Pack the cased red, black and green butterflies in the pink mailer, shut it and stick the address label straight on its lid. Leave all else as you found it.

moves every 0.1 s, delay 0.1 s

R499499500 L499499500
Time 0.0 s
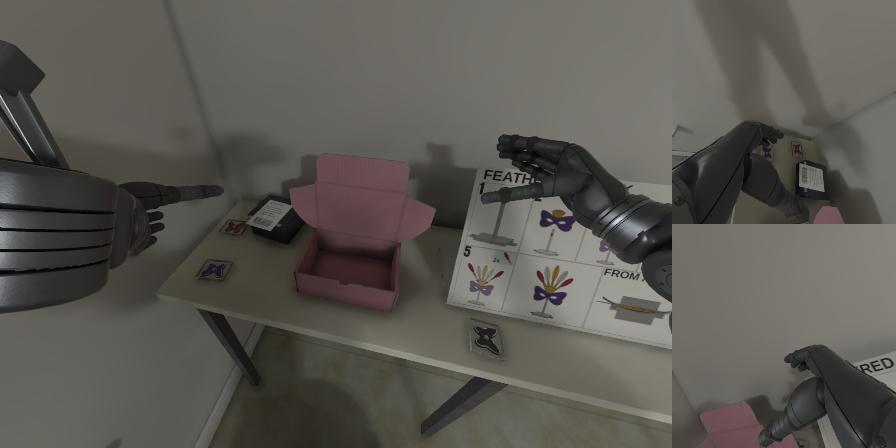C541 R562544336421526556545462581096t515488623i521606624m504606625r487607622l472604602e618602248 L444549321525545586594466491096t515512623i521394624m504394625r487393622l472396602e394492245

R499496499 L499496499e503494496
R499488498e498493500 L499489498e508483490
R500479497501500500500e496485500 L500480497501500500500e512470486
R500472497e495479501 L500472497e513465484
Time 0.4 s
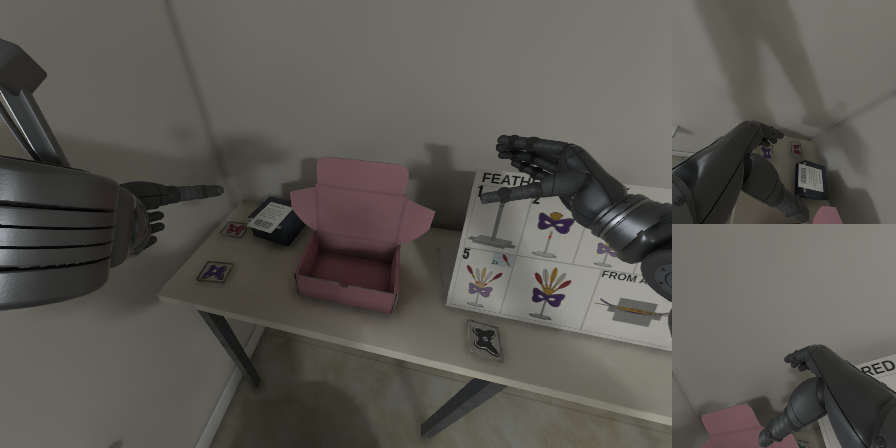C541 R562543337421526556545462581096t515488623i521606624m504606625r487607622l472604602e618603251 L444549322525545586594466491096t515512623i521394624m504394625r487393622l472396602e397490243

R500470498e497475502 L500470498e512465485
R499473500e497476501 L499473500e508469490
R499476501e496477500 L499476501e505473495
R499478501e496479498 L499479501e502476499
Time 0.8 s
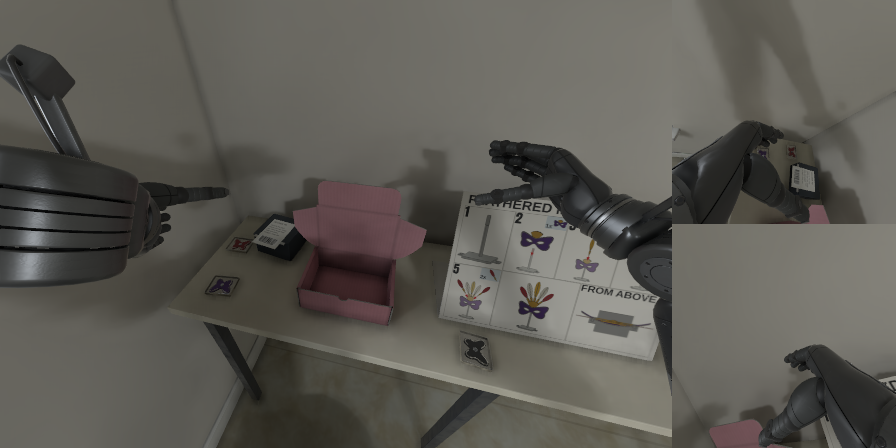C538 R562543343421525556545462580096t515488623i521606624m504606625r487607622l472604602e616605257 L444549328524545586594466491096t515512623i521394624m504394625r487393622l472396602e400489245

R499478501e496479498 L499479501e501478500
R499479501e496479498 L499479501e500478501
R499479501e496479499 L499479501e500478502
R499483502e495481497 L499483501e500479504
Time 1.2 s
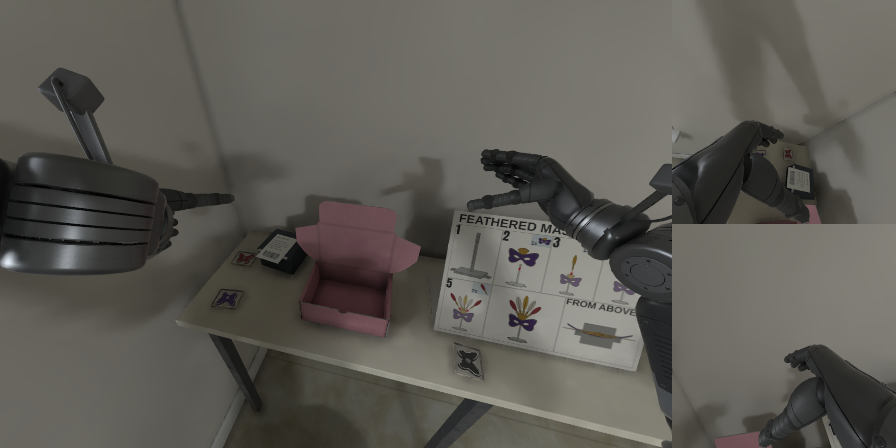C536 R561545347421525556545462581096t515488623i521606624m504606625r487607622l472604602e614605260 L444550332524545586594466491096t515512623i521394624m504394625r487393622l472396602e400489249

R499490502499500500500e494488496 L499490501499500500500e501483505
hold
L499500501
hold
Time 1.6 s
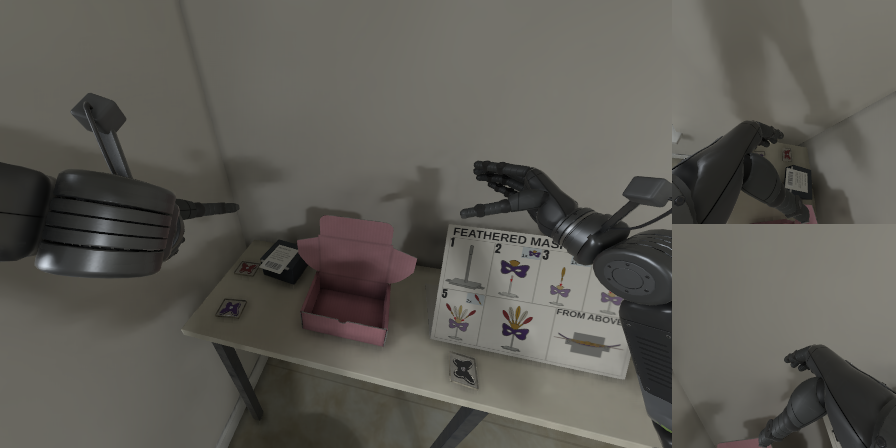C535 R561548349421526556545463581096t515488623i521606624m504606625r487607622l472604602e613608261 L443554334524546586594466491096t515512623i521394624m504394625r487393622l472396602e400490253

hold
hold
B500499498
B503492488
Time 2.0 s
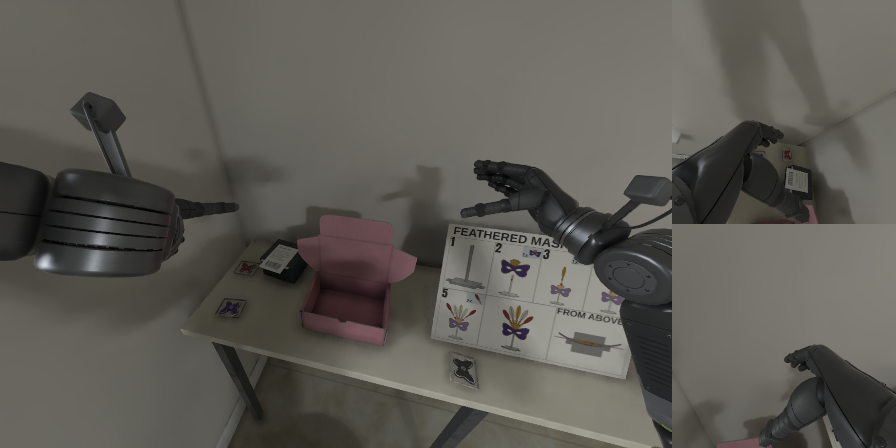C535 R561548349421526556545462581096t515488623i521606624m504606625r487607622l472604602e613608261 L443553334524545586594466491096t515512623i521394624m504394625r487393622l472396602e400490252

B508482470
B512471452
B513465443
B513465445
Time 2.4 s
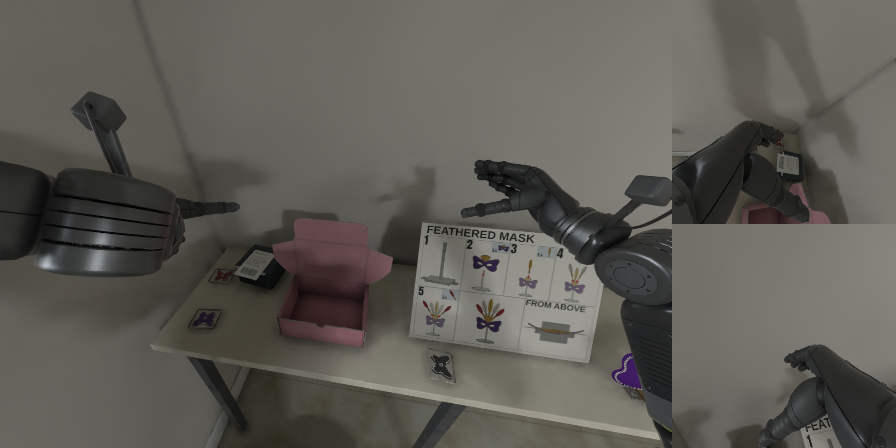C535 R562548349421526556545463581096t515488623i521606624m504606625r487607622l472604602e611608262 L444553334525546586594466491096t515512623i521394624m504394625r487393622l472396602e399490249

B511472456
B507483473
hold
L492499496
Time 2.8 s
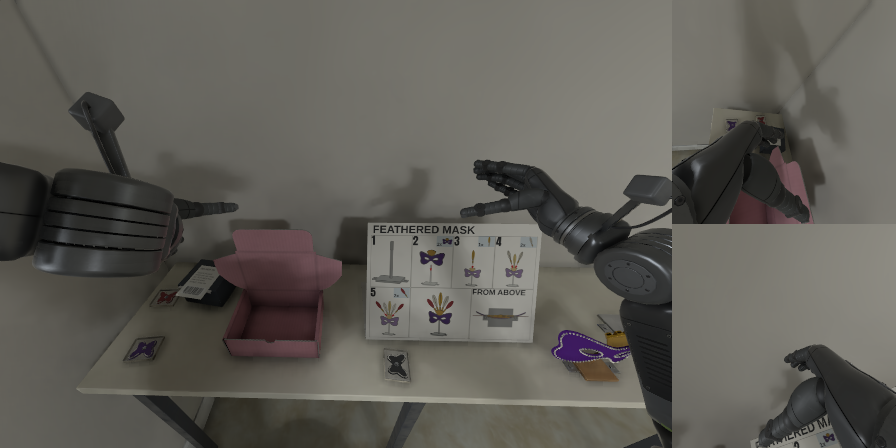C535 R560548349421526556545463581096t515488623i521606624m504606625r487607622l472604602e611607261 L442553334524546586594466492096t515512623i521394624m504394625r487393622l472396602e398491251

hold
hold
hold
hold
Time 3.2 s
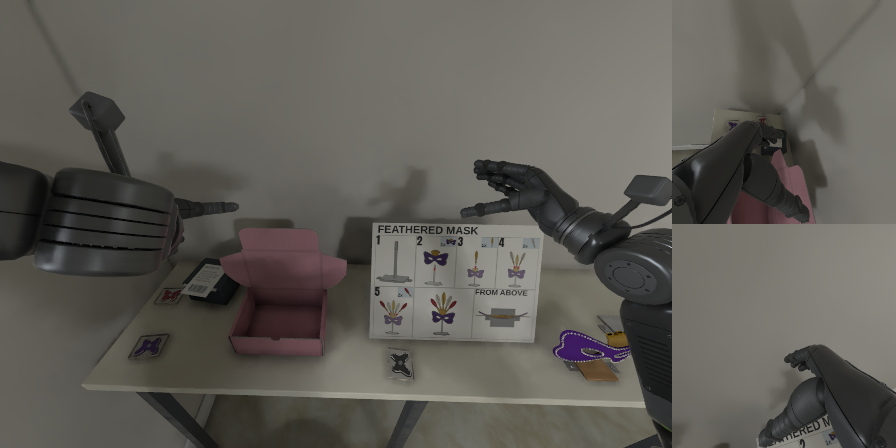C535 R561548349421526556545462581096t515488623i521606624m504606625r487607622l472604602e613608261 L443553334524545586594466491096t515512623i521394624m504394625r487393622l472396602e400490252

hold
hold
hold
hold
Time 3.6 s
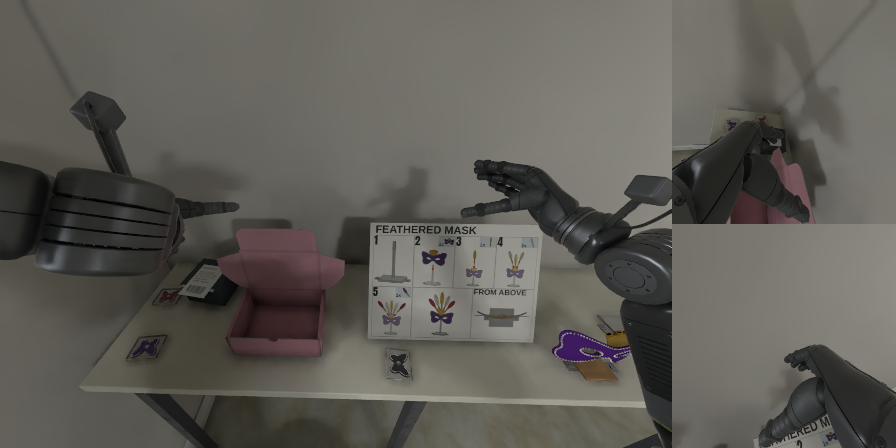C535 R561548349421526556545462581096t515488623i521606624m504606625r487607622l472604602e613608261 L443553334524545586594466491096t515512623i521394624m504394625r487393622l472396602e400490252

hold
B500496500
B500486499
B501476498
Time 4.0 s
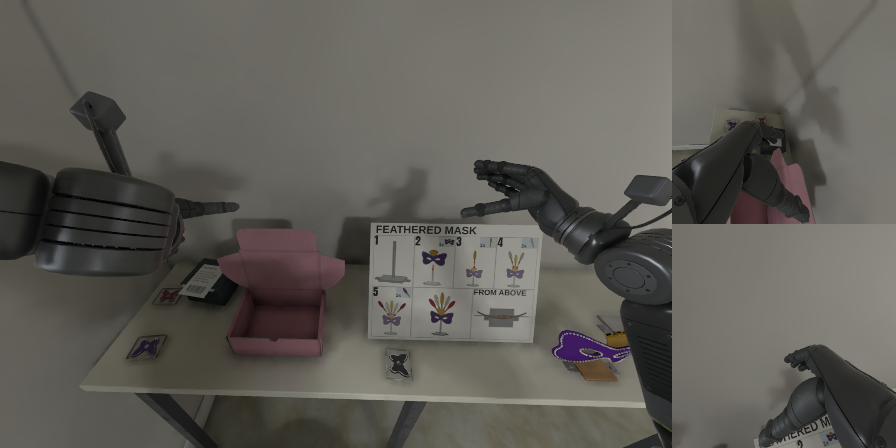C535 R561547349421526556545462581096t515488623i521606624m504606625r487607622l472604602e614608261 L444553334525545586593466491096t515512623i521394624m504394625r487393622l472396602e402490252

B501474497
B500483498
hold
hold
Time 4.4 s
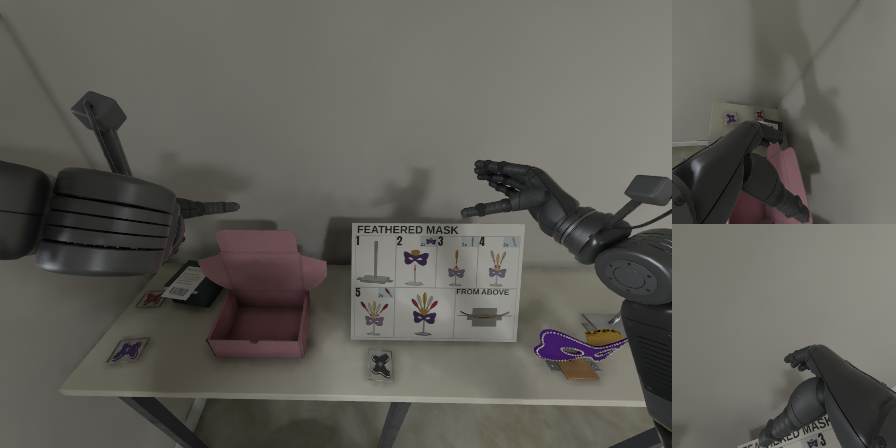C535 R560548349421526556545463581096t515488623i521606624m504606625r487607622l472604602e610607261 L442553334524546586594467491096t515512623i521394624m504394625r487393622l472396602e397490252

hold
hold
hold
hold
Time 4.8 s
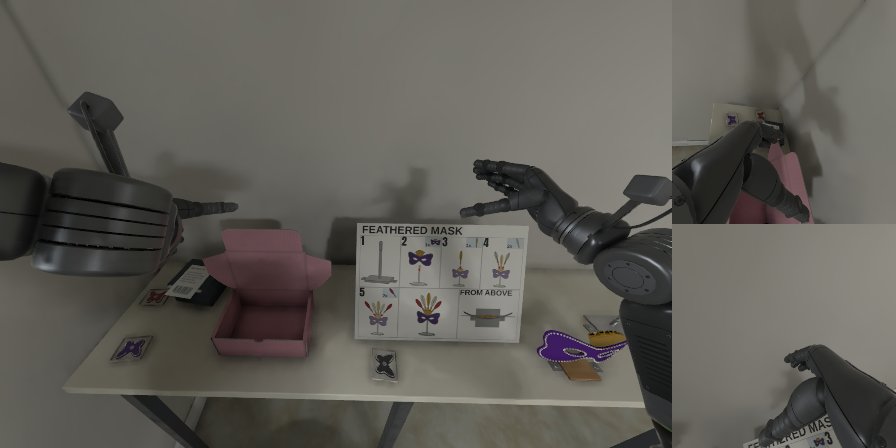C535 R561547349421526556545462581096t515488623i521606624m504606625r487607622l472604602e614608261 L444553334525545586594466491096t515512623i521394624m504394625r487393622l472396602e401490252

hold
hold
hold
hold
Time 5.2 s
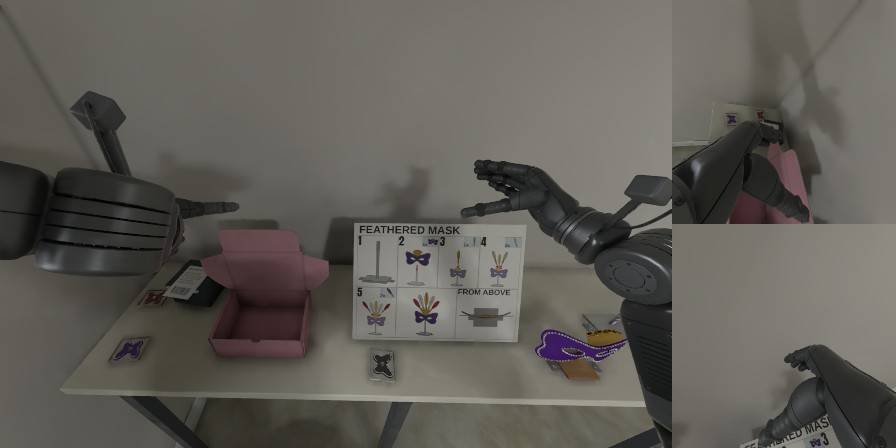C535 R561548349421526556545462581096t515488623i521606624m504606625r487607622l472604602e613608261 L443553334524545586594466491096t515512623i521394624m504394625r487393622l472396602e400490252

hold
L500500500500500499500
L500504499498500497500
L499509497495499492500
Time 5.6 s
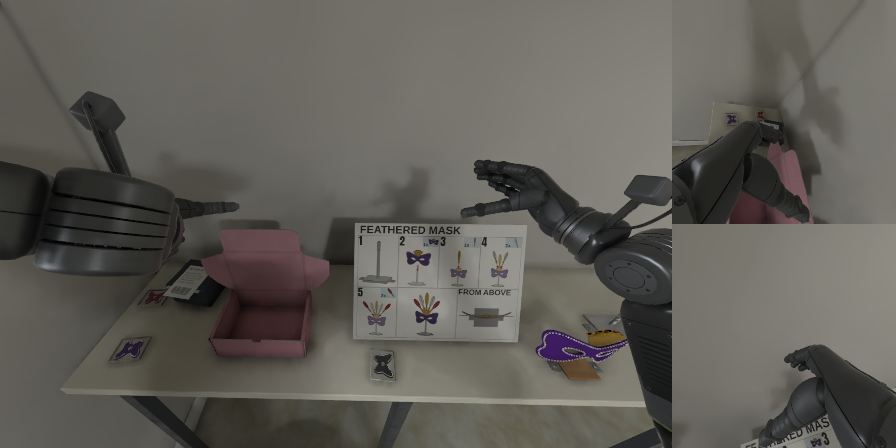C535 R561548349421526556545462581096t515488623i521606624m504606625r487607622l472604602e613608261 L443554334525546585593465492096t515512623i521394624m504394625r487393622l472396602e400491252

L499515495493498486500e487508498
L500520494490497480500e483511496
L504524491488497474500e479515495
L508525489486496467500e473521493
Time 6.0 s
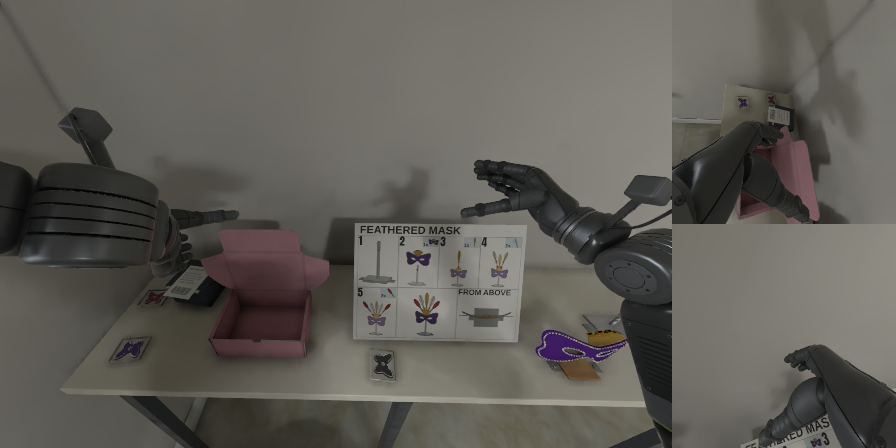C535 R561548349421526556545462581096t515488623i521606624m504606625r487607622l472604602e613608261 L445561332534548581582443500096t515512623i521394624m504394625r487393622l472396602e394495251

L513523488485495461500e469525492
L518517489485494456500e467530491
L522508490486492450500e466535490
L523498494487489444500e464540487
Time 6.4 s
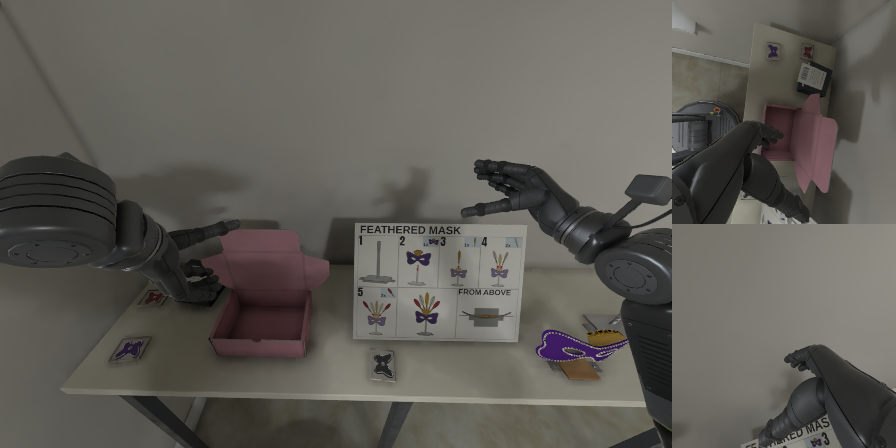C535 R561547349421526556545462581096t515488623i521606624m504606625r487607622l472604602e613607261 L452568327553538576537409519096t515512623i521394624m504394625r487393622l472396602e382505248

L520486500488486440500e465545485
L512475507489483437500e467551484
L499466515489479434500e469556482
L481462524490474433500e471560480
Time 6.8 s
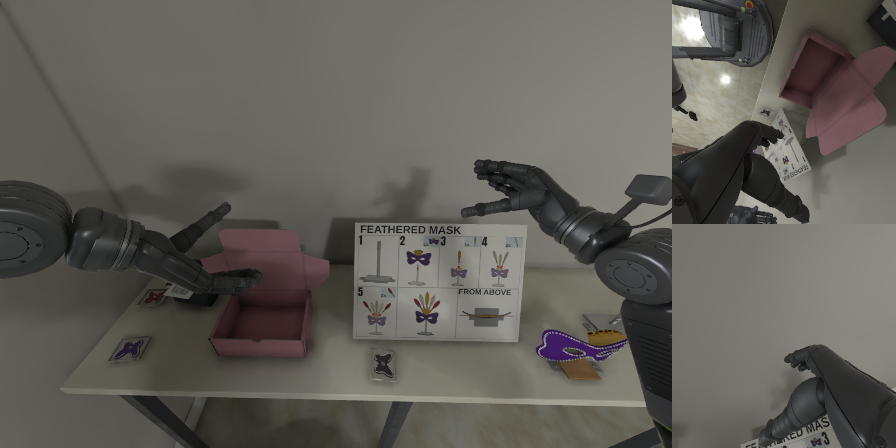C535 R561547349421526556545462581096t515488623i521606624m504606625r487607622l472604602e613607261 L457556331549500587444423531096t515512623i521394624m504394625r487393622l472396602e369523242

L460465531490470433500e477562480
L440475534489466434500
L424492533487463437500
L412512528484461439500
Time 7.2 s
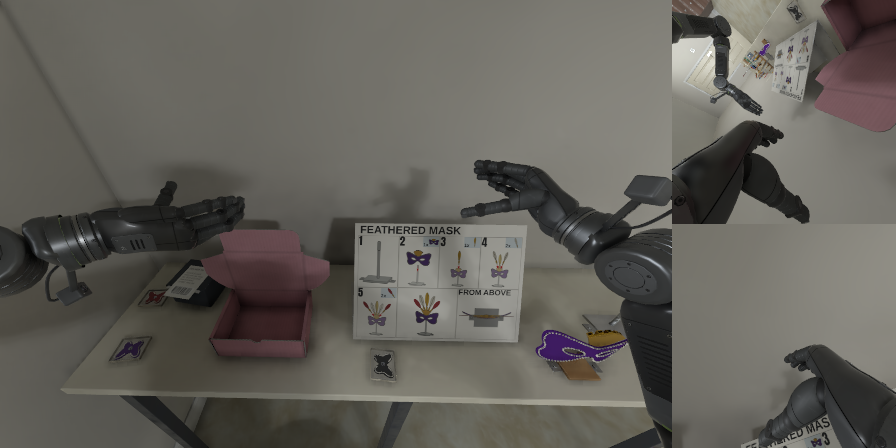C535 R561548349421526556545462581096t515488623i521606624m504606625r487607622l472604602e613608261 L435548342505491599401489504096t515512623i521394624m504394625r487393622l472396602e362546234

L410533520481461444500
L412555511478462447500
L421573500476463451500
L436583490475466456500e510550479
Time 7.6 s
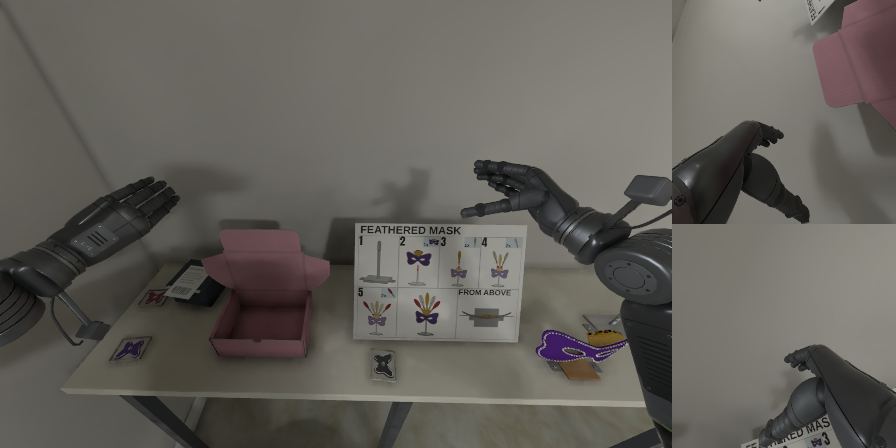C535 R561548349421526556545462581096t515488623i521606624m504606625r487607622l472604602e613608261 L397572346460537584434552446096t515512623i521394624m504394625r487393622l472396602e363570225

L453588481473470460500e512544481
L469587474473475464500e514541482
L483582470474479468500e515536484
L494572470476483473500e514531487
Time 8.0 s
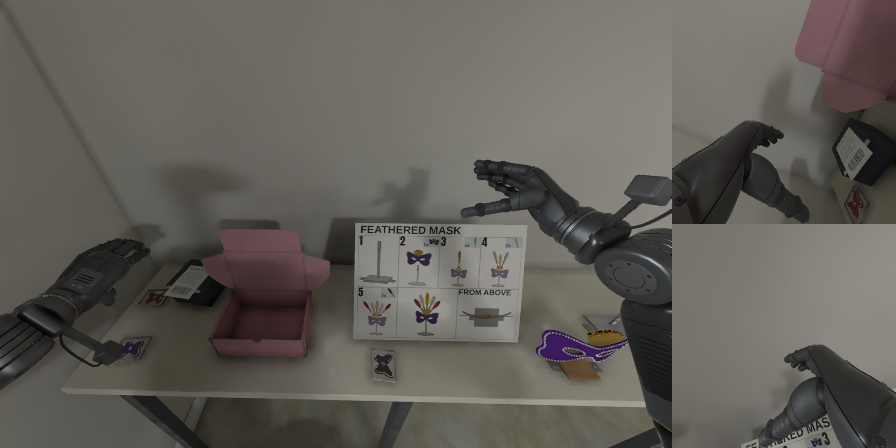C535 R561547349421526556545462581096t515488623i521606624m504606625r487607622l472604602e613608261 L386607335466579551482547414096t515512623i521394624m504394625r487393622l472396602e368586218

L502559472479486478500e513526490
L506546476483490482500e511520492
L507534481487493487500e508513494
L506521488492496492500e505508496
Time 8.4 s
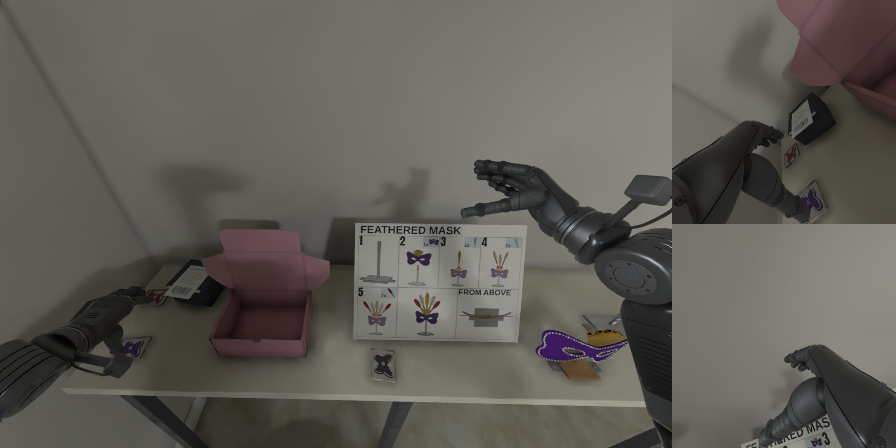C535 R561547349421526556545462581096t515488623i521606624m504606625r487607622l472604602e613608261 L389624326480593530501531405096t515512623i521394624m504394625r487393622l472396602e373594214

L503510494496498496500
hold
hold
hold
hold
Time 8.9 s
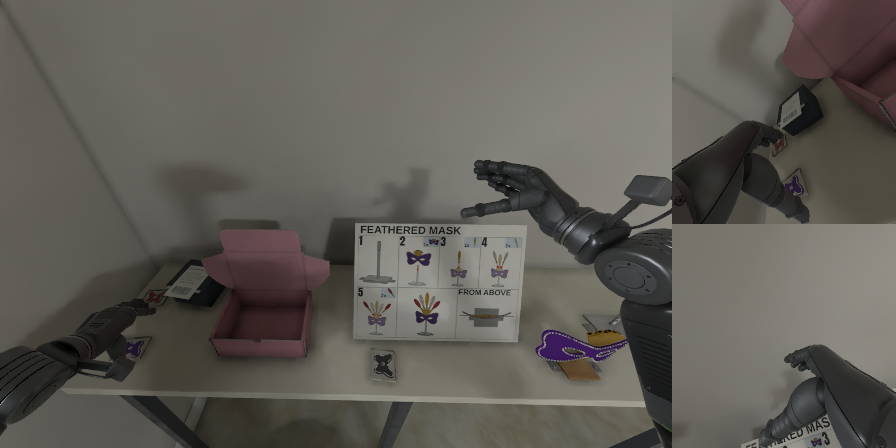C535 R561548349421526556545462581096t515488623i521606624m504606625r487607622l472604602e613608261 L389627324483595527504528404096t515512623i521394624m504394625r487393622l472396602e373595214

hold
L501498501
hold
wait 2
L490500508499497500500t500497501i500503501m500503500r500503500l500502501
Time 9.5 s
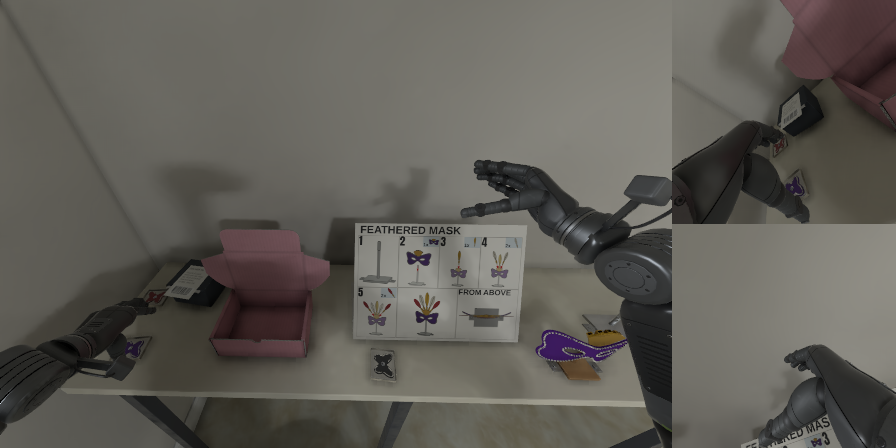C535 R561548349421526556545462581096t515488623i521606624m504606625r487607622l472604602e613608261 L390626324483595527504528404096t515512623i521394624m504394625r487393622l472396602e373595214

L480502517497493500500t500496501i500505501m500505500r500505500l500503502
L469503528495490499500t500495501m500505500r500505500
L464504535494489499500t500496501i500503501m500502500r500503500l500502501
L462505542493491500500t500489502i500506501m500503500
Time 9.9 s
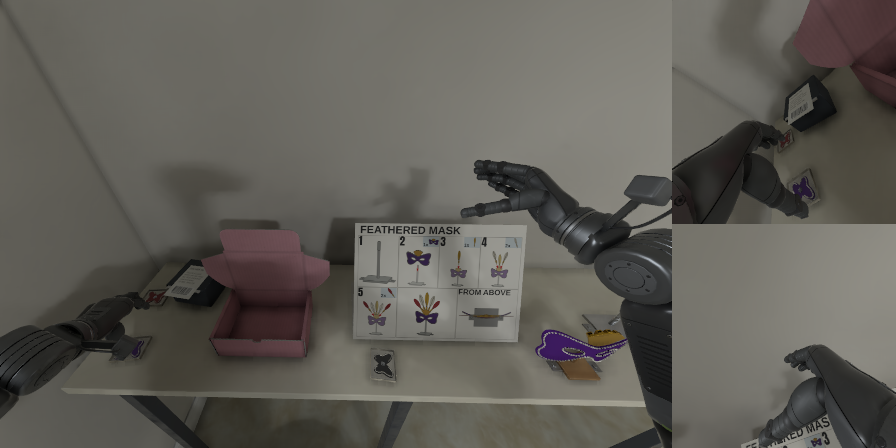C535 R561548349421526556545462581096t515488623i521606624m504606625r487607622l472604602e613608261 L377628335481597518516521404093t515507624i521399626m504399625r488399622l472399604e371594225

L464506546492495500500t499500500i500501500m500501500
L471505548491500500500t500502499i500499499
L477504548492504499500t500505499
L486503544492507499500
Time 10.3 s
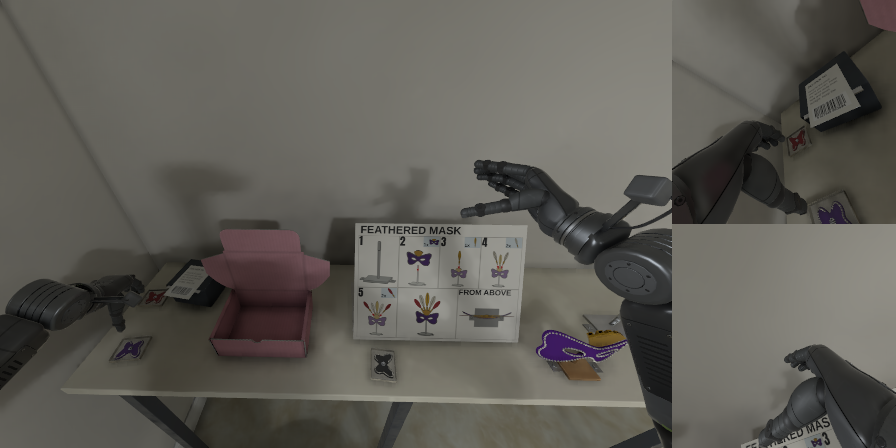C535 R561548349421526556545462581096t515488623i521606624m504606625r487607622l472604602e613608261 L367630350481598507517511402091t515506624i521400625m504400625r488399622l472399604e373595245

L491503539493509500500
L497502532495509500500
L499502526496509500500
L501500515
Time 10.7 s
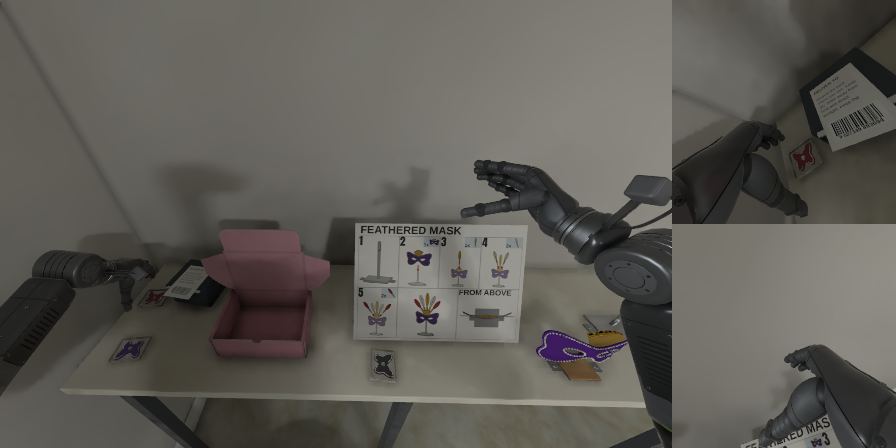C535 R561548349421526556545462581096t515488623i521606624m504606625r487607622l472604602e613608261 L364631363482598501506502400092t515507624i521400625m504400625r488399622l472399604e379595261

L501499506
hold
hold
hold
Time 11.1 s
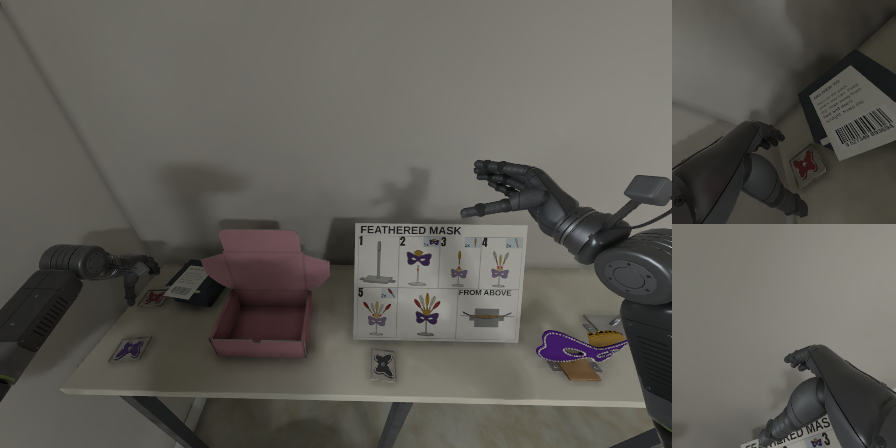C535 R561548349421526556545462581096t515488623i521606624m504606625r487607622l472604602e613608261 L365631364482598501504502400092t515507624i521400625m504400625r488399622l472399604e380594263

hold
L501499499
hold
hold
L500499499
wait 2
Lm500501500l500501501
Lt500501500i498498500m500514499r500508500l500502501
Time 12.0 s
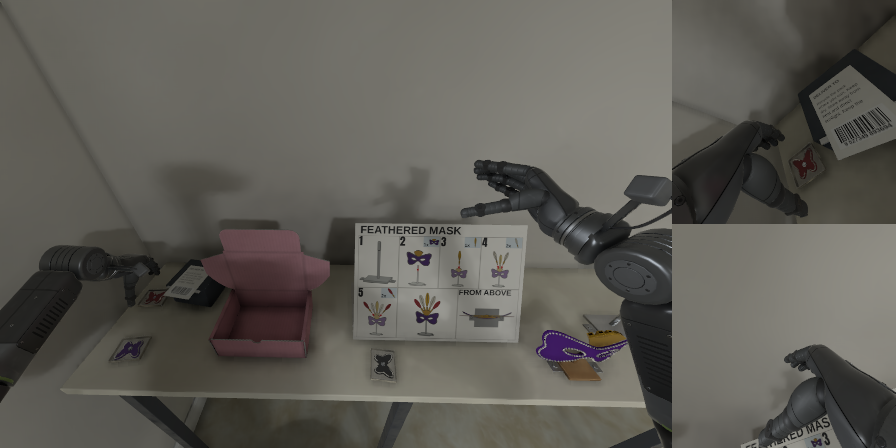C535 R561548349421526556545462581096t515488623i521606624m504606625r487607622l472604602e613608261 L365631364482598501504502400092t515507624i521400625m504400625r488399622l472399604e380594263

Lt500503499i496497499m500542484r500536494l502519505
Lt500505499i495496499m502553461r501555472l506549496
Li496497499m502539454r502550449l507559470
Lm502517465r502527455l505540452
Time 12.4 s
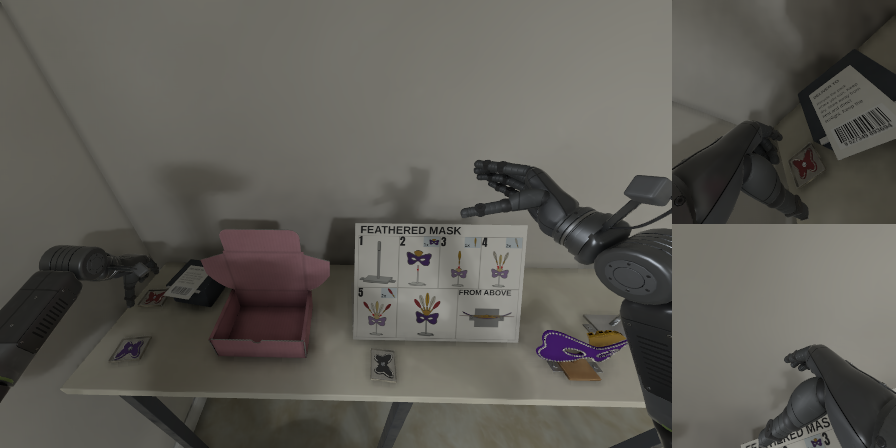C535 R561548349421526556545462581096t515488623i521606624m504606625r487607622l472604602e613608261 L365631364482598501504502400072t515511623i516394624m506455584r489458584l478457591e380594263

Lr501506472
Lm500501495l500499482
Lm500500498r500499496l500499495
L500501501t500495501i500504501r500500498l500500497
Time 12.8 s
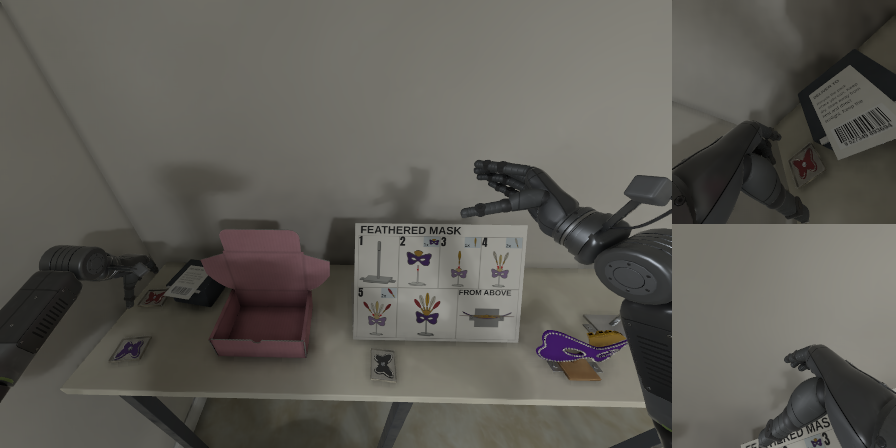C535 R561548349421526556545462581096t515488623i521606624m504606625r487607622l472604602e613608261 L365631364482598501504502400071t515512623i515394624m506457575r490460567l479461562e380594263

L500505503500501500500
L501509505500502500500i500504501
L501510506
L501507505500501500500
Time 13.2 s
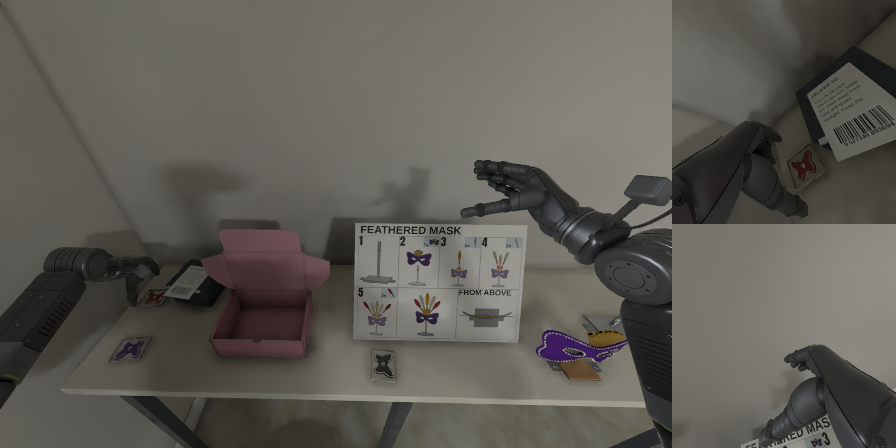C535 R561548349421526556545462581096t515488623i521606624m504606625r487607622l472604602e613608261 L365635366483598501502502400064t515507624i515399625m506456574r490460566l479461559e381595264

L500503502
hold
hold
L500507500t500496500i500504500
L499514500t500490500i500510500
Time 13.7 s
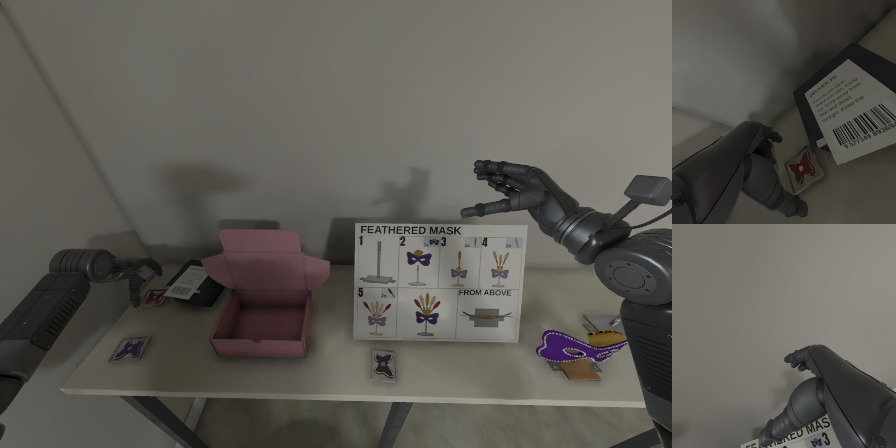C535 R561548349421526556545462581096t515488623i521606624m504606625r487607622l472604602e613608261 L365636367483598501502502400064t515507624i515399625m506456574r490460566l479461559e382596265

L499520500t500487500i500513500
L498518499t500487500i500512500
L498516499t500487500i500513500
L499512499t500492500i500508500
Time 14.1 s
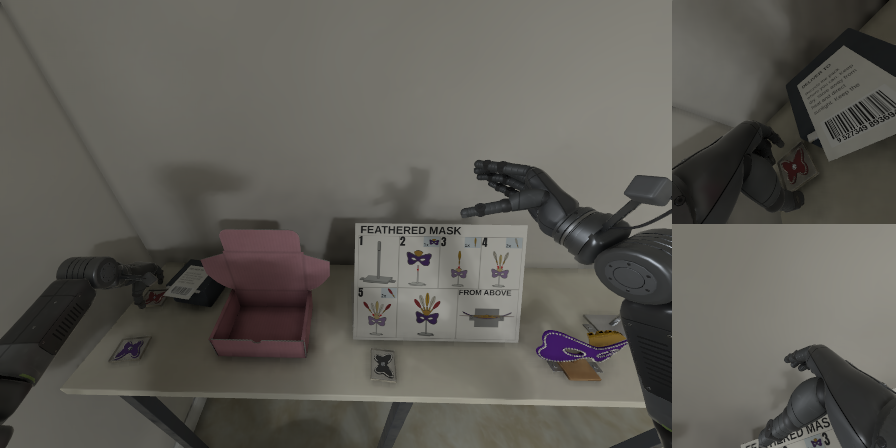C535 R561548349421526556545462581096t515488623i521606624m504606625r487607622l472604602e613608261 L364643367483598501502501400042t515493624i515414625m506456574r490460566l479461559e383598265

L500507500t500494500i500506500m500500499r500500499
Lt500494500i500505500m500500498r500500498l500500498
Lt501491500i501508500m500500497r500500497
Lt501490499i501509499m500500497r500500497l501500497
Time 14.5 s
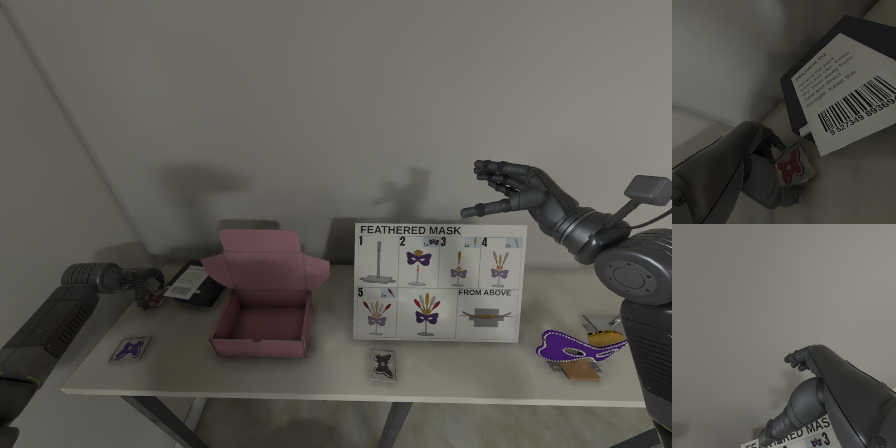C535 R561548349421526556545462581096t515488623i521606624m504606625r487607622l472604602e613608261 L364645367482598501502502400035t514488624i515419625m506456573r490460565l478461558e384599266

L500500499t501488499i501511499m500500497r500500497
L500495499t501487499i501512499m500500497l501499498
L501485498500501500500t501486499i501513499m500500497r500499498l500499498
L501471495500503500500t501485498i501515498m500500497r500499498
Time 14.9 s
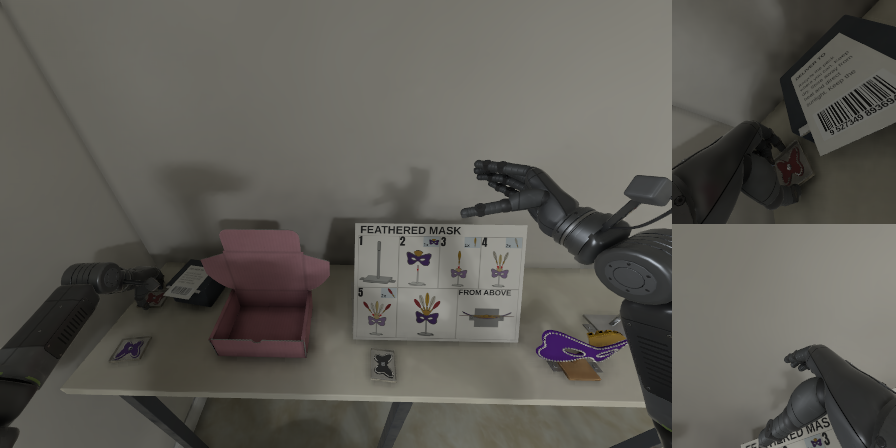C535 R561548349421526556545462581096t515488623i521606624m504606625r487607622l472604602e613608261 L364644366483598501502501400034t515487624i515419625m506456569r490460561l479460555e383598265

L502458490500506500500t501484498i501516498m500500497r500499498l500499498
L503451481500511500500t501483498i501517498r500499498l500499498
L505450473500516500500t502482497i502518497m500499498r500499498
L506452466500520500500t502481497i502520497m500499498r500499498l500499498
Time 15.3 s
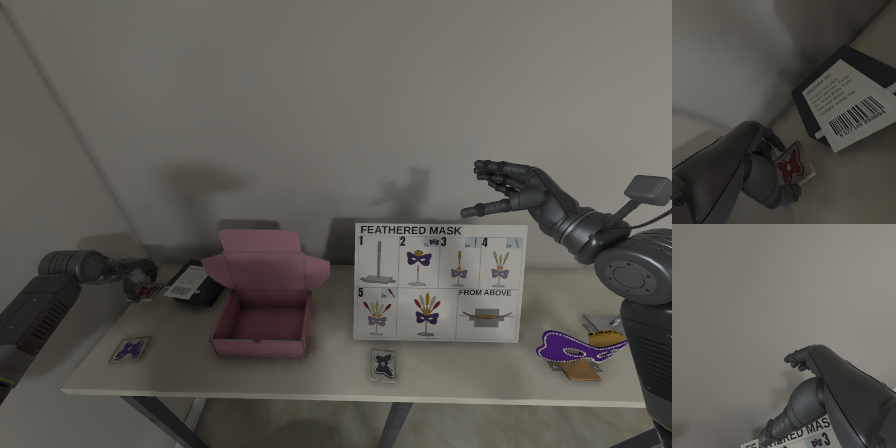C535 R561548349421526556545462581096t515488623i521606624m504606625r487607622l472604602e613608261 L365627360482598504489502401034t515487624i515419625m506456566r490459559l478459553e376592259

L506453464500521499500t502479497i502521497r500499498
L506454463500522499500
L507455463500522499500
L509457464499522500500t501479497m500500499r499499499l500500499
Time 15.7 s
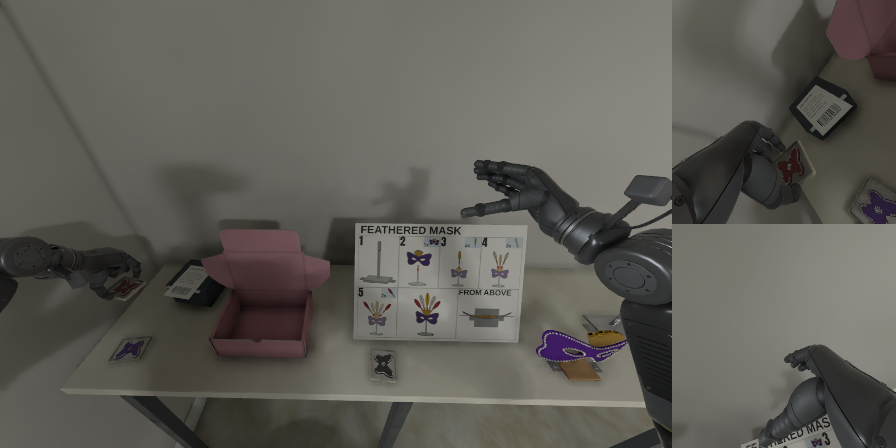C535 R561548349421526556545462581096t515488623i521606624m504606625r487607622l472604602e613608261 L367612349484598508465502406034t515487624i515420625m506455564r490458557l478458552e369583248

L511459466499522500500
L516464470499522500500
L521470473499522499500
L527477477499522499500
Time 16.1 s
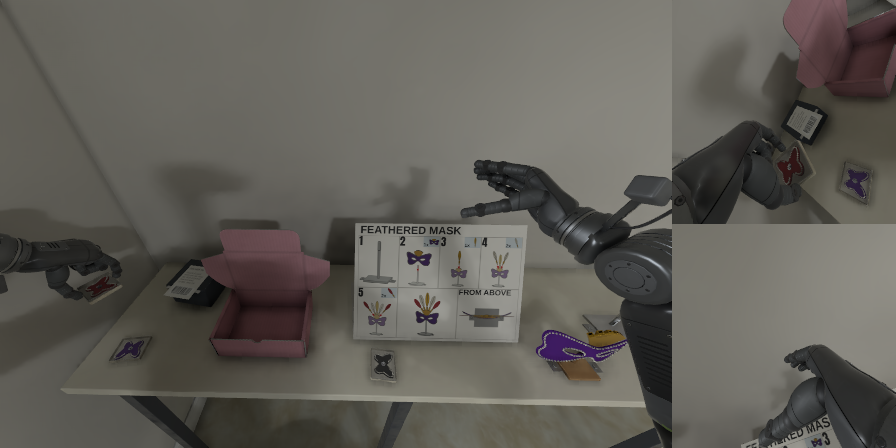C535 R561548349421526556545462581096t515488623i521606624m504606625r487607622l472604602e613608261 L373596336487598513437501423034t515487624i515420625m506455563r489457556l478458551e365576241

L533484481500522499500
L542492487500522499500
L549500492500522500500
L555508498499521500500
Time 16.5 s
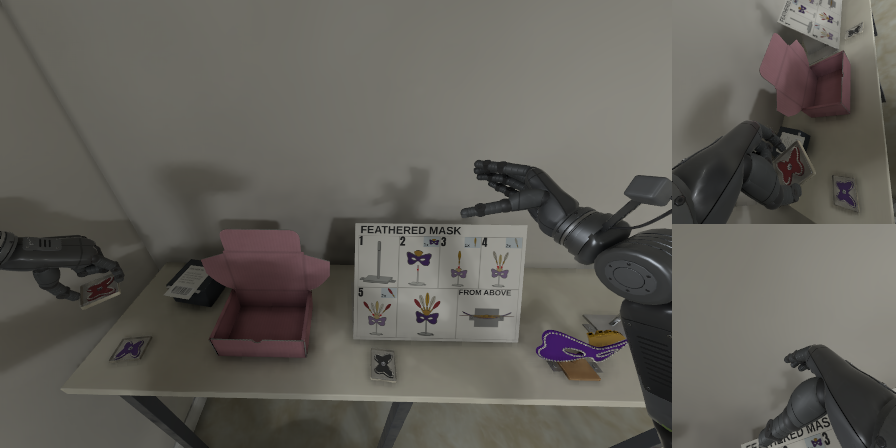C535 R561548349421526556545462581096t515488623i521606624m504606625r487607622l472604602e613608261 L386592330491598516419502441034t515487624i515420625m506455563r489457556l478458551e365577242

L558515503499519500500
L558520507499516499500
L557523509500514499500
L555525511500513499500
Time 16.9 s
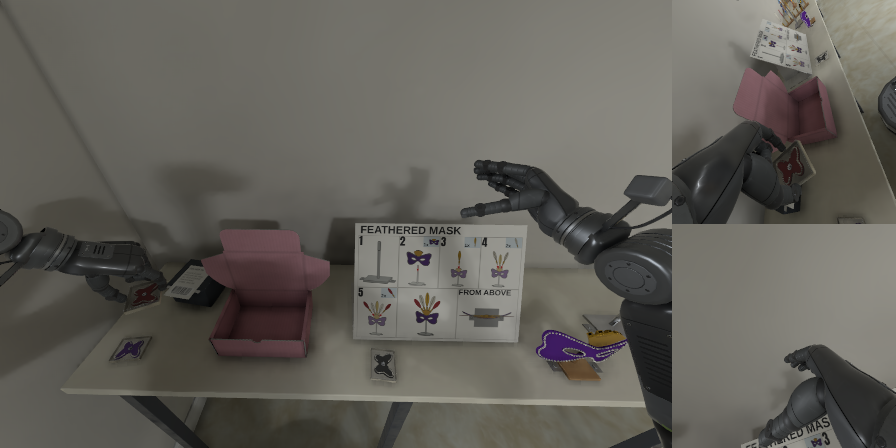C535 R561548349421526556545462581096t515488623i521606624m504606625r487607622l472604602e613608261 L407599331495599516407501462034t515487624i515420625m506455563r489457556l478458551e370585252

L556526512500513500500
L555527513500513500500
L555527512501512500500
L554527512501512499500
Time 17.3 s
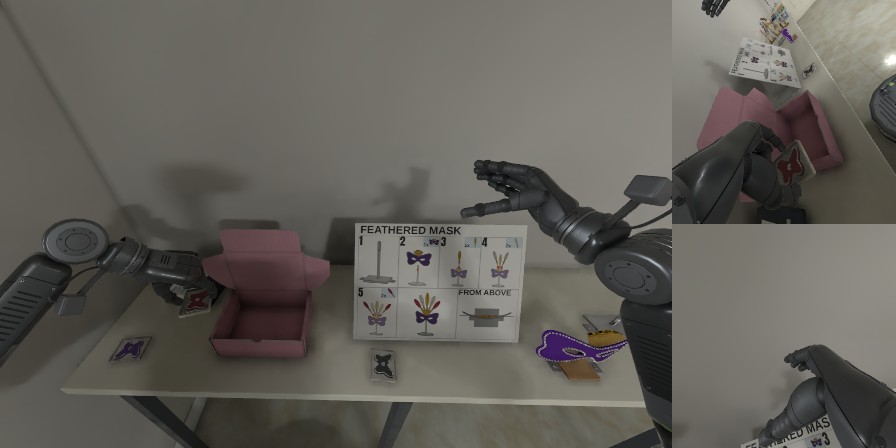C535 R561548349421526556545462581096t515488623i521606624m504606625r487607622l472604602e613608261 L428609336498599517402501479034t515487624i515420625m506455563r489457556l478458551e380594264

L554527512500512499500
L549531511500511500500
L540537509500508500500
L528543505501506500500
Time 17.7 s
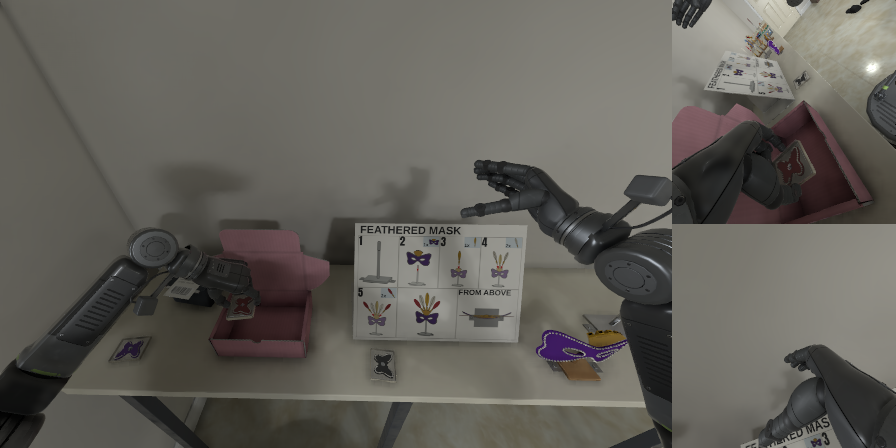C535 R561548349421526556545462581096t515488623i521606624m504606625r487607622l472604602e613608261 L448620341500599517400501494034t515487624i515420625m506455563r489457556l478458551e391601272

L514543502
L504539500
L500534499
L500528499
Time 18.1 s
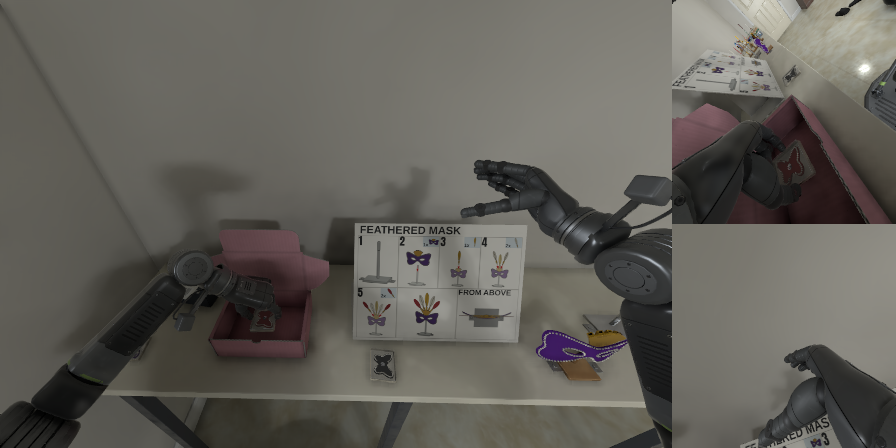C535 R561548349421526556545462581096t515488623i521606624m504606625r487607622l472604602e613608261 L454637342501598517400501498034t515487624i515420625m506455563r489457556l478458551e394607270

L499521500500500500500
L499513500
hold
hold
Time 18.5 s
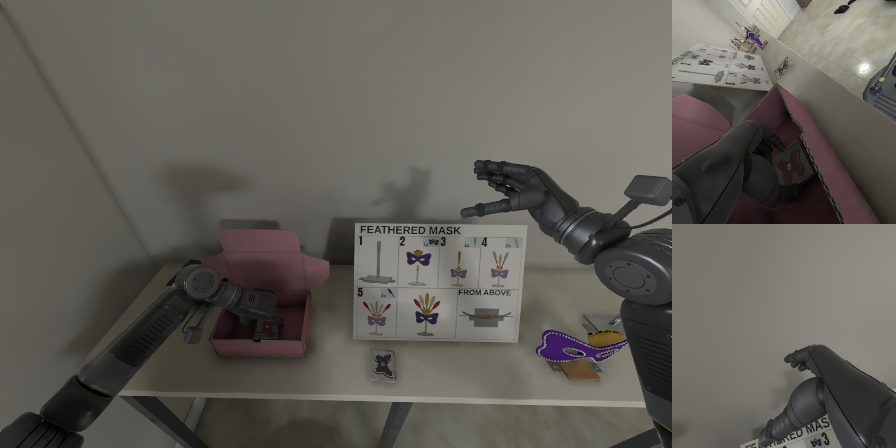C535 R561548349421526556545462581096t515488623i521606624m504606625r487607622l472604602e613608261 L454644342501598517400501498034t515487624i515420625m506455563r489457556l478458551e395609269

L500499499
hold
Lt500484498i501516498
Lt500495500i500505500
Lt500501500i500499500
Lt500501500i500499500
Lt500502500i500498500
Lt500502500i500498500
Lt500506500i500495500m500500502r500501501l500501501
Lt500510500i500490500m500501505r500500503
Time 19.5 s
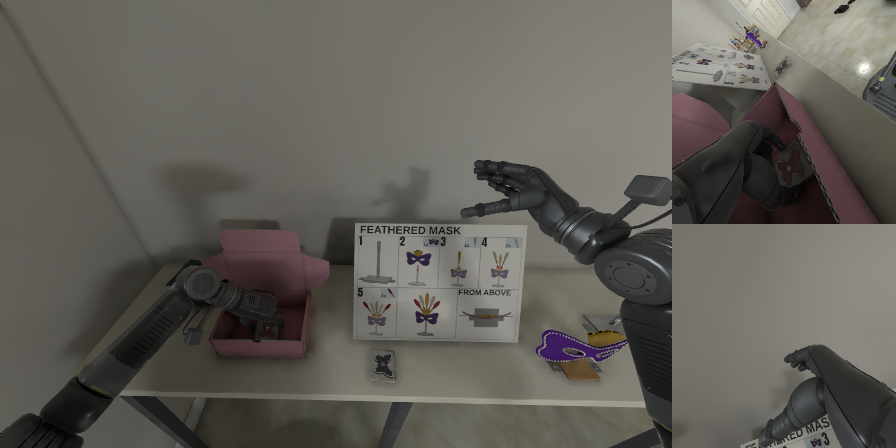C535 R561548349421526556545462581096t515488623i521606624m504606625r487607622l472604602e613608261 L454644342501598517400501498039t515490625i515416625m506455563r489457556l478458551e395609269

Lt500510500i500490500m500502507r500502506l501502505
Lm500501507r500501503l501501503
Lm500500506r501503504l501501506
Lr501502503
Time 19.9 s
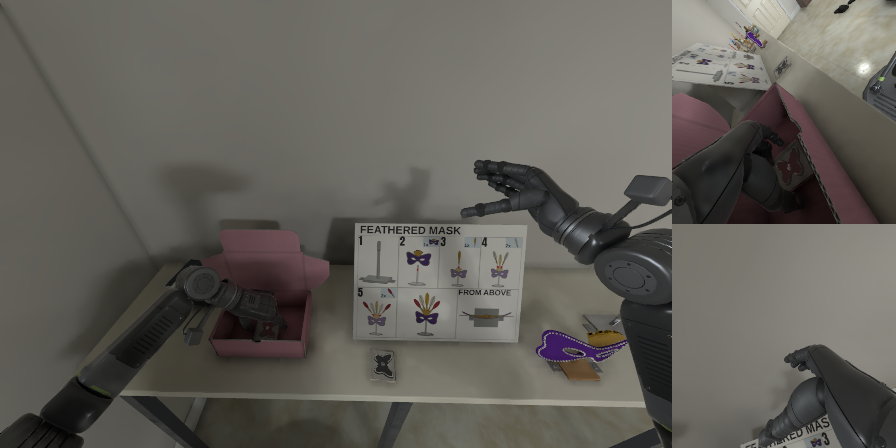C535 R561548349421526556545462581096t515488623i521606624m504606625r487607622l472604602e613608261 L454644342501598517400501498054t515500625i515406626m506457571r490459561l478460555e395609269

Ll501501504
Lm500500501r500500502l500500502
Ll500500501
Lr500499501
L500497500r500499501
L500488500
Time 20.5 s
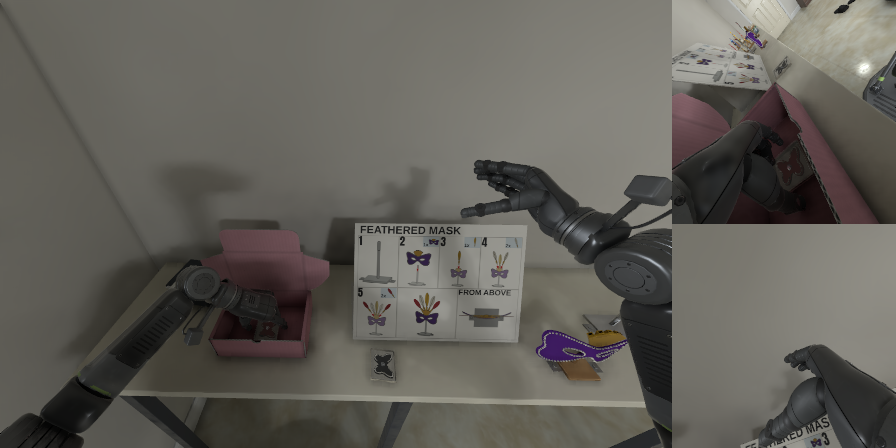C535 R561548349421526556545462581096t515488623i521606624m504606625r487607622l472604602e613608261 L454644342501598517400501498055t515501625i515406626m506457574r491460565l478461559e395609269

L500476500
L499462499500499500500
L498454497500496499500
L497456494499490499500
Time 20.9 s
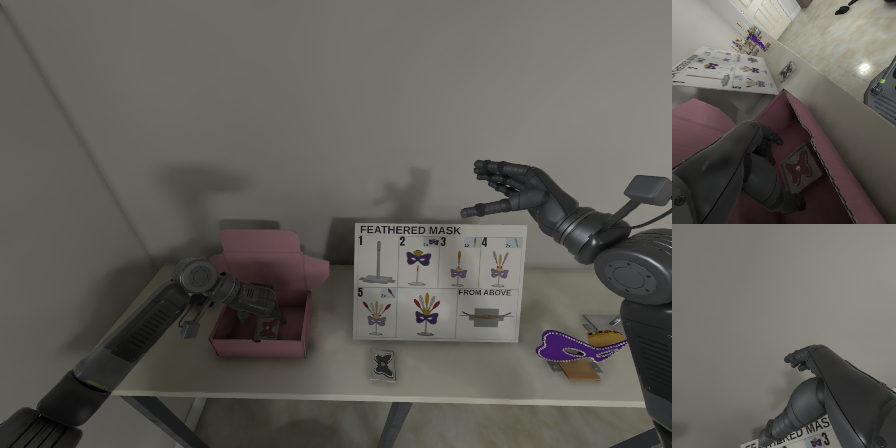C535 R561548349421526556545462581096t515488623i521606624m504606625r487607622l472604602e613608261 L454632342501598518400502496055t515501625i515406625m506457574r490460566l479461559e393605271

L496467491499484498500
L494479490499480498500
L494486489499479498500
L494490490499479498500
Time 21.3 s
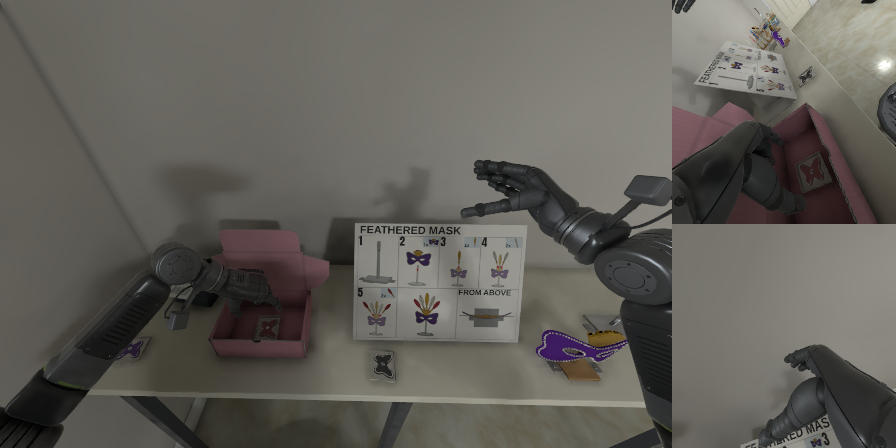C535 R561548349421526556545462581096t515488623i521606624m504606625r487607622l472604602e613608261 L452623339500599517403504476055t515501625i515406625m506457574r490460566l479461559e389604267

L495492490499480498500
L494494490499479498500
L494495489499479498500
L494496489499479498500
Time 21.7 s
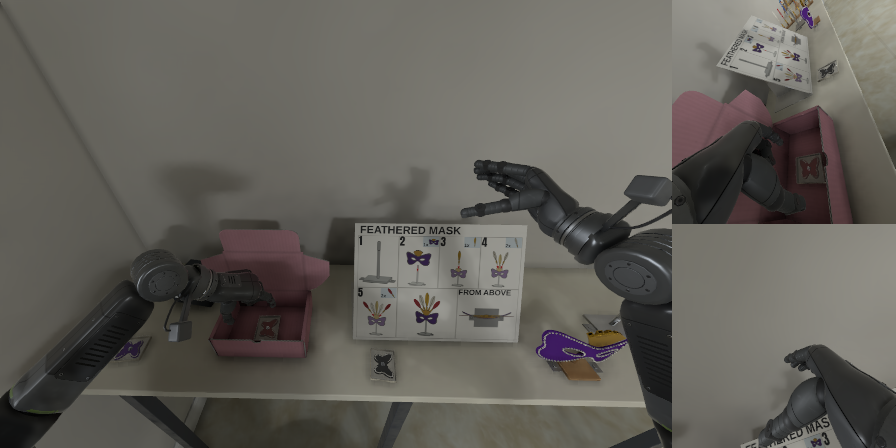C535 R561548349421526556545462581096t515488623i521606624m504606625r487607622l472604602e613608261 L450620335498599515413506450055t515501625i515406625m506457574r490460566l479461559e385604261

L494497490499480498500
L495497490499480498500
L494497490499479499500
L495498489499479499500
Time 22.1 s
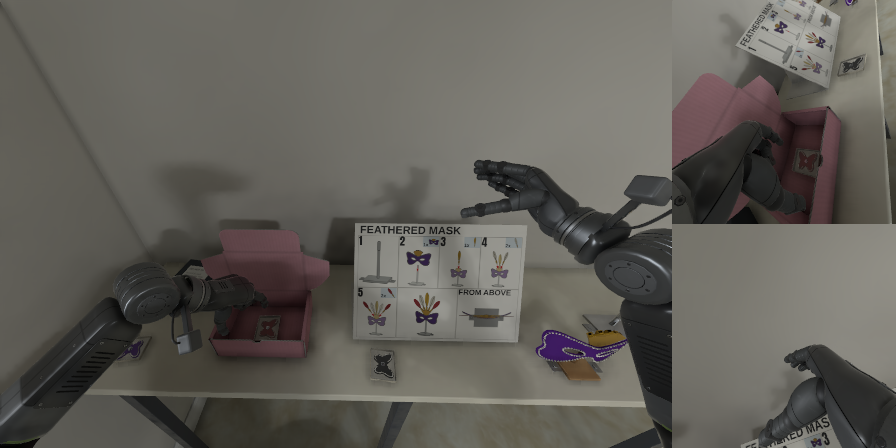C535 R561548349421526556545462581096t515488623i521606624m504606625r487607622l472604602e613608261 L448619331496599513433507426055t515501625i515406625m506457574r490460566l479461559e384605257

L494498490499479498500
L494498490499479498500
L494497490499479498500
L495497490499480499500
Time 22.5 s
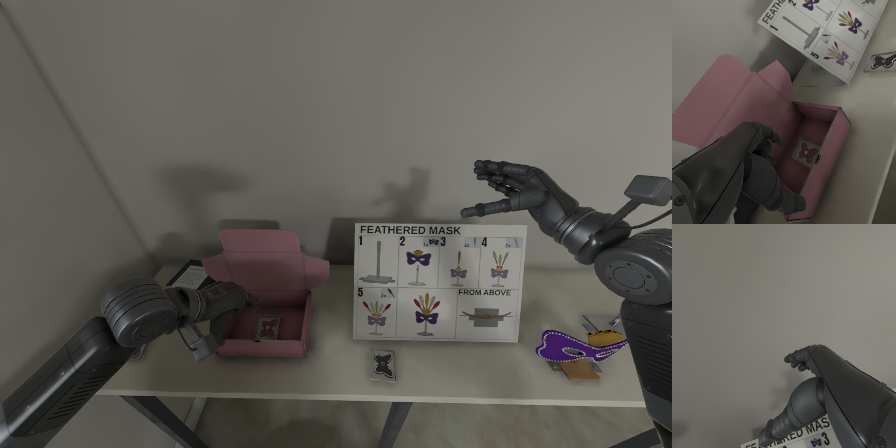C535 R561548349421526556545462581096t515488623i521606624m504606625r487607622l472604602e613608261 L446618327496599511453507412055t515501625i515406625m506457574r490460566l479461559e384607254

L495497491499481499500
L497498494499487499500
L498499497
L499500499500499500500
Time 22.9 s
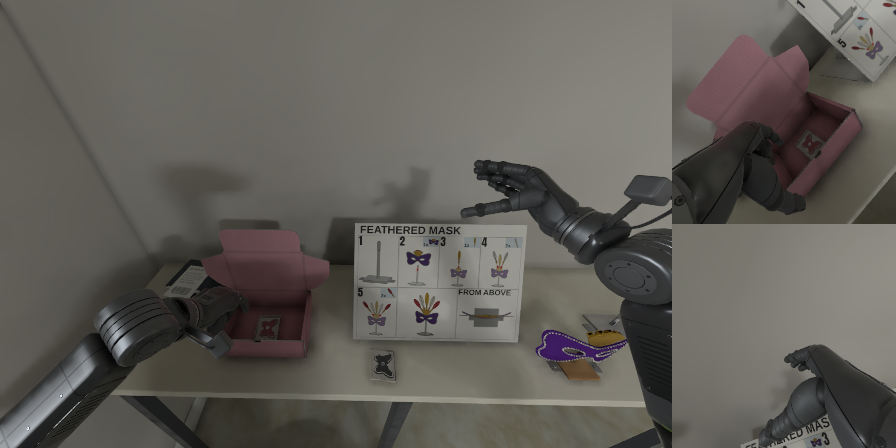C535 R561548349421526556545462581096t515488623i521606624m504606625r487607622l472604602e613608261 L444617324495600509473507404055t515501625i515406625m506457574r490460566l479461559e386609254

hold
hold
Lm500500501
Lt500502500i502496500m500499512r499500503l501501501
Lt500507500i504492500m499489532r499498527l501502515
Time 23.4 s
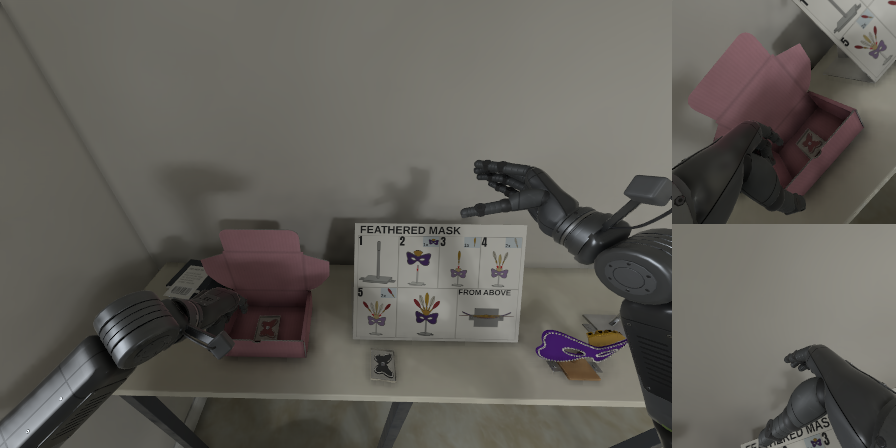C535 R561548349421526556545462581096t515488623i521606624m504606625r487607622l472604602e613608261 L444618324495599509474507404055t515501625i515405626m506457577r490460566l479461560e386609253

Lt500510499i505493500m498460547r496473551l499490538
Lt501509498i504493498m498441538r494443551l495458547
Lm499448519r497437529l491439530
Lm500475503r501464508l494448507
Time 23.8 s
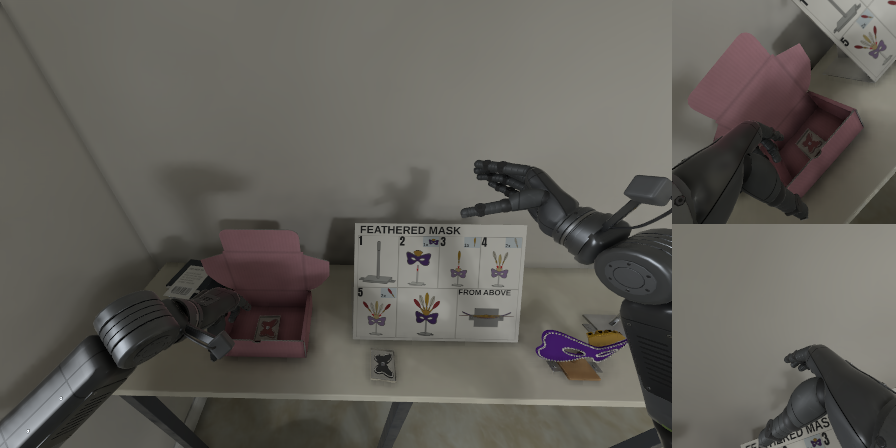C535 R561548349421526556545462581096t515488623i521606624m504606625r487607622l472604602e613608261 L444618324495599509474507404091t515511623i520398625m504412625r485424621l476440606e386609253

Lt500501500m500490500r503485498l498473495
Lm500496500r501492499l501490496
Lr500493499l500495497
Ll500496498
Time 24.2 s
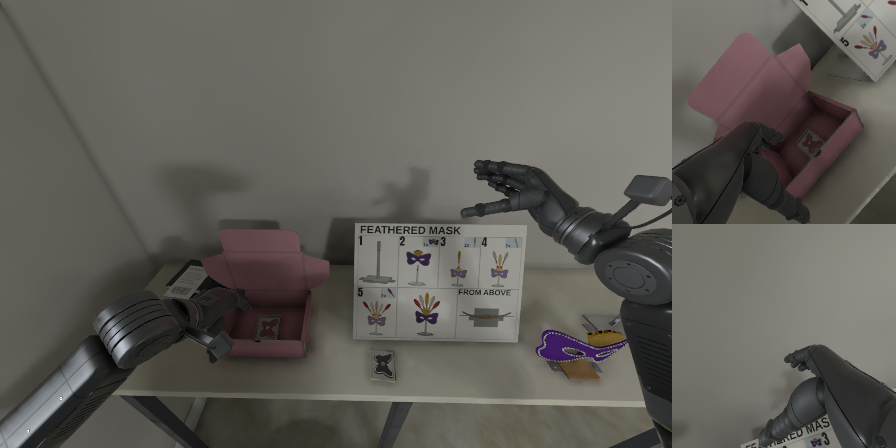C535 R561548349421526556545462581096t515488623i521606624m504606625r487607622l472604602e613608261 L444618324495599509474507404096t515513623i520398626m504394626r487395622l472399604e386609253

L500500500t500498501i501499500m500502500r500502500l500502501
L500502500t500495502i501502500m500505500r500505500l500505502
L500506500l500503502
L500509500t500495501i500503500m500504500r500504500
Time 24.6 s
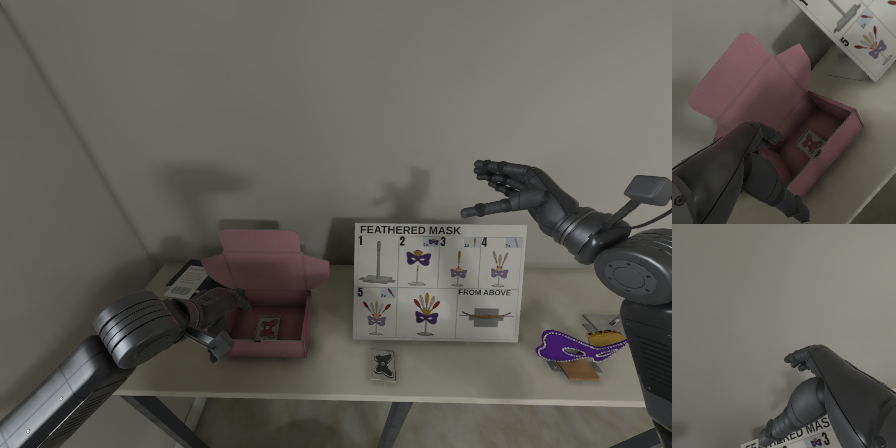C535 R561548349421526556545462581096t515488623i521606624m504606625r487607622l472604602e613608261 L444619324495599509473507404094t515508624i521401626m504398626r487398622l472402606e386609253

L500511500t500495500i500504499m500504499r500504500l500501501
L501512500t500495500i500504500m500504500r500504500l500501501
L500513501t500496500i500504500m500505500r500504500l500502501
L500513501t499495500i500505500m500505500r500504500l500504502
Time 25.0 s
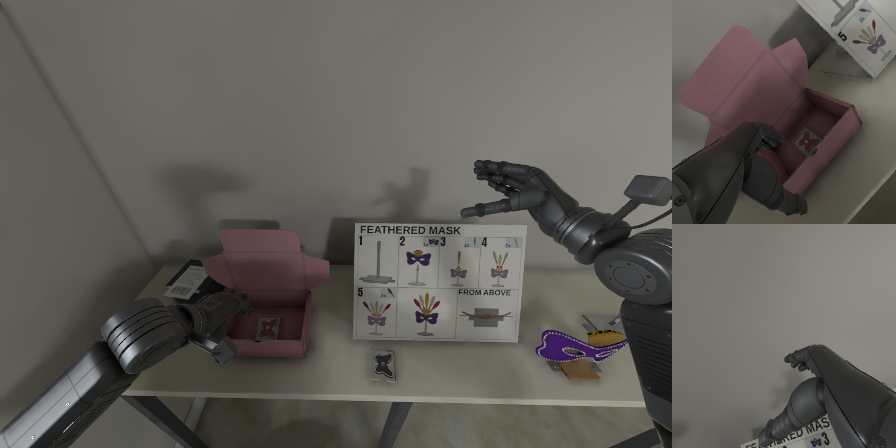C535 R561548349421526556545462581096t515488623i521606624m504606625r487607622l472604602e613608261 L444623324495599509473507404084t516503624i521405625m504403625r487402622l472403606e386611250

L500513500t499495500m500505500r500504500l500505502
L500511500i500504500m500505500r500504500
L500510500t500496500i500505500m500505500r500504500l500504501
L500509500t500496500i500505500m500505500r500504500l500506501
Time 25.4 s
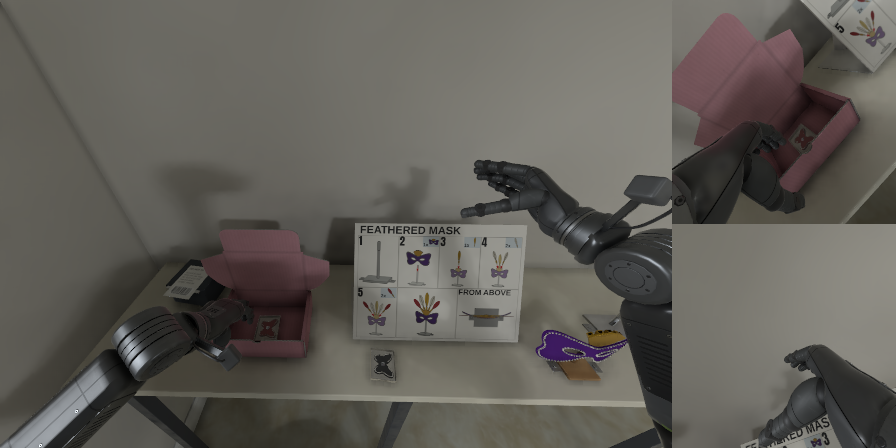C535 R561548349421526556545462581096t515488623i521606624m504606625r487607622l472604602e613608261 L444628324495599509474507404074t515498625i521410625m504408625r488407622l472408608e386612248

L500509500t500496500i500505500m500505500r500504500l500507501
L500508500t500496500i500505500m500505500r500505500l500507501
L500507500t500496500i500505500m500505500r500505500l500505500
L500505500t500496500i500505500m500505500r500505500l500505500
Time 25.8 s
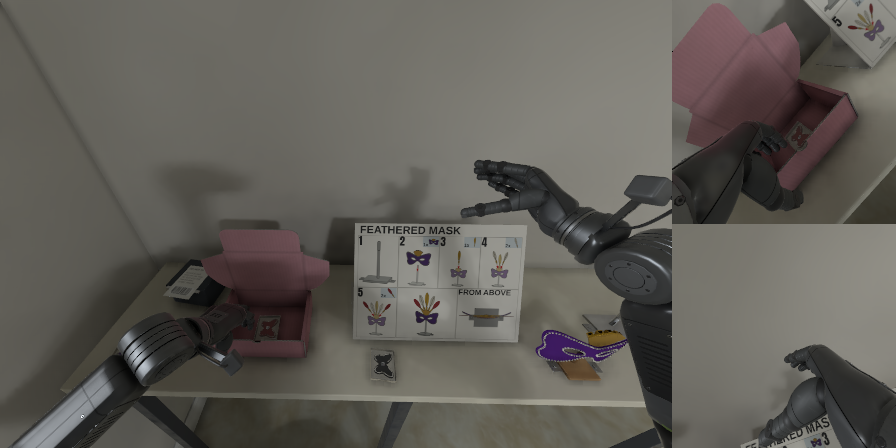C535 R561548349421526556545462581096t515488623i521606624m504606625r487607622l472604602e613608261 L445631324495599509473507404063t515493624i521416625m504414625r488412622l472416609e387613246

L499505500t500496500i500505500m500505500r500505500l500504500
Lt500496500i500505500m500505500r500505500l500505500
Lt500496500i500505500m500505500r500505500l500505500
Lt500496500i500505500m500505500r500505500l500504500
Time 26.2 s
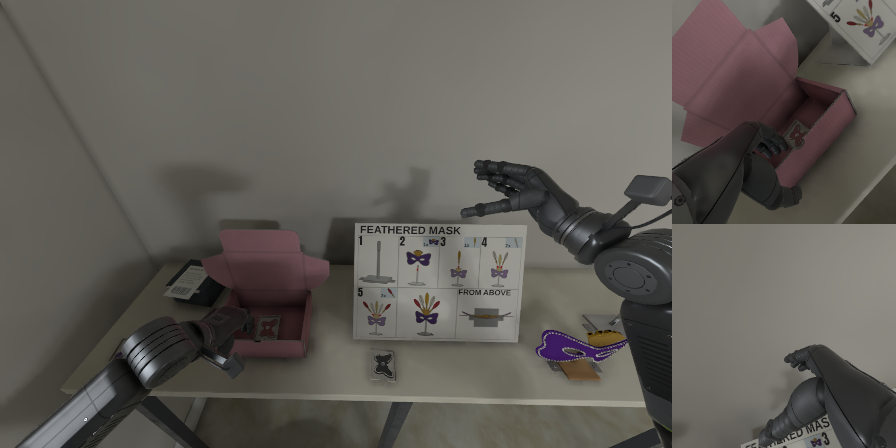C535 R561548349421526556545462581096t515488623i521606624m504606625r487607622l472604602e613608261 L444633324495600509474507404052t515489624i521422625m504420625r488418622l472422609e387613245

Lt500496500i500505500m500505500r500505500l500505500
Lt500496500i500505500m500505500r500505500l500505500
Lt500495500i500505500m500505500r500505500l500505500
Lt500495500i500505500m500505500r500505500l500505500
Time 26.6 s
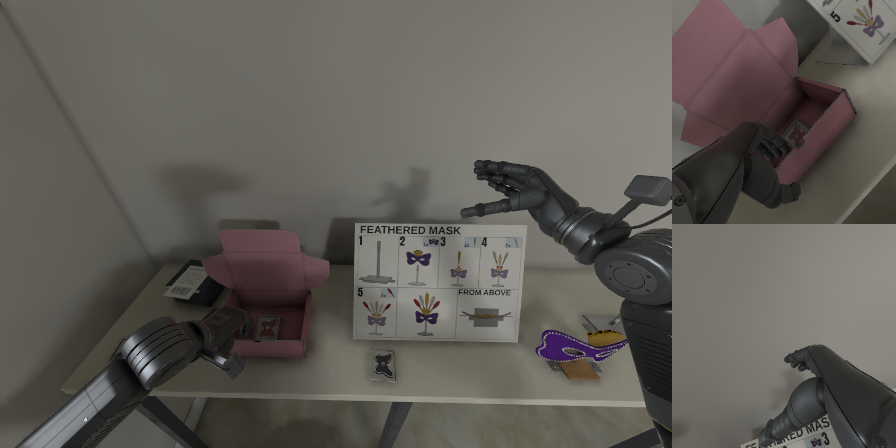C535 R561548349421526556545462581096t515488623i521606624m504606625r487607622l472604602e613608261 L444633324495599509474507404040t515483624i521429625m504427625r488425622l472429609e387613245

Lt500495500i500505500m500505500r500505500l500505500
Lt500495500i500505500m500505500r500505500l500505500
Lt500495500i500505500m500505500r500505500l501506500
Lt500495500i500505500m500505500r500506500l501506500
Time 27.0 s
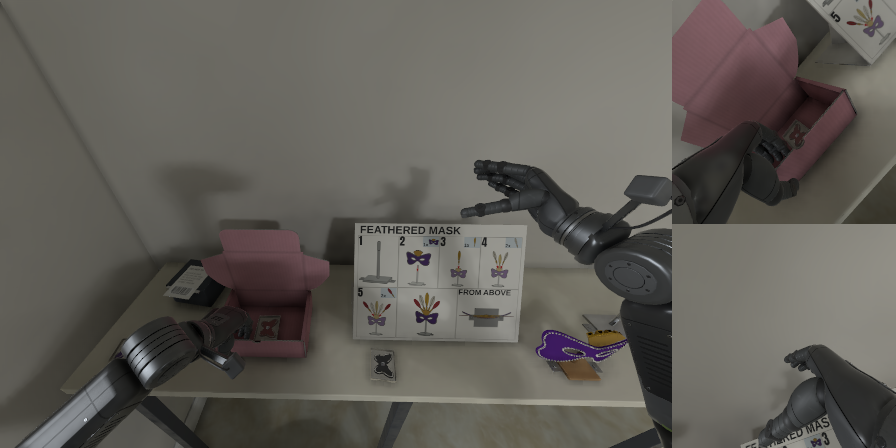C535 R561548349421526556545462581096t515488623i521606624m504606625r487607622l472604602e613608261 L444633324495599509474507404030t515478625i521435625m504433625r488430622l472434609e387613245

Lt500495500i500505500m500505500r500506500l500506500
Lt500494500i500506500m500505500r500506500l500505500
Lt500494500i500506500m500505500r500506500l500505500
Lt500494500i500501500m500505500r500506500l500506500
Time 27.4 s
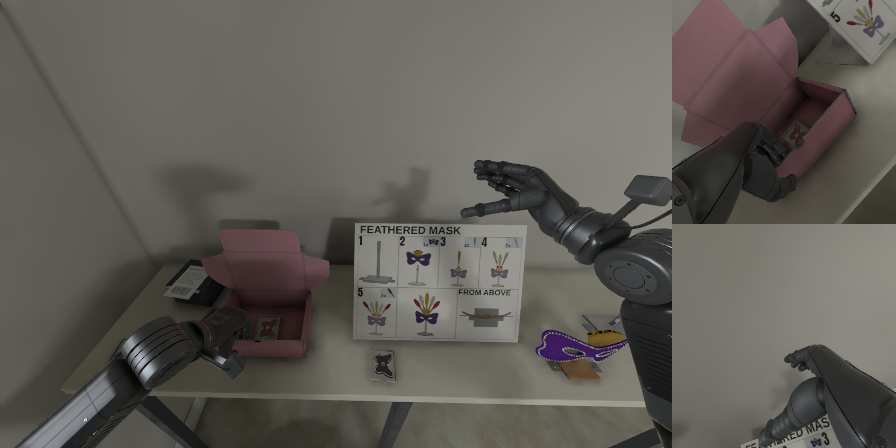C535 R561548349421526556545462581096t515488623i521606624m504606625r487607622l472604602e613608261 L444633324495599509474507404018t515472625i521440626m504439625r488437622l472441609e387613245

Lt500494500m500505500r500506500l500505500
Lt500494500m500505500r500506500
Lt500494500m500505500r500506500
Lt500494500m500505500r500505500
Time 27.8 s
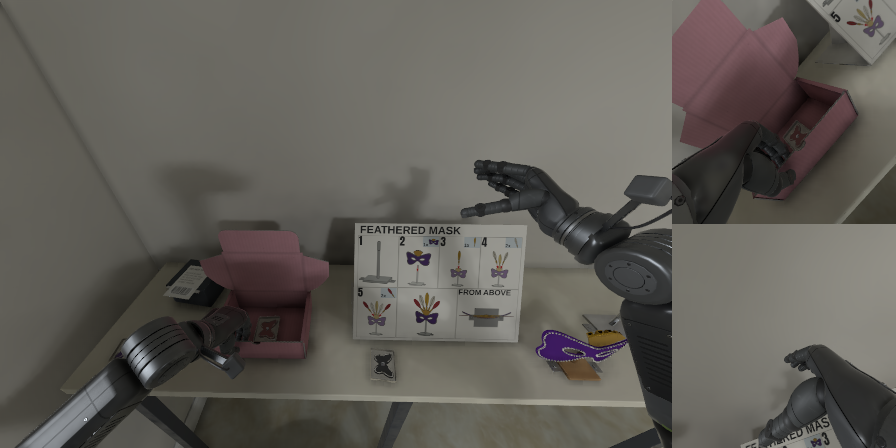C535 R561548349421526556545462581096t515488623i521606624m504606625r487607622l472604602e613608261 L444633324495599509474507404007t515465625i521441626m504445626r488445622l472447609e387613245

Lt500494500m500504500
Lt500494500m500501500
Lt501493497i500505498m500502498r500502500l500501500
Lt501485493i499510497m500504497
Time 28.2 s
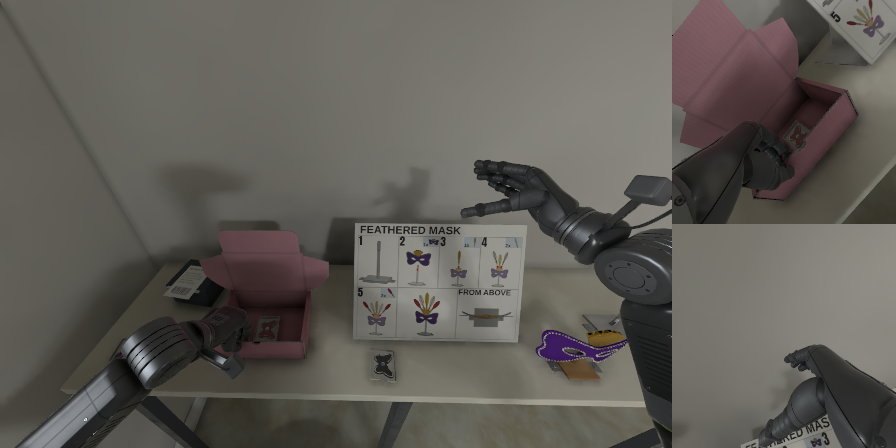C535 R561548349421526556545462581096t515488623i521606624m504606625r487607622l472604602e613608261 L445633324495599509474507404001t515460625i521441626m504447626r488449622l472447609e387613245

L499500501t502479490i499513496m500508496
Li499511496
L499500501i500511496l500501500
Lm501508496
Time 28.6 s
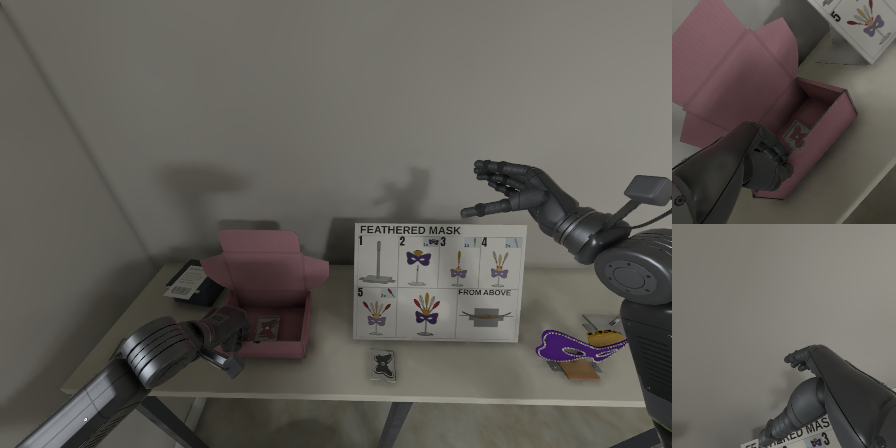C535 R561548349421526556545462581096t515488623i521606624m504606625r487607622l472604602e613608261 L444633325495599509474507404000t516458624i521444625m504448625r488450622l472449609e387613245

hold
hold
L494500496500506500500
L487500492500511500500
L479500488499516500500
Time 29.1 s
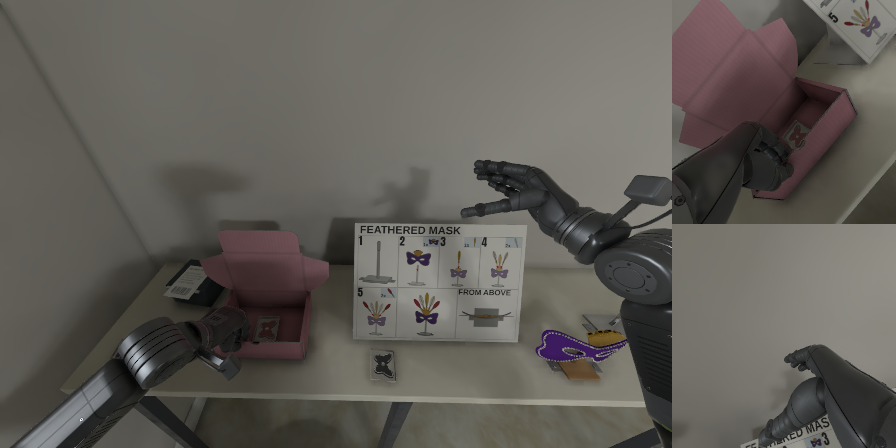C535 R561548349421526556545462581096t515488623i521606624m504606625r487607622l472604602e613608261 L442633323496599509467507406000t516458624i521444625m504448625r488450622l472449609e383610243

L477500486499518500500
L475500486500519500500
L476500487500519500500e473459477
L477499488500517500500
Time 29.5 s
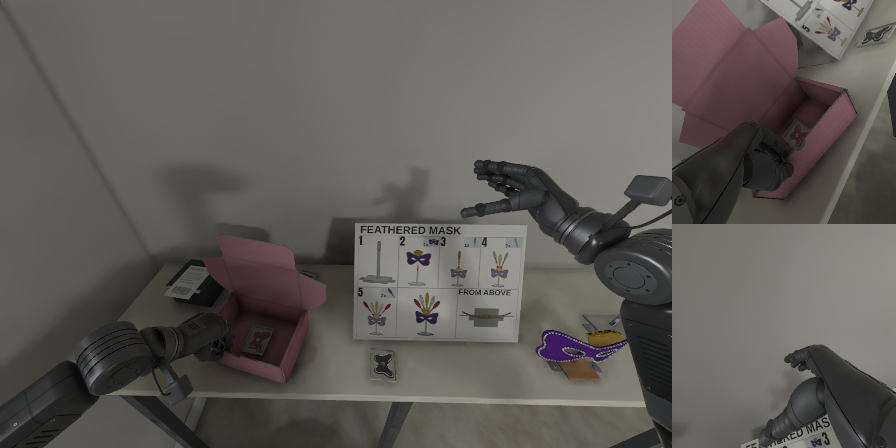C535 R561548349421526556545462581096t515488623i521606624m504606625r487607622l472604602e613608261 L432633318498600510443507418000t516458624i521444625m504448625r488450622l472449609e371595234

L479499489500516500500t500481492
L483499490500513500500
L487499493500510500500
hold
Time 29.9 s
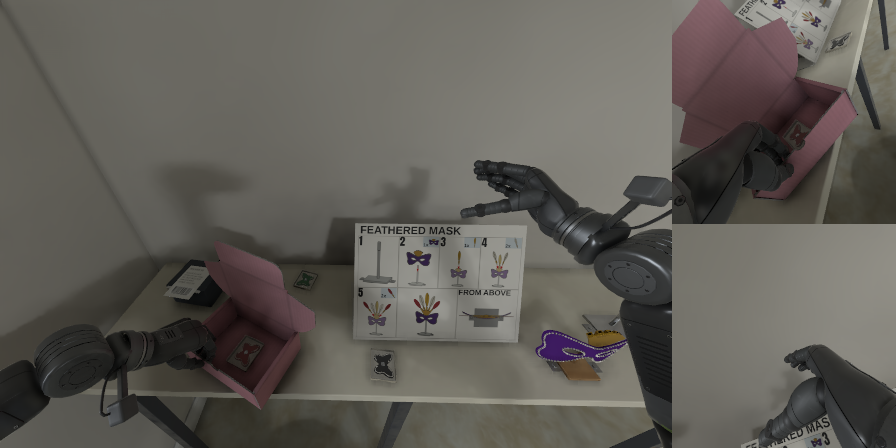C535 R561548349421526556545462581096t515488623i521606624m504606625r487607622l472604602e613608261 L427633314500599510431507428000t516458624i521444625m504448625r488450622l472449609e366581229

L497499499500502500500
hold
L500500500
hold
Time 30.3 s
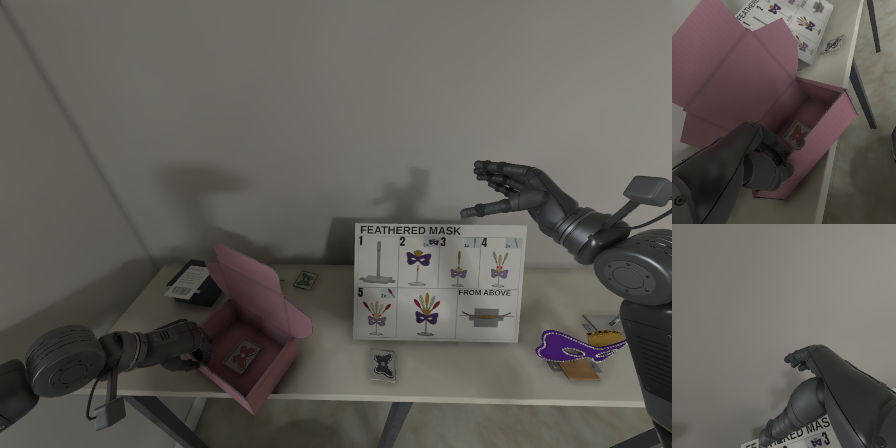C535 R561548349421526556545462581096t515488623i521606624m504606625r487607622l472604602e613608261 L426633314500599510430507429000t516458624i521444625m504448625r488450622l472449609e365580229

R493500503498500498500 Lt500490496i499506498m501504498
R479500507495500495500 Lt500499500i500500501m500501500
R464501512492500492500 Lt500501500i500499500m500499500r500499500l500499500
R452503517490501489500 Lt500501500i500498500m500498500r500498500l500498500
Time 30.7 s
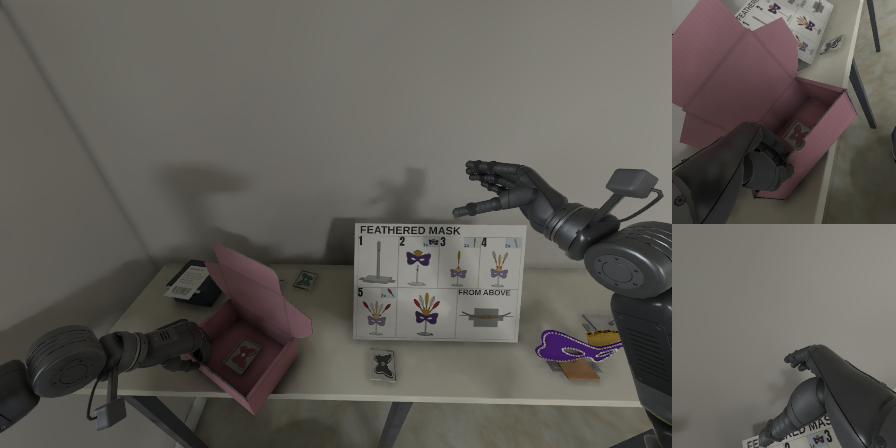C535 R554548352423533554543464583096t515488623i521606624m504606625r487607622l472604602e612604268 L426633314500599510430507429000t516460624i521443626m504447626r488450622l472449609e365580229

R445506519488501488500 Lt500502499i500498499m500498499r500497500l500497500
R441508520487501487500 Lt500502500i500497500m500497500r500496500l500496500
R441511521486500486500 Lt499510500i500492500m500490500r500488500l500490500
R441514521486500486500 Lt499515500i500487500m500486500r500483500l500484500
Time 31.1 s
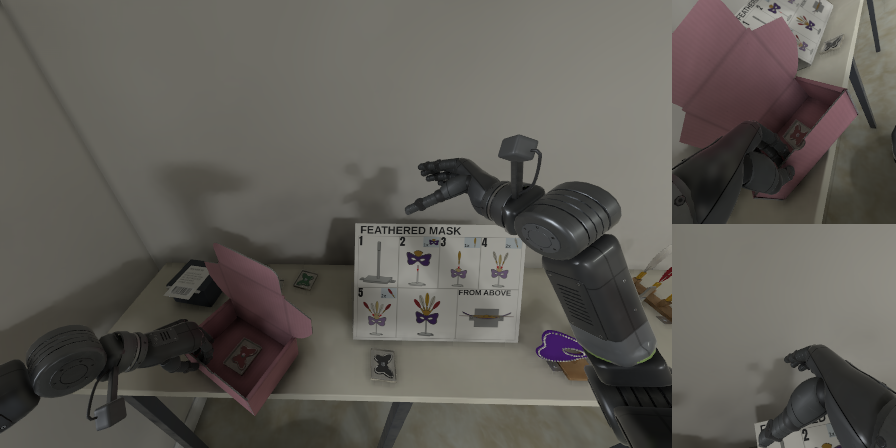C535 R533552359431554548539472588096t515488623i521606624m504606625r487607622l472604602e602595290 L426633314500599510430507429007t516463624i521439625m504443625r488445622l472444609e365580229

R442517521487500486500 L500493500t499518500i500483500m500483500r500479500l500480500
R444520520488500487500 L498481500t500514500m500487500r500486500l500488500
R452520517489500489500 L494474500500499500500i500495500m500491500r500491499l501490500
R464518513492500491500 L488476500
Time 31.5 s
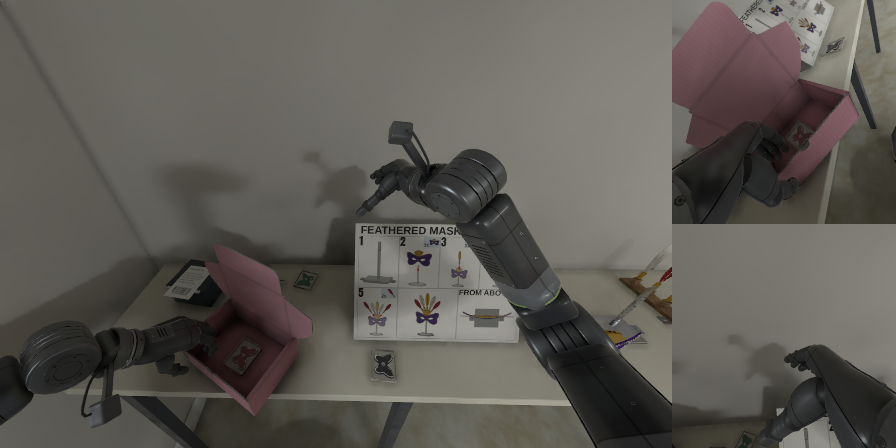C535 R512561366442573537534481592096t515488623i521606624m504606625r487607622l472604602e583587305 L425628314500599510430507429042t515481624i521423625m504425625r488425622l472425610e364575229

R474515510494500493500 L485481500500498500500i500501500e493461497
R478514509495500495500 L485482502500497500500e496475495
R476517509494500495500 L483483502e501506489
R469526513493500493500 L472485502500498500500e505530480
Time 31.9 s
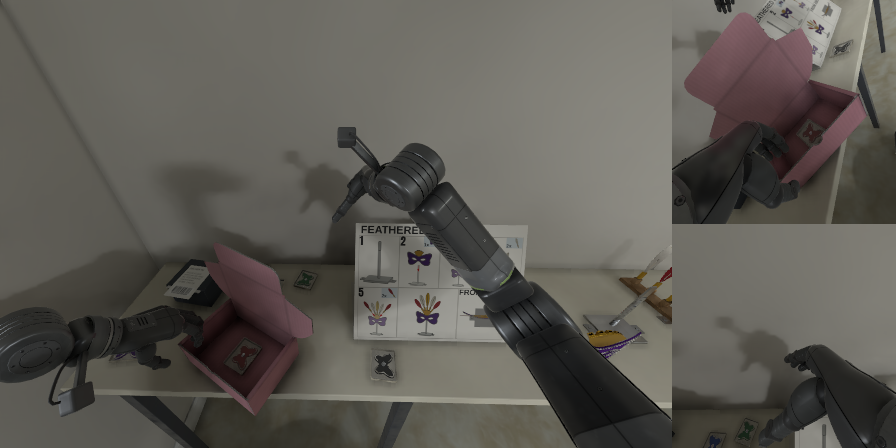C535 R500568370449581530533486593096t515488623i521606624m504606625r487607622l472604602e574585309 L418620315500600510433507427044t515482624i521424625m504423625r488423621l473422610e362566227

R462536516491500491500 L463488500500498500500
R460544517491500491500 L462491498500500500500
R465548516492500491500 L469493497500502500500
R471553515493500492500e472505500 L477495496500504500500
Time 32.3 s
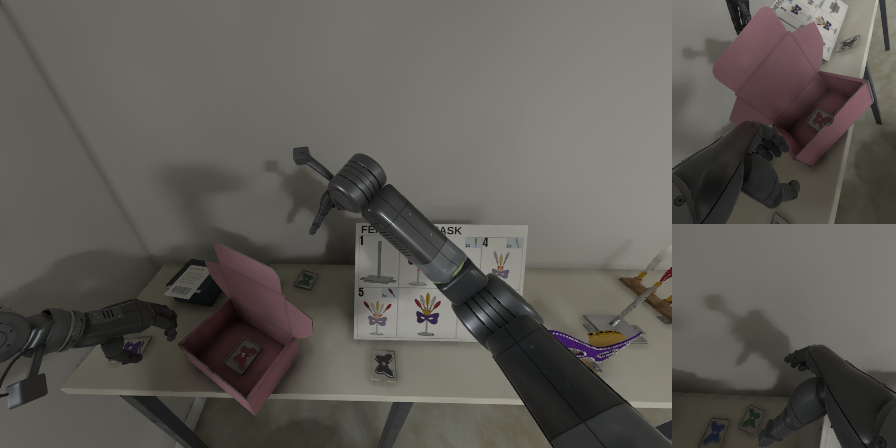C535 R486586376460590519531493595096t515488623i521606624m504606625r487607622l472604602e561584311 L404617314500599510432508427044t515482624i521424625m504423625r488423621l473422610e366578220

R477554513495499494500e478509497 L485496497500504501500
R482556511496499496500e481512495 L493497498
R486558510496499497500e483515493
R490556509497500497500e486516492
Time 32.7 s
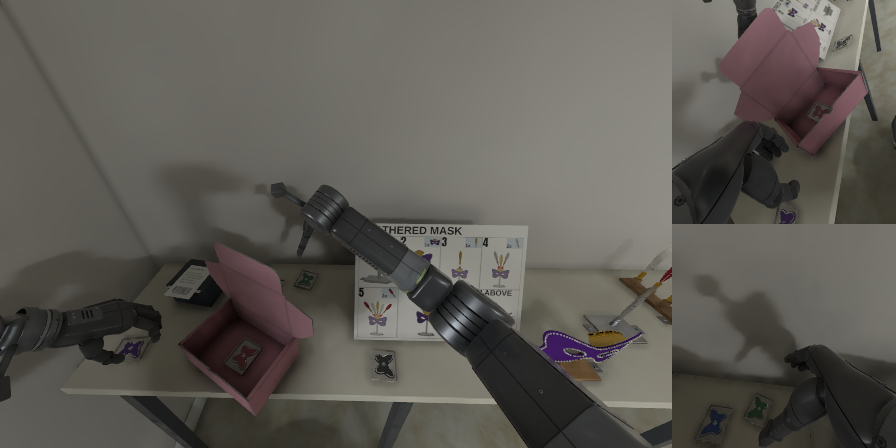C535 R480606380466593514530497595096t515488623i521606624m504606625r487607622l472604602e553589309 L401617313500599510430507429044t515482624i521424625m504423625r488423621l473422610e366579219

R494552507498500498500e489516492
R497546505e493515493
R499539503500499500500
R501533502
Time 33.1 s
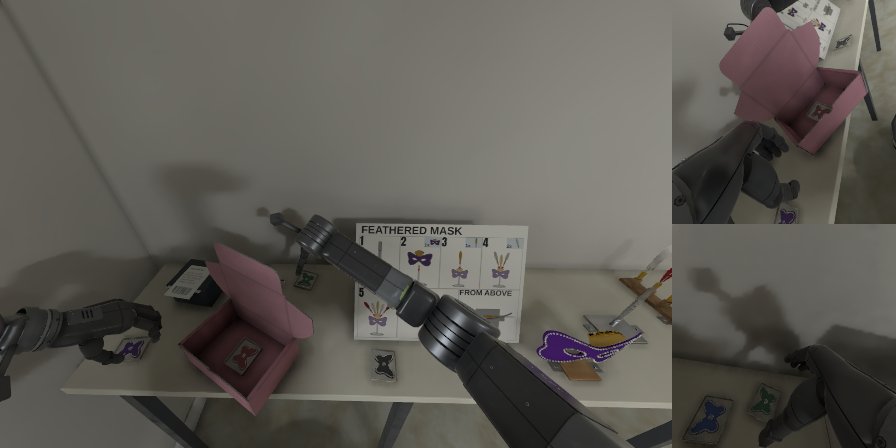C535 R478626383467594511529498596096t515488623i521606624m504606625r487607622l472604602e550594307 L401617313500599510430507429044t515482624i521424625m504423625r488423621l473422610e366579219

R502526502
R502515501500500500500
R501505500
hold
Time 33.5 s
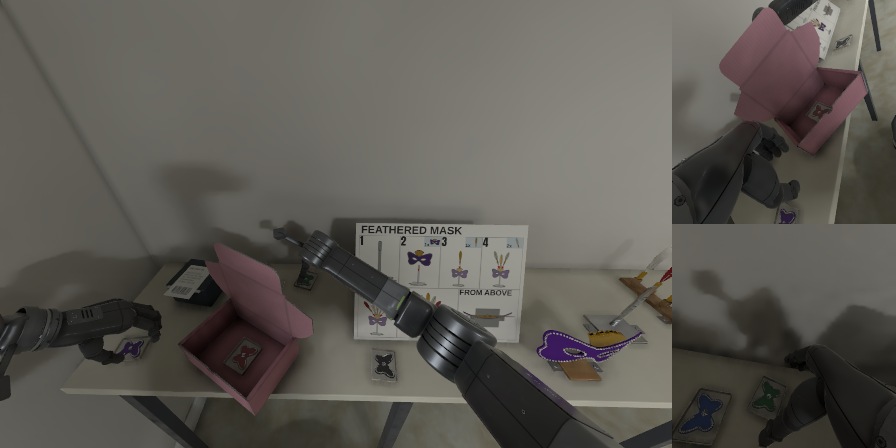C535 R478632383468594511529498596096t515488623i521606624m504606625r487607622l472604602e549597305 L401617313500599510430507429044t515482624i521424625m504423625r488423621l473422610e366579219

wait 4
R502497499 L502498499
hold
hold
hold
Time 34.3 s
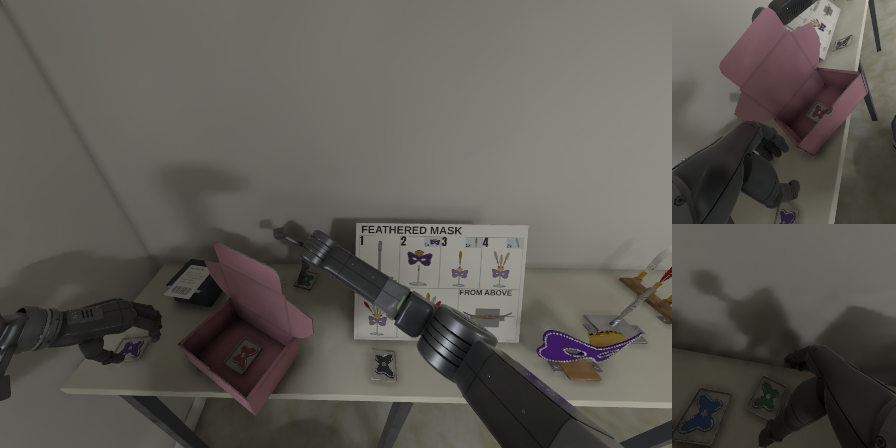C535 R478631383468594511529498596096t515488623i521606624m504606625r487607622l472604602e549597305 L401616313500599510430507429044t515482624i521424625m504423625r488423621l473422610e366579219

hold
Ri499500500m500490500r500497501
Ri497500500m500466493r500476499l501488505
Ri495500500m501445471r501442481l504457504
Ri495500500m502450457r502439455l507437481
Rm502471461r503460449l506449456
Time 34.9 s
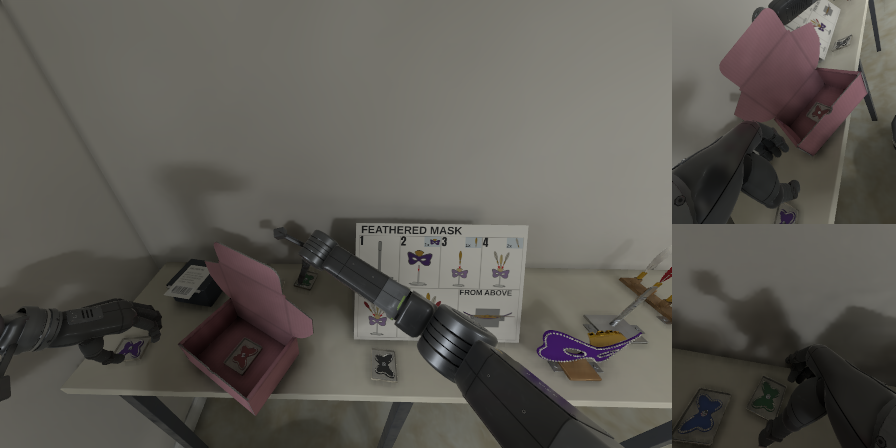C535 R478631383468594511529498596076t515488623i517605624m505553600r488552604l476562606e549597305 L401616313500599510430507429044t515482624i521424625m504423625r488423621l473422610e366579219

Rm501491478l503476456
Rm501498492
Rm500500494l500500494
Rr500501496l500501496
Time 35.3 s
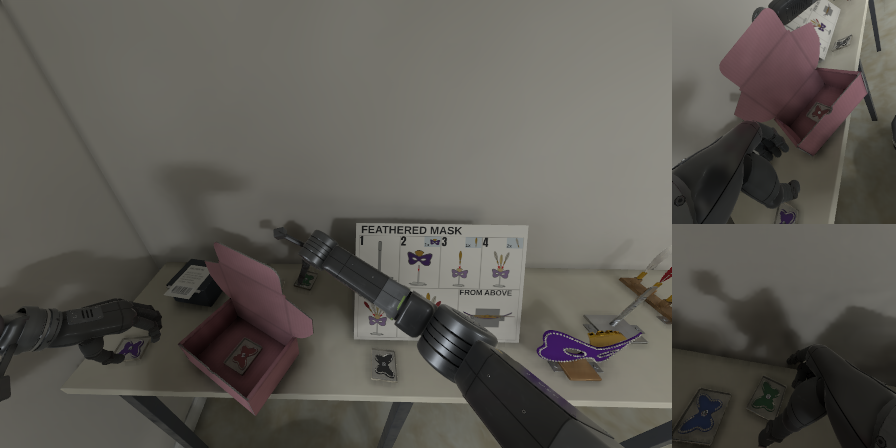C535 R478631383468594511529498596072t515488623i515605624m506544577r490539569l478538562e549597305 L401616313500599510430507429044t515482624i521424625m504423625r488423621l473422610e366579219

hold
Rr500500498
Rr500500499
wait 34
R499510500500501500500t500502501i500494502
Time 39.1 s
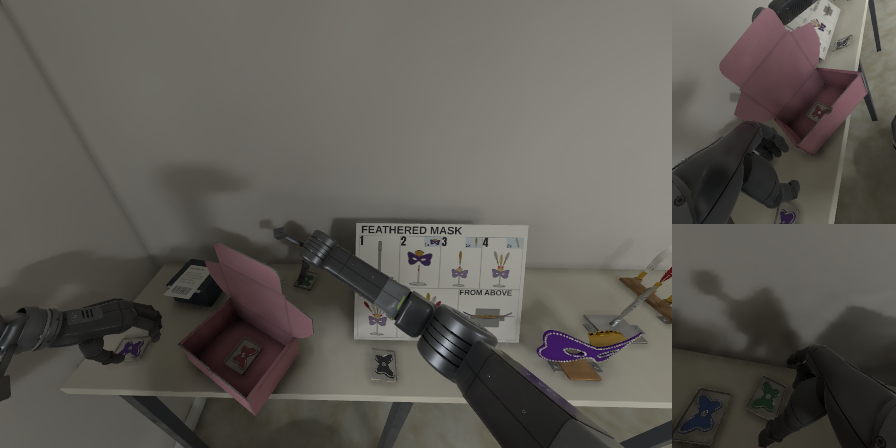C535 R478631383468594511529498596072t515488623i515605624m506544574r490540566l478539559e549597305 L401616313500599510430507429044t515482624i521424625m504423625r488423621l473422610e366579219

R497521501500502500500t500507502i500487502
R495529501500502500500t500512501i500484501
R495528502500502500500t500513501i500488500e490501498
R496524502t500510500i500491500e493496501
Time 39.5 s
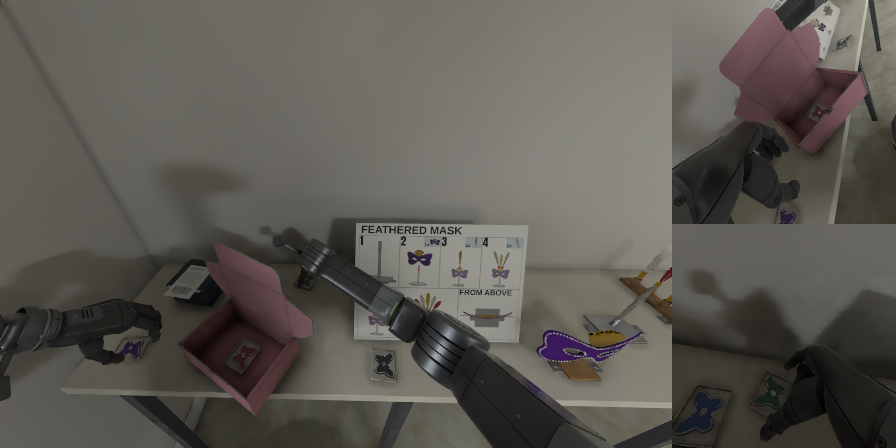C535 R476641384468594512531499595054t515497624i515589625m506544574r490540566l478539559e546599304 L401616313500599510430507429044t515482624i521424625m504423625r488423621l473422610e366579219

R498518502i500495500e495493503
R499509500500501500500i500495500e496495502
Rt500501498i500496500
Rt500507499i500496500
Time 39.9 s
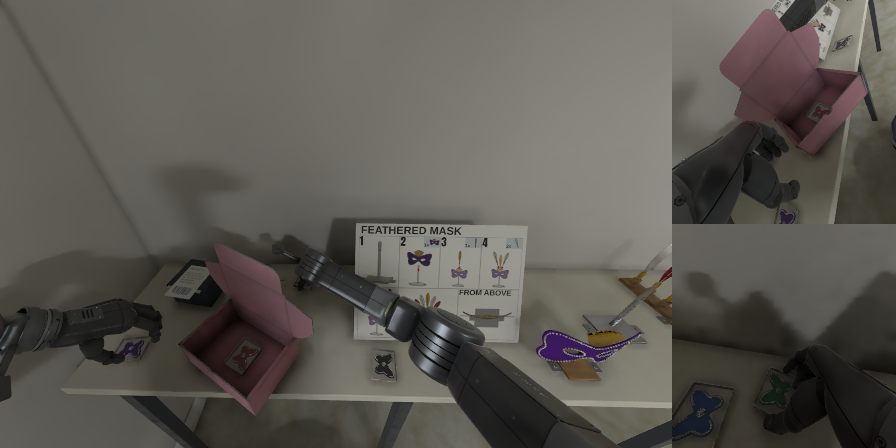C535 R475644385468594513532497595046t515504625i515585625m506544574r490540566l478539559e545597305 L401616313500599510430507429044t515482624i521424625m504423625r488423621l473422610e366579219

Rt500501500
Rt500507500i500488499m500500498r500500498l501500499
Rt501514499i501480498m500500497r500500497l501500497
R501499498t501519499i502477498m500500497
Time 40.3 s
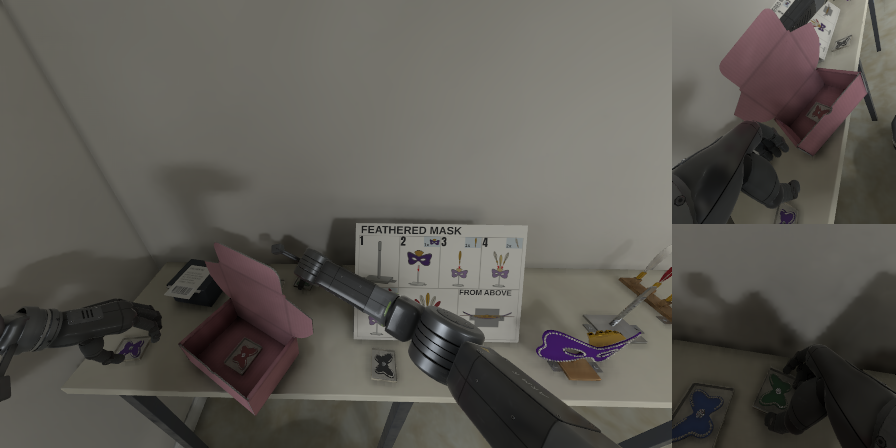C535 R475644385468594514532497595039t516508624i516581625m506544572r490540564l479539558e545597305 L401616313500599510430507429044t515482624i521424625m504423625r488423621l473422610e366579219

R501490497t501514500i501483499m500500497r500500497
R500476496499499500500t500515499i501483498m500500497r500500497l500500498
R497460493500497500500t499509499i500490498m500500497l501500498
R495449487500495500500t500506499i500494499m500500497r500500497l501501498
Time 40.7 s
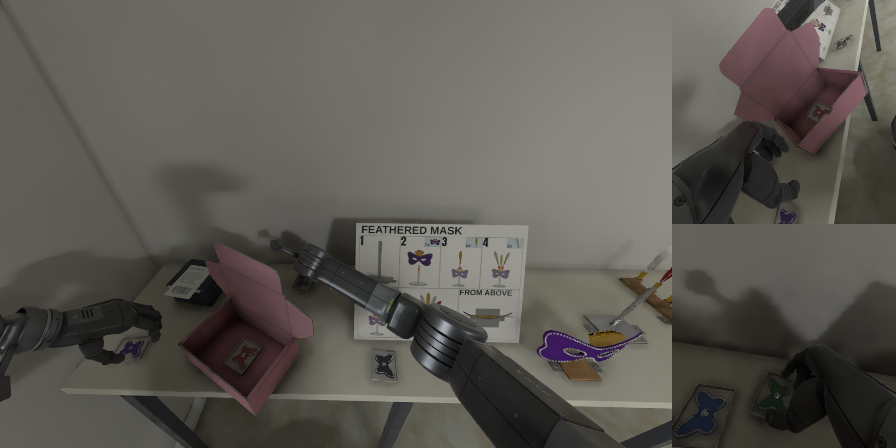C535 R475637383468594512531498595035t516511625i515576625m506544569r490540561l479539555e547595306 L401617313500599510430507429044t515482624i521424625m504423625r488423621l473422610e366579218

R492445481500494500500t500503500i500496500m500500497r500500497l500501498e510483509
R489444476500492501500t500502500i500498500m500500497r500501498
R487443474500491500500t500501500i500499500m500500499r499502499
R487444473499491500500t500499500i500500499m500500502r499501501l500500501
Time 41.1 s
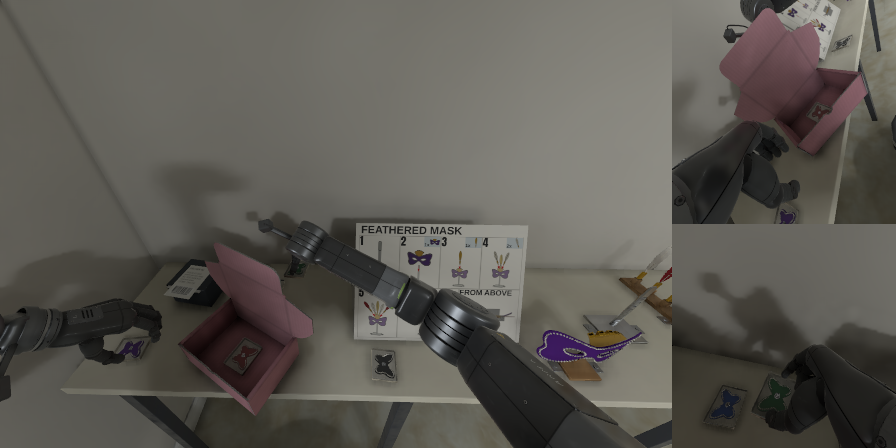C535 R470613374467594509520498598035t515510625i515576625m506544566r490541559l479540553e550589309 L401616313500599510430507429044t515482624i521424625m504423625r488423621l473422610e366579219

R486444472499491500500i500501500m500500503r500500503l500500502
R487444472500491500500m500500504l500499503e496476508
R487444472500490500500t500502500i500506501m500500506r500500503e495473508
R488444473500491500500r500500502e492472508
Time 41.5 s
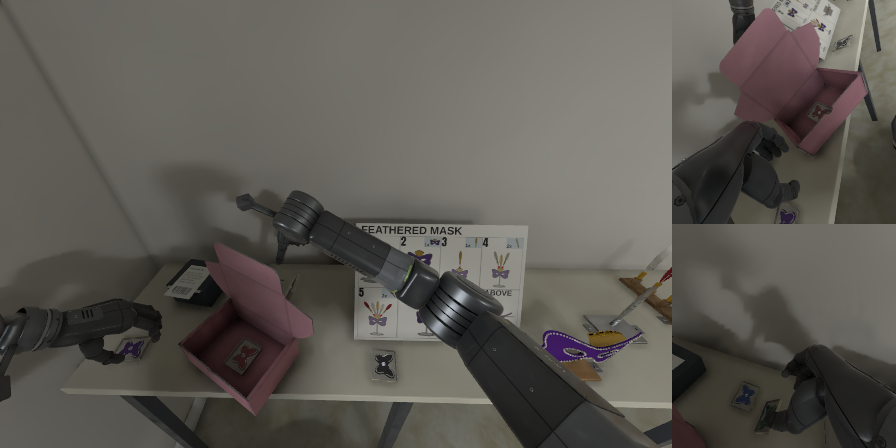C535 R465595365466594506510498599036t515510625i515578626m506544570r490541562l478540556e549580312 L401617313500599510430507429044t515482624i521424625m504423625r488423621l473422610e366579219

R487444472499491500500m500500504r500500502l500500502e488472506
R487445472500491500500r500500502e490465507
R486444472500490500500r500500502e493457506
R487445473500490500500r500500502l501500502e497447506
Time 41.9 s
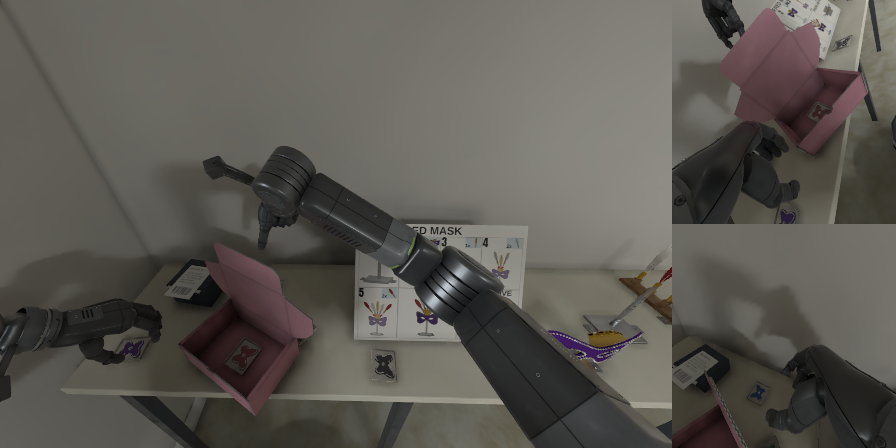C535 R460574354466594501498498600036t515511625i515582626m506544574r490541564l478540558e546567315 L401617313500599510430507429044t515482624i521424625m504423625r488423621l473422610e366579219

R487445472499491500500e498442502
R487446471499491500500e500436498
R486445470500491501500e498435493 Le500499499
R485448468500492500500e497436488
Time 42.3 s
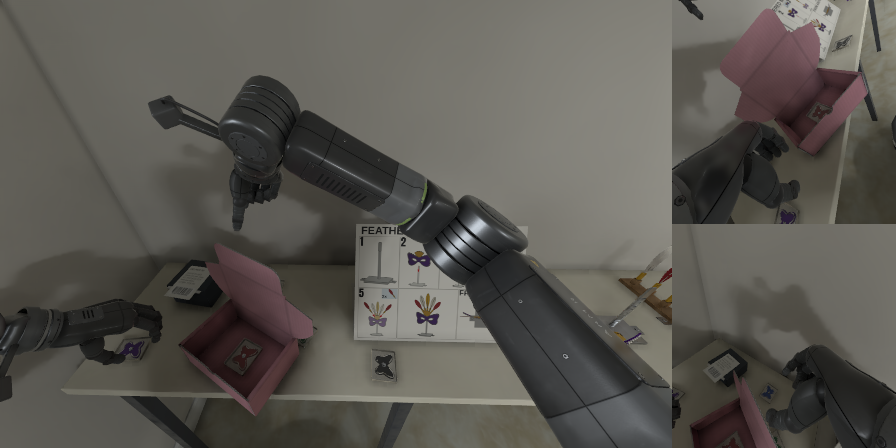C535 R454554343466594497485498599036t515511625i515582626m506544574r490541565l479540559e546544315 L401617314500599510430507429044t515482624i521424625m504423625r488423621l473422610e366579219

R484450465500492500500e493440484
R481462461e492444480
R479482458500498501500e492451479
R482512463500504501500e493462481
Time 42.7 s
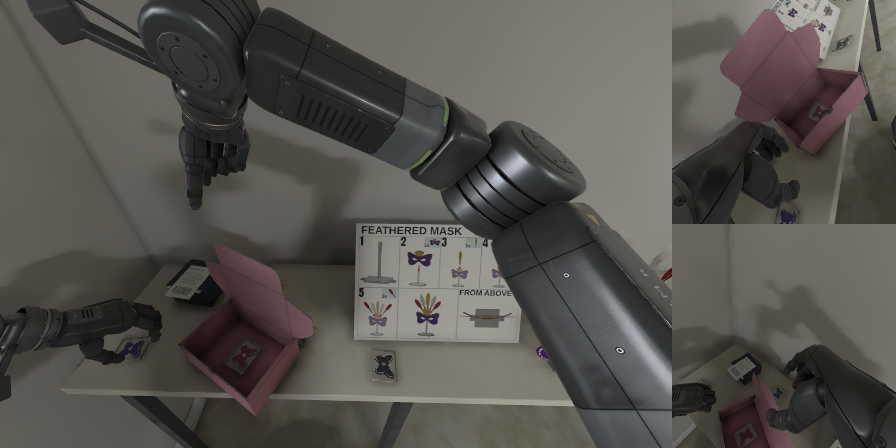C535 R446539326467594495479498598036t515511625i515582626m506544574r490541565l479540559e544522308 L401617313500599510430507429044t515482624i521424625m504423625r488423621l473422610e366579219

R489537475500508501500e496473485
R496554488499511500500e495487492
R500562497499512500500e491503500
R501562500500512500500e487514505
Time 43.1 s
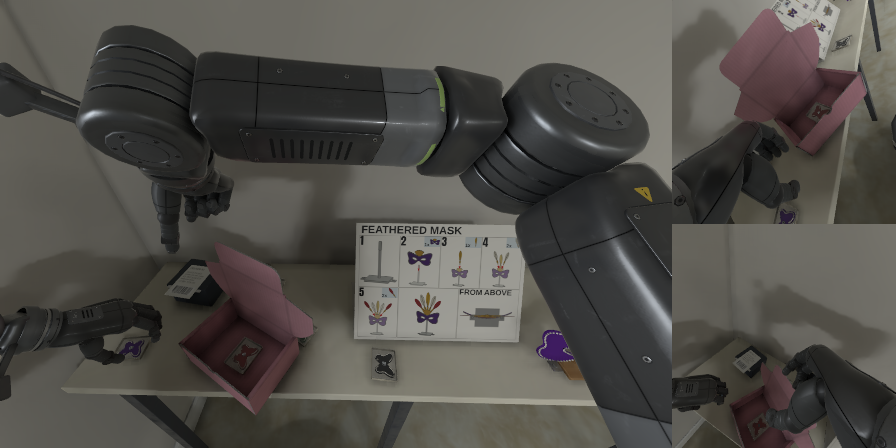C535 R444557322466594499491498600036t515511625i515582626m506544574r490541565l479540559e542515305 L401616313500599510430507429044t515482624i521424625m504423625r488423621l473422610e366579219

R501563502500511500500
R502562502500511500500e484537514
R502561502500512500500e484553518
R502562501500512500500e483566518
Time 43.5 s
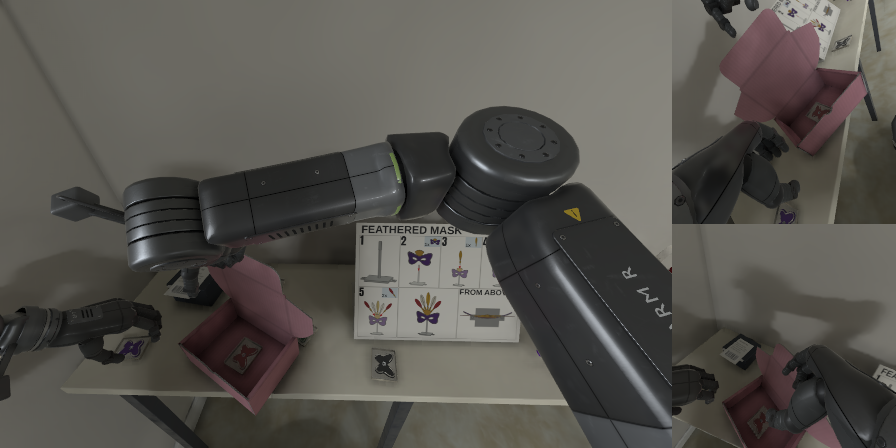C535 R444581323466594504507498600036t515512625i515582626m506544574r490541565l479540559e537529309 L401616313500599510430507429044t515482624i521424625m504423625r488423621l473422610e366579219

R502562502500512500500e484572513
R502561502500512500500e486573507
R502561502500512500500e486572500
R501560501500511500500e489565495
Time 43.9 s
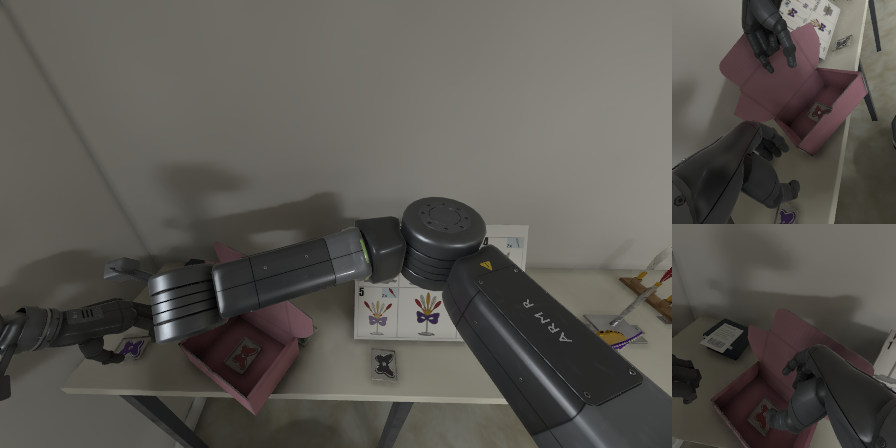C535 R444608324467594509524499597036t515512625i515582626m506544574r490541565l479540559e532557313 L402617313500599510430507429044t515482624i521424625m504423625r488423621l473422610e366579219

R501558500500509500500e491565490
R501554500501506500500e494563486
R502548501501504500500e498557484
R502542500e499548484
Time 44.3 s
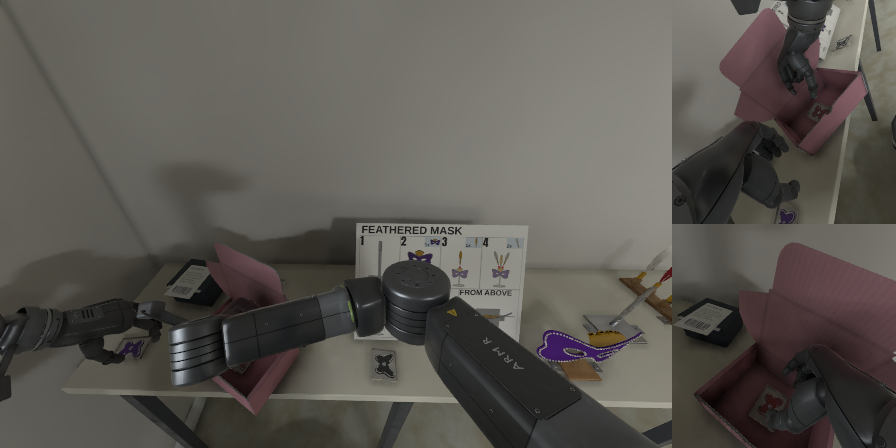C535 R444627324468594512531498595036t515512625i515582626m506544574r490541565l479540559e530581308 L402617313500599510430507429044t515482624i521424625m504423625r488423621l473422610e366579219

R502534500500501500500e500538485
R501527500e500529487
R501520500e500521489
R501513500e500513493
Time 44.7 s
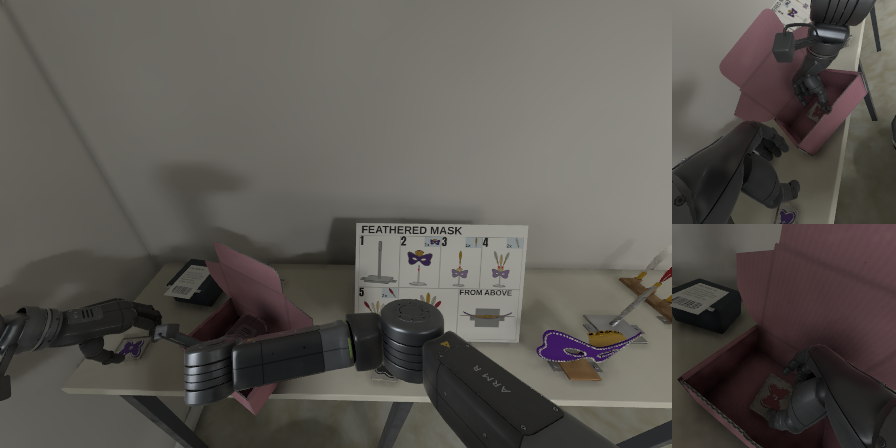C535 R444638324468594512532498595036t515512625i515582626m506544574r490541565l479540559e530593303 L402616313500599510430507429044t515482624i521424625m504423625r488423621l473422610e366579219

R501506500
hold
hold
hold
R501487500t500494500i500507500
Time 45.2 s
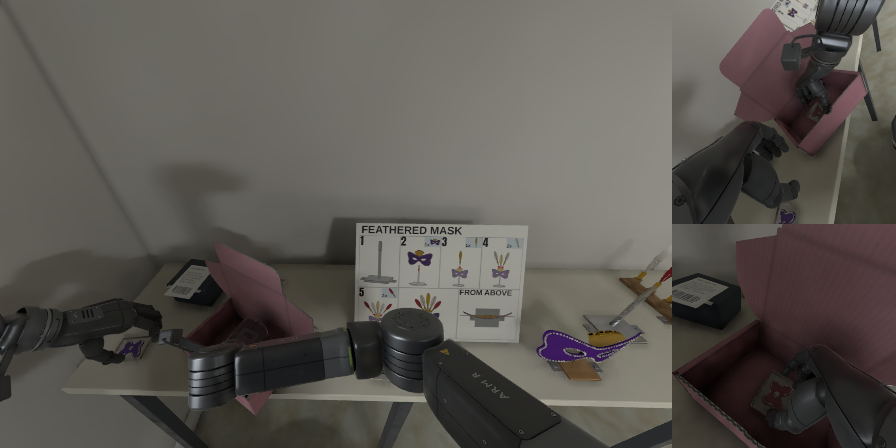C535 R444640324468594512532498595036t515512625i515582626m506544574r490541565l479540559e531594302 L401616313500599510430507429044t515482624i521424625m504423625r488423621l473422610e366579219

R501474499t500488500i500512500
R504459497500497500500t500483500i500517500
R508454493501493499500t500486499e507479512
R515460488502487498500i500507499
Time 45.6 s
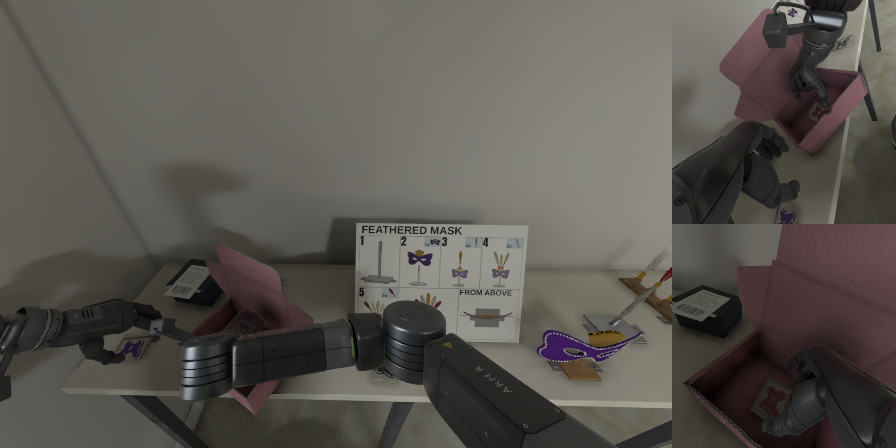C535 R446627323468594512528498596061t515496625i515599626m506544574r490541565l479540559e532589305 L402617313500599510430507429044t515482624i521424625m504423625r488423621l473422610e366579219

R519471484502482497500t500497500
R523483481502479496500i500501500
R523488481502479496500i500501500
R522493480502479497500
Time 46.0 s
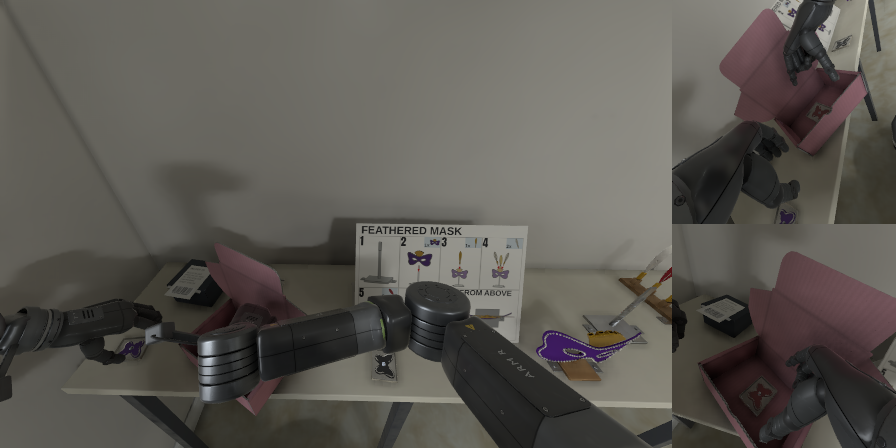C535 R453619316470595507503494600065t515492624i515601625m506544574r490541565l479540559e543585310 L401617313500599510430507429044t515482624i521424625m504423625r488423621l473422610e366579219

R522494481502479497500e530490508
R522495480502478497500e530488507
R522494480503479496500
R522494480502479496500
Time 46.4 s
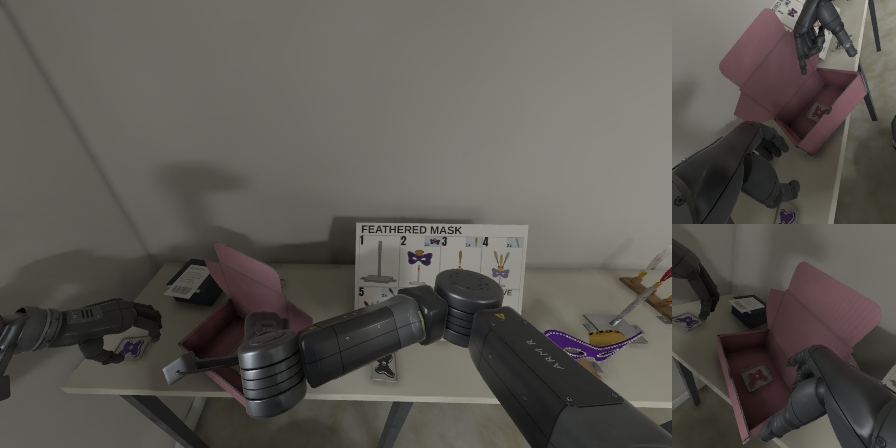C535 R462616307474597502471491595065t515493624i515601625m506544574r490541565l479540559e555581313 L401616313500599510430507429044t515482624i521424625m504423625r488423621l473422610e366579219

R522494481502479497500
R523495481502479497500
R523495482503479496500
R524495483503479496500e530483499
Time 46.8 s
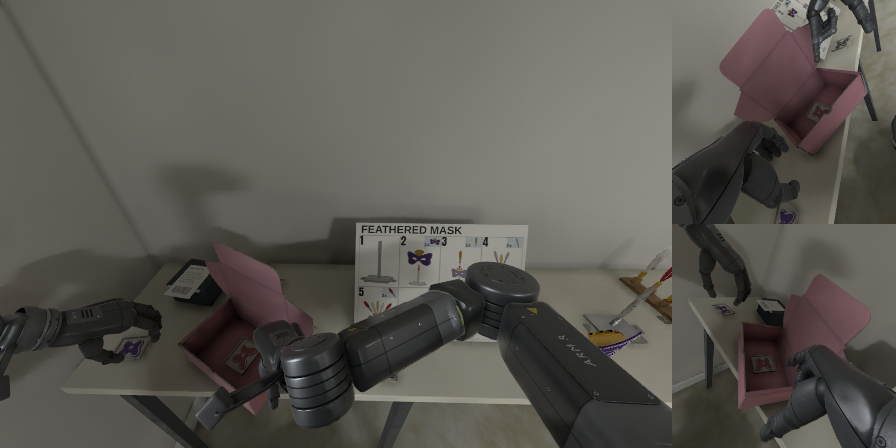C535 R470615301478598499449490585065t515493624i515601625m506544574r490541565l479540559e566577313 L401616313500599510430507429044t515482624i521424625m504423625r488423621l473422610e366579219

R525495486503479496500
R528495489503479495500
R531496493503480494500
R534496499504480493500
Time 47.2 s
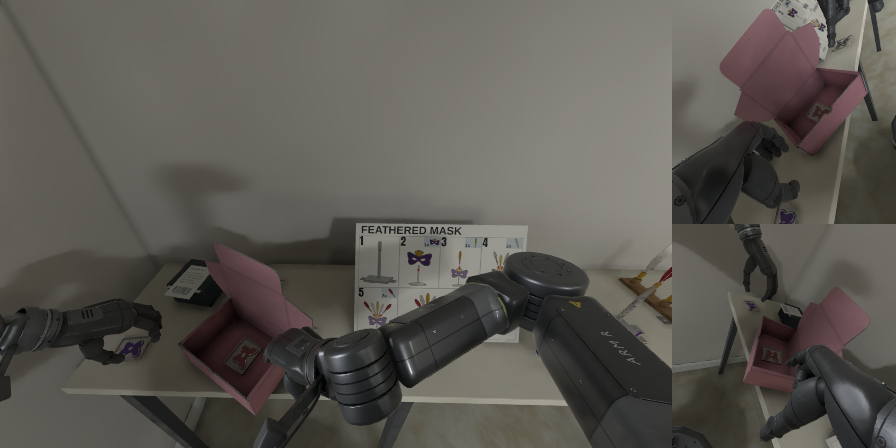C535 R480613296485599498427490567065t515493624i515601625m506544574r490541565l479540559e580570312 L401617313500599510430507429044t515482624i521424625m504423625r488423621l473422610e366579219

R539498506505481492500
R543500518507484491500
R545502529508488491500e545475478
R542503537507493492500
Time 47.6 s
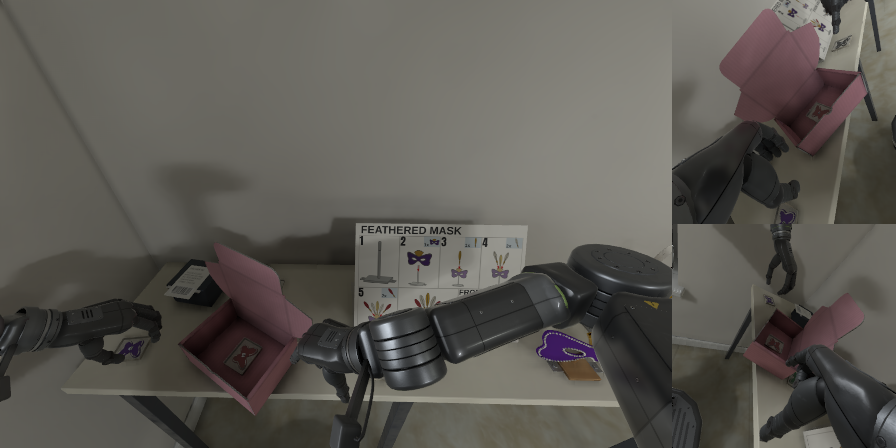C535 R496614302496600504413494549065t515493624i515601625m506544574r490541565l479540559e597562305 L401617313500599510430507429044t515482624i521424625m504423625r488423621l473422610e366579219

R536504540507497493500
R529505538506501494500
R523505535506502495500
R518504530505503496500
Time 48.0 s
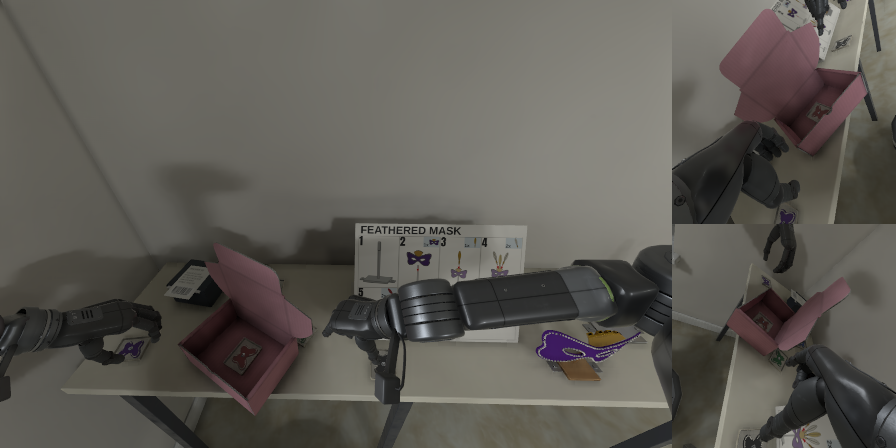C535 R508616317504599513412498548065t515493624i515601625m506544574r490541565l479540559e606558299 L401617313500599510430507429044t515482624i521424625m504423625r488423621l473422610e366579219

R515503524504503497500
R509501514
R504500506
hold
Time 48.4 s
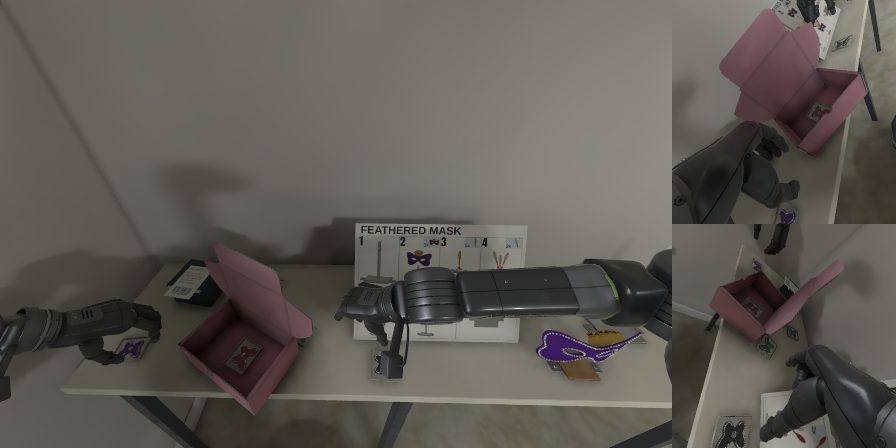C535 R512616324507598516413498550065t515493624i515601625m506544574r490541565l479540559e608558298 L401617313500599510430507429044t515482624i521424625m504423625r488423621l473422610e366579219

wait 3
R501500500
hold
hold
R501500500
hold
hold
L513502500i500501500m500501500r500504500l500503500
L525505499t500494500i500503500m500502500
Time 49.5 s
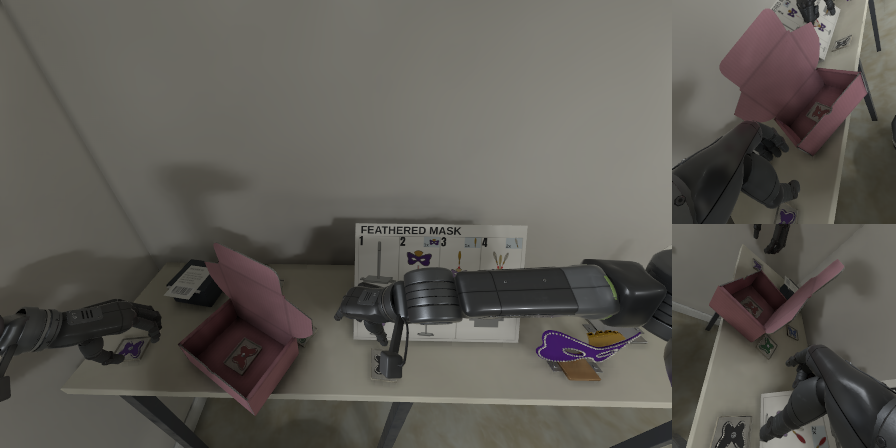C535 R512617324507598516413498550065t515493624i515601625m506544574r490541565l479540559e608558298 L402617314500599510430507429044t515482624i521424625m504424625r488423621l473422610e366579219

L537507499t500498500i500502500r500501500l500500499
L541508500t500496500i500502500r500502500l500501500
L540508500t501489498i500507499m500504499l500501500
L535507500t500499500i500501500m500501500e493469520
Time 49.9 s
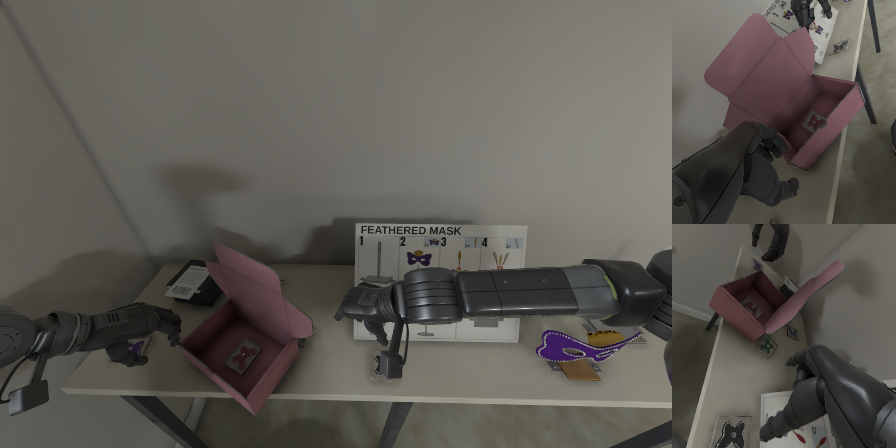C535 R512617324507598516413498550065t515493624i515601625m506544574r490541565l479540559e608558298 L414620313499600510430507429038t515479624i521426625m504425625r488426621l473424609e363572224

L529506500t500493499i500505500m500503500e496479519
L524505499t499505501i500498500m500500501e500503512
L517503500e503518507
Li500497500e503515503
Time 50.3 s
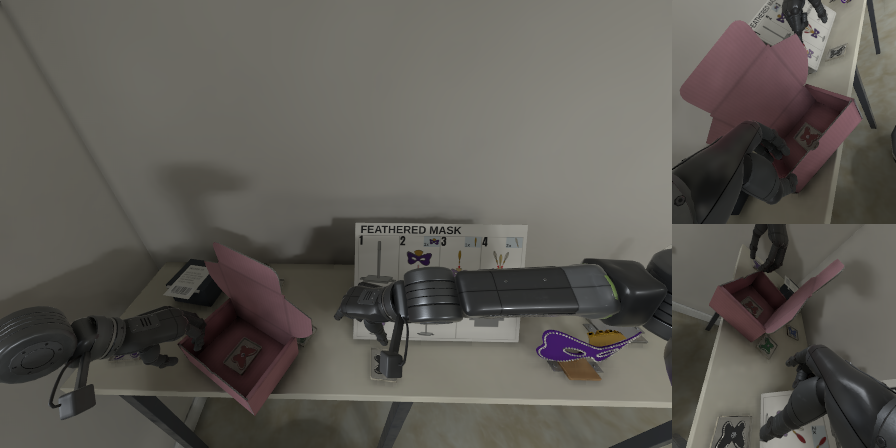C535 R512616324507598516413498550065t515493624i515601625m506544574r490541565l479540559e607558297 L425622313499599510430507429031t515475624i521430625m504428625r488427621l473425609e363569229

L503500500
hold
Lt500501500
hold
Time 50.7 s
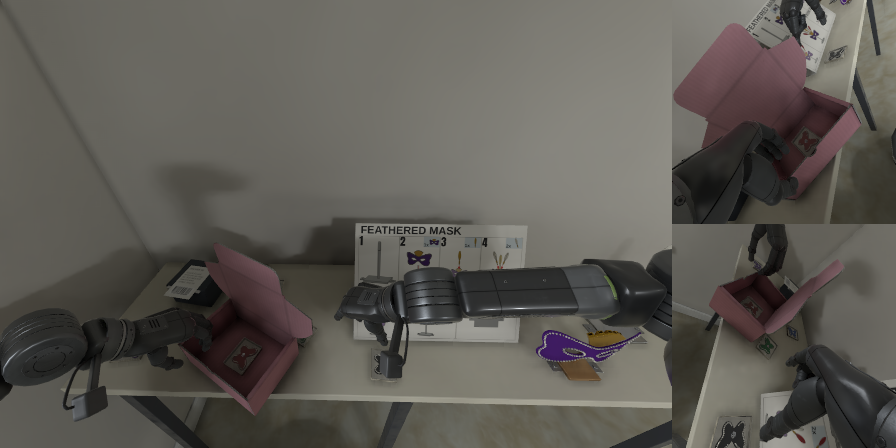C535 R512617324507598516413498550065t515493624i515601625m506544574r490541565l479540559e608558298 L426623313500599510430507429035t515478624i521428625m504427626r488427621l473425609e363571230

R500499502 L500499501 B499500499
R500499504 L499499502 B497500499
R499499505 L499499504 B495500498
R499499506500499500500 L499498505500499500500 B493501497
R498499508 L499499506 B491501495
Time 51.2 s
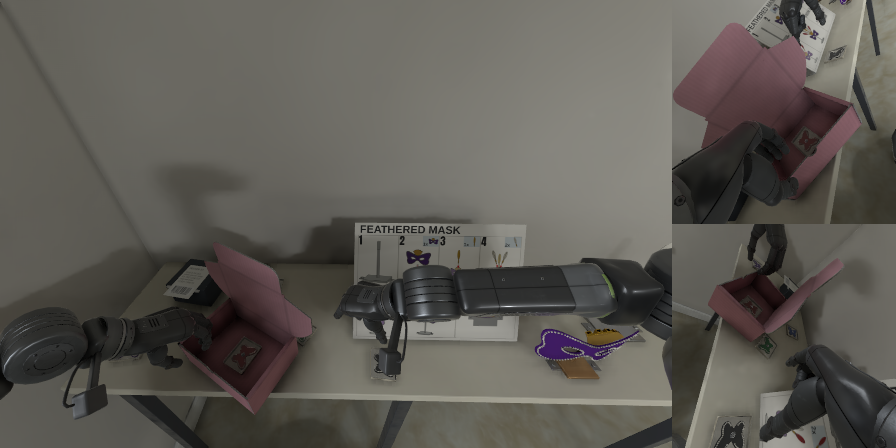C535 R511617325507598516413498550065t515493624i515601625m506544574r490541565l479540559e607558297 L426623314500599510430507429036t515478624i521428625m504427626r488428621l473425609e364573230

R497499511500499500500 L498499507500499500500 B489501495
R496499512500499500500e494496505 L497499508500499500500 B488501495
R497499513e494495505 L497499509 B487501494
R496499515500498500500 L497499511500498500500 B486501493
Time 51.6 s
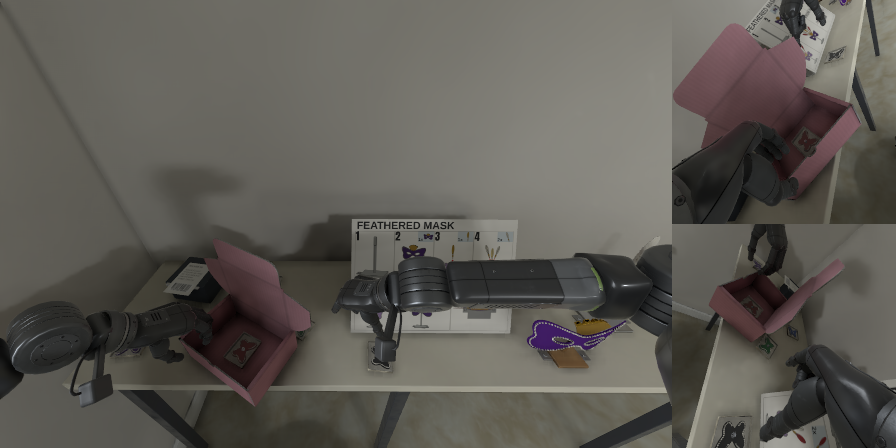C535 R510617330507599516412499548065t515493624i515601625m506544574r490541565l479540559e605557299 L424623317500600510431507428036t515478624i521428625m504427626r488428621l473425609e365577232

R496499517 L496499512 B485501492
R495499517501498500500 L496498512500498500500 B484502492
R495499517 L495499512500498500500 B483502492
R494499517500498500500 L495499512 B483502492
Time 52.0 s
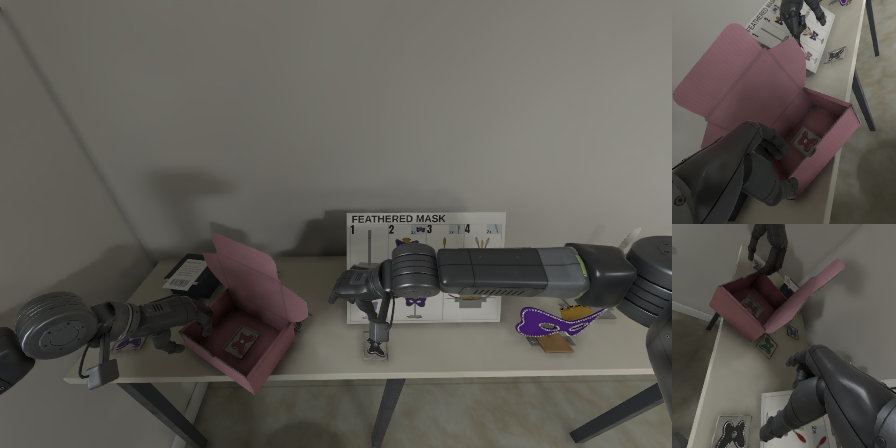C535 R508616336507598516411499546065t515493624i515601625m506544574r490541565l479540559e602556300 L423622322500600510433507426036t515478624i521428625m504427626r488428621l473425609e366582234

R494499518500498501500 L495499512500498500500 B483501492
R495499518500498501500 L496498512 B483501492
R495500518500498500500 L496499513500498500500 B483501492
R496499517 L496499512501498501500 B484502493
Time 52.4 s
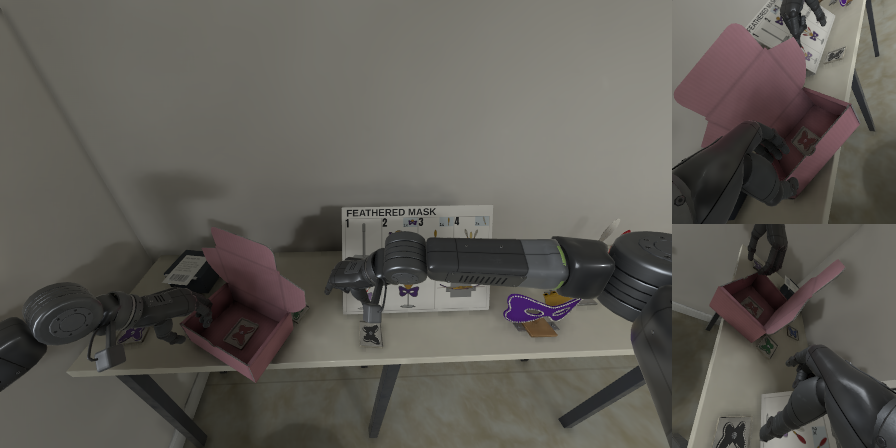C535 R505616343506599516410498544065t515493624i515601625m506544574r490541565l479540559e598556303 L421622327500600509434507425036t515478624i521428625m504427626r488428621l473425609e368585237

R495499515501498500500 L496499510 B485502493
R495499515 L496499510500498500500 B486501493
R495499513 L496499510 B487501494
R497499512500499500500e493497504 L498498509500499500500 B489501495
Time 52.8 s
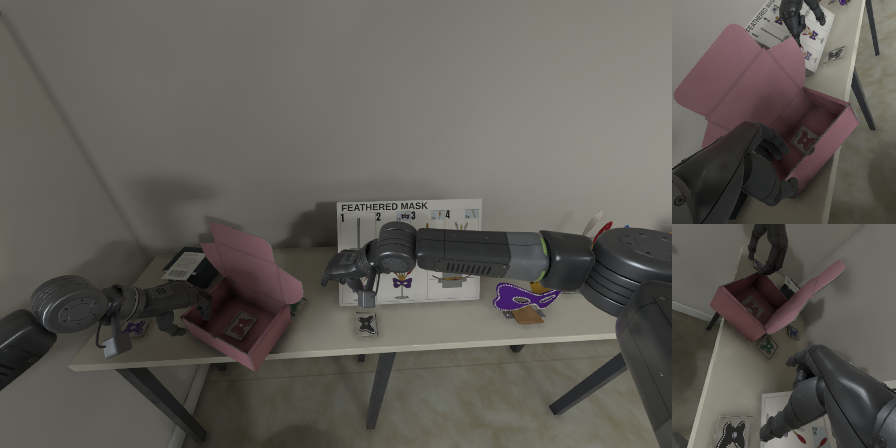C535 R503616350506598517409499542065t515493624i515601625m506544574r490541565l479540559e595556306 L419622331499600509436507423036t515478624i521428625m504427626r488428621l473425609e369588241

R498500510e492497504 L498499507 B490501495
R497499509500499500500 L498499505500499500500 B492501496
R498499506 L498499504 B493501497
R499499504 L499499503 B495500498
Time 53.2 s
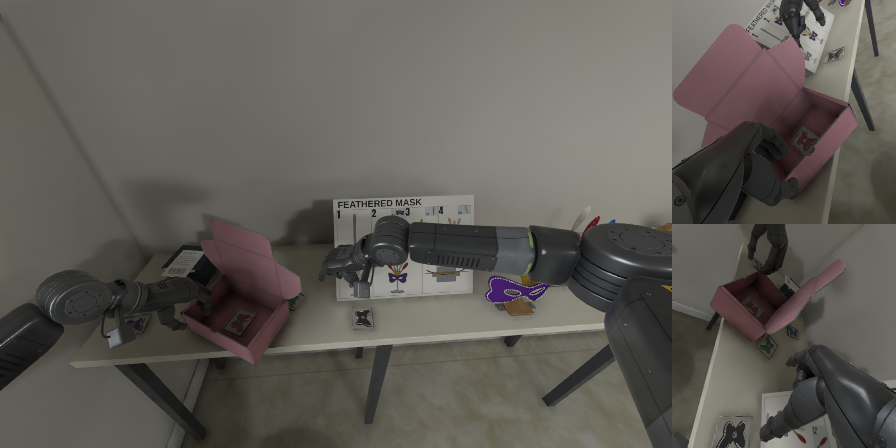C535 R501617354506598516409499541065t515493624i515601625m506544574r490541565l479540559e592556307 L417623334499600509437507423036t515478624i521428625m504427626r488428621l473425609e370589242

R500499502 L500499502
hold
hold
hold
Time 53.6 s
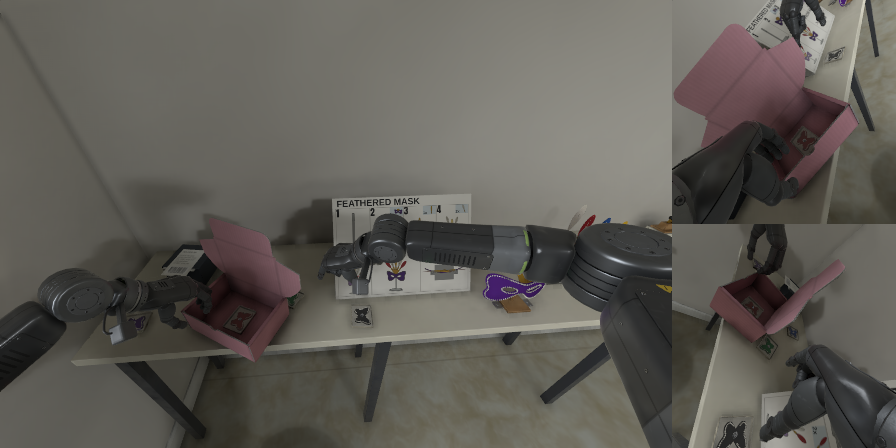C535 R501617354506598516409499541065t515493624i515601625m506544574r490541565l479540559e592556308 L417623335499600509437507422036t515478624i521428625m504427626r488428621l473425609e370589243

hold
hold
hold
hold
L501503500t500496500i500504500m500505499r500504500l500503500
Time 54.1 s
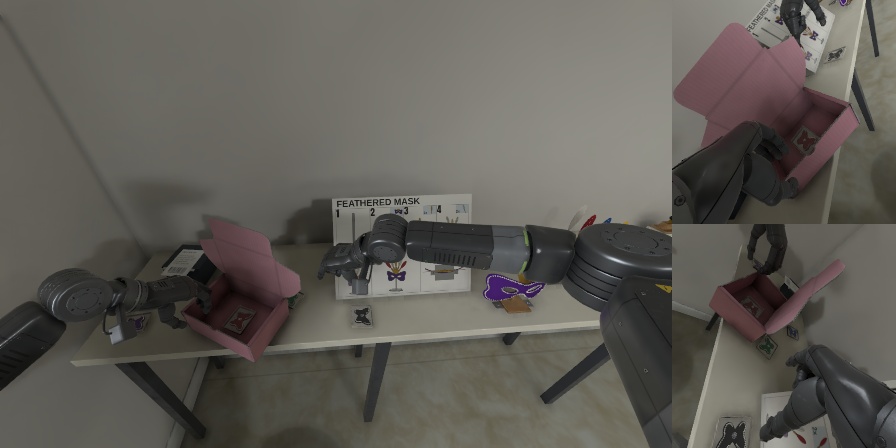C535 R501617354506598516409499541065t515493624i515601625m506544574r490541565l479540559e592556308 L417623335499600509437507422036t515478624i521428625m504427626r488428621l473425609e370589243

L501507501m500506499l500504500
L502511501t500496500i500504500m500506500r500504500
L502512500t500496500i500504500m500505500r500504500l500504500
L502513500i500504500m500504500r500504500l500505500
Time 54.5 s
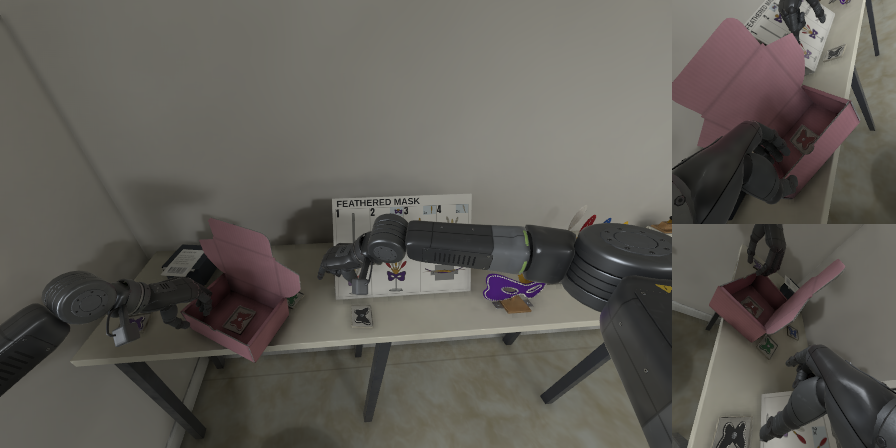C535 R501617354506598516409499541065t515493624i515601625m506544574r490541565l479540559e592556308 L417626335499600509437507422027t515474624i521432625m504433625r488432621l473429609e371591243

L502512500t500497500i500504500m500505500r500504500
L501510500501500501500t500497500i500505500m500505500r500504500l500505500
L501508499t500496500i500504500m500505500r500504500l500505500
L501506499t500496500i500505500m500505500r500504500l500506500
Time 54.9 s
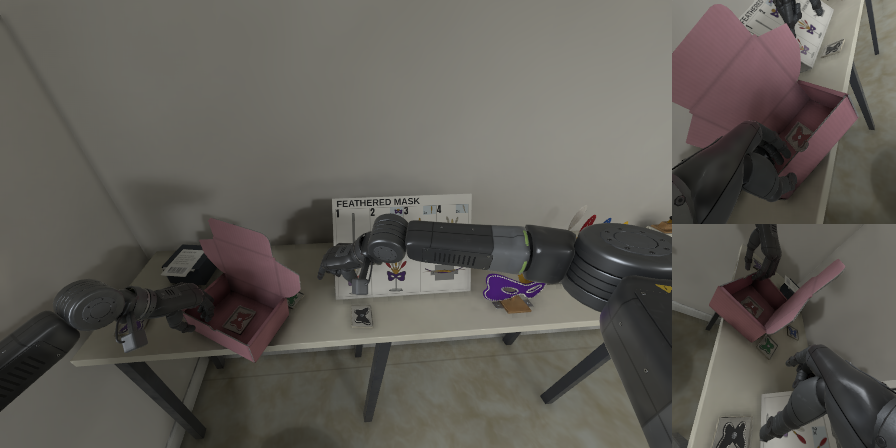C535 R501617354506598516409499541065t515493624i515601625m506544574r490541565l479540559e592556308 L417631336499599510437507423016t515470624i521438625m504440625r488437621l472435610e372592242

L501505499t500496500i500505500m500505500r500504500l500506500
Lt500496500i500505500m500505500r500504500l500506500
L501501499t500496500i500501500m500505500r500504500l500506500
Lt500496500i500499500m500505500r500504500l500506500
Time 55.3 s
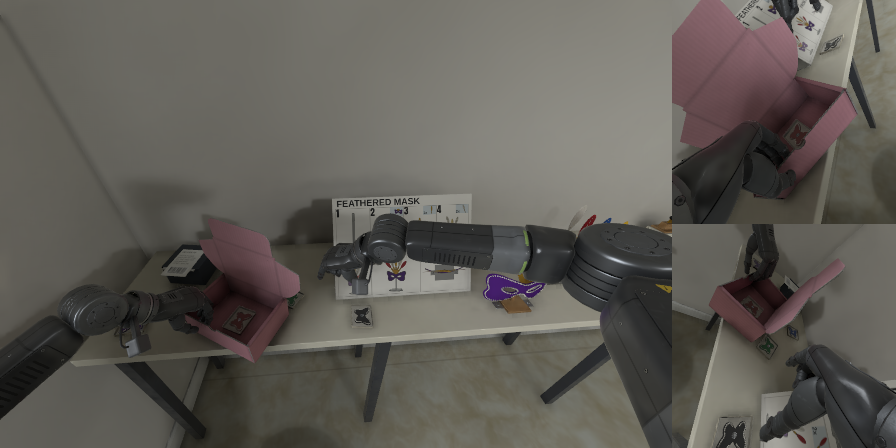C535 R501617354506598516409499541065t515493624i515601625m506544574r490541565l479540559e592556308 L417633336499599510437507423006t515466624i521442626m504446625r488442621l472443610e372593242

Lt500496500r500504500
Lt500496500m500501500r500504500
Lt500496500r500504500
L497498499t500499500i500501500m500501500r500505500l500502500
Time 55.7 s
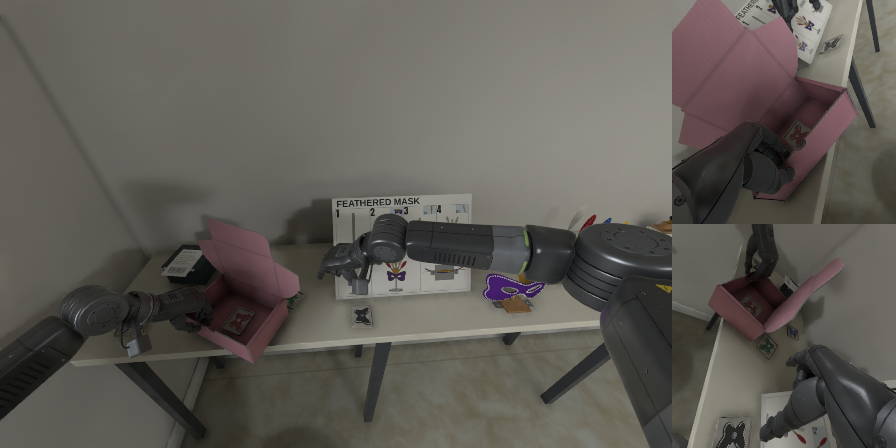C535 R501617354506598516409499541065t515493624i515601625m506544574r490541565l479540559e592556308 L417633336499599510437507423003t515462624i521441626m504448626r488446621l472447610e372593242

L489498499500501500500t501492497i500506498m500504498
L481498498500502500500t501484494i499510497m501507497
L477498498500503500500t502479491i499511496m501508496
L478498497t502481492m501508496
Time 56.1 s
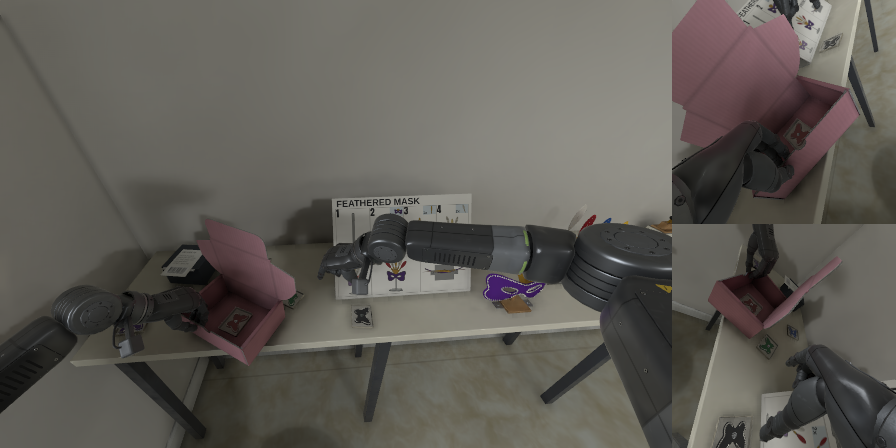C535 R501617354506598516409499541065t515493624i515601625m506544574r490541565l479540559e592556308 L412633335499600510436507424000t516459624i521444625m504448626r488450621l472449610e370591240

L483499498500502500500t501481491i500510496m500509495r500502500l500501500
L489498498t501481492r501503499
Lm501510495
Lm502509496r501503498
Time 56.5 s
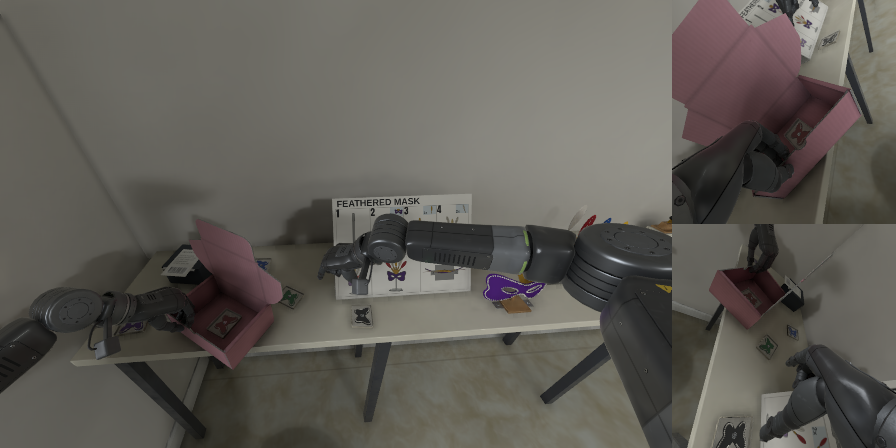C535 R501617354506598516409499541065t515493624i515601625m506544574r490541565l479540559e592556308 L406633335499600510434507425000t516459624i522445625m503449625r488451621l472449610e369589239

hold
hold
Re502507499 Lr500501500
Re501519499
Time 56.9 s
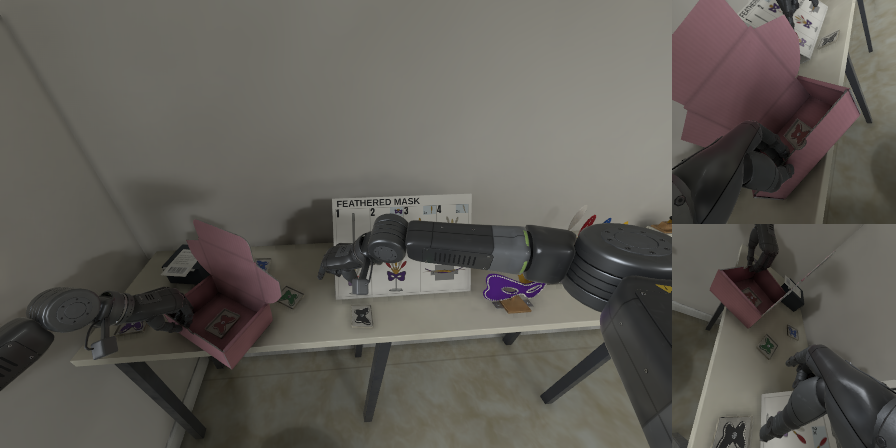C535 R501617354506598516409499541065t515493624i515601625m506544574r490541565l479540559e592556308 L406633335499600510434507425000t516459624i522445625m505449626r488452621l472450610e369589239

Re502531497
Re501535496
Re498535496
Re497535495
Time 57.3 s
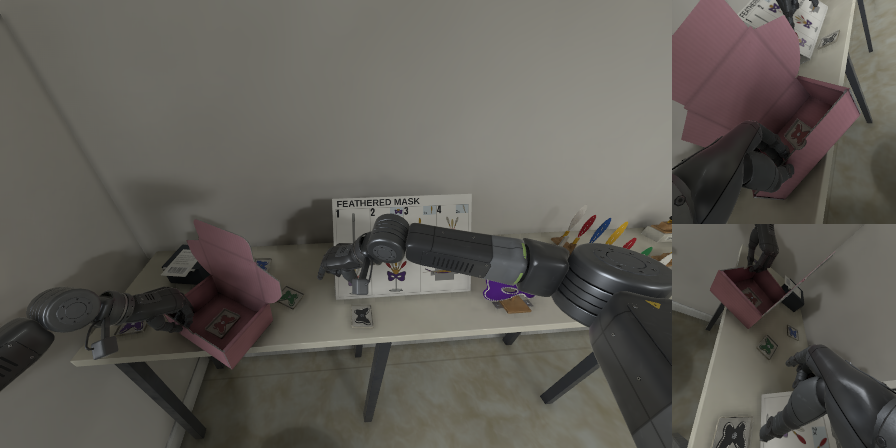C535 R501617354506598516409499541065t515493624i515601625m506544574r490541565l479540559e592569306 L406633335499600510434507425000t516459624i522445625m505449626r488451621l472450610e369589239

Re494535495 Lr500502499
Re492534494
Re490534494
Re488533493
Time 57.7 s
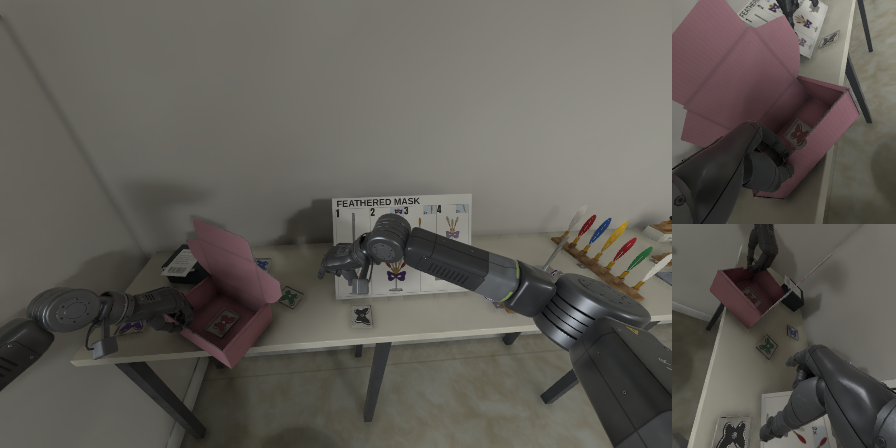C535 R501617354506598516409499541065t515493624i515601625m506544574r490541565l479540559e590582304 L406633335499600510434507425000t516459624i522445625m505449626r488452621l472450610e369589239

hold
hold
hold
hold
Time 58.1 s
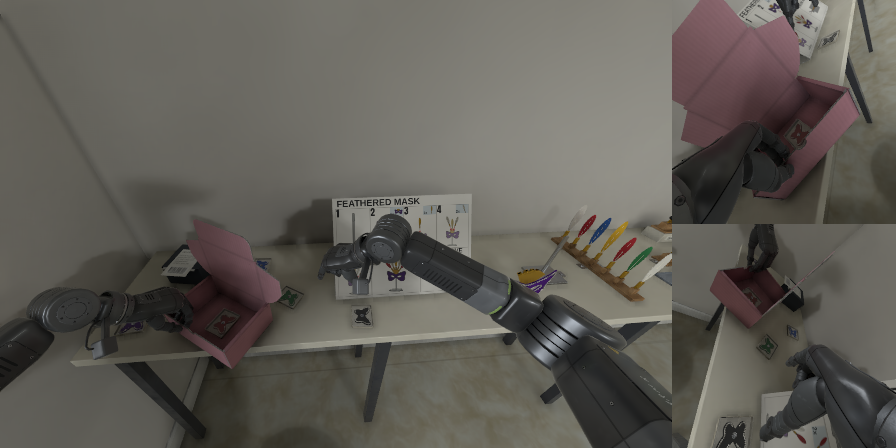C535 R501617354506598516409499541065t515493624i515601625m506544574r490541565l479540559e588587303 L406633335499600510434507425000t516459624i522445625m505449626r488452621l472450610e369589239

R492502502500499500500t500497499i500503499
R482506505500498500500
R471511509500496500500 Lt500481492i499509497m500510495r500503499
R464514512500496500500
R460516514501495501500
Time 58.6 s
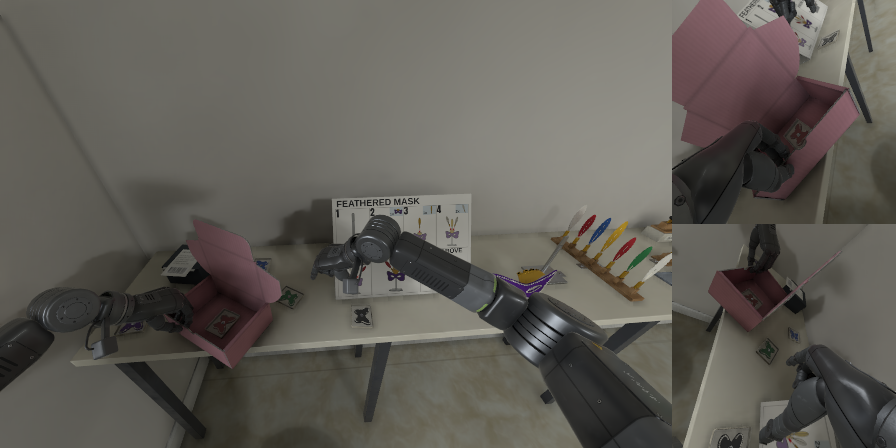C535 R491621358506599516407499537069t515490624i515603625m506544574r490541565l479540559e579588306 L406633335499600510434507425000t516459624i522445625m505449626r487452621l472450610e369589239

R457516514501495501500
R460515513501495501500
R462514512501496500500
R468512510501496500500
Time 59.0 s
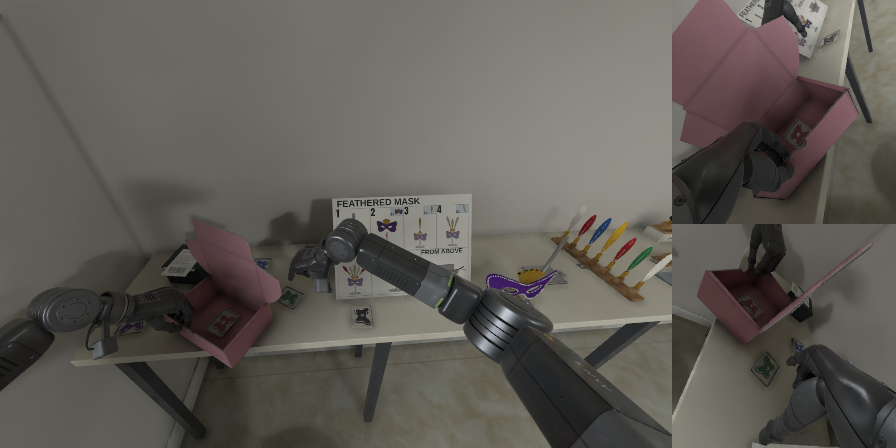C535 R477626362504599517405498532069t515490623i515603625m506544574r490541565l479540559e563589309 L406633335499600510434507425000t516459624i522445625m505449626r487453621l472450610e370589239

R472510508501496500500
R478508507500497501500
R482507505500498501500
R490503503
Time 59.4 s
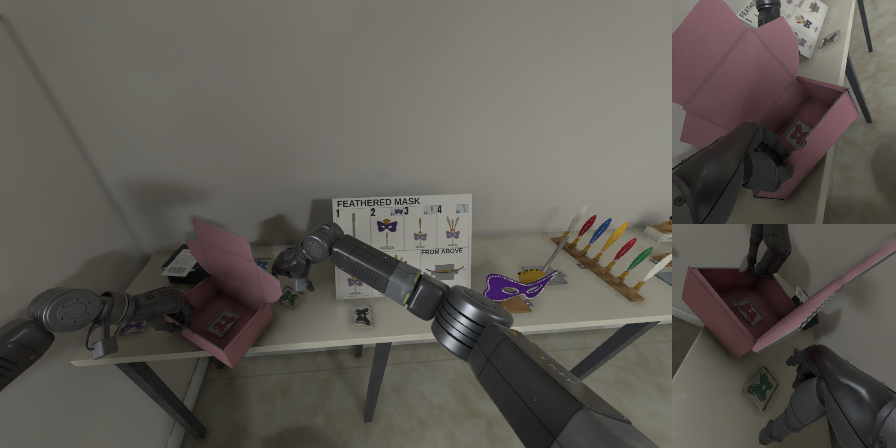C535 R467631366503599517404499528069t515490623i515603625m506544574r490541565l479540559e552589309 L406633335499600510434507425000t516459624i522445625m505449626r487453621l472450610e370589239

hold
hold
hold
R501499499
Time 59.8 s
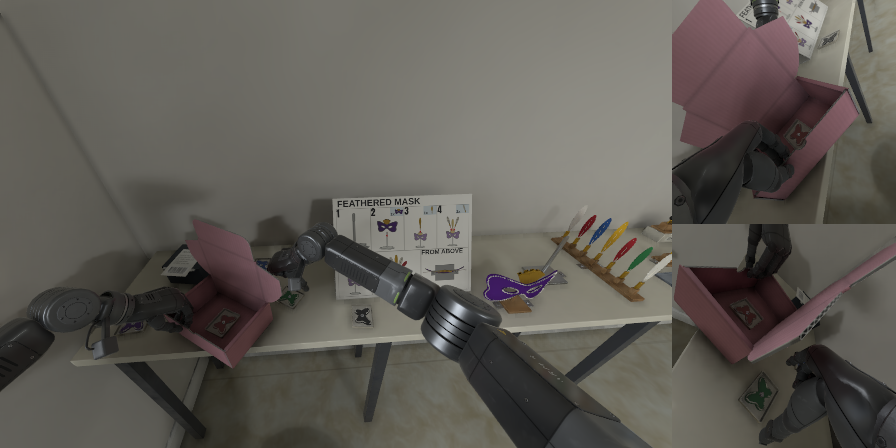C535 R465631367503598517404498527069t515490623i515603625m506544574r490541565l479540559e550589309 L406633335499600510434507425000t516459624i522445625m505449626r487453621l472450610e370589239

R501505500t500509501i500495501
R501516500t500514501i500489501
R502525501t500514500i500488500 Lt499481492m500510494r501502499
R502528501t500511500i500493499
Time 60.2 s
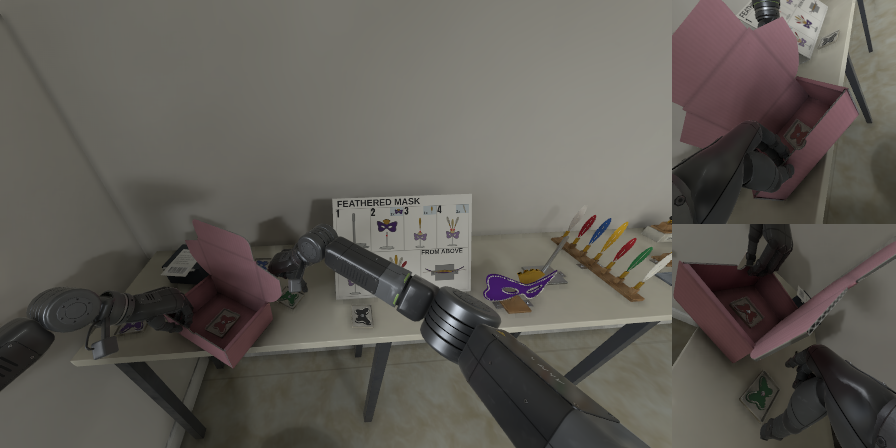C535 R465635367503599517404498527054t515500625i515594627m506544574r490541565l479540559e550591308 L406633335499600510434507425000t516459624i522445625m505449626r487453621l472450610e370589239

R502525502t500505500i500493499
R501521501t500507500
R501513500t500505500i500495500
R501506499t500502500i500498500
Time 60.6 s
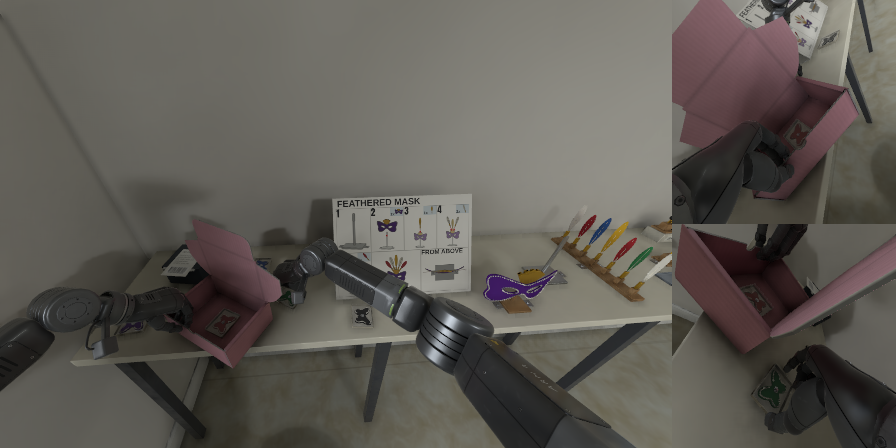C535 R465644368502598517404497527041t515509624i515586625m506544574r490541565l479540559e548594307 L406633335499600510434507425000t516460624i522445625m505449626r488453621l472450610e370589239

Rt500507500i501493500m500500499r500500499l500500499
Rm500500497r500500498l500500498
Rt500508500i501491500r500500497
Rm500500497l500500498 Lr501503498
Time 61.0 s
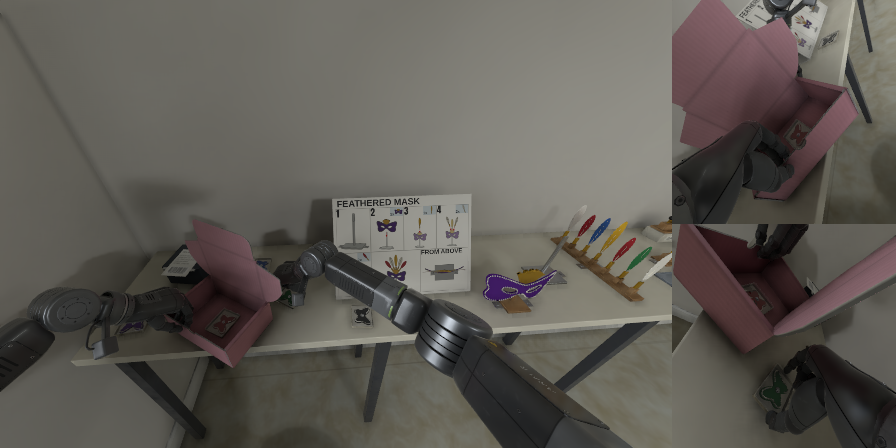C535 R464645368502598518404497527039t515510624i514584625m506544572r490541564l479540558e548594307 L406633335499600510434507425000t516460624i522445625m505449626r488453621l472450610e370589239

Rt501503500i501497501m500499500r500500499l500500499
Rt501495500i501504501m500500502r500500502l500500501
Rt501490500i501509501m500500503
Rt501489500i501510500m500500503l500500502 Lt499482492r500502499
Ri501511500r500500502
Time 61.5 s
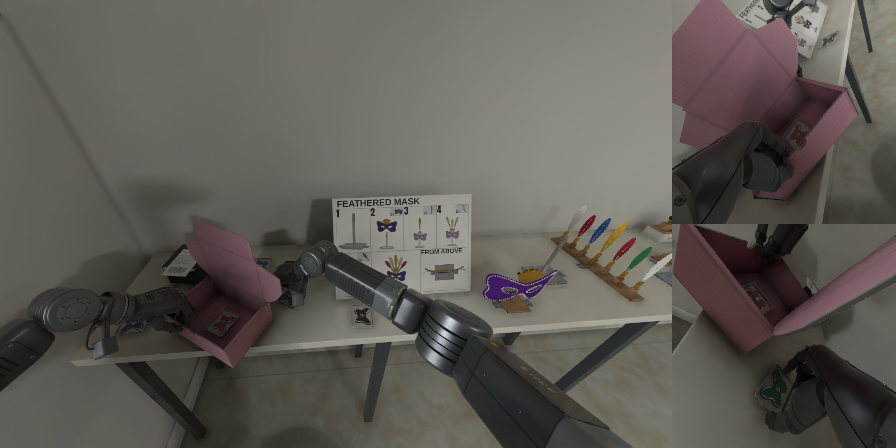C535 R464644368502598518404497527047t515504625i514589626m506544573r490541565l478540558e548594307 L406633335499600510434507425000t516460624i522445625m505450625r488453621l472450610e370589239

Rt500497500
Ri502501500
Ri502498500
Ri500497500
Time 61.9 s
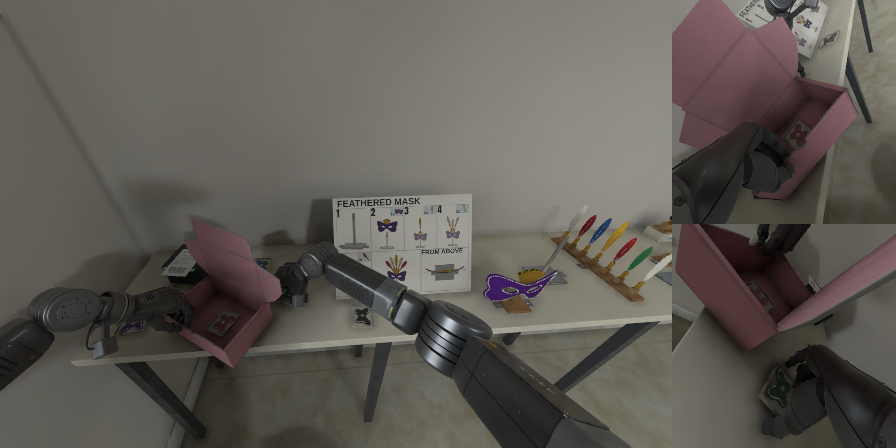C535 R465646368503598517404498527056t515499625i516597625m506543575r490541566l478540559e548595306 L406633335499600510434507425000t516460624i522445625m505450625r488453621l472450610e370589239

hold
hold
hold
hold
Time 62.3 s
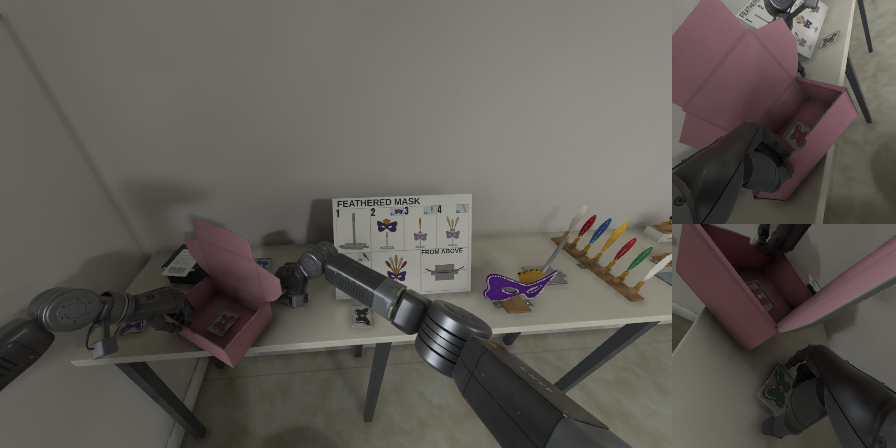C535 R465646368503598517404498527055t515499625i515595625m506543575r490541566l478540559e548594306 L406633335499600510434507425000t516460624i522445625m505450625r488453621l472450610e370589239

hold
R501498499
hold
R501498499
hold
hold
R501501499
R501503499
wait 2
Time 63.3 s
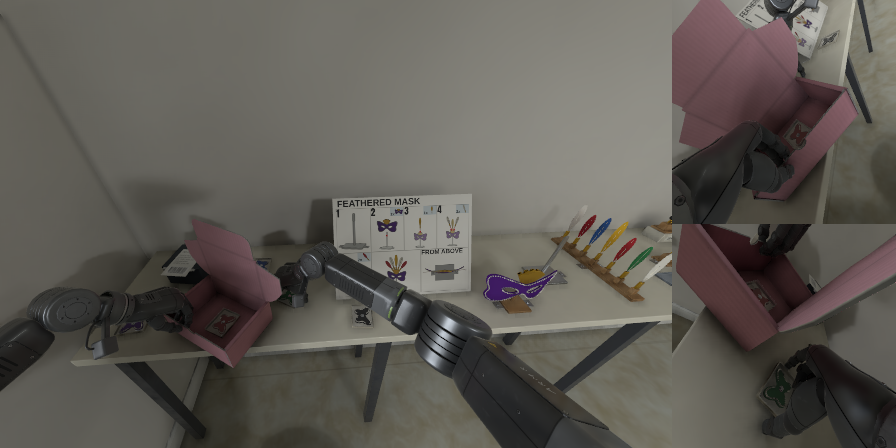C535 R465646368503598517404498527055t515499624i515595625m506543575r490541566l478540559e547595306 L406633335499600510434507425000t516460624i522445625m505450625r488453621l472450610e370589239

hold
Rt500505500i500494500
Rt500511500i500488500
Rt500512500i500488500
Rt501511500i500495500
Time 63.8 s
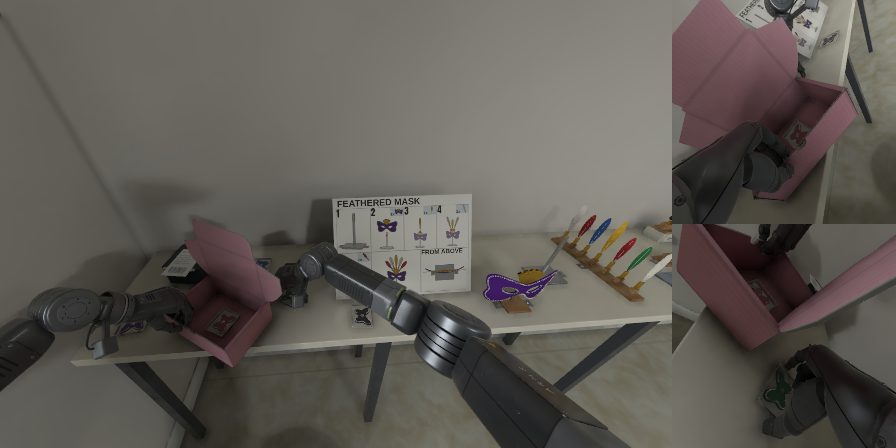C535 R465646368503598517404498527048t514503624i515587625m506543575r490541566l478540559e547595306 L406633335499600510434507425000t516460624i522445625m505450625r488453621l472450610e370589239

Rt501503500i500496500
Rt501511501i500488500m500500497r500500498l501500499
Rt502518500i502480499r500500497l501500497
Rt502521499i502479498m500500497
Rt502523499i502480498m500500497r500500497
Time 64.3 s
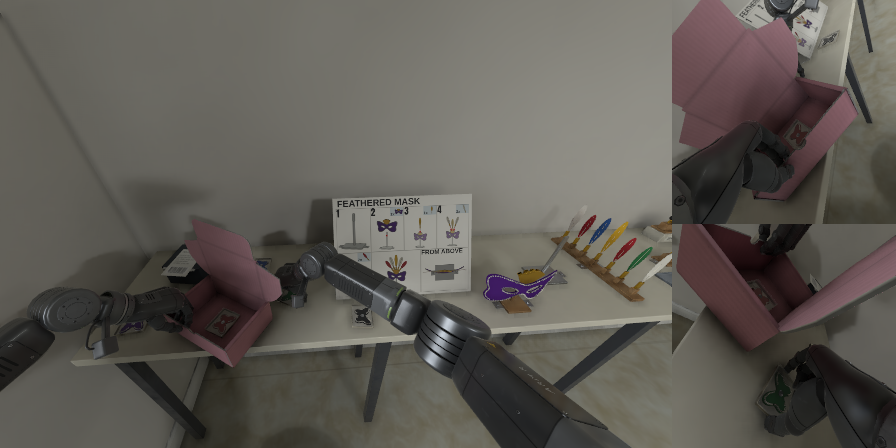C535 R465646368503598517404499527045t514504624i515584626m506543572r490541564l479540557e547595306 L406633335499600510434507425000t516460624i522445625m505450625r488453621l472450610e370589239

Rm500500497r500500497l500500498
Rm500500497l500500498
Rm500500497r500500497l500501498
hold
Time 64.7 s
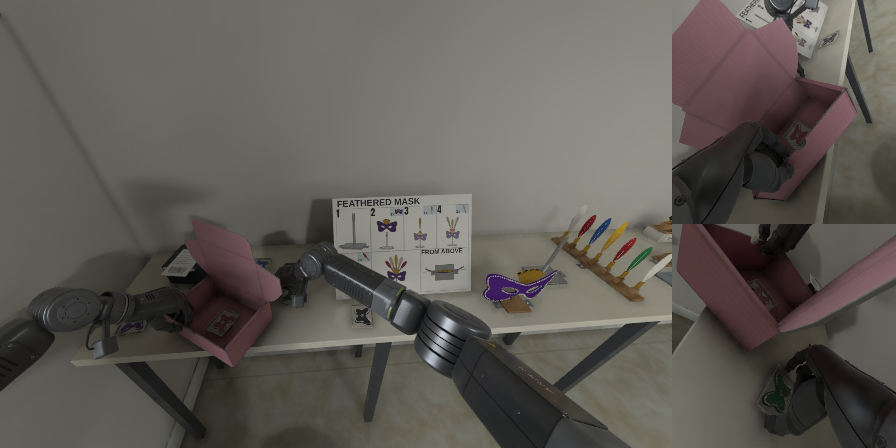C535 R465646368503598517404499527045t514504624i516584626m506543568r491540560l479540554e547595306 L406633335499600510434507425000t516460624i522445625m505450625r488453621l472450610e370589239

R501499499m500500497r500500497l500501498
R502491499
R504480497500501501500t503523499m500500497r499501498l500501498
R510467494501502500500
R519461488500503500500
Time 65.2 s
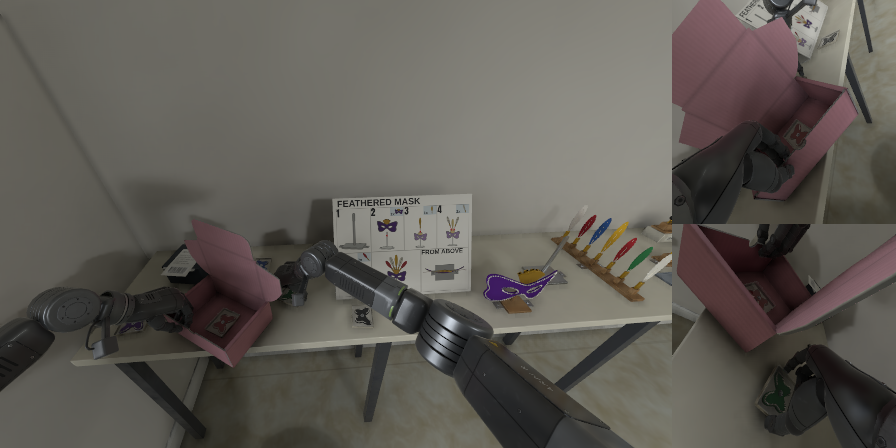C535 R466642367503599517404498528045t514504625i516584626m506543564r490541558l478541552e551593307 L406633335499600510434507425000t516460624i522445625m505450625r488453621l472450610e370589239

R531461480500504500500m500501499r500501499l500500499e542493503
R539466474500504500500e550495499
R542470468500501500500
R540473463499498500500m500501499r500501499
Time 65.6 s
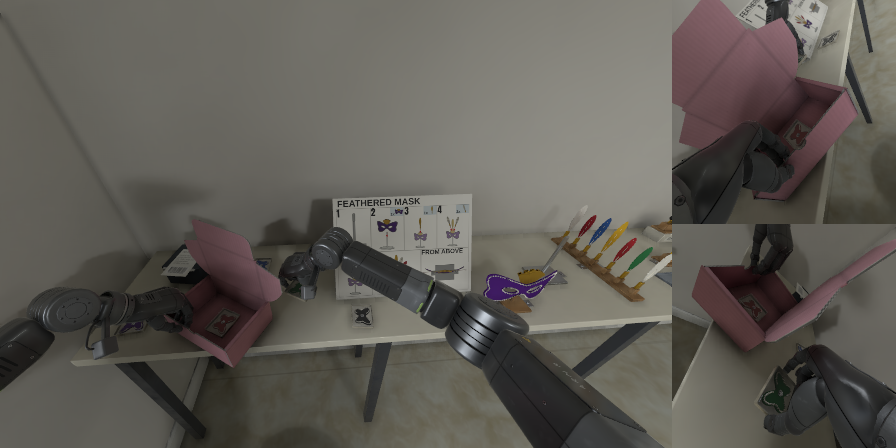C535 R477628360504598518405498532045t515504625i516584626m506544563r490542557l478542551e569591307 L406633335499600510434507425000t516460624i522445625m505450625r488453621l472450610e370589239

R533476460499493500500
R525479459499488500500
R517482461500484500500
R512485465499483500500 Lt498482493i499509496m500511494
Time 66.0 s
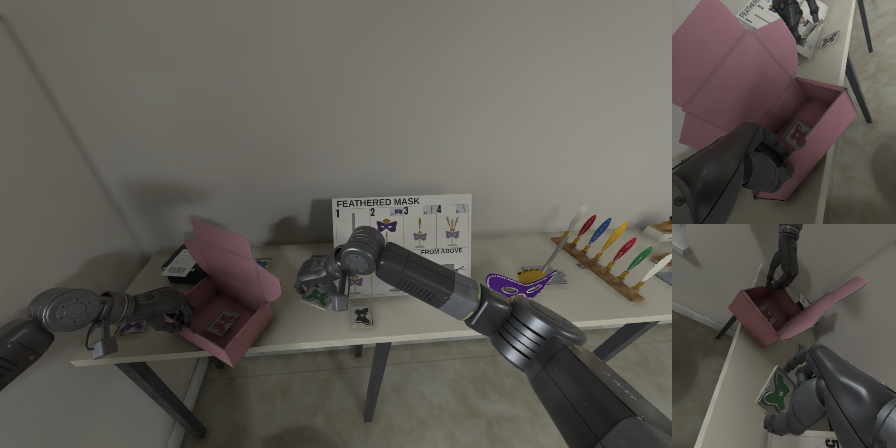C535 R489620345502598518403498522045t515504625i516584626m506545562r490542556l478542551e583590304 L406633335499600510434507425000t516460624i522445625m505450625r488453621l472450610e369589239

R508488470499485500500
R506490476499487500500
R503494485500492500500 Lm497512492
R502497493500496500500
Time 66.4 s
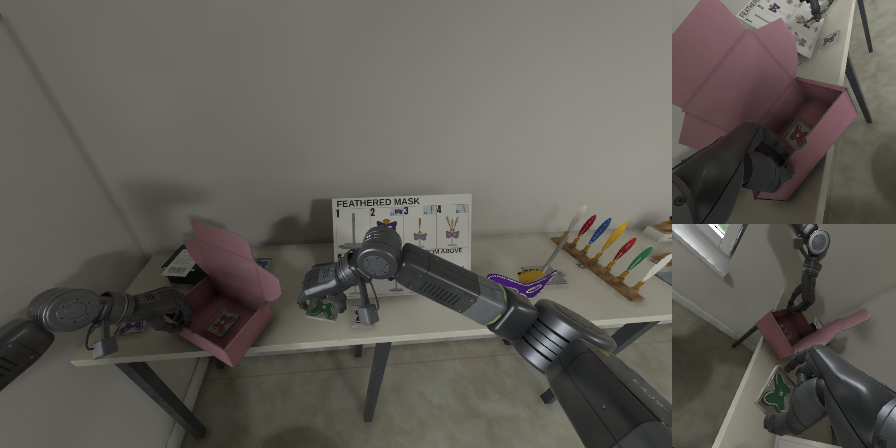C535 R491615334498598518400498503045t515504625i516584626m506545562r490543556l478542551e587589302 L406633335499600510434507425000t517461624i522446624m508450625r488454620l472450610e369589239

hold
Lt498481492i499508497m498510494
hold
Lm500508495
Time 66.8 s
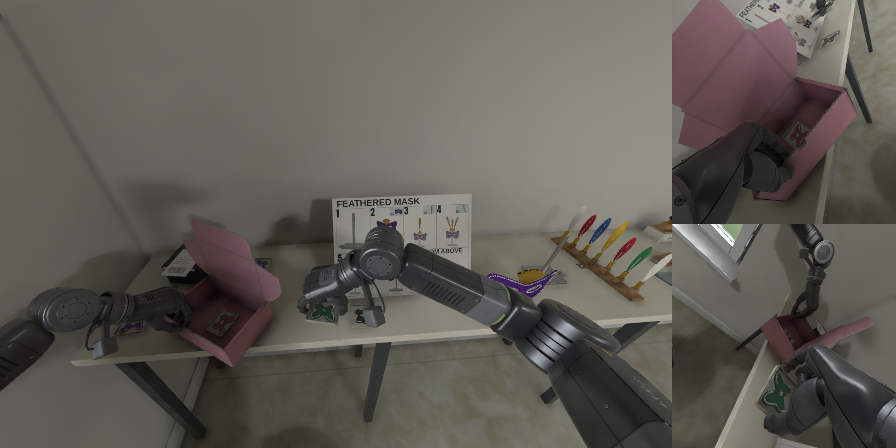C535 R492615333498598518400498502045t515504625i516584626m506545562r490543556l478542551e587589302 L406633335499600510434507425000t515460624i521445625m502451624r488454620l472450610e369589239

L502499499500499500500m503504498
L508499499500496500500
L517499499500493500500i499509496m501507496
L528499499500489500500m501509495
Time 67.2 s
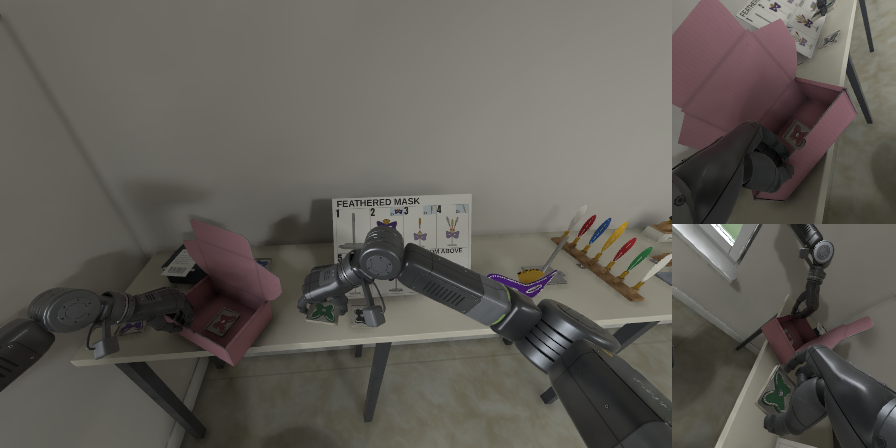C535 R492615333498598518400498502045t515504625i516584626m506545562r490543556l478542551e587589302 L408633335499600510436507423000t516460624i521445625m504450625r488453621l472450610e370589239

L536499499500485500500
L541499499500482500500
L543499499500481500500
L543499499501481500500
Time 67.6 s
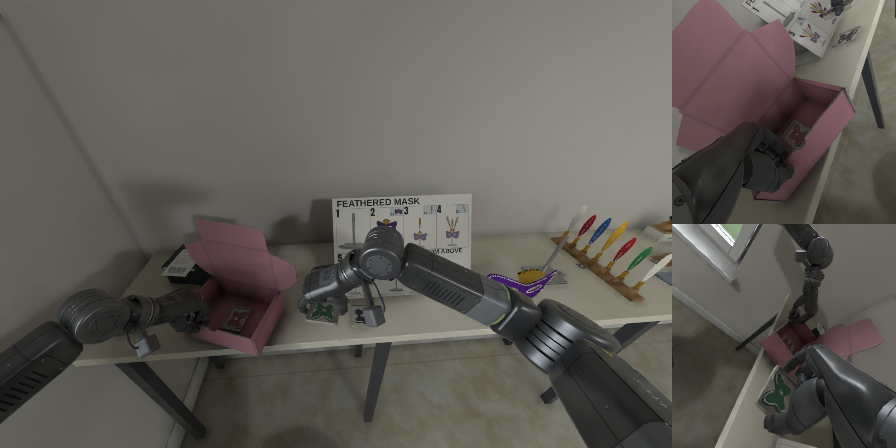C535 R492615333498598518400498502045t515504625i516584626m506545562r490543556l478542551e587589302 L423633335497600509456506411000t516460624i521445625m505450625r488454620l472450610e374596243

L543499499501481500500m500510494
L541499499500482500500
L537499499500483500500
Rt501523499 L532499500500486500500m498511494
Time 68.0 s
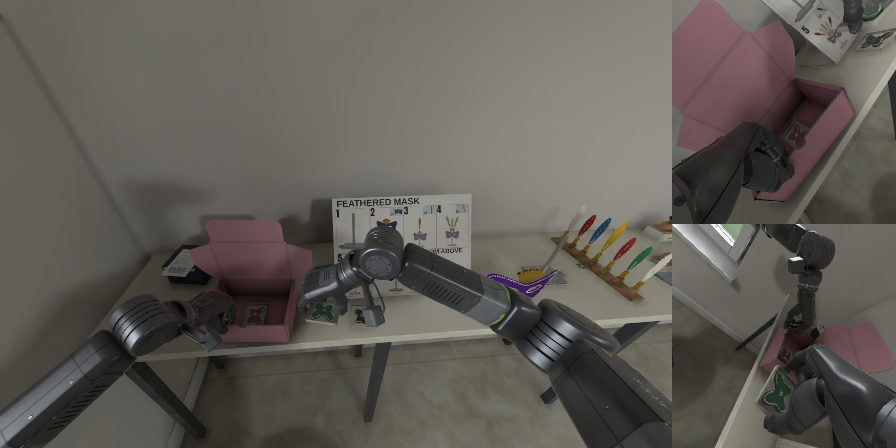C535 R491615333498598518400498502045t515504625i516584626m506545562r490543556l478542551e587589302 L436633335495600508476507403000t517460624i521445624m508450625r488454620l472450610e385609250

L527499499500488501500
L521499499500491501500
L516499499500493500500
L509499499
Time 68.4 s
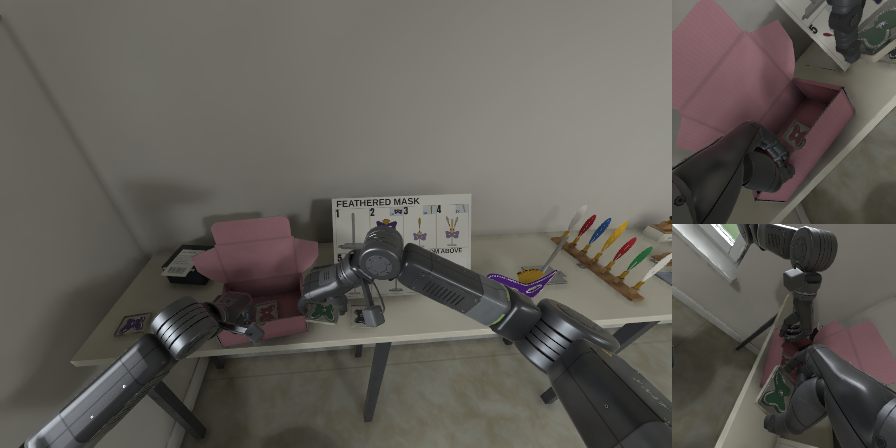C535 R491615333498598518400498502045t515504625i516584626m506545562r490543556l478542551e586589302 L446633334493599508491507401000t517460624i521446624m508450625r488454620l472450610e394615256

hold
hold
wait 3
L499499499
hold
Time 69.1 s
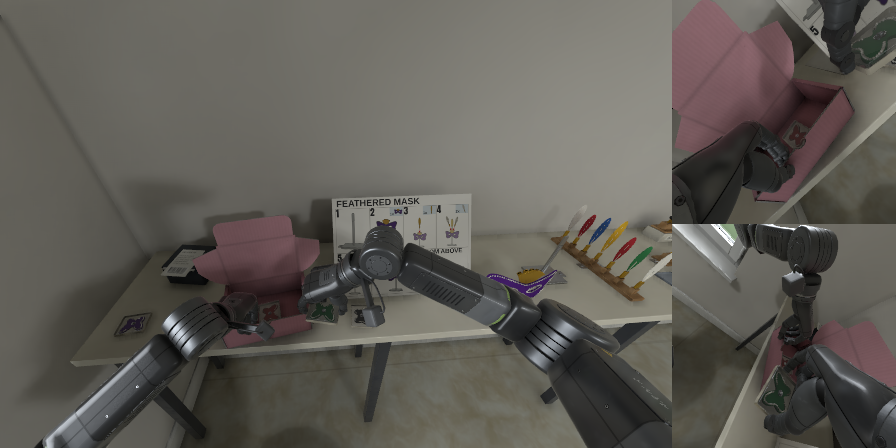C535 R491615333498598518400498502045t515504625i516584626m506545562r490543556l478542551e586589302 L447633334494600507493507401000t517460624i521446624m508450625r488454620l472450610e394616256

hold
Li500508497
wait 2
L498499499500503500500
L496499498500506500500i499507497
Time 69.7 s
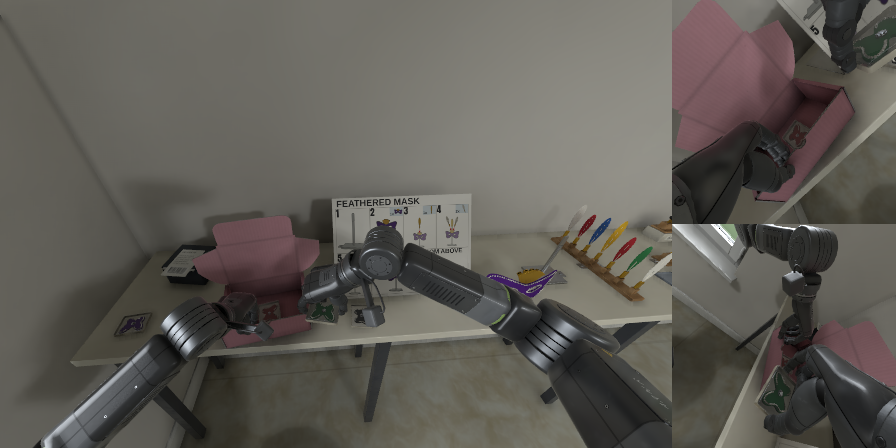C535 R491615333498598518400498502045t515504625i516584626m506545562r490543556l478542551e586589302 L447633334494600507492507401000t517460624i522445625m508450625r488454620l472450610e394615256

L494499497500508500500
L495499497501507500500
L497499498501505500500
hold
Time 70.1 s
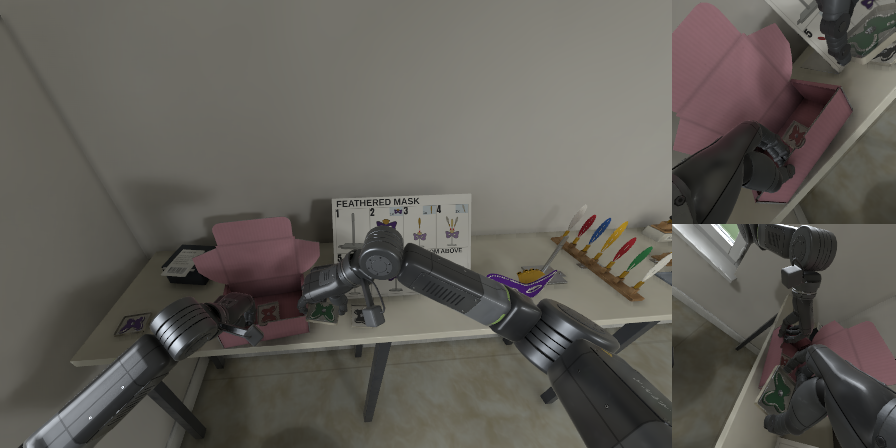C535 R491615333498598518400498502045t515504625i516584626m506545562r490543556l478542551e587589302 L445633334494600508483507402000t517460624i522445625m508450625r488455620l472450610e390613253

hold
L501499499
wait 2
Lt498486495i499506498m497509495r500499500
Lt499495499i500502500m499503499r500499500
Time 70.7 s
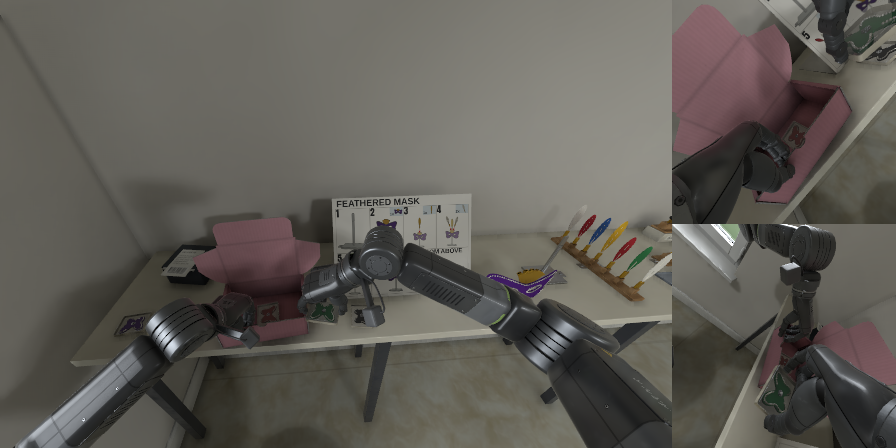C535 R491615333498598518400498502045t515504625i516584626m506545562r490543556l478542551e586589302 L445633334495599509482507402000t517460624i522445625m507450625r488455620l472450610e390613253

Lt500501500i500499500m501500500l500499500
Lt500501500i500499500m502499500r500499500l500498500
Lt500502499i500498499m501498499r500498500l500497500
Lt499502500i500497500m501498500r500497500l500497500
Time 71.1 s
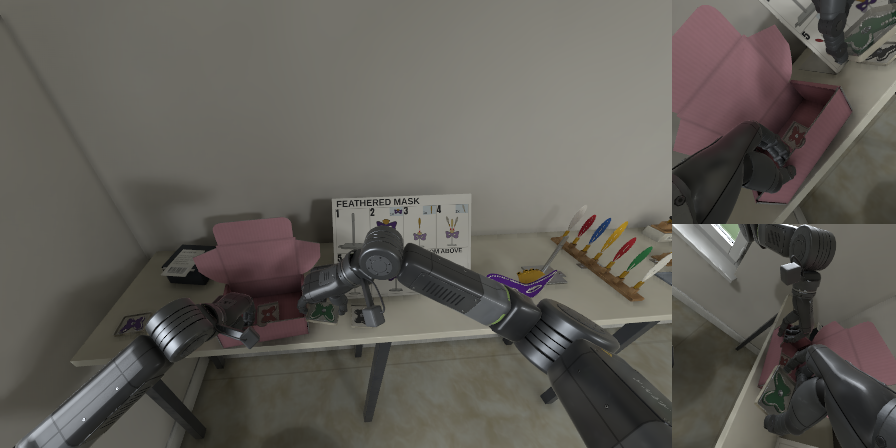C535 R491615333498598518400498502045t515504625i516584626m506545562r490543556l478542551e587589302 L445633334495599509482507402001t518462624i522443625m508449625r488453620l472448610e390613253

Lt499506500i500493500m501489501r500490501l500492500
Lt498512500i500487500m499485501r500485501l500484500
Li500490500m498488500r499482501l500486500
Lt498507500i499495500m496493499r499487501l501492500
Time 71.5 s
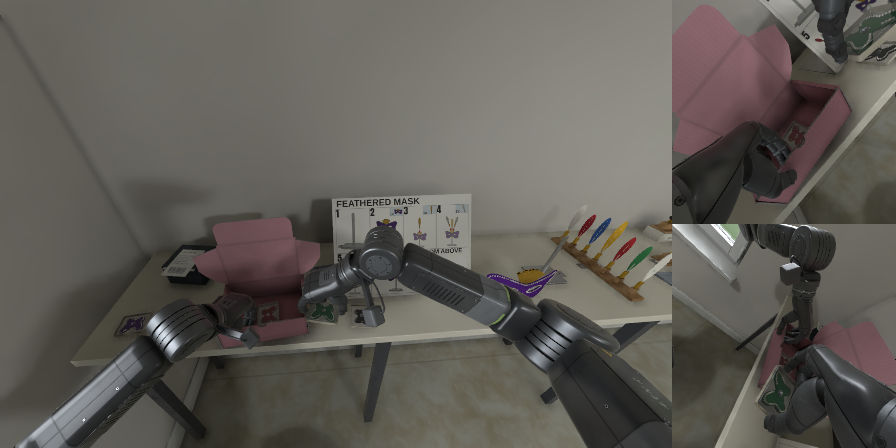C535 R491615333498598518400498502045t515504625i516584626m506545562r490543556l478542551e586589302 L445633334495599509482507402025t516473624i522431625m507434626r488436621l472433610e390613253

Lm497496500l501495499
Lr500497501
Ll500497500
Lm499500500r500499500
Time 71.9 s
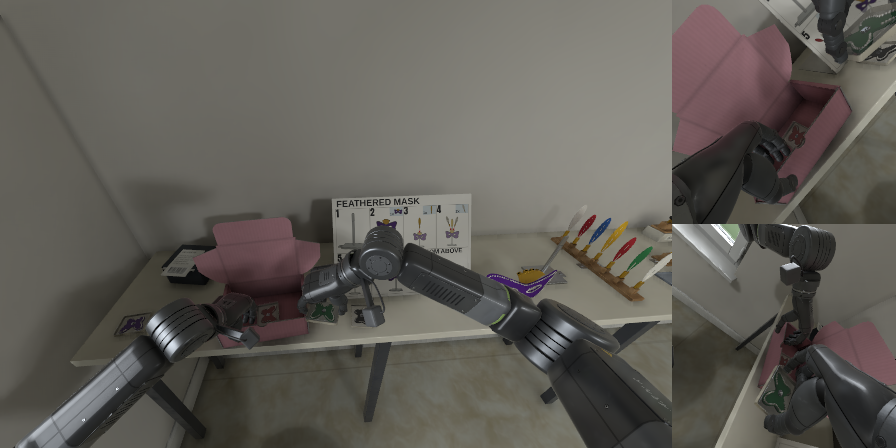C535 R491615333498598518400498502045t515504625i516584626m506545562r490543556l478542551e586589302 L445633334495599509482507402028t515475624i522432625m504432626r487431622l473429609e390613253

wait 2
R499499500
R492500503
R483502508 L500497499
R472504513 L499487499
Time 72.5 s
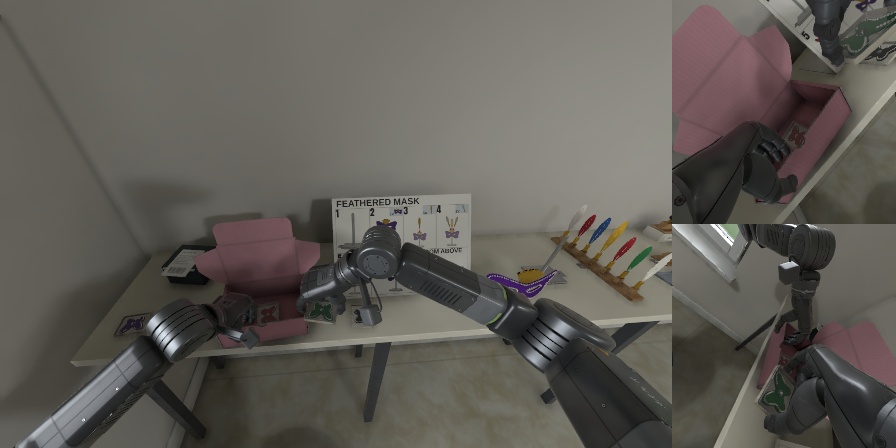C535 R488616335498598517400498502045t515504625i516584626m506545562r490543556l478542551e583589304 L445633334495599509482507402028t515475624i522432625m504432625r487431621l472429609e390613253

R464506517 L495475497500499499500
R457507520 L487462493500498495500
R452508522 L477456489501496491500
R449509523 L465454483501494487500
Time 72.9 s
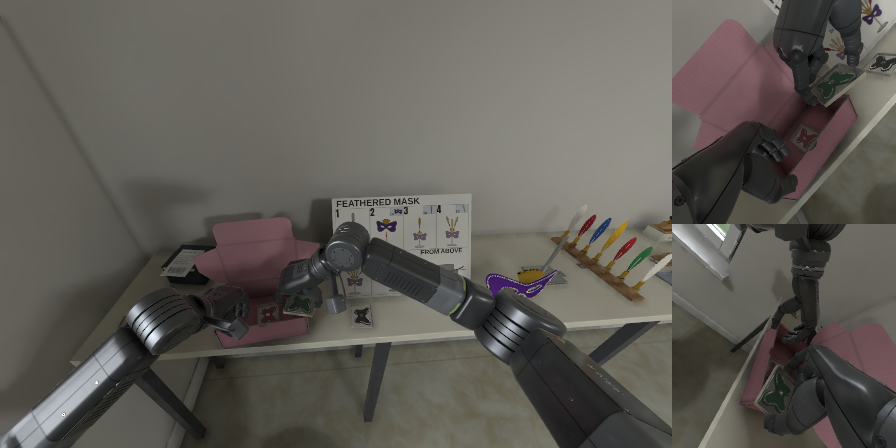C535 R473619342498599517400498502045t515504625i516584626m506545562r490543556l478542551e567589308 L440621331500600509485509401028t515475624i522432625m504432625r487431621l473429609e385608253

R450510522 L458458479502492484500
R456516519 L455460479502491482500e471476452
R465523516 L456462481502491481500e481483453
R478531511e473502497 L461467489502491481500
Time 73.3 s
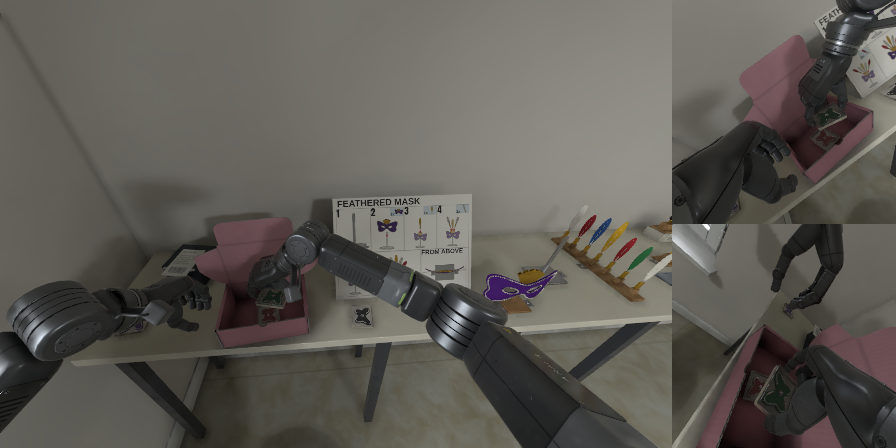C535 R455625350499599517400498502045t515504625i516584626m506545562r490543556l478542551e549588309 L425606324522597513499513401028t515475624i522432625m504432625r487431621l473429609e375599237

R489534506e486500499 L466473498502490482500
R497532503e495499500 L471481509502488482500
R500526501e498499500 L476487516502487483500
R501520500e499499500 L481492521502487483500
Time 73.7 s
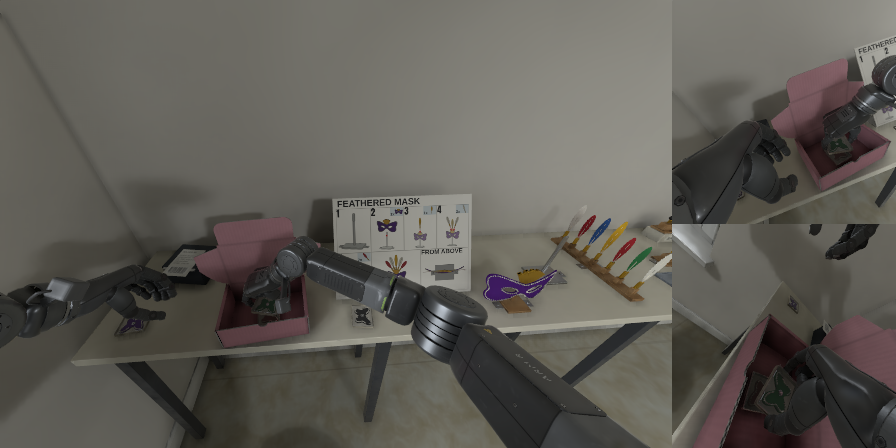C535 R452638352498598517400498502045t515504625i516584626m506545562r490543556l478542551e545588309 L413597327542588520517514402028t515475624i522432625m504432625r487431621l472429609e376602231

R501515499e499500500 L484495525503487483500
R501508499 L488498530503487483500
L490501533502486483500
L493503536502486484500
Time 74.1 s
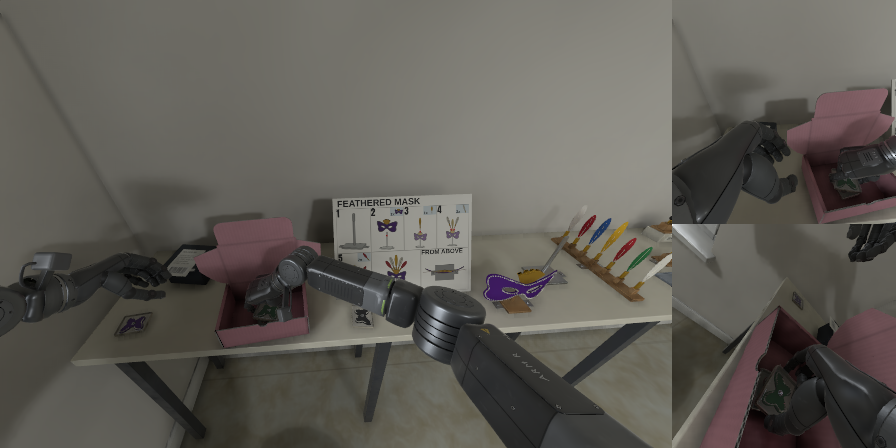C535 R452642352498598518400498502045t515504625i516584626m506545562r490543556l478542551e545588309 L408596340558574533539510408028t515475624i522432625m504432625r487431621l472429609e381607236

L495505537502486484500
L497506536502487485500
L498506533502488487500
L499505528502490490500
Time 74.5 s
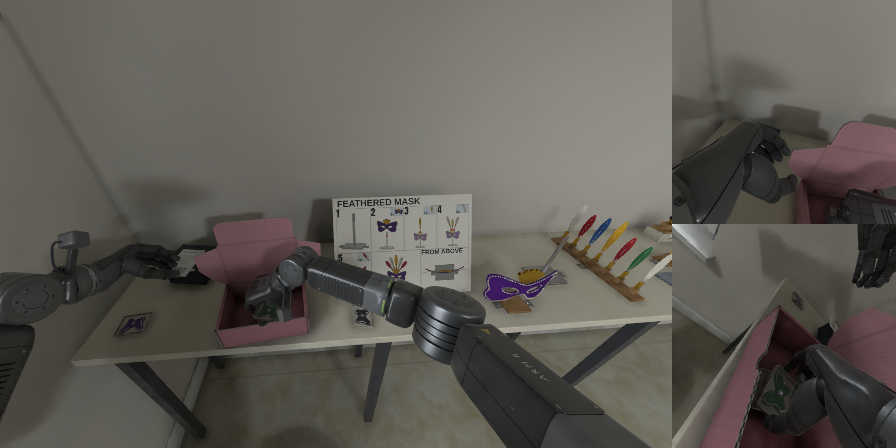C535 R452642352498598518400498502045t515504625i516584626m506545562r490543556l478542551e545588309 L406599354565561544555503416028t515475624i522432625m504432625r487431621l472429609e387612244

L500504521501492492500
L501502512
hold
L501498500501499500500
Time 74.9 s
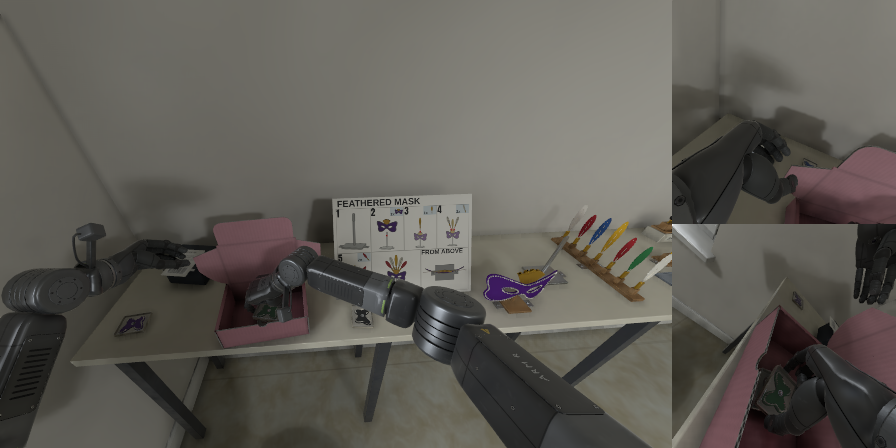C535 R452642352498598518400498502045t515504625i516584626m506545562r490543556l478542551e545588309 L406600359566558548559500419028t515475624i522432625m504432625r487431621l473429609e390614249

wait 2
Rt500511500i500490499
Rt499500500i500499500
Rt500499500i500501500
Rt500498500i500501500
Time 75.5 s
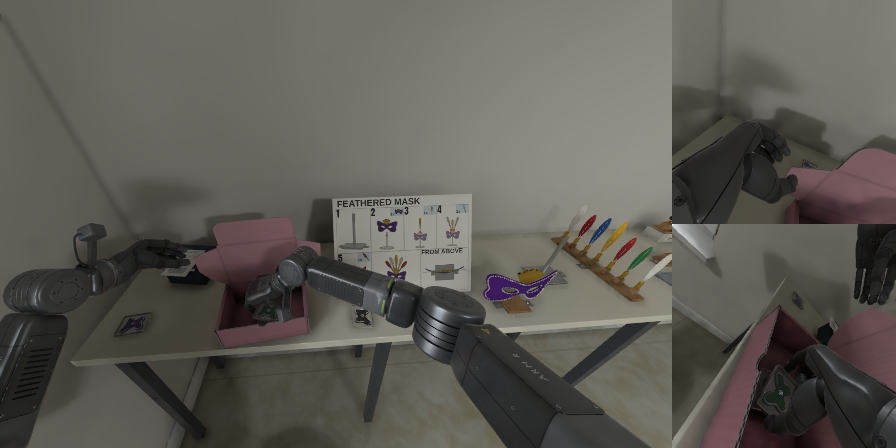C535 R452642352498598518400498502048t514503624i516586625m506545562r490543556l478542551e545588309 L406599359566557549560500420028t515475624i522432625m504432625r487431621l472429609e390615248

Rt500498500i500502500
Rt500498500i500502500
Rt501492500i500511500m500499504r500500503l500499503
Rt501488499i500515500m500498507r500499504
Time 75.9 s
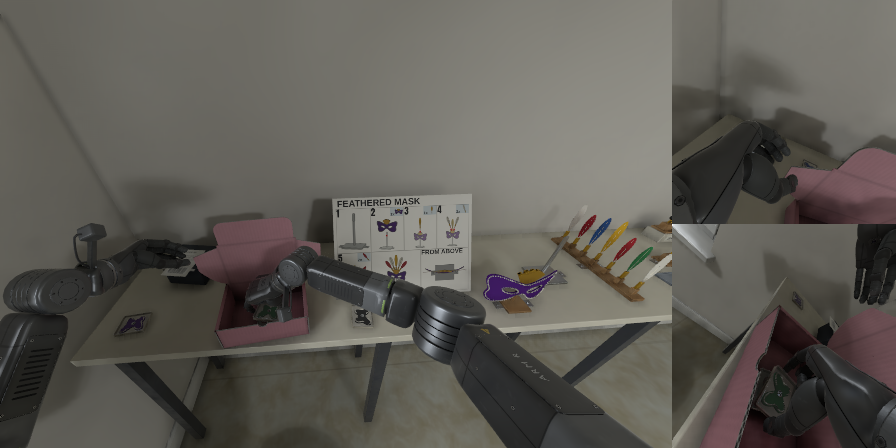C535 R452642352498598518400498502051t514500624i515588625m506545562r490543556l478541551e545588309 L406599359566557549560500420028t515475624i522432625m504432625r487431621l472429609e390615248

Rt501489498i500515498m500498508r500498507l501498506 L501499499
Ri500509498m500499507
Rm500500505r500500504l500500503
Rr500500502l500500502
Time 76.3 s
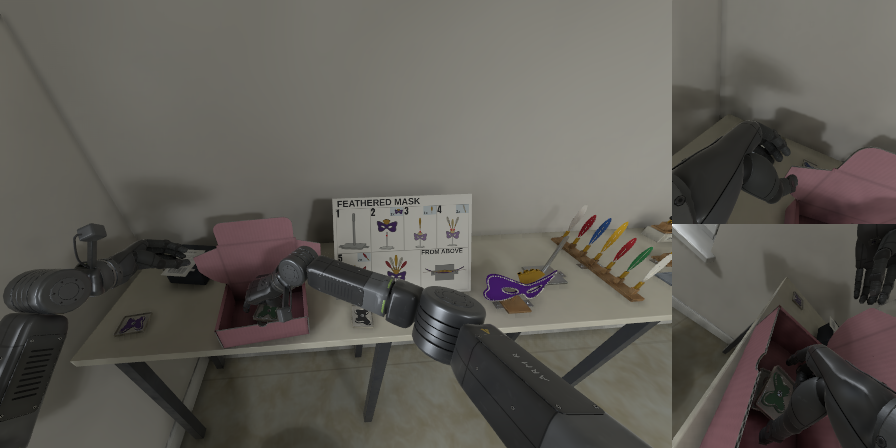C535 R452642352498598518400498502070t515489623i515605624m506543571r490541563l479539557e545588309 L406599359566557549560500420028t515475624i522432625m504432625r487431621l472429609e390615248

Rt500499500m500501502r500500502l500500502
hold
Rr500500502
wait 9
R501492499
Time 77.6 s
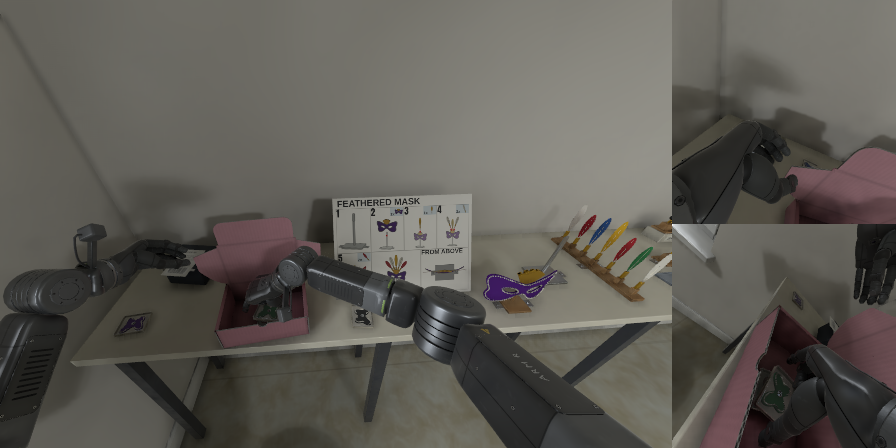C535 R452642352498598518400498502072t515488623i515606624m506544574r490541566l478539559e545588309 L406600359566557549560500420028t515475624i522432625m504432625r487431621l472429609e391615248

R501481499
R503467499
R507455499
R518451499501501500500
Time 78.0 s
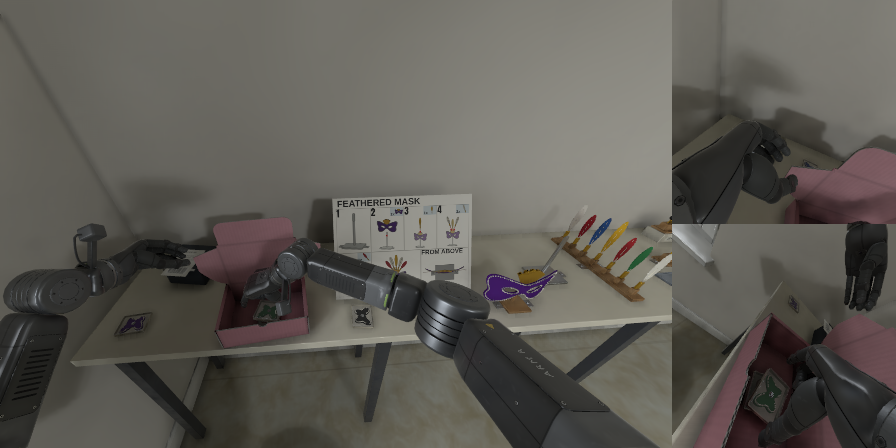C535 R453632352498598518400498502072t515488623i515606624m506544574r490541566l478539559e548584311 L406600359566557549560500420028t515475624i522432625m504432625r487431621l472429609e391615248

R533456498503503500500e537479508
R549467498504504499500
R558477497504504499500
R561488496504502500500
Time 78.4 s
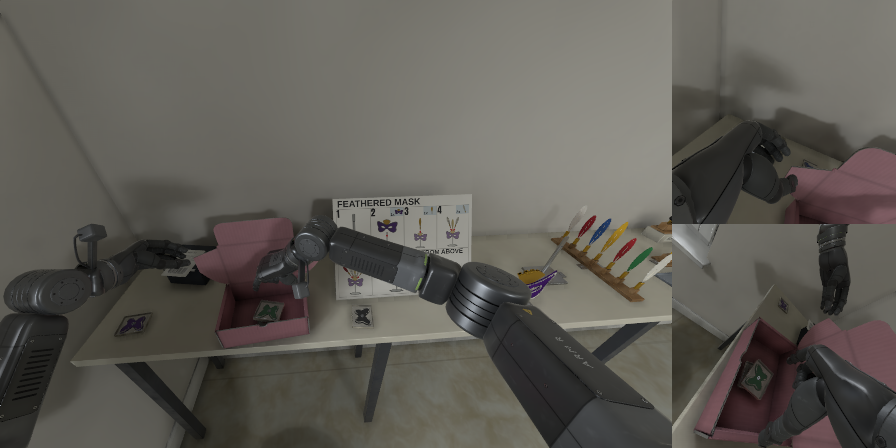C535 R469618352500597523400498506072t515488623i515606624m506544574r490541566l478539559e565578313 L406600359566557549560500420028t515475624i522432625m504432625r487431621l472429609e391615248

R562499496504501500500
R561508495504500500500
R560514495504499499500e553505479
R557518495504497499500e549505476
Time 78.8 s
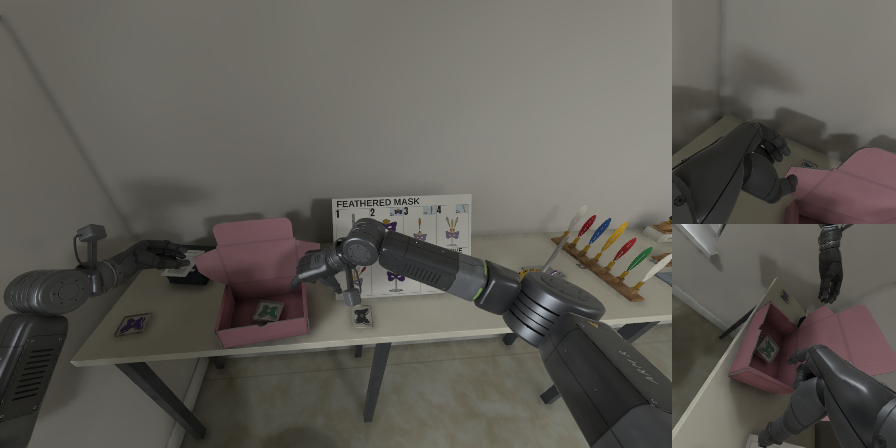C535 R492620351500596528400498507072t515488623i515606624m506544574r490541566l478539559e587580306 L406600359566557549560500420028t515475624i522432625m504432625r487431621l473429609e390615248

R552520496504496499500e542505476
R545520496503497500500e535505476
R540520496502497500500
R533517496502497500500
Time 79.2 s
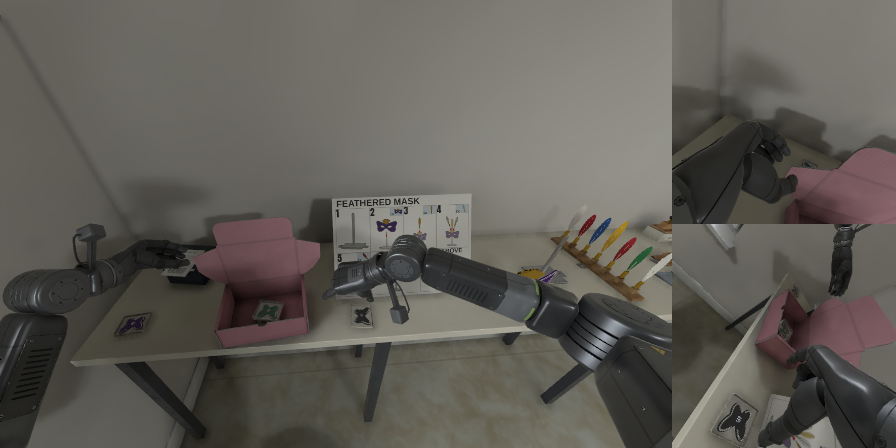C535 R510628350499594533400498502072t515488623i515606624m506544574r490541566l478539559e601582297 L406599359566557549560500420028t515475624i522432625m504432625r487431621l472429609e390615249

R528515497
R519510498501498500500
R510505499
hold
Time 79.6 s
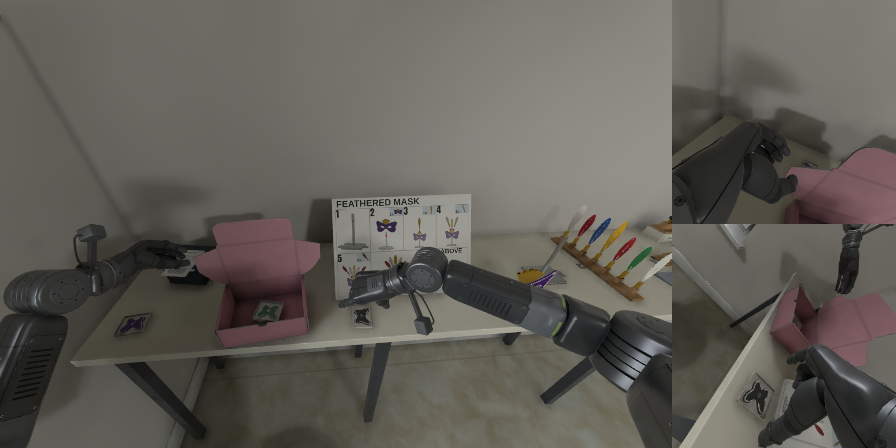C535 R518632349498594534400498499072t515488623i515606624m506544574r490541566l478539559e607583292 L406600359566557549560500420028t515475624i522432625m504432625r487431621l473429609e390615249

hold
hold
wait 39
R501510501t500510502i500490502
R501520503t500515502i500484502
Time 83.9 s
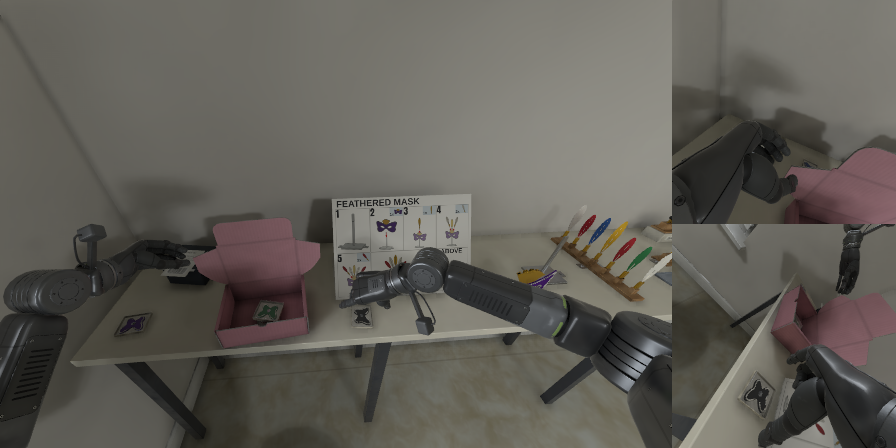C535 R518633350498594534400498499070t515489623i515604624m506544574r490541566l478539559e606583292 L406600359566557549560500420028t515475624i522432625m504432625r487431621l472429609e390615249

R500528504t500516501i500483501
R500527505t500512500i500488500
R500524504t500510500i500489500
R501518503t500513500i500488500
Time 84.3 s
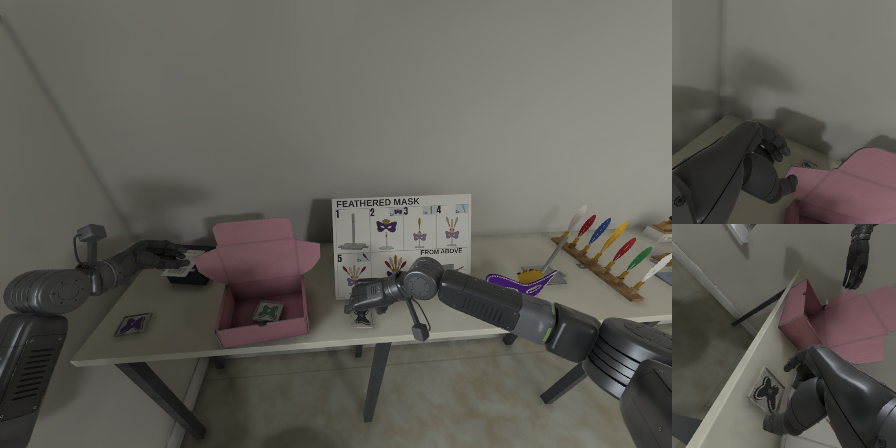C535 R517643351498594534400498499045t515505624i515586625m506544574r490541566l478539559e604588292 L406600359566557549560500420028t515475624i522432625m504432625r487431621l472429609e390615248

R501510501t500505500i500498500
Rt500509499i500493499m500500498r500500498l501500499
Rt501516498i501486498m500500497r500500497l501500497
R500500500t502520497i502480497m500500497
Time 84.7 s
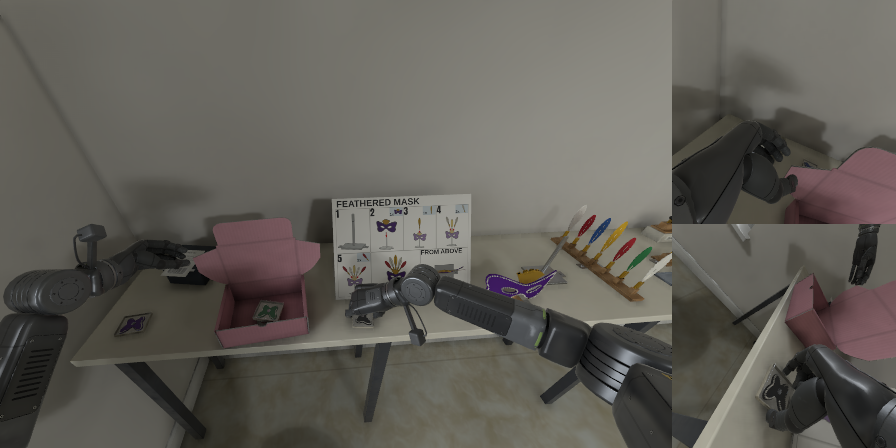C535 R518646352498594534400498499036t515512624i515581625m506544573r490541565l479539559e603589292 L406600359566557549560500420028t515475624i522432625m504432625r487431621l472429609e390615249

Rm500500497r500500497
R500494500t502521497i502479497m500500497r500500497l501500498
R499485499m500500497l501501498
R494472499501501500500m500500497r500500497l500500498
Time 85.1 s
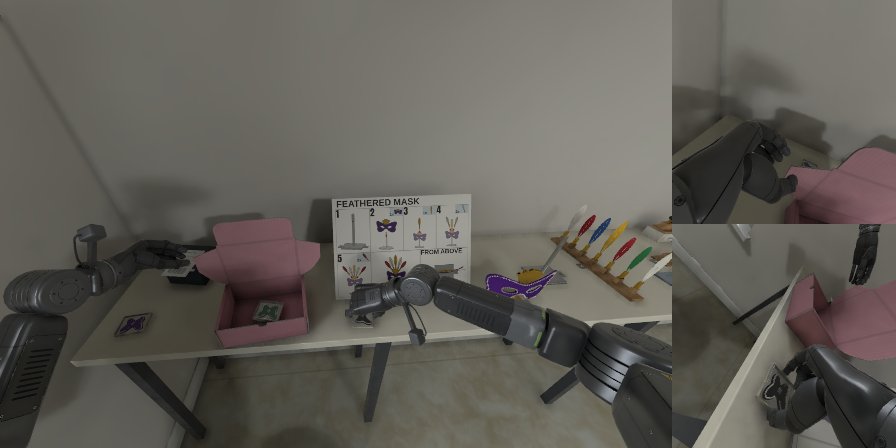C535 R517646352498594534400498499034t515513624i515580625m506544569r490541562l479539556e603588292 L406600359566557549560500420028t515475624i522432625m504432625r487431621l472429609e390615249

R485461498501502500500m500500497l500500498e497484511
R473457496500504500500m500500497r500500497l500500498
R461458494500505500500
R451463493500506500500m500500497r500501498l500501498
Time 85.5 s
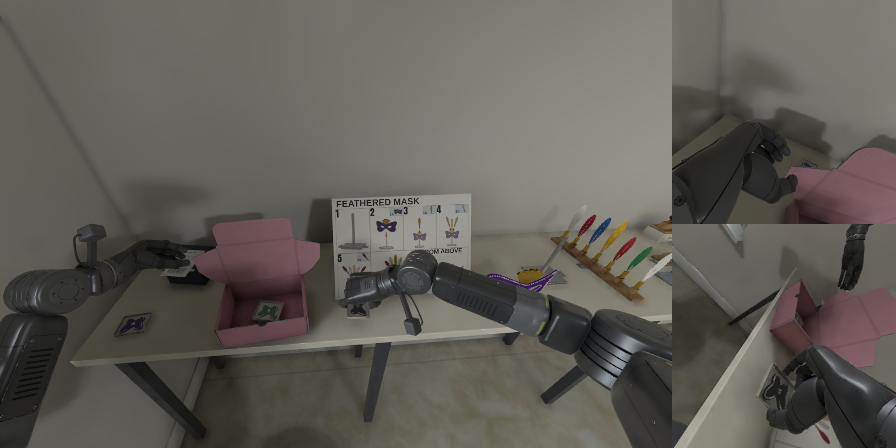C535 R510632351499594534400498502034t515513624i515580625m506544566r490540559l479540553e600583298 L406599359566557549560500420028t515475624i522432625m504432625r487431621l472429609e390615249

R446467494500506500500
R443473496
R442480498500502500500m500501499r499501499l500501499
R440489500500500500500
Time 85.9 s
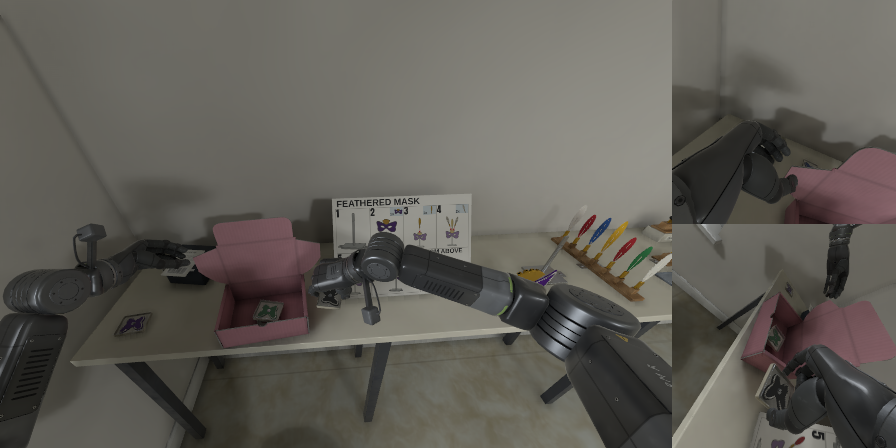C535 R490620349502594534400499509034t515513624i515580625m506544563r491541557l479541551e583581307 L406599359566557549560500420028t515475624i522432625m504432625r487431621l472429609e390615249

R439497502500497501500e444497517
R442506504500495501500r500501499
R446512506501494501500
R454520505501494500500
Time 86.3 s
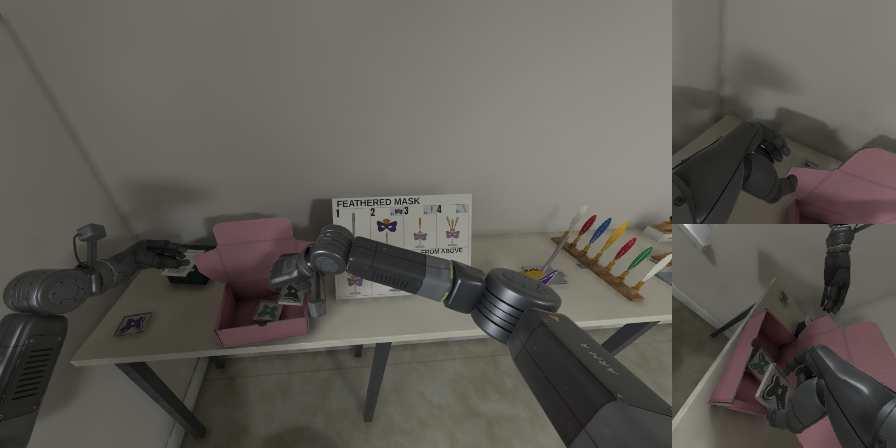C535 R464621351500594534400498504035t515513624i515580625m506545563r490542556l478542551e562581312 L406599359566557549560500420028t515475624i522432625m504432625r487431621l472429609e390615248

R466528504501495500500
R480532502
R492532501
R498527500
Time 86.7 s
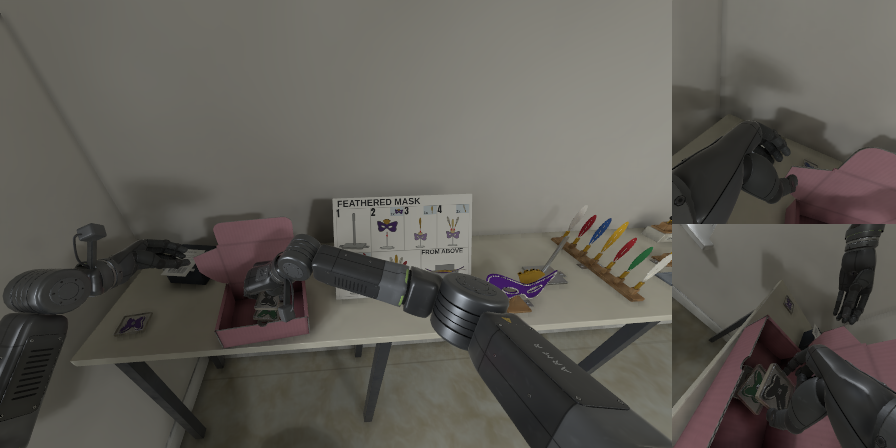C535 R454631352499594534400499500035t515513624i515580625m506545563r490543556l478542551e551586310 L406599359566557549560500420028t515475624i522432625m504432625r487431621l472429609e391615248

R501520500
R501513499
hold
hold
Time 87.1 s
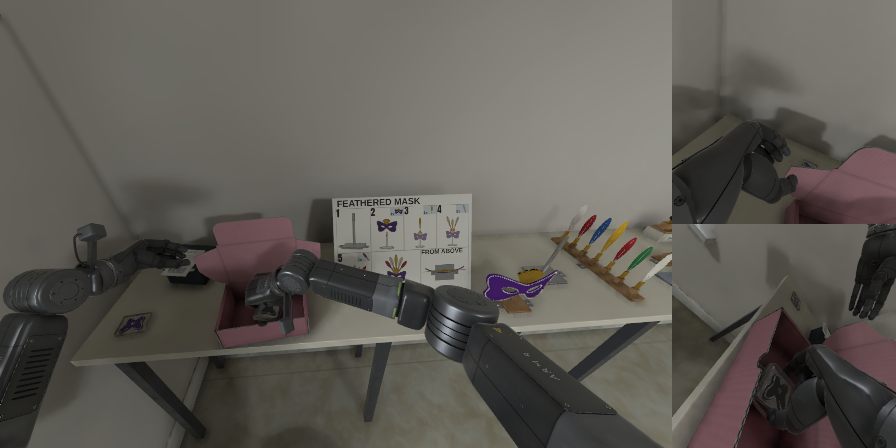C535 R454638352499594534400499500035t515513624i515580625m506545563r490543556l478542551e551589309 L406599359566557549560500420028t515475624i522432625m504432625r487431621l472429609e390615248

hold
Rt501516498i501484498
Rt500506500i500495500
Rt500499500i500501500
Rt500499500i500501500
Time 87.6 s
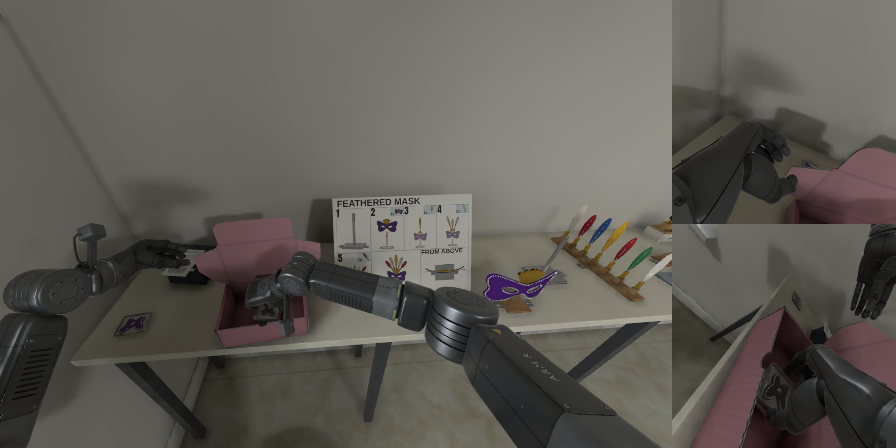C535 R454639352498594534400498500037t515511624i515582625m506545563r490543556l478542551e551589309 L406599359566557549560500420028t515475624i522432625m504432625r487431621l473429609e390615248

Rt500498500i500502500
Rt500498500i500502500
Rt500494500i500505500m500500502r500499501l500499501
Rt500490500i500510500m500499506r500497503
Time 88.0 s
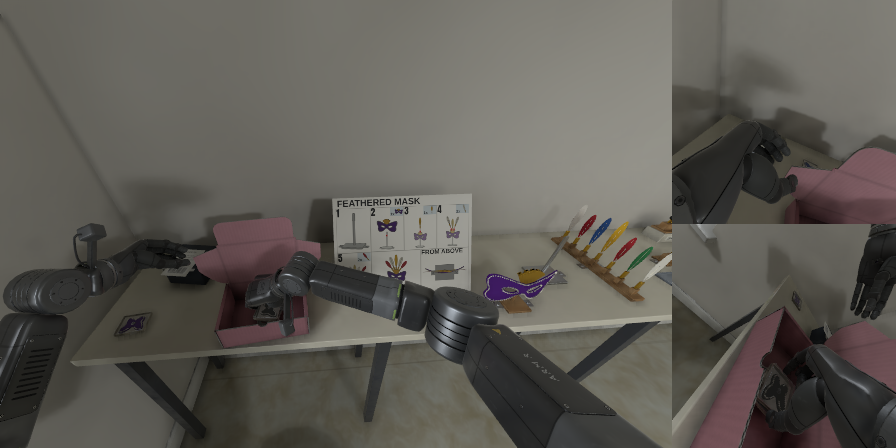C535 R454638352498594534400498500041t515509624i515584625m506545563r490542556l478541551e551589309 L406599359566557549560500420028t515475624i522432625m504432625r487431621l472429609e390615248

Rt500486500i500515500m500498507r500498506l500499504
Rt500488500i500513500m500499507l500499504
Rm500500506l501499506
Rr500500502
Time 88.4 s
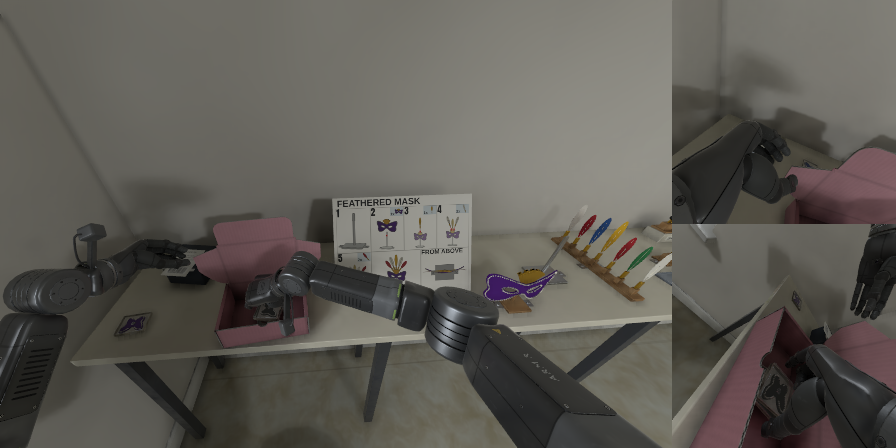C535 R454638352499594534400498500063t515494624i515600625m506543571r490540562l478540556e551589309 L406599359566557549560500420028t515475624i522432625m504432625r487431621l472429609e390615248

Rr500500502l500500503
Rm500500501r500500502l500500502
Rr500500502
Rr500500502
R501497499r500500502
R501487499
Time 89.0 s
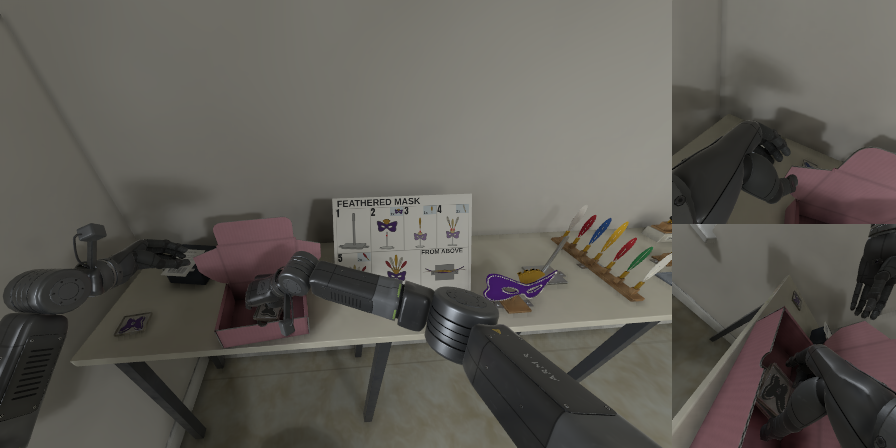C535 R454638352499594534400499500064t515493624i515600625m506543574r490540565l478539559e551589309 L406599359566557549560500420028t515475624i522432625m504432625r487431621l472429609e390615248

R502474500500500501500
R507460500498502502500e510481508
R515453500496505504500e519480508
R526453500494510507500e530485505
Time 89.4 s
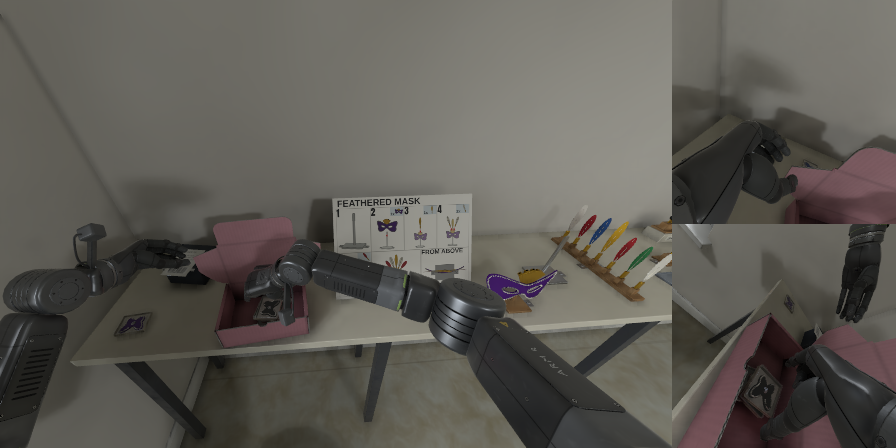C535 R456626352497595533400496502064t515493624i515600625m506543574r490540566l478539559e555583311 L406599359566557549560500420028t515475624i522432625m504432625r487431621l472429609e391615248

R535460501492513510500e539495499
R539469502491515512500e542500495
R540475501491515512500
R540477501491516512500
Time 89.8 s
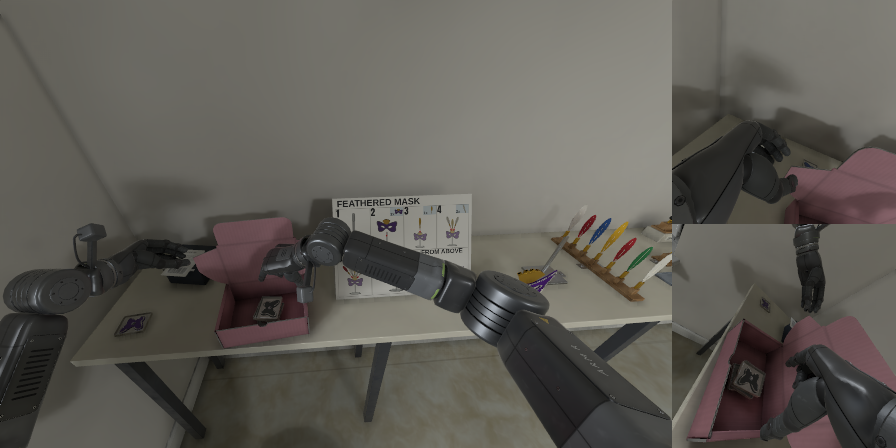C535 R469613353488597523404483522064t515493624i515600625m506543574r490540566l478539559e570582310 L406599359566557549560500420028t515475624i522432625m504432625r487431621l472429609e390615248

R540477501491516512500
R539476501491515512500
R540477501490515512500
R539478501491515511500
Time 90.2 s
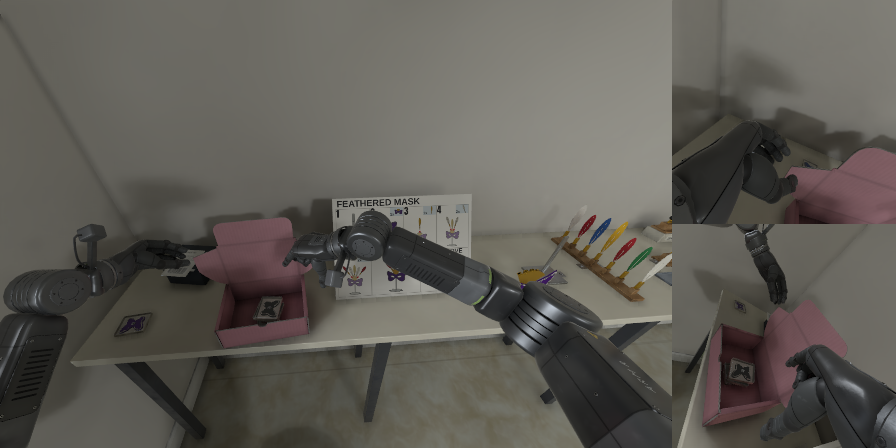C535 R483604353477596515414472544064t515493624i515600625m506543574r490540566l478539559e585584305 L406600359566557549560500420028t515475624i522432625m504432625r487431621l473429609e390615248

R537480501491514510500
R531482500493512509500
R525485500494509508500
R515491499497506505500
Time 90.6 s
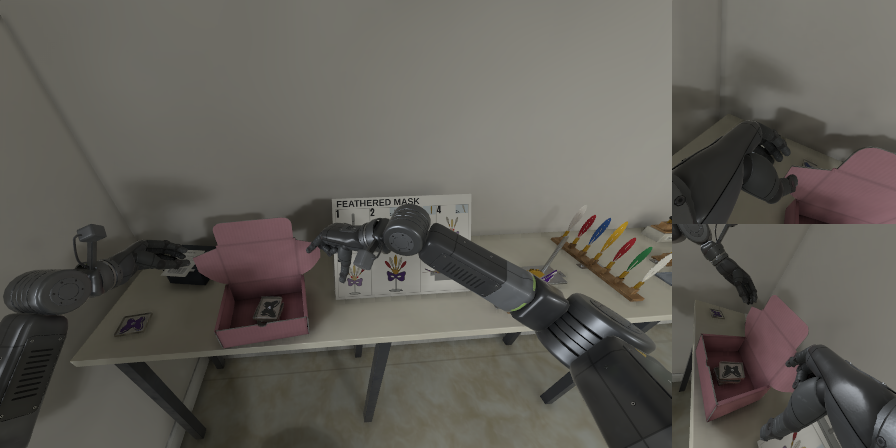C535 R495598354467594510427468560064t515493624i515600625m506543574r490540566l478539559e595584300 L406600359566557549560500420028t515475624i522432625m504432625r487431621l472429609e390615248

hold
R501498499
hold
hold
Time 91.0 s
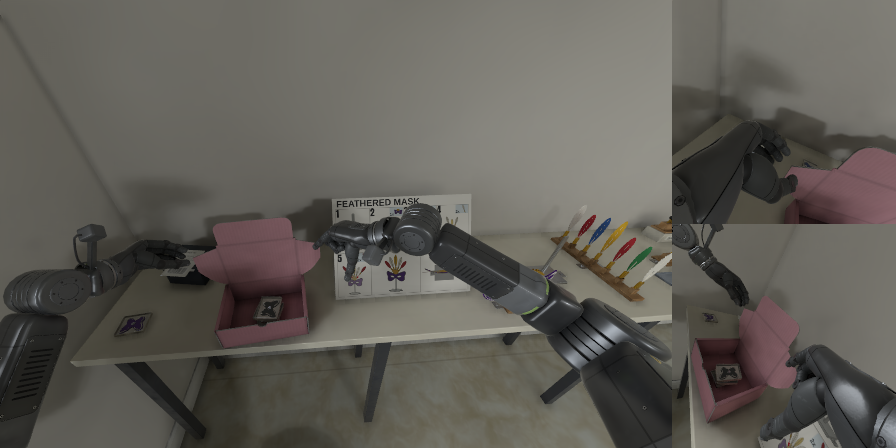C535 R496597354465593510429467562064t515493624i515600625m506543574r490540566l478539559e597585299 L406600359566557549560500420028t515475624i522432625m504432625r487431621l472429609e390615248

Rm500500501
Rt500499500i502502500m499501512r500500503l501499501
Rt500497499i504504499m498511532r499501524l502496513
Rt500495499i505505499m498539547r497526550l499509538
Ri504505499m499559538r495552552l494540547
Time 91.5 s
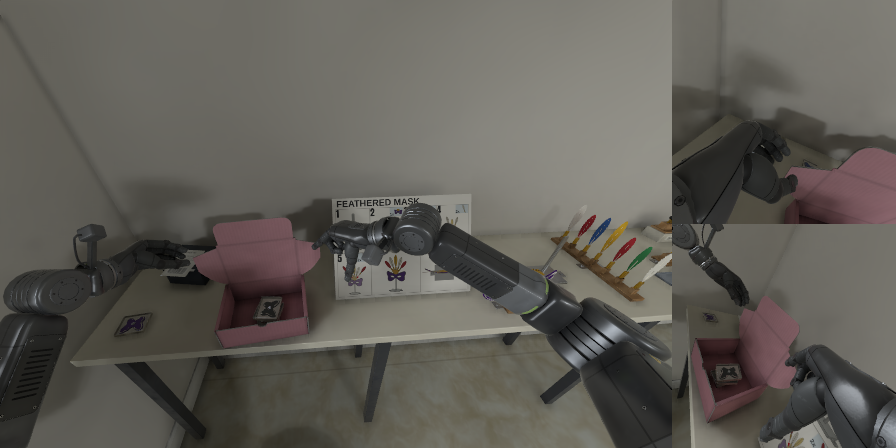C535 R496597354465593510429467562072t515491624i518602625m505553606r489541591l480536575e596584299 L406600359566557549560500420028t515475624i522432625m504432625r487431621l472429609e390615248

Rt500497499m499552519r498564531l492567529
Rm500525503l494553509
Rm500510500l498530494
Rm500504500r501507498l500510495
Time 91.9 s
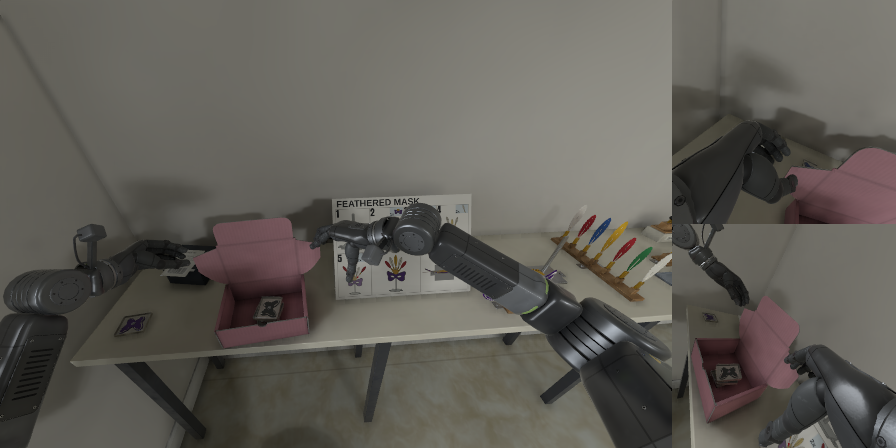C535 R496597354465593510429467562096t515488623i521604625m504604626r487604622l472601604e596584299 L406600359566557549560500420028t515475624i522432625m504432625r487431621l472429609e390615248

hold
hold
hold
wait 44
R501500504497505504500t500509502i500497501m500497500r500496500l500497502
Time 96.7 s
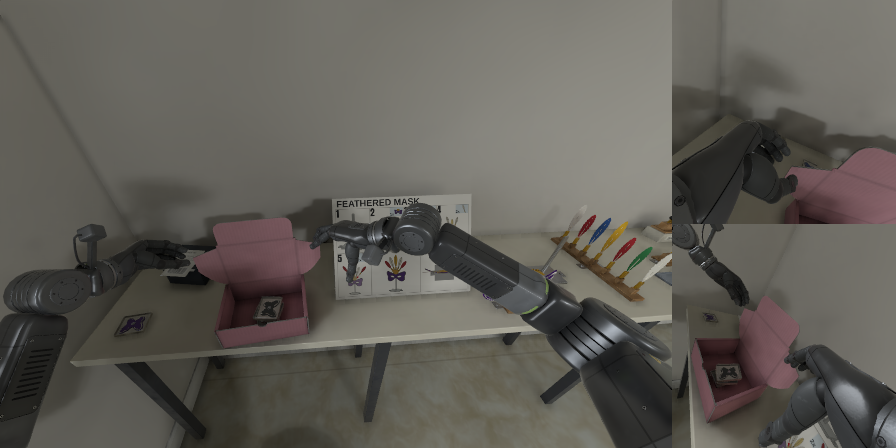C535 R496597354465593510429467562096t515488623i521604625m504606625r488607621l472603603e596584299 L406600359566557549560500420028t515475624i522432625m504432625r487431621l472429609e390615248

R501500508493510508500t500514502i500491501m500491500r500490500l500493504
R501501510492513510500t500516501i500488501m500488500r500487500l500490505
R500501510492514511500t500512500i501489500m500488500r500487500l500491504
R500501510492514511500t500510500i501491499m500488500r500487500l500491503 L502498498
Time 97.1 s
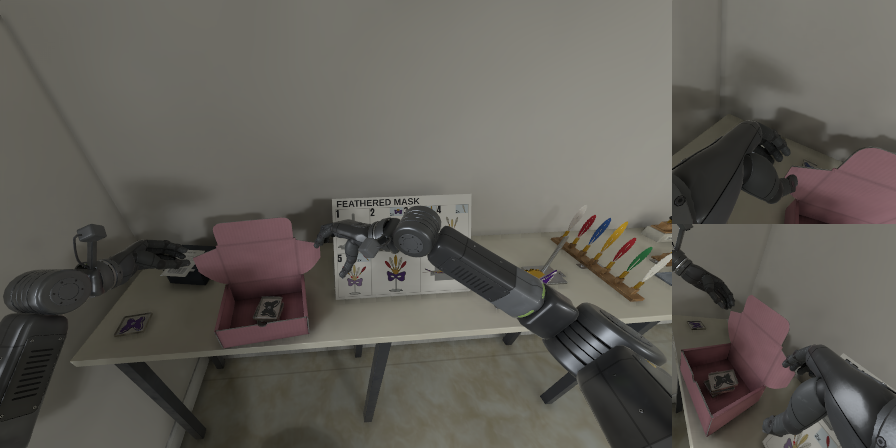C535 R496597357456590507443466575074t515504625i521592626m504595625r488593621l472594607e596588298 L406600359566557549560500420028t515475624i522432625m504432625r487431621l473429609e390615248

R500501509492514511500t500511500i500491500m500488500r500487500l500489502e497509498
R500500510492514511500t500514500i500490500m500488500r500488500l500488501
R500501509492514510500t500512500i500488500m500488500r500488500l500488500
R500501510492513510500t500510500i500489500m500488500r500488500l500489500
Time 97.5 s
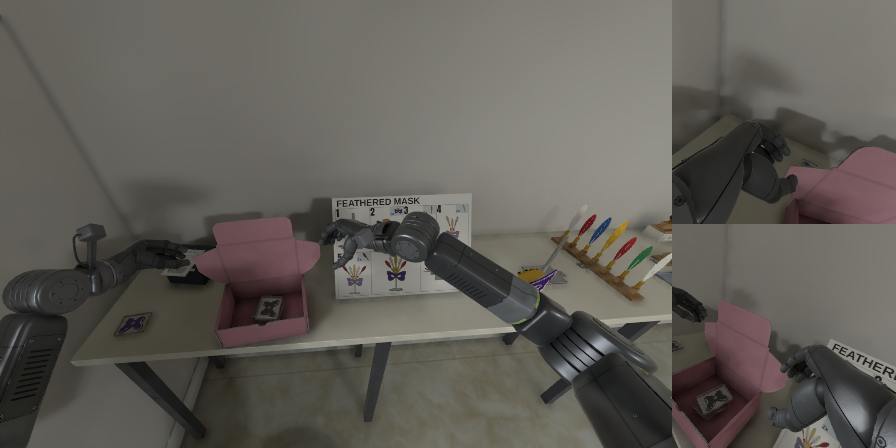C535 R495597361445583507463469587047t515518625i521580626m504580626r488578621l472579609e594591297 L406599359566557549560500420028t515475624i522432625m504432625r487431621l472429609e390615248

R500502510492514511500t500507500i500488500m500489500r500495500l500495500 L501499499
R500501510492514511500t500503499i500497499m500498499r500496500l500496500
R500501509492514511500t500500499i500498500m500498500
R500501509492514510500t500501500i500497500m500499500r500497500l500497500
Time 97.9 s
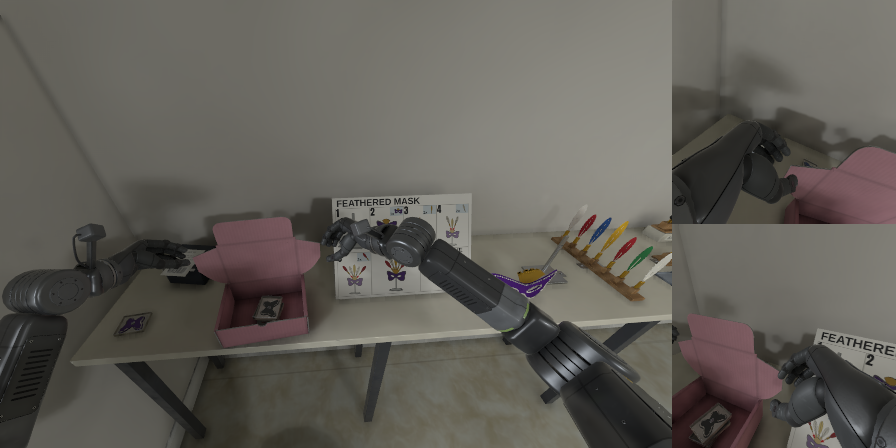C535 R494598366435576509484475596033t515524624i521571625m504572625r488571621l472573609e591597296 L406599359566557549560500420028t515475624i522432625m504432625r487431621l472429609e390615248

R500502509492514510500t501509498i500493499m500495499
R500501509493513510500t500499501i500499500m500499500
R500501509492513511500t500506499i500496499m500497499
R500501509492514511500t500497501i500502501m500500501 L502498498
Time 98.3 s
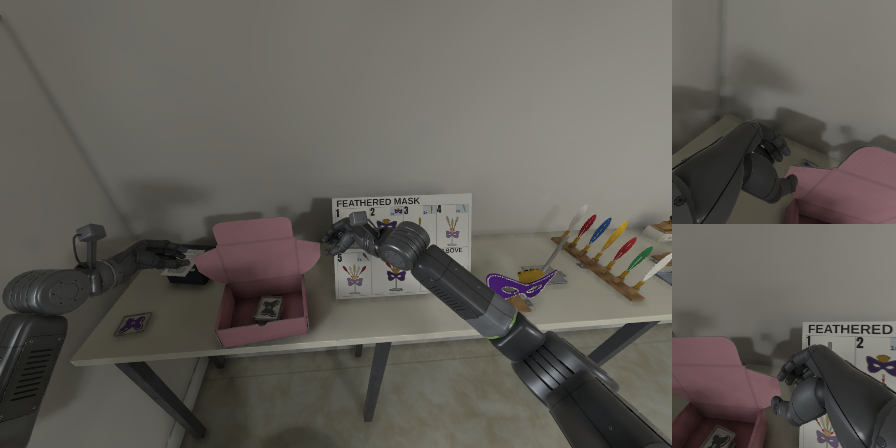C535 R494598370426566514507487599025t515528624i521567625m504568625r488569621l472571610e586602295 L406599359566557549560500420028t515475624i522432625m504432625r487431621l472429609e390615248

R499501509492514511500i500501500
R499502509492514510500
R500501508493513510500t500498500
R500500505495509506500
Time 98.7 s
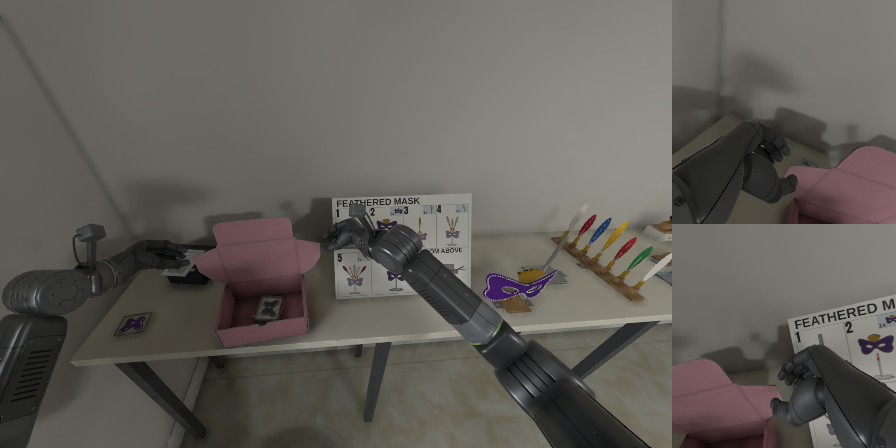C535 R493599374421558521526499597028t515526624i521568625m504569626r488569621l472571610e580607294 L406599358566557549560500420028t515475624i522432625m504432625r487431621l472429609e390615248

R501500501498504503500
hold
hold
hold
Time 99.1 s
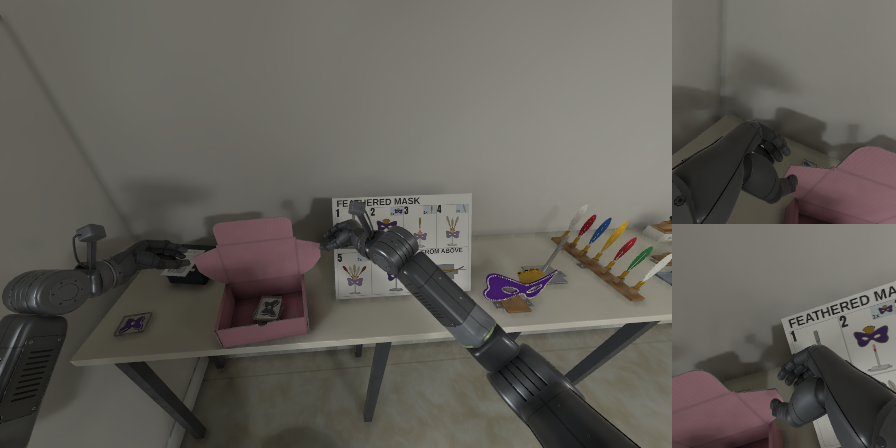C535 R493599374421557522527500596028t515525624i521568625m504569626r488569621l472571610e578608293 L406599358566557549560500420028t515475624i522432625m504432625r487431621l472429609e390615248

hold
hold
L502498499
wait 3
R497502501t500502500i500498500m500496499r500498500l500497500 L504502502t500497500i499501501m500503500r500503500l500503500
R493505502t500504500i500496500m500494499r500495500l500495500 L508505504t500495500i499503501m500505500r500505500l500505500
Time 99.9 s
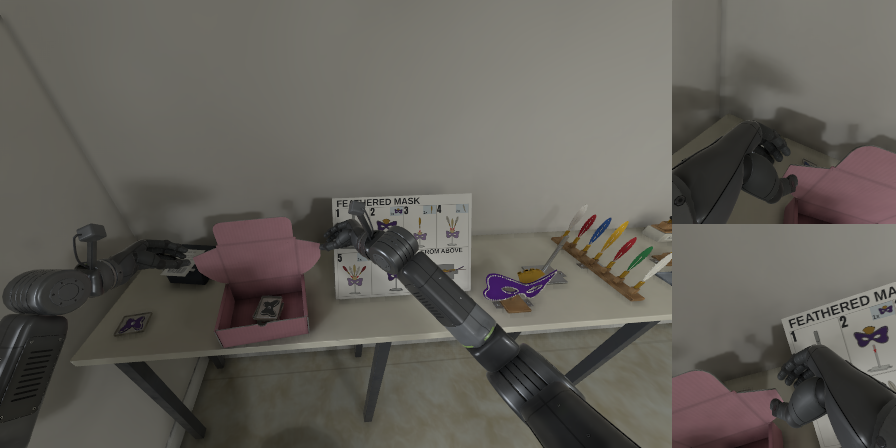C535 R493599374421557522527500596028t515525624i521568625m504569626r488569621l472571610e578608294 L407599358566557549560500420028t515475624i522432625m504432625r487431621l472429609e390615248

R490507502i500496500m500495500l500495500 L510507506i500504500m500505500l500505500
R490506502t500504500i500496500m500496500r500495500l500494500 L510506506t500496500i500506500m500506500r500505500l500505500
R490506502t500503500i500496500m500496500r500495500l500494500 L510506506t500496500i500506500m500506500r500505500l500506500
R490506502t500503500i500496500m500495500r500495500l500494500 L510506505i500505500m500506500r500505500l500506500
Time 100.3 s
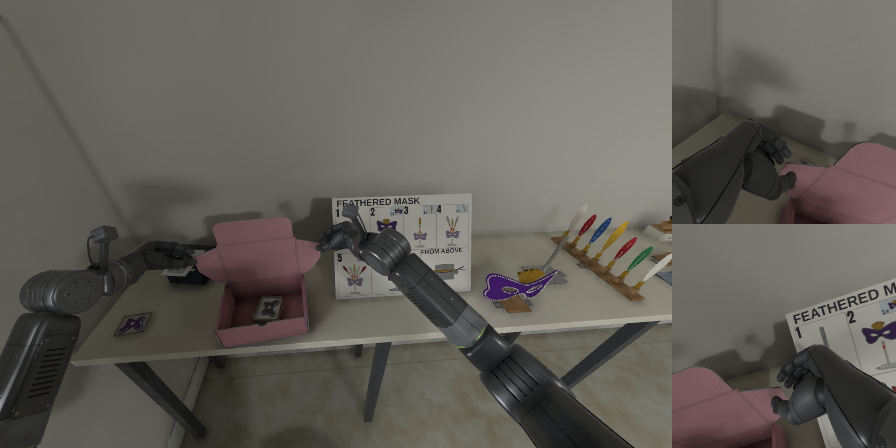C535 R489602376421557522527500596019t515530624i521564625m504563625r488563621l472564610e574609294 L410602361566557549560500420017t515469624i521436626m504438626r487437622l472435609e393617250

R494504501t500503500i500496500m500495500r500495500l501494500 L507504503t500496500i500506500m500500499r500505500l500506500
Rt500504500i500495500m500501500r500495500l501494500 Lt500496500i500506500m500498500r500505500l500506500
R501499499r500495500l500494500 Lt500496500i500506500r500505500l500506500
R501499497500501500500t499504500i500495500r500495500l500495500 L502498498500499500500t500496500i500507499m500499500r500505500l500506500
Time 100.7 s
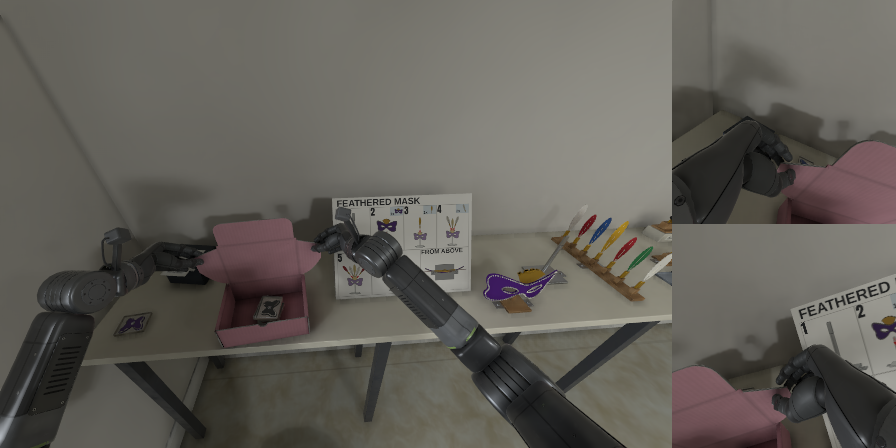C535 R486604376421557522527500596010t516534624i521558625m504560625r488556622l472556610e573609294 L412604362566557549560500420007t515464624i521444626m504439625r487444622l472443610e394617251

R501499492500505500500t499504500i500495500r500495500e499503497 L503498493500496500500t500496500r500505500
R501499486501509500500t500504500i500495500r499500500 L505499487500491500500t500495500r500501500
R500499481501512500500t500504500i500495500r500501500 L508500483501488500500t500495498m500502499r501502499
R498500478501514501500t501504499i500498499m500499500r500498499l500502500 L511500481501486500500t501488496i499506498m500504499r501504498
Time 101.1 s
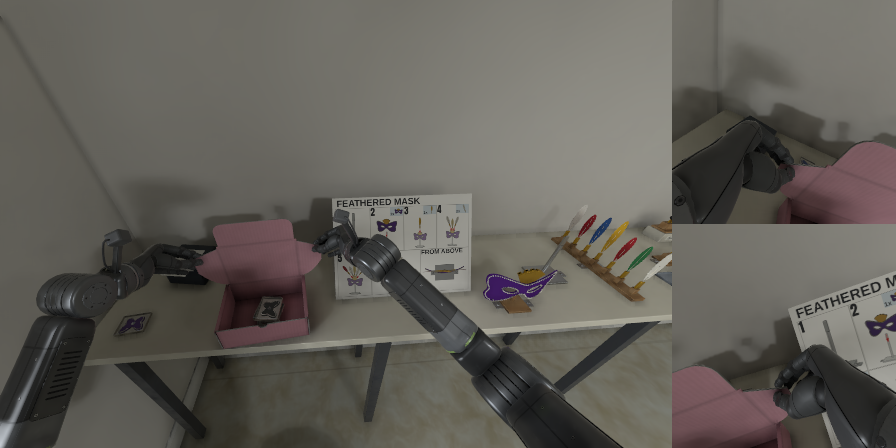C535 R487604373423557529534499594005t515537624i521553626m504561625r487555622l472553610e571612291 L412604360562557554565500424004t515462625i521448625m504439625r487445623l472447610e397620247

R495501478501515501500t501510496i499495497m500497499 L514501481501485500500t502483492i499510495m500505498
R491501478501516501500t502517493i499492495m500495498r501495498e480511493 L517501482501484500500t502483492i499511495r501506497
R488501479501515501500t503517493i499491496e482505498 L520501484501483500500t503483493i499512495m501505498r501507497
R485501480501514501500i499489496m500496499r501494498l500499500e479504499 L523501487501482499500
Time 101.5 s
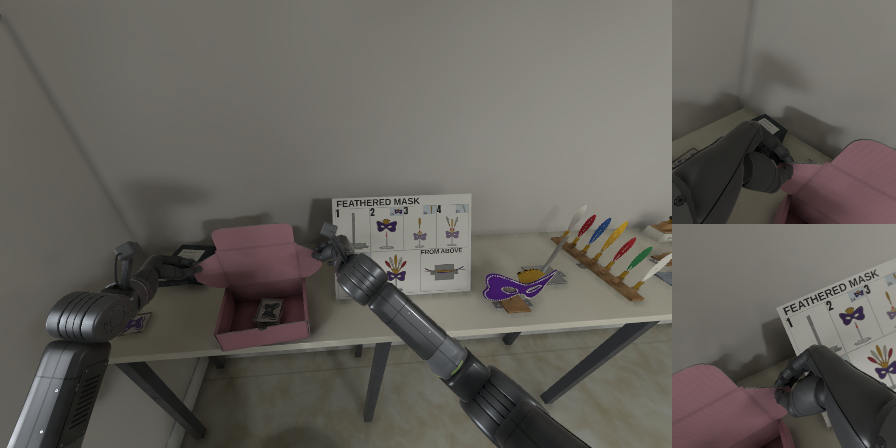C535 R486604367431557545553498585000t515542623i521554625m504559624r487557622l472555610e565617289 L416604354549557566580502440000t515459623i521447625m504442624r487445622l472447610e406627244

R484501482501513502500t502514494i499487495r501496498e473506496 L524501490501481499500i499514495m500503500r501504498
R483501484501513502500i499485494r501498499e469506495 L524502491502482499500i499515494m500501500r500501500
R484502485501512502500 L523502493502483500500
R484503487502510501500t500514494i499486494r500502501 L521503494502485500500t500484494i498514494e530508502
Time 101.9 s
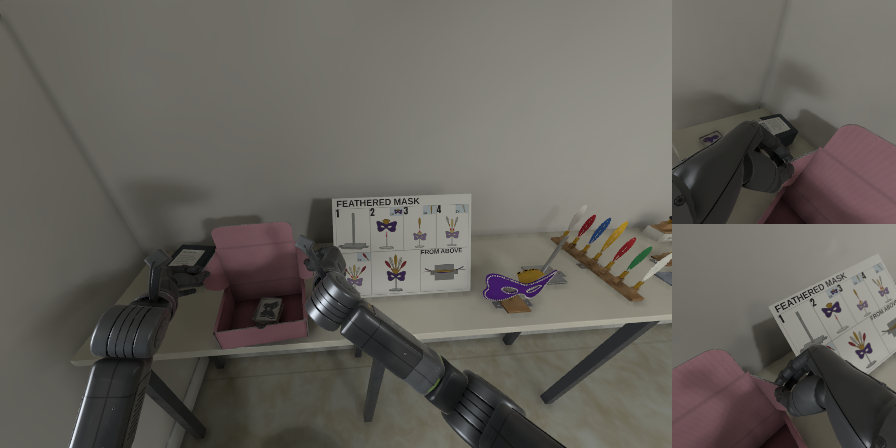C535 R481605361439555558568498574000t516542623i522555626m504556624r488552620l472554610e555619287 L422605350531555578592502461000t517459623i521446626m504445624r488449620l472448610e422634245

R487505487503508501500t500513494i498487495r500500501 L518505493503488500500e518505497
R490507487504506501500 L515508491504492500500e508504488
R494512484506504502500 L513513488506495500500e499504476
R497516482508502502500t499515494r500498499 L510517485508498501500e495503465
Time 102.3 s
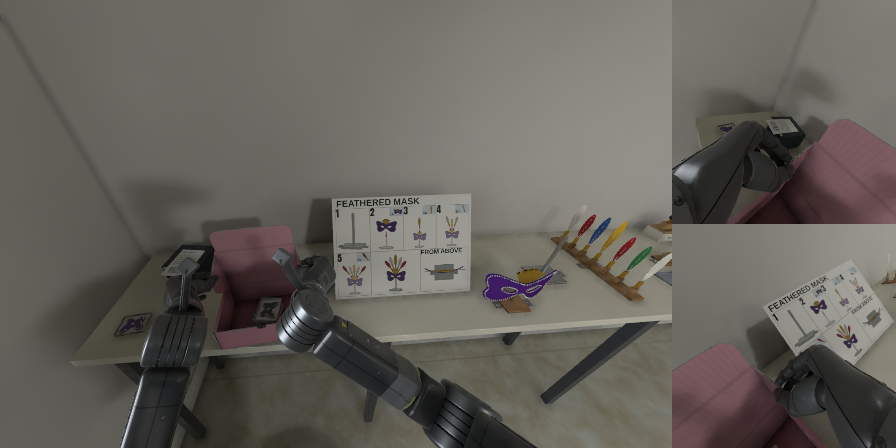C535 R477606356445551567576496565000t516540623i520556626m504555624r488553621l472554610e550622283 L427606347518550584597504477000t517460624i520445626m504445623r487449621l472448610e427635241

R500521482509500501500 L508521484509500502500t499484494m500501500r500501500
R501524483509499501500 L507524484509501502500
R501527485510499501500 L506527486509501502500
R500529487510499502500 L506529488510501502500e498497458
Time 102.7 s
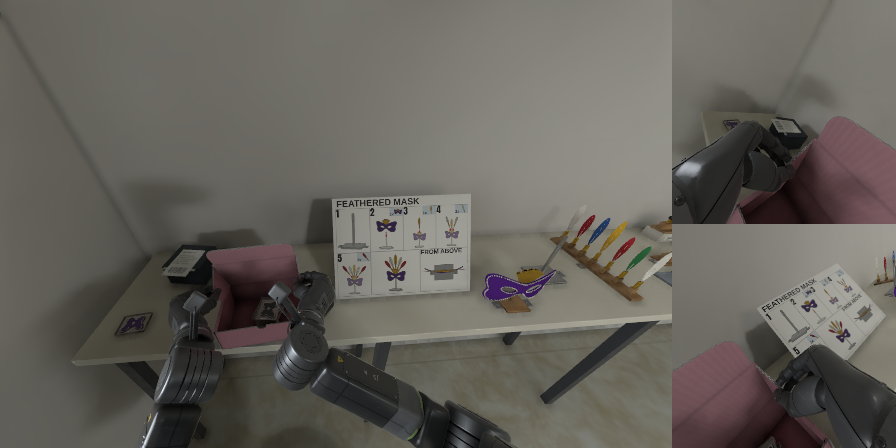C535 R478613350446541573577489563000t516540623i520556626m504555624r488551620l472554610e554627277 L429613341515540591598509480000t516460624i520445626m504446623r487450621l472448610e427636225

R500531489510499501500 L505531490510502502500e498496463
R500529491509498501500 L505529493509502502500e502496470
R500520495506498501500 L504520496506502501500e505498482
hold
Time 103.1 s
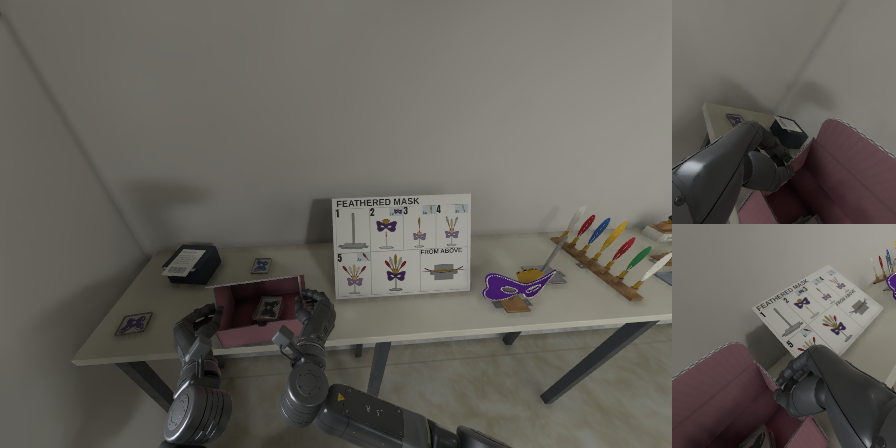C535 R478623346445529578577483561001t516540624i520556626m504555624r488551620l472554610e559630271 L430623337515527595597514481000t516460624i520445626m504446623r487450621l472448610e428635214

Lr500501500
Rt498515494 L504504502
hold
Rt499508498i500493498
R500501500t501500500i500499500
R501499499500500500500t500499500i500501500m500501500r500501500l500501500
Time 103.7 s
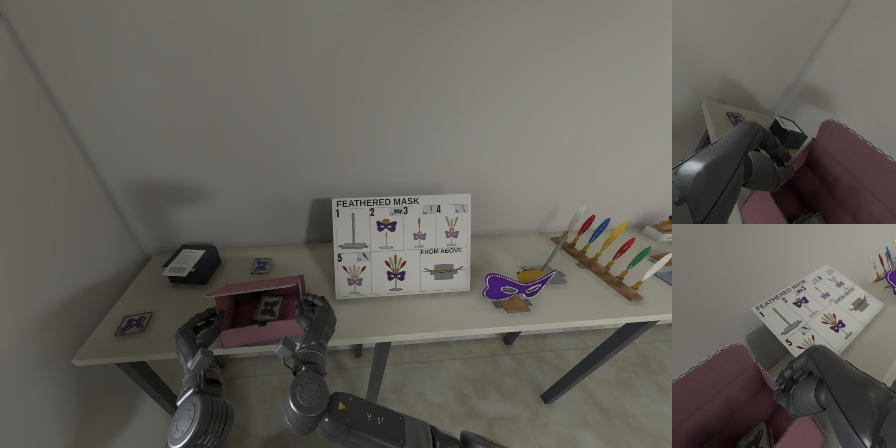C535 R478623345444527578577482561002t516539624i521557626m504555624r488551620l472554610e559630271 L430623337515525596597515481000t515460624i520445626m504446623r488450621l472448610e428635213

Rt500498499i500501499m500502500r500502500l500502500
R501498501t500498499i500501499m500503500r500503500l500503500
Rt500497499i500502499m500504500r500504500l500504500 Lt499485493
R502498497t499491501i500509500m500510501r500511501l500511500
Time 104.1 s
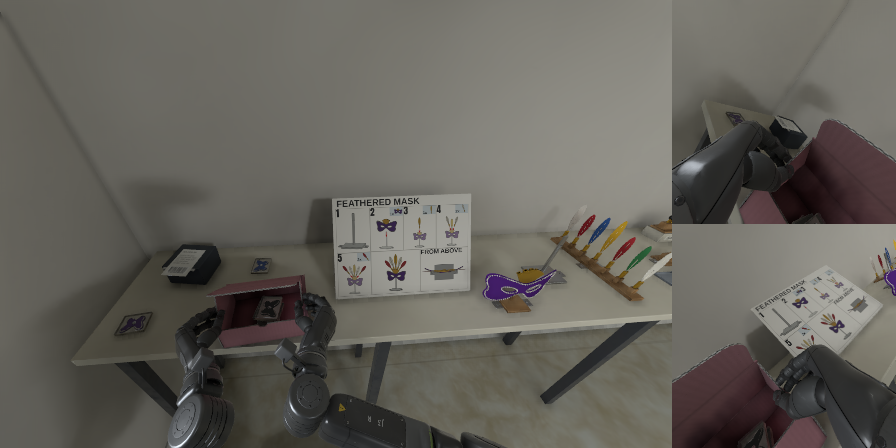C535 R479623345444527578577482561006t516537623i521560626m504558624r488553620l472556610e559630271 L430623337515525596597515481000t515460624i520445626m504446623r488451621l472448610e428635213

R505497489t499491501i500510499m500508501r500512501l499511500e507501497
R508491479500499498500i500507499m500505501l499510500e510502494 Li500516494
R508480471500497495500i500501500m500501501r500505500l501505500e512501494
R506468466500495490500i500498500e509500497
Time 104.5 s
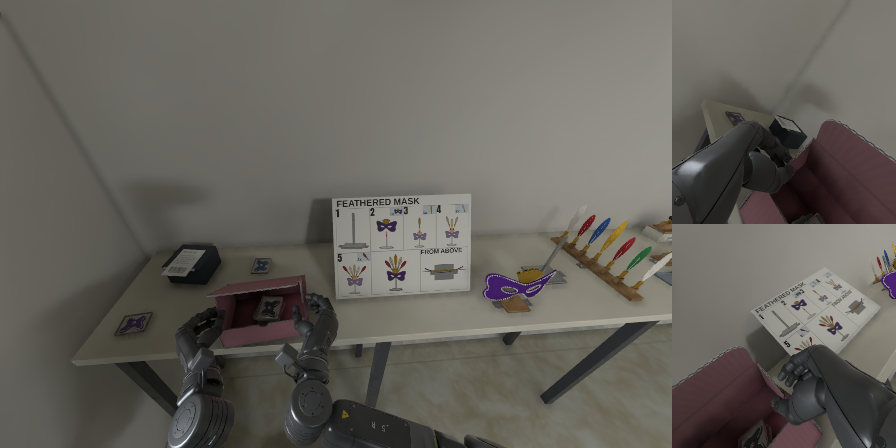C535 R480620339444528578576481562024t515529624i521569625m504566625r488565621l471568610e562630269 L430623337515525596597514481000t515460624i520445626m504446623r488451621l472448610e428635213

R503457464501494486500t500499500e503498504 L502504501
R500452466501493483500e496496511
R496453469501492481500e489493516
R491461477500491480500e484491519
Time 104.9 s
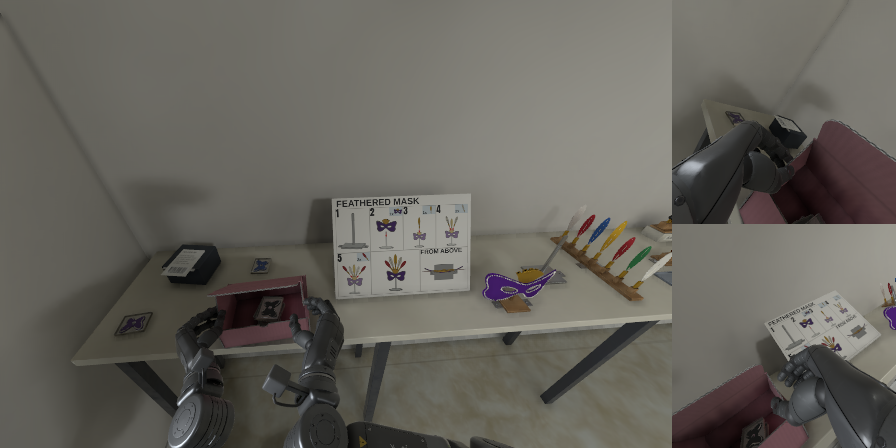C535 R481604325444538573566467568024t515528624i521567625m504566625r488567621l473569610e561629272 L430623337515525596597514481000t516461624i521446626m504446623r488451620l472448610e428635213

R487471487500491480500e482489521
R483481496500491480500e482488522
R480488503501491480500e483486522
R478492506501491480500e483485522
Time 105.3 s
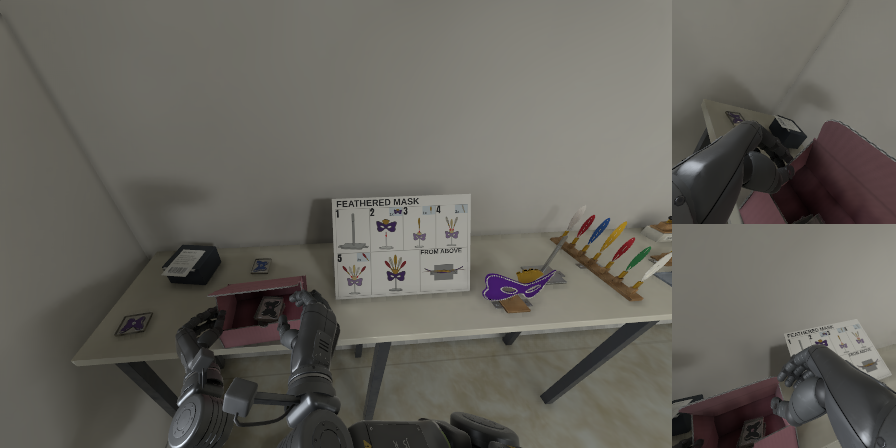C535 R476595320447552567546452574024t515528624i521566625m504566625r488567621l473569610e555625280 L430623337515525596597514481000t516461624i521446626m504446623r488451620l472448610e428635213

R477494509501491480500
R476495510500491480500
R476496510500491480500
R476496510500491480500e485476525
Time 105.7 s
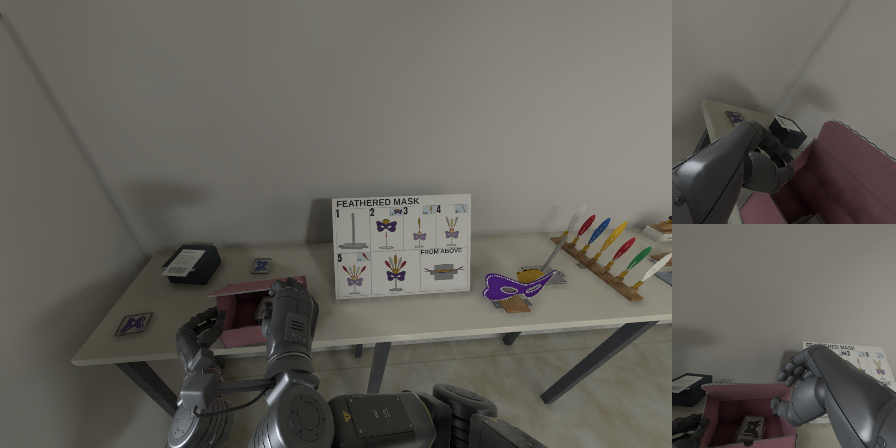C535 R467593323456565562523441578024t515528624i521566625m504566625r488567621l473569610e548618288 L430623337515525596597514481000t516461624i521446626m504446623r488452620l472448610e428635213

R476496509501491481500e488465533
R477496510501491480500e489456538
R477496509500491480500e489452536
R477496509500491481500e487452531
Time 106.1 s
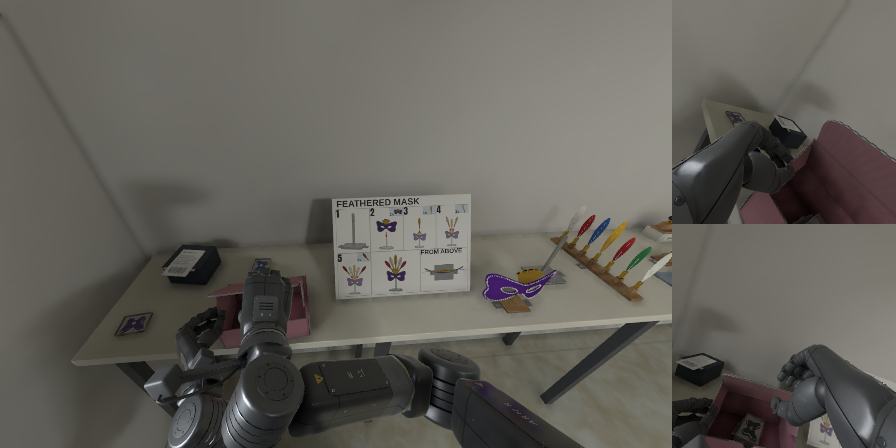C535 R458592326468574558497438578024t515528624i521566625m504566625r488567621l473569610e543603301 L430623337515525596597514481000t516461624i521446626m504446623r488452620l472448610e428635213

R478496509500492482500e487455524
R484497507500494486500e489467516
R492498504e495482508
Re499495502
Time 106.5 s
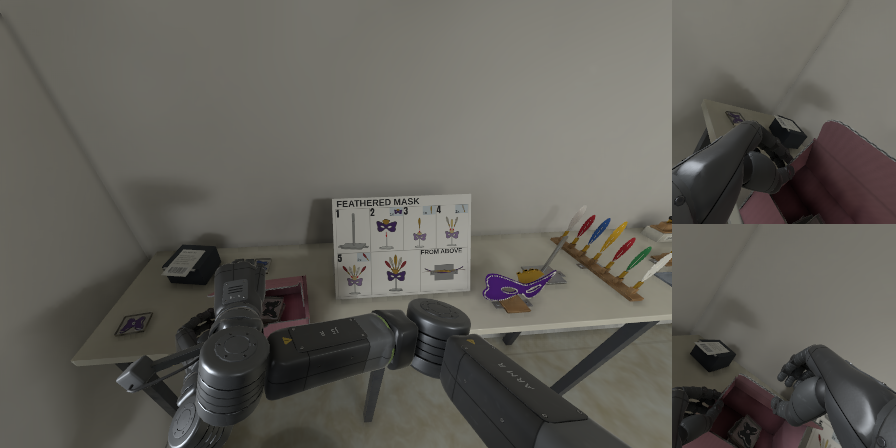C535 R451592328479580556477440577024t515528624i521566625m504566625r488567621l473569610e539590308 L430623337516525596597514480000t516461624i521446626m504446623r488452620l472448610e428635213

R501499500 Lt498483494r500498501
hold
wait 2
R501500502
R501501503
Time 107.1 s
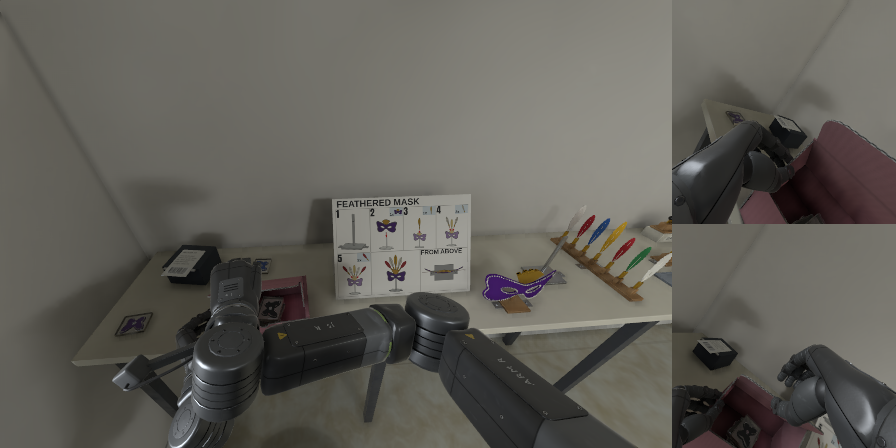C535 R451592328479580556476440577024t515528624i521566625m504566625r488567621l473569610e539590308 L430623337516525595597514480000t516461624i521446626m504446623r488451621l472448610e428635213

hold
hold
R501499501500499500500
hold
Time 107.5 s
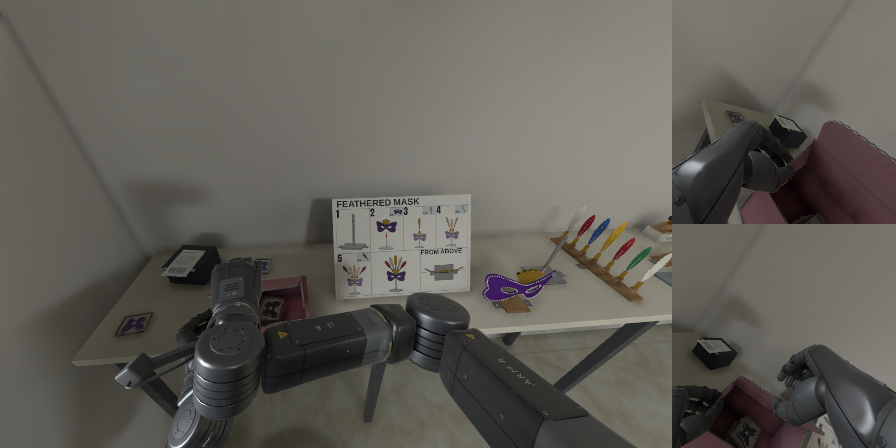C535 R450592329479580556476440577024t515528624i521566625m504566625r488567621l473569610e539590308 L430623337516525595597514480000t516461624i521446626m504446623r488451621l472448610e428635213

R501500501t500502500i500498500m500497500r500498500l500497500
R502504503500501500500t500504500i500496500m500495500r500496500l500494500e502499502
R502509506m500495500e504496503
R502511509t500504500i500496500m500495500r500496500l500494499e505491505
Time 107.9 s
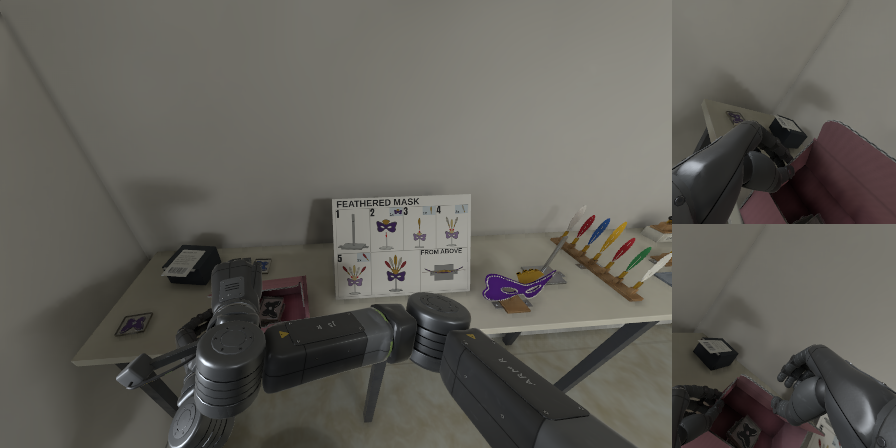C535 R451593329479580556476440577018t515530624i521564625m504562625r488564621l473565610e540589308 L430623337516525595597514480000t516461624i521446626m504446623r488451621l472448610e428635213

R500512510t500503500i500496500m500495500r500496500l500494499e505488506
R499511509t500503500i500496500m500495500r500496500l500494500e503488506
R499509507t500504500i500496500m500495500r500496500e502491504
R500505504t500504500i500496500m500495500r500496500l500496500e501495502
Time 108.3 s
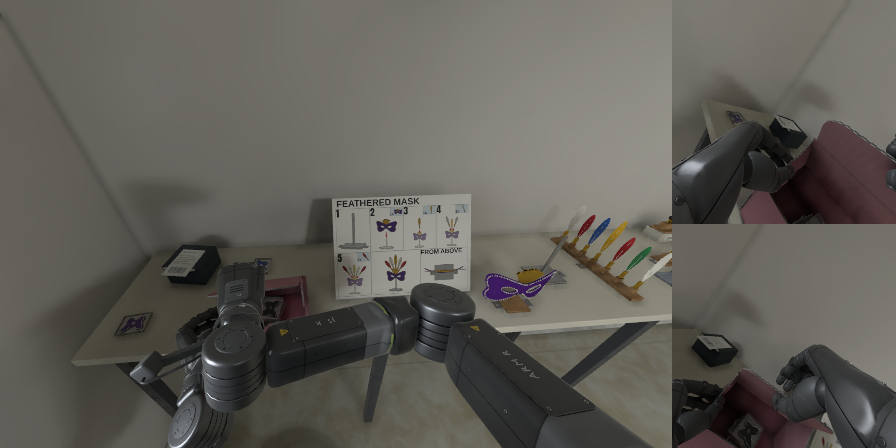C535 R450598333480580556476440577008t515534624i521559625m504556625r488559621l472558609e541585310 L430623336516525595597514480000t516461624i521446626m504446623r488451621l472448610e428635213

Rt500504500i500496500m500495500r500496500l500495500
Rt500504500i500495500m500496500r500496500 Li499516493r499497501
Rt500502500i500495500r500496500
R501499501t500499500i500495500m500499499r500496500
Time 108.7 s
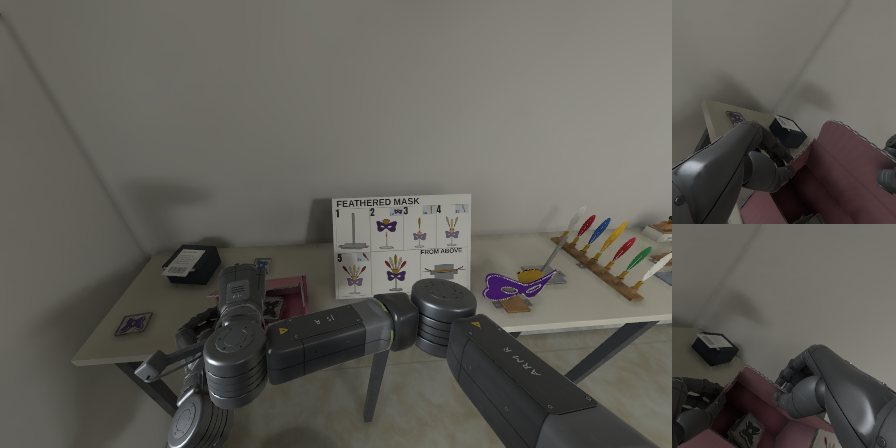C535 R450598333480580556476440577002t515537625i521554625m504552626r488555621l472553609e541585310 L430623336515525595597514481000t516461624i522446626m504446623r488451620l472448610e428635213

Rt501510497i500496498m501496498r500493500l500497500 Li497514494
Rt502521492i500492496m501493497
Rt503529487i499488494m501492496
Ri499488494r501496498 Li499517493r499497502
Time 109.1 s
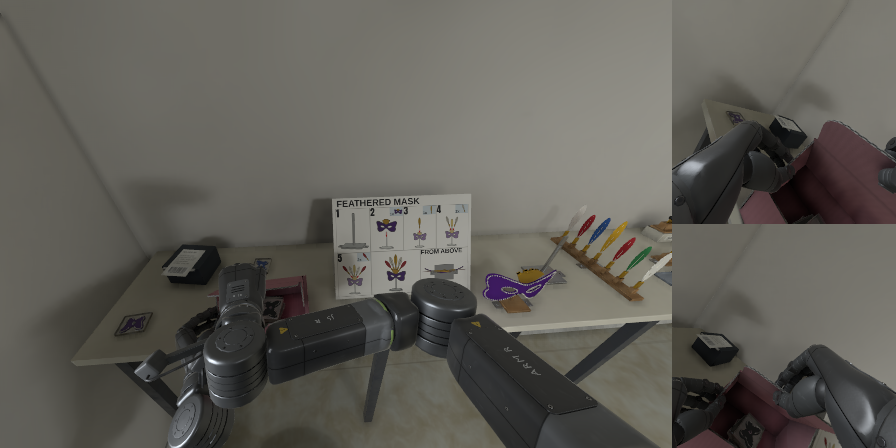C535 R450598333480580556476440577000t516539624i521553625m504551626r487549622l472550609e541585310 L430623336516525595597514480000t516461624i521446626m504446623r488451620l472448610e428635213

Ri499487494m500491495r501495498l500499500
Lt498489496i498512495r500498501
Rr501496498 L502502500t497496499i494504499r500499500
L502500500500500501500t497499500i494499500m500499500l500499500
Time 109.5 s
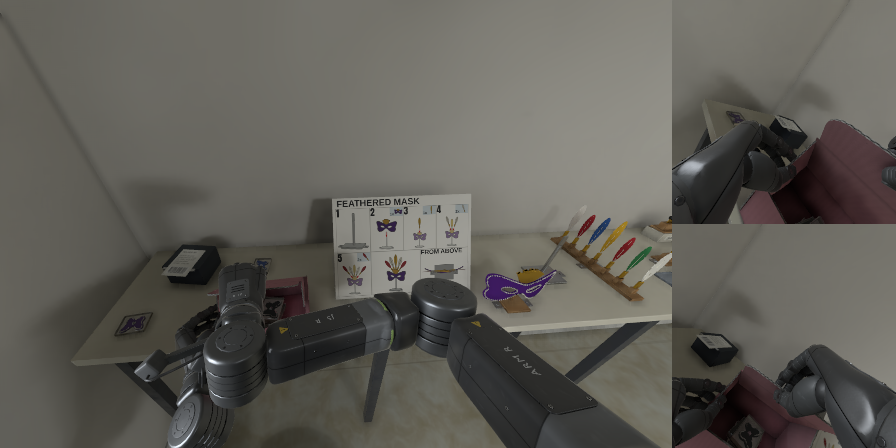C535 R450598333480580556476440576000t516539624i521552625m503551625r488549622l472549610e542585310 L430623337515526595597514481000t518462625i525447626m504446623r488451620l472448610e428635213

L501499499t498501500i498498500m500498500r500498500l500498500
L501499499500500500500t499501499i500496500m500497500r500497500l500497500
Lt499502499i499497500m500497500r500496500l500497500
L501499498t499506499i499492499m500493500r500492500l499492500
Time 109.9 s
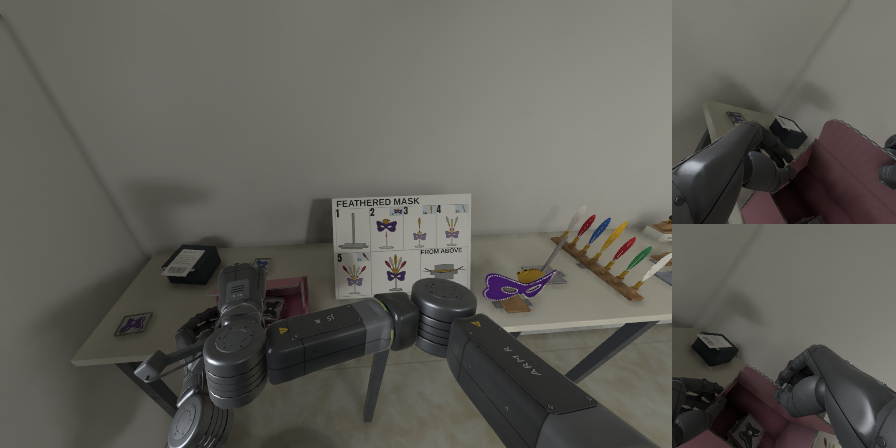C535 R450598333480580556476440577000t516539624i521552625m503551625r488549621l472549609e541585310 L430623336515526595597514481006t516464625i521443626m504443623r488448620l472445610e429635212

L500501491t499512500i499487500m500487502r500487501l500487500
L499504482t499515500i500487499m500487501r500483501l501485500
L494508471500501500500t500517500i500483499m500483501r500481501l500484500e491488466
L484509468499503499500t500517500i500483500m500482501r499479500l500480500
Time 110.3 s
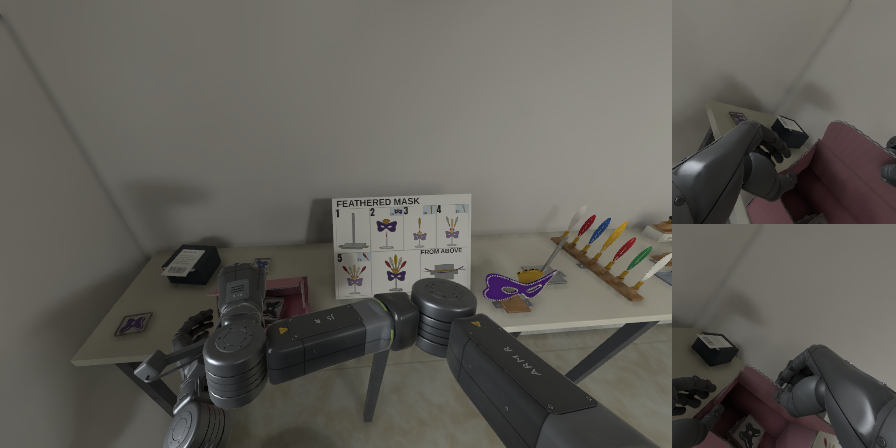C535 R450598333480580556476440577000t516539624i521552625m503551625r488549621l472549609e541584310 L430624331515526595597514481031t515476624i521431626m504431625r488433621l472431610e428633205

L465508480496507498500t500518500i500481500m500483501r500484501l499479499
L448504498493510496500t500515500i500486500m500483500r500483500l501484498e427468492
L442499515491513495500m500491500e408457512
L447495524489514494500l501497499e405445525
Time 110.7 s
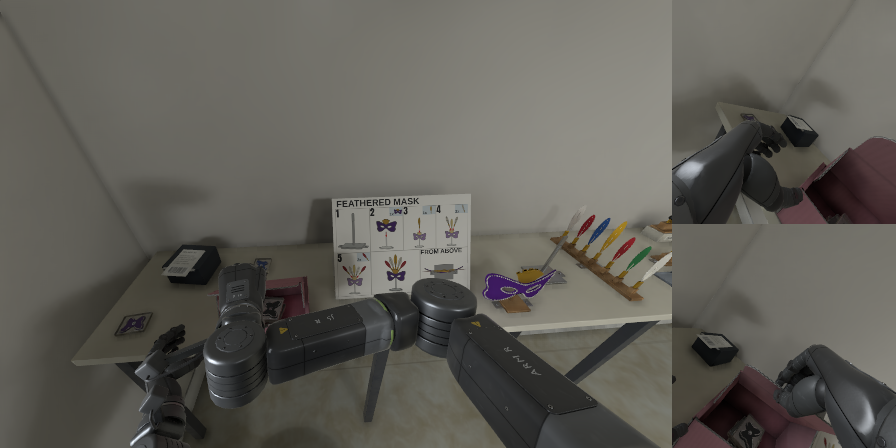C535 R450598333480580556476440576000t516539624i521552625m503551625r488549621l472549609e541585311 L415627325526530592595509470072t515496625i521410626m504410625r488411622l472408608e404621200

L461489533487515493500e411437539
L474485539485514493500e422431551
L484483543484514492500e437426559
L487483543484513492500e452426559
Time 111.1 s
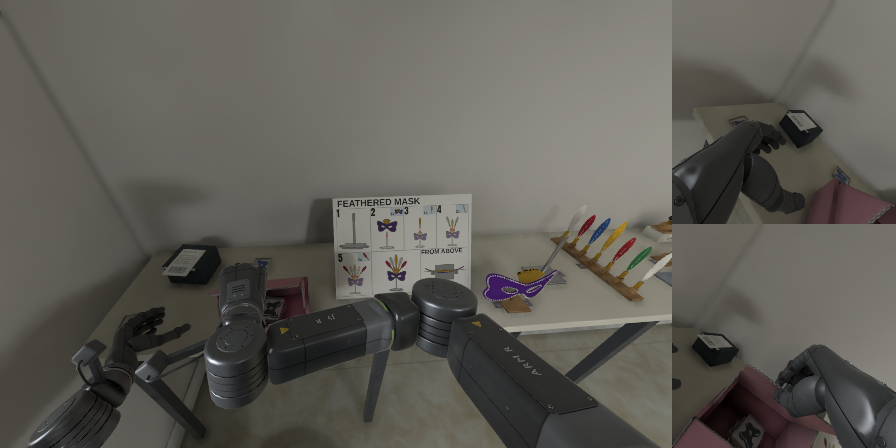C535 R450598333480580556476440577000t516539624i521552625m503551625r488549621l472549609e542584310 L402624337546541579588494452076t515499624i521408625m504407625r488407622l472406608e374596217

L491485539485513492500e470440551
L495490533485512493500e487467541
L503493529486512493500e498489536
R501500500 L511497526485513492500e504503535
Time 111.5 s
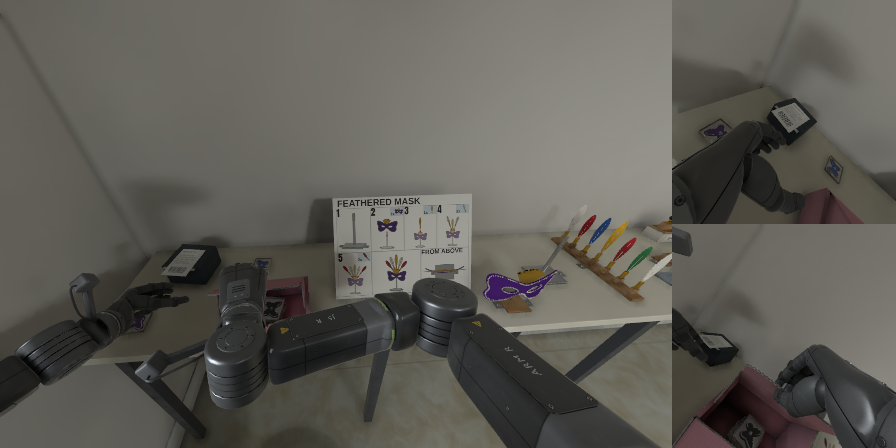C535 R451598333480580556476440577000t516539624i521552625m503551625r488549621l472549609e542585310 L399619351563549560577474441076t515499624i521408625m504407626r488407622l472406608e366581234

L520501522485514492500
L525503520485515492500
L529504519486516492500
L528505518486515491500
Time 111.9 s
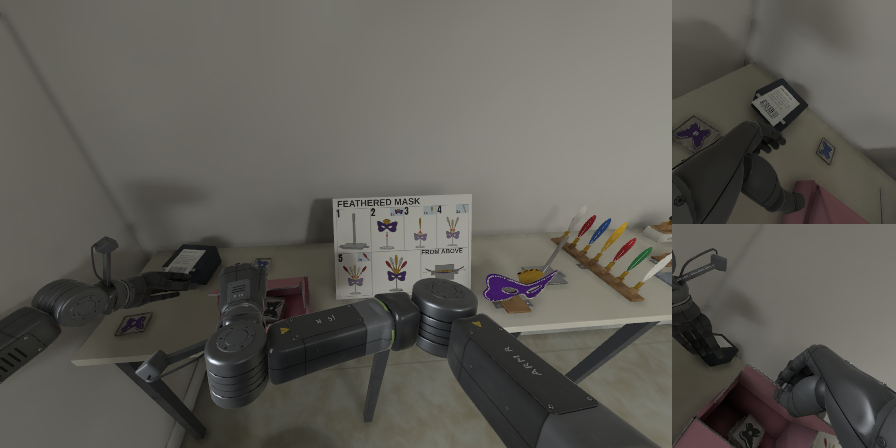C535 R451598333480580556476440577000t516539624i521552625m503551625r488549621l472549609e542585310 L407620359577551538561455435076t515499624i521408625m504407626r488407622l472406608e371587249

L528506517486515491500
L528506517486514492500
L529506517486514492500
L528506517487514493500
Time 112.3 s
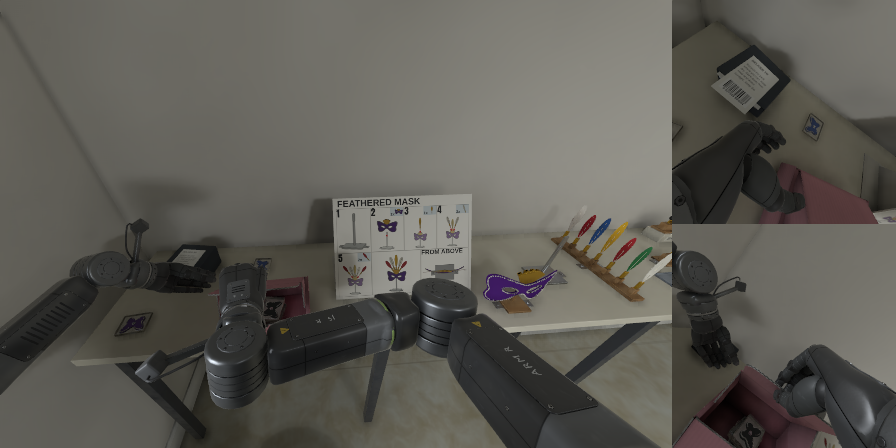C535 R450598333480580556476440577000t516539624i521552625m503551625r488549621l472549609e542585310 L419623366589545509539434436076t515499624i521408625m504407626r488407622l472406608e381592266

L525506515488513493500
L521505512490511494500
L513503507494506497500
Rt501526488m502491496r500496498
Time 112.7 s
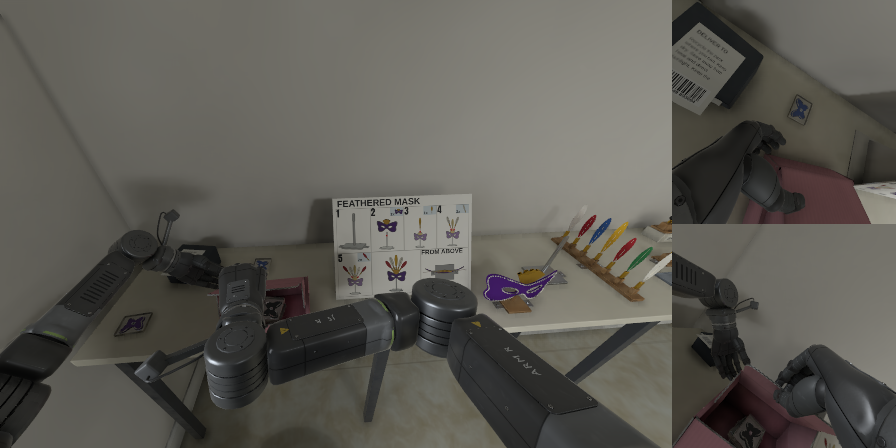C535 R450598333480580556476440577000t516539624i521552625m503551625r488549621l472549609e542585310 L427625369592537490525423441076t515499624i521408625m504407626r488407622l472406608e391591280

hold
L500499499500500500500
hold
hold
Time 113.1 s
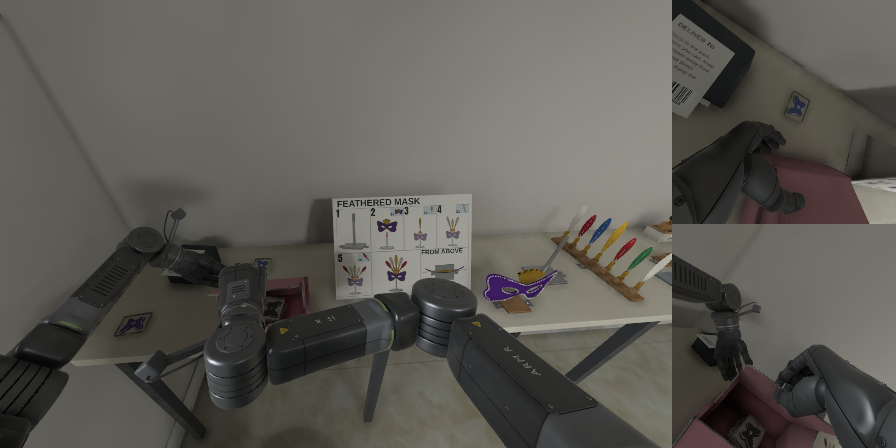C535 R450598333480580556476440577000t516539624i521552625m504551625r487548621l472549609e542585310 L427625370592537489524423441076t515499624i521408625m504407626r488407622l472406608e391591281

L501498499
Lt499503501i501509501m500492500r500494500l501495498
Lr499491499l500496498
Lt499504500i500509500r499491499
Lt499506499i500506500m500497500r499491498l499497499
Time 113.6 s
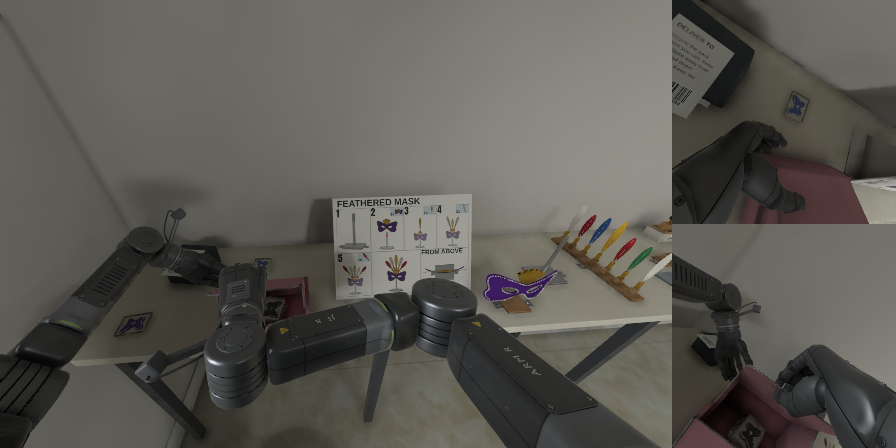C535 R450598333480580556476440577000t516539624i521552625m504551625r487548621l472549609e542585310 L427625370592537489524423441079t514502625i521417626m504400626r487399621l473404607e391591281

Li500505500r500493499l499497499
Li500504500r500494499
Lt500501500r500496499l500497499
Li500501499r500496499l500497498
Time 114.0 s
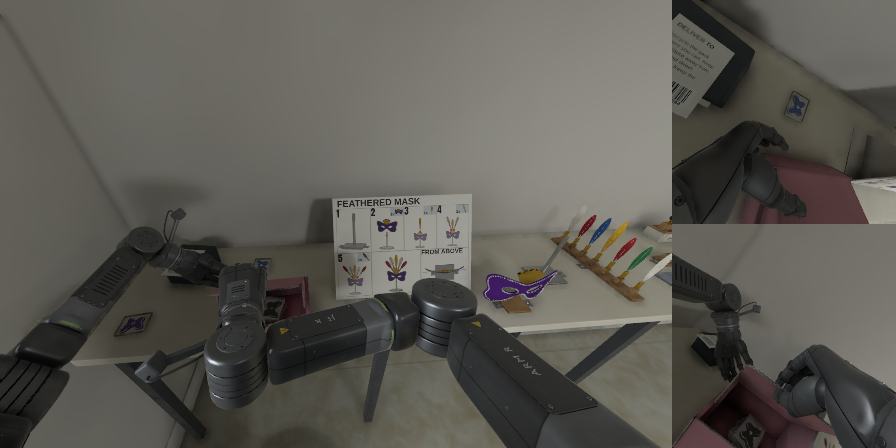C535 R450598333480580556476440577000t516539624i521552625m504551625r487548621l472549609e542585310 L427625370592537489524423441082t513508624i521423625m504399626r487389619l473402606e391591281

hold
Lr500498500
Lr500498500
Lr500498500l499497499
Lr500498500
L502499499r500497500
Rr501495498 L508501497499501500500l499496498
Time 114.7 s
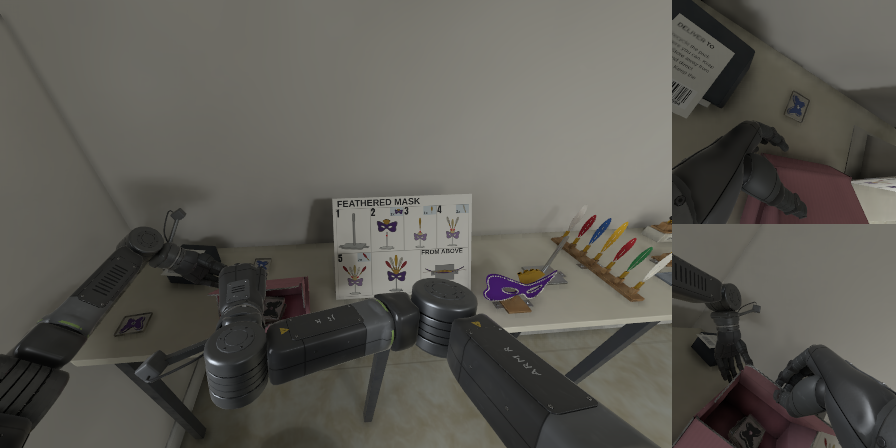C535 R450598333480580556476440577000t516539624i521552625m504551625r487548621l472549609e542585310 L427625370592537489524423441082t513507624i521422625m504399626r487386619l472400605e391591281

L516503494498502500500l499496498
R501500499503501500500 L522504492497503500500l499496498
R500500498507501500500 L522504491497503500500l499497498
R500500497510501500500 L518503490l499497498
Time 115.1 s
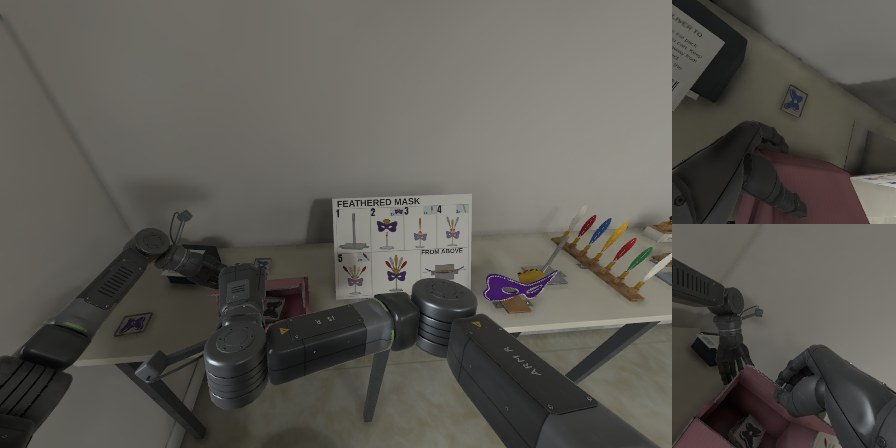C535 R450598333480579558476439575000t516539624i521552625m504551625r487548621l472549609e541585310 L433626368592537486522421443082t513507624i521422625m504399626r487384619l471396602e392593281

R500500497511500500500e497506497 L512501488498501500500
R500500497511500500500e499513495 L506500490l499497498
R500501498511499500500e501518493 L503499493r499501500
R501502499511498500500e504520492 Lr497501500
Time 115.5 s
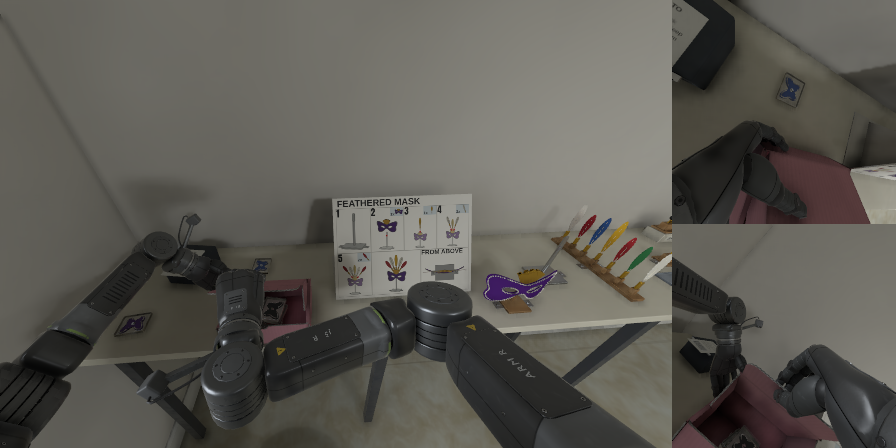C535 R450598332481570569476429566000t516539624i521553625m504550625r487547621l472549609e541588308 L436627364592537484522420444082t513507624i521422625m504399626r488382618l471394601e391594279

R502503501511498499500e506520491 L502499497r495502500l498498498
R501504501511498499500t500526488i498485493m501493496r501496498e506520491 L502499497m499501499r495504501
R501504500511498499500e505520490 Lr495506503
R501505500512498499500e506520490 L501500496i499501501r495508504l499498498
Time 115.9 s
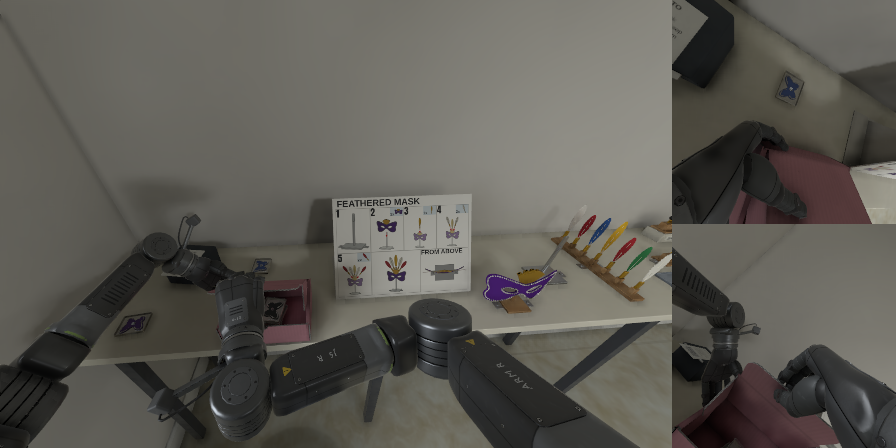C535 R450598332479559578474420554000t516540623i520553625m504550625r488547621l472549609e543596305 L437627364592537484522421443082t513507624i521422625m504398625r487381617l470393600e391594278

R501505500512498499500e506519489 Lm499502500
R501506500511499499500t501524489i501485494e506518489 Lr495509503l500497498
R501506500511499498500e505513492 Li499502500m500502501r496507503
R501506501511499498500 Li500502499l501497498
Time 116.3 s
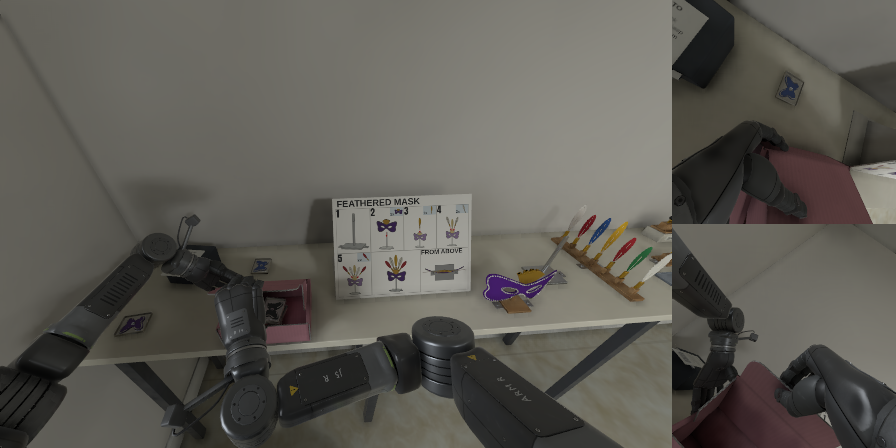C535 R450599332478547585472413541000t515541623i519555625m504551625r488547621l472549609e545602301 L436627364592537484522421443082t513507624i521422626m503399625r487382617l470392600e391594278

R501506501511499498500i500483492 L502500498i500500499m501502502l500497498
R501507501511499499500 Li501499499l500499499
R501507501511499499500 L501500499m501501501
R501506501511499498500 Lm500499500
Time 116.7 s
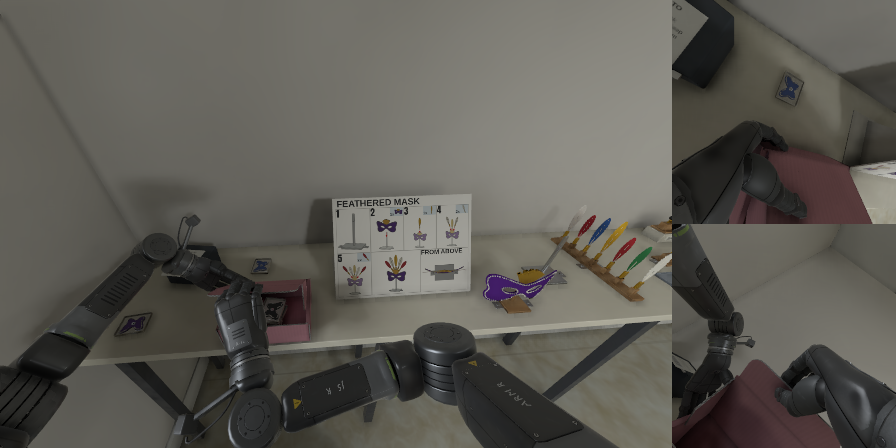C535 R450600331478535591469409527000t515542623i516555625m504551625r488547621l472549609e546603301 L436627364592537484522421443081t513507624i521422625m504400627r486382617l470389598e391594279

R501506501511499498500t500521490m501491496 Li500501500m500499498l499500500
R502507501514500500500 Ll500501501
R502509500518500502500 Lm499499499l500501501
R501511499520500502500e496512491
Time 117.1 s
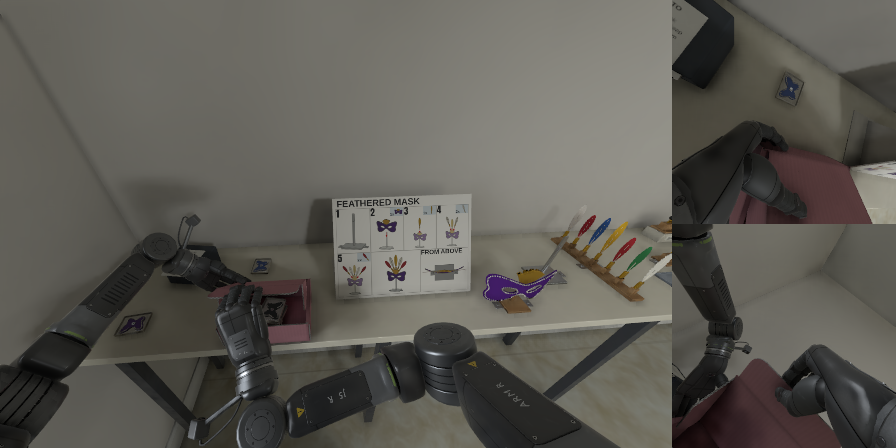C535 R450601331477515596469405508000t515543622i516556625m504551626r488547621l472549609e546604301 L436627364592537484522421443081t513507624i521422625m504399625r486382618l470390598e391594279

R501513499521500502500e496517487
R501514499521500503500t499520492i504484494m500490495e494519484
R501516500520500503500e492517484 Ll500499500
R500516500515500502500i502480491e492515485
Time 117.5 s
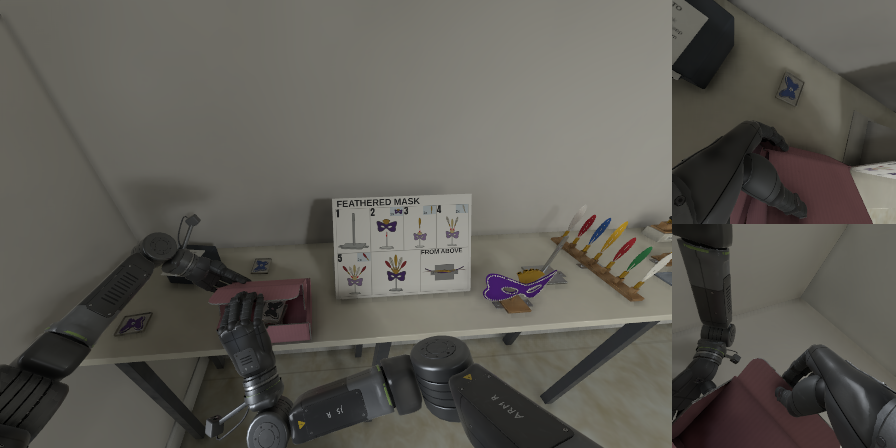C535 R451604330477491597472405485000t516543623i519557626m504551626r487547621l472549609e544610295 L436627364592537484522421443082t513507624i521422625m504398625r486382618l470390599e391594279

R500516500510500501500e493513487 Li499500501
R501515501505500500500t496519490i497482492m502490494e495510489 Li499501501
R501514502t493522489i492482492m502492495e497509490 Li500500501
R501512503497500499500e500509491 Li500501500
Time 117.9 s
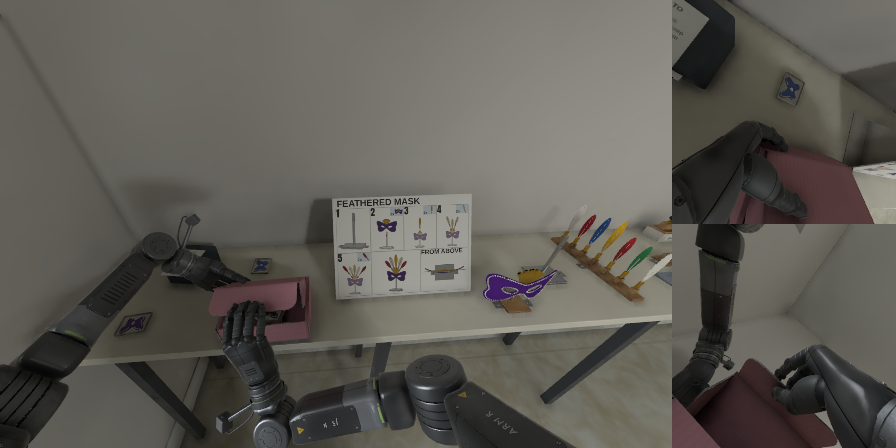C535 R451610329477479595473407473000t520541624i526555626m504549625r488545620l472549609e543614291 L436627364592537484522421443082t513507624i521422626m504398625r486382618l470391599e391594279

R500509503493500499500i495480491m500493497e503509492 Ll499498498
R501506503493500499500e504506494 Li500500499
hold
Ri500483492m500491495r501498499
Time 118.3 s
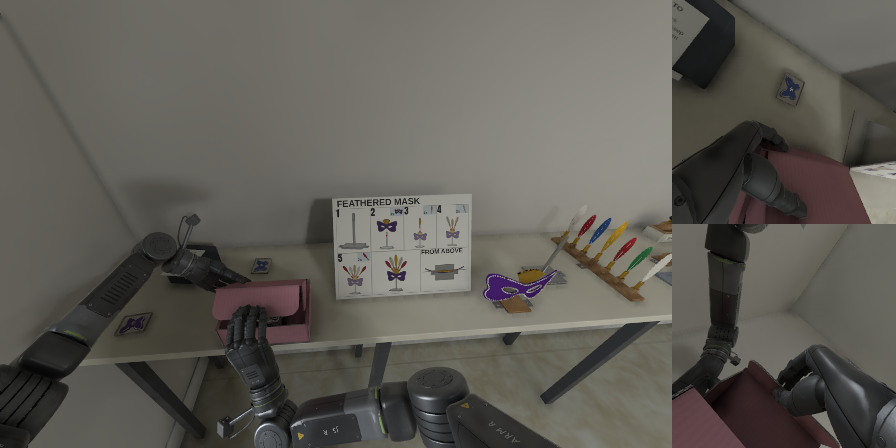C535 R450613329477485596473406479000t515540624i519554625m504551626r488545620l472549609e544617288 L436627364591537484522421443082t513507624i521423625m504398625r486382618l470391600e391594279

R501501502
hold
R501501502498501499500t498514495i501491497m501495498r500499500
R502501502496503499500t500501500i500499500m501500500r499500500e500505495
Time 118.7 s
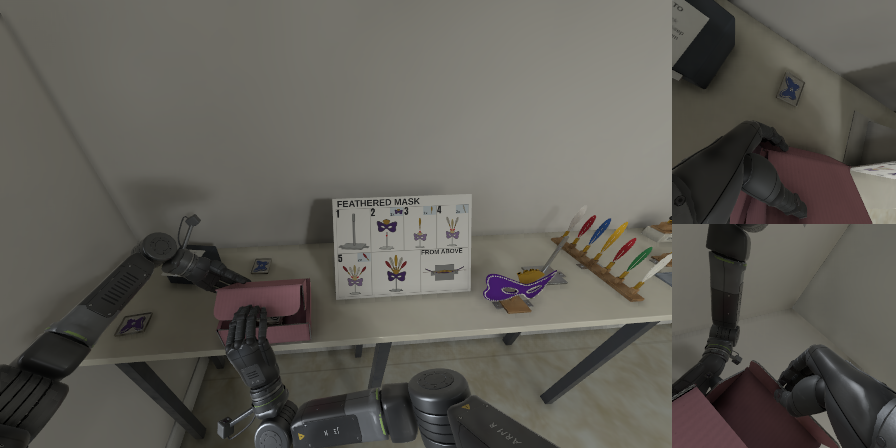C535 R450613330477486596472406479000t515540624i519554625m503550626r488546620l472549609e544617288 L436627364591537484522421443082t513507624i521422625m504398625r486383618l470392600e391594279

R502503503493504499500t500499500i499501500m500501500r500501500l500501500e502510490
R502504504489503499500t500499500i499501500m500502500r500502500l500502500
R502506505485501499500t500498499i499501499m500502499r500503500l500503500
R503507504483500499500t500498499i500502499m500502499r500503500l500504500
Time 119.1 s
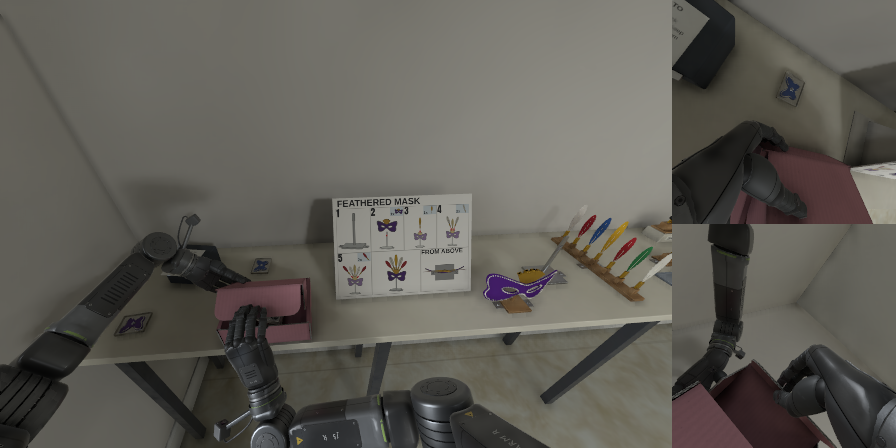C535 R451615330480498598470405492004t515537624i518557626m503555626r488548621l472551609e546620285 L436627364592537484522421443082t513507624i521422625m504398625r486383618l470392600e391594279

R502509505481500498500t500493499i500508499m500506498r500512500l500511500 Ll500497498
R502509507480500498500t499490500i501510500m501512499r500517501l500516500
R501507507480500499500t499490500i501510500m501511499r500514501l500512500 L504500498499501499500
R501506505483501500500t499495500i502503500m502508499l501507500 L506500498498502499500
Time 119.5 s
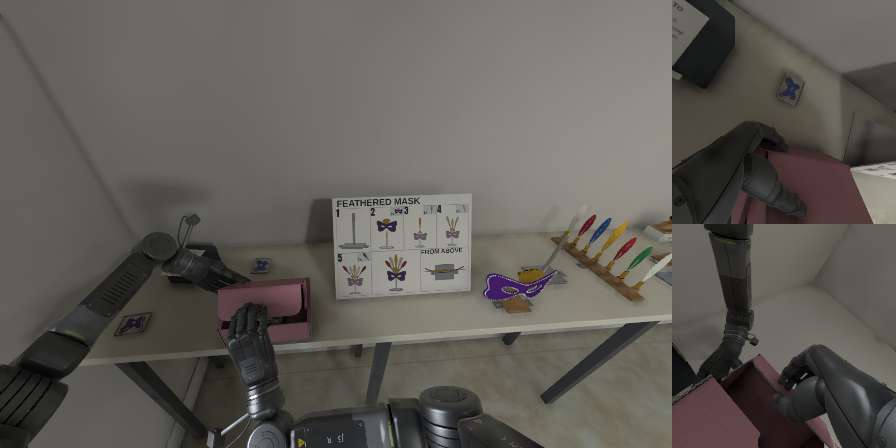C535 R451619332480522595468406515025t515527624i519567625m503567625r488563621l472565610e548622283 L436627364591537484522421443082t513507624i521422625m504398625r486383618l470389598e391594279

R501506503486501501500t500501500i501498500m502504500l500503500 L507500498498503499500
R501506503488501502500i501496500m502501500r500501500 L506500498l500501501
R500505503488501502500i502495500m500497501l500501500 L504500498500501500500l499501501
R500504503488501502500i502495500m499495501 L503500498501501500500r497506502l499500500
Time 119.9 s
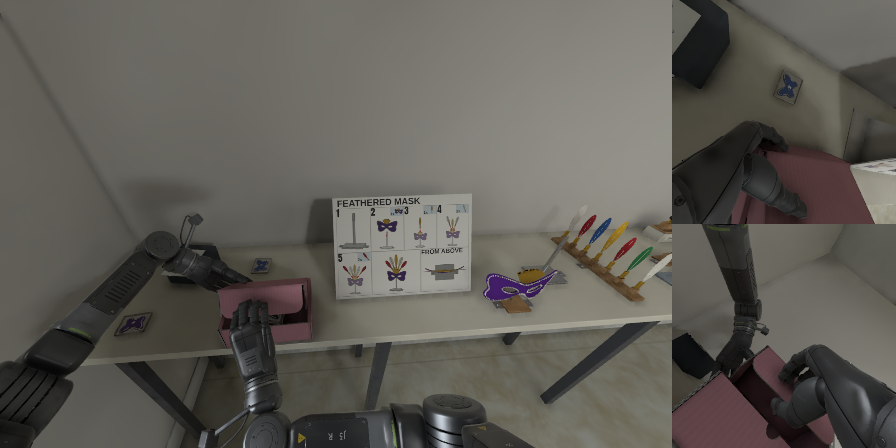C535 R451621332480536591470409529027t515527624i520568625m505570624r488565622l472568610e548623281 L438627364591537481520420443082t513507624i521422625m504398625r485383618l469389598e392594280

R500503503488502502500 L503500498501501500500r497506502l499499499
R501502502489502502500i500499500m500496501 L502500498501501500500l499498498
R501502502489502502500i499501500e496499499 L502500497503501500500r498505502l500498498
R501501501489501502500m500499501e496495506 L502500497505501501500l501497498
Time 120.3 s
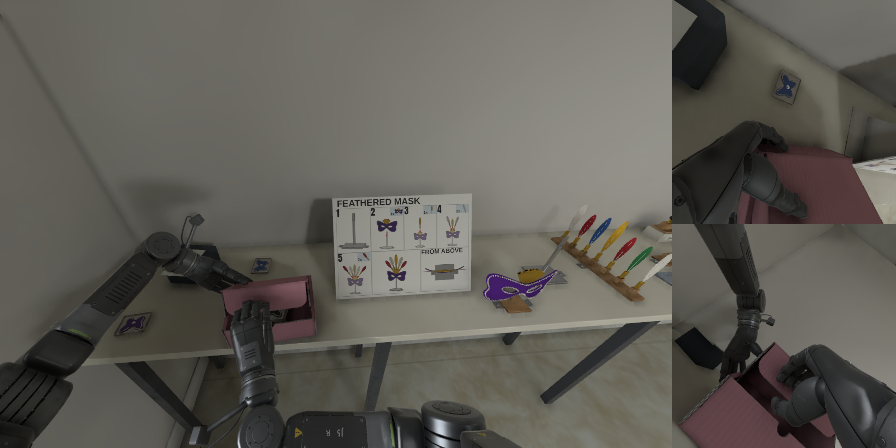C535 R451623333481550585473414544021t515528624i521564625m504564625r488566622l472568609e547624279 L438628364590538481520423440082t514508624i521422625m504398625r483386619l468390599e392594279

R500499500489501501500e496491512 L502500496507502502500l502497498
R500499499488502501500e495490514 L502500496507502502500t498500499
R500498500489502502500i500502500m500502501e494490512 L502500496507502502500t497501498
R500499499489502502500e494492508 L502501496507501502500t496500499l500501501
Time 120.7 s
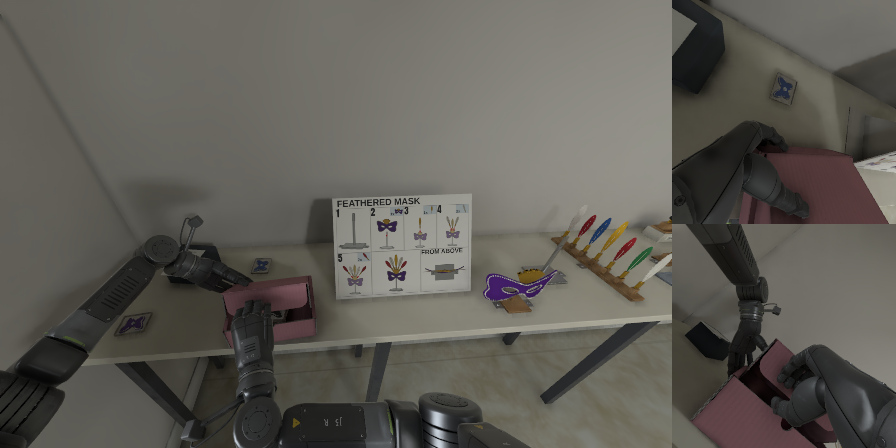C535 R451624333482562577476422557020t515528624i521564625m504562625r488566622l472568609e545621284 L438628363589542482520428433083t517508624i521422625m504398625r483389620l470388597e390595276

R500499499489502502500m500504501e495491509 L502502497508501503500t495501499l500502501
R501499499489502501500i501502500e494489512 L502502497508502503500t494496501
R501500499489502501500m500505501e495488514 L501502497509502504500t494491502l500501501
R501503499487502501500i501500500m499506501e494488513 L502503497510502504500t492492502l500502501
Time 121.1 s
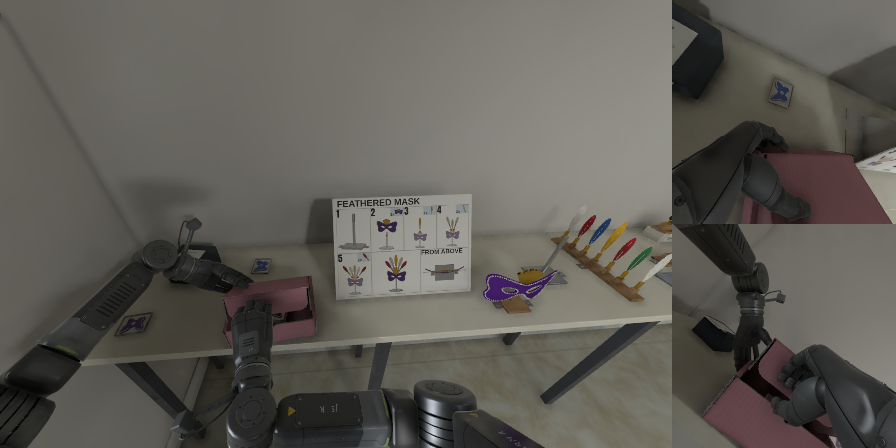C535 R451625332483572567479430569021t515528624i521566625m504561624r488566622l472568609e544617288 L438628363588546485521436426083t519508624i521422625m504398625r482390621l469390598e388596274

R500505498489502501500m499507502e495489511 L502504497512502505500t490496501l500502501
R500509498493502501500i500499500m499508502e497492508 L502505497513503505500t489496500l501500500
R501507496i499499500m500509502e498495504 L501506498514503506500l501501501
R501499493m500510502e499498502 L501507499516502507500t489498499
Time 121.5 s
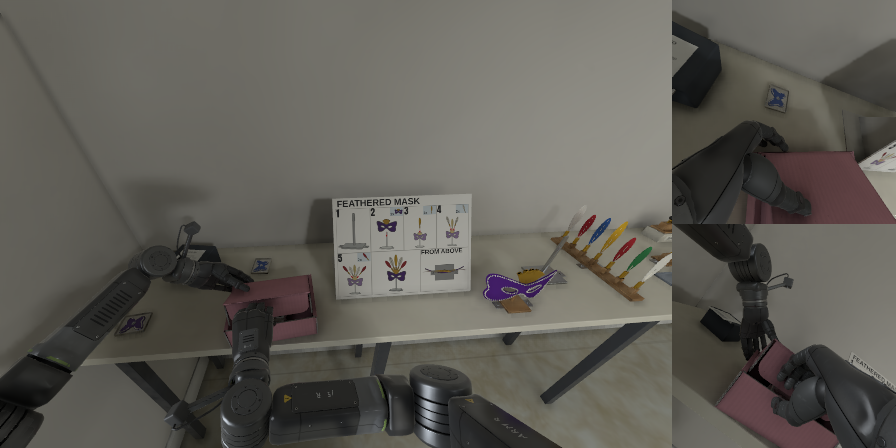C535 R451628330484578560481438576021t515528624i522566625m504561624r488566622l472568609e542614290 L438628363585551489522447418082t520507625i521422625m504398625r482390621l469390599e386598270

R502491489 L500507500517502507500t489497500l500499500
R502488488m500509502 L500508501517502507500
R502487488m500508502 L500508502516502507500
R501487486m500499500 L500507503514502506500t491496500
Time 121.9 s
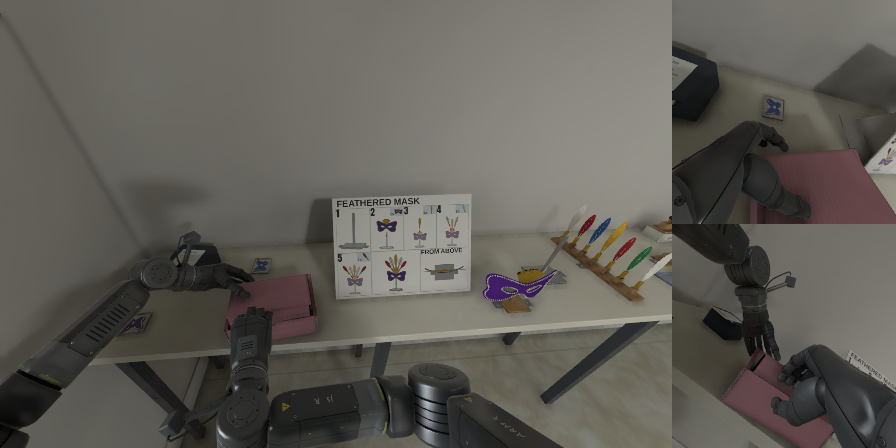C535 R451626326484578560482438576025t515528624i521565625m504571626r488566622l472568609e542615290 L438631364581559498523465409084t515509624i521422625m504398625r482390621l469391599e385600265

R501490487m500495499 L499506502510501504500
R501494493m500494499 L499504502e498500497
L500504501t494496500
R501499500 Lt494496500
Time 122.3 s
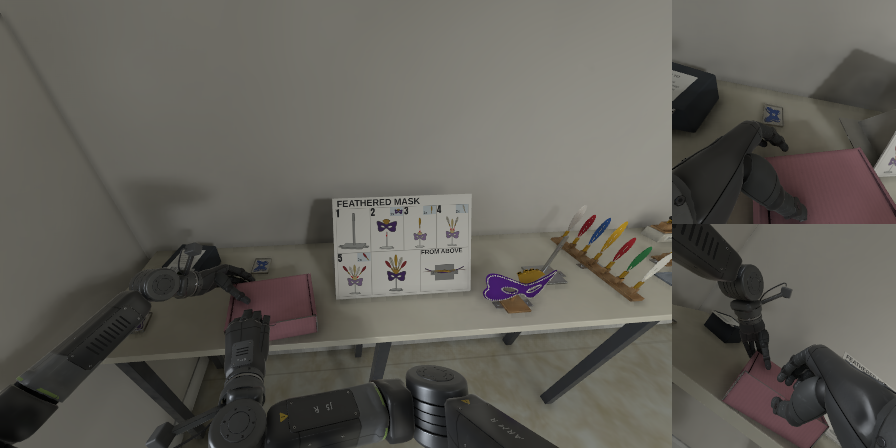C535 R451623323484578560482438576023t515528624i521565625m504566625r488566622l472568609e541615290 L438632365579562504523476406085t513511623i521422625m504398625r482390621l469391599e384601264

L500503500t494496500
Lt493496500
Lt493496500
hold
R501499500
Lt494497501
R501498499
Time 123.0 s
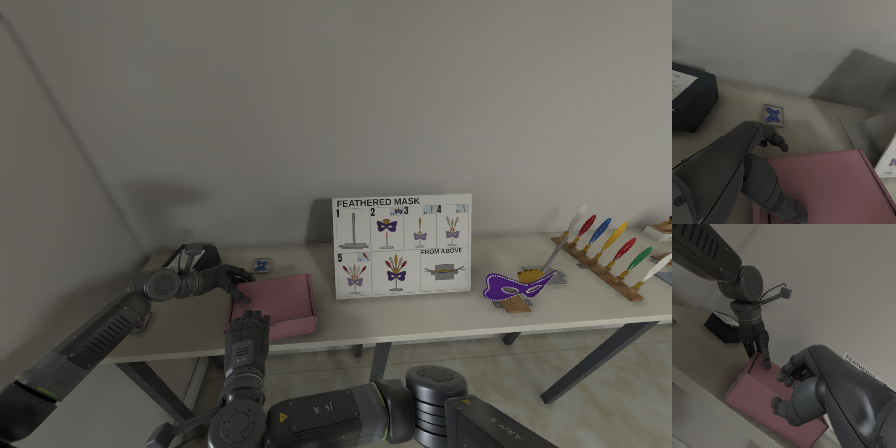C535 R451623322484578560481438576022t515528624i521565625m504566625r488566622l472568609e541615290 L438633365579562504523476406086t513512623i521422625m504398625r482390621l469391599e384600264

Lt495497501
Lt495495501
Lt494490502
Lt495486502
R501498500t500501500i500499500m500497500r500498500l500497500 L500501500t501498501i500502500m500503500r505505501l503506504
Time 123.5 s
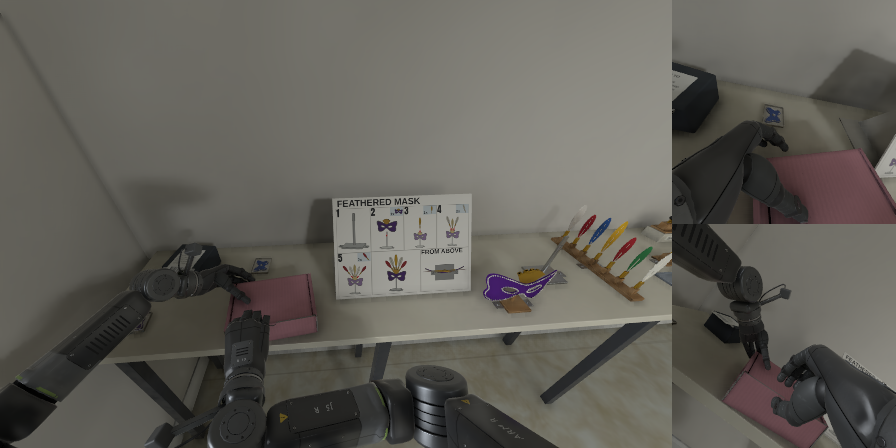C535 R451623322484578560482438576022t515528624i521565625m504566625r488566622l472568609e541615290 L438633365579562504523476406085t514510624i521422625m504398625r482390621l469391599e384600264

R504488504500500497500t500504500i500496500m500495500r500495500l500495500 L495493501502501501500t501493501i500507500m500508500r505511501l503510506
R507475509500500493500m500495500l500495500e497486513 L490482503504503502500t501488501i500510500m500512500r504514501l502512507
R511460515500499490500i500496501m500495500r500495500l500494500e497476522 L490469505508507502500t500487500i500504500m500512500r501512500l501509505
R513452517500499488500t500503500i500496500m500495499r500495500l500494500e498460533 L496462507511512502500t500492499i500504500m500512500r500512500l500510504
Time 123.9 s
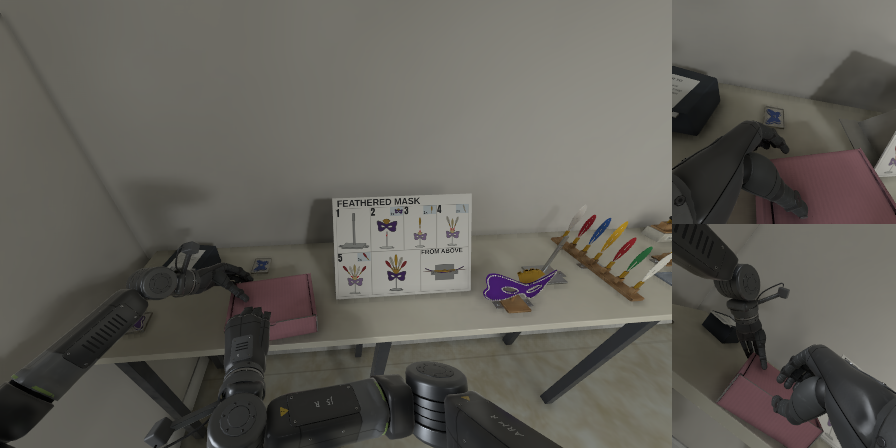C535 R453617324488579560478439576015t515531624i521562625m504561625r488561622l472563609e541610294 L436629365578563503521479404067t515501626i521430625m504408625r487402622l472402605e383598264

R516447521500498486500t500503501i500495500m500495500r500495500l500494500e503443542 L503464508514515502500t500495498i500502500m500512500r500512500l501510503
R519445524500496485500i500494500m500495500r500495500l500494500e509431544 L509468508515516503500t500491500m500512500r500512500l500512502
R522448529499493486500t500504500i500495500m500495500r500495500l500495500e520438535 L512474508515516503500t500487500m500512500r500512500l500510500
R524453532497489487500t500506500i500494500m500495500r500495500e529452524 L514476508514516503500t500487500m500512500r500512500
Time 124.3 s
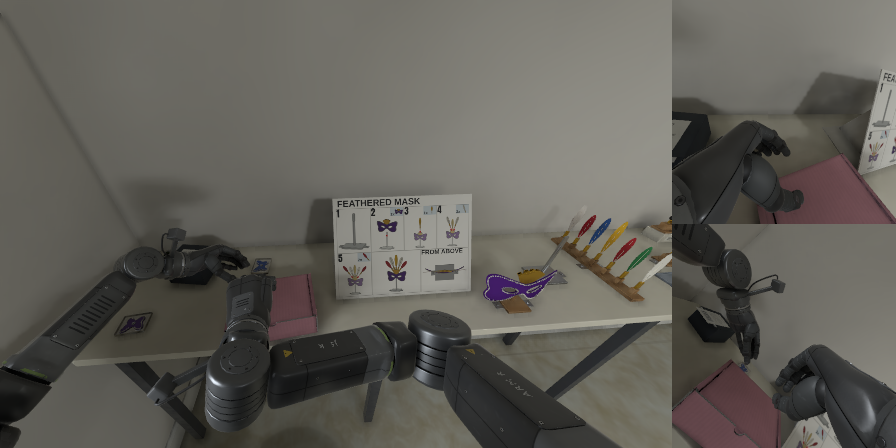C535 R461595334501580560462445574005t515534625i521555626m504554625r488555622l472555610e544588309 L437615368576565499499500400046t515489624i521432625m504424625r487419622l473419610e385597268

R524466533495485489500t500506500i500495500e538469514 L513477507515516503500t500489500m500505500r500512500l500507499
R523479533494482493500t500505500e545481507 L511478506516516503500t500489500m500505500r500505500l500509500
R521497530493481498500t500503499i500497499m500498500 L506480505517514504500t500499500i500502500m500501500r500506500
R518510527493480501500t501511496i500494497m500497498e545508494 L502483503517512504500t501494499i500505499m500504499
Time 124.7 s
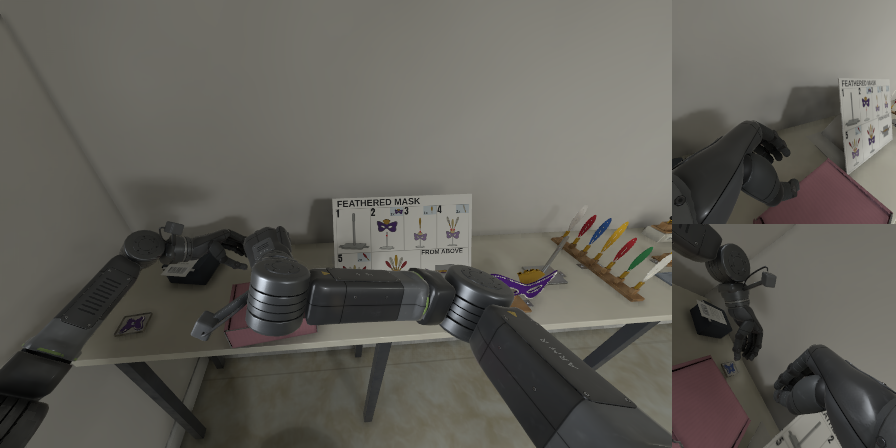C535 R469587347498584553441456567000t515540625i521551626m504551625r488551622l472553610e560579312 L441608371572569498478519404030t515477624i521433625m504432625r487429622l473429610e389597274

R515521524492480504500t502518493i499490496m501495498e541516490 L493487500519508505500t500498500i500500501m500501500
R513527521492480505500t502516494i499491496m501497498 L486491498520505505500t500495500i500501500
R511532519491481507500t501505499i500496499m500499500 L476498495521501506500t500489498i500504499m500503500
R510535517491482508500t500501499i500497499m499500500 L470503492520497506500t500501500i500499500m501500500
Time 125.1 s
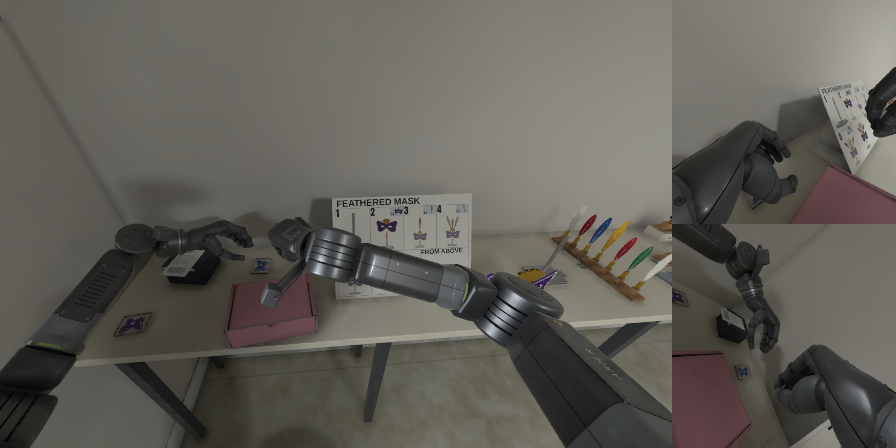C535 R472594354483589543428459556000t515543624i521551626m505549625r488551622l472553610e575584308 L437604372568573508469538413025t515474624i521434625m504433625r487432622l473430610e388598271

R509539516491482509500 L463509489520493506500t500501500m500499500
R508539514491483509500 L460513487519490505500
R507536512492485508500m501500500 L457517486517488504500i500498500
R505532510493487508500 L457518486516487503500
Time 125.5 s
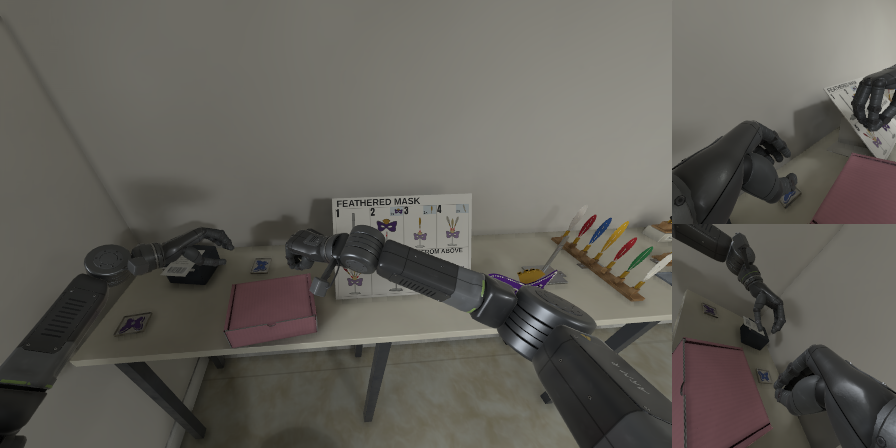C535 R474610360465590525421457543000t514541624i521551626m503549625r488551622l472553610e582586306 L422608369561572534474558423025t515473624i521433625m504432625r487432622l473430610e385605258

R505528509494489507500 L455520486516486503500
R504524507495491506500 L455521486516486503500
R502514504497494504500e493509498 L456521486516485503500
R501506500 L456521486516485503500
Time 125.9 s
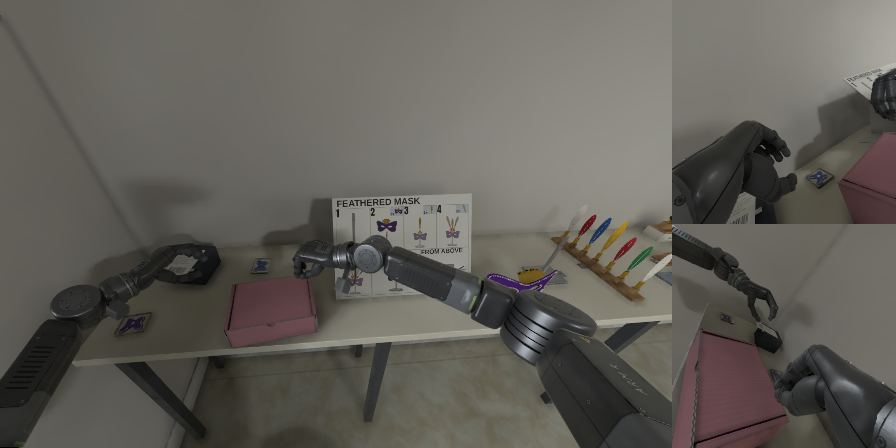C535 R476621364455588512419453536000t514541624i521551626m504550625r488551622l472553610e581589305 L402617364548563562486574435026t515473624i521433625m504432625r487432622l473430610e389615245

L456522487515485503500
L458521489514486503500
L466520495512488502500e524516504
L473519501510490502500
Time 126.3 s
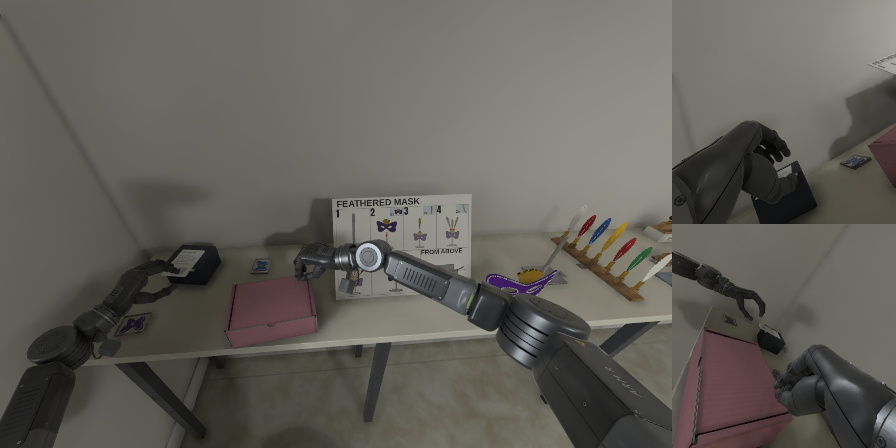C535 R476621364454588512419453535000t514541624i521551626m504550625r488551622l472553610e580589305 L386624361534552578494584446026t515473624i521433625m504432625r487432622l473430610e400624243

L483515508507494502500
L491511512504497501500
L498505510
L500501504500499500500
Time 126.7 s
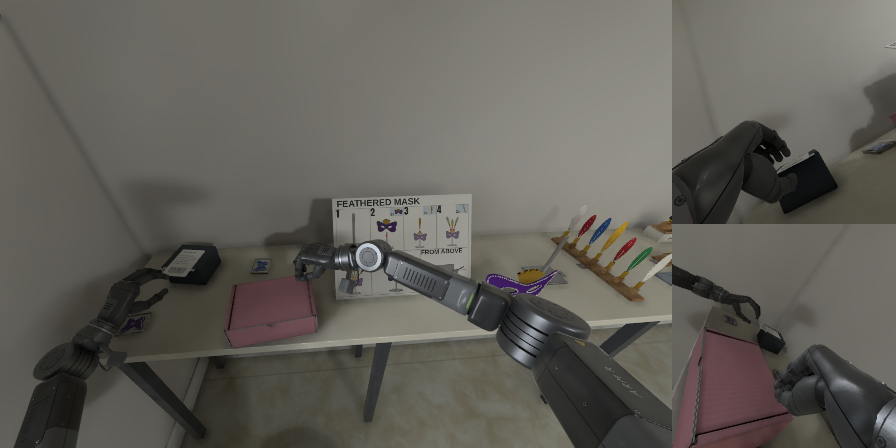C535 R476621364454588512419453535000t514541624i521551626m504550625r488551622l472553610e580589305 L379630365527546585497588453026t515473624i521433625m504432625r487432622l473430610e404625249

hold
hold
hold
hold
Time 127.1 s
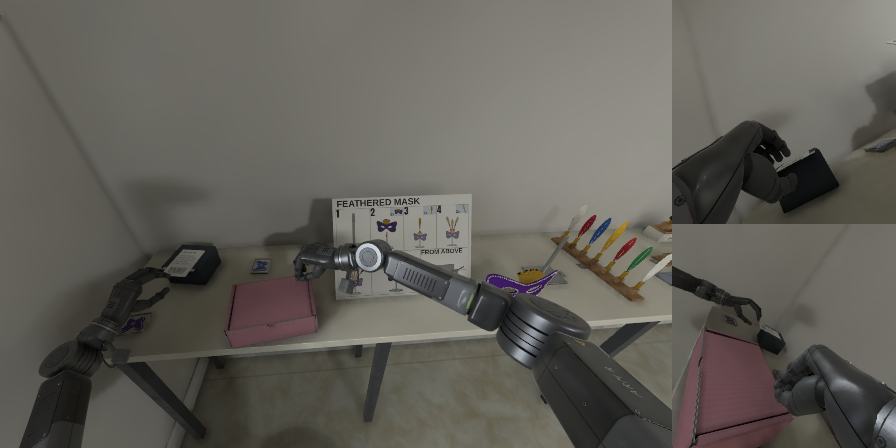C535 R476621364454588512419453535000t514541624i521551626m504550625r488551622l472553610e580589305 L379630365527546585497588453026t515473624i521433625m504432625r487432622l473430610e404625249

L502498506t500499500i500502500m500502500r500503500l500502500
L502498512t500497500i500504500m500505500r500505500l500505500
L502498517i500504500r500505500
L502499518t500497500i500505500m500505500r500505500l500506500
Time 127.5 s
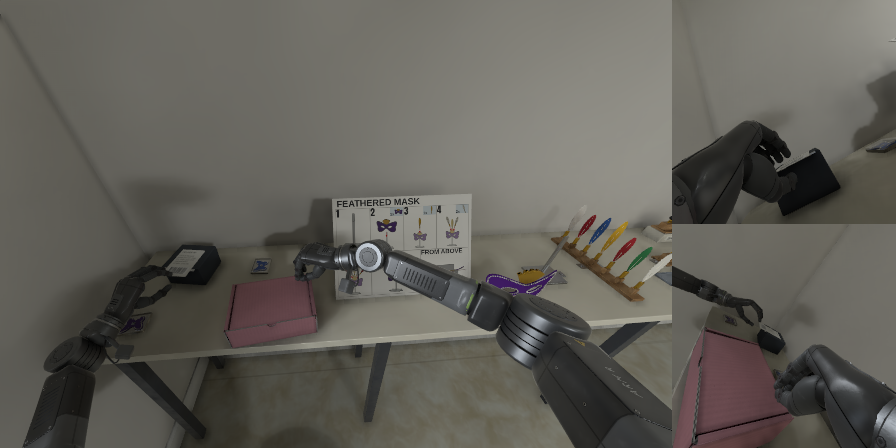C535 R476621364454588512419453535000t514541624i521551626m504550625r488551622l472553610e580589305 L380630369527546585497588453020t515471624i521436625m504436625r487436622l473434610e404624253

L502498515t500497500i500505500m500505500r500505500l500506499
L502498511i500505500m500505500r500505500l500506499
L502498505t500497500i500505500m500505500r500506500l500506500
Lt500497500i500505500m500505500r500506500
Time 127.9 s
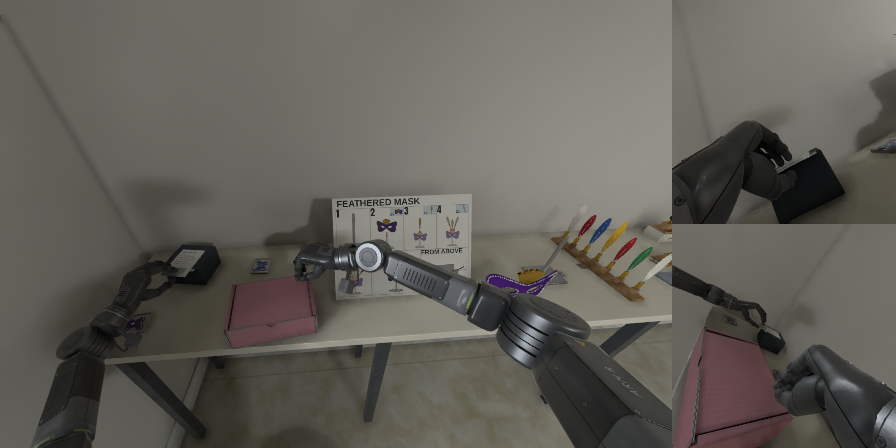C535 R476621364454588512419453535000t514541624i521551626m504550625r488551622l472553610e580589305 L380630374527546585497588453010t515468624i521442625m504443625r487443622l472442609e405622258

Lt500497500i500505500m500505500r500506500l500504500
Lt500497500i500505500m500505500r500505500l500505500
Lt499497501i500505500m500505500r500501500
Lt499496501m500501500
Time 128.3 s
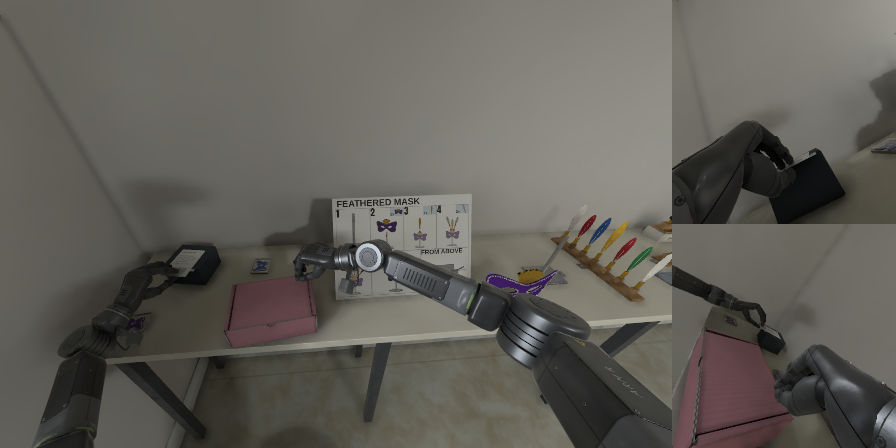C535 R476621364454588512419453535000t514541624i521551626m504550625r488551622l472553610e580589305 L380630374527546585497588453003t515465625i521448626m504447626r487447622l472447609e405622258

Lt500499500i500501499m500502499r501502499l500502500
L500495500t500493497i500504498m501503498l500504500
L500487499t501487495i499507497m501506497r501503499
L500474496t501483493i499508497
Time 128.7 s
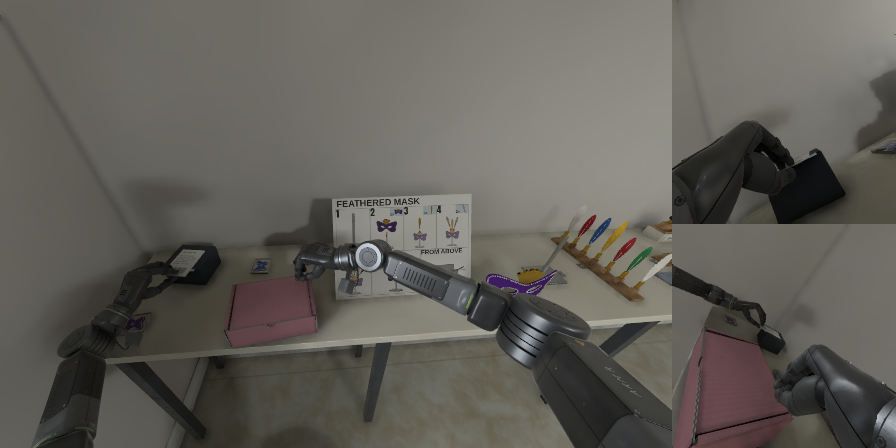C535 R475621364454588512419453535000t514541624i521551626m504550625r488551622l472553610e580589305 L380628374527546585497588453000t516463624i521449625m504448625r488448622l472450610e404622258

L500462494t501486495r500503499
L504453491i500509496m500505498e483497481
L512449489500499500500e480496476
L527457487500498501500e485499470
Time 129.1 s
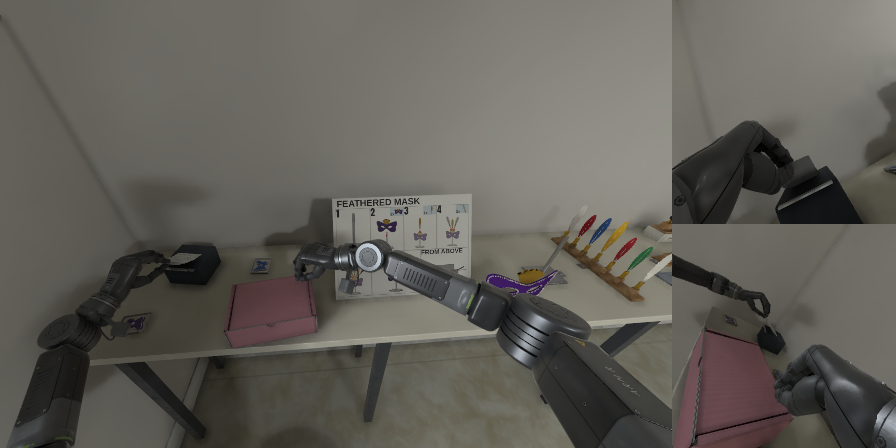C535 R476621363454588512419453535000t514541624i521551626m504550625r488551622l472553610e580589305 L381613371526546585497588453000t516460623i522450625m504449625r488451621l472451609e399621251

L544471484501496501500r500501500e493504466
L556487482501495500500
L561496481500494500500
L558497483501495500500
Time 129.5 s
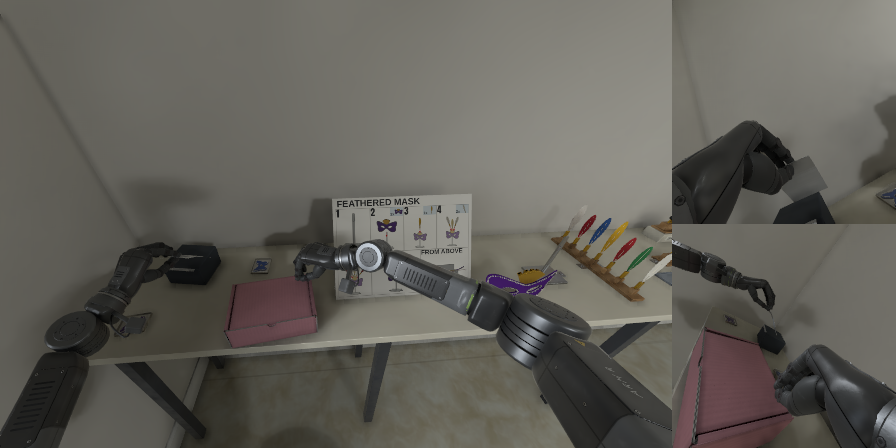C535 R476621364454588512419453535000t514541624i521551626m504550625r488551622l472553610e580589305 L402606364519547586500588452000t516460623i522450625m504449625r488451621l472451609e394621237

L551497485502496500500e450455486
L543499486501496499500e462460499
L544501486500495499500e482478506
L551502484500495500500e498497509
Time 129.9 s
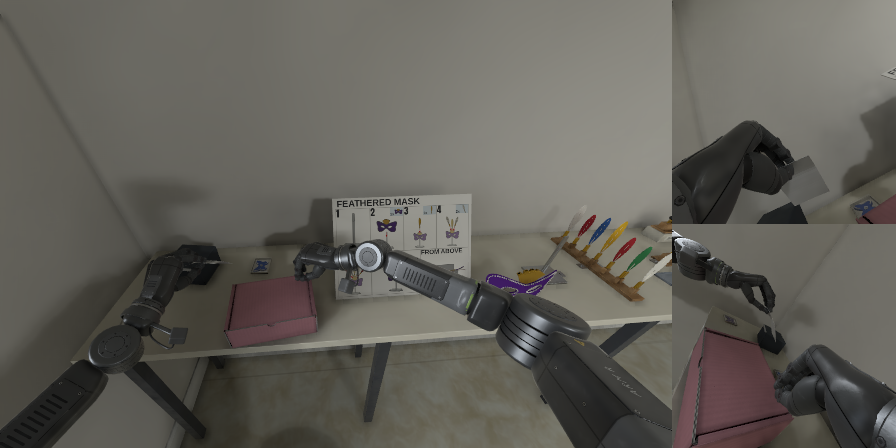C535 R476621364454588512419453535000t514541624i521551626m504550625r488551622l472553610e580589305 L418606360515546588503588453000t516460623i522450625m504449625r488451621l472451609e380607235

L557501483500495500500e510511511
L559501482499494500500e519521511
L556500483500494500500
L550501485500495500500
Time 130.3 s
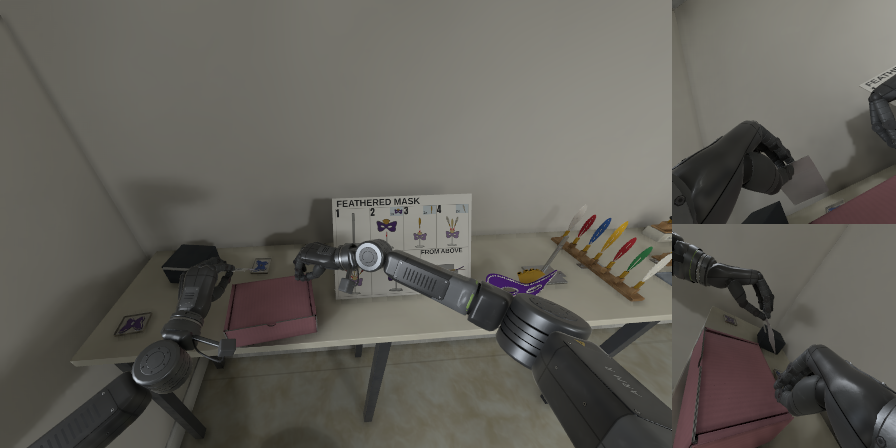C535 R475621364454588512419453535000t514541624i521551626m504550625r488551622l472553610e580589305 L439607354508546588507588453000t516460623i522450625m504449625r488451621l472451609e386613239

L544500487500497500500
Rt501504500i500497499 L538500488500497500500
L531500490
Rt501504499 L525500492500498500500
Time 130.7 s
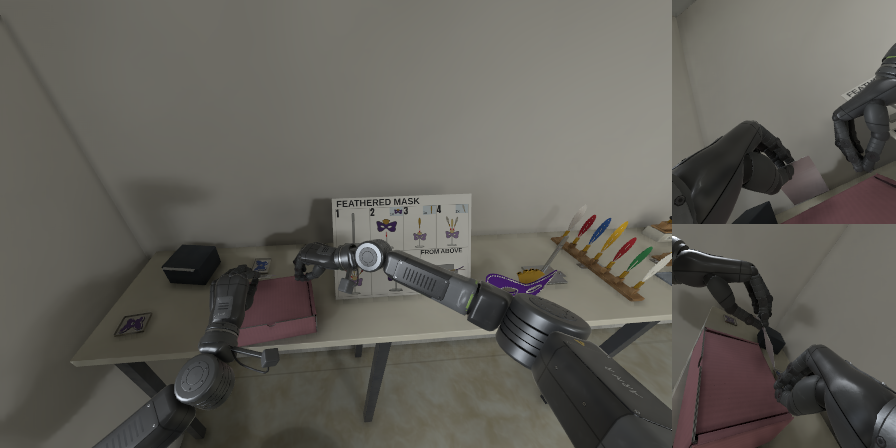C535 R475621364454588512419453535000t515542624i521551626m504550625r488551622l472553610e580589305 L453608349504546589509588454000t516460623i522450625m504449625r488451621l472451609e396622242

L516499495
Rt500503499 L508499497500499500500
Rt500503499
hold
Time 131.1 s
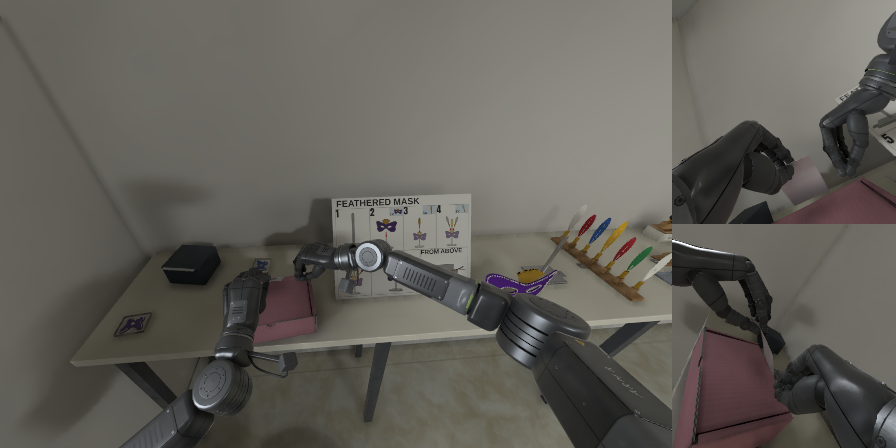C535 R475621364454588512419453535000t515542624i522551626m504550625r488551622l472553610e580589305 L457608348503546589509588454000t516460623i522450625m504449625r488451621l472451609e400624243

hold
hold
L501503498
L502507497
L502509497
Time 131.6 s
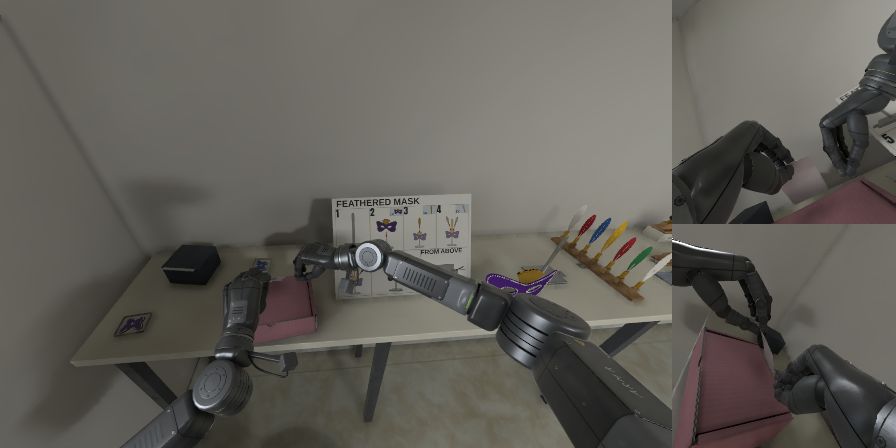C535 R475621364454588512419453535000t515542624i522551626m504550625r488551622l472553610e580589305 L458609348503546589509588454000t516460623i522450625m504449625r488451621l472451609e400624242

L502508497
L501509498
L501512497
L501515494499500500500
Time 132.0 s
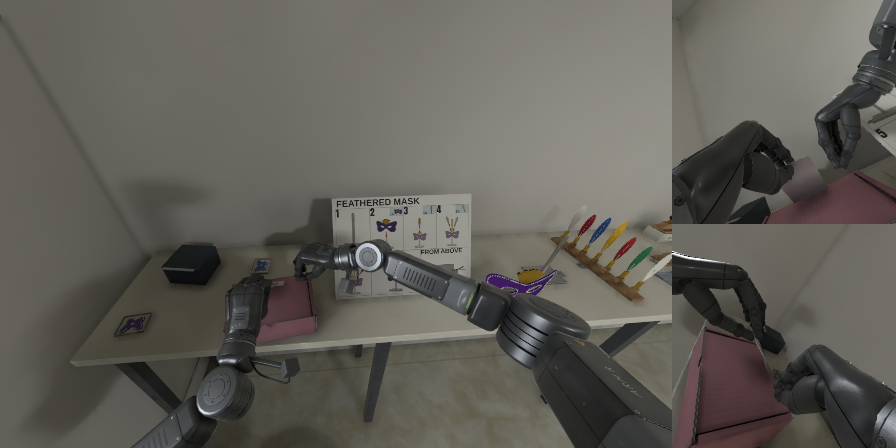C535 R475621364454588512419453535000t515542624i522551626m504550625r488551622l472553610e580589305 L458612347503546589509588454000t516460623i522450625m504449625r488451621l472451609e401625240

R499499499 L502516490497500499500t502489496i498510496r500501500
R490500498 L503516488494500499500
R480501497 L502515489493500499500
R470502496 L502514492492500499500
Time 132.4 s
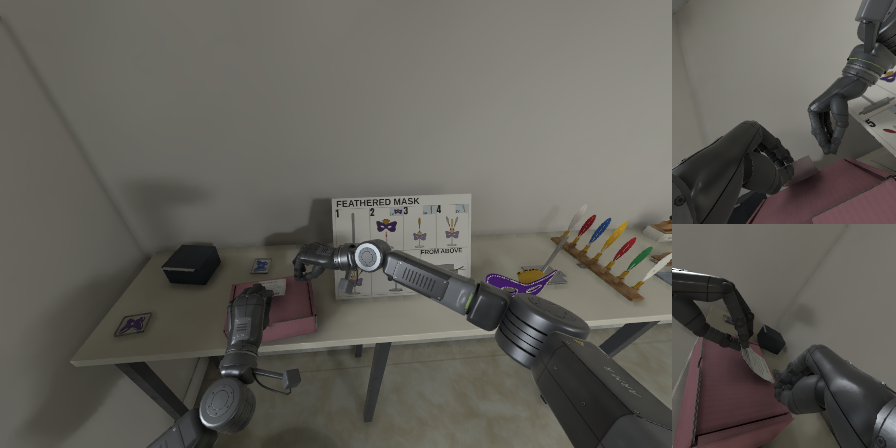C535 R473621363454588512419453535000t515542624i522551626m504550625r488551622l472553610e577589306 L459619344504551586510586449000t516461623i521450625m504449625r488452621l472451609e401626237

R466503495 L501512494492500499500
R467504495 L501508496493500499500
R472505496 L501506497495500499500
R480507497 L501502499497500499500
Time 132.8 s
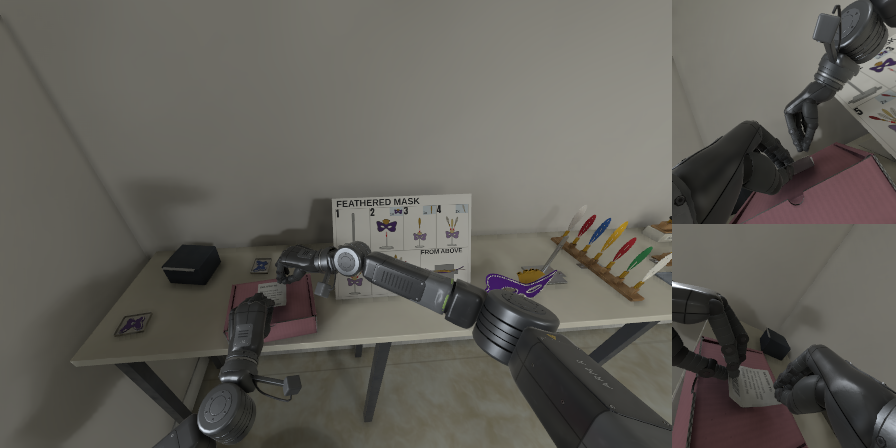C535 R461623362454588512419453535000t515542624i522551626m504550625r488551622l472553610e568590308 L459624342504559581512580441000t516461623i521450625m504449625r488452621l472451609e401625236

R487509497 Lr500502499
R494513498
R499514499
R501510500
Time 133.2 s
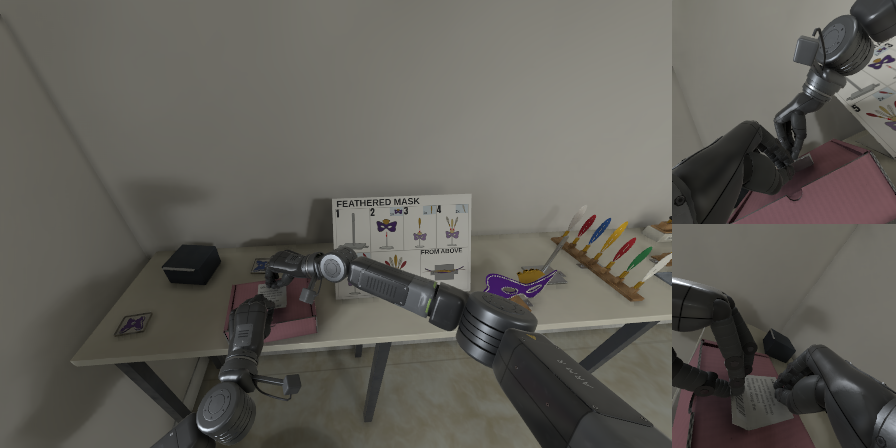C535 R456627361454588512419453535000t515542624i522551626m504550625r488551622l472553610e564592308 L459625342505560580512579440000t516461623i521451625m504450625r487452621l472451609e400625236

Rt500506498i499495498m500498499
Rt501514493i499489495m500495497
Rt503523488i498484493m500492496
Rt503522488 Lt501488496r501503499
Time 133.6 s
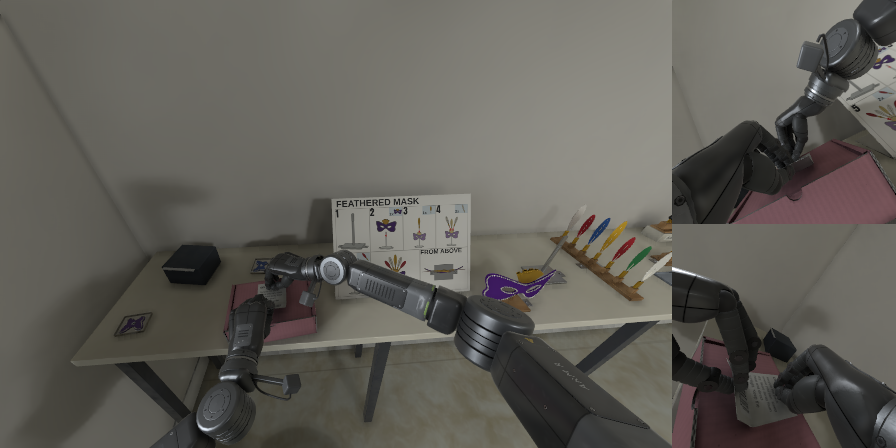C535 R456628362454588512419452535000t515546622i522552626m504550625r488551622l472553610e563593308 L459625342505560580512579440000t516461623i521451625m504450625r487452621l472451609e400625237

Lt501494498i500505498m500502499r501502499
Rt503519490m501494497 Lt499500500i500501500m500501500r500499500
Lt500501500i500499500m500499500l500499500
Lt500502500i500498500m500498500r500498500l500498500
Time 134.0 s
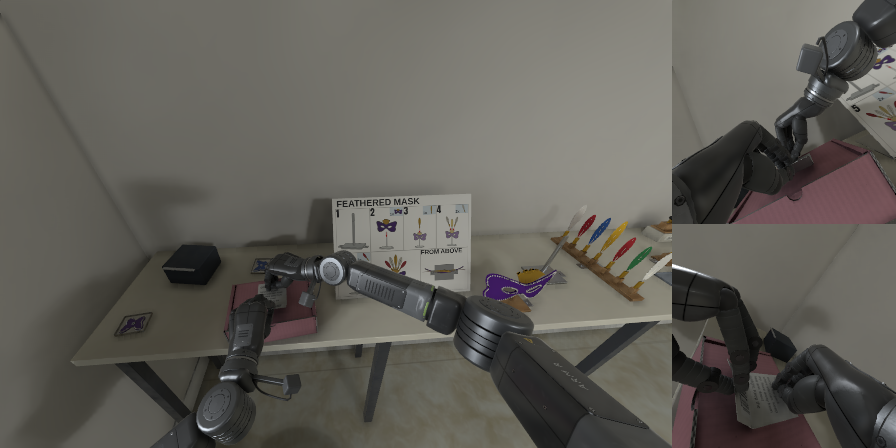C535 R455628362454588513419452535000t515549621i524549625m504549624r488551622l472553610e563593308 L459625342505560580512579440000t515462624i521450625m504449625r487451621l472451609e400625237

Rt504519491i495486494 Lt500502500i500497500m500497500r500497500l500497500
Lt500503500i500497500m500496500r500496500l500496500
Rt502515493i495489495m500495498 Lt500508500i500489500m500490500r500493500l500491500
Rt501505497i496496498m500497499 Lt500509500i500491500r500489500l500487500
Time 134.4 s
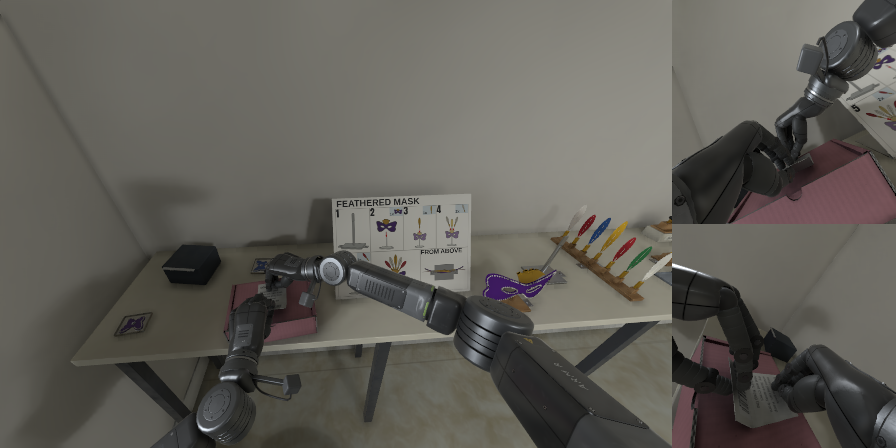C535 R455628362454588513419452535000t515551621i525547624m504549624r488551622l472553610e563593307 L459625342505560580512579440004t515465624i521447625m504446625r487448621l472448609e400625237

Rt500496501i497501500m500499501 Lt500509500i500492500r500492500l500491500
Rt500493502i500501501m500500501 Lr500494500l500494500
Rt500494501
Rt500494501
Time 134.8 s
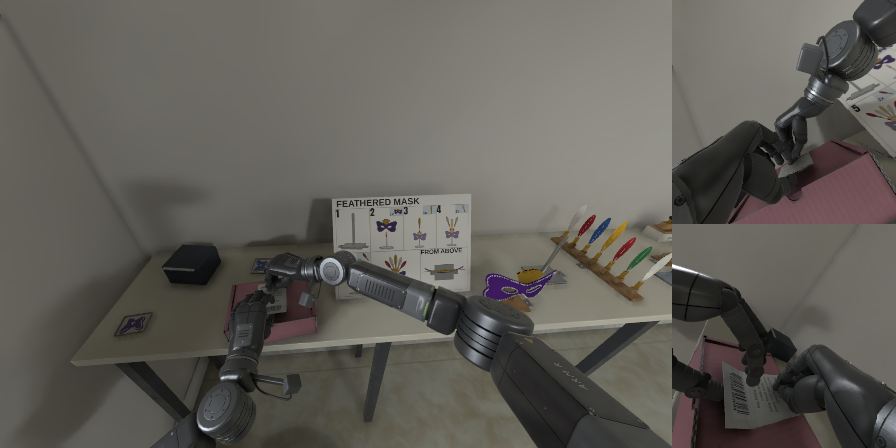C535 R455628361454588513419452535000t514549621i523550625m503549624r488551622l472553610e563593307 L459625342505560580512579440022t515475624i521438625m504438625r487438621l472436609e400625237

Rt499494501i500501500m500501501
L500498500t501499500
Ri501501500 L500497501t501499501
Rt499494501i501502501 L500495502t501498501
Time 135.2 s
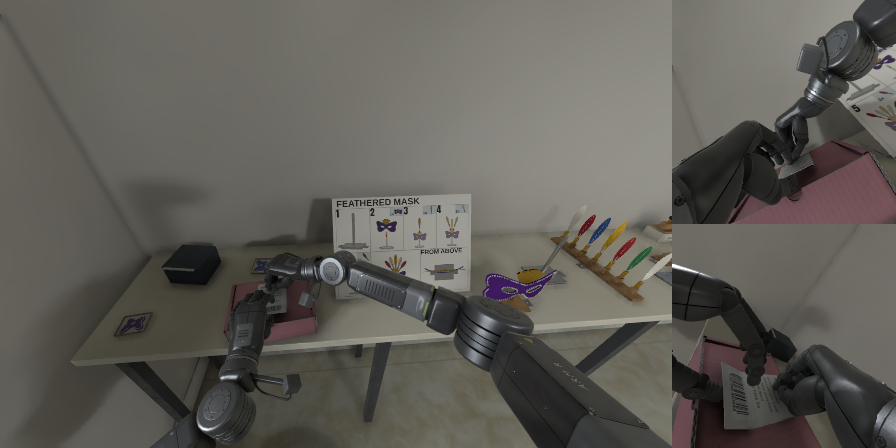C535 R455628362454588513419452535000t514548620i523550625m503549624r488551622l472553610e563593308 L459624342505560580512579440022t515474624i521438625m504438625r487438621l472436609e400625237

L500494502t500498501
Rt498494501m499502502 L501495501t500498500
Lt500498500
L501498500
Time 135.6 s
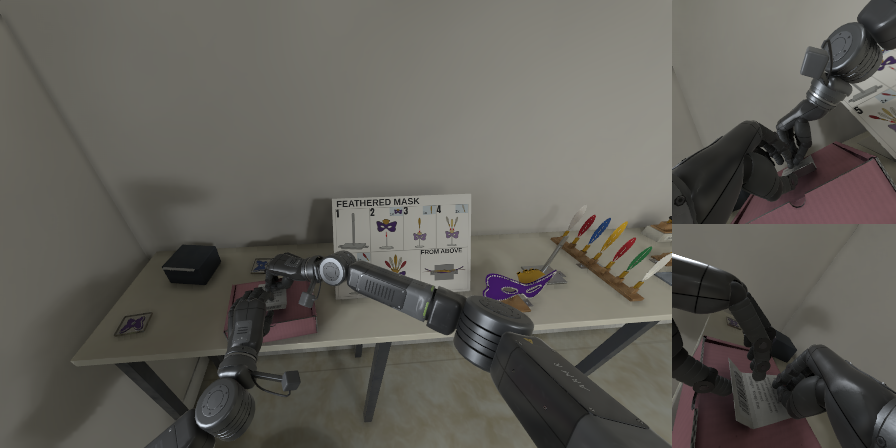C535 R455628361454588513419452535000t514545620i524552626m503549624r488551622l472553610e563593307 L459623342505560580512579440020t515473625i521438625m504438625r487438621l472436609e400625238

hold
Ri500499500 Lt501498499
Ri499499499
Ri499498499m500501501
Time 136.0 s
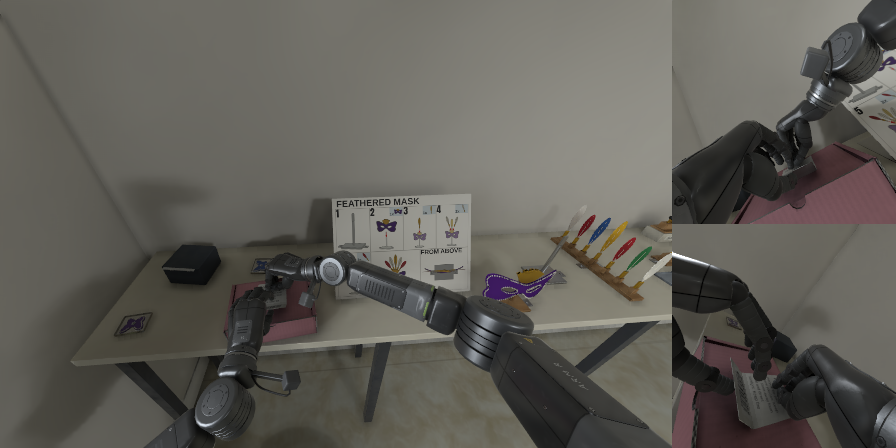C535 R455628361454588513419452535000t513543620i523551626m503549624r488551622l472553610e563593308 L459623343505560580512579440019t515472624i521438625m504438625r487438621l472436609e400625238

hold
L501500498t500499500
Ri499499500 L501501496t499498500
Rt498499501 L502501493
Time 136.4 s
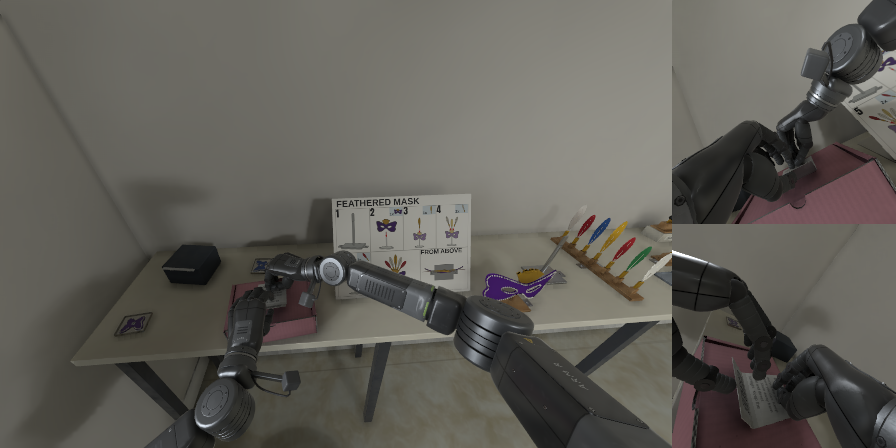C535 R455628361454588513419452535000t513543620i523551626m503549624r488551622l472553610e563593308 L459623342505560580512579440017t515470624i521438625m504438625r487438621l472436609e400625237

Ri499498500 L503500490
L503499488
Rt500504499i499496498m500499500 L502499487
Rt501514495i498491496m501497499 L500499487
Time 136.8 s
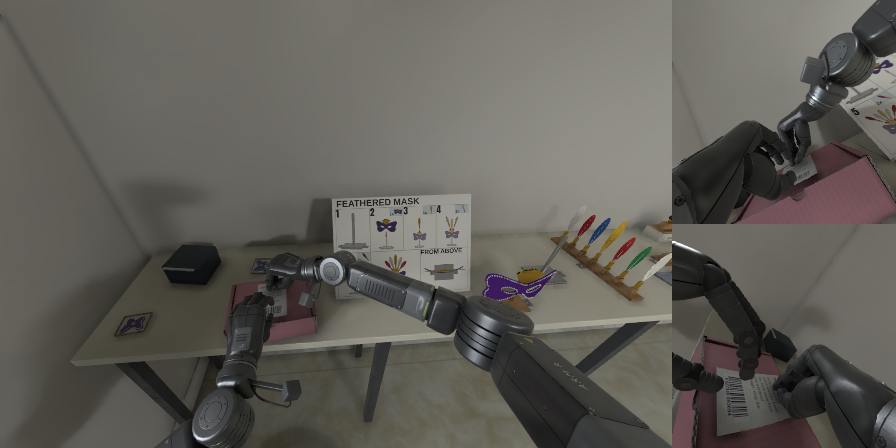C535 R455628361454588513419452535000t513543621i522549625m503549625r488551622l472553610e563593308 L460623338505560580512579440016t515469624i521438625m504438625r487438621l472436609e399625234

Rt503523489i497486493m501494497 L498498486
Rt504523490 L493494487
Ri497489494 L486491488
Rt505520491i497493496 L485490492
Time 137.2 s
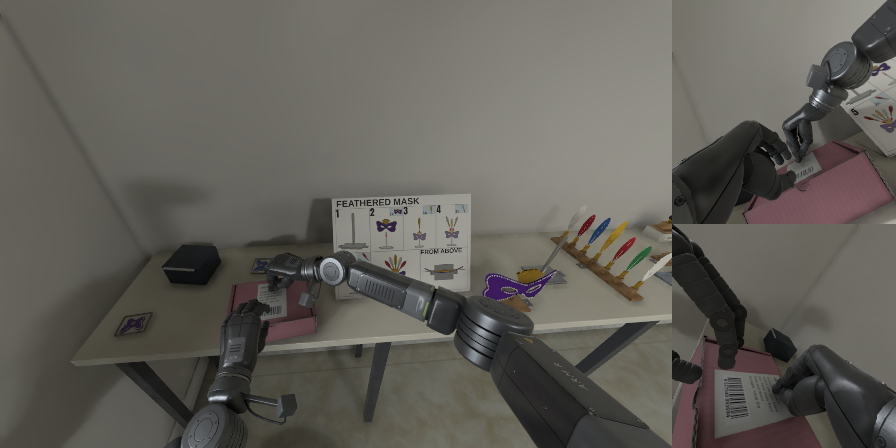C535 R455628361454588513419452535000t512548621i523543623m503550624r488551622l472553610e563593308 L457621332505560580512579440016t515469624i521438625m504438625r487438621l472436609e396623230

Ri497494497 L491494496
hold
hold
Rt503514493i497494497
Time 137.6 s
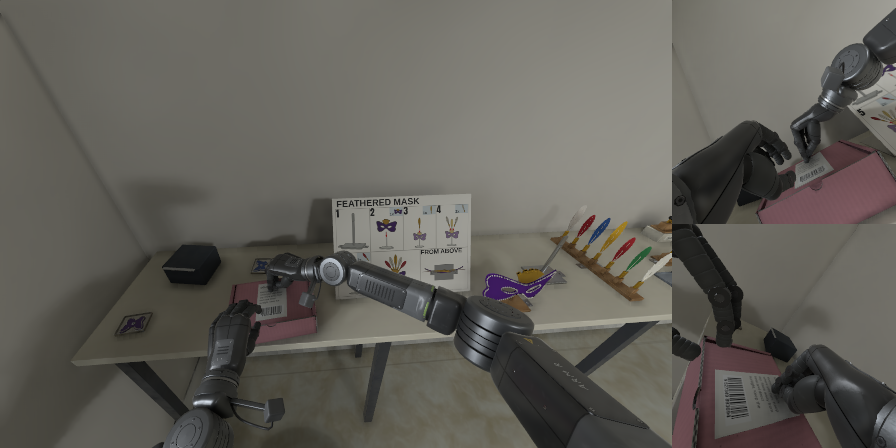C535 R455628361454588513419452535000t514551620i524545624m503550624r488551622l472553610e563593308 L455620331505560580512579440016t515469624i521438625m504438625r487438621l472436609e393621229

Rt502506498i498498499m501496499
Rt500497501i498502501m501498500
Rt500494502i499504502m501500501 L500501501
L500501502
Rt500495501
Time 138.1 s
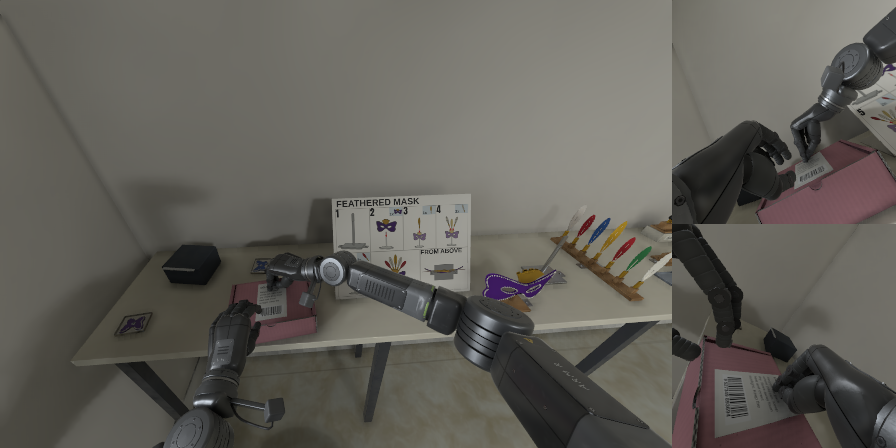C535 R456628362454588513419452535000t513548621i522547625m504550625r488551622l472553610e563593308 L455620331505560580512579440016t515469624i521438625m504438625r487438621l472436609e393621229

Rt499495501i501502501m500500501
Ri501503501
Rt499495501i502503501m499501501
R502503500 L498499501t500504500i500496500m500496500r500496500l500496500
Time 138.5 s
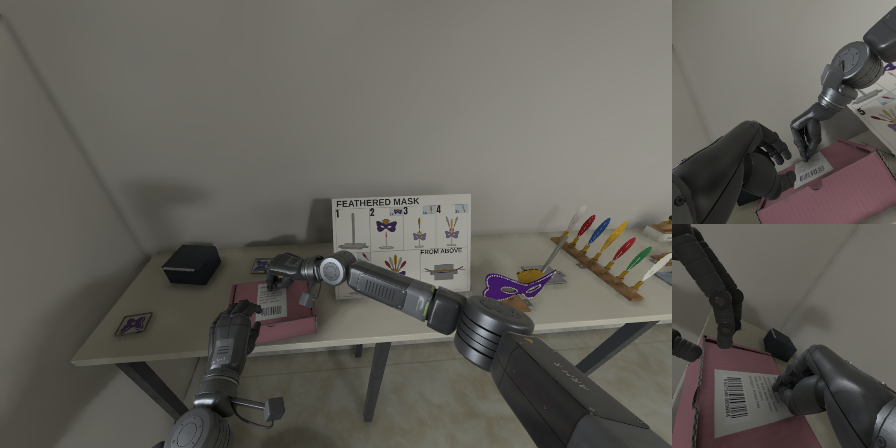C535 R456628362454588513419452535000t513548620i523547625m503550625r488551622l472553610e563593308 L455620332505560580512579440016t515469624i521438625m504438625r487438621l472436609e393621230

R502496498t498495500i502503501e504494503 L486498502497504498500t500509500i500490500m500490500r500490500l501491500
R503489495i501504501e509489504 L472496503494509495500t500514500i500485500m500487500r501490501l499485500
R505487484t498495501 L458492504492514493500t500517500i500483500m500483500r500485501l500486500
R506492475 L452490504491516492500t500519500i500482500m500482500r500486501l501484500
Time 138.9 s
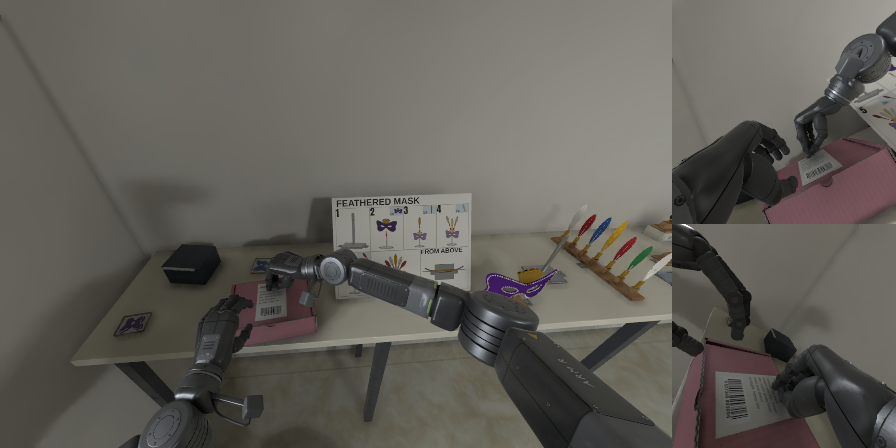C535 R456625359454588512419453535000t513545620i525550626m503551626r488551622l472553610e567589308 L446619332516564575510574434043t515482624i521424625m504425625r488426622l472422610e380608228

R506506477i499500500 L450488505490516491500t500519500i500482500m500483500r500481500l501486498e452418491
R504514487t499508497i498494498m500497499 L452487506490516492500m500487500r500485500l501490498e466426491
R502513496t501518492i497488496m501494497 L457486507491515493500r500490499l500493497e479441493
R501505499t501521489i497487494m501493496 L463488507492513494500e488460493
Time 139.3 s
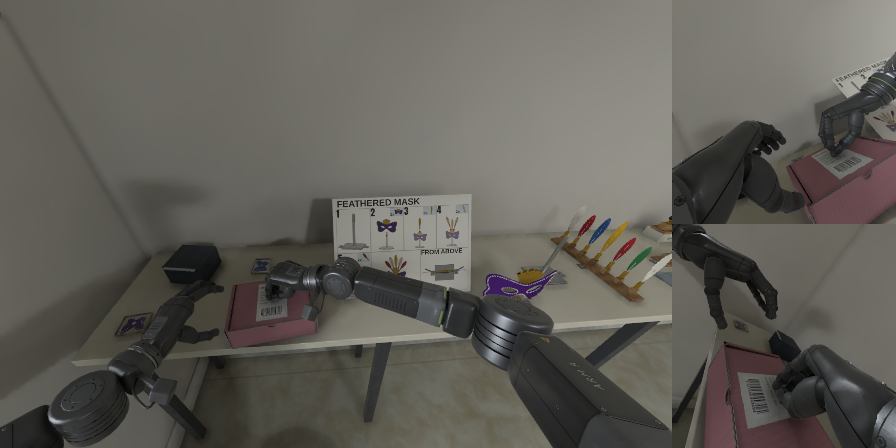C535 R458628353454588513419452535000t512547619i524546624m502551625r488551622l472553610e570592307 L426614334540570559501564423079t515500624i521406625m504406625r487406622l473408608e366580225

R501495499t500512494i498493497m501495498 L470490507493511494500e496483493
R502488496t499502499i498502501m501497499 L477493505495508496500r500499500
R504486484t498492503i499507503m501499500 L486496503497505498500
R507493472 L495497500
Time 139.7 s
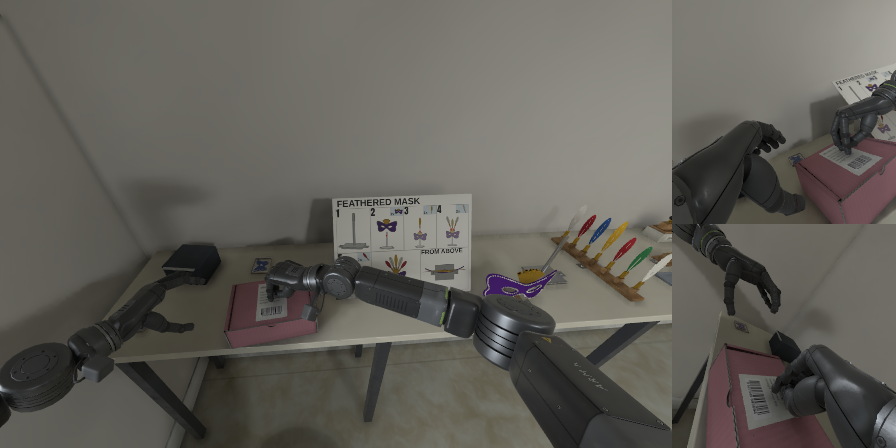C535 R459625351454588512419453535000t512549619i523547624m502552626r488551622l472553610e572591306 L419612335549572550497559419080t515501624i521406625m504406625r487405622l473408608e365575222

R506506474i500503501m501498499
R504514485t498494501
R501513496
Ri501502501m501498499
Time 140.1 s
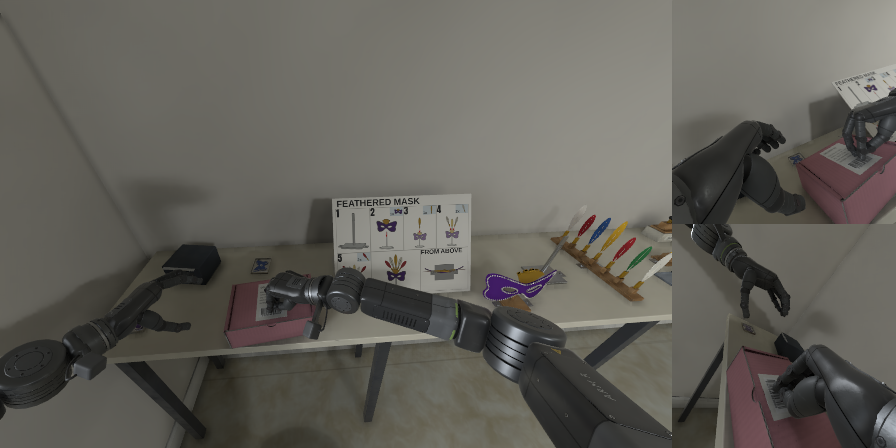C535 R460629344454588513419453535000t512547619i522547625m503552626r488551622l472553610e575596304 L418612336549572550496559419080t515501624i521406625m504406625r487405622l473408608e365575222

Rt498495501i501503501
R501502499
Rt498497501
hold
Ri499499500
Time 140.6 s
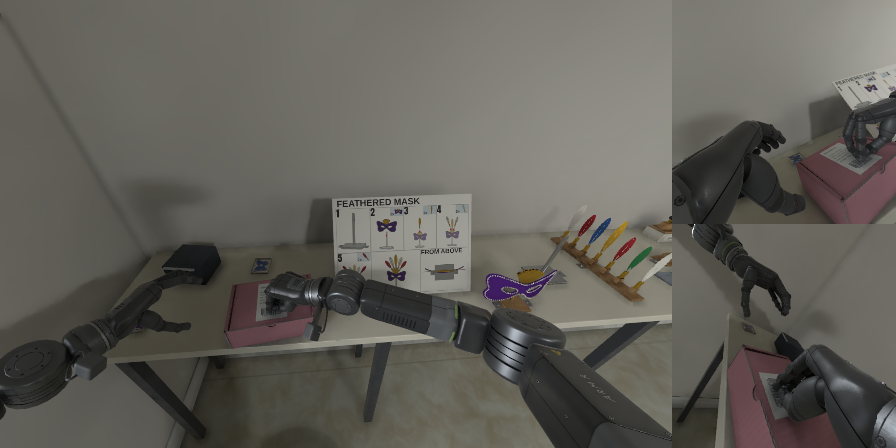C535 R460629344454588513419453535000t511543620i523550626m503551626r488551622l472553610e575596304 L418612336549572550496559419080t515501624i521406625m504406625r487405622l473408608e365576222

hold
hold
Ri499499500m501498500 L502498499
Rm501498499
Rt498500501
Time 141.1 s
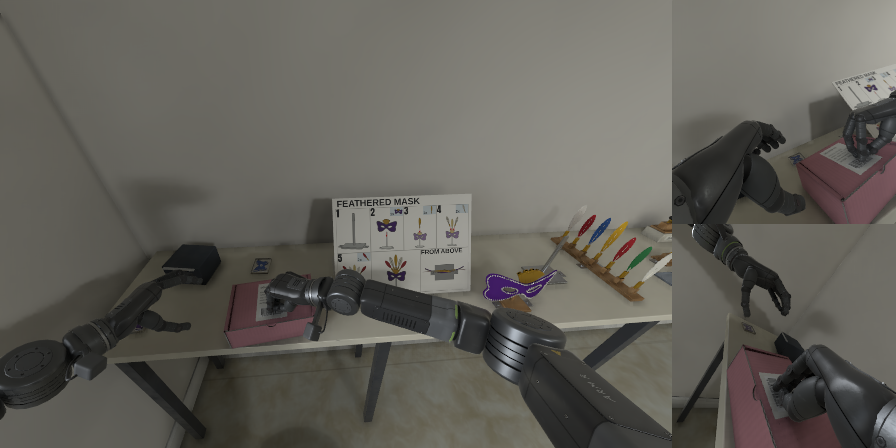C535 R460629344454588513419452535000t511543620i522549625m504551626r488551622l472553610e575596304 L418612335549572550496559419080t515501624i521406625m504406625r487405622l473408608e365575222

hold
hold
R501493499t500496502i500503501m500502500r499504501l499503501
R503483499t500481504i501517503m500514502r499517503l497515502
R511470497500503500500t499463503i500538501m499532502r499536501l499530501
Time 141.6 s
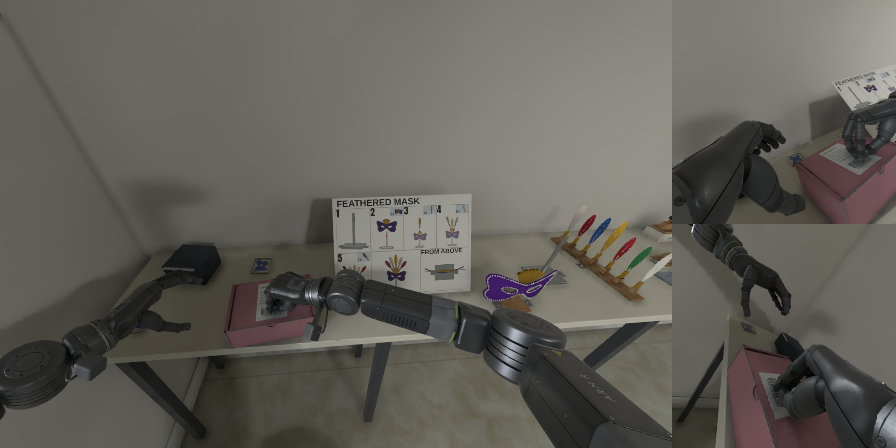C535 R460626344454588512419453535000t510539622i522553627m504555626r487556623l471557611e576595304 L418612335549572550496559419080t515501624i521406625m504406625r487405622l473408608e365575222

R523465494500507500500t502460501i500541499m500534500r500536499l500532499
R537468489500511500500i499527498r501525498l504523497
R547473486500513500500t503486499i499514497m501513498r501513498l502515496
R548479486500514500500t502495500m500508499l501508497
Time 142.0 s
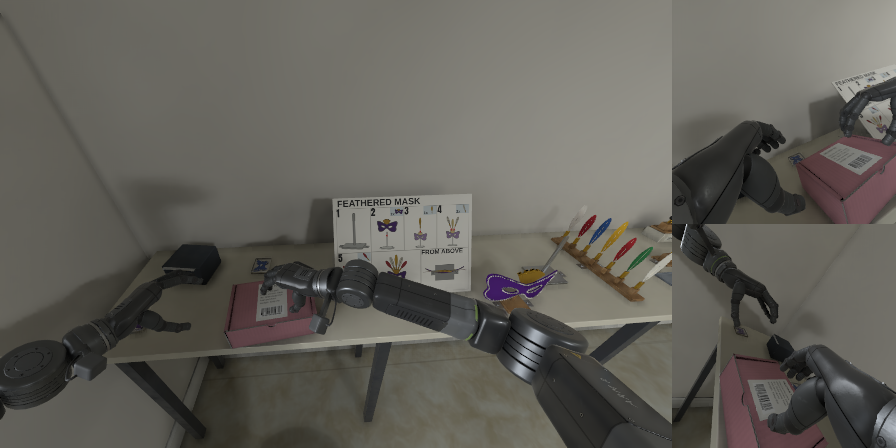C535 R472615341456588518424453545075t512500624i522591626m504589626r487592622l472591609e586596299 L419612335549572550496559419080t515501624i521406625m504406625r487405622l473408608e365575222

R545481487500514500500l500505498
R538484488500512500500t501500500
R533486490500510500500
R527489492500508500500t501501500
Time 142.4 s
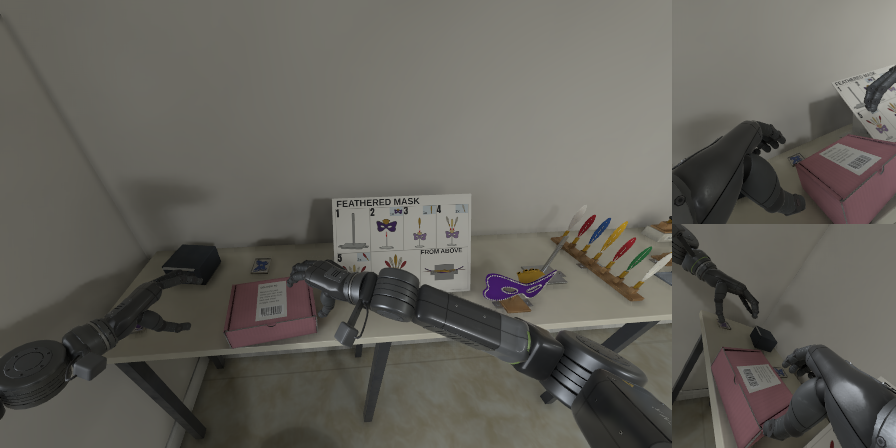C535 R487608337459588525433453557080t514499624i521594625m504594626r488595622l472595607e597598291 L418612335549572550496559419080t515501624i521406625m504406625r487405622l473408608e364575222

R521491494500506500500e515495492
R513495496t501500501
hold
R501500500499500500500
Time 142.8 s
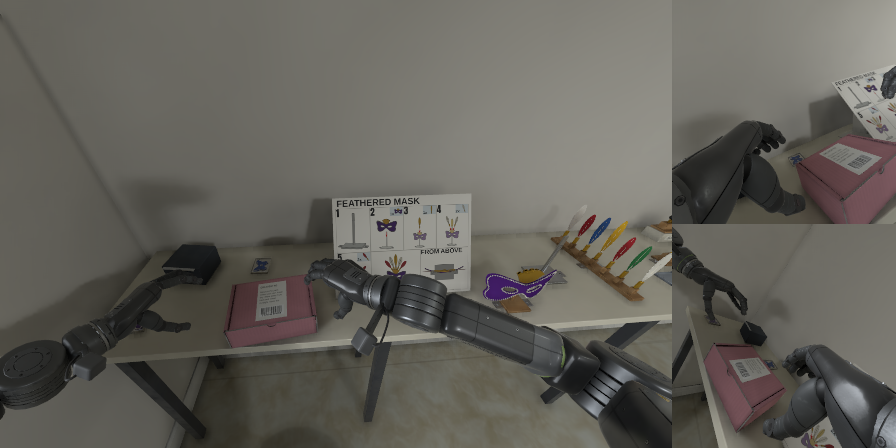C535 R493606335461588528436452560080t514499624i521594625m504594626r488595622l472595607e602596289 L418612335549572550496559419080t515501624i521406625m504406625r487405622l473408608e364575222

hold
hold
hold
hold
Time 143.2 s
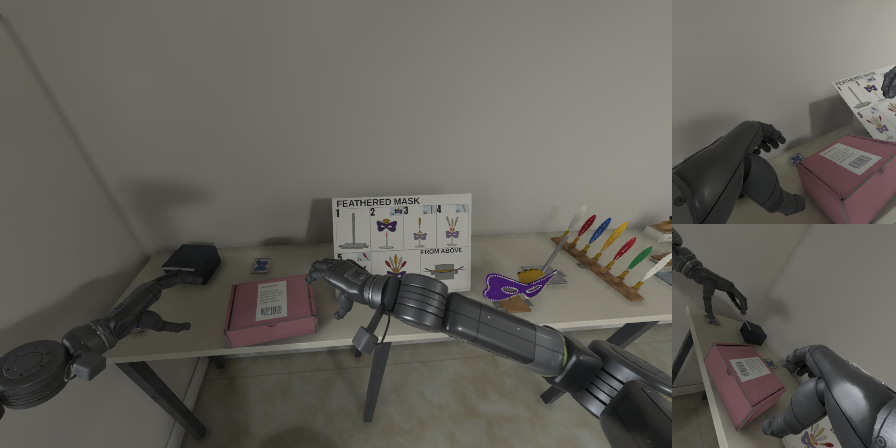C535 R493606335461588527436453561080t515499625i521594625m504594626r488595622l472595607e602596289 L418612335549572550496559419080t515501624i521406625m504406625r487405622l473408608e365575222

hold
hold
hold
hold
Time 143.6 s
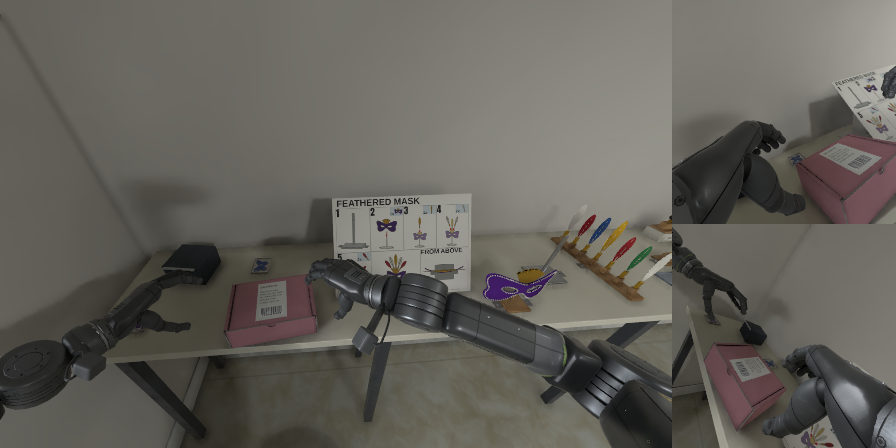C535 R493606335461588527436453561080t515499625i521594625m504594626r488595622l472595607e601596289 L418612335549572550496559419080t515501624i521406625m504406625r487405622l473408608e364575222

hold
hold
hold
hold
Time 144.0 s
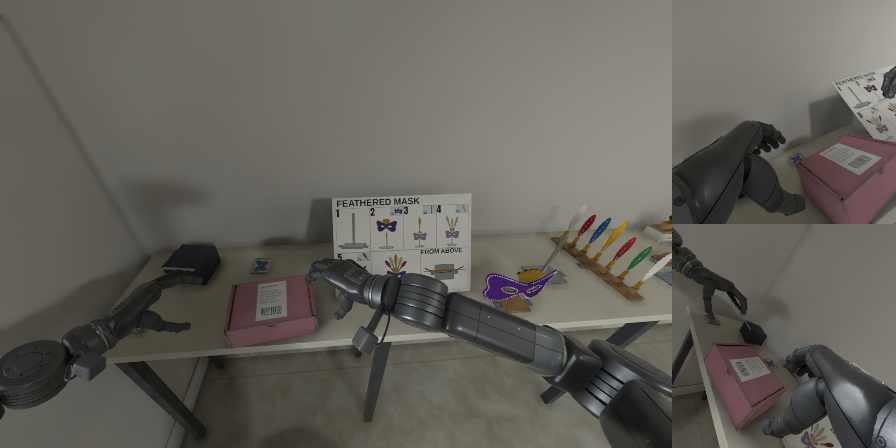C535 R493606335461588527436453561080t515499625i521594625m504594626r488595622l472595607e601596289 L418612335549572550496559419080t515501624i521406625m504406625r487405622l473408608e364575222

done
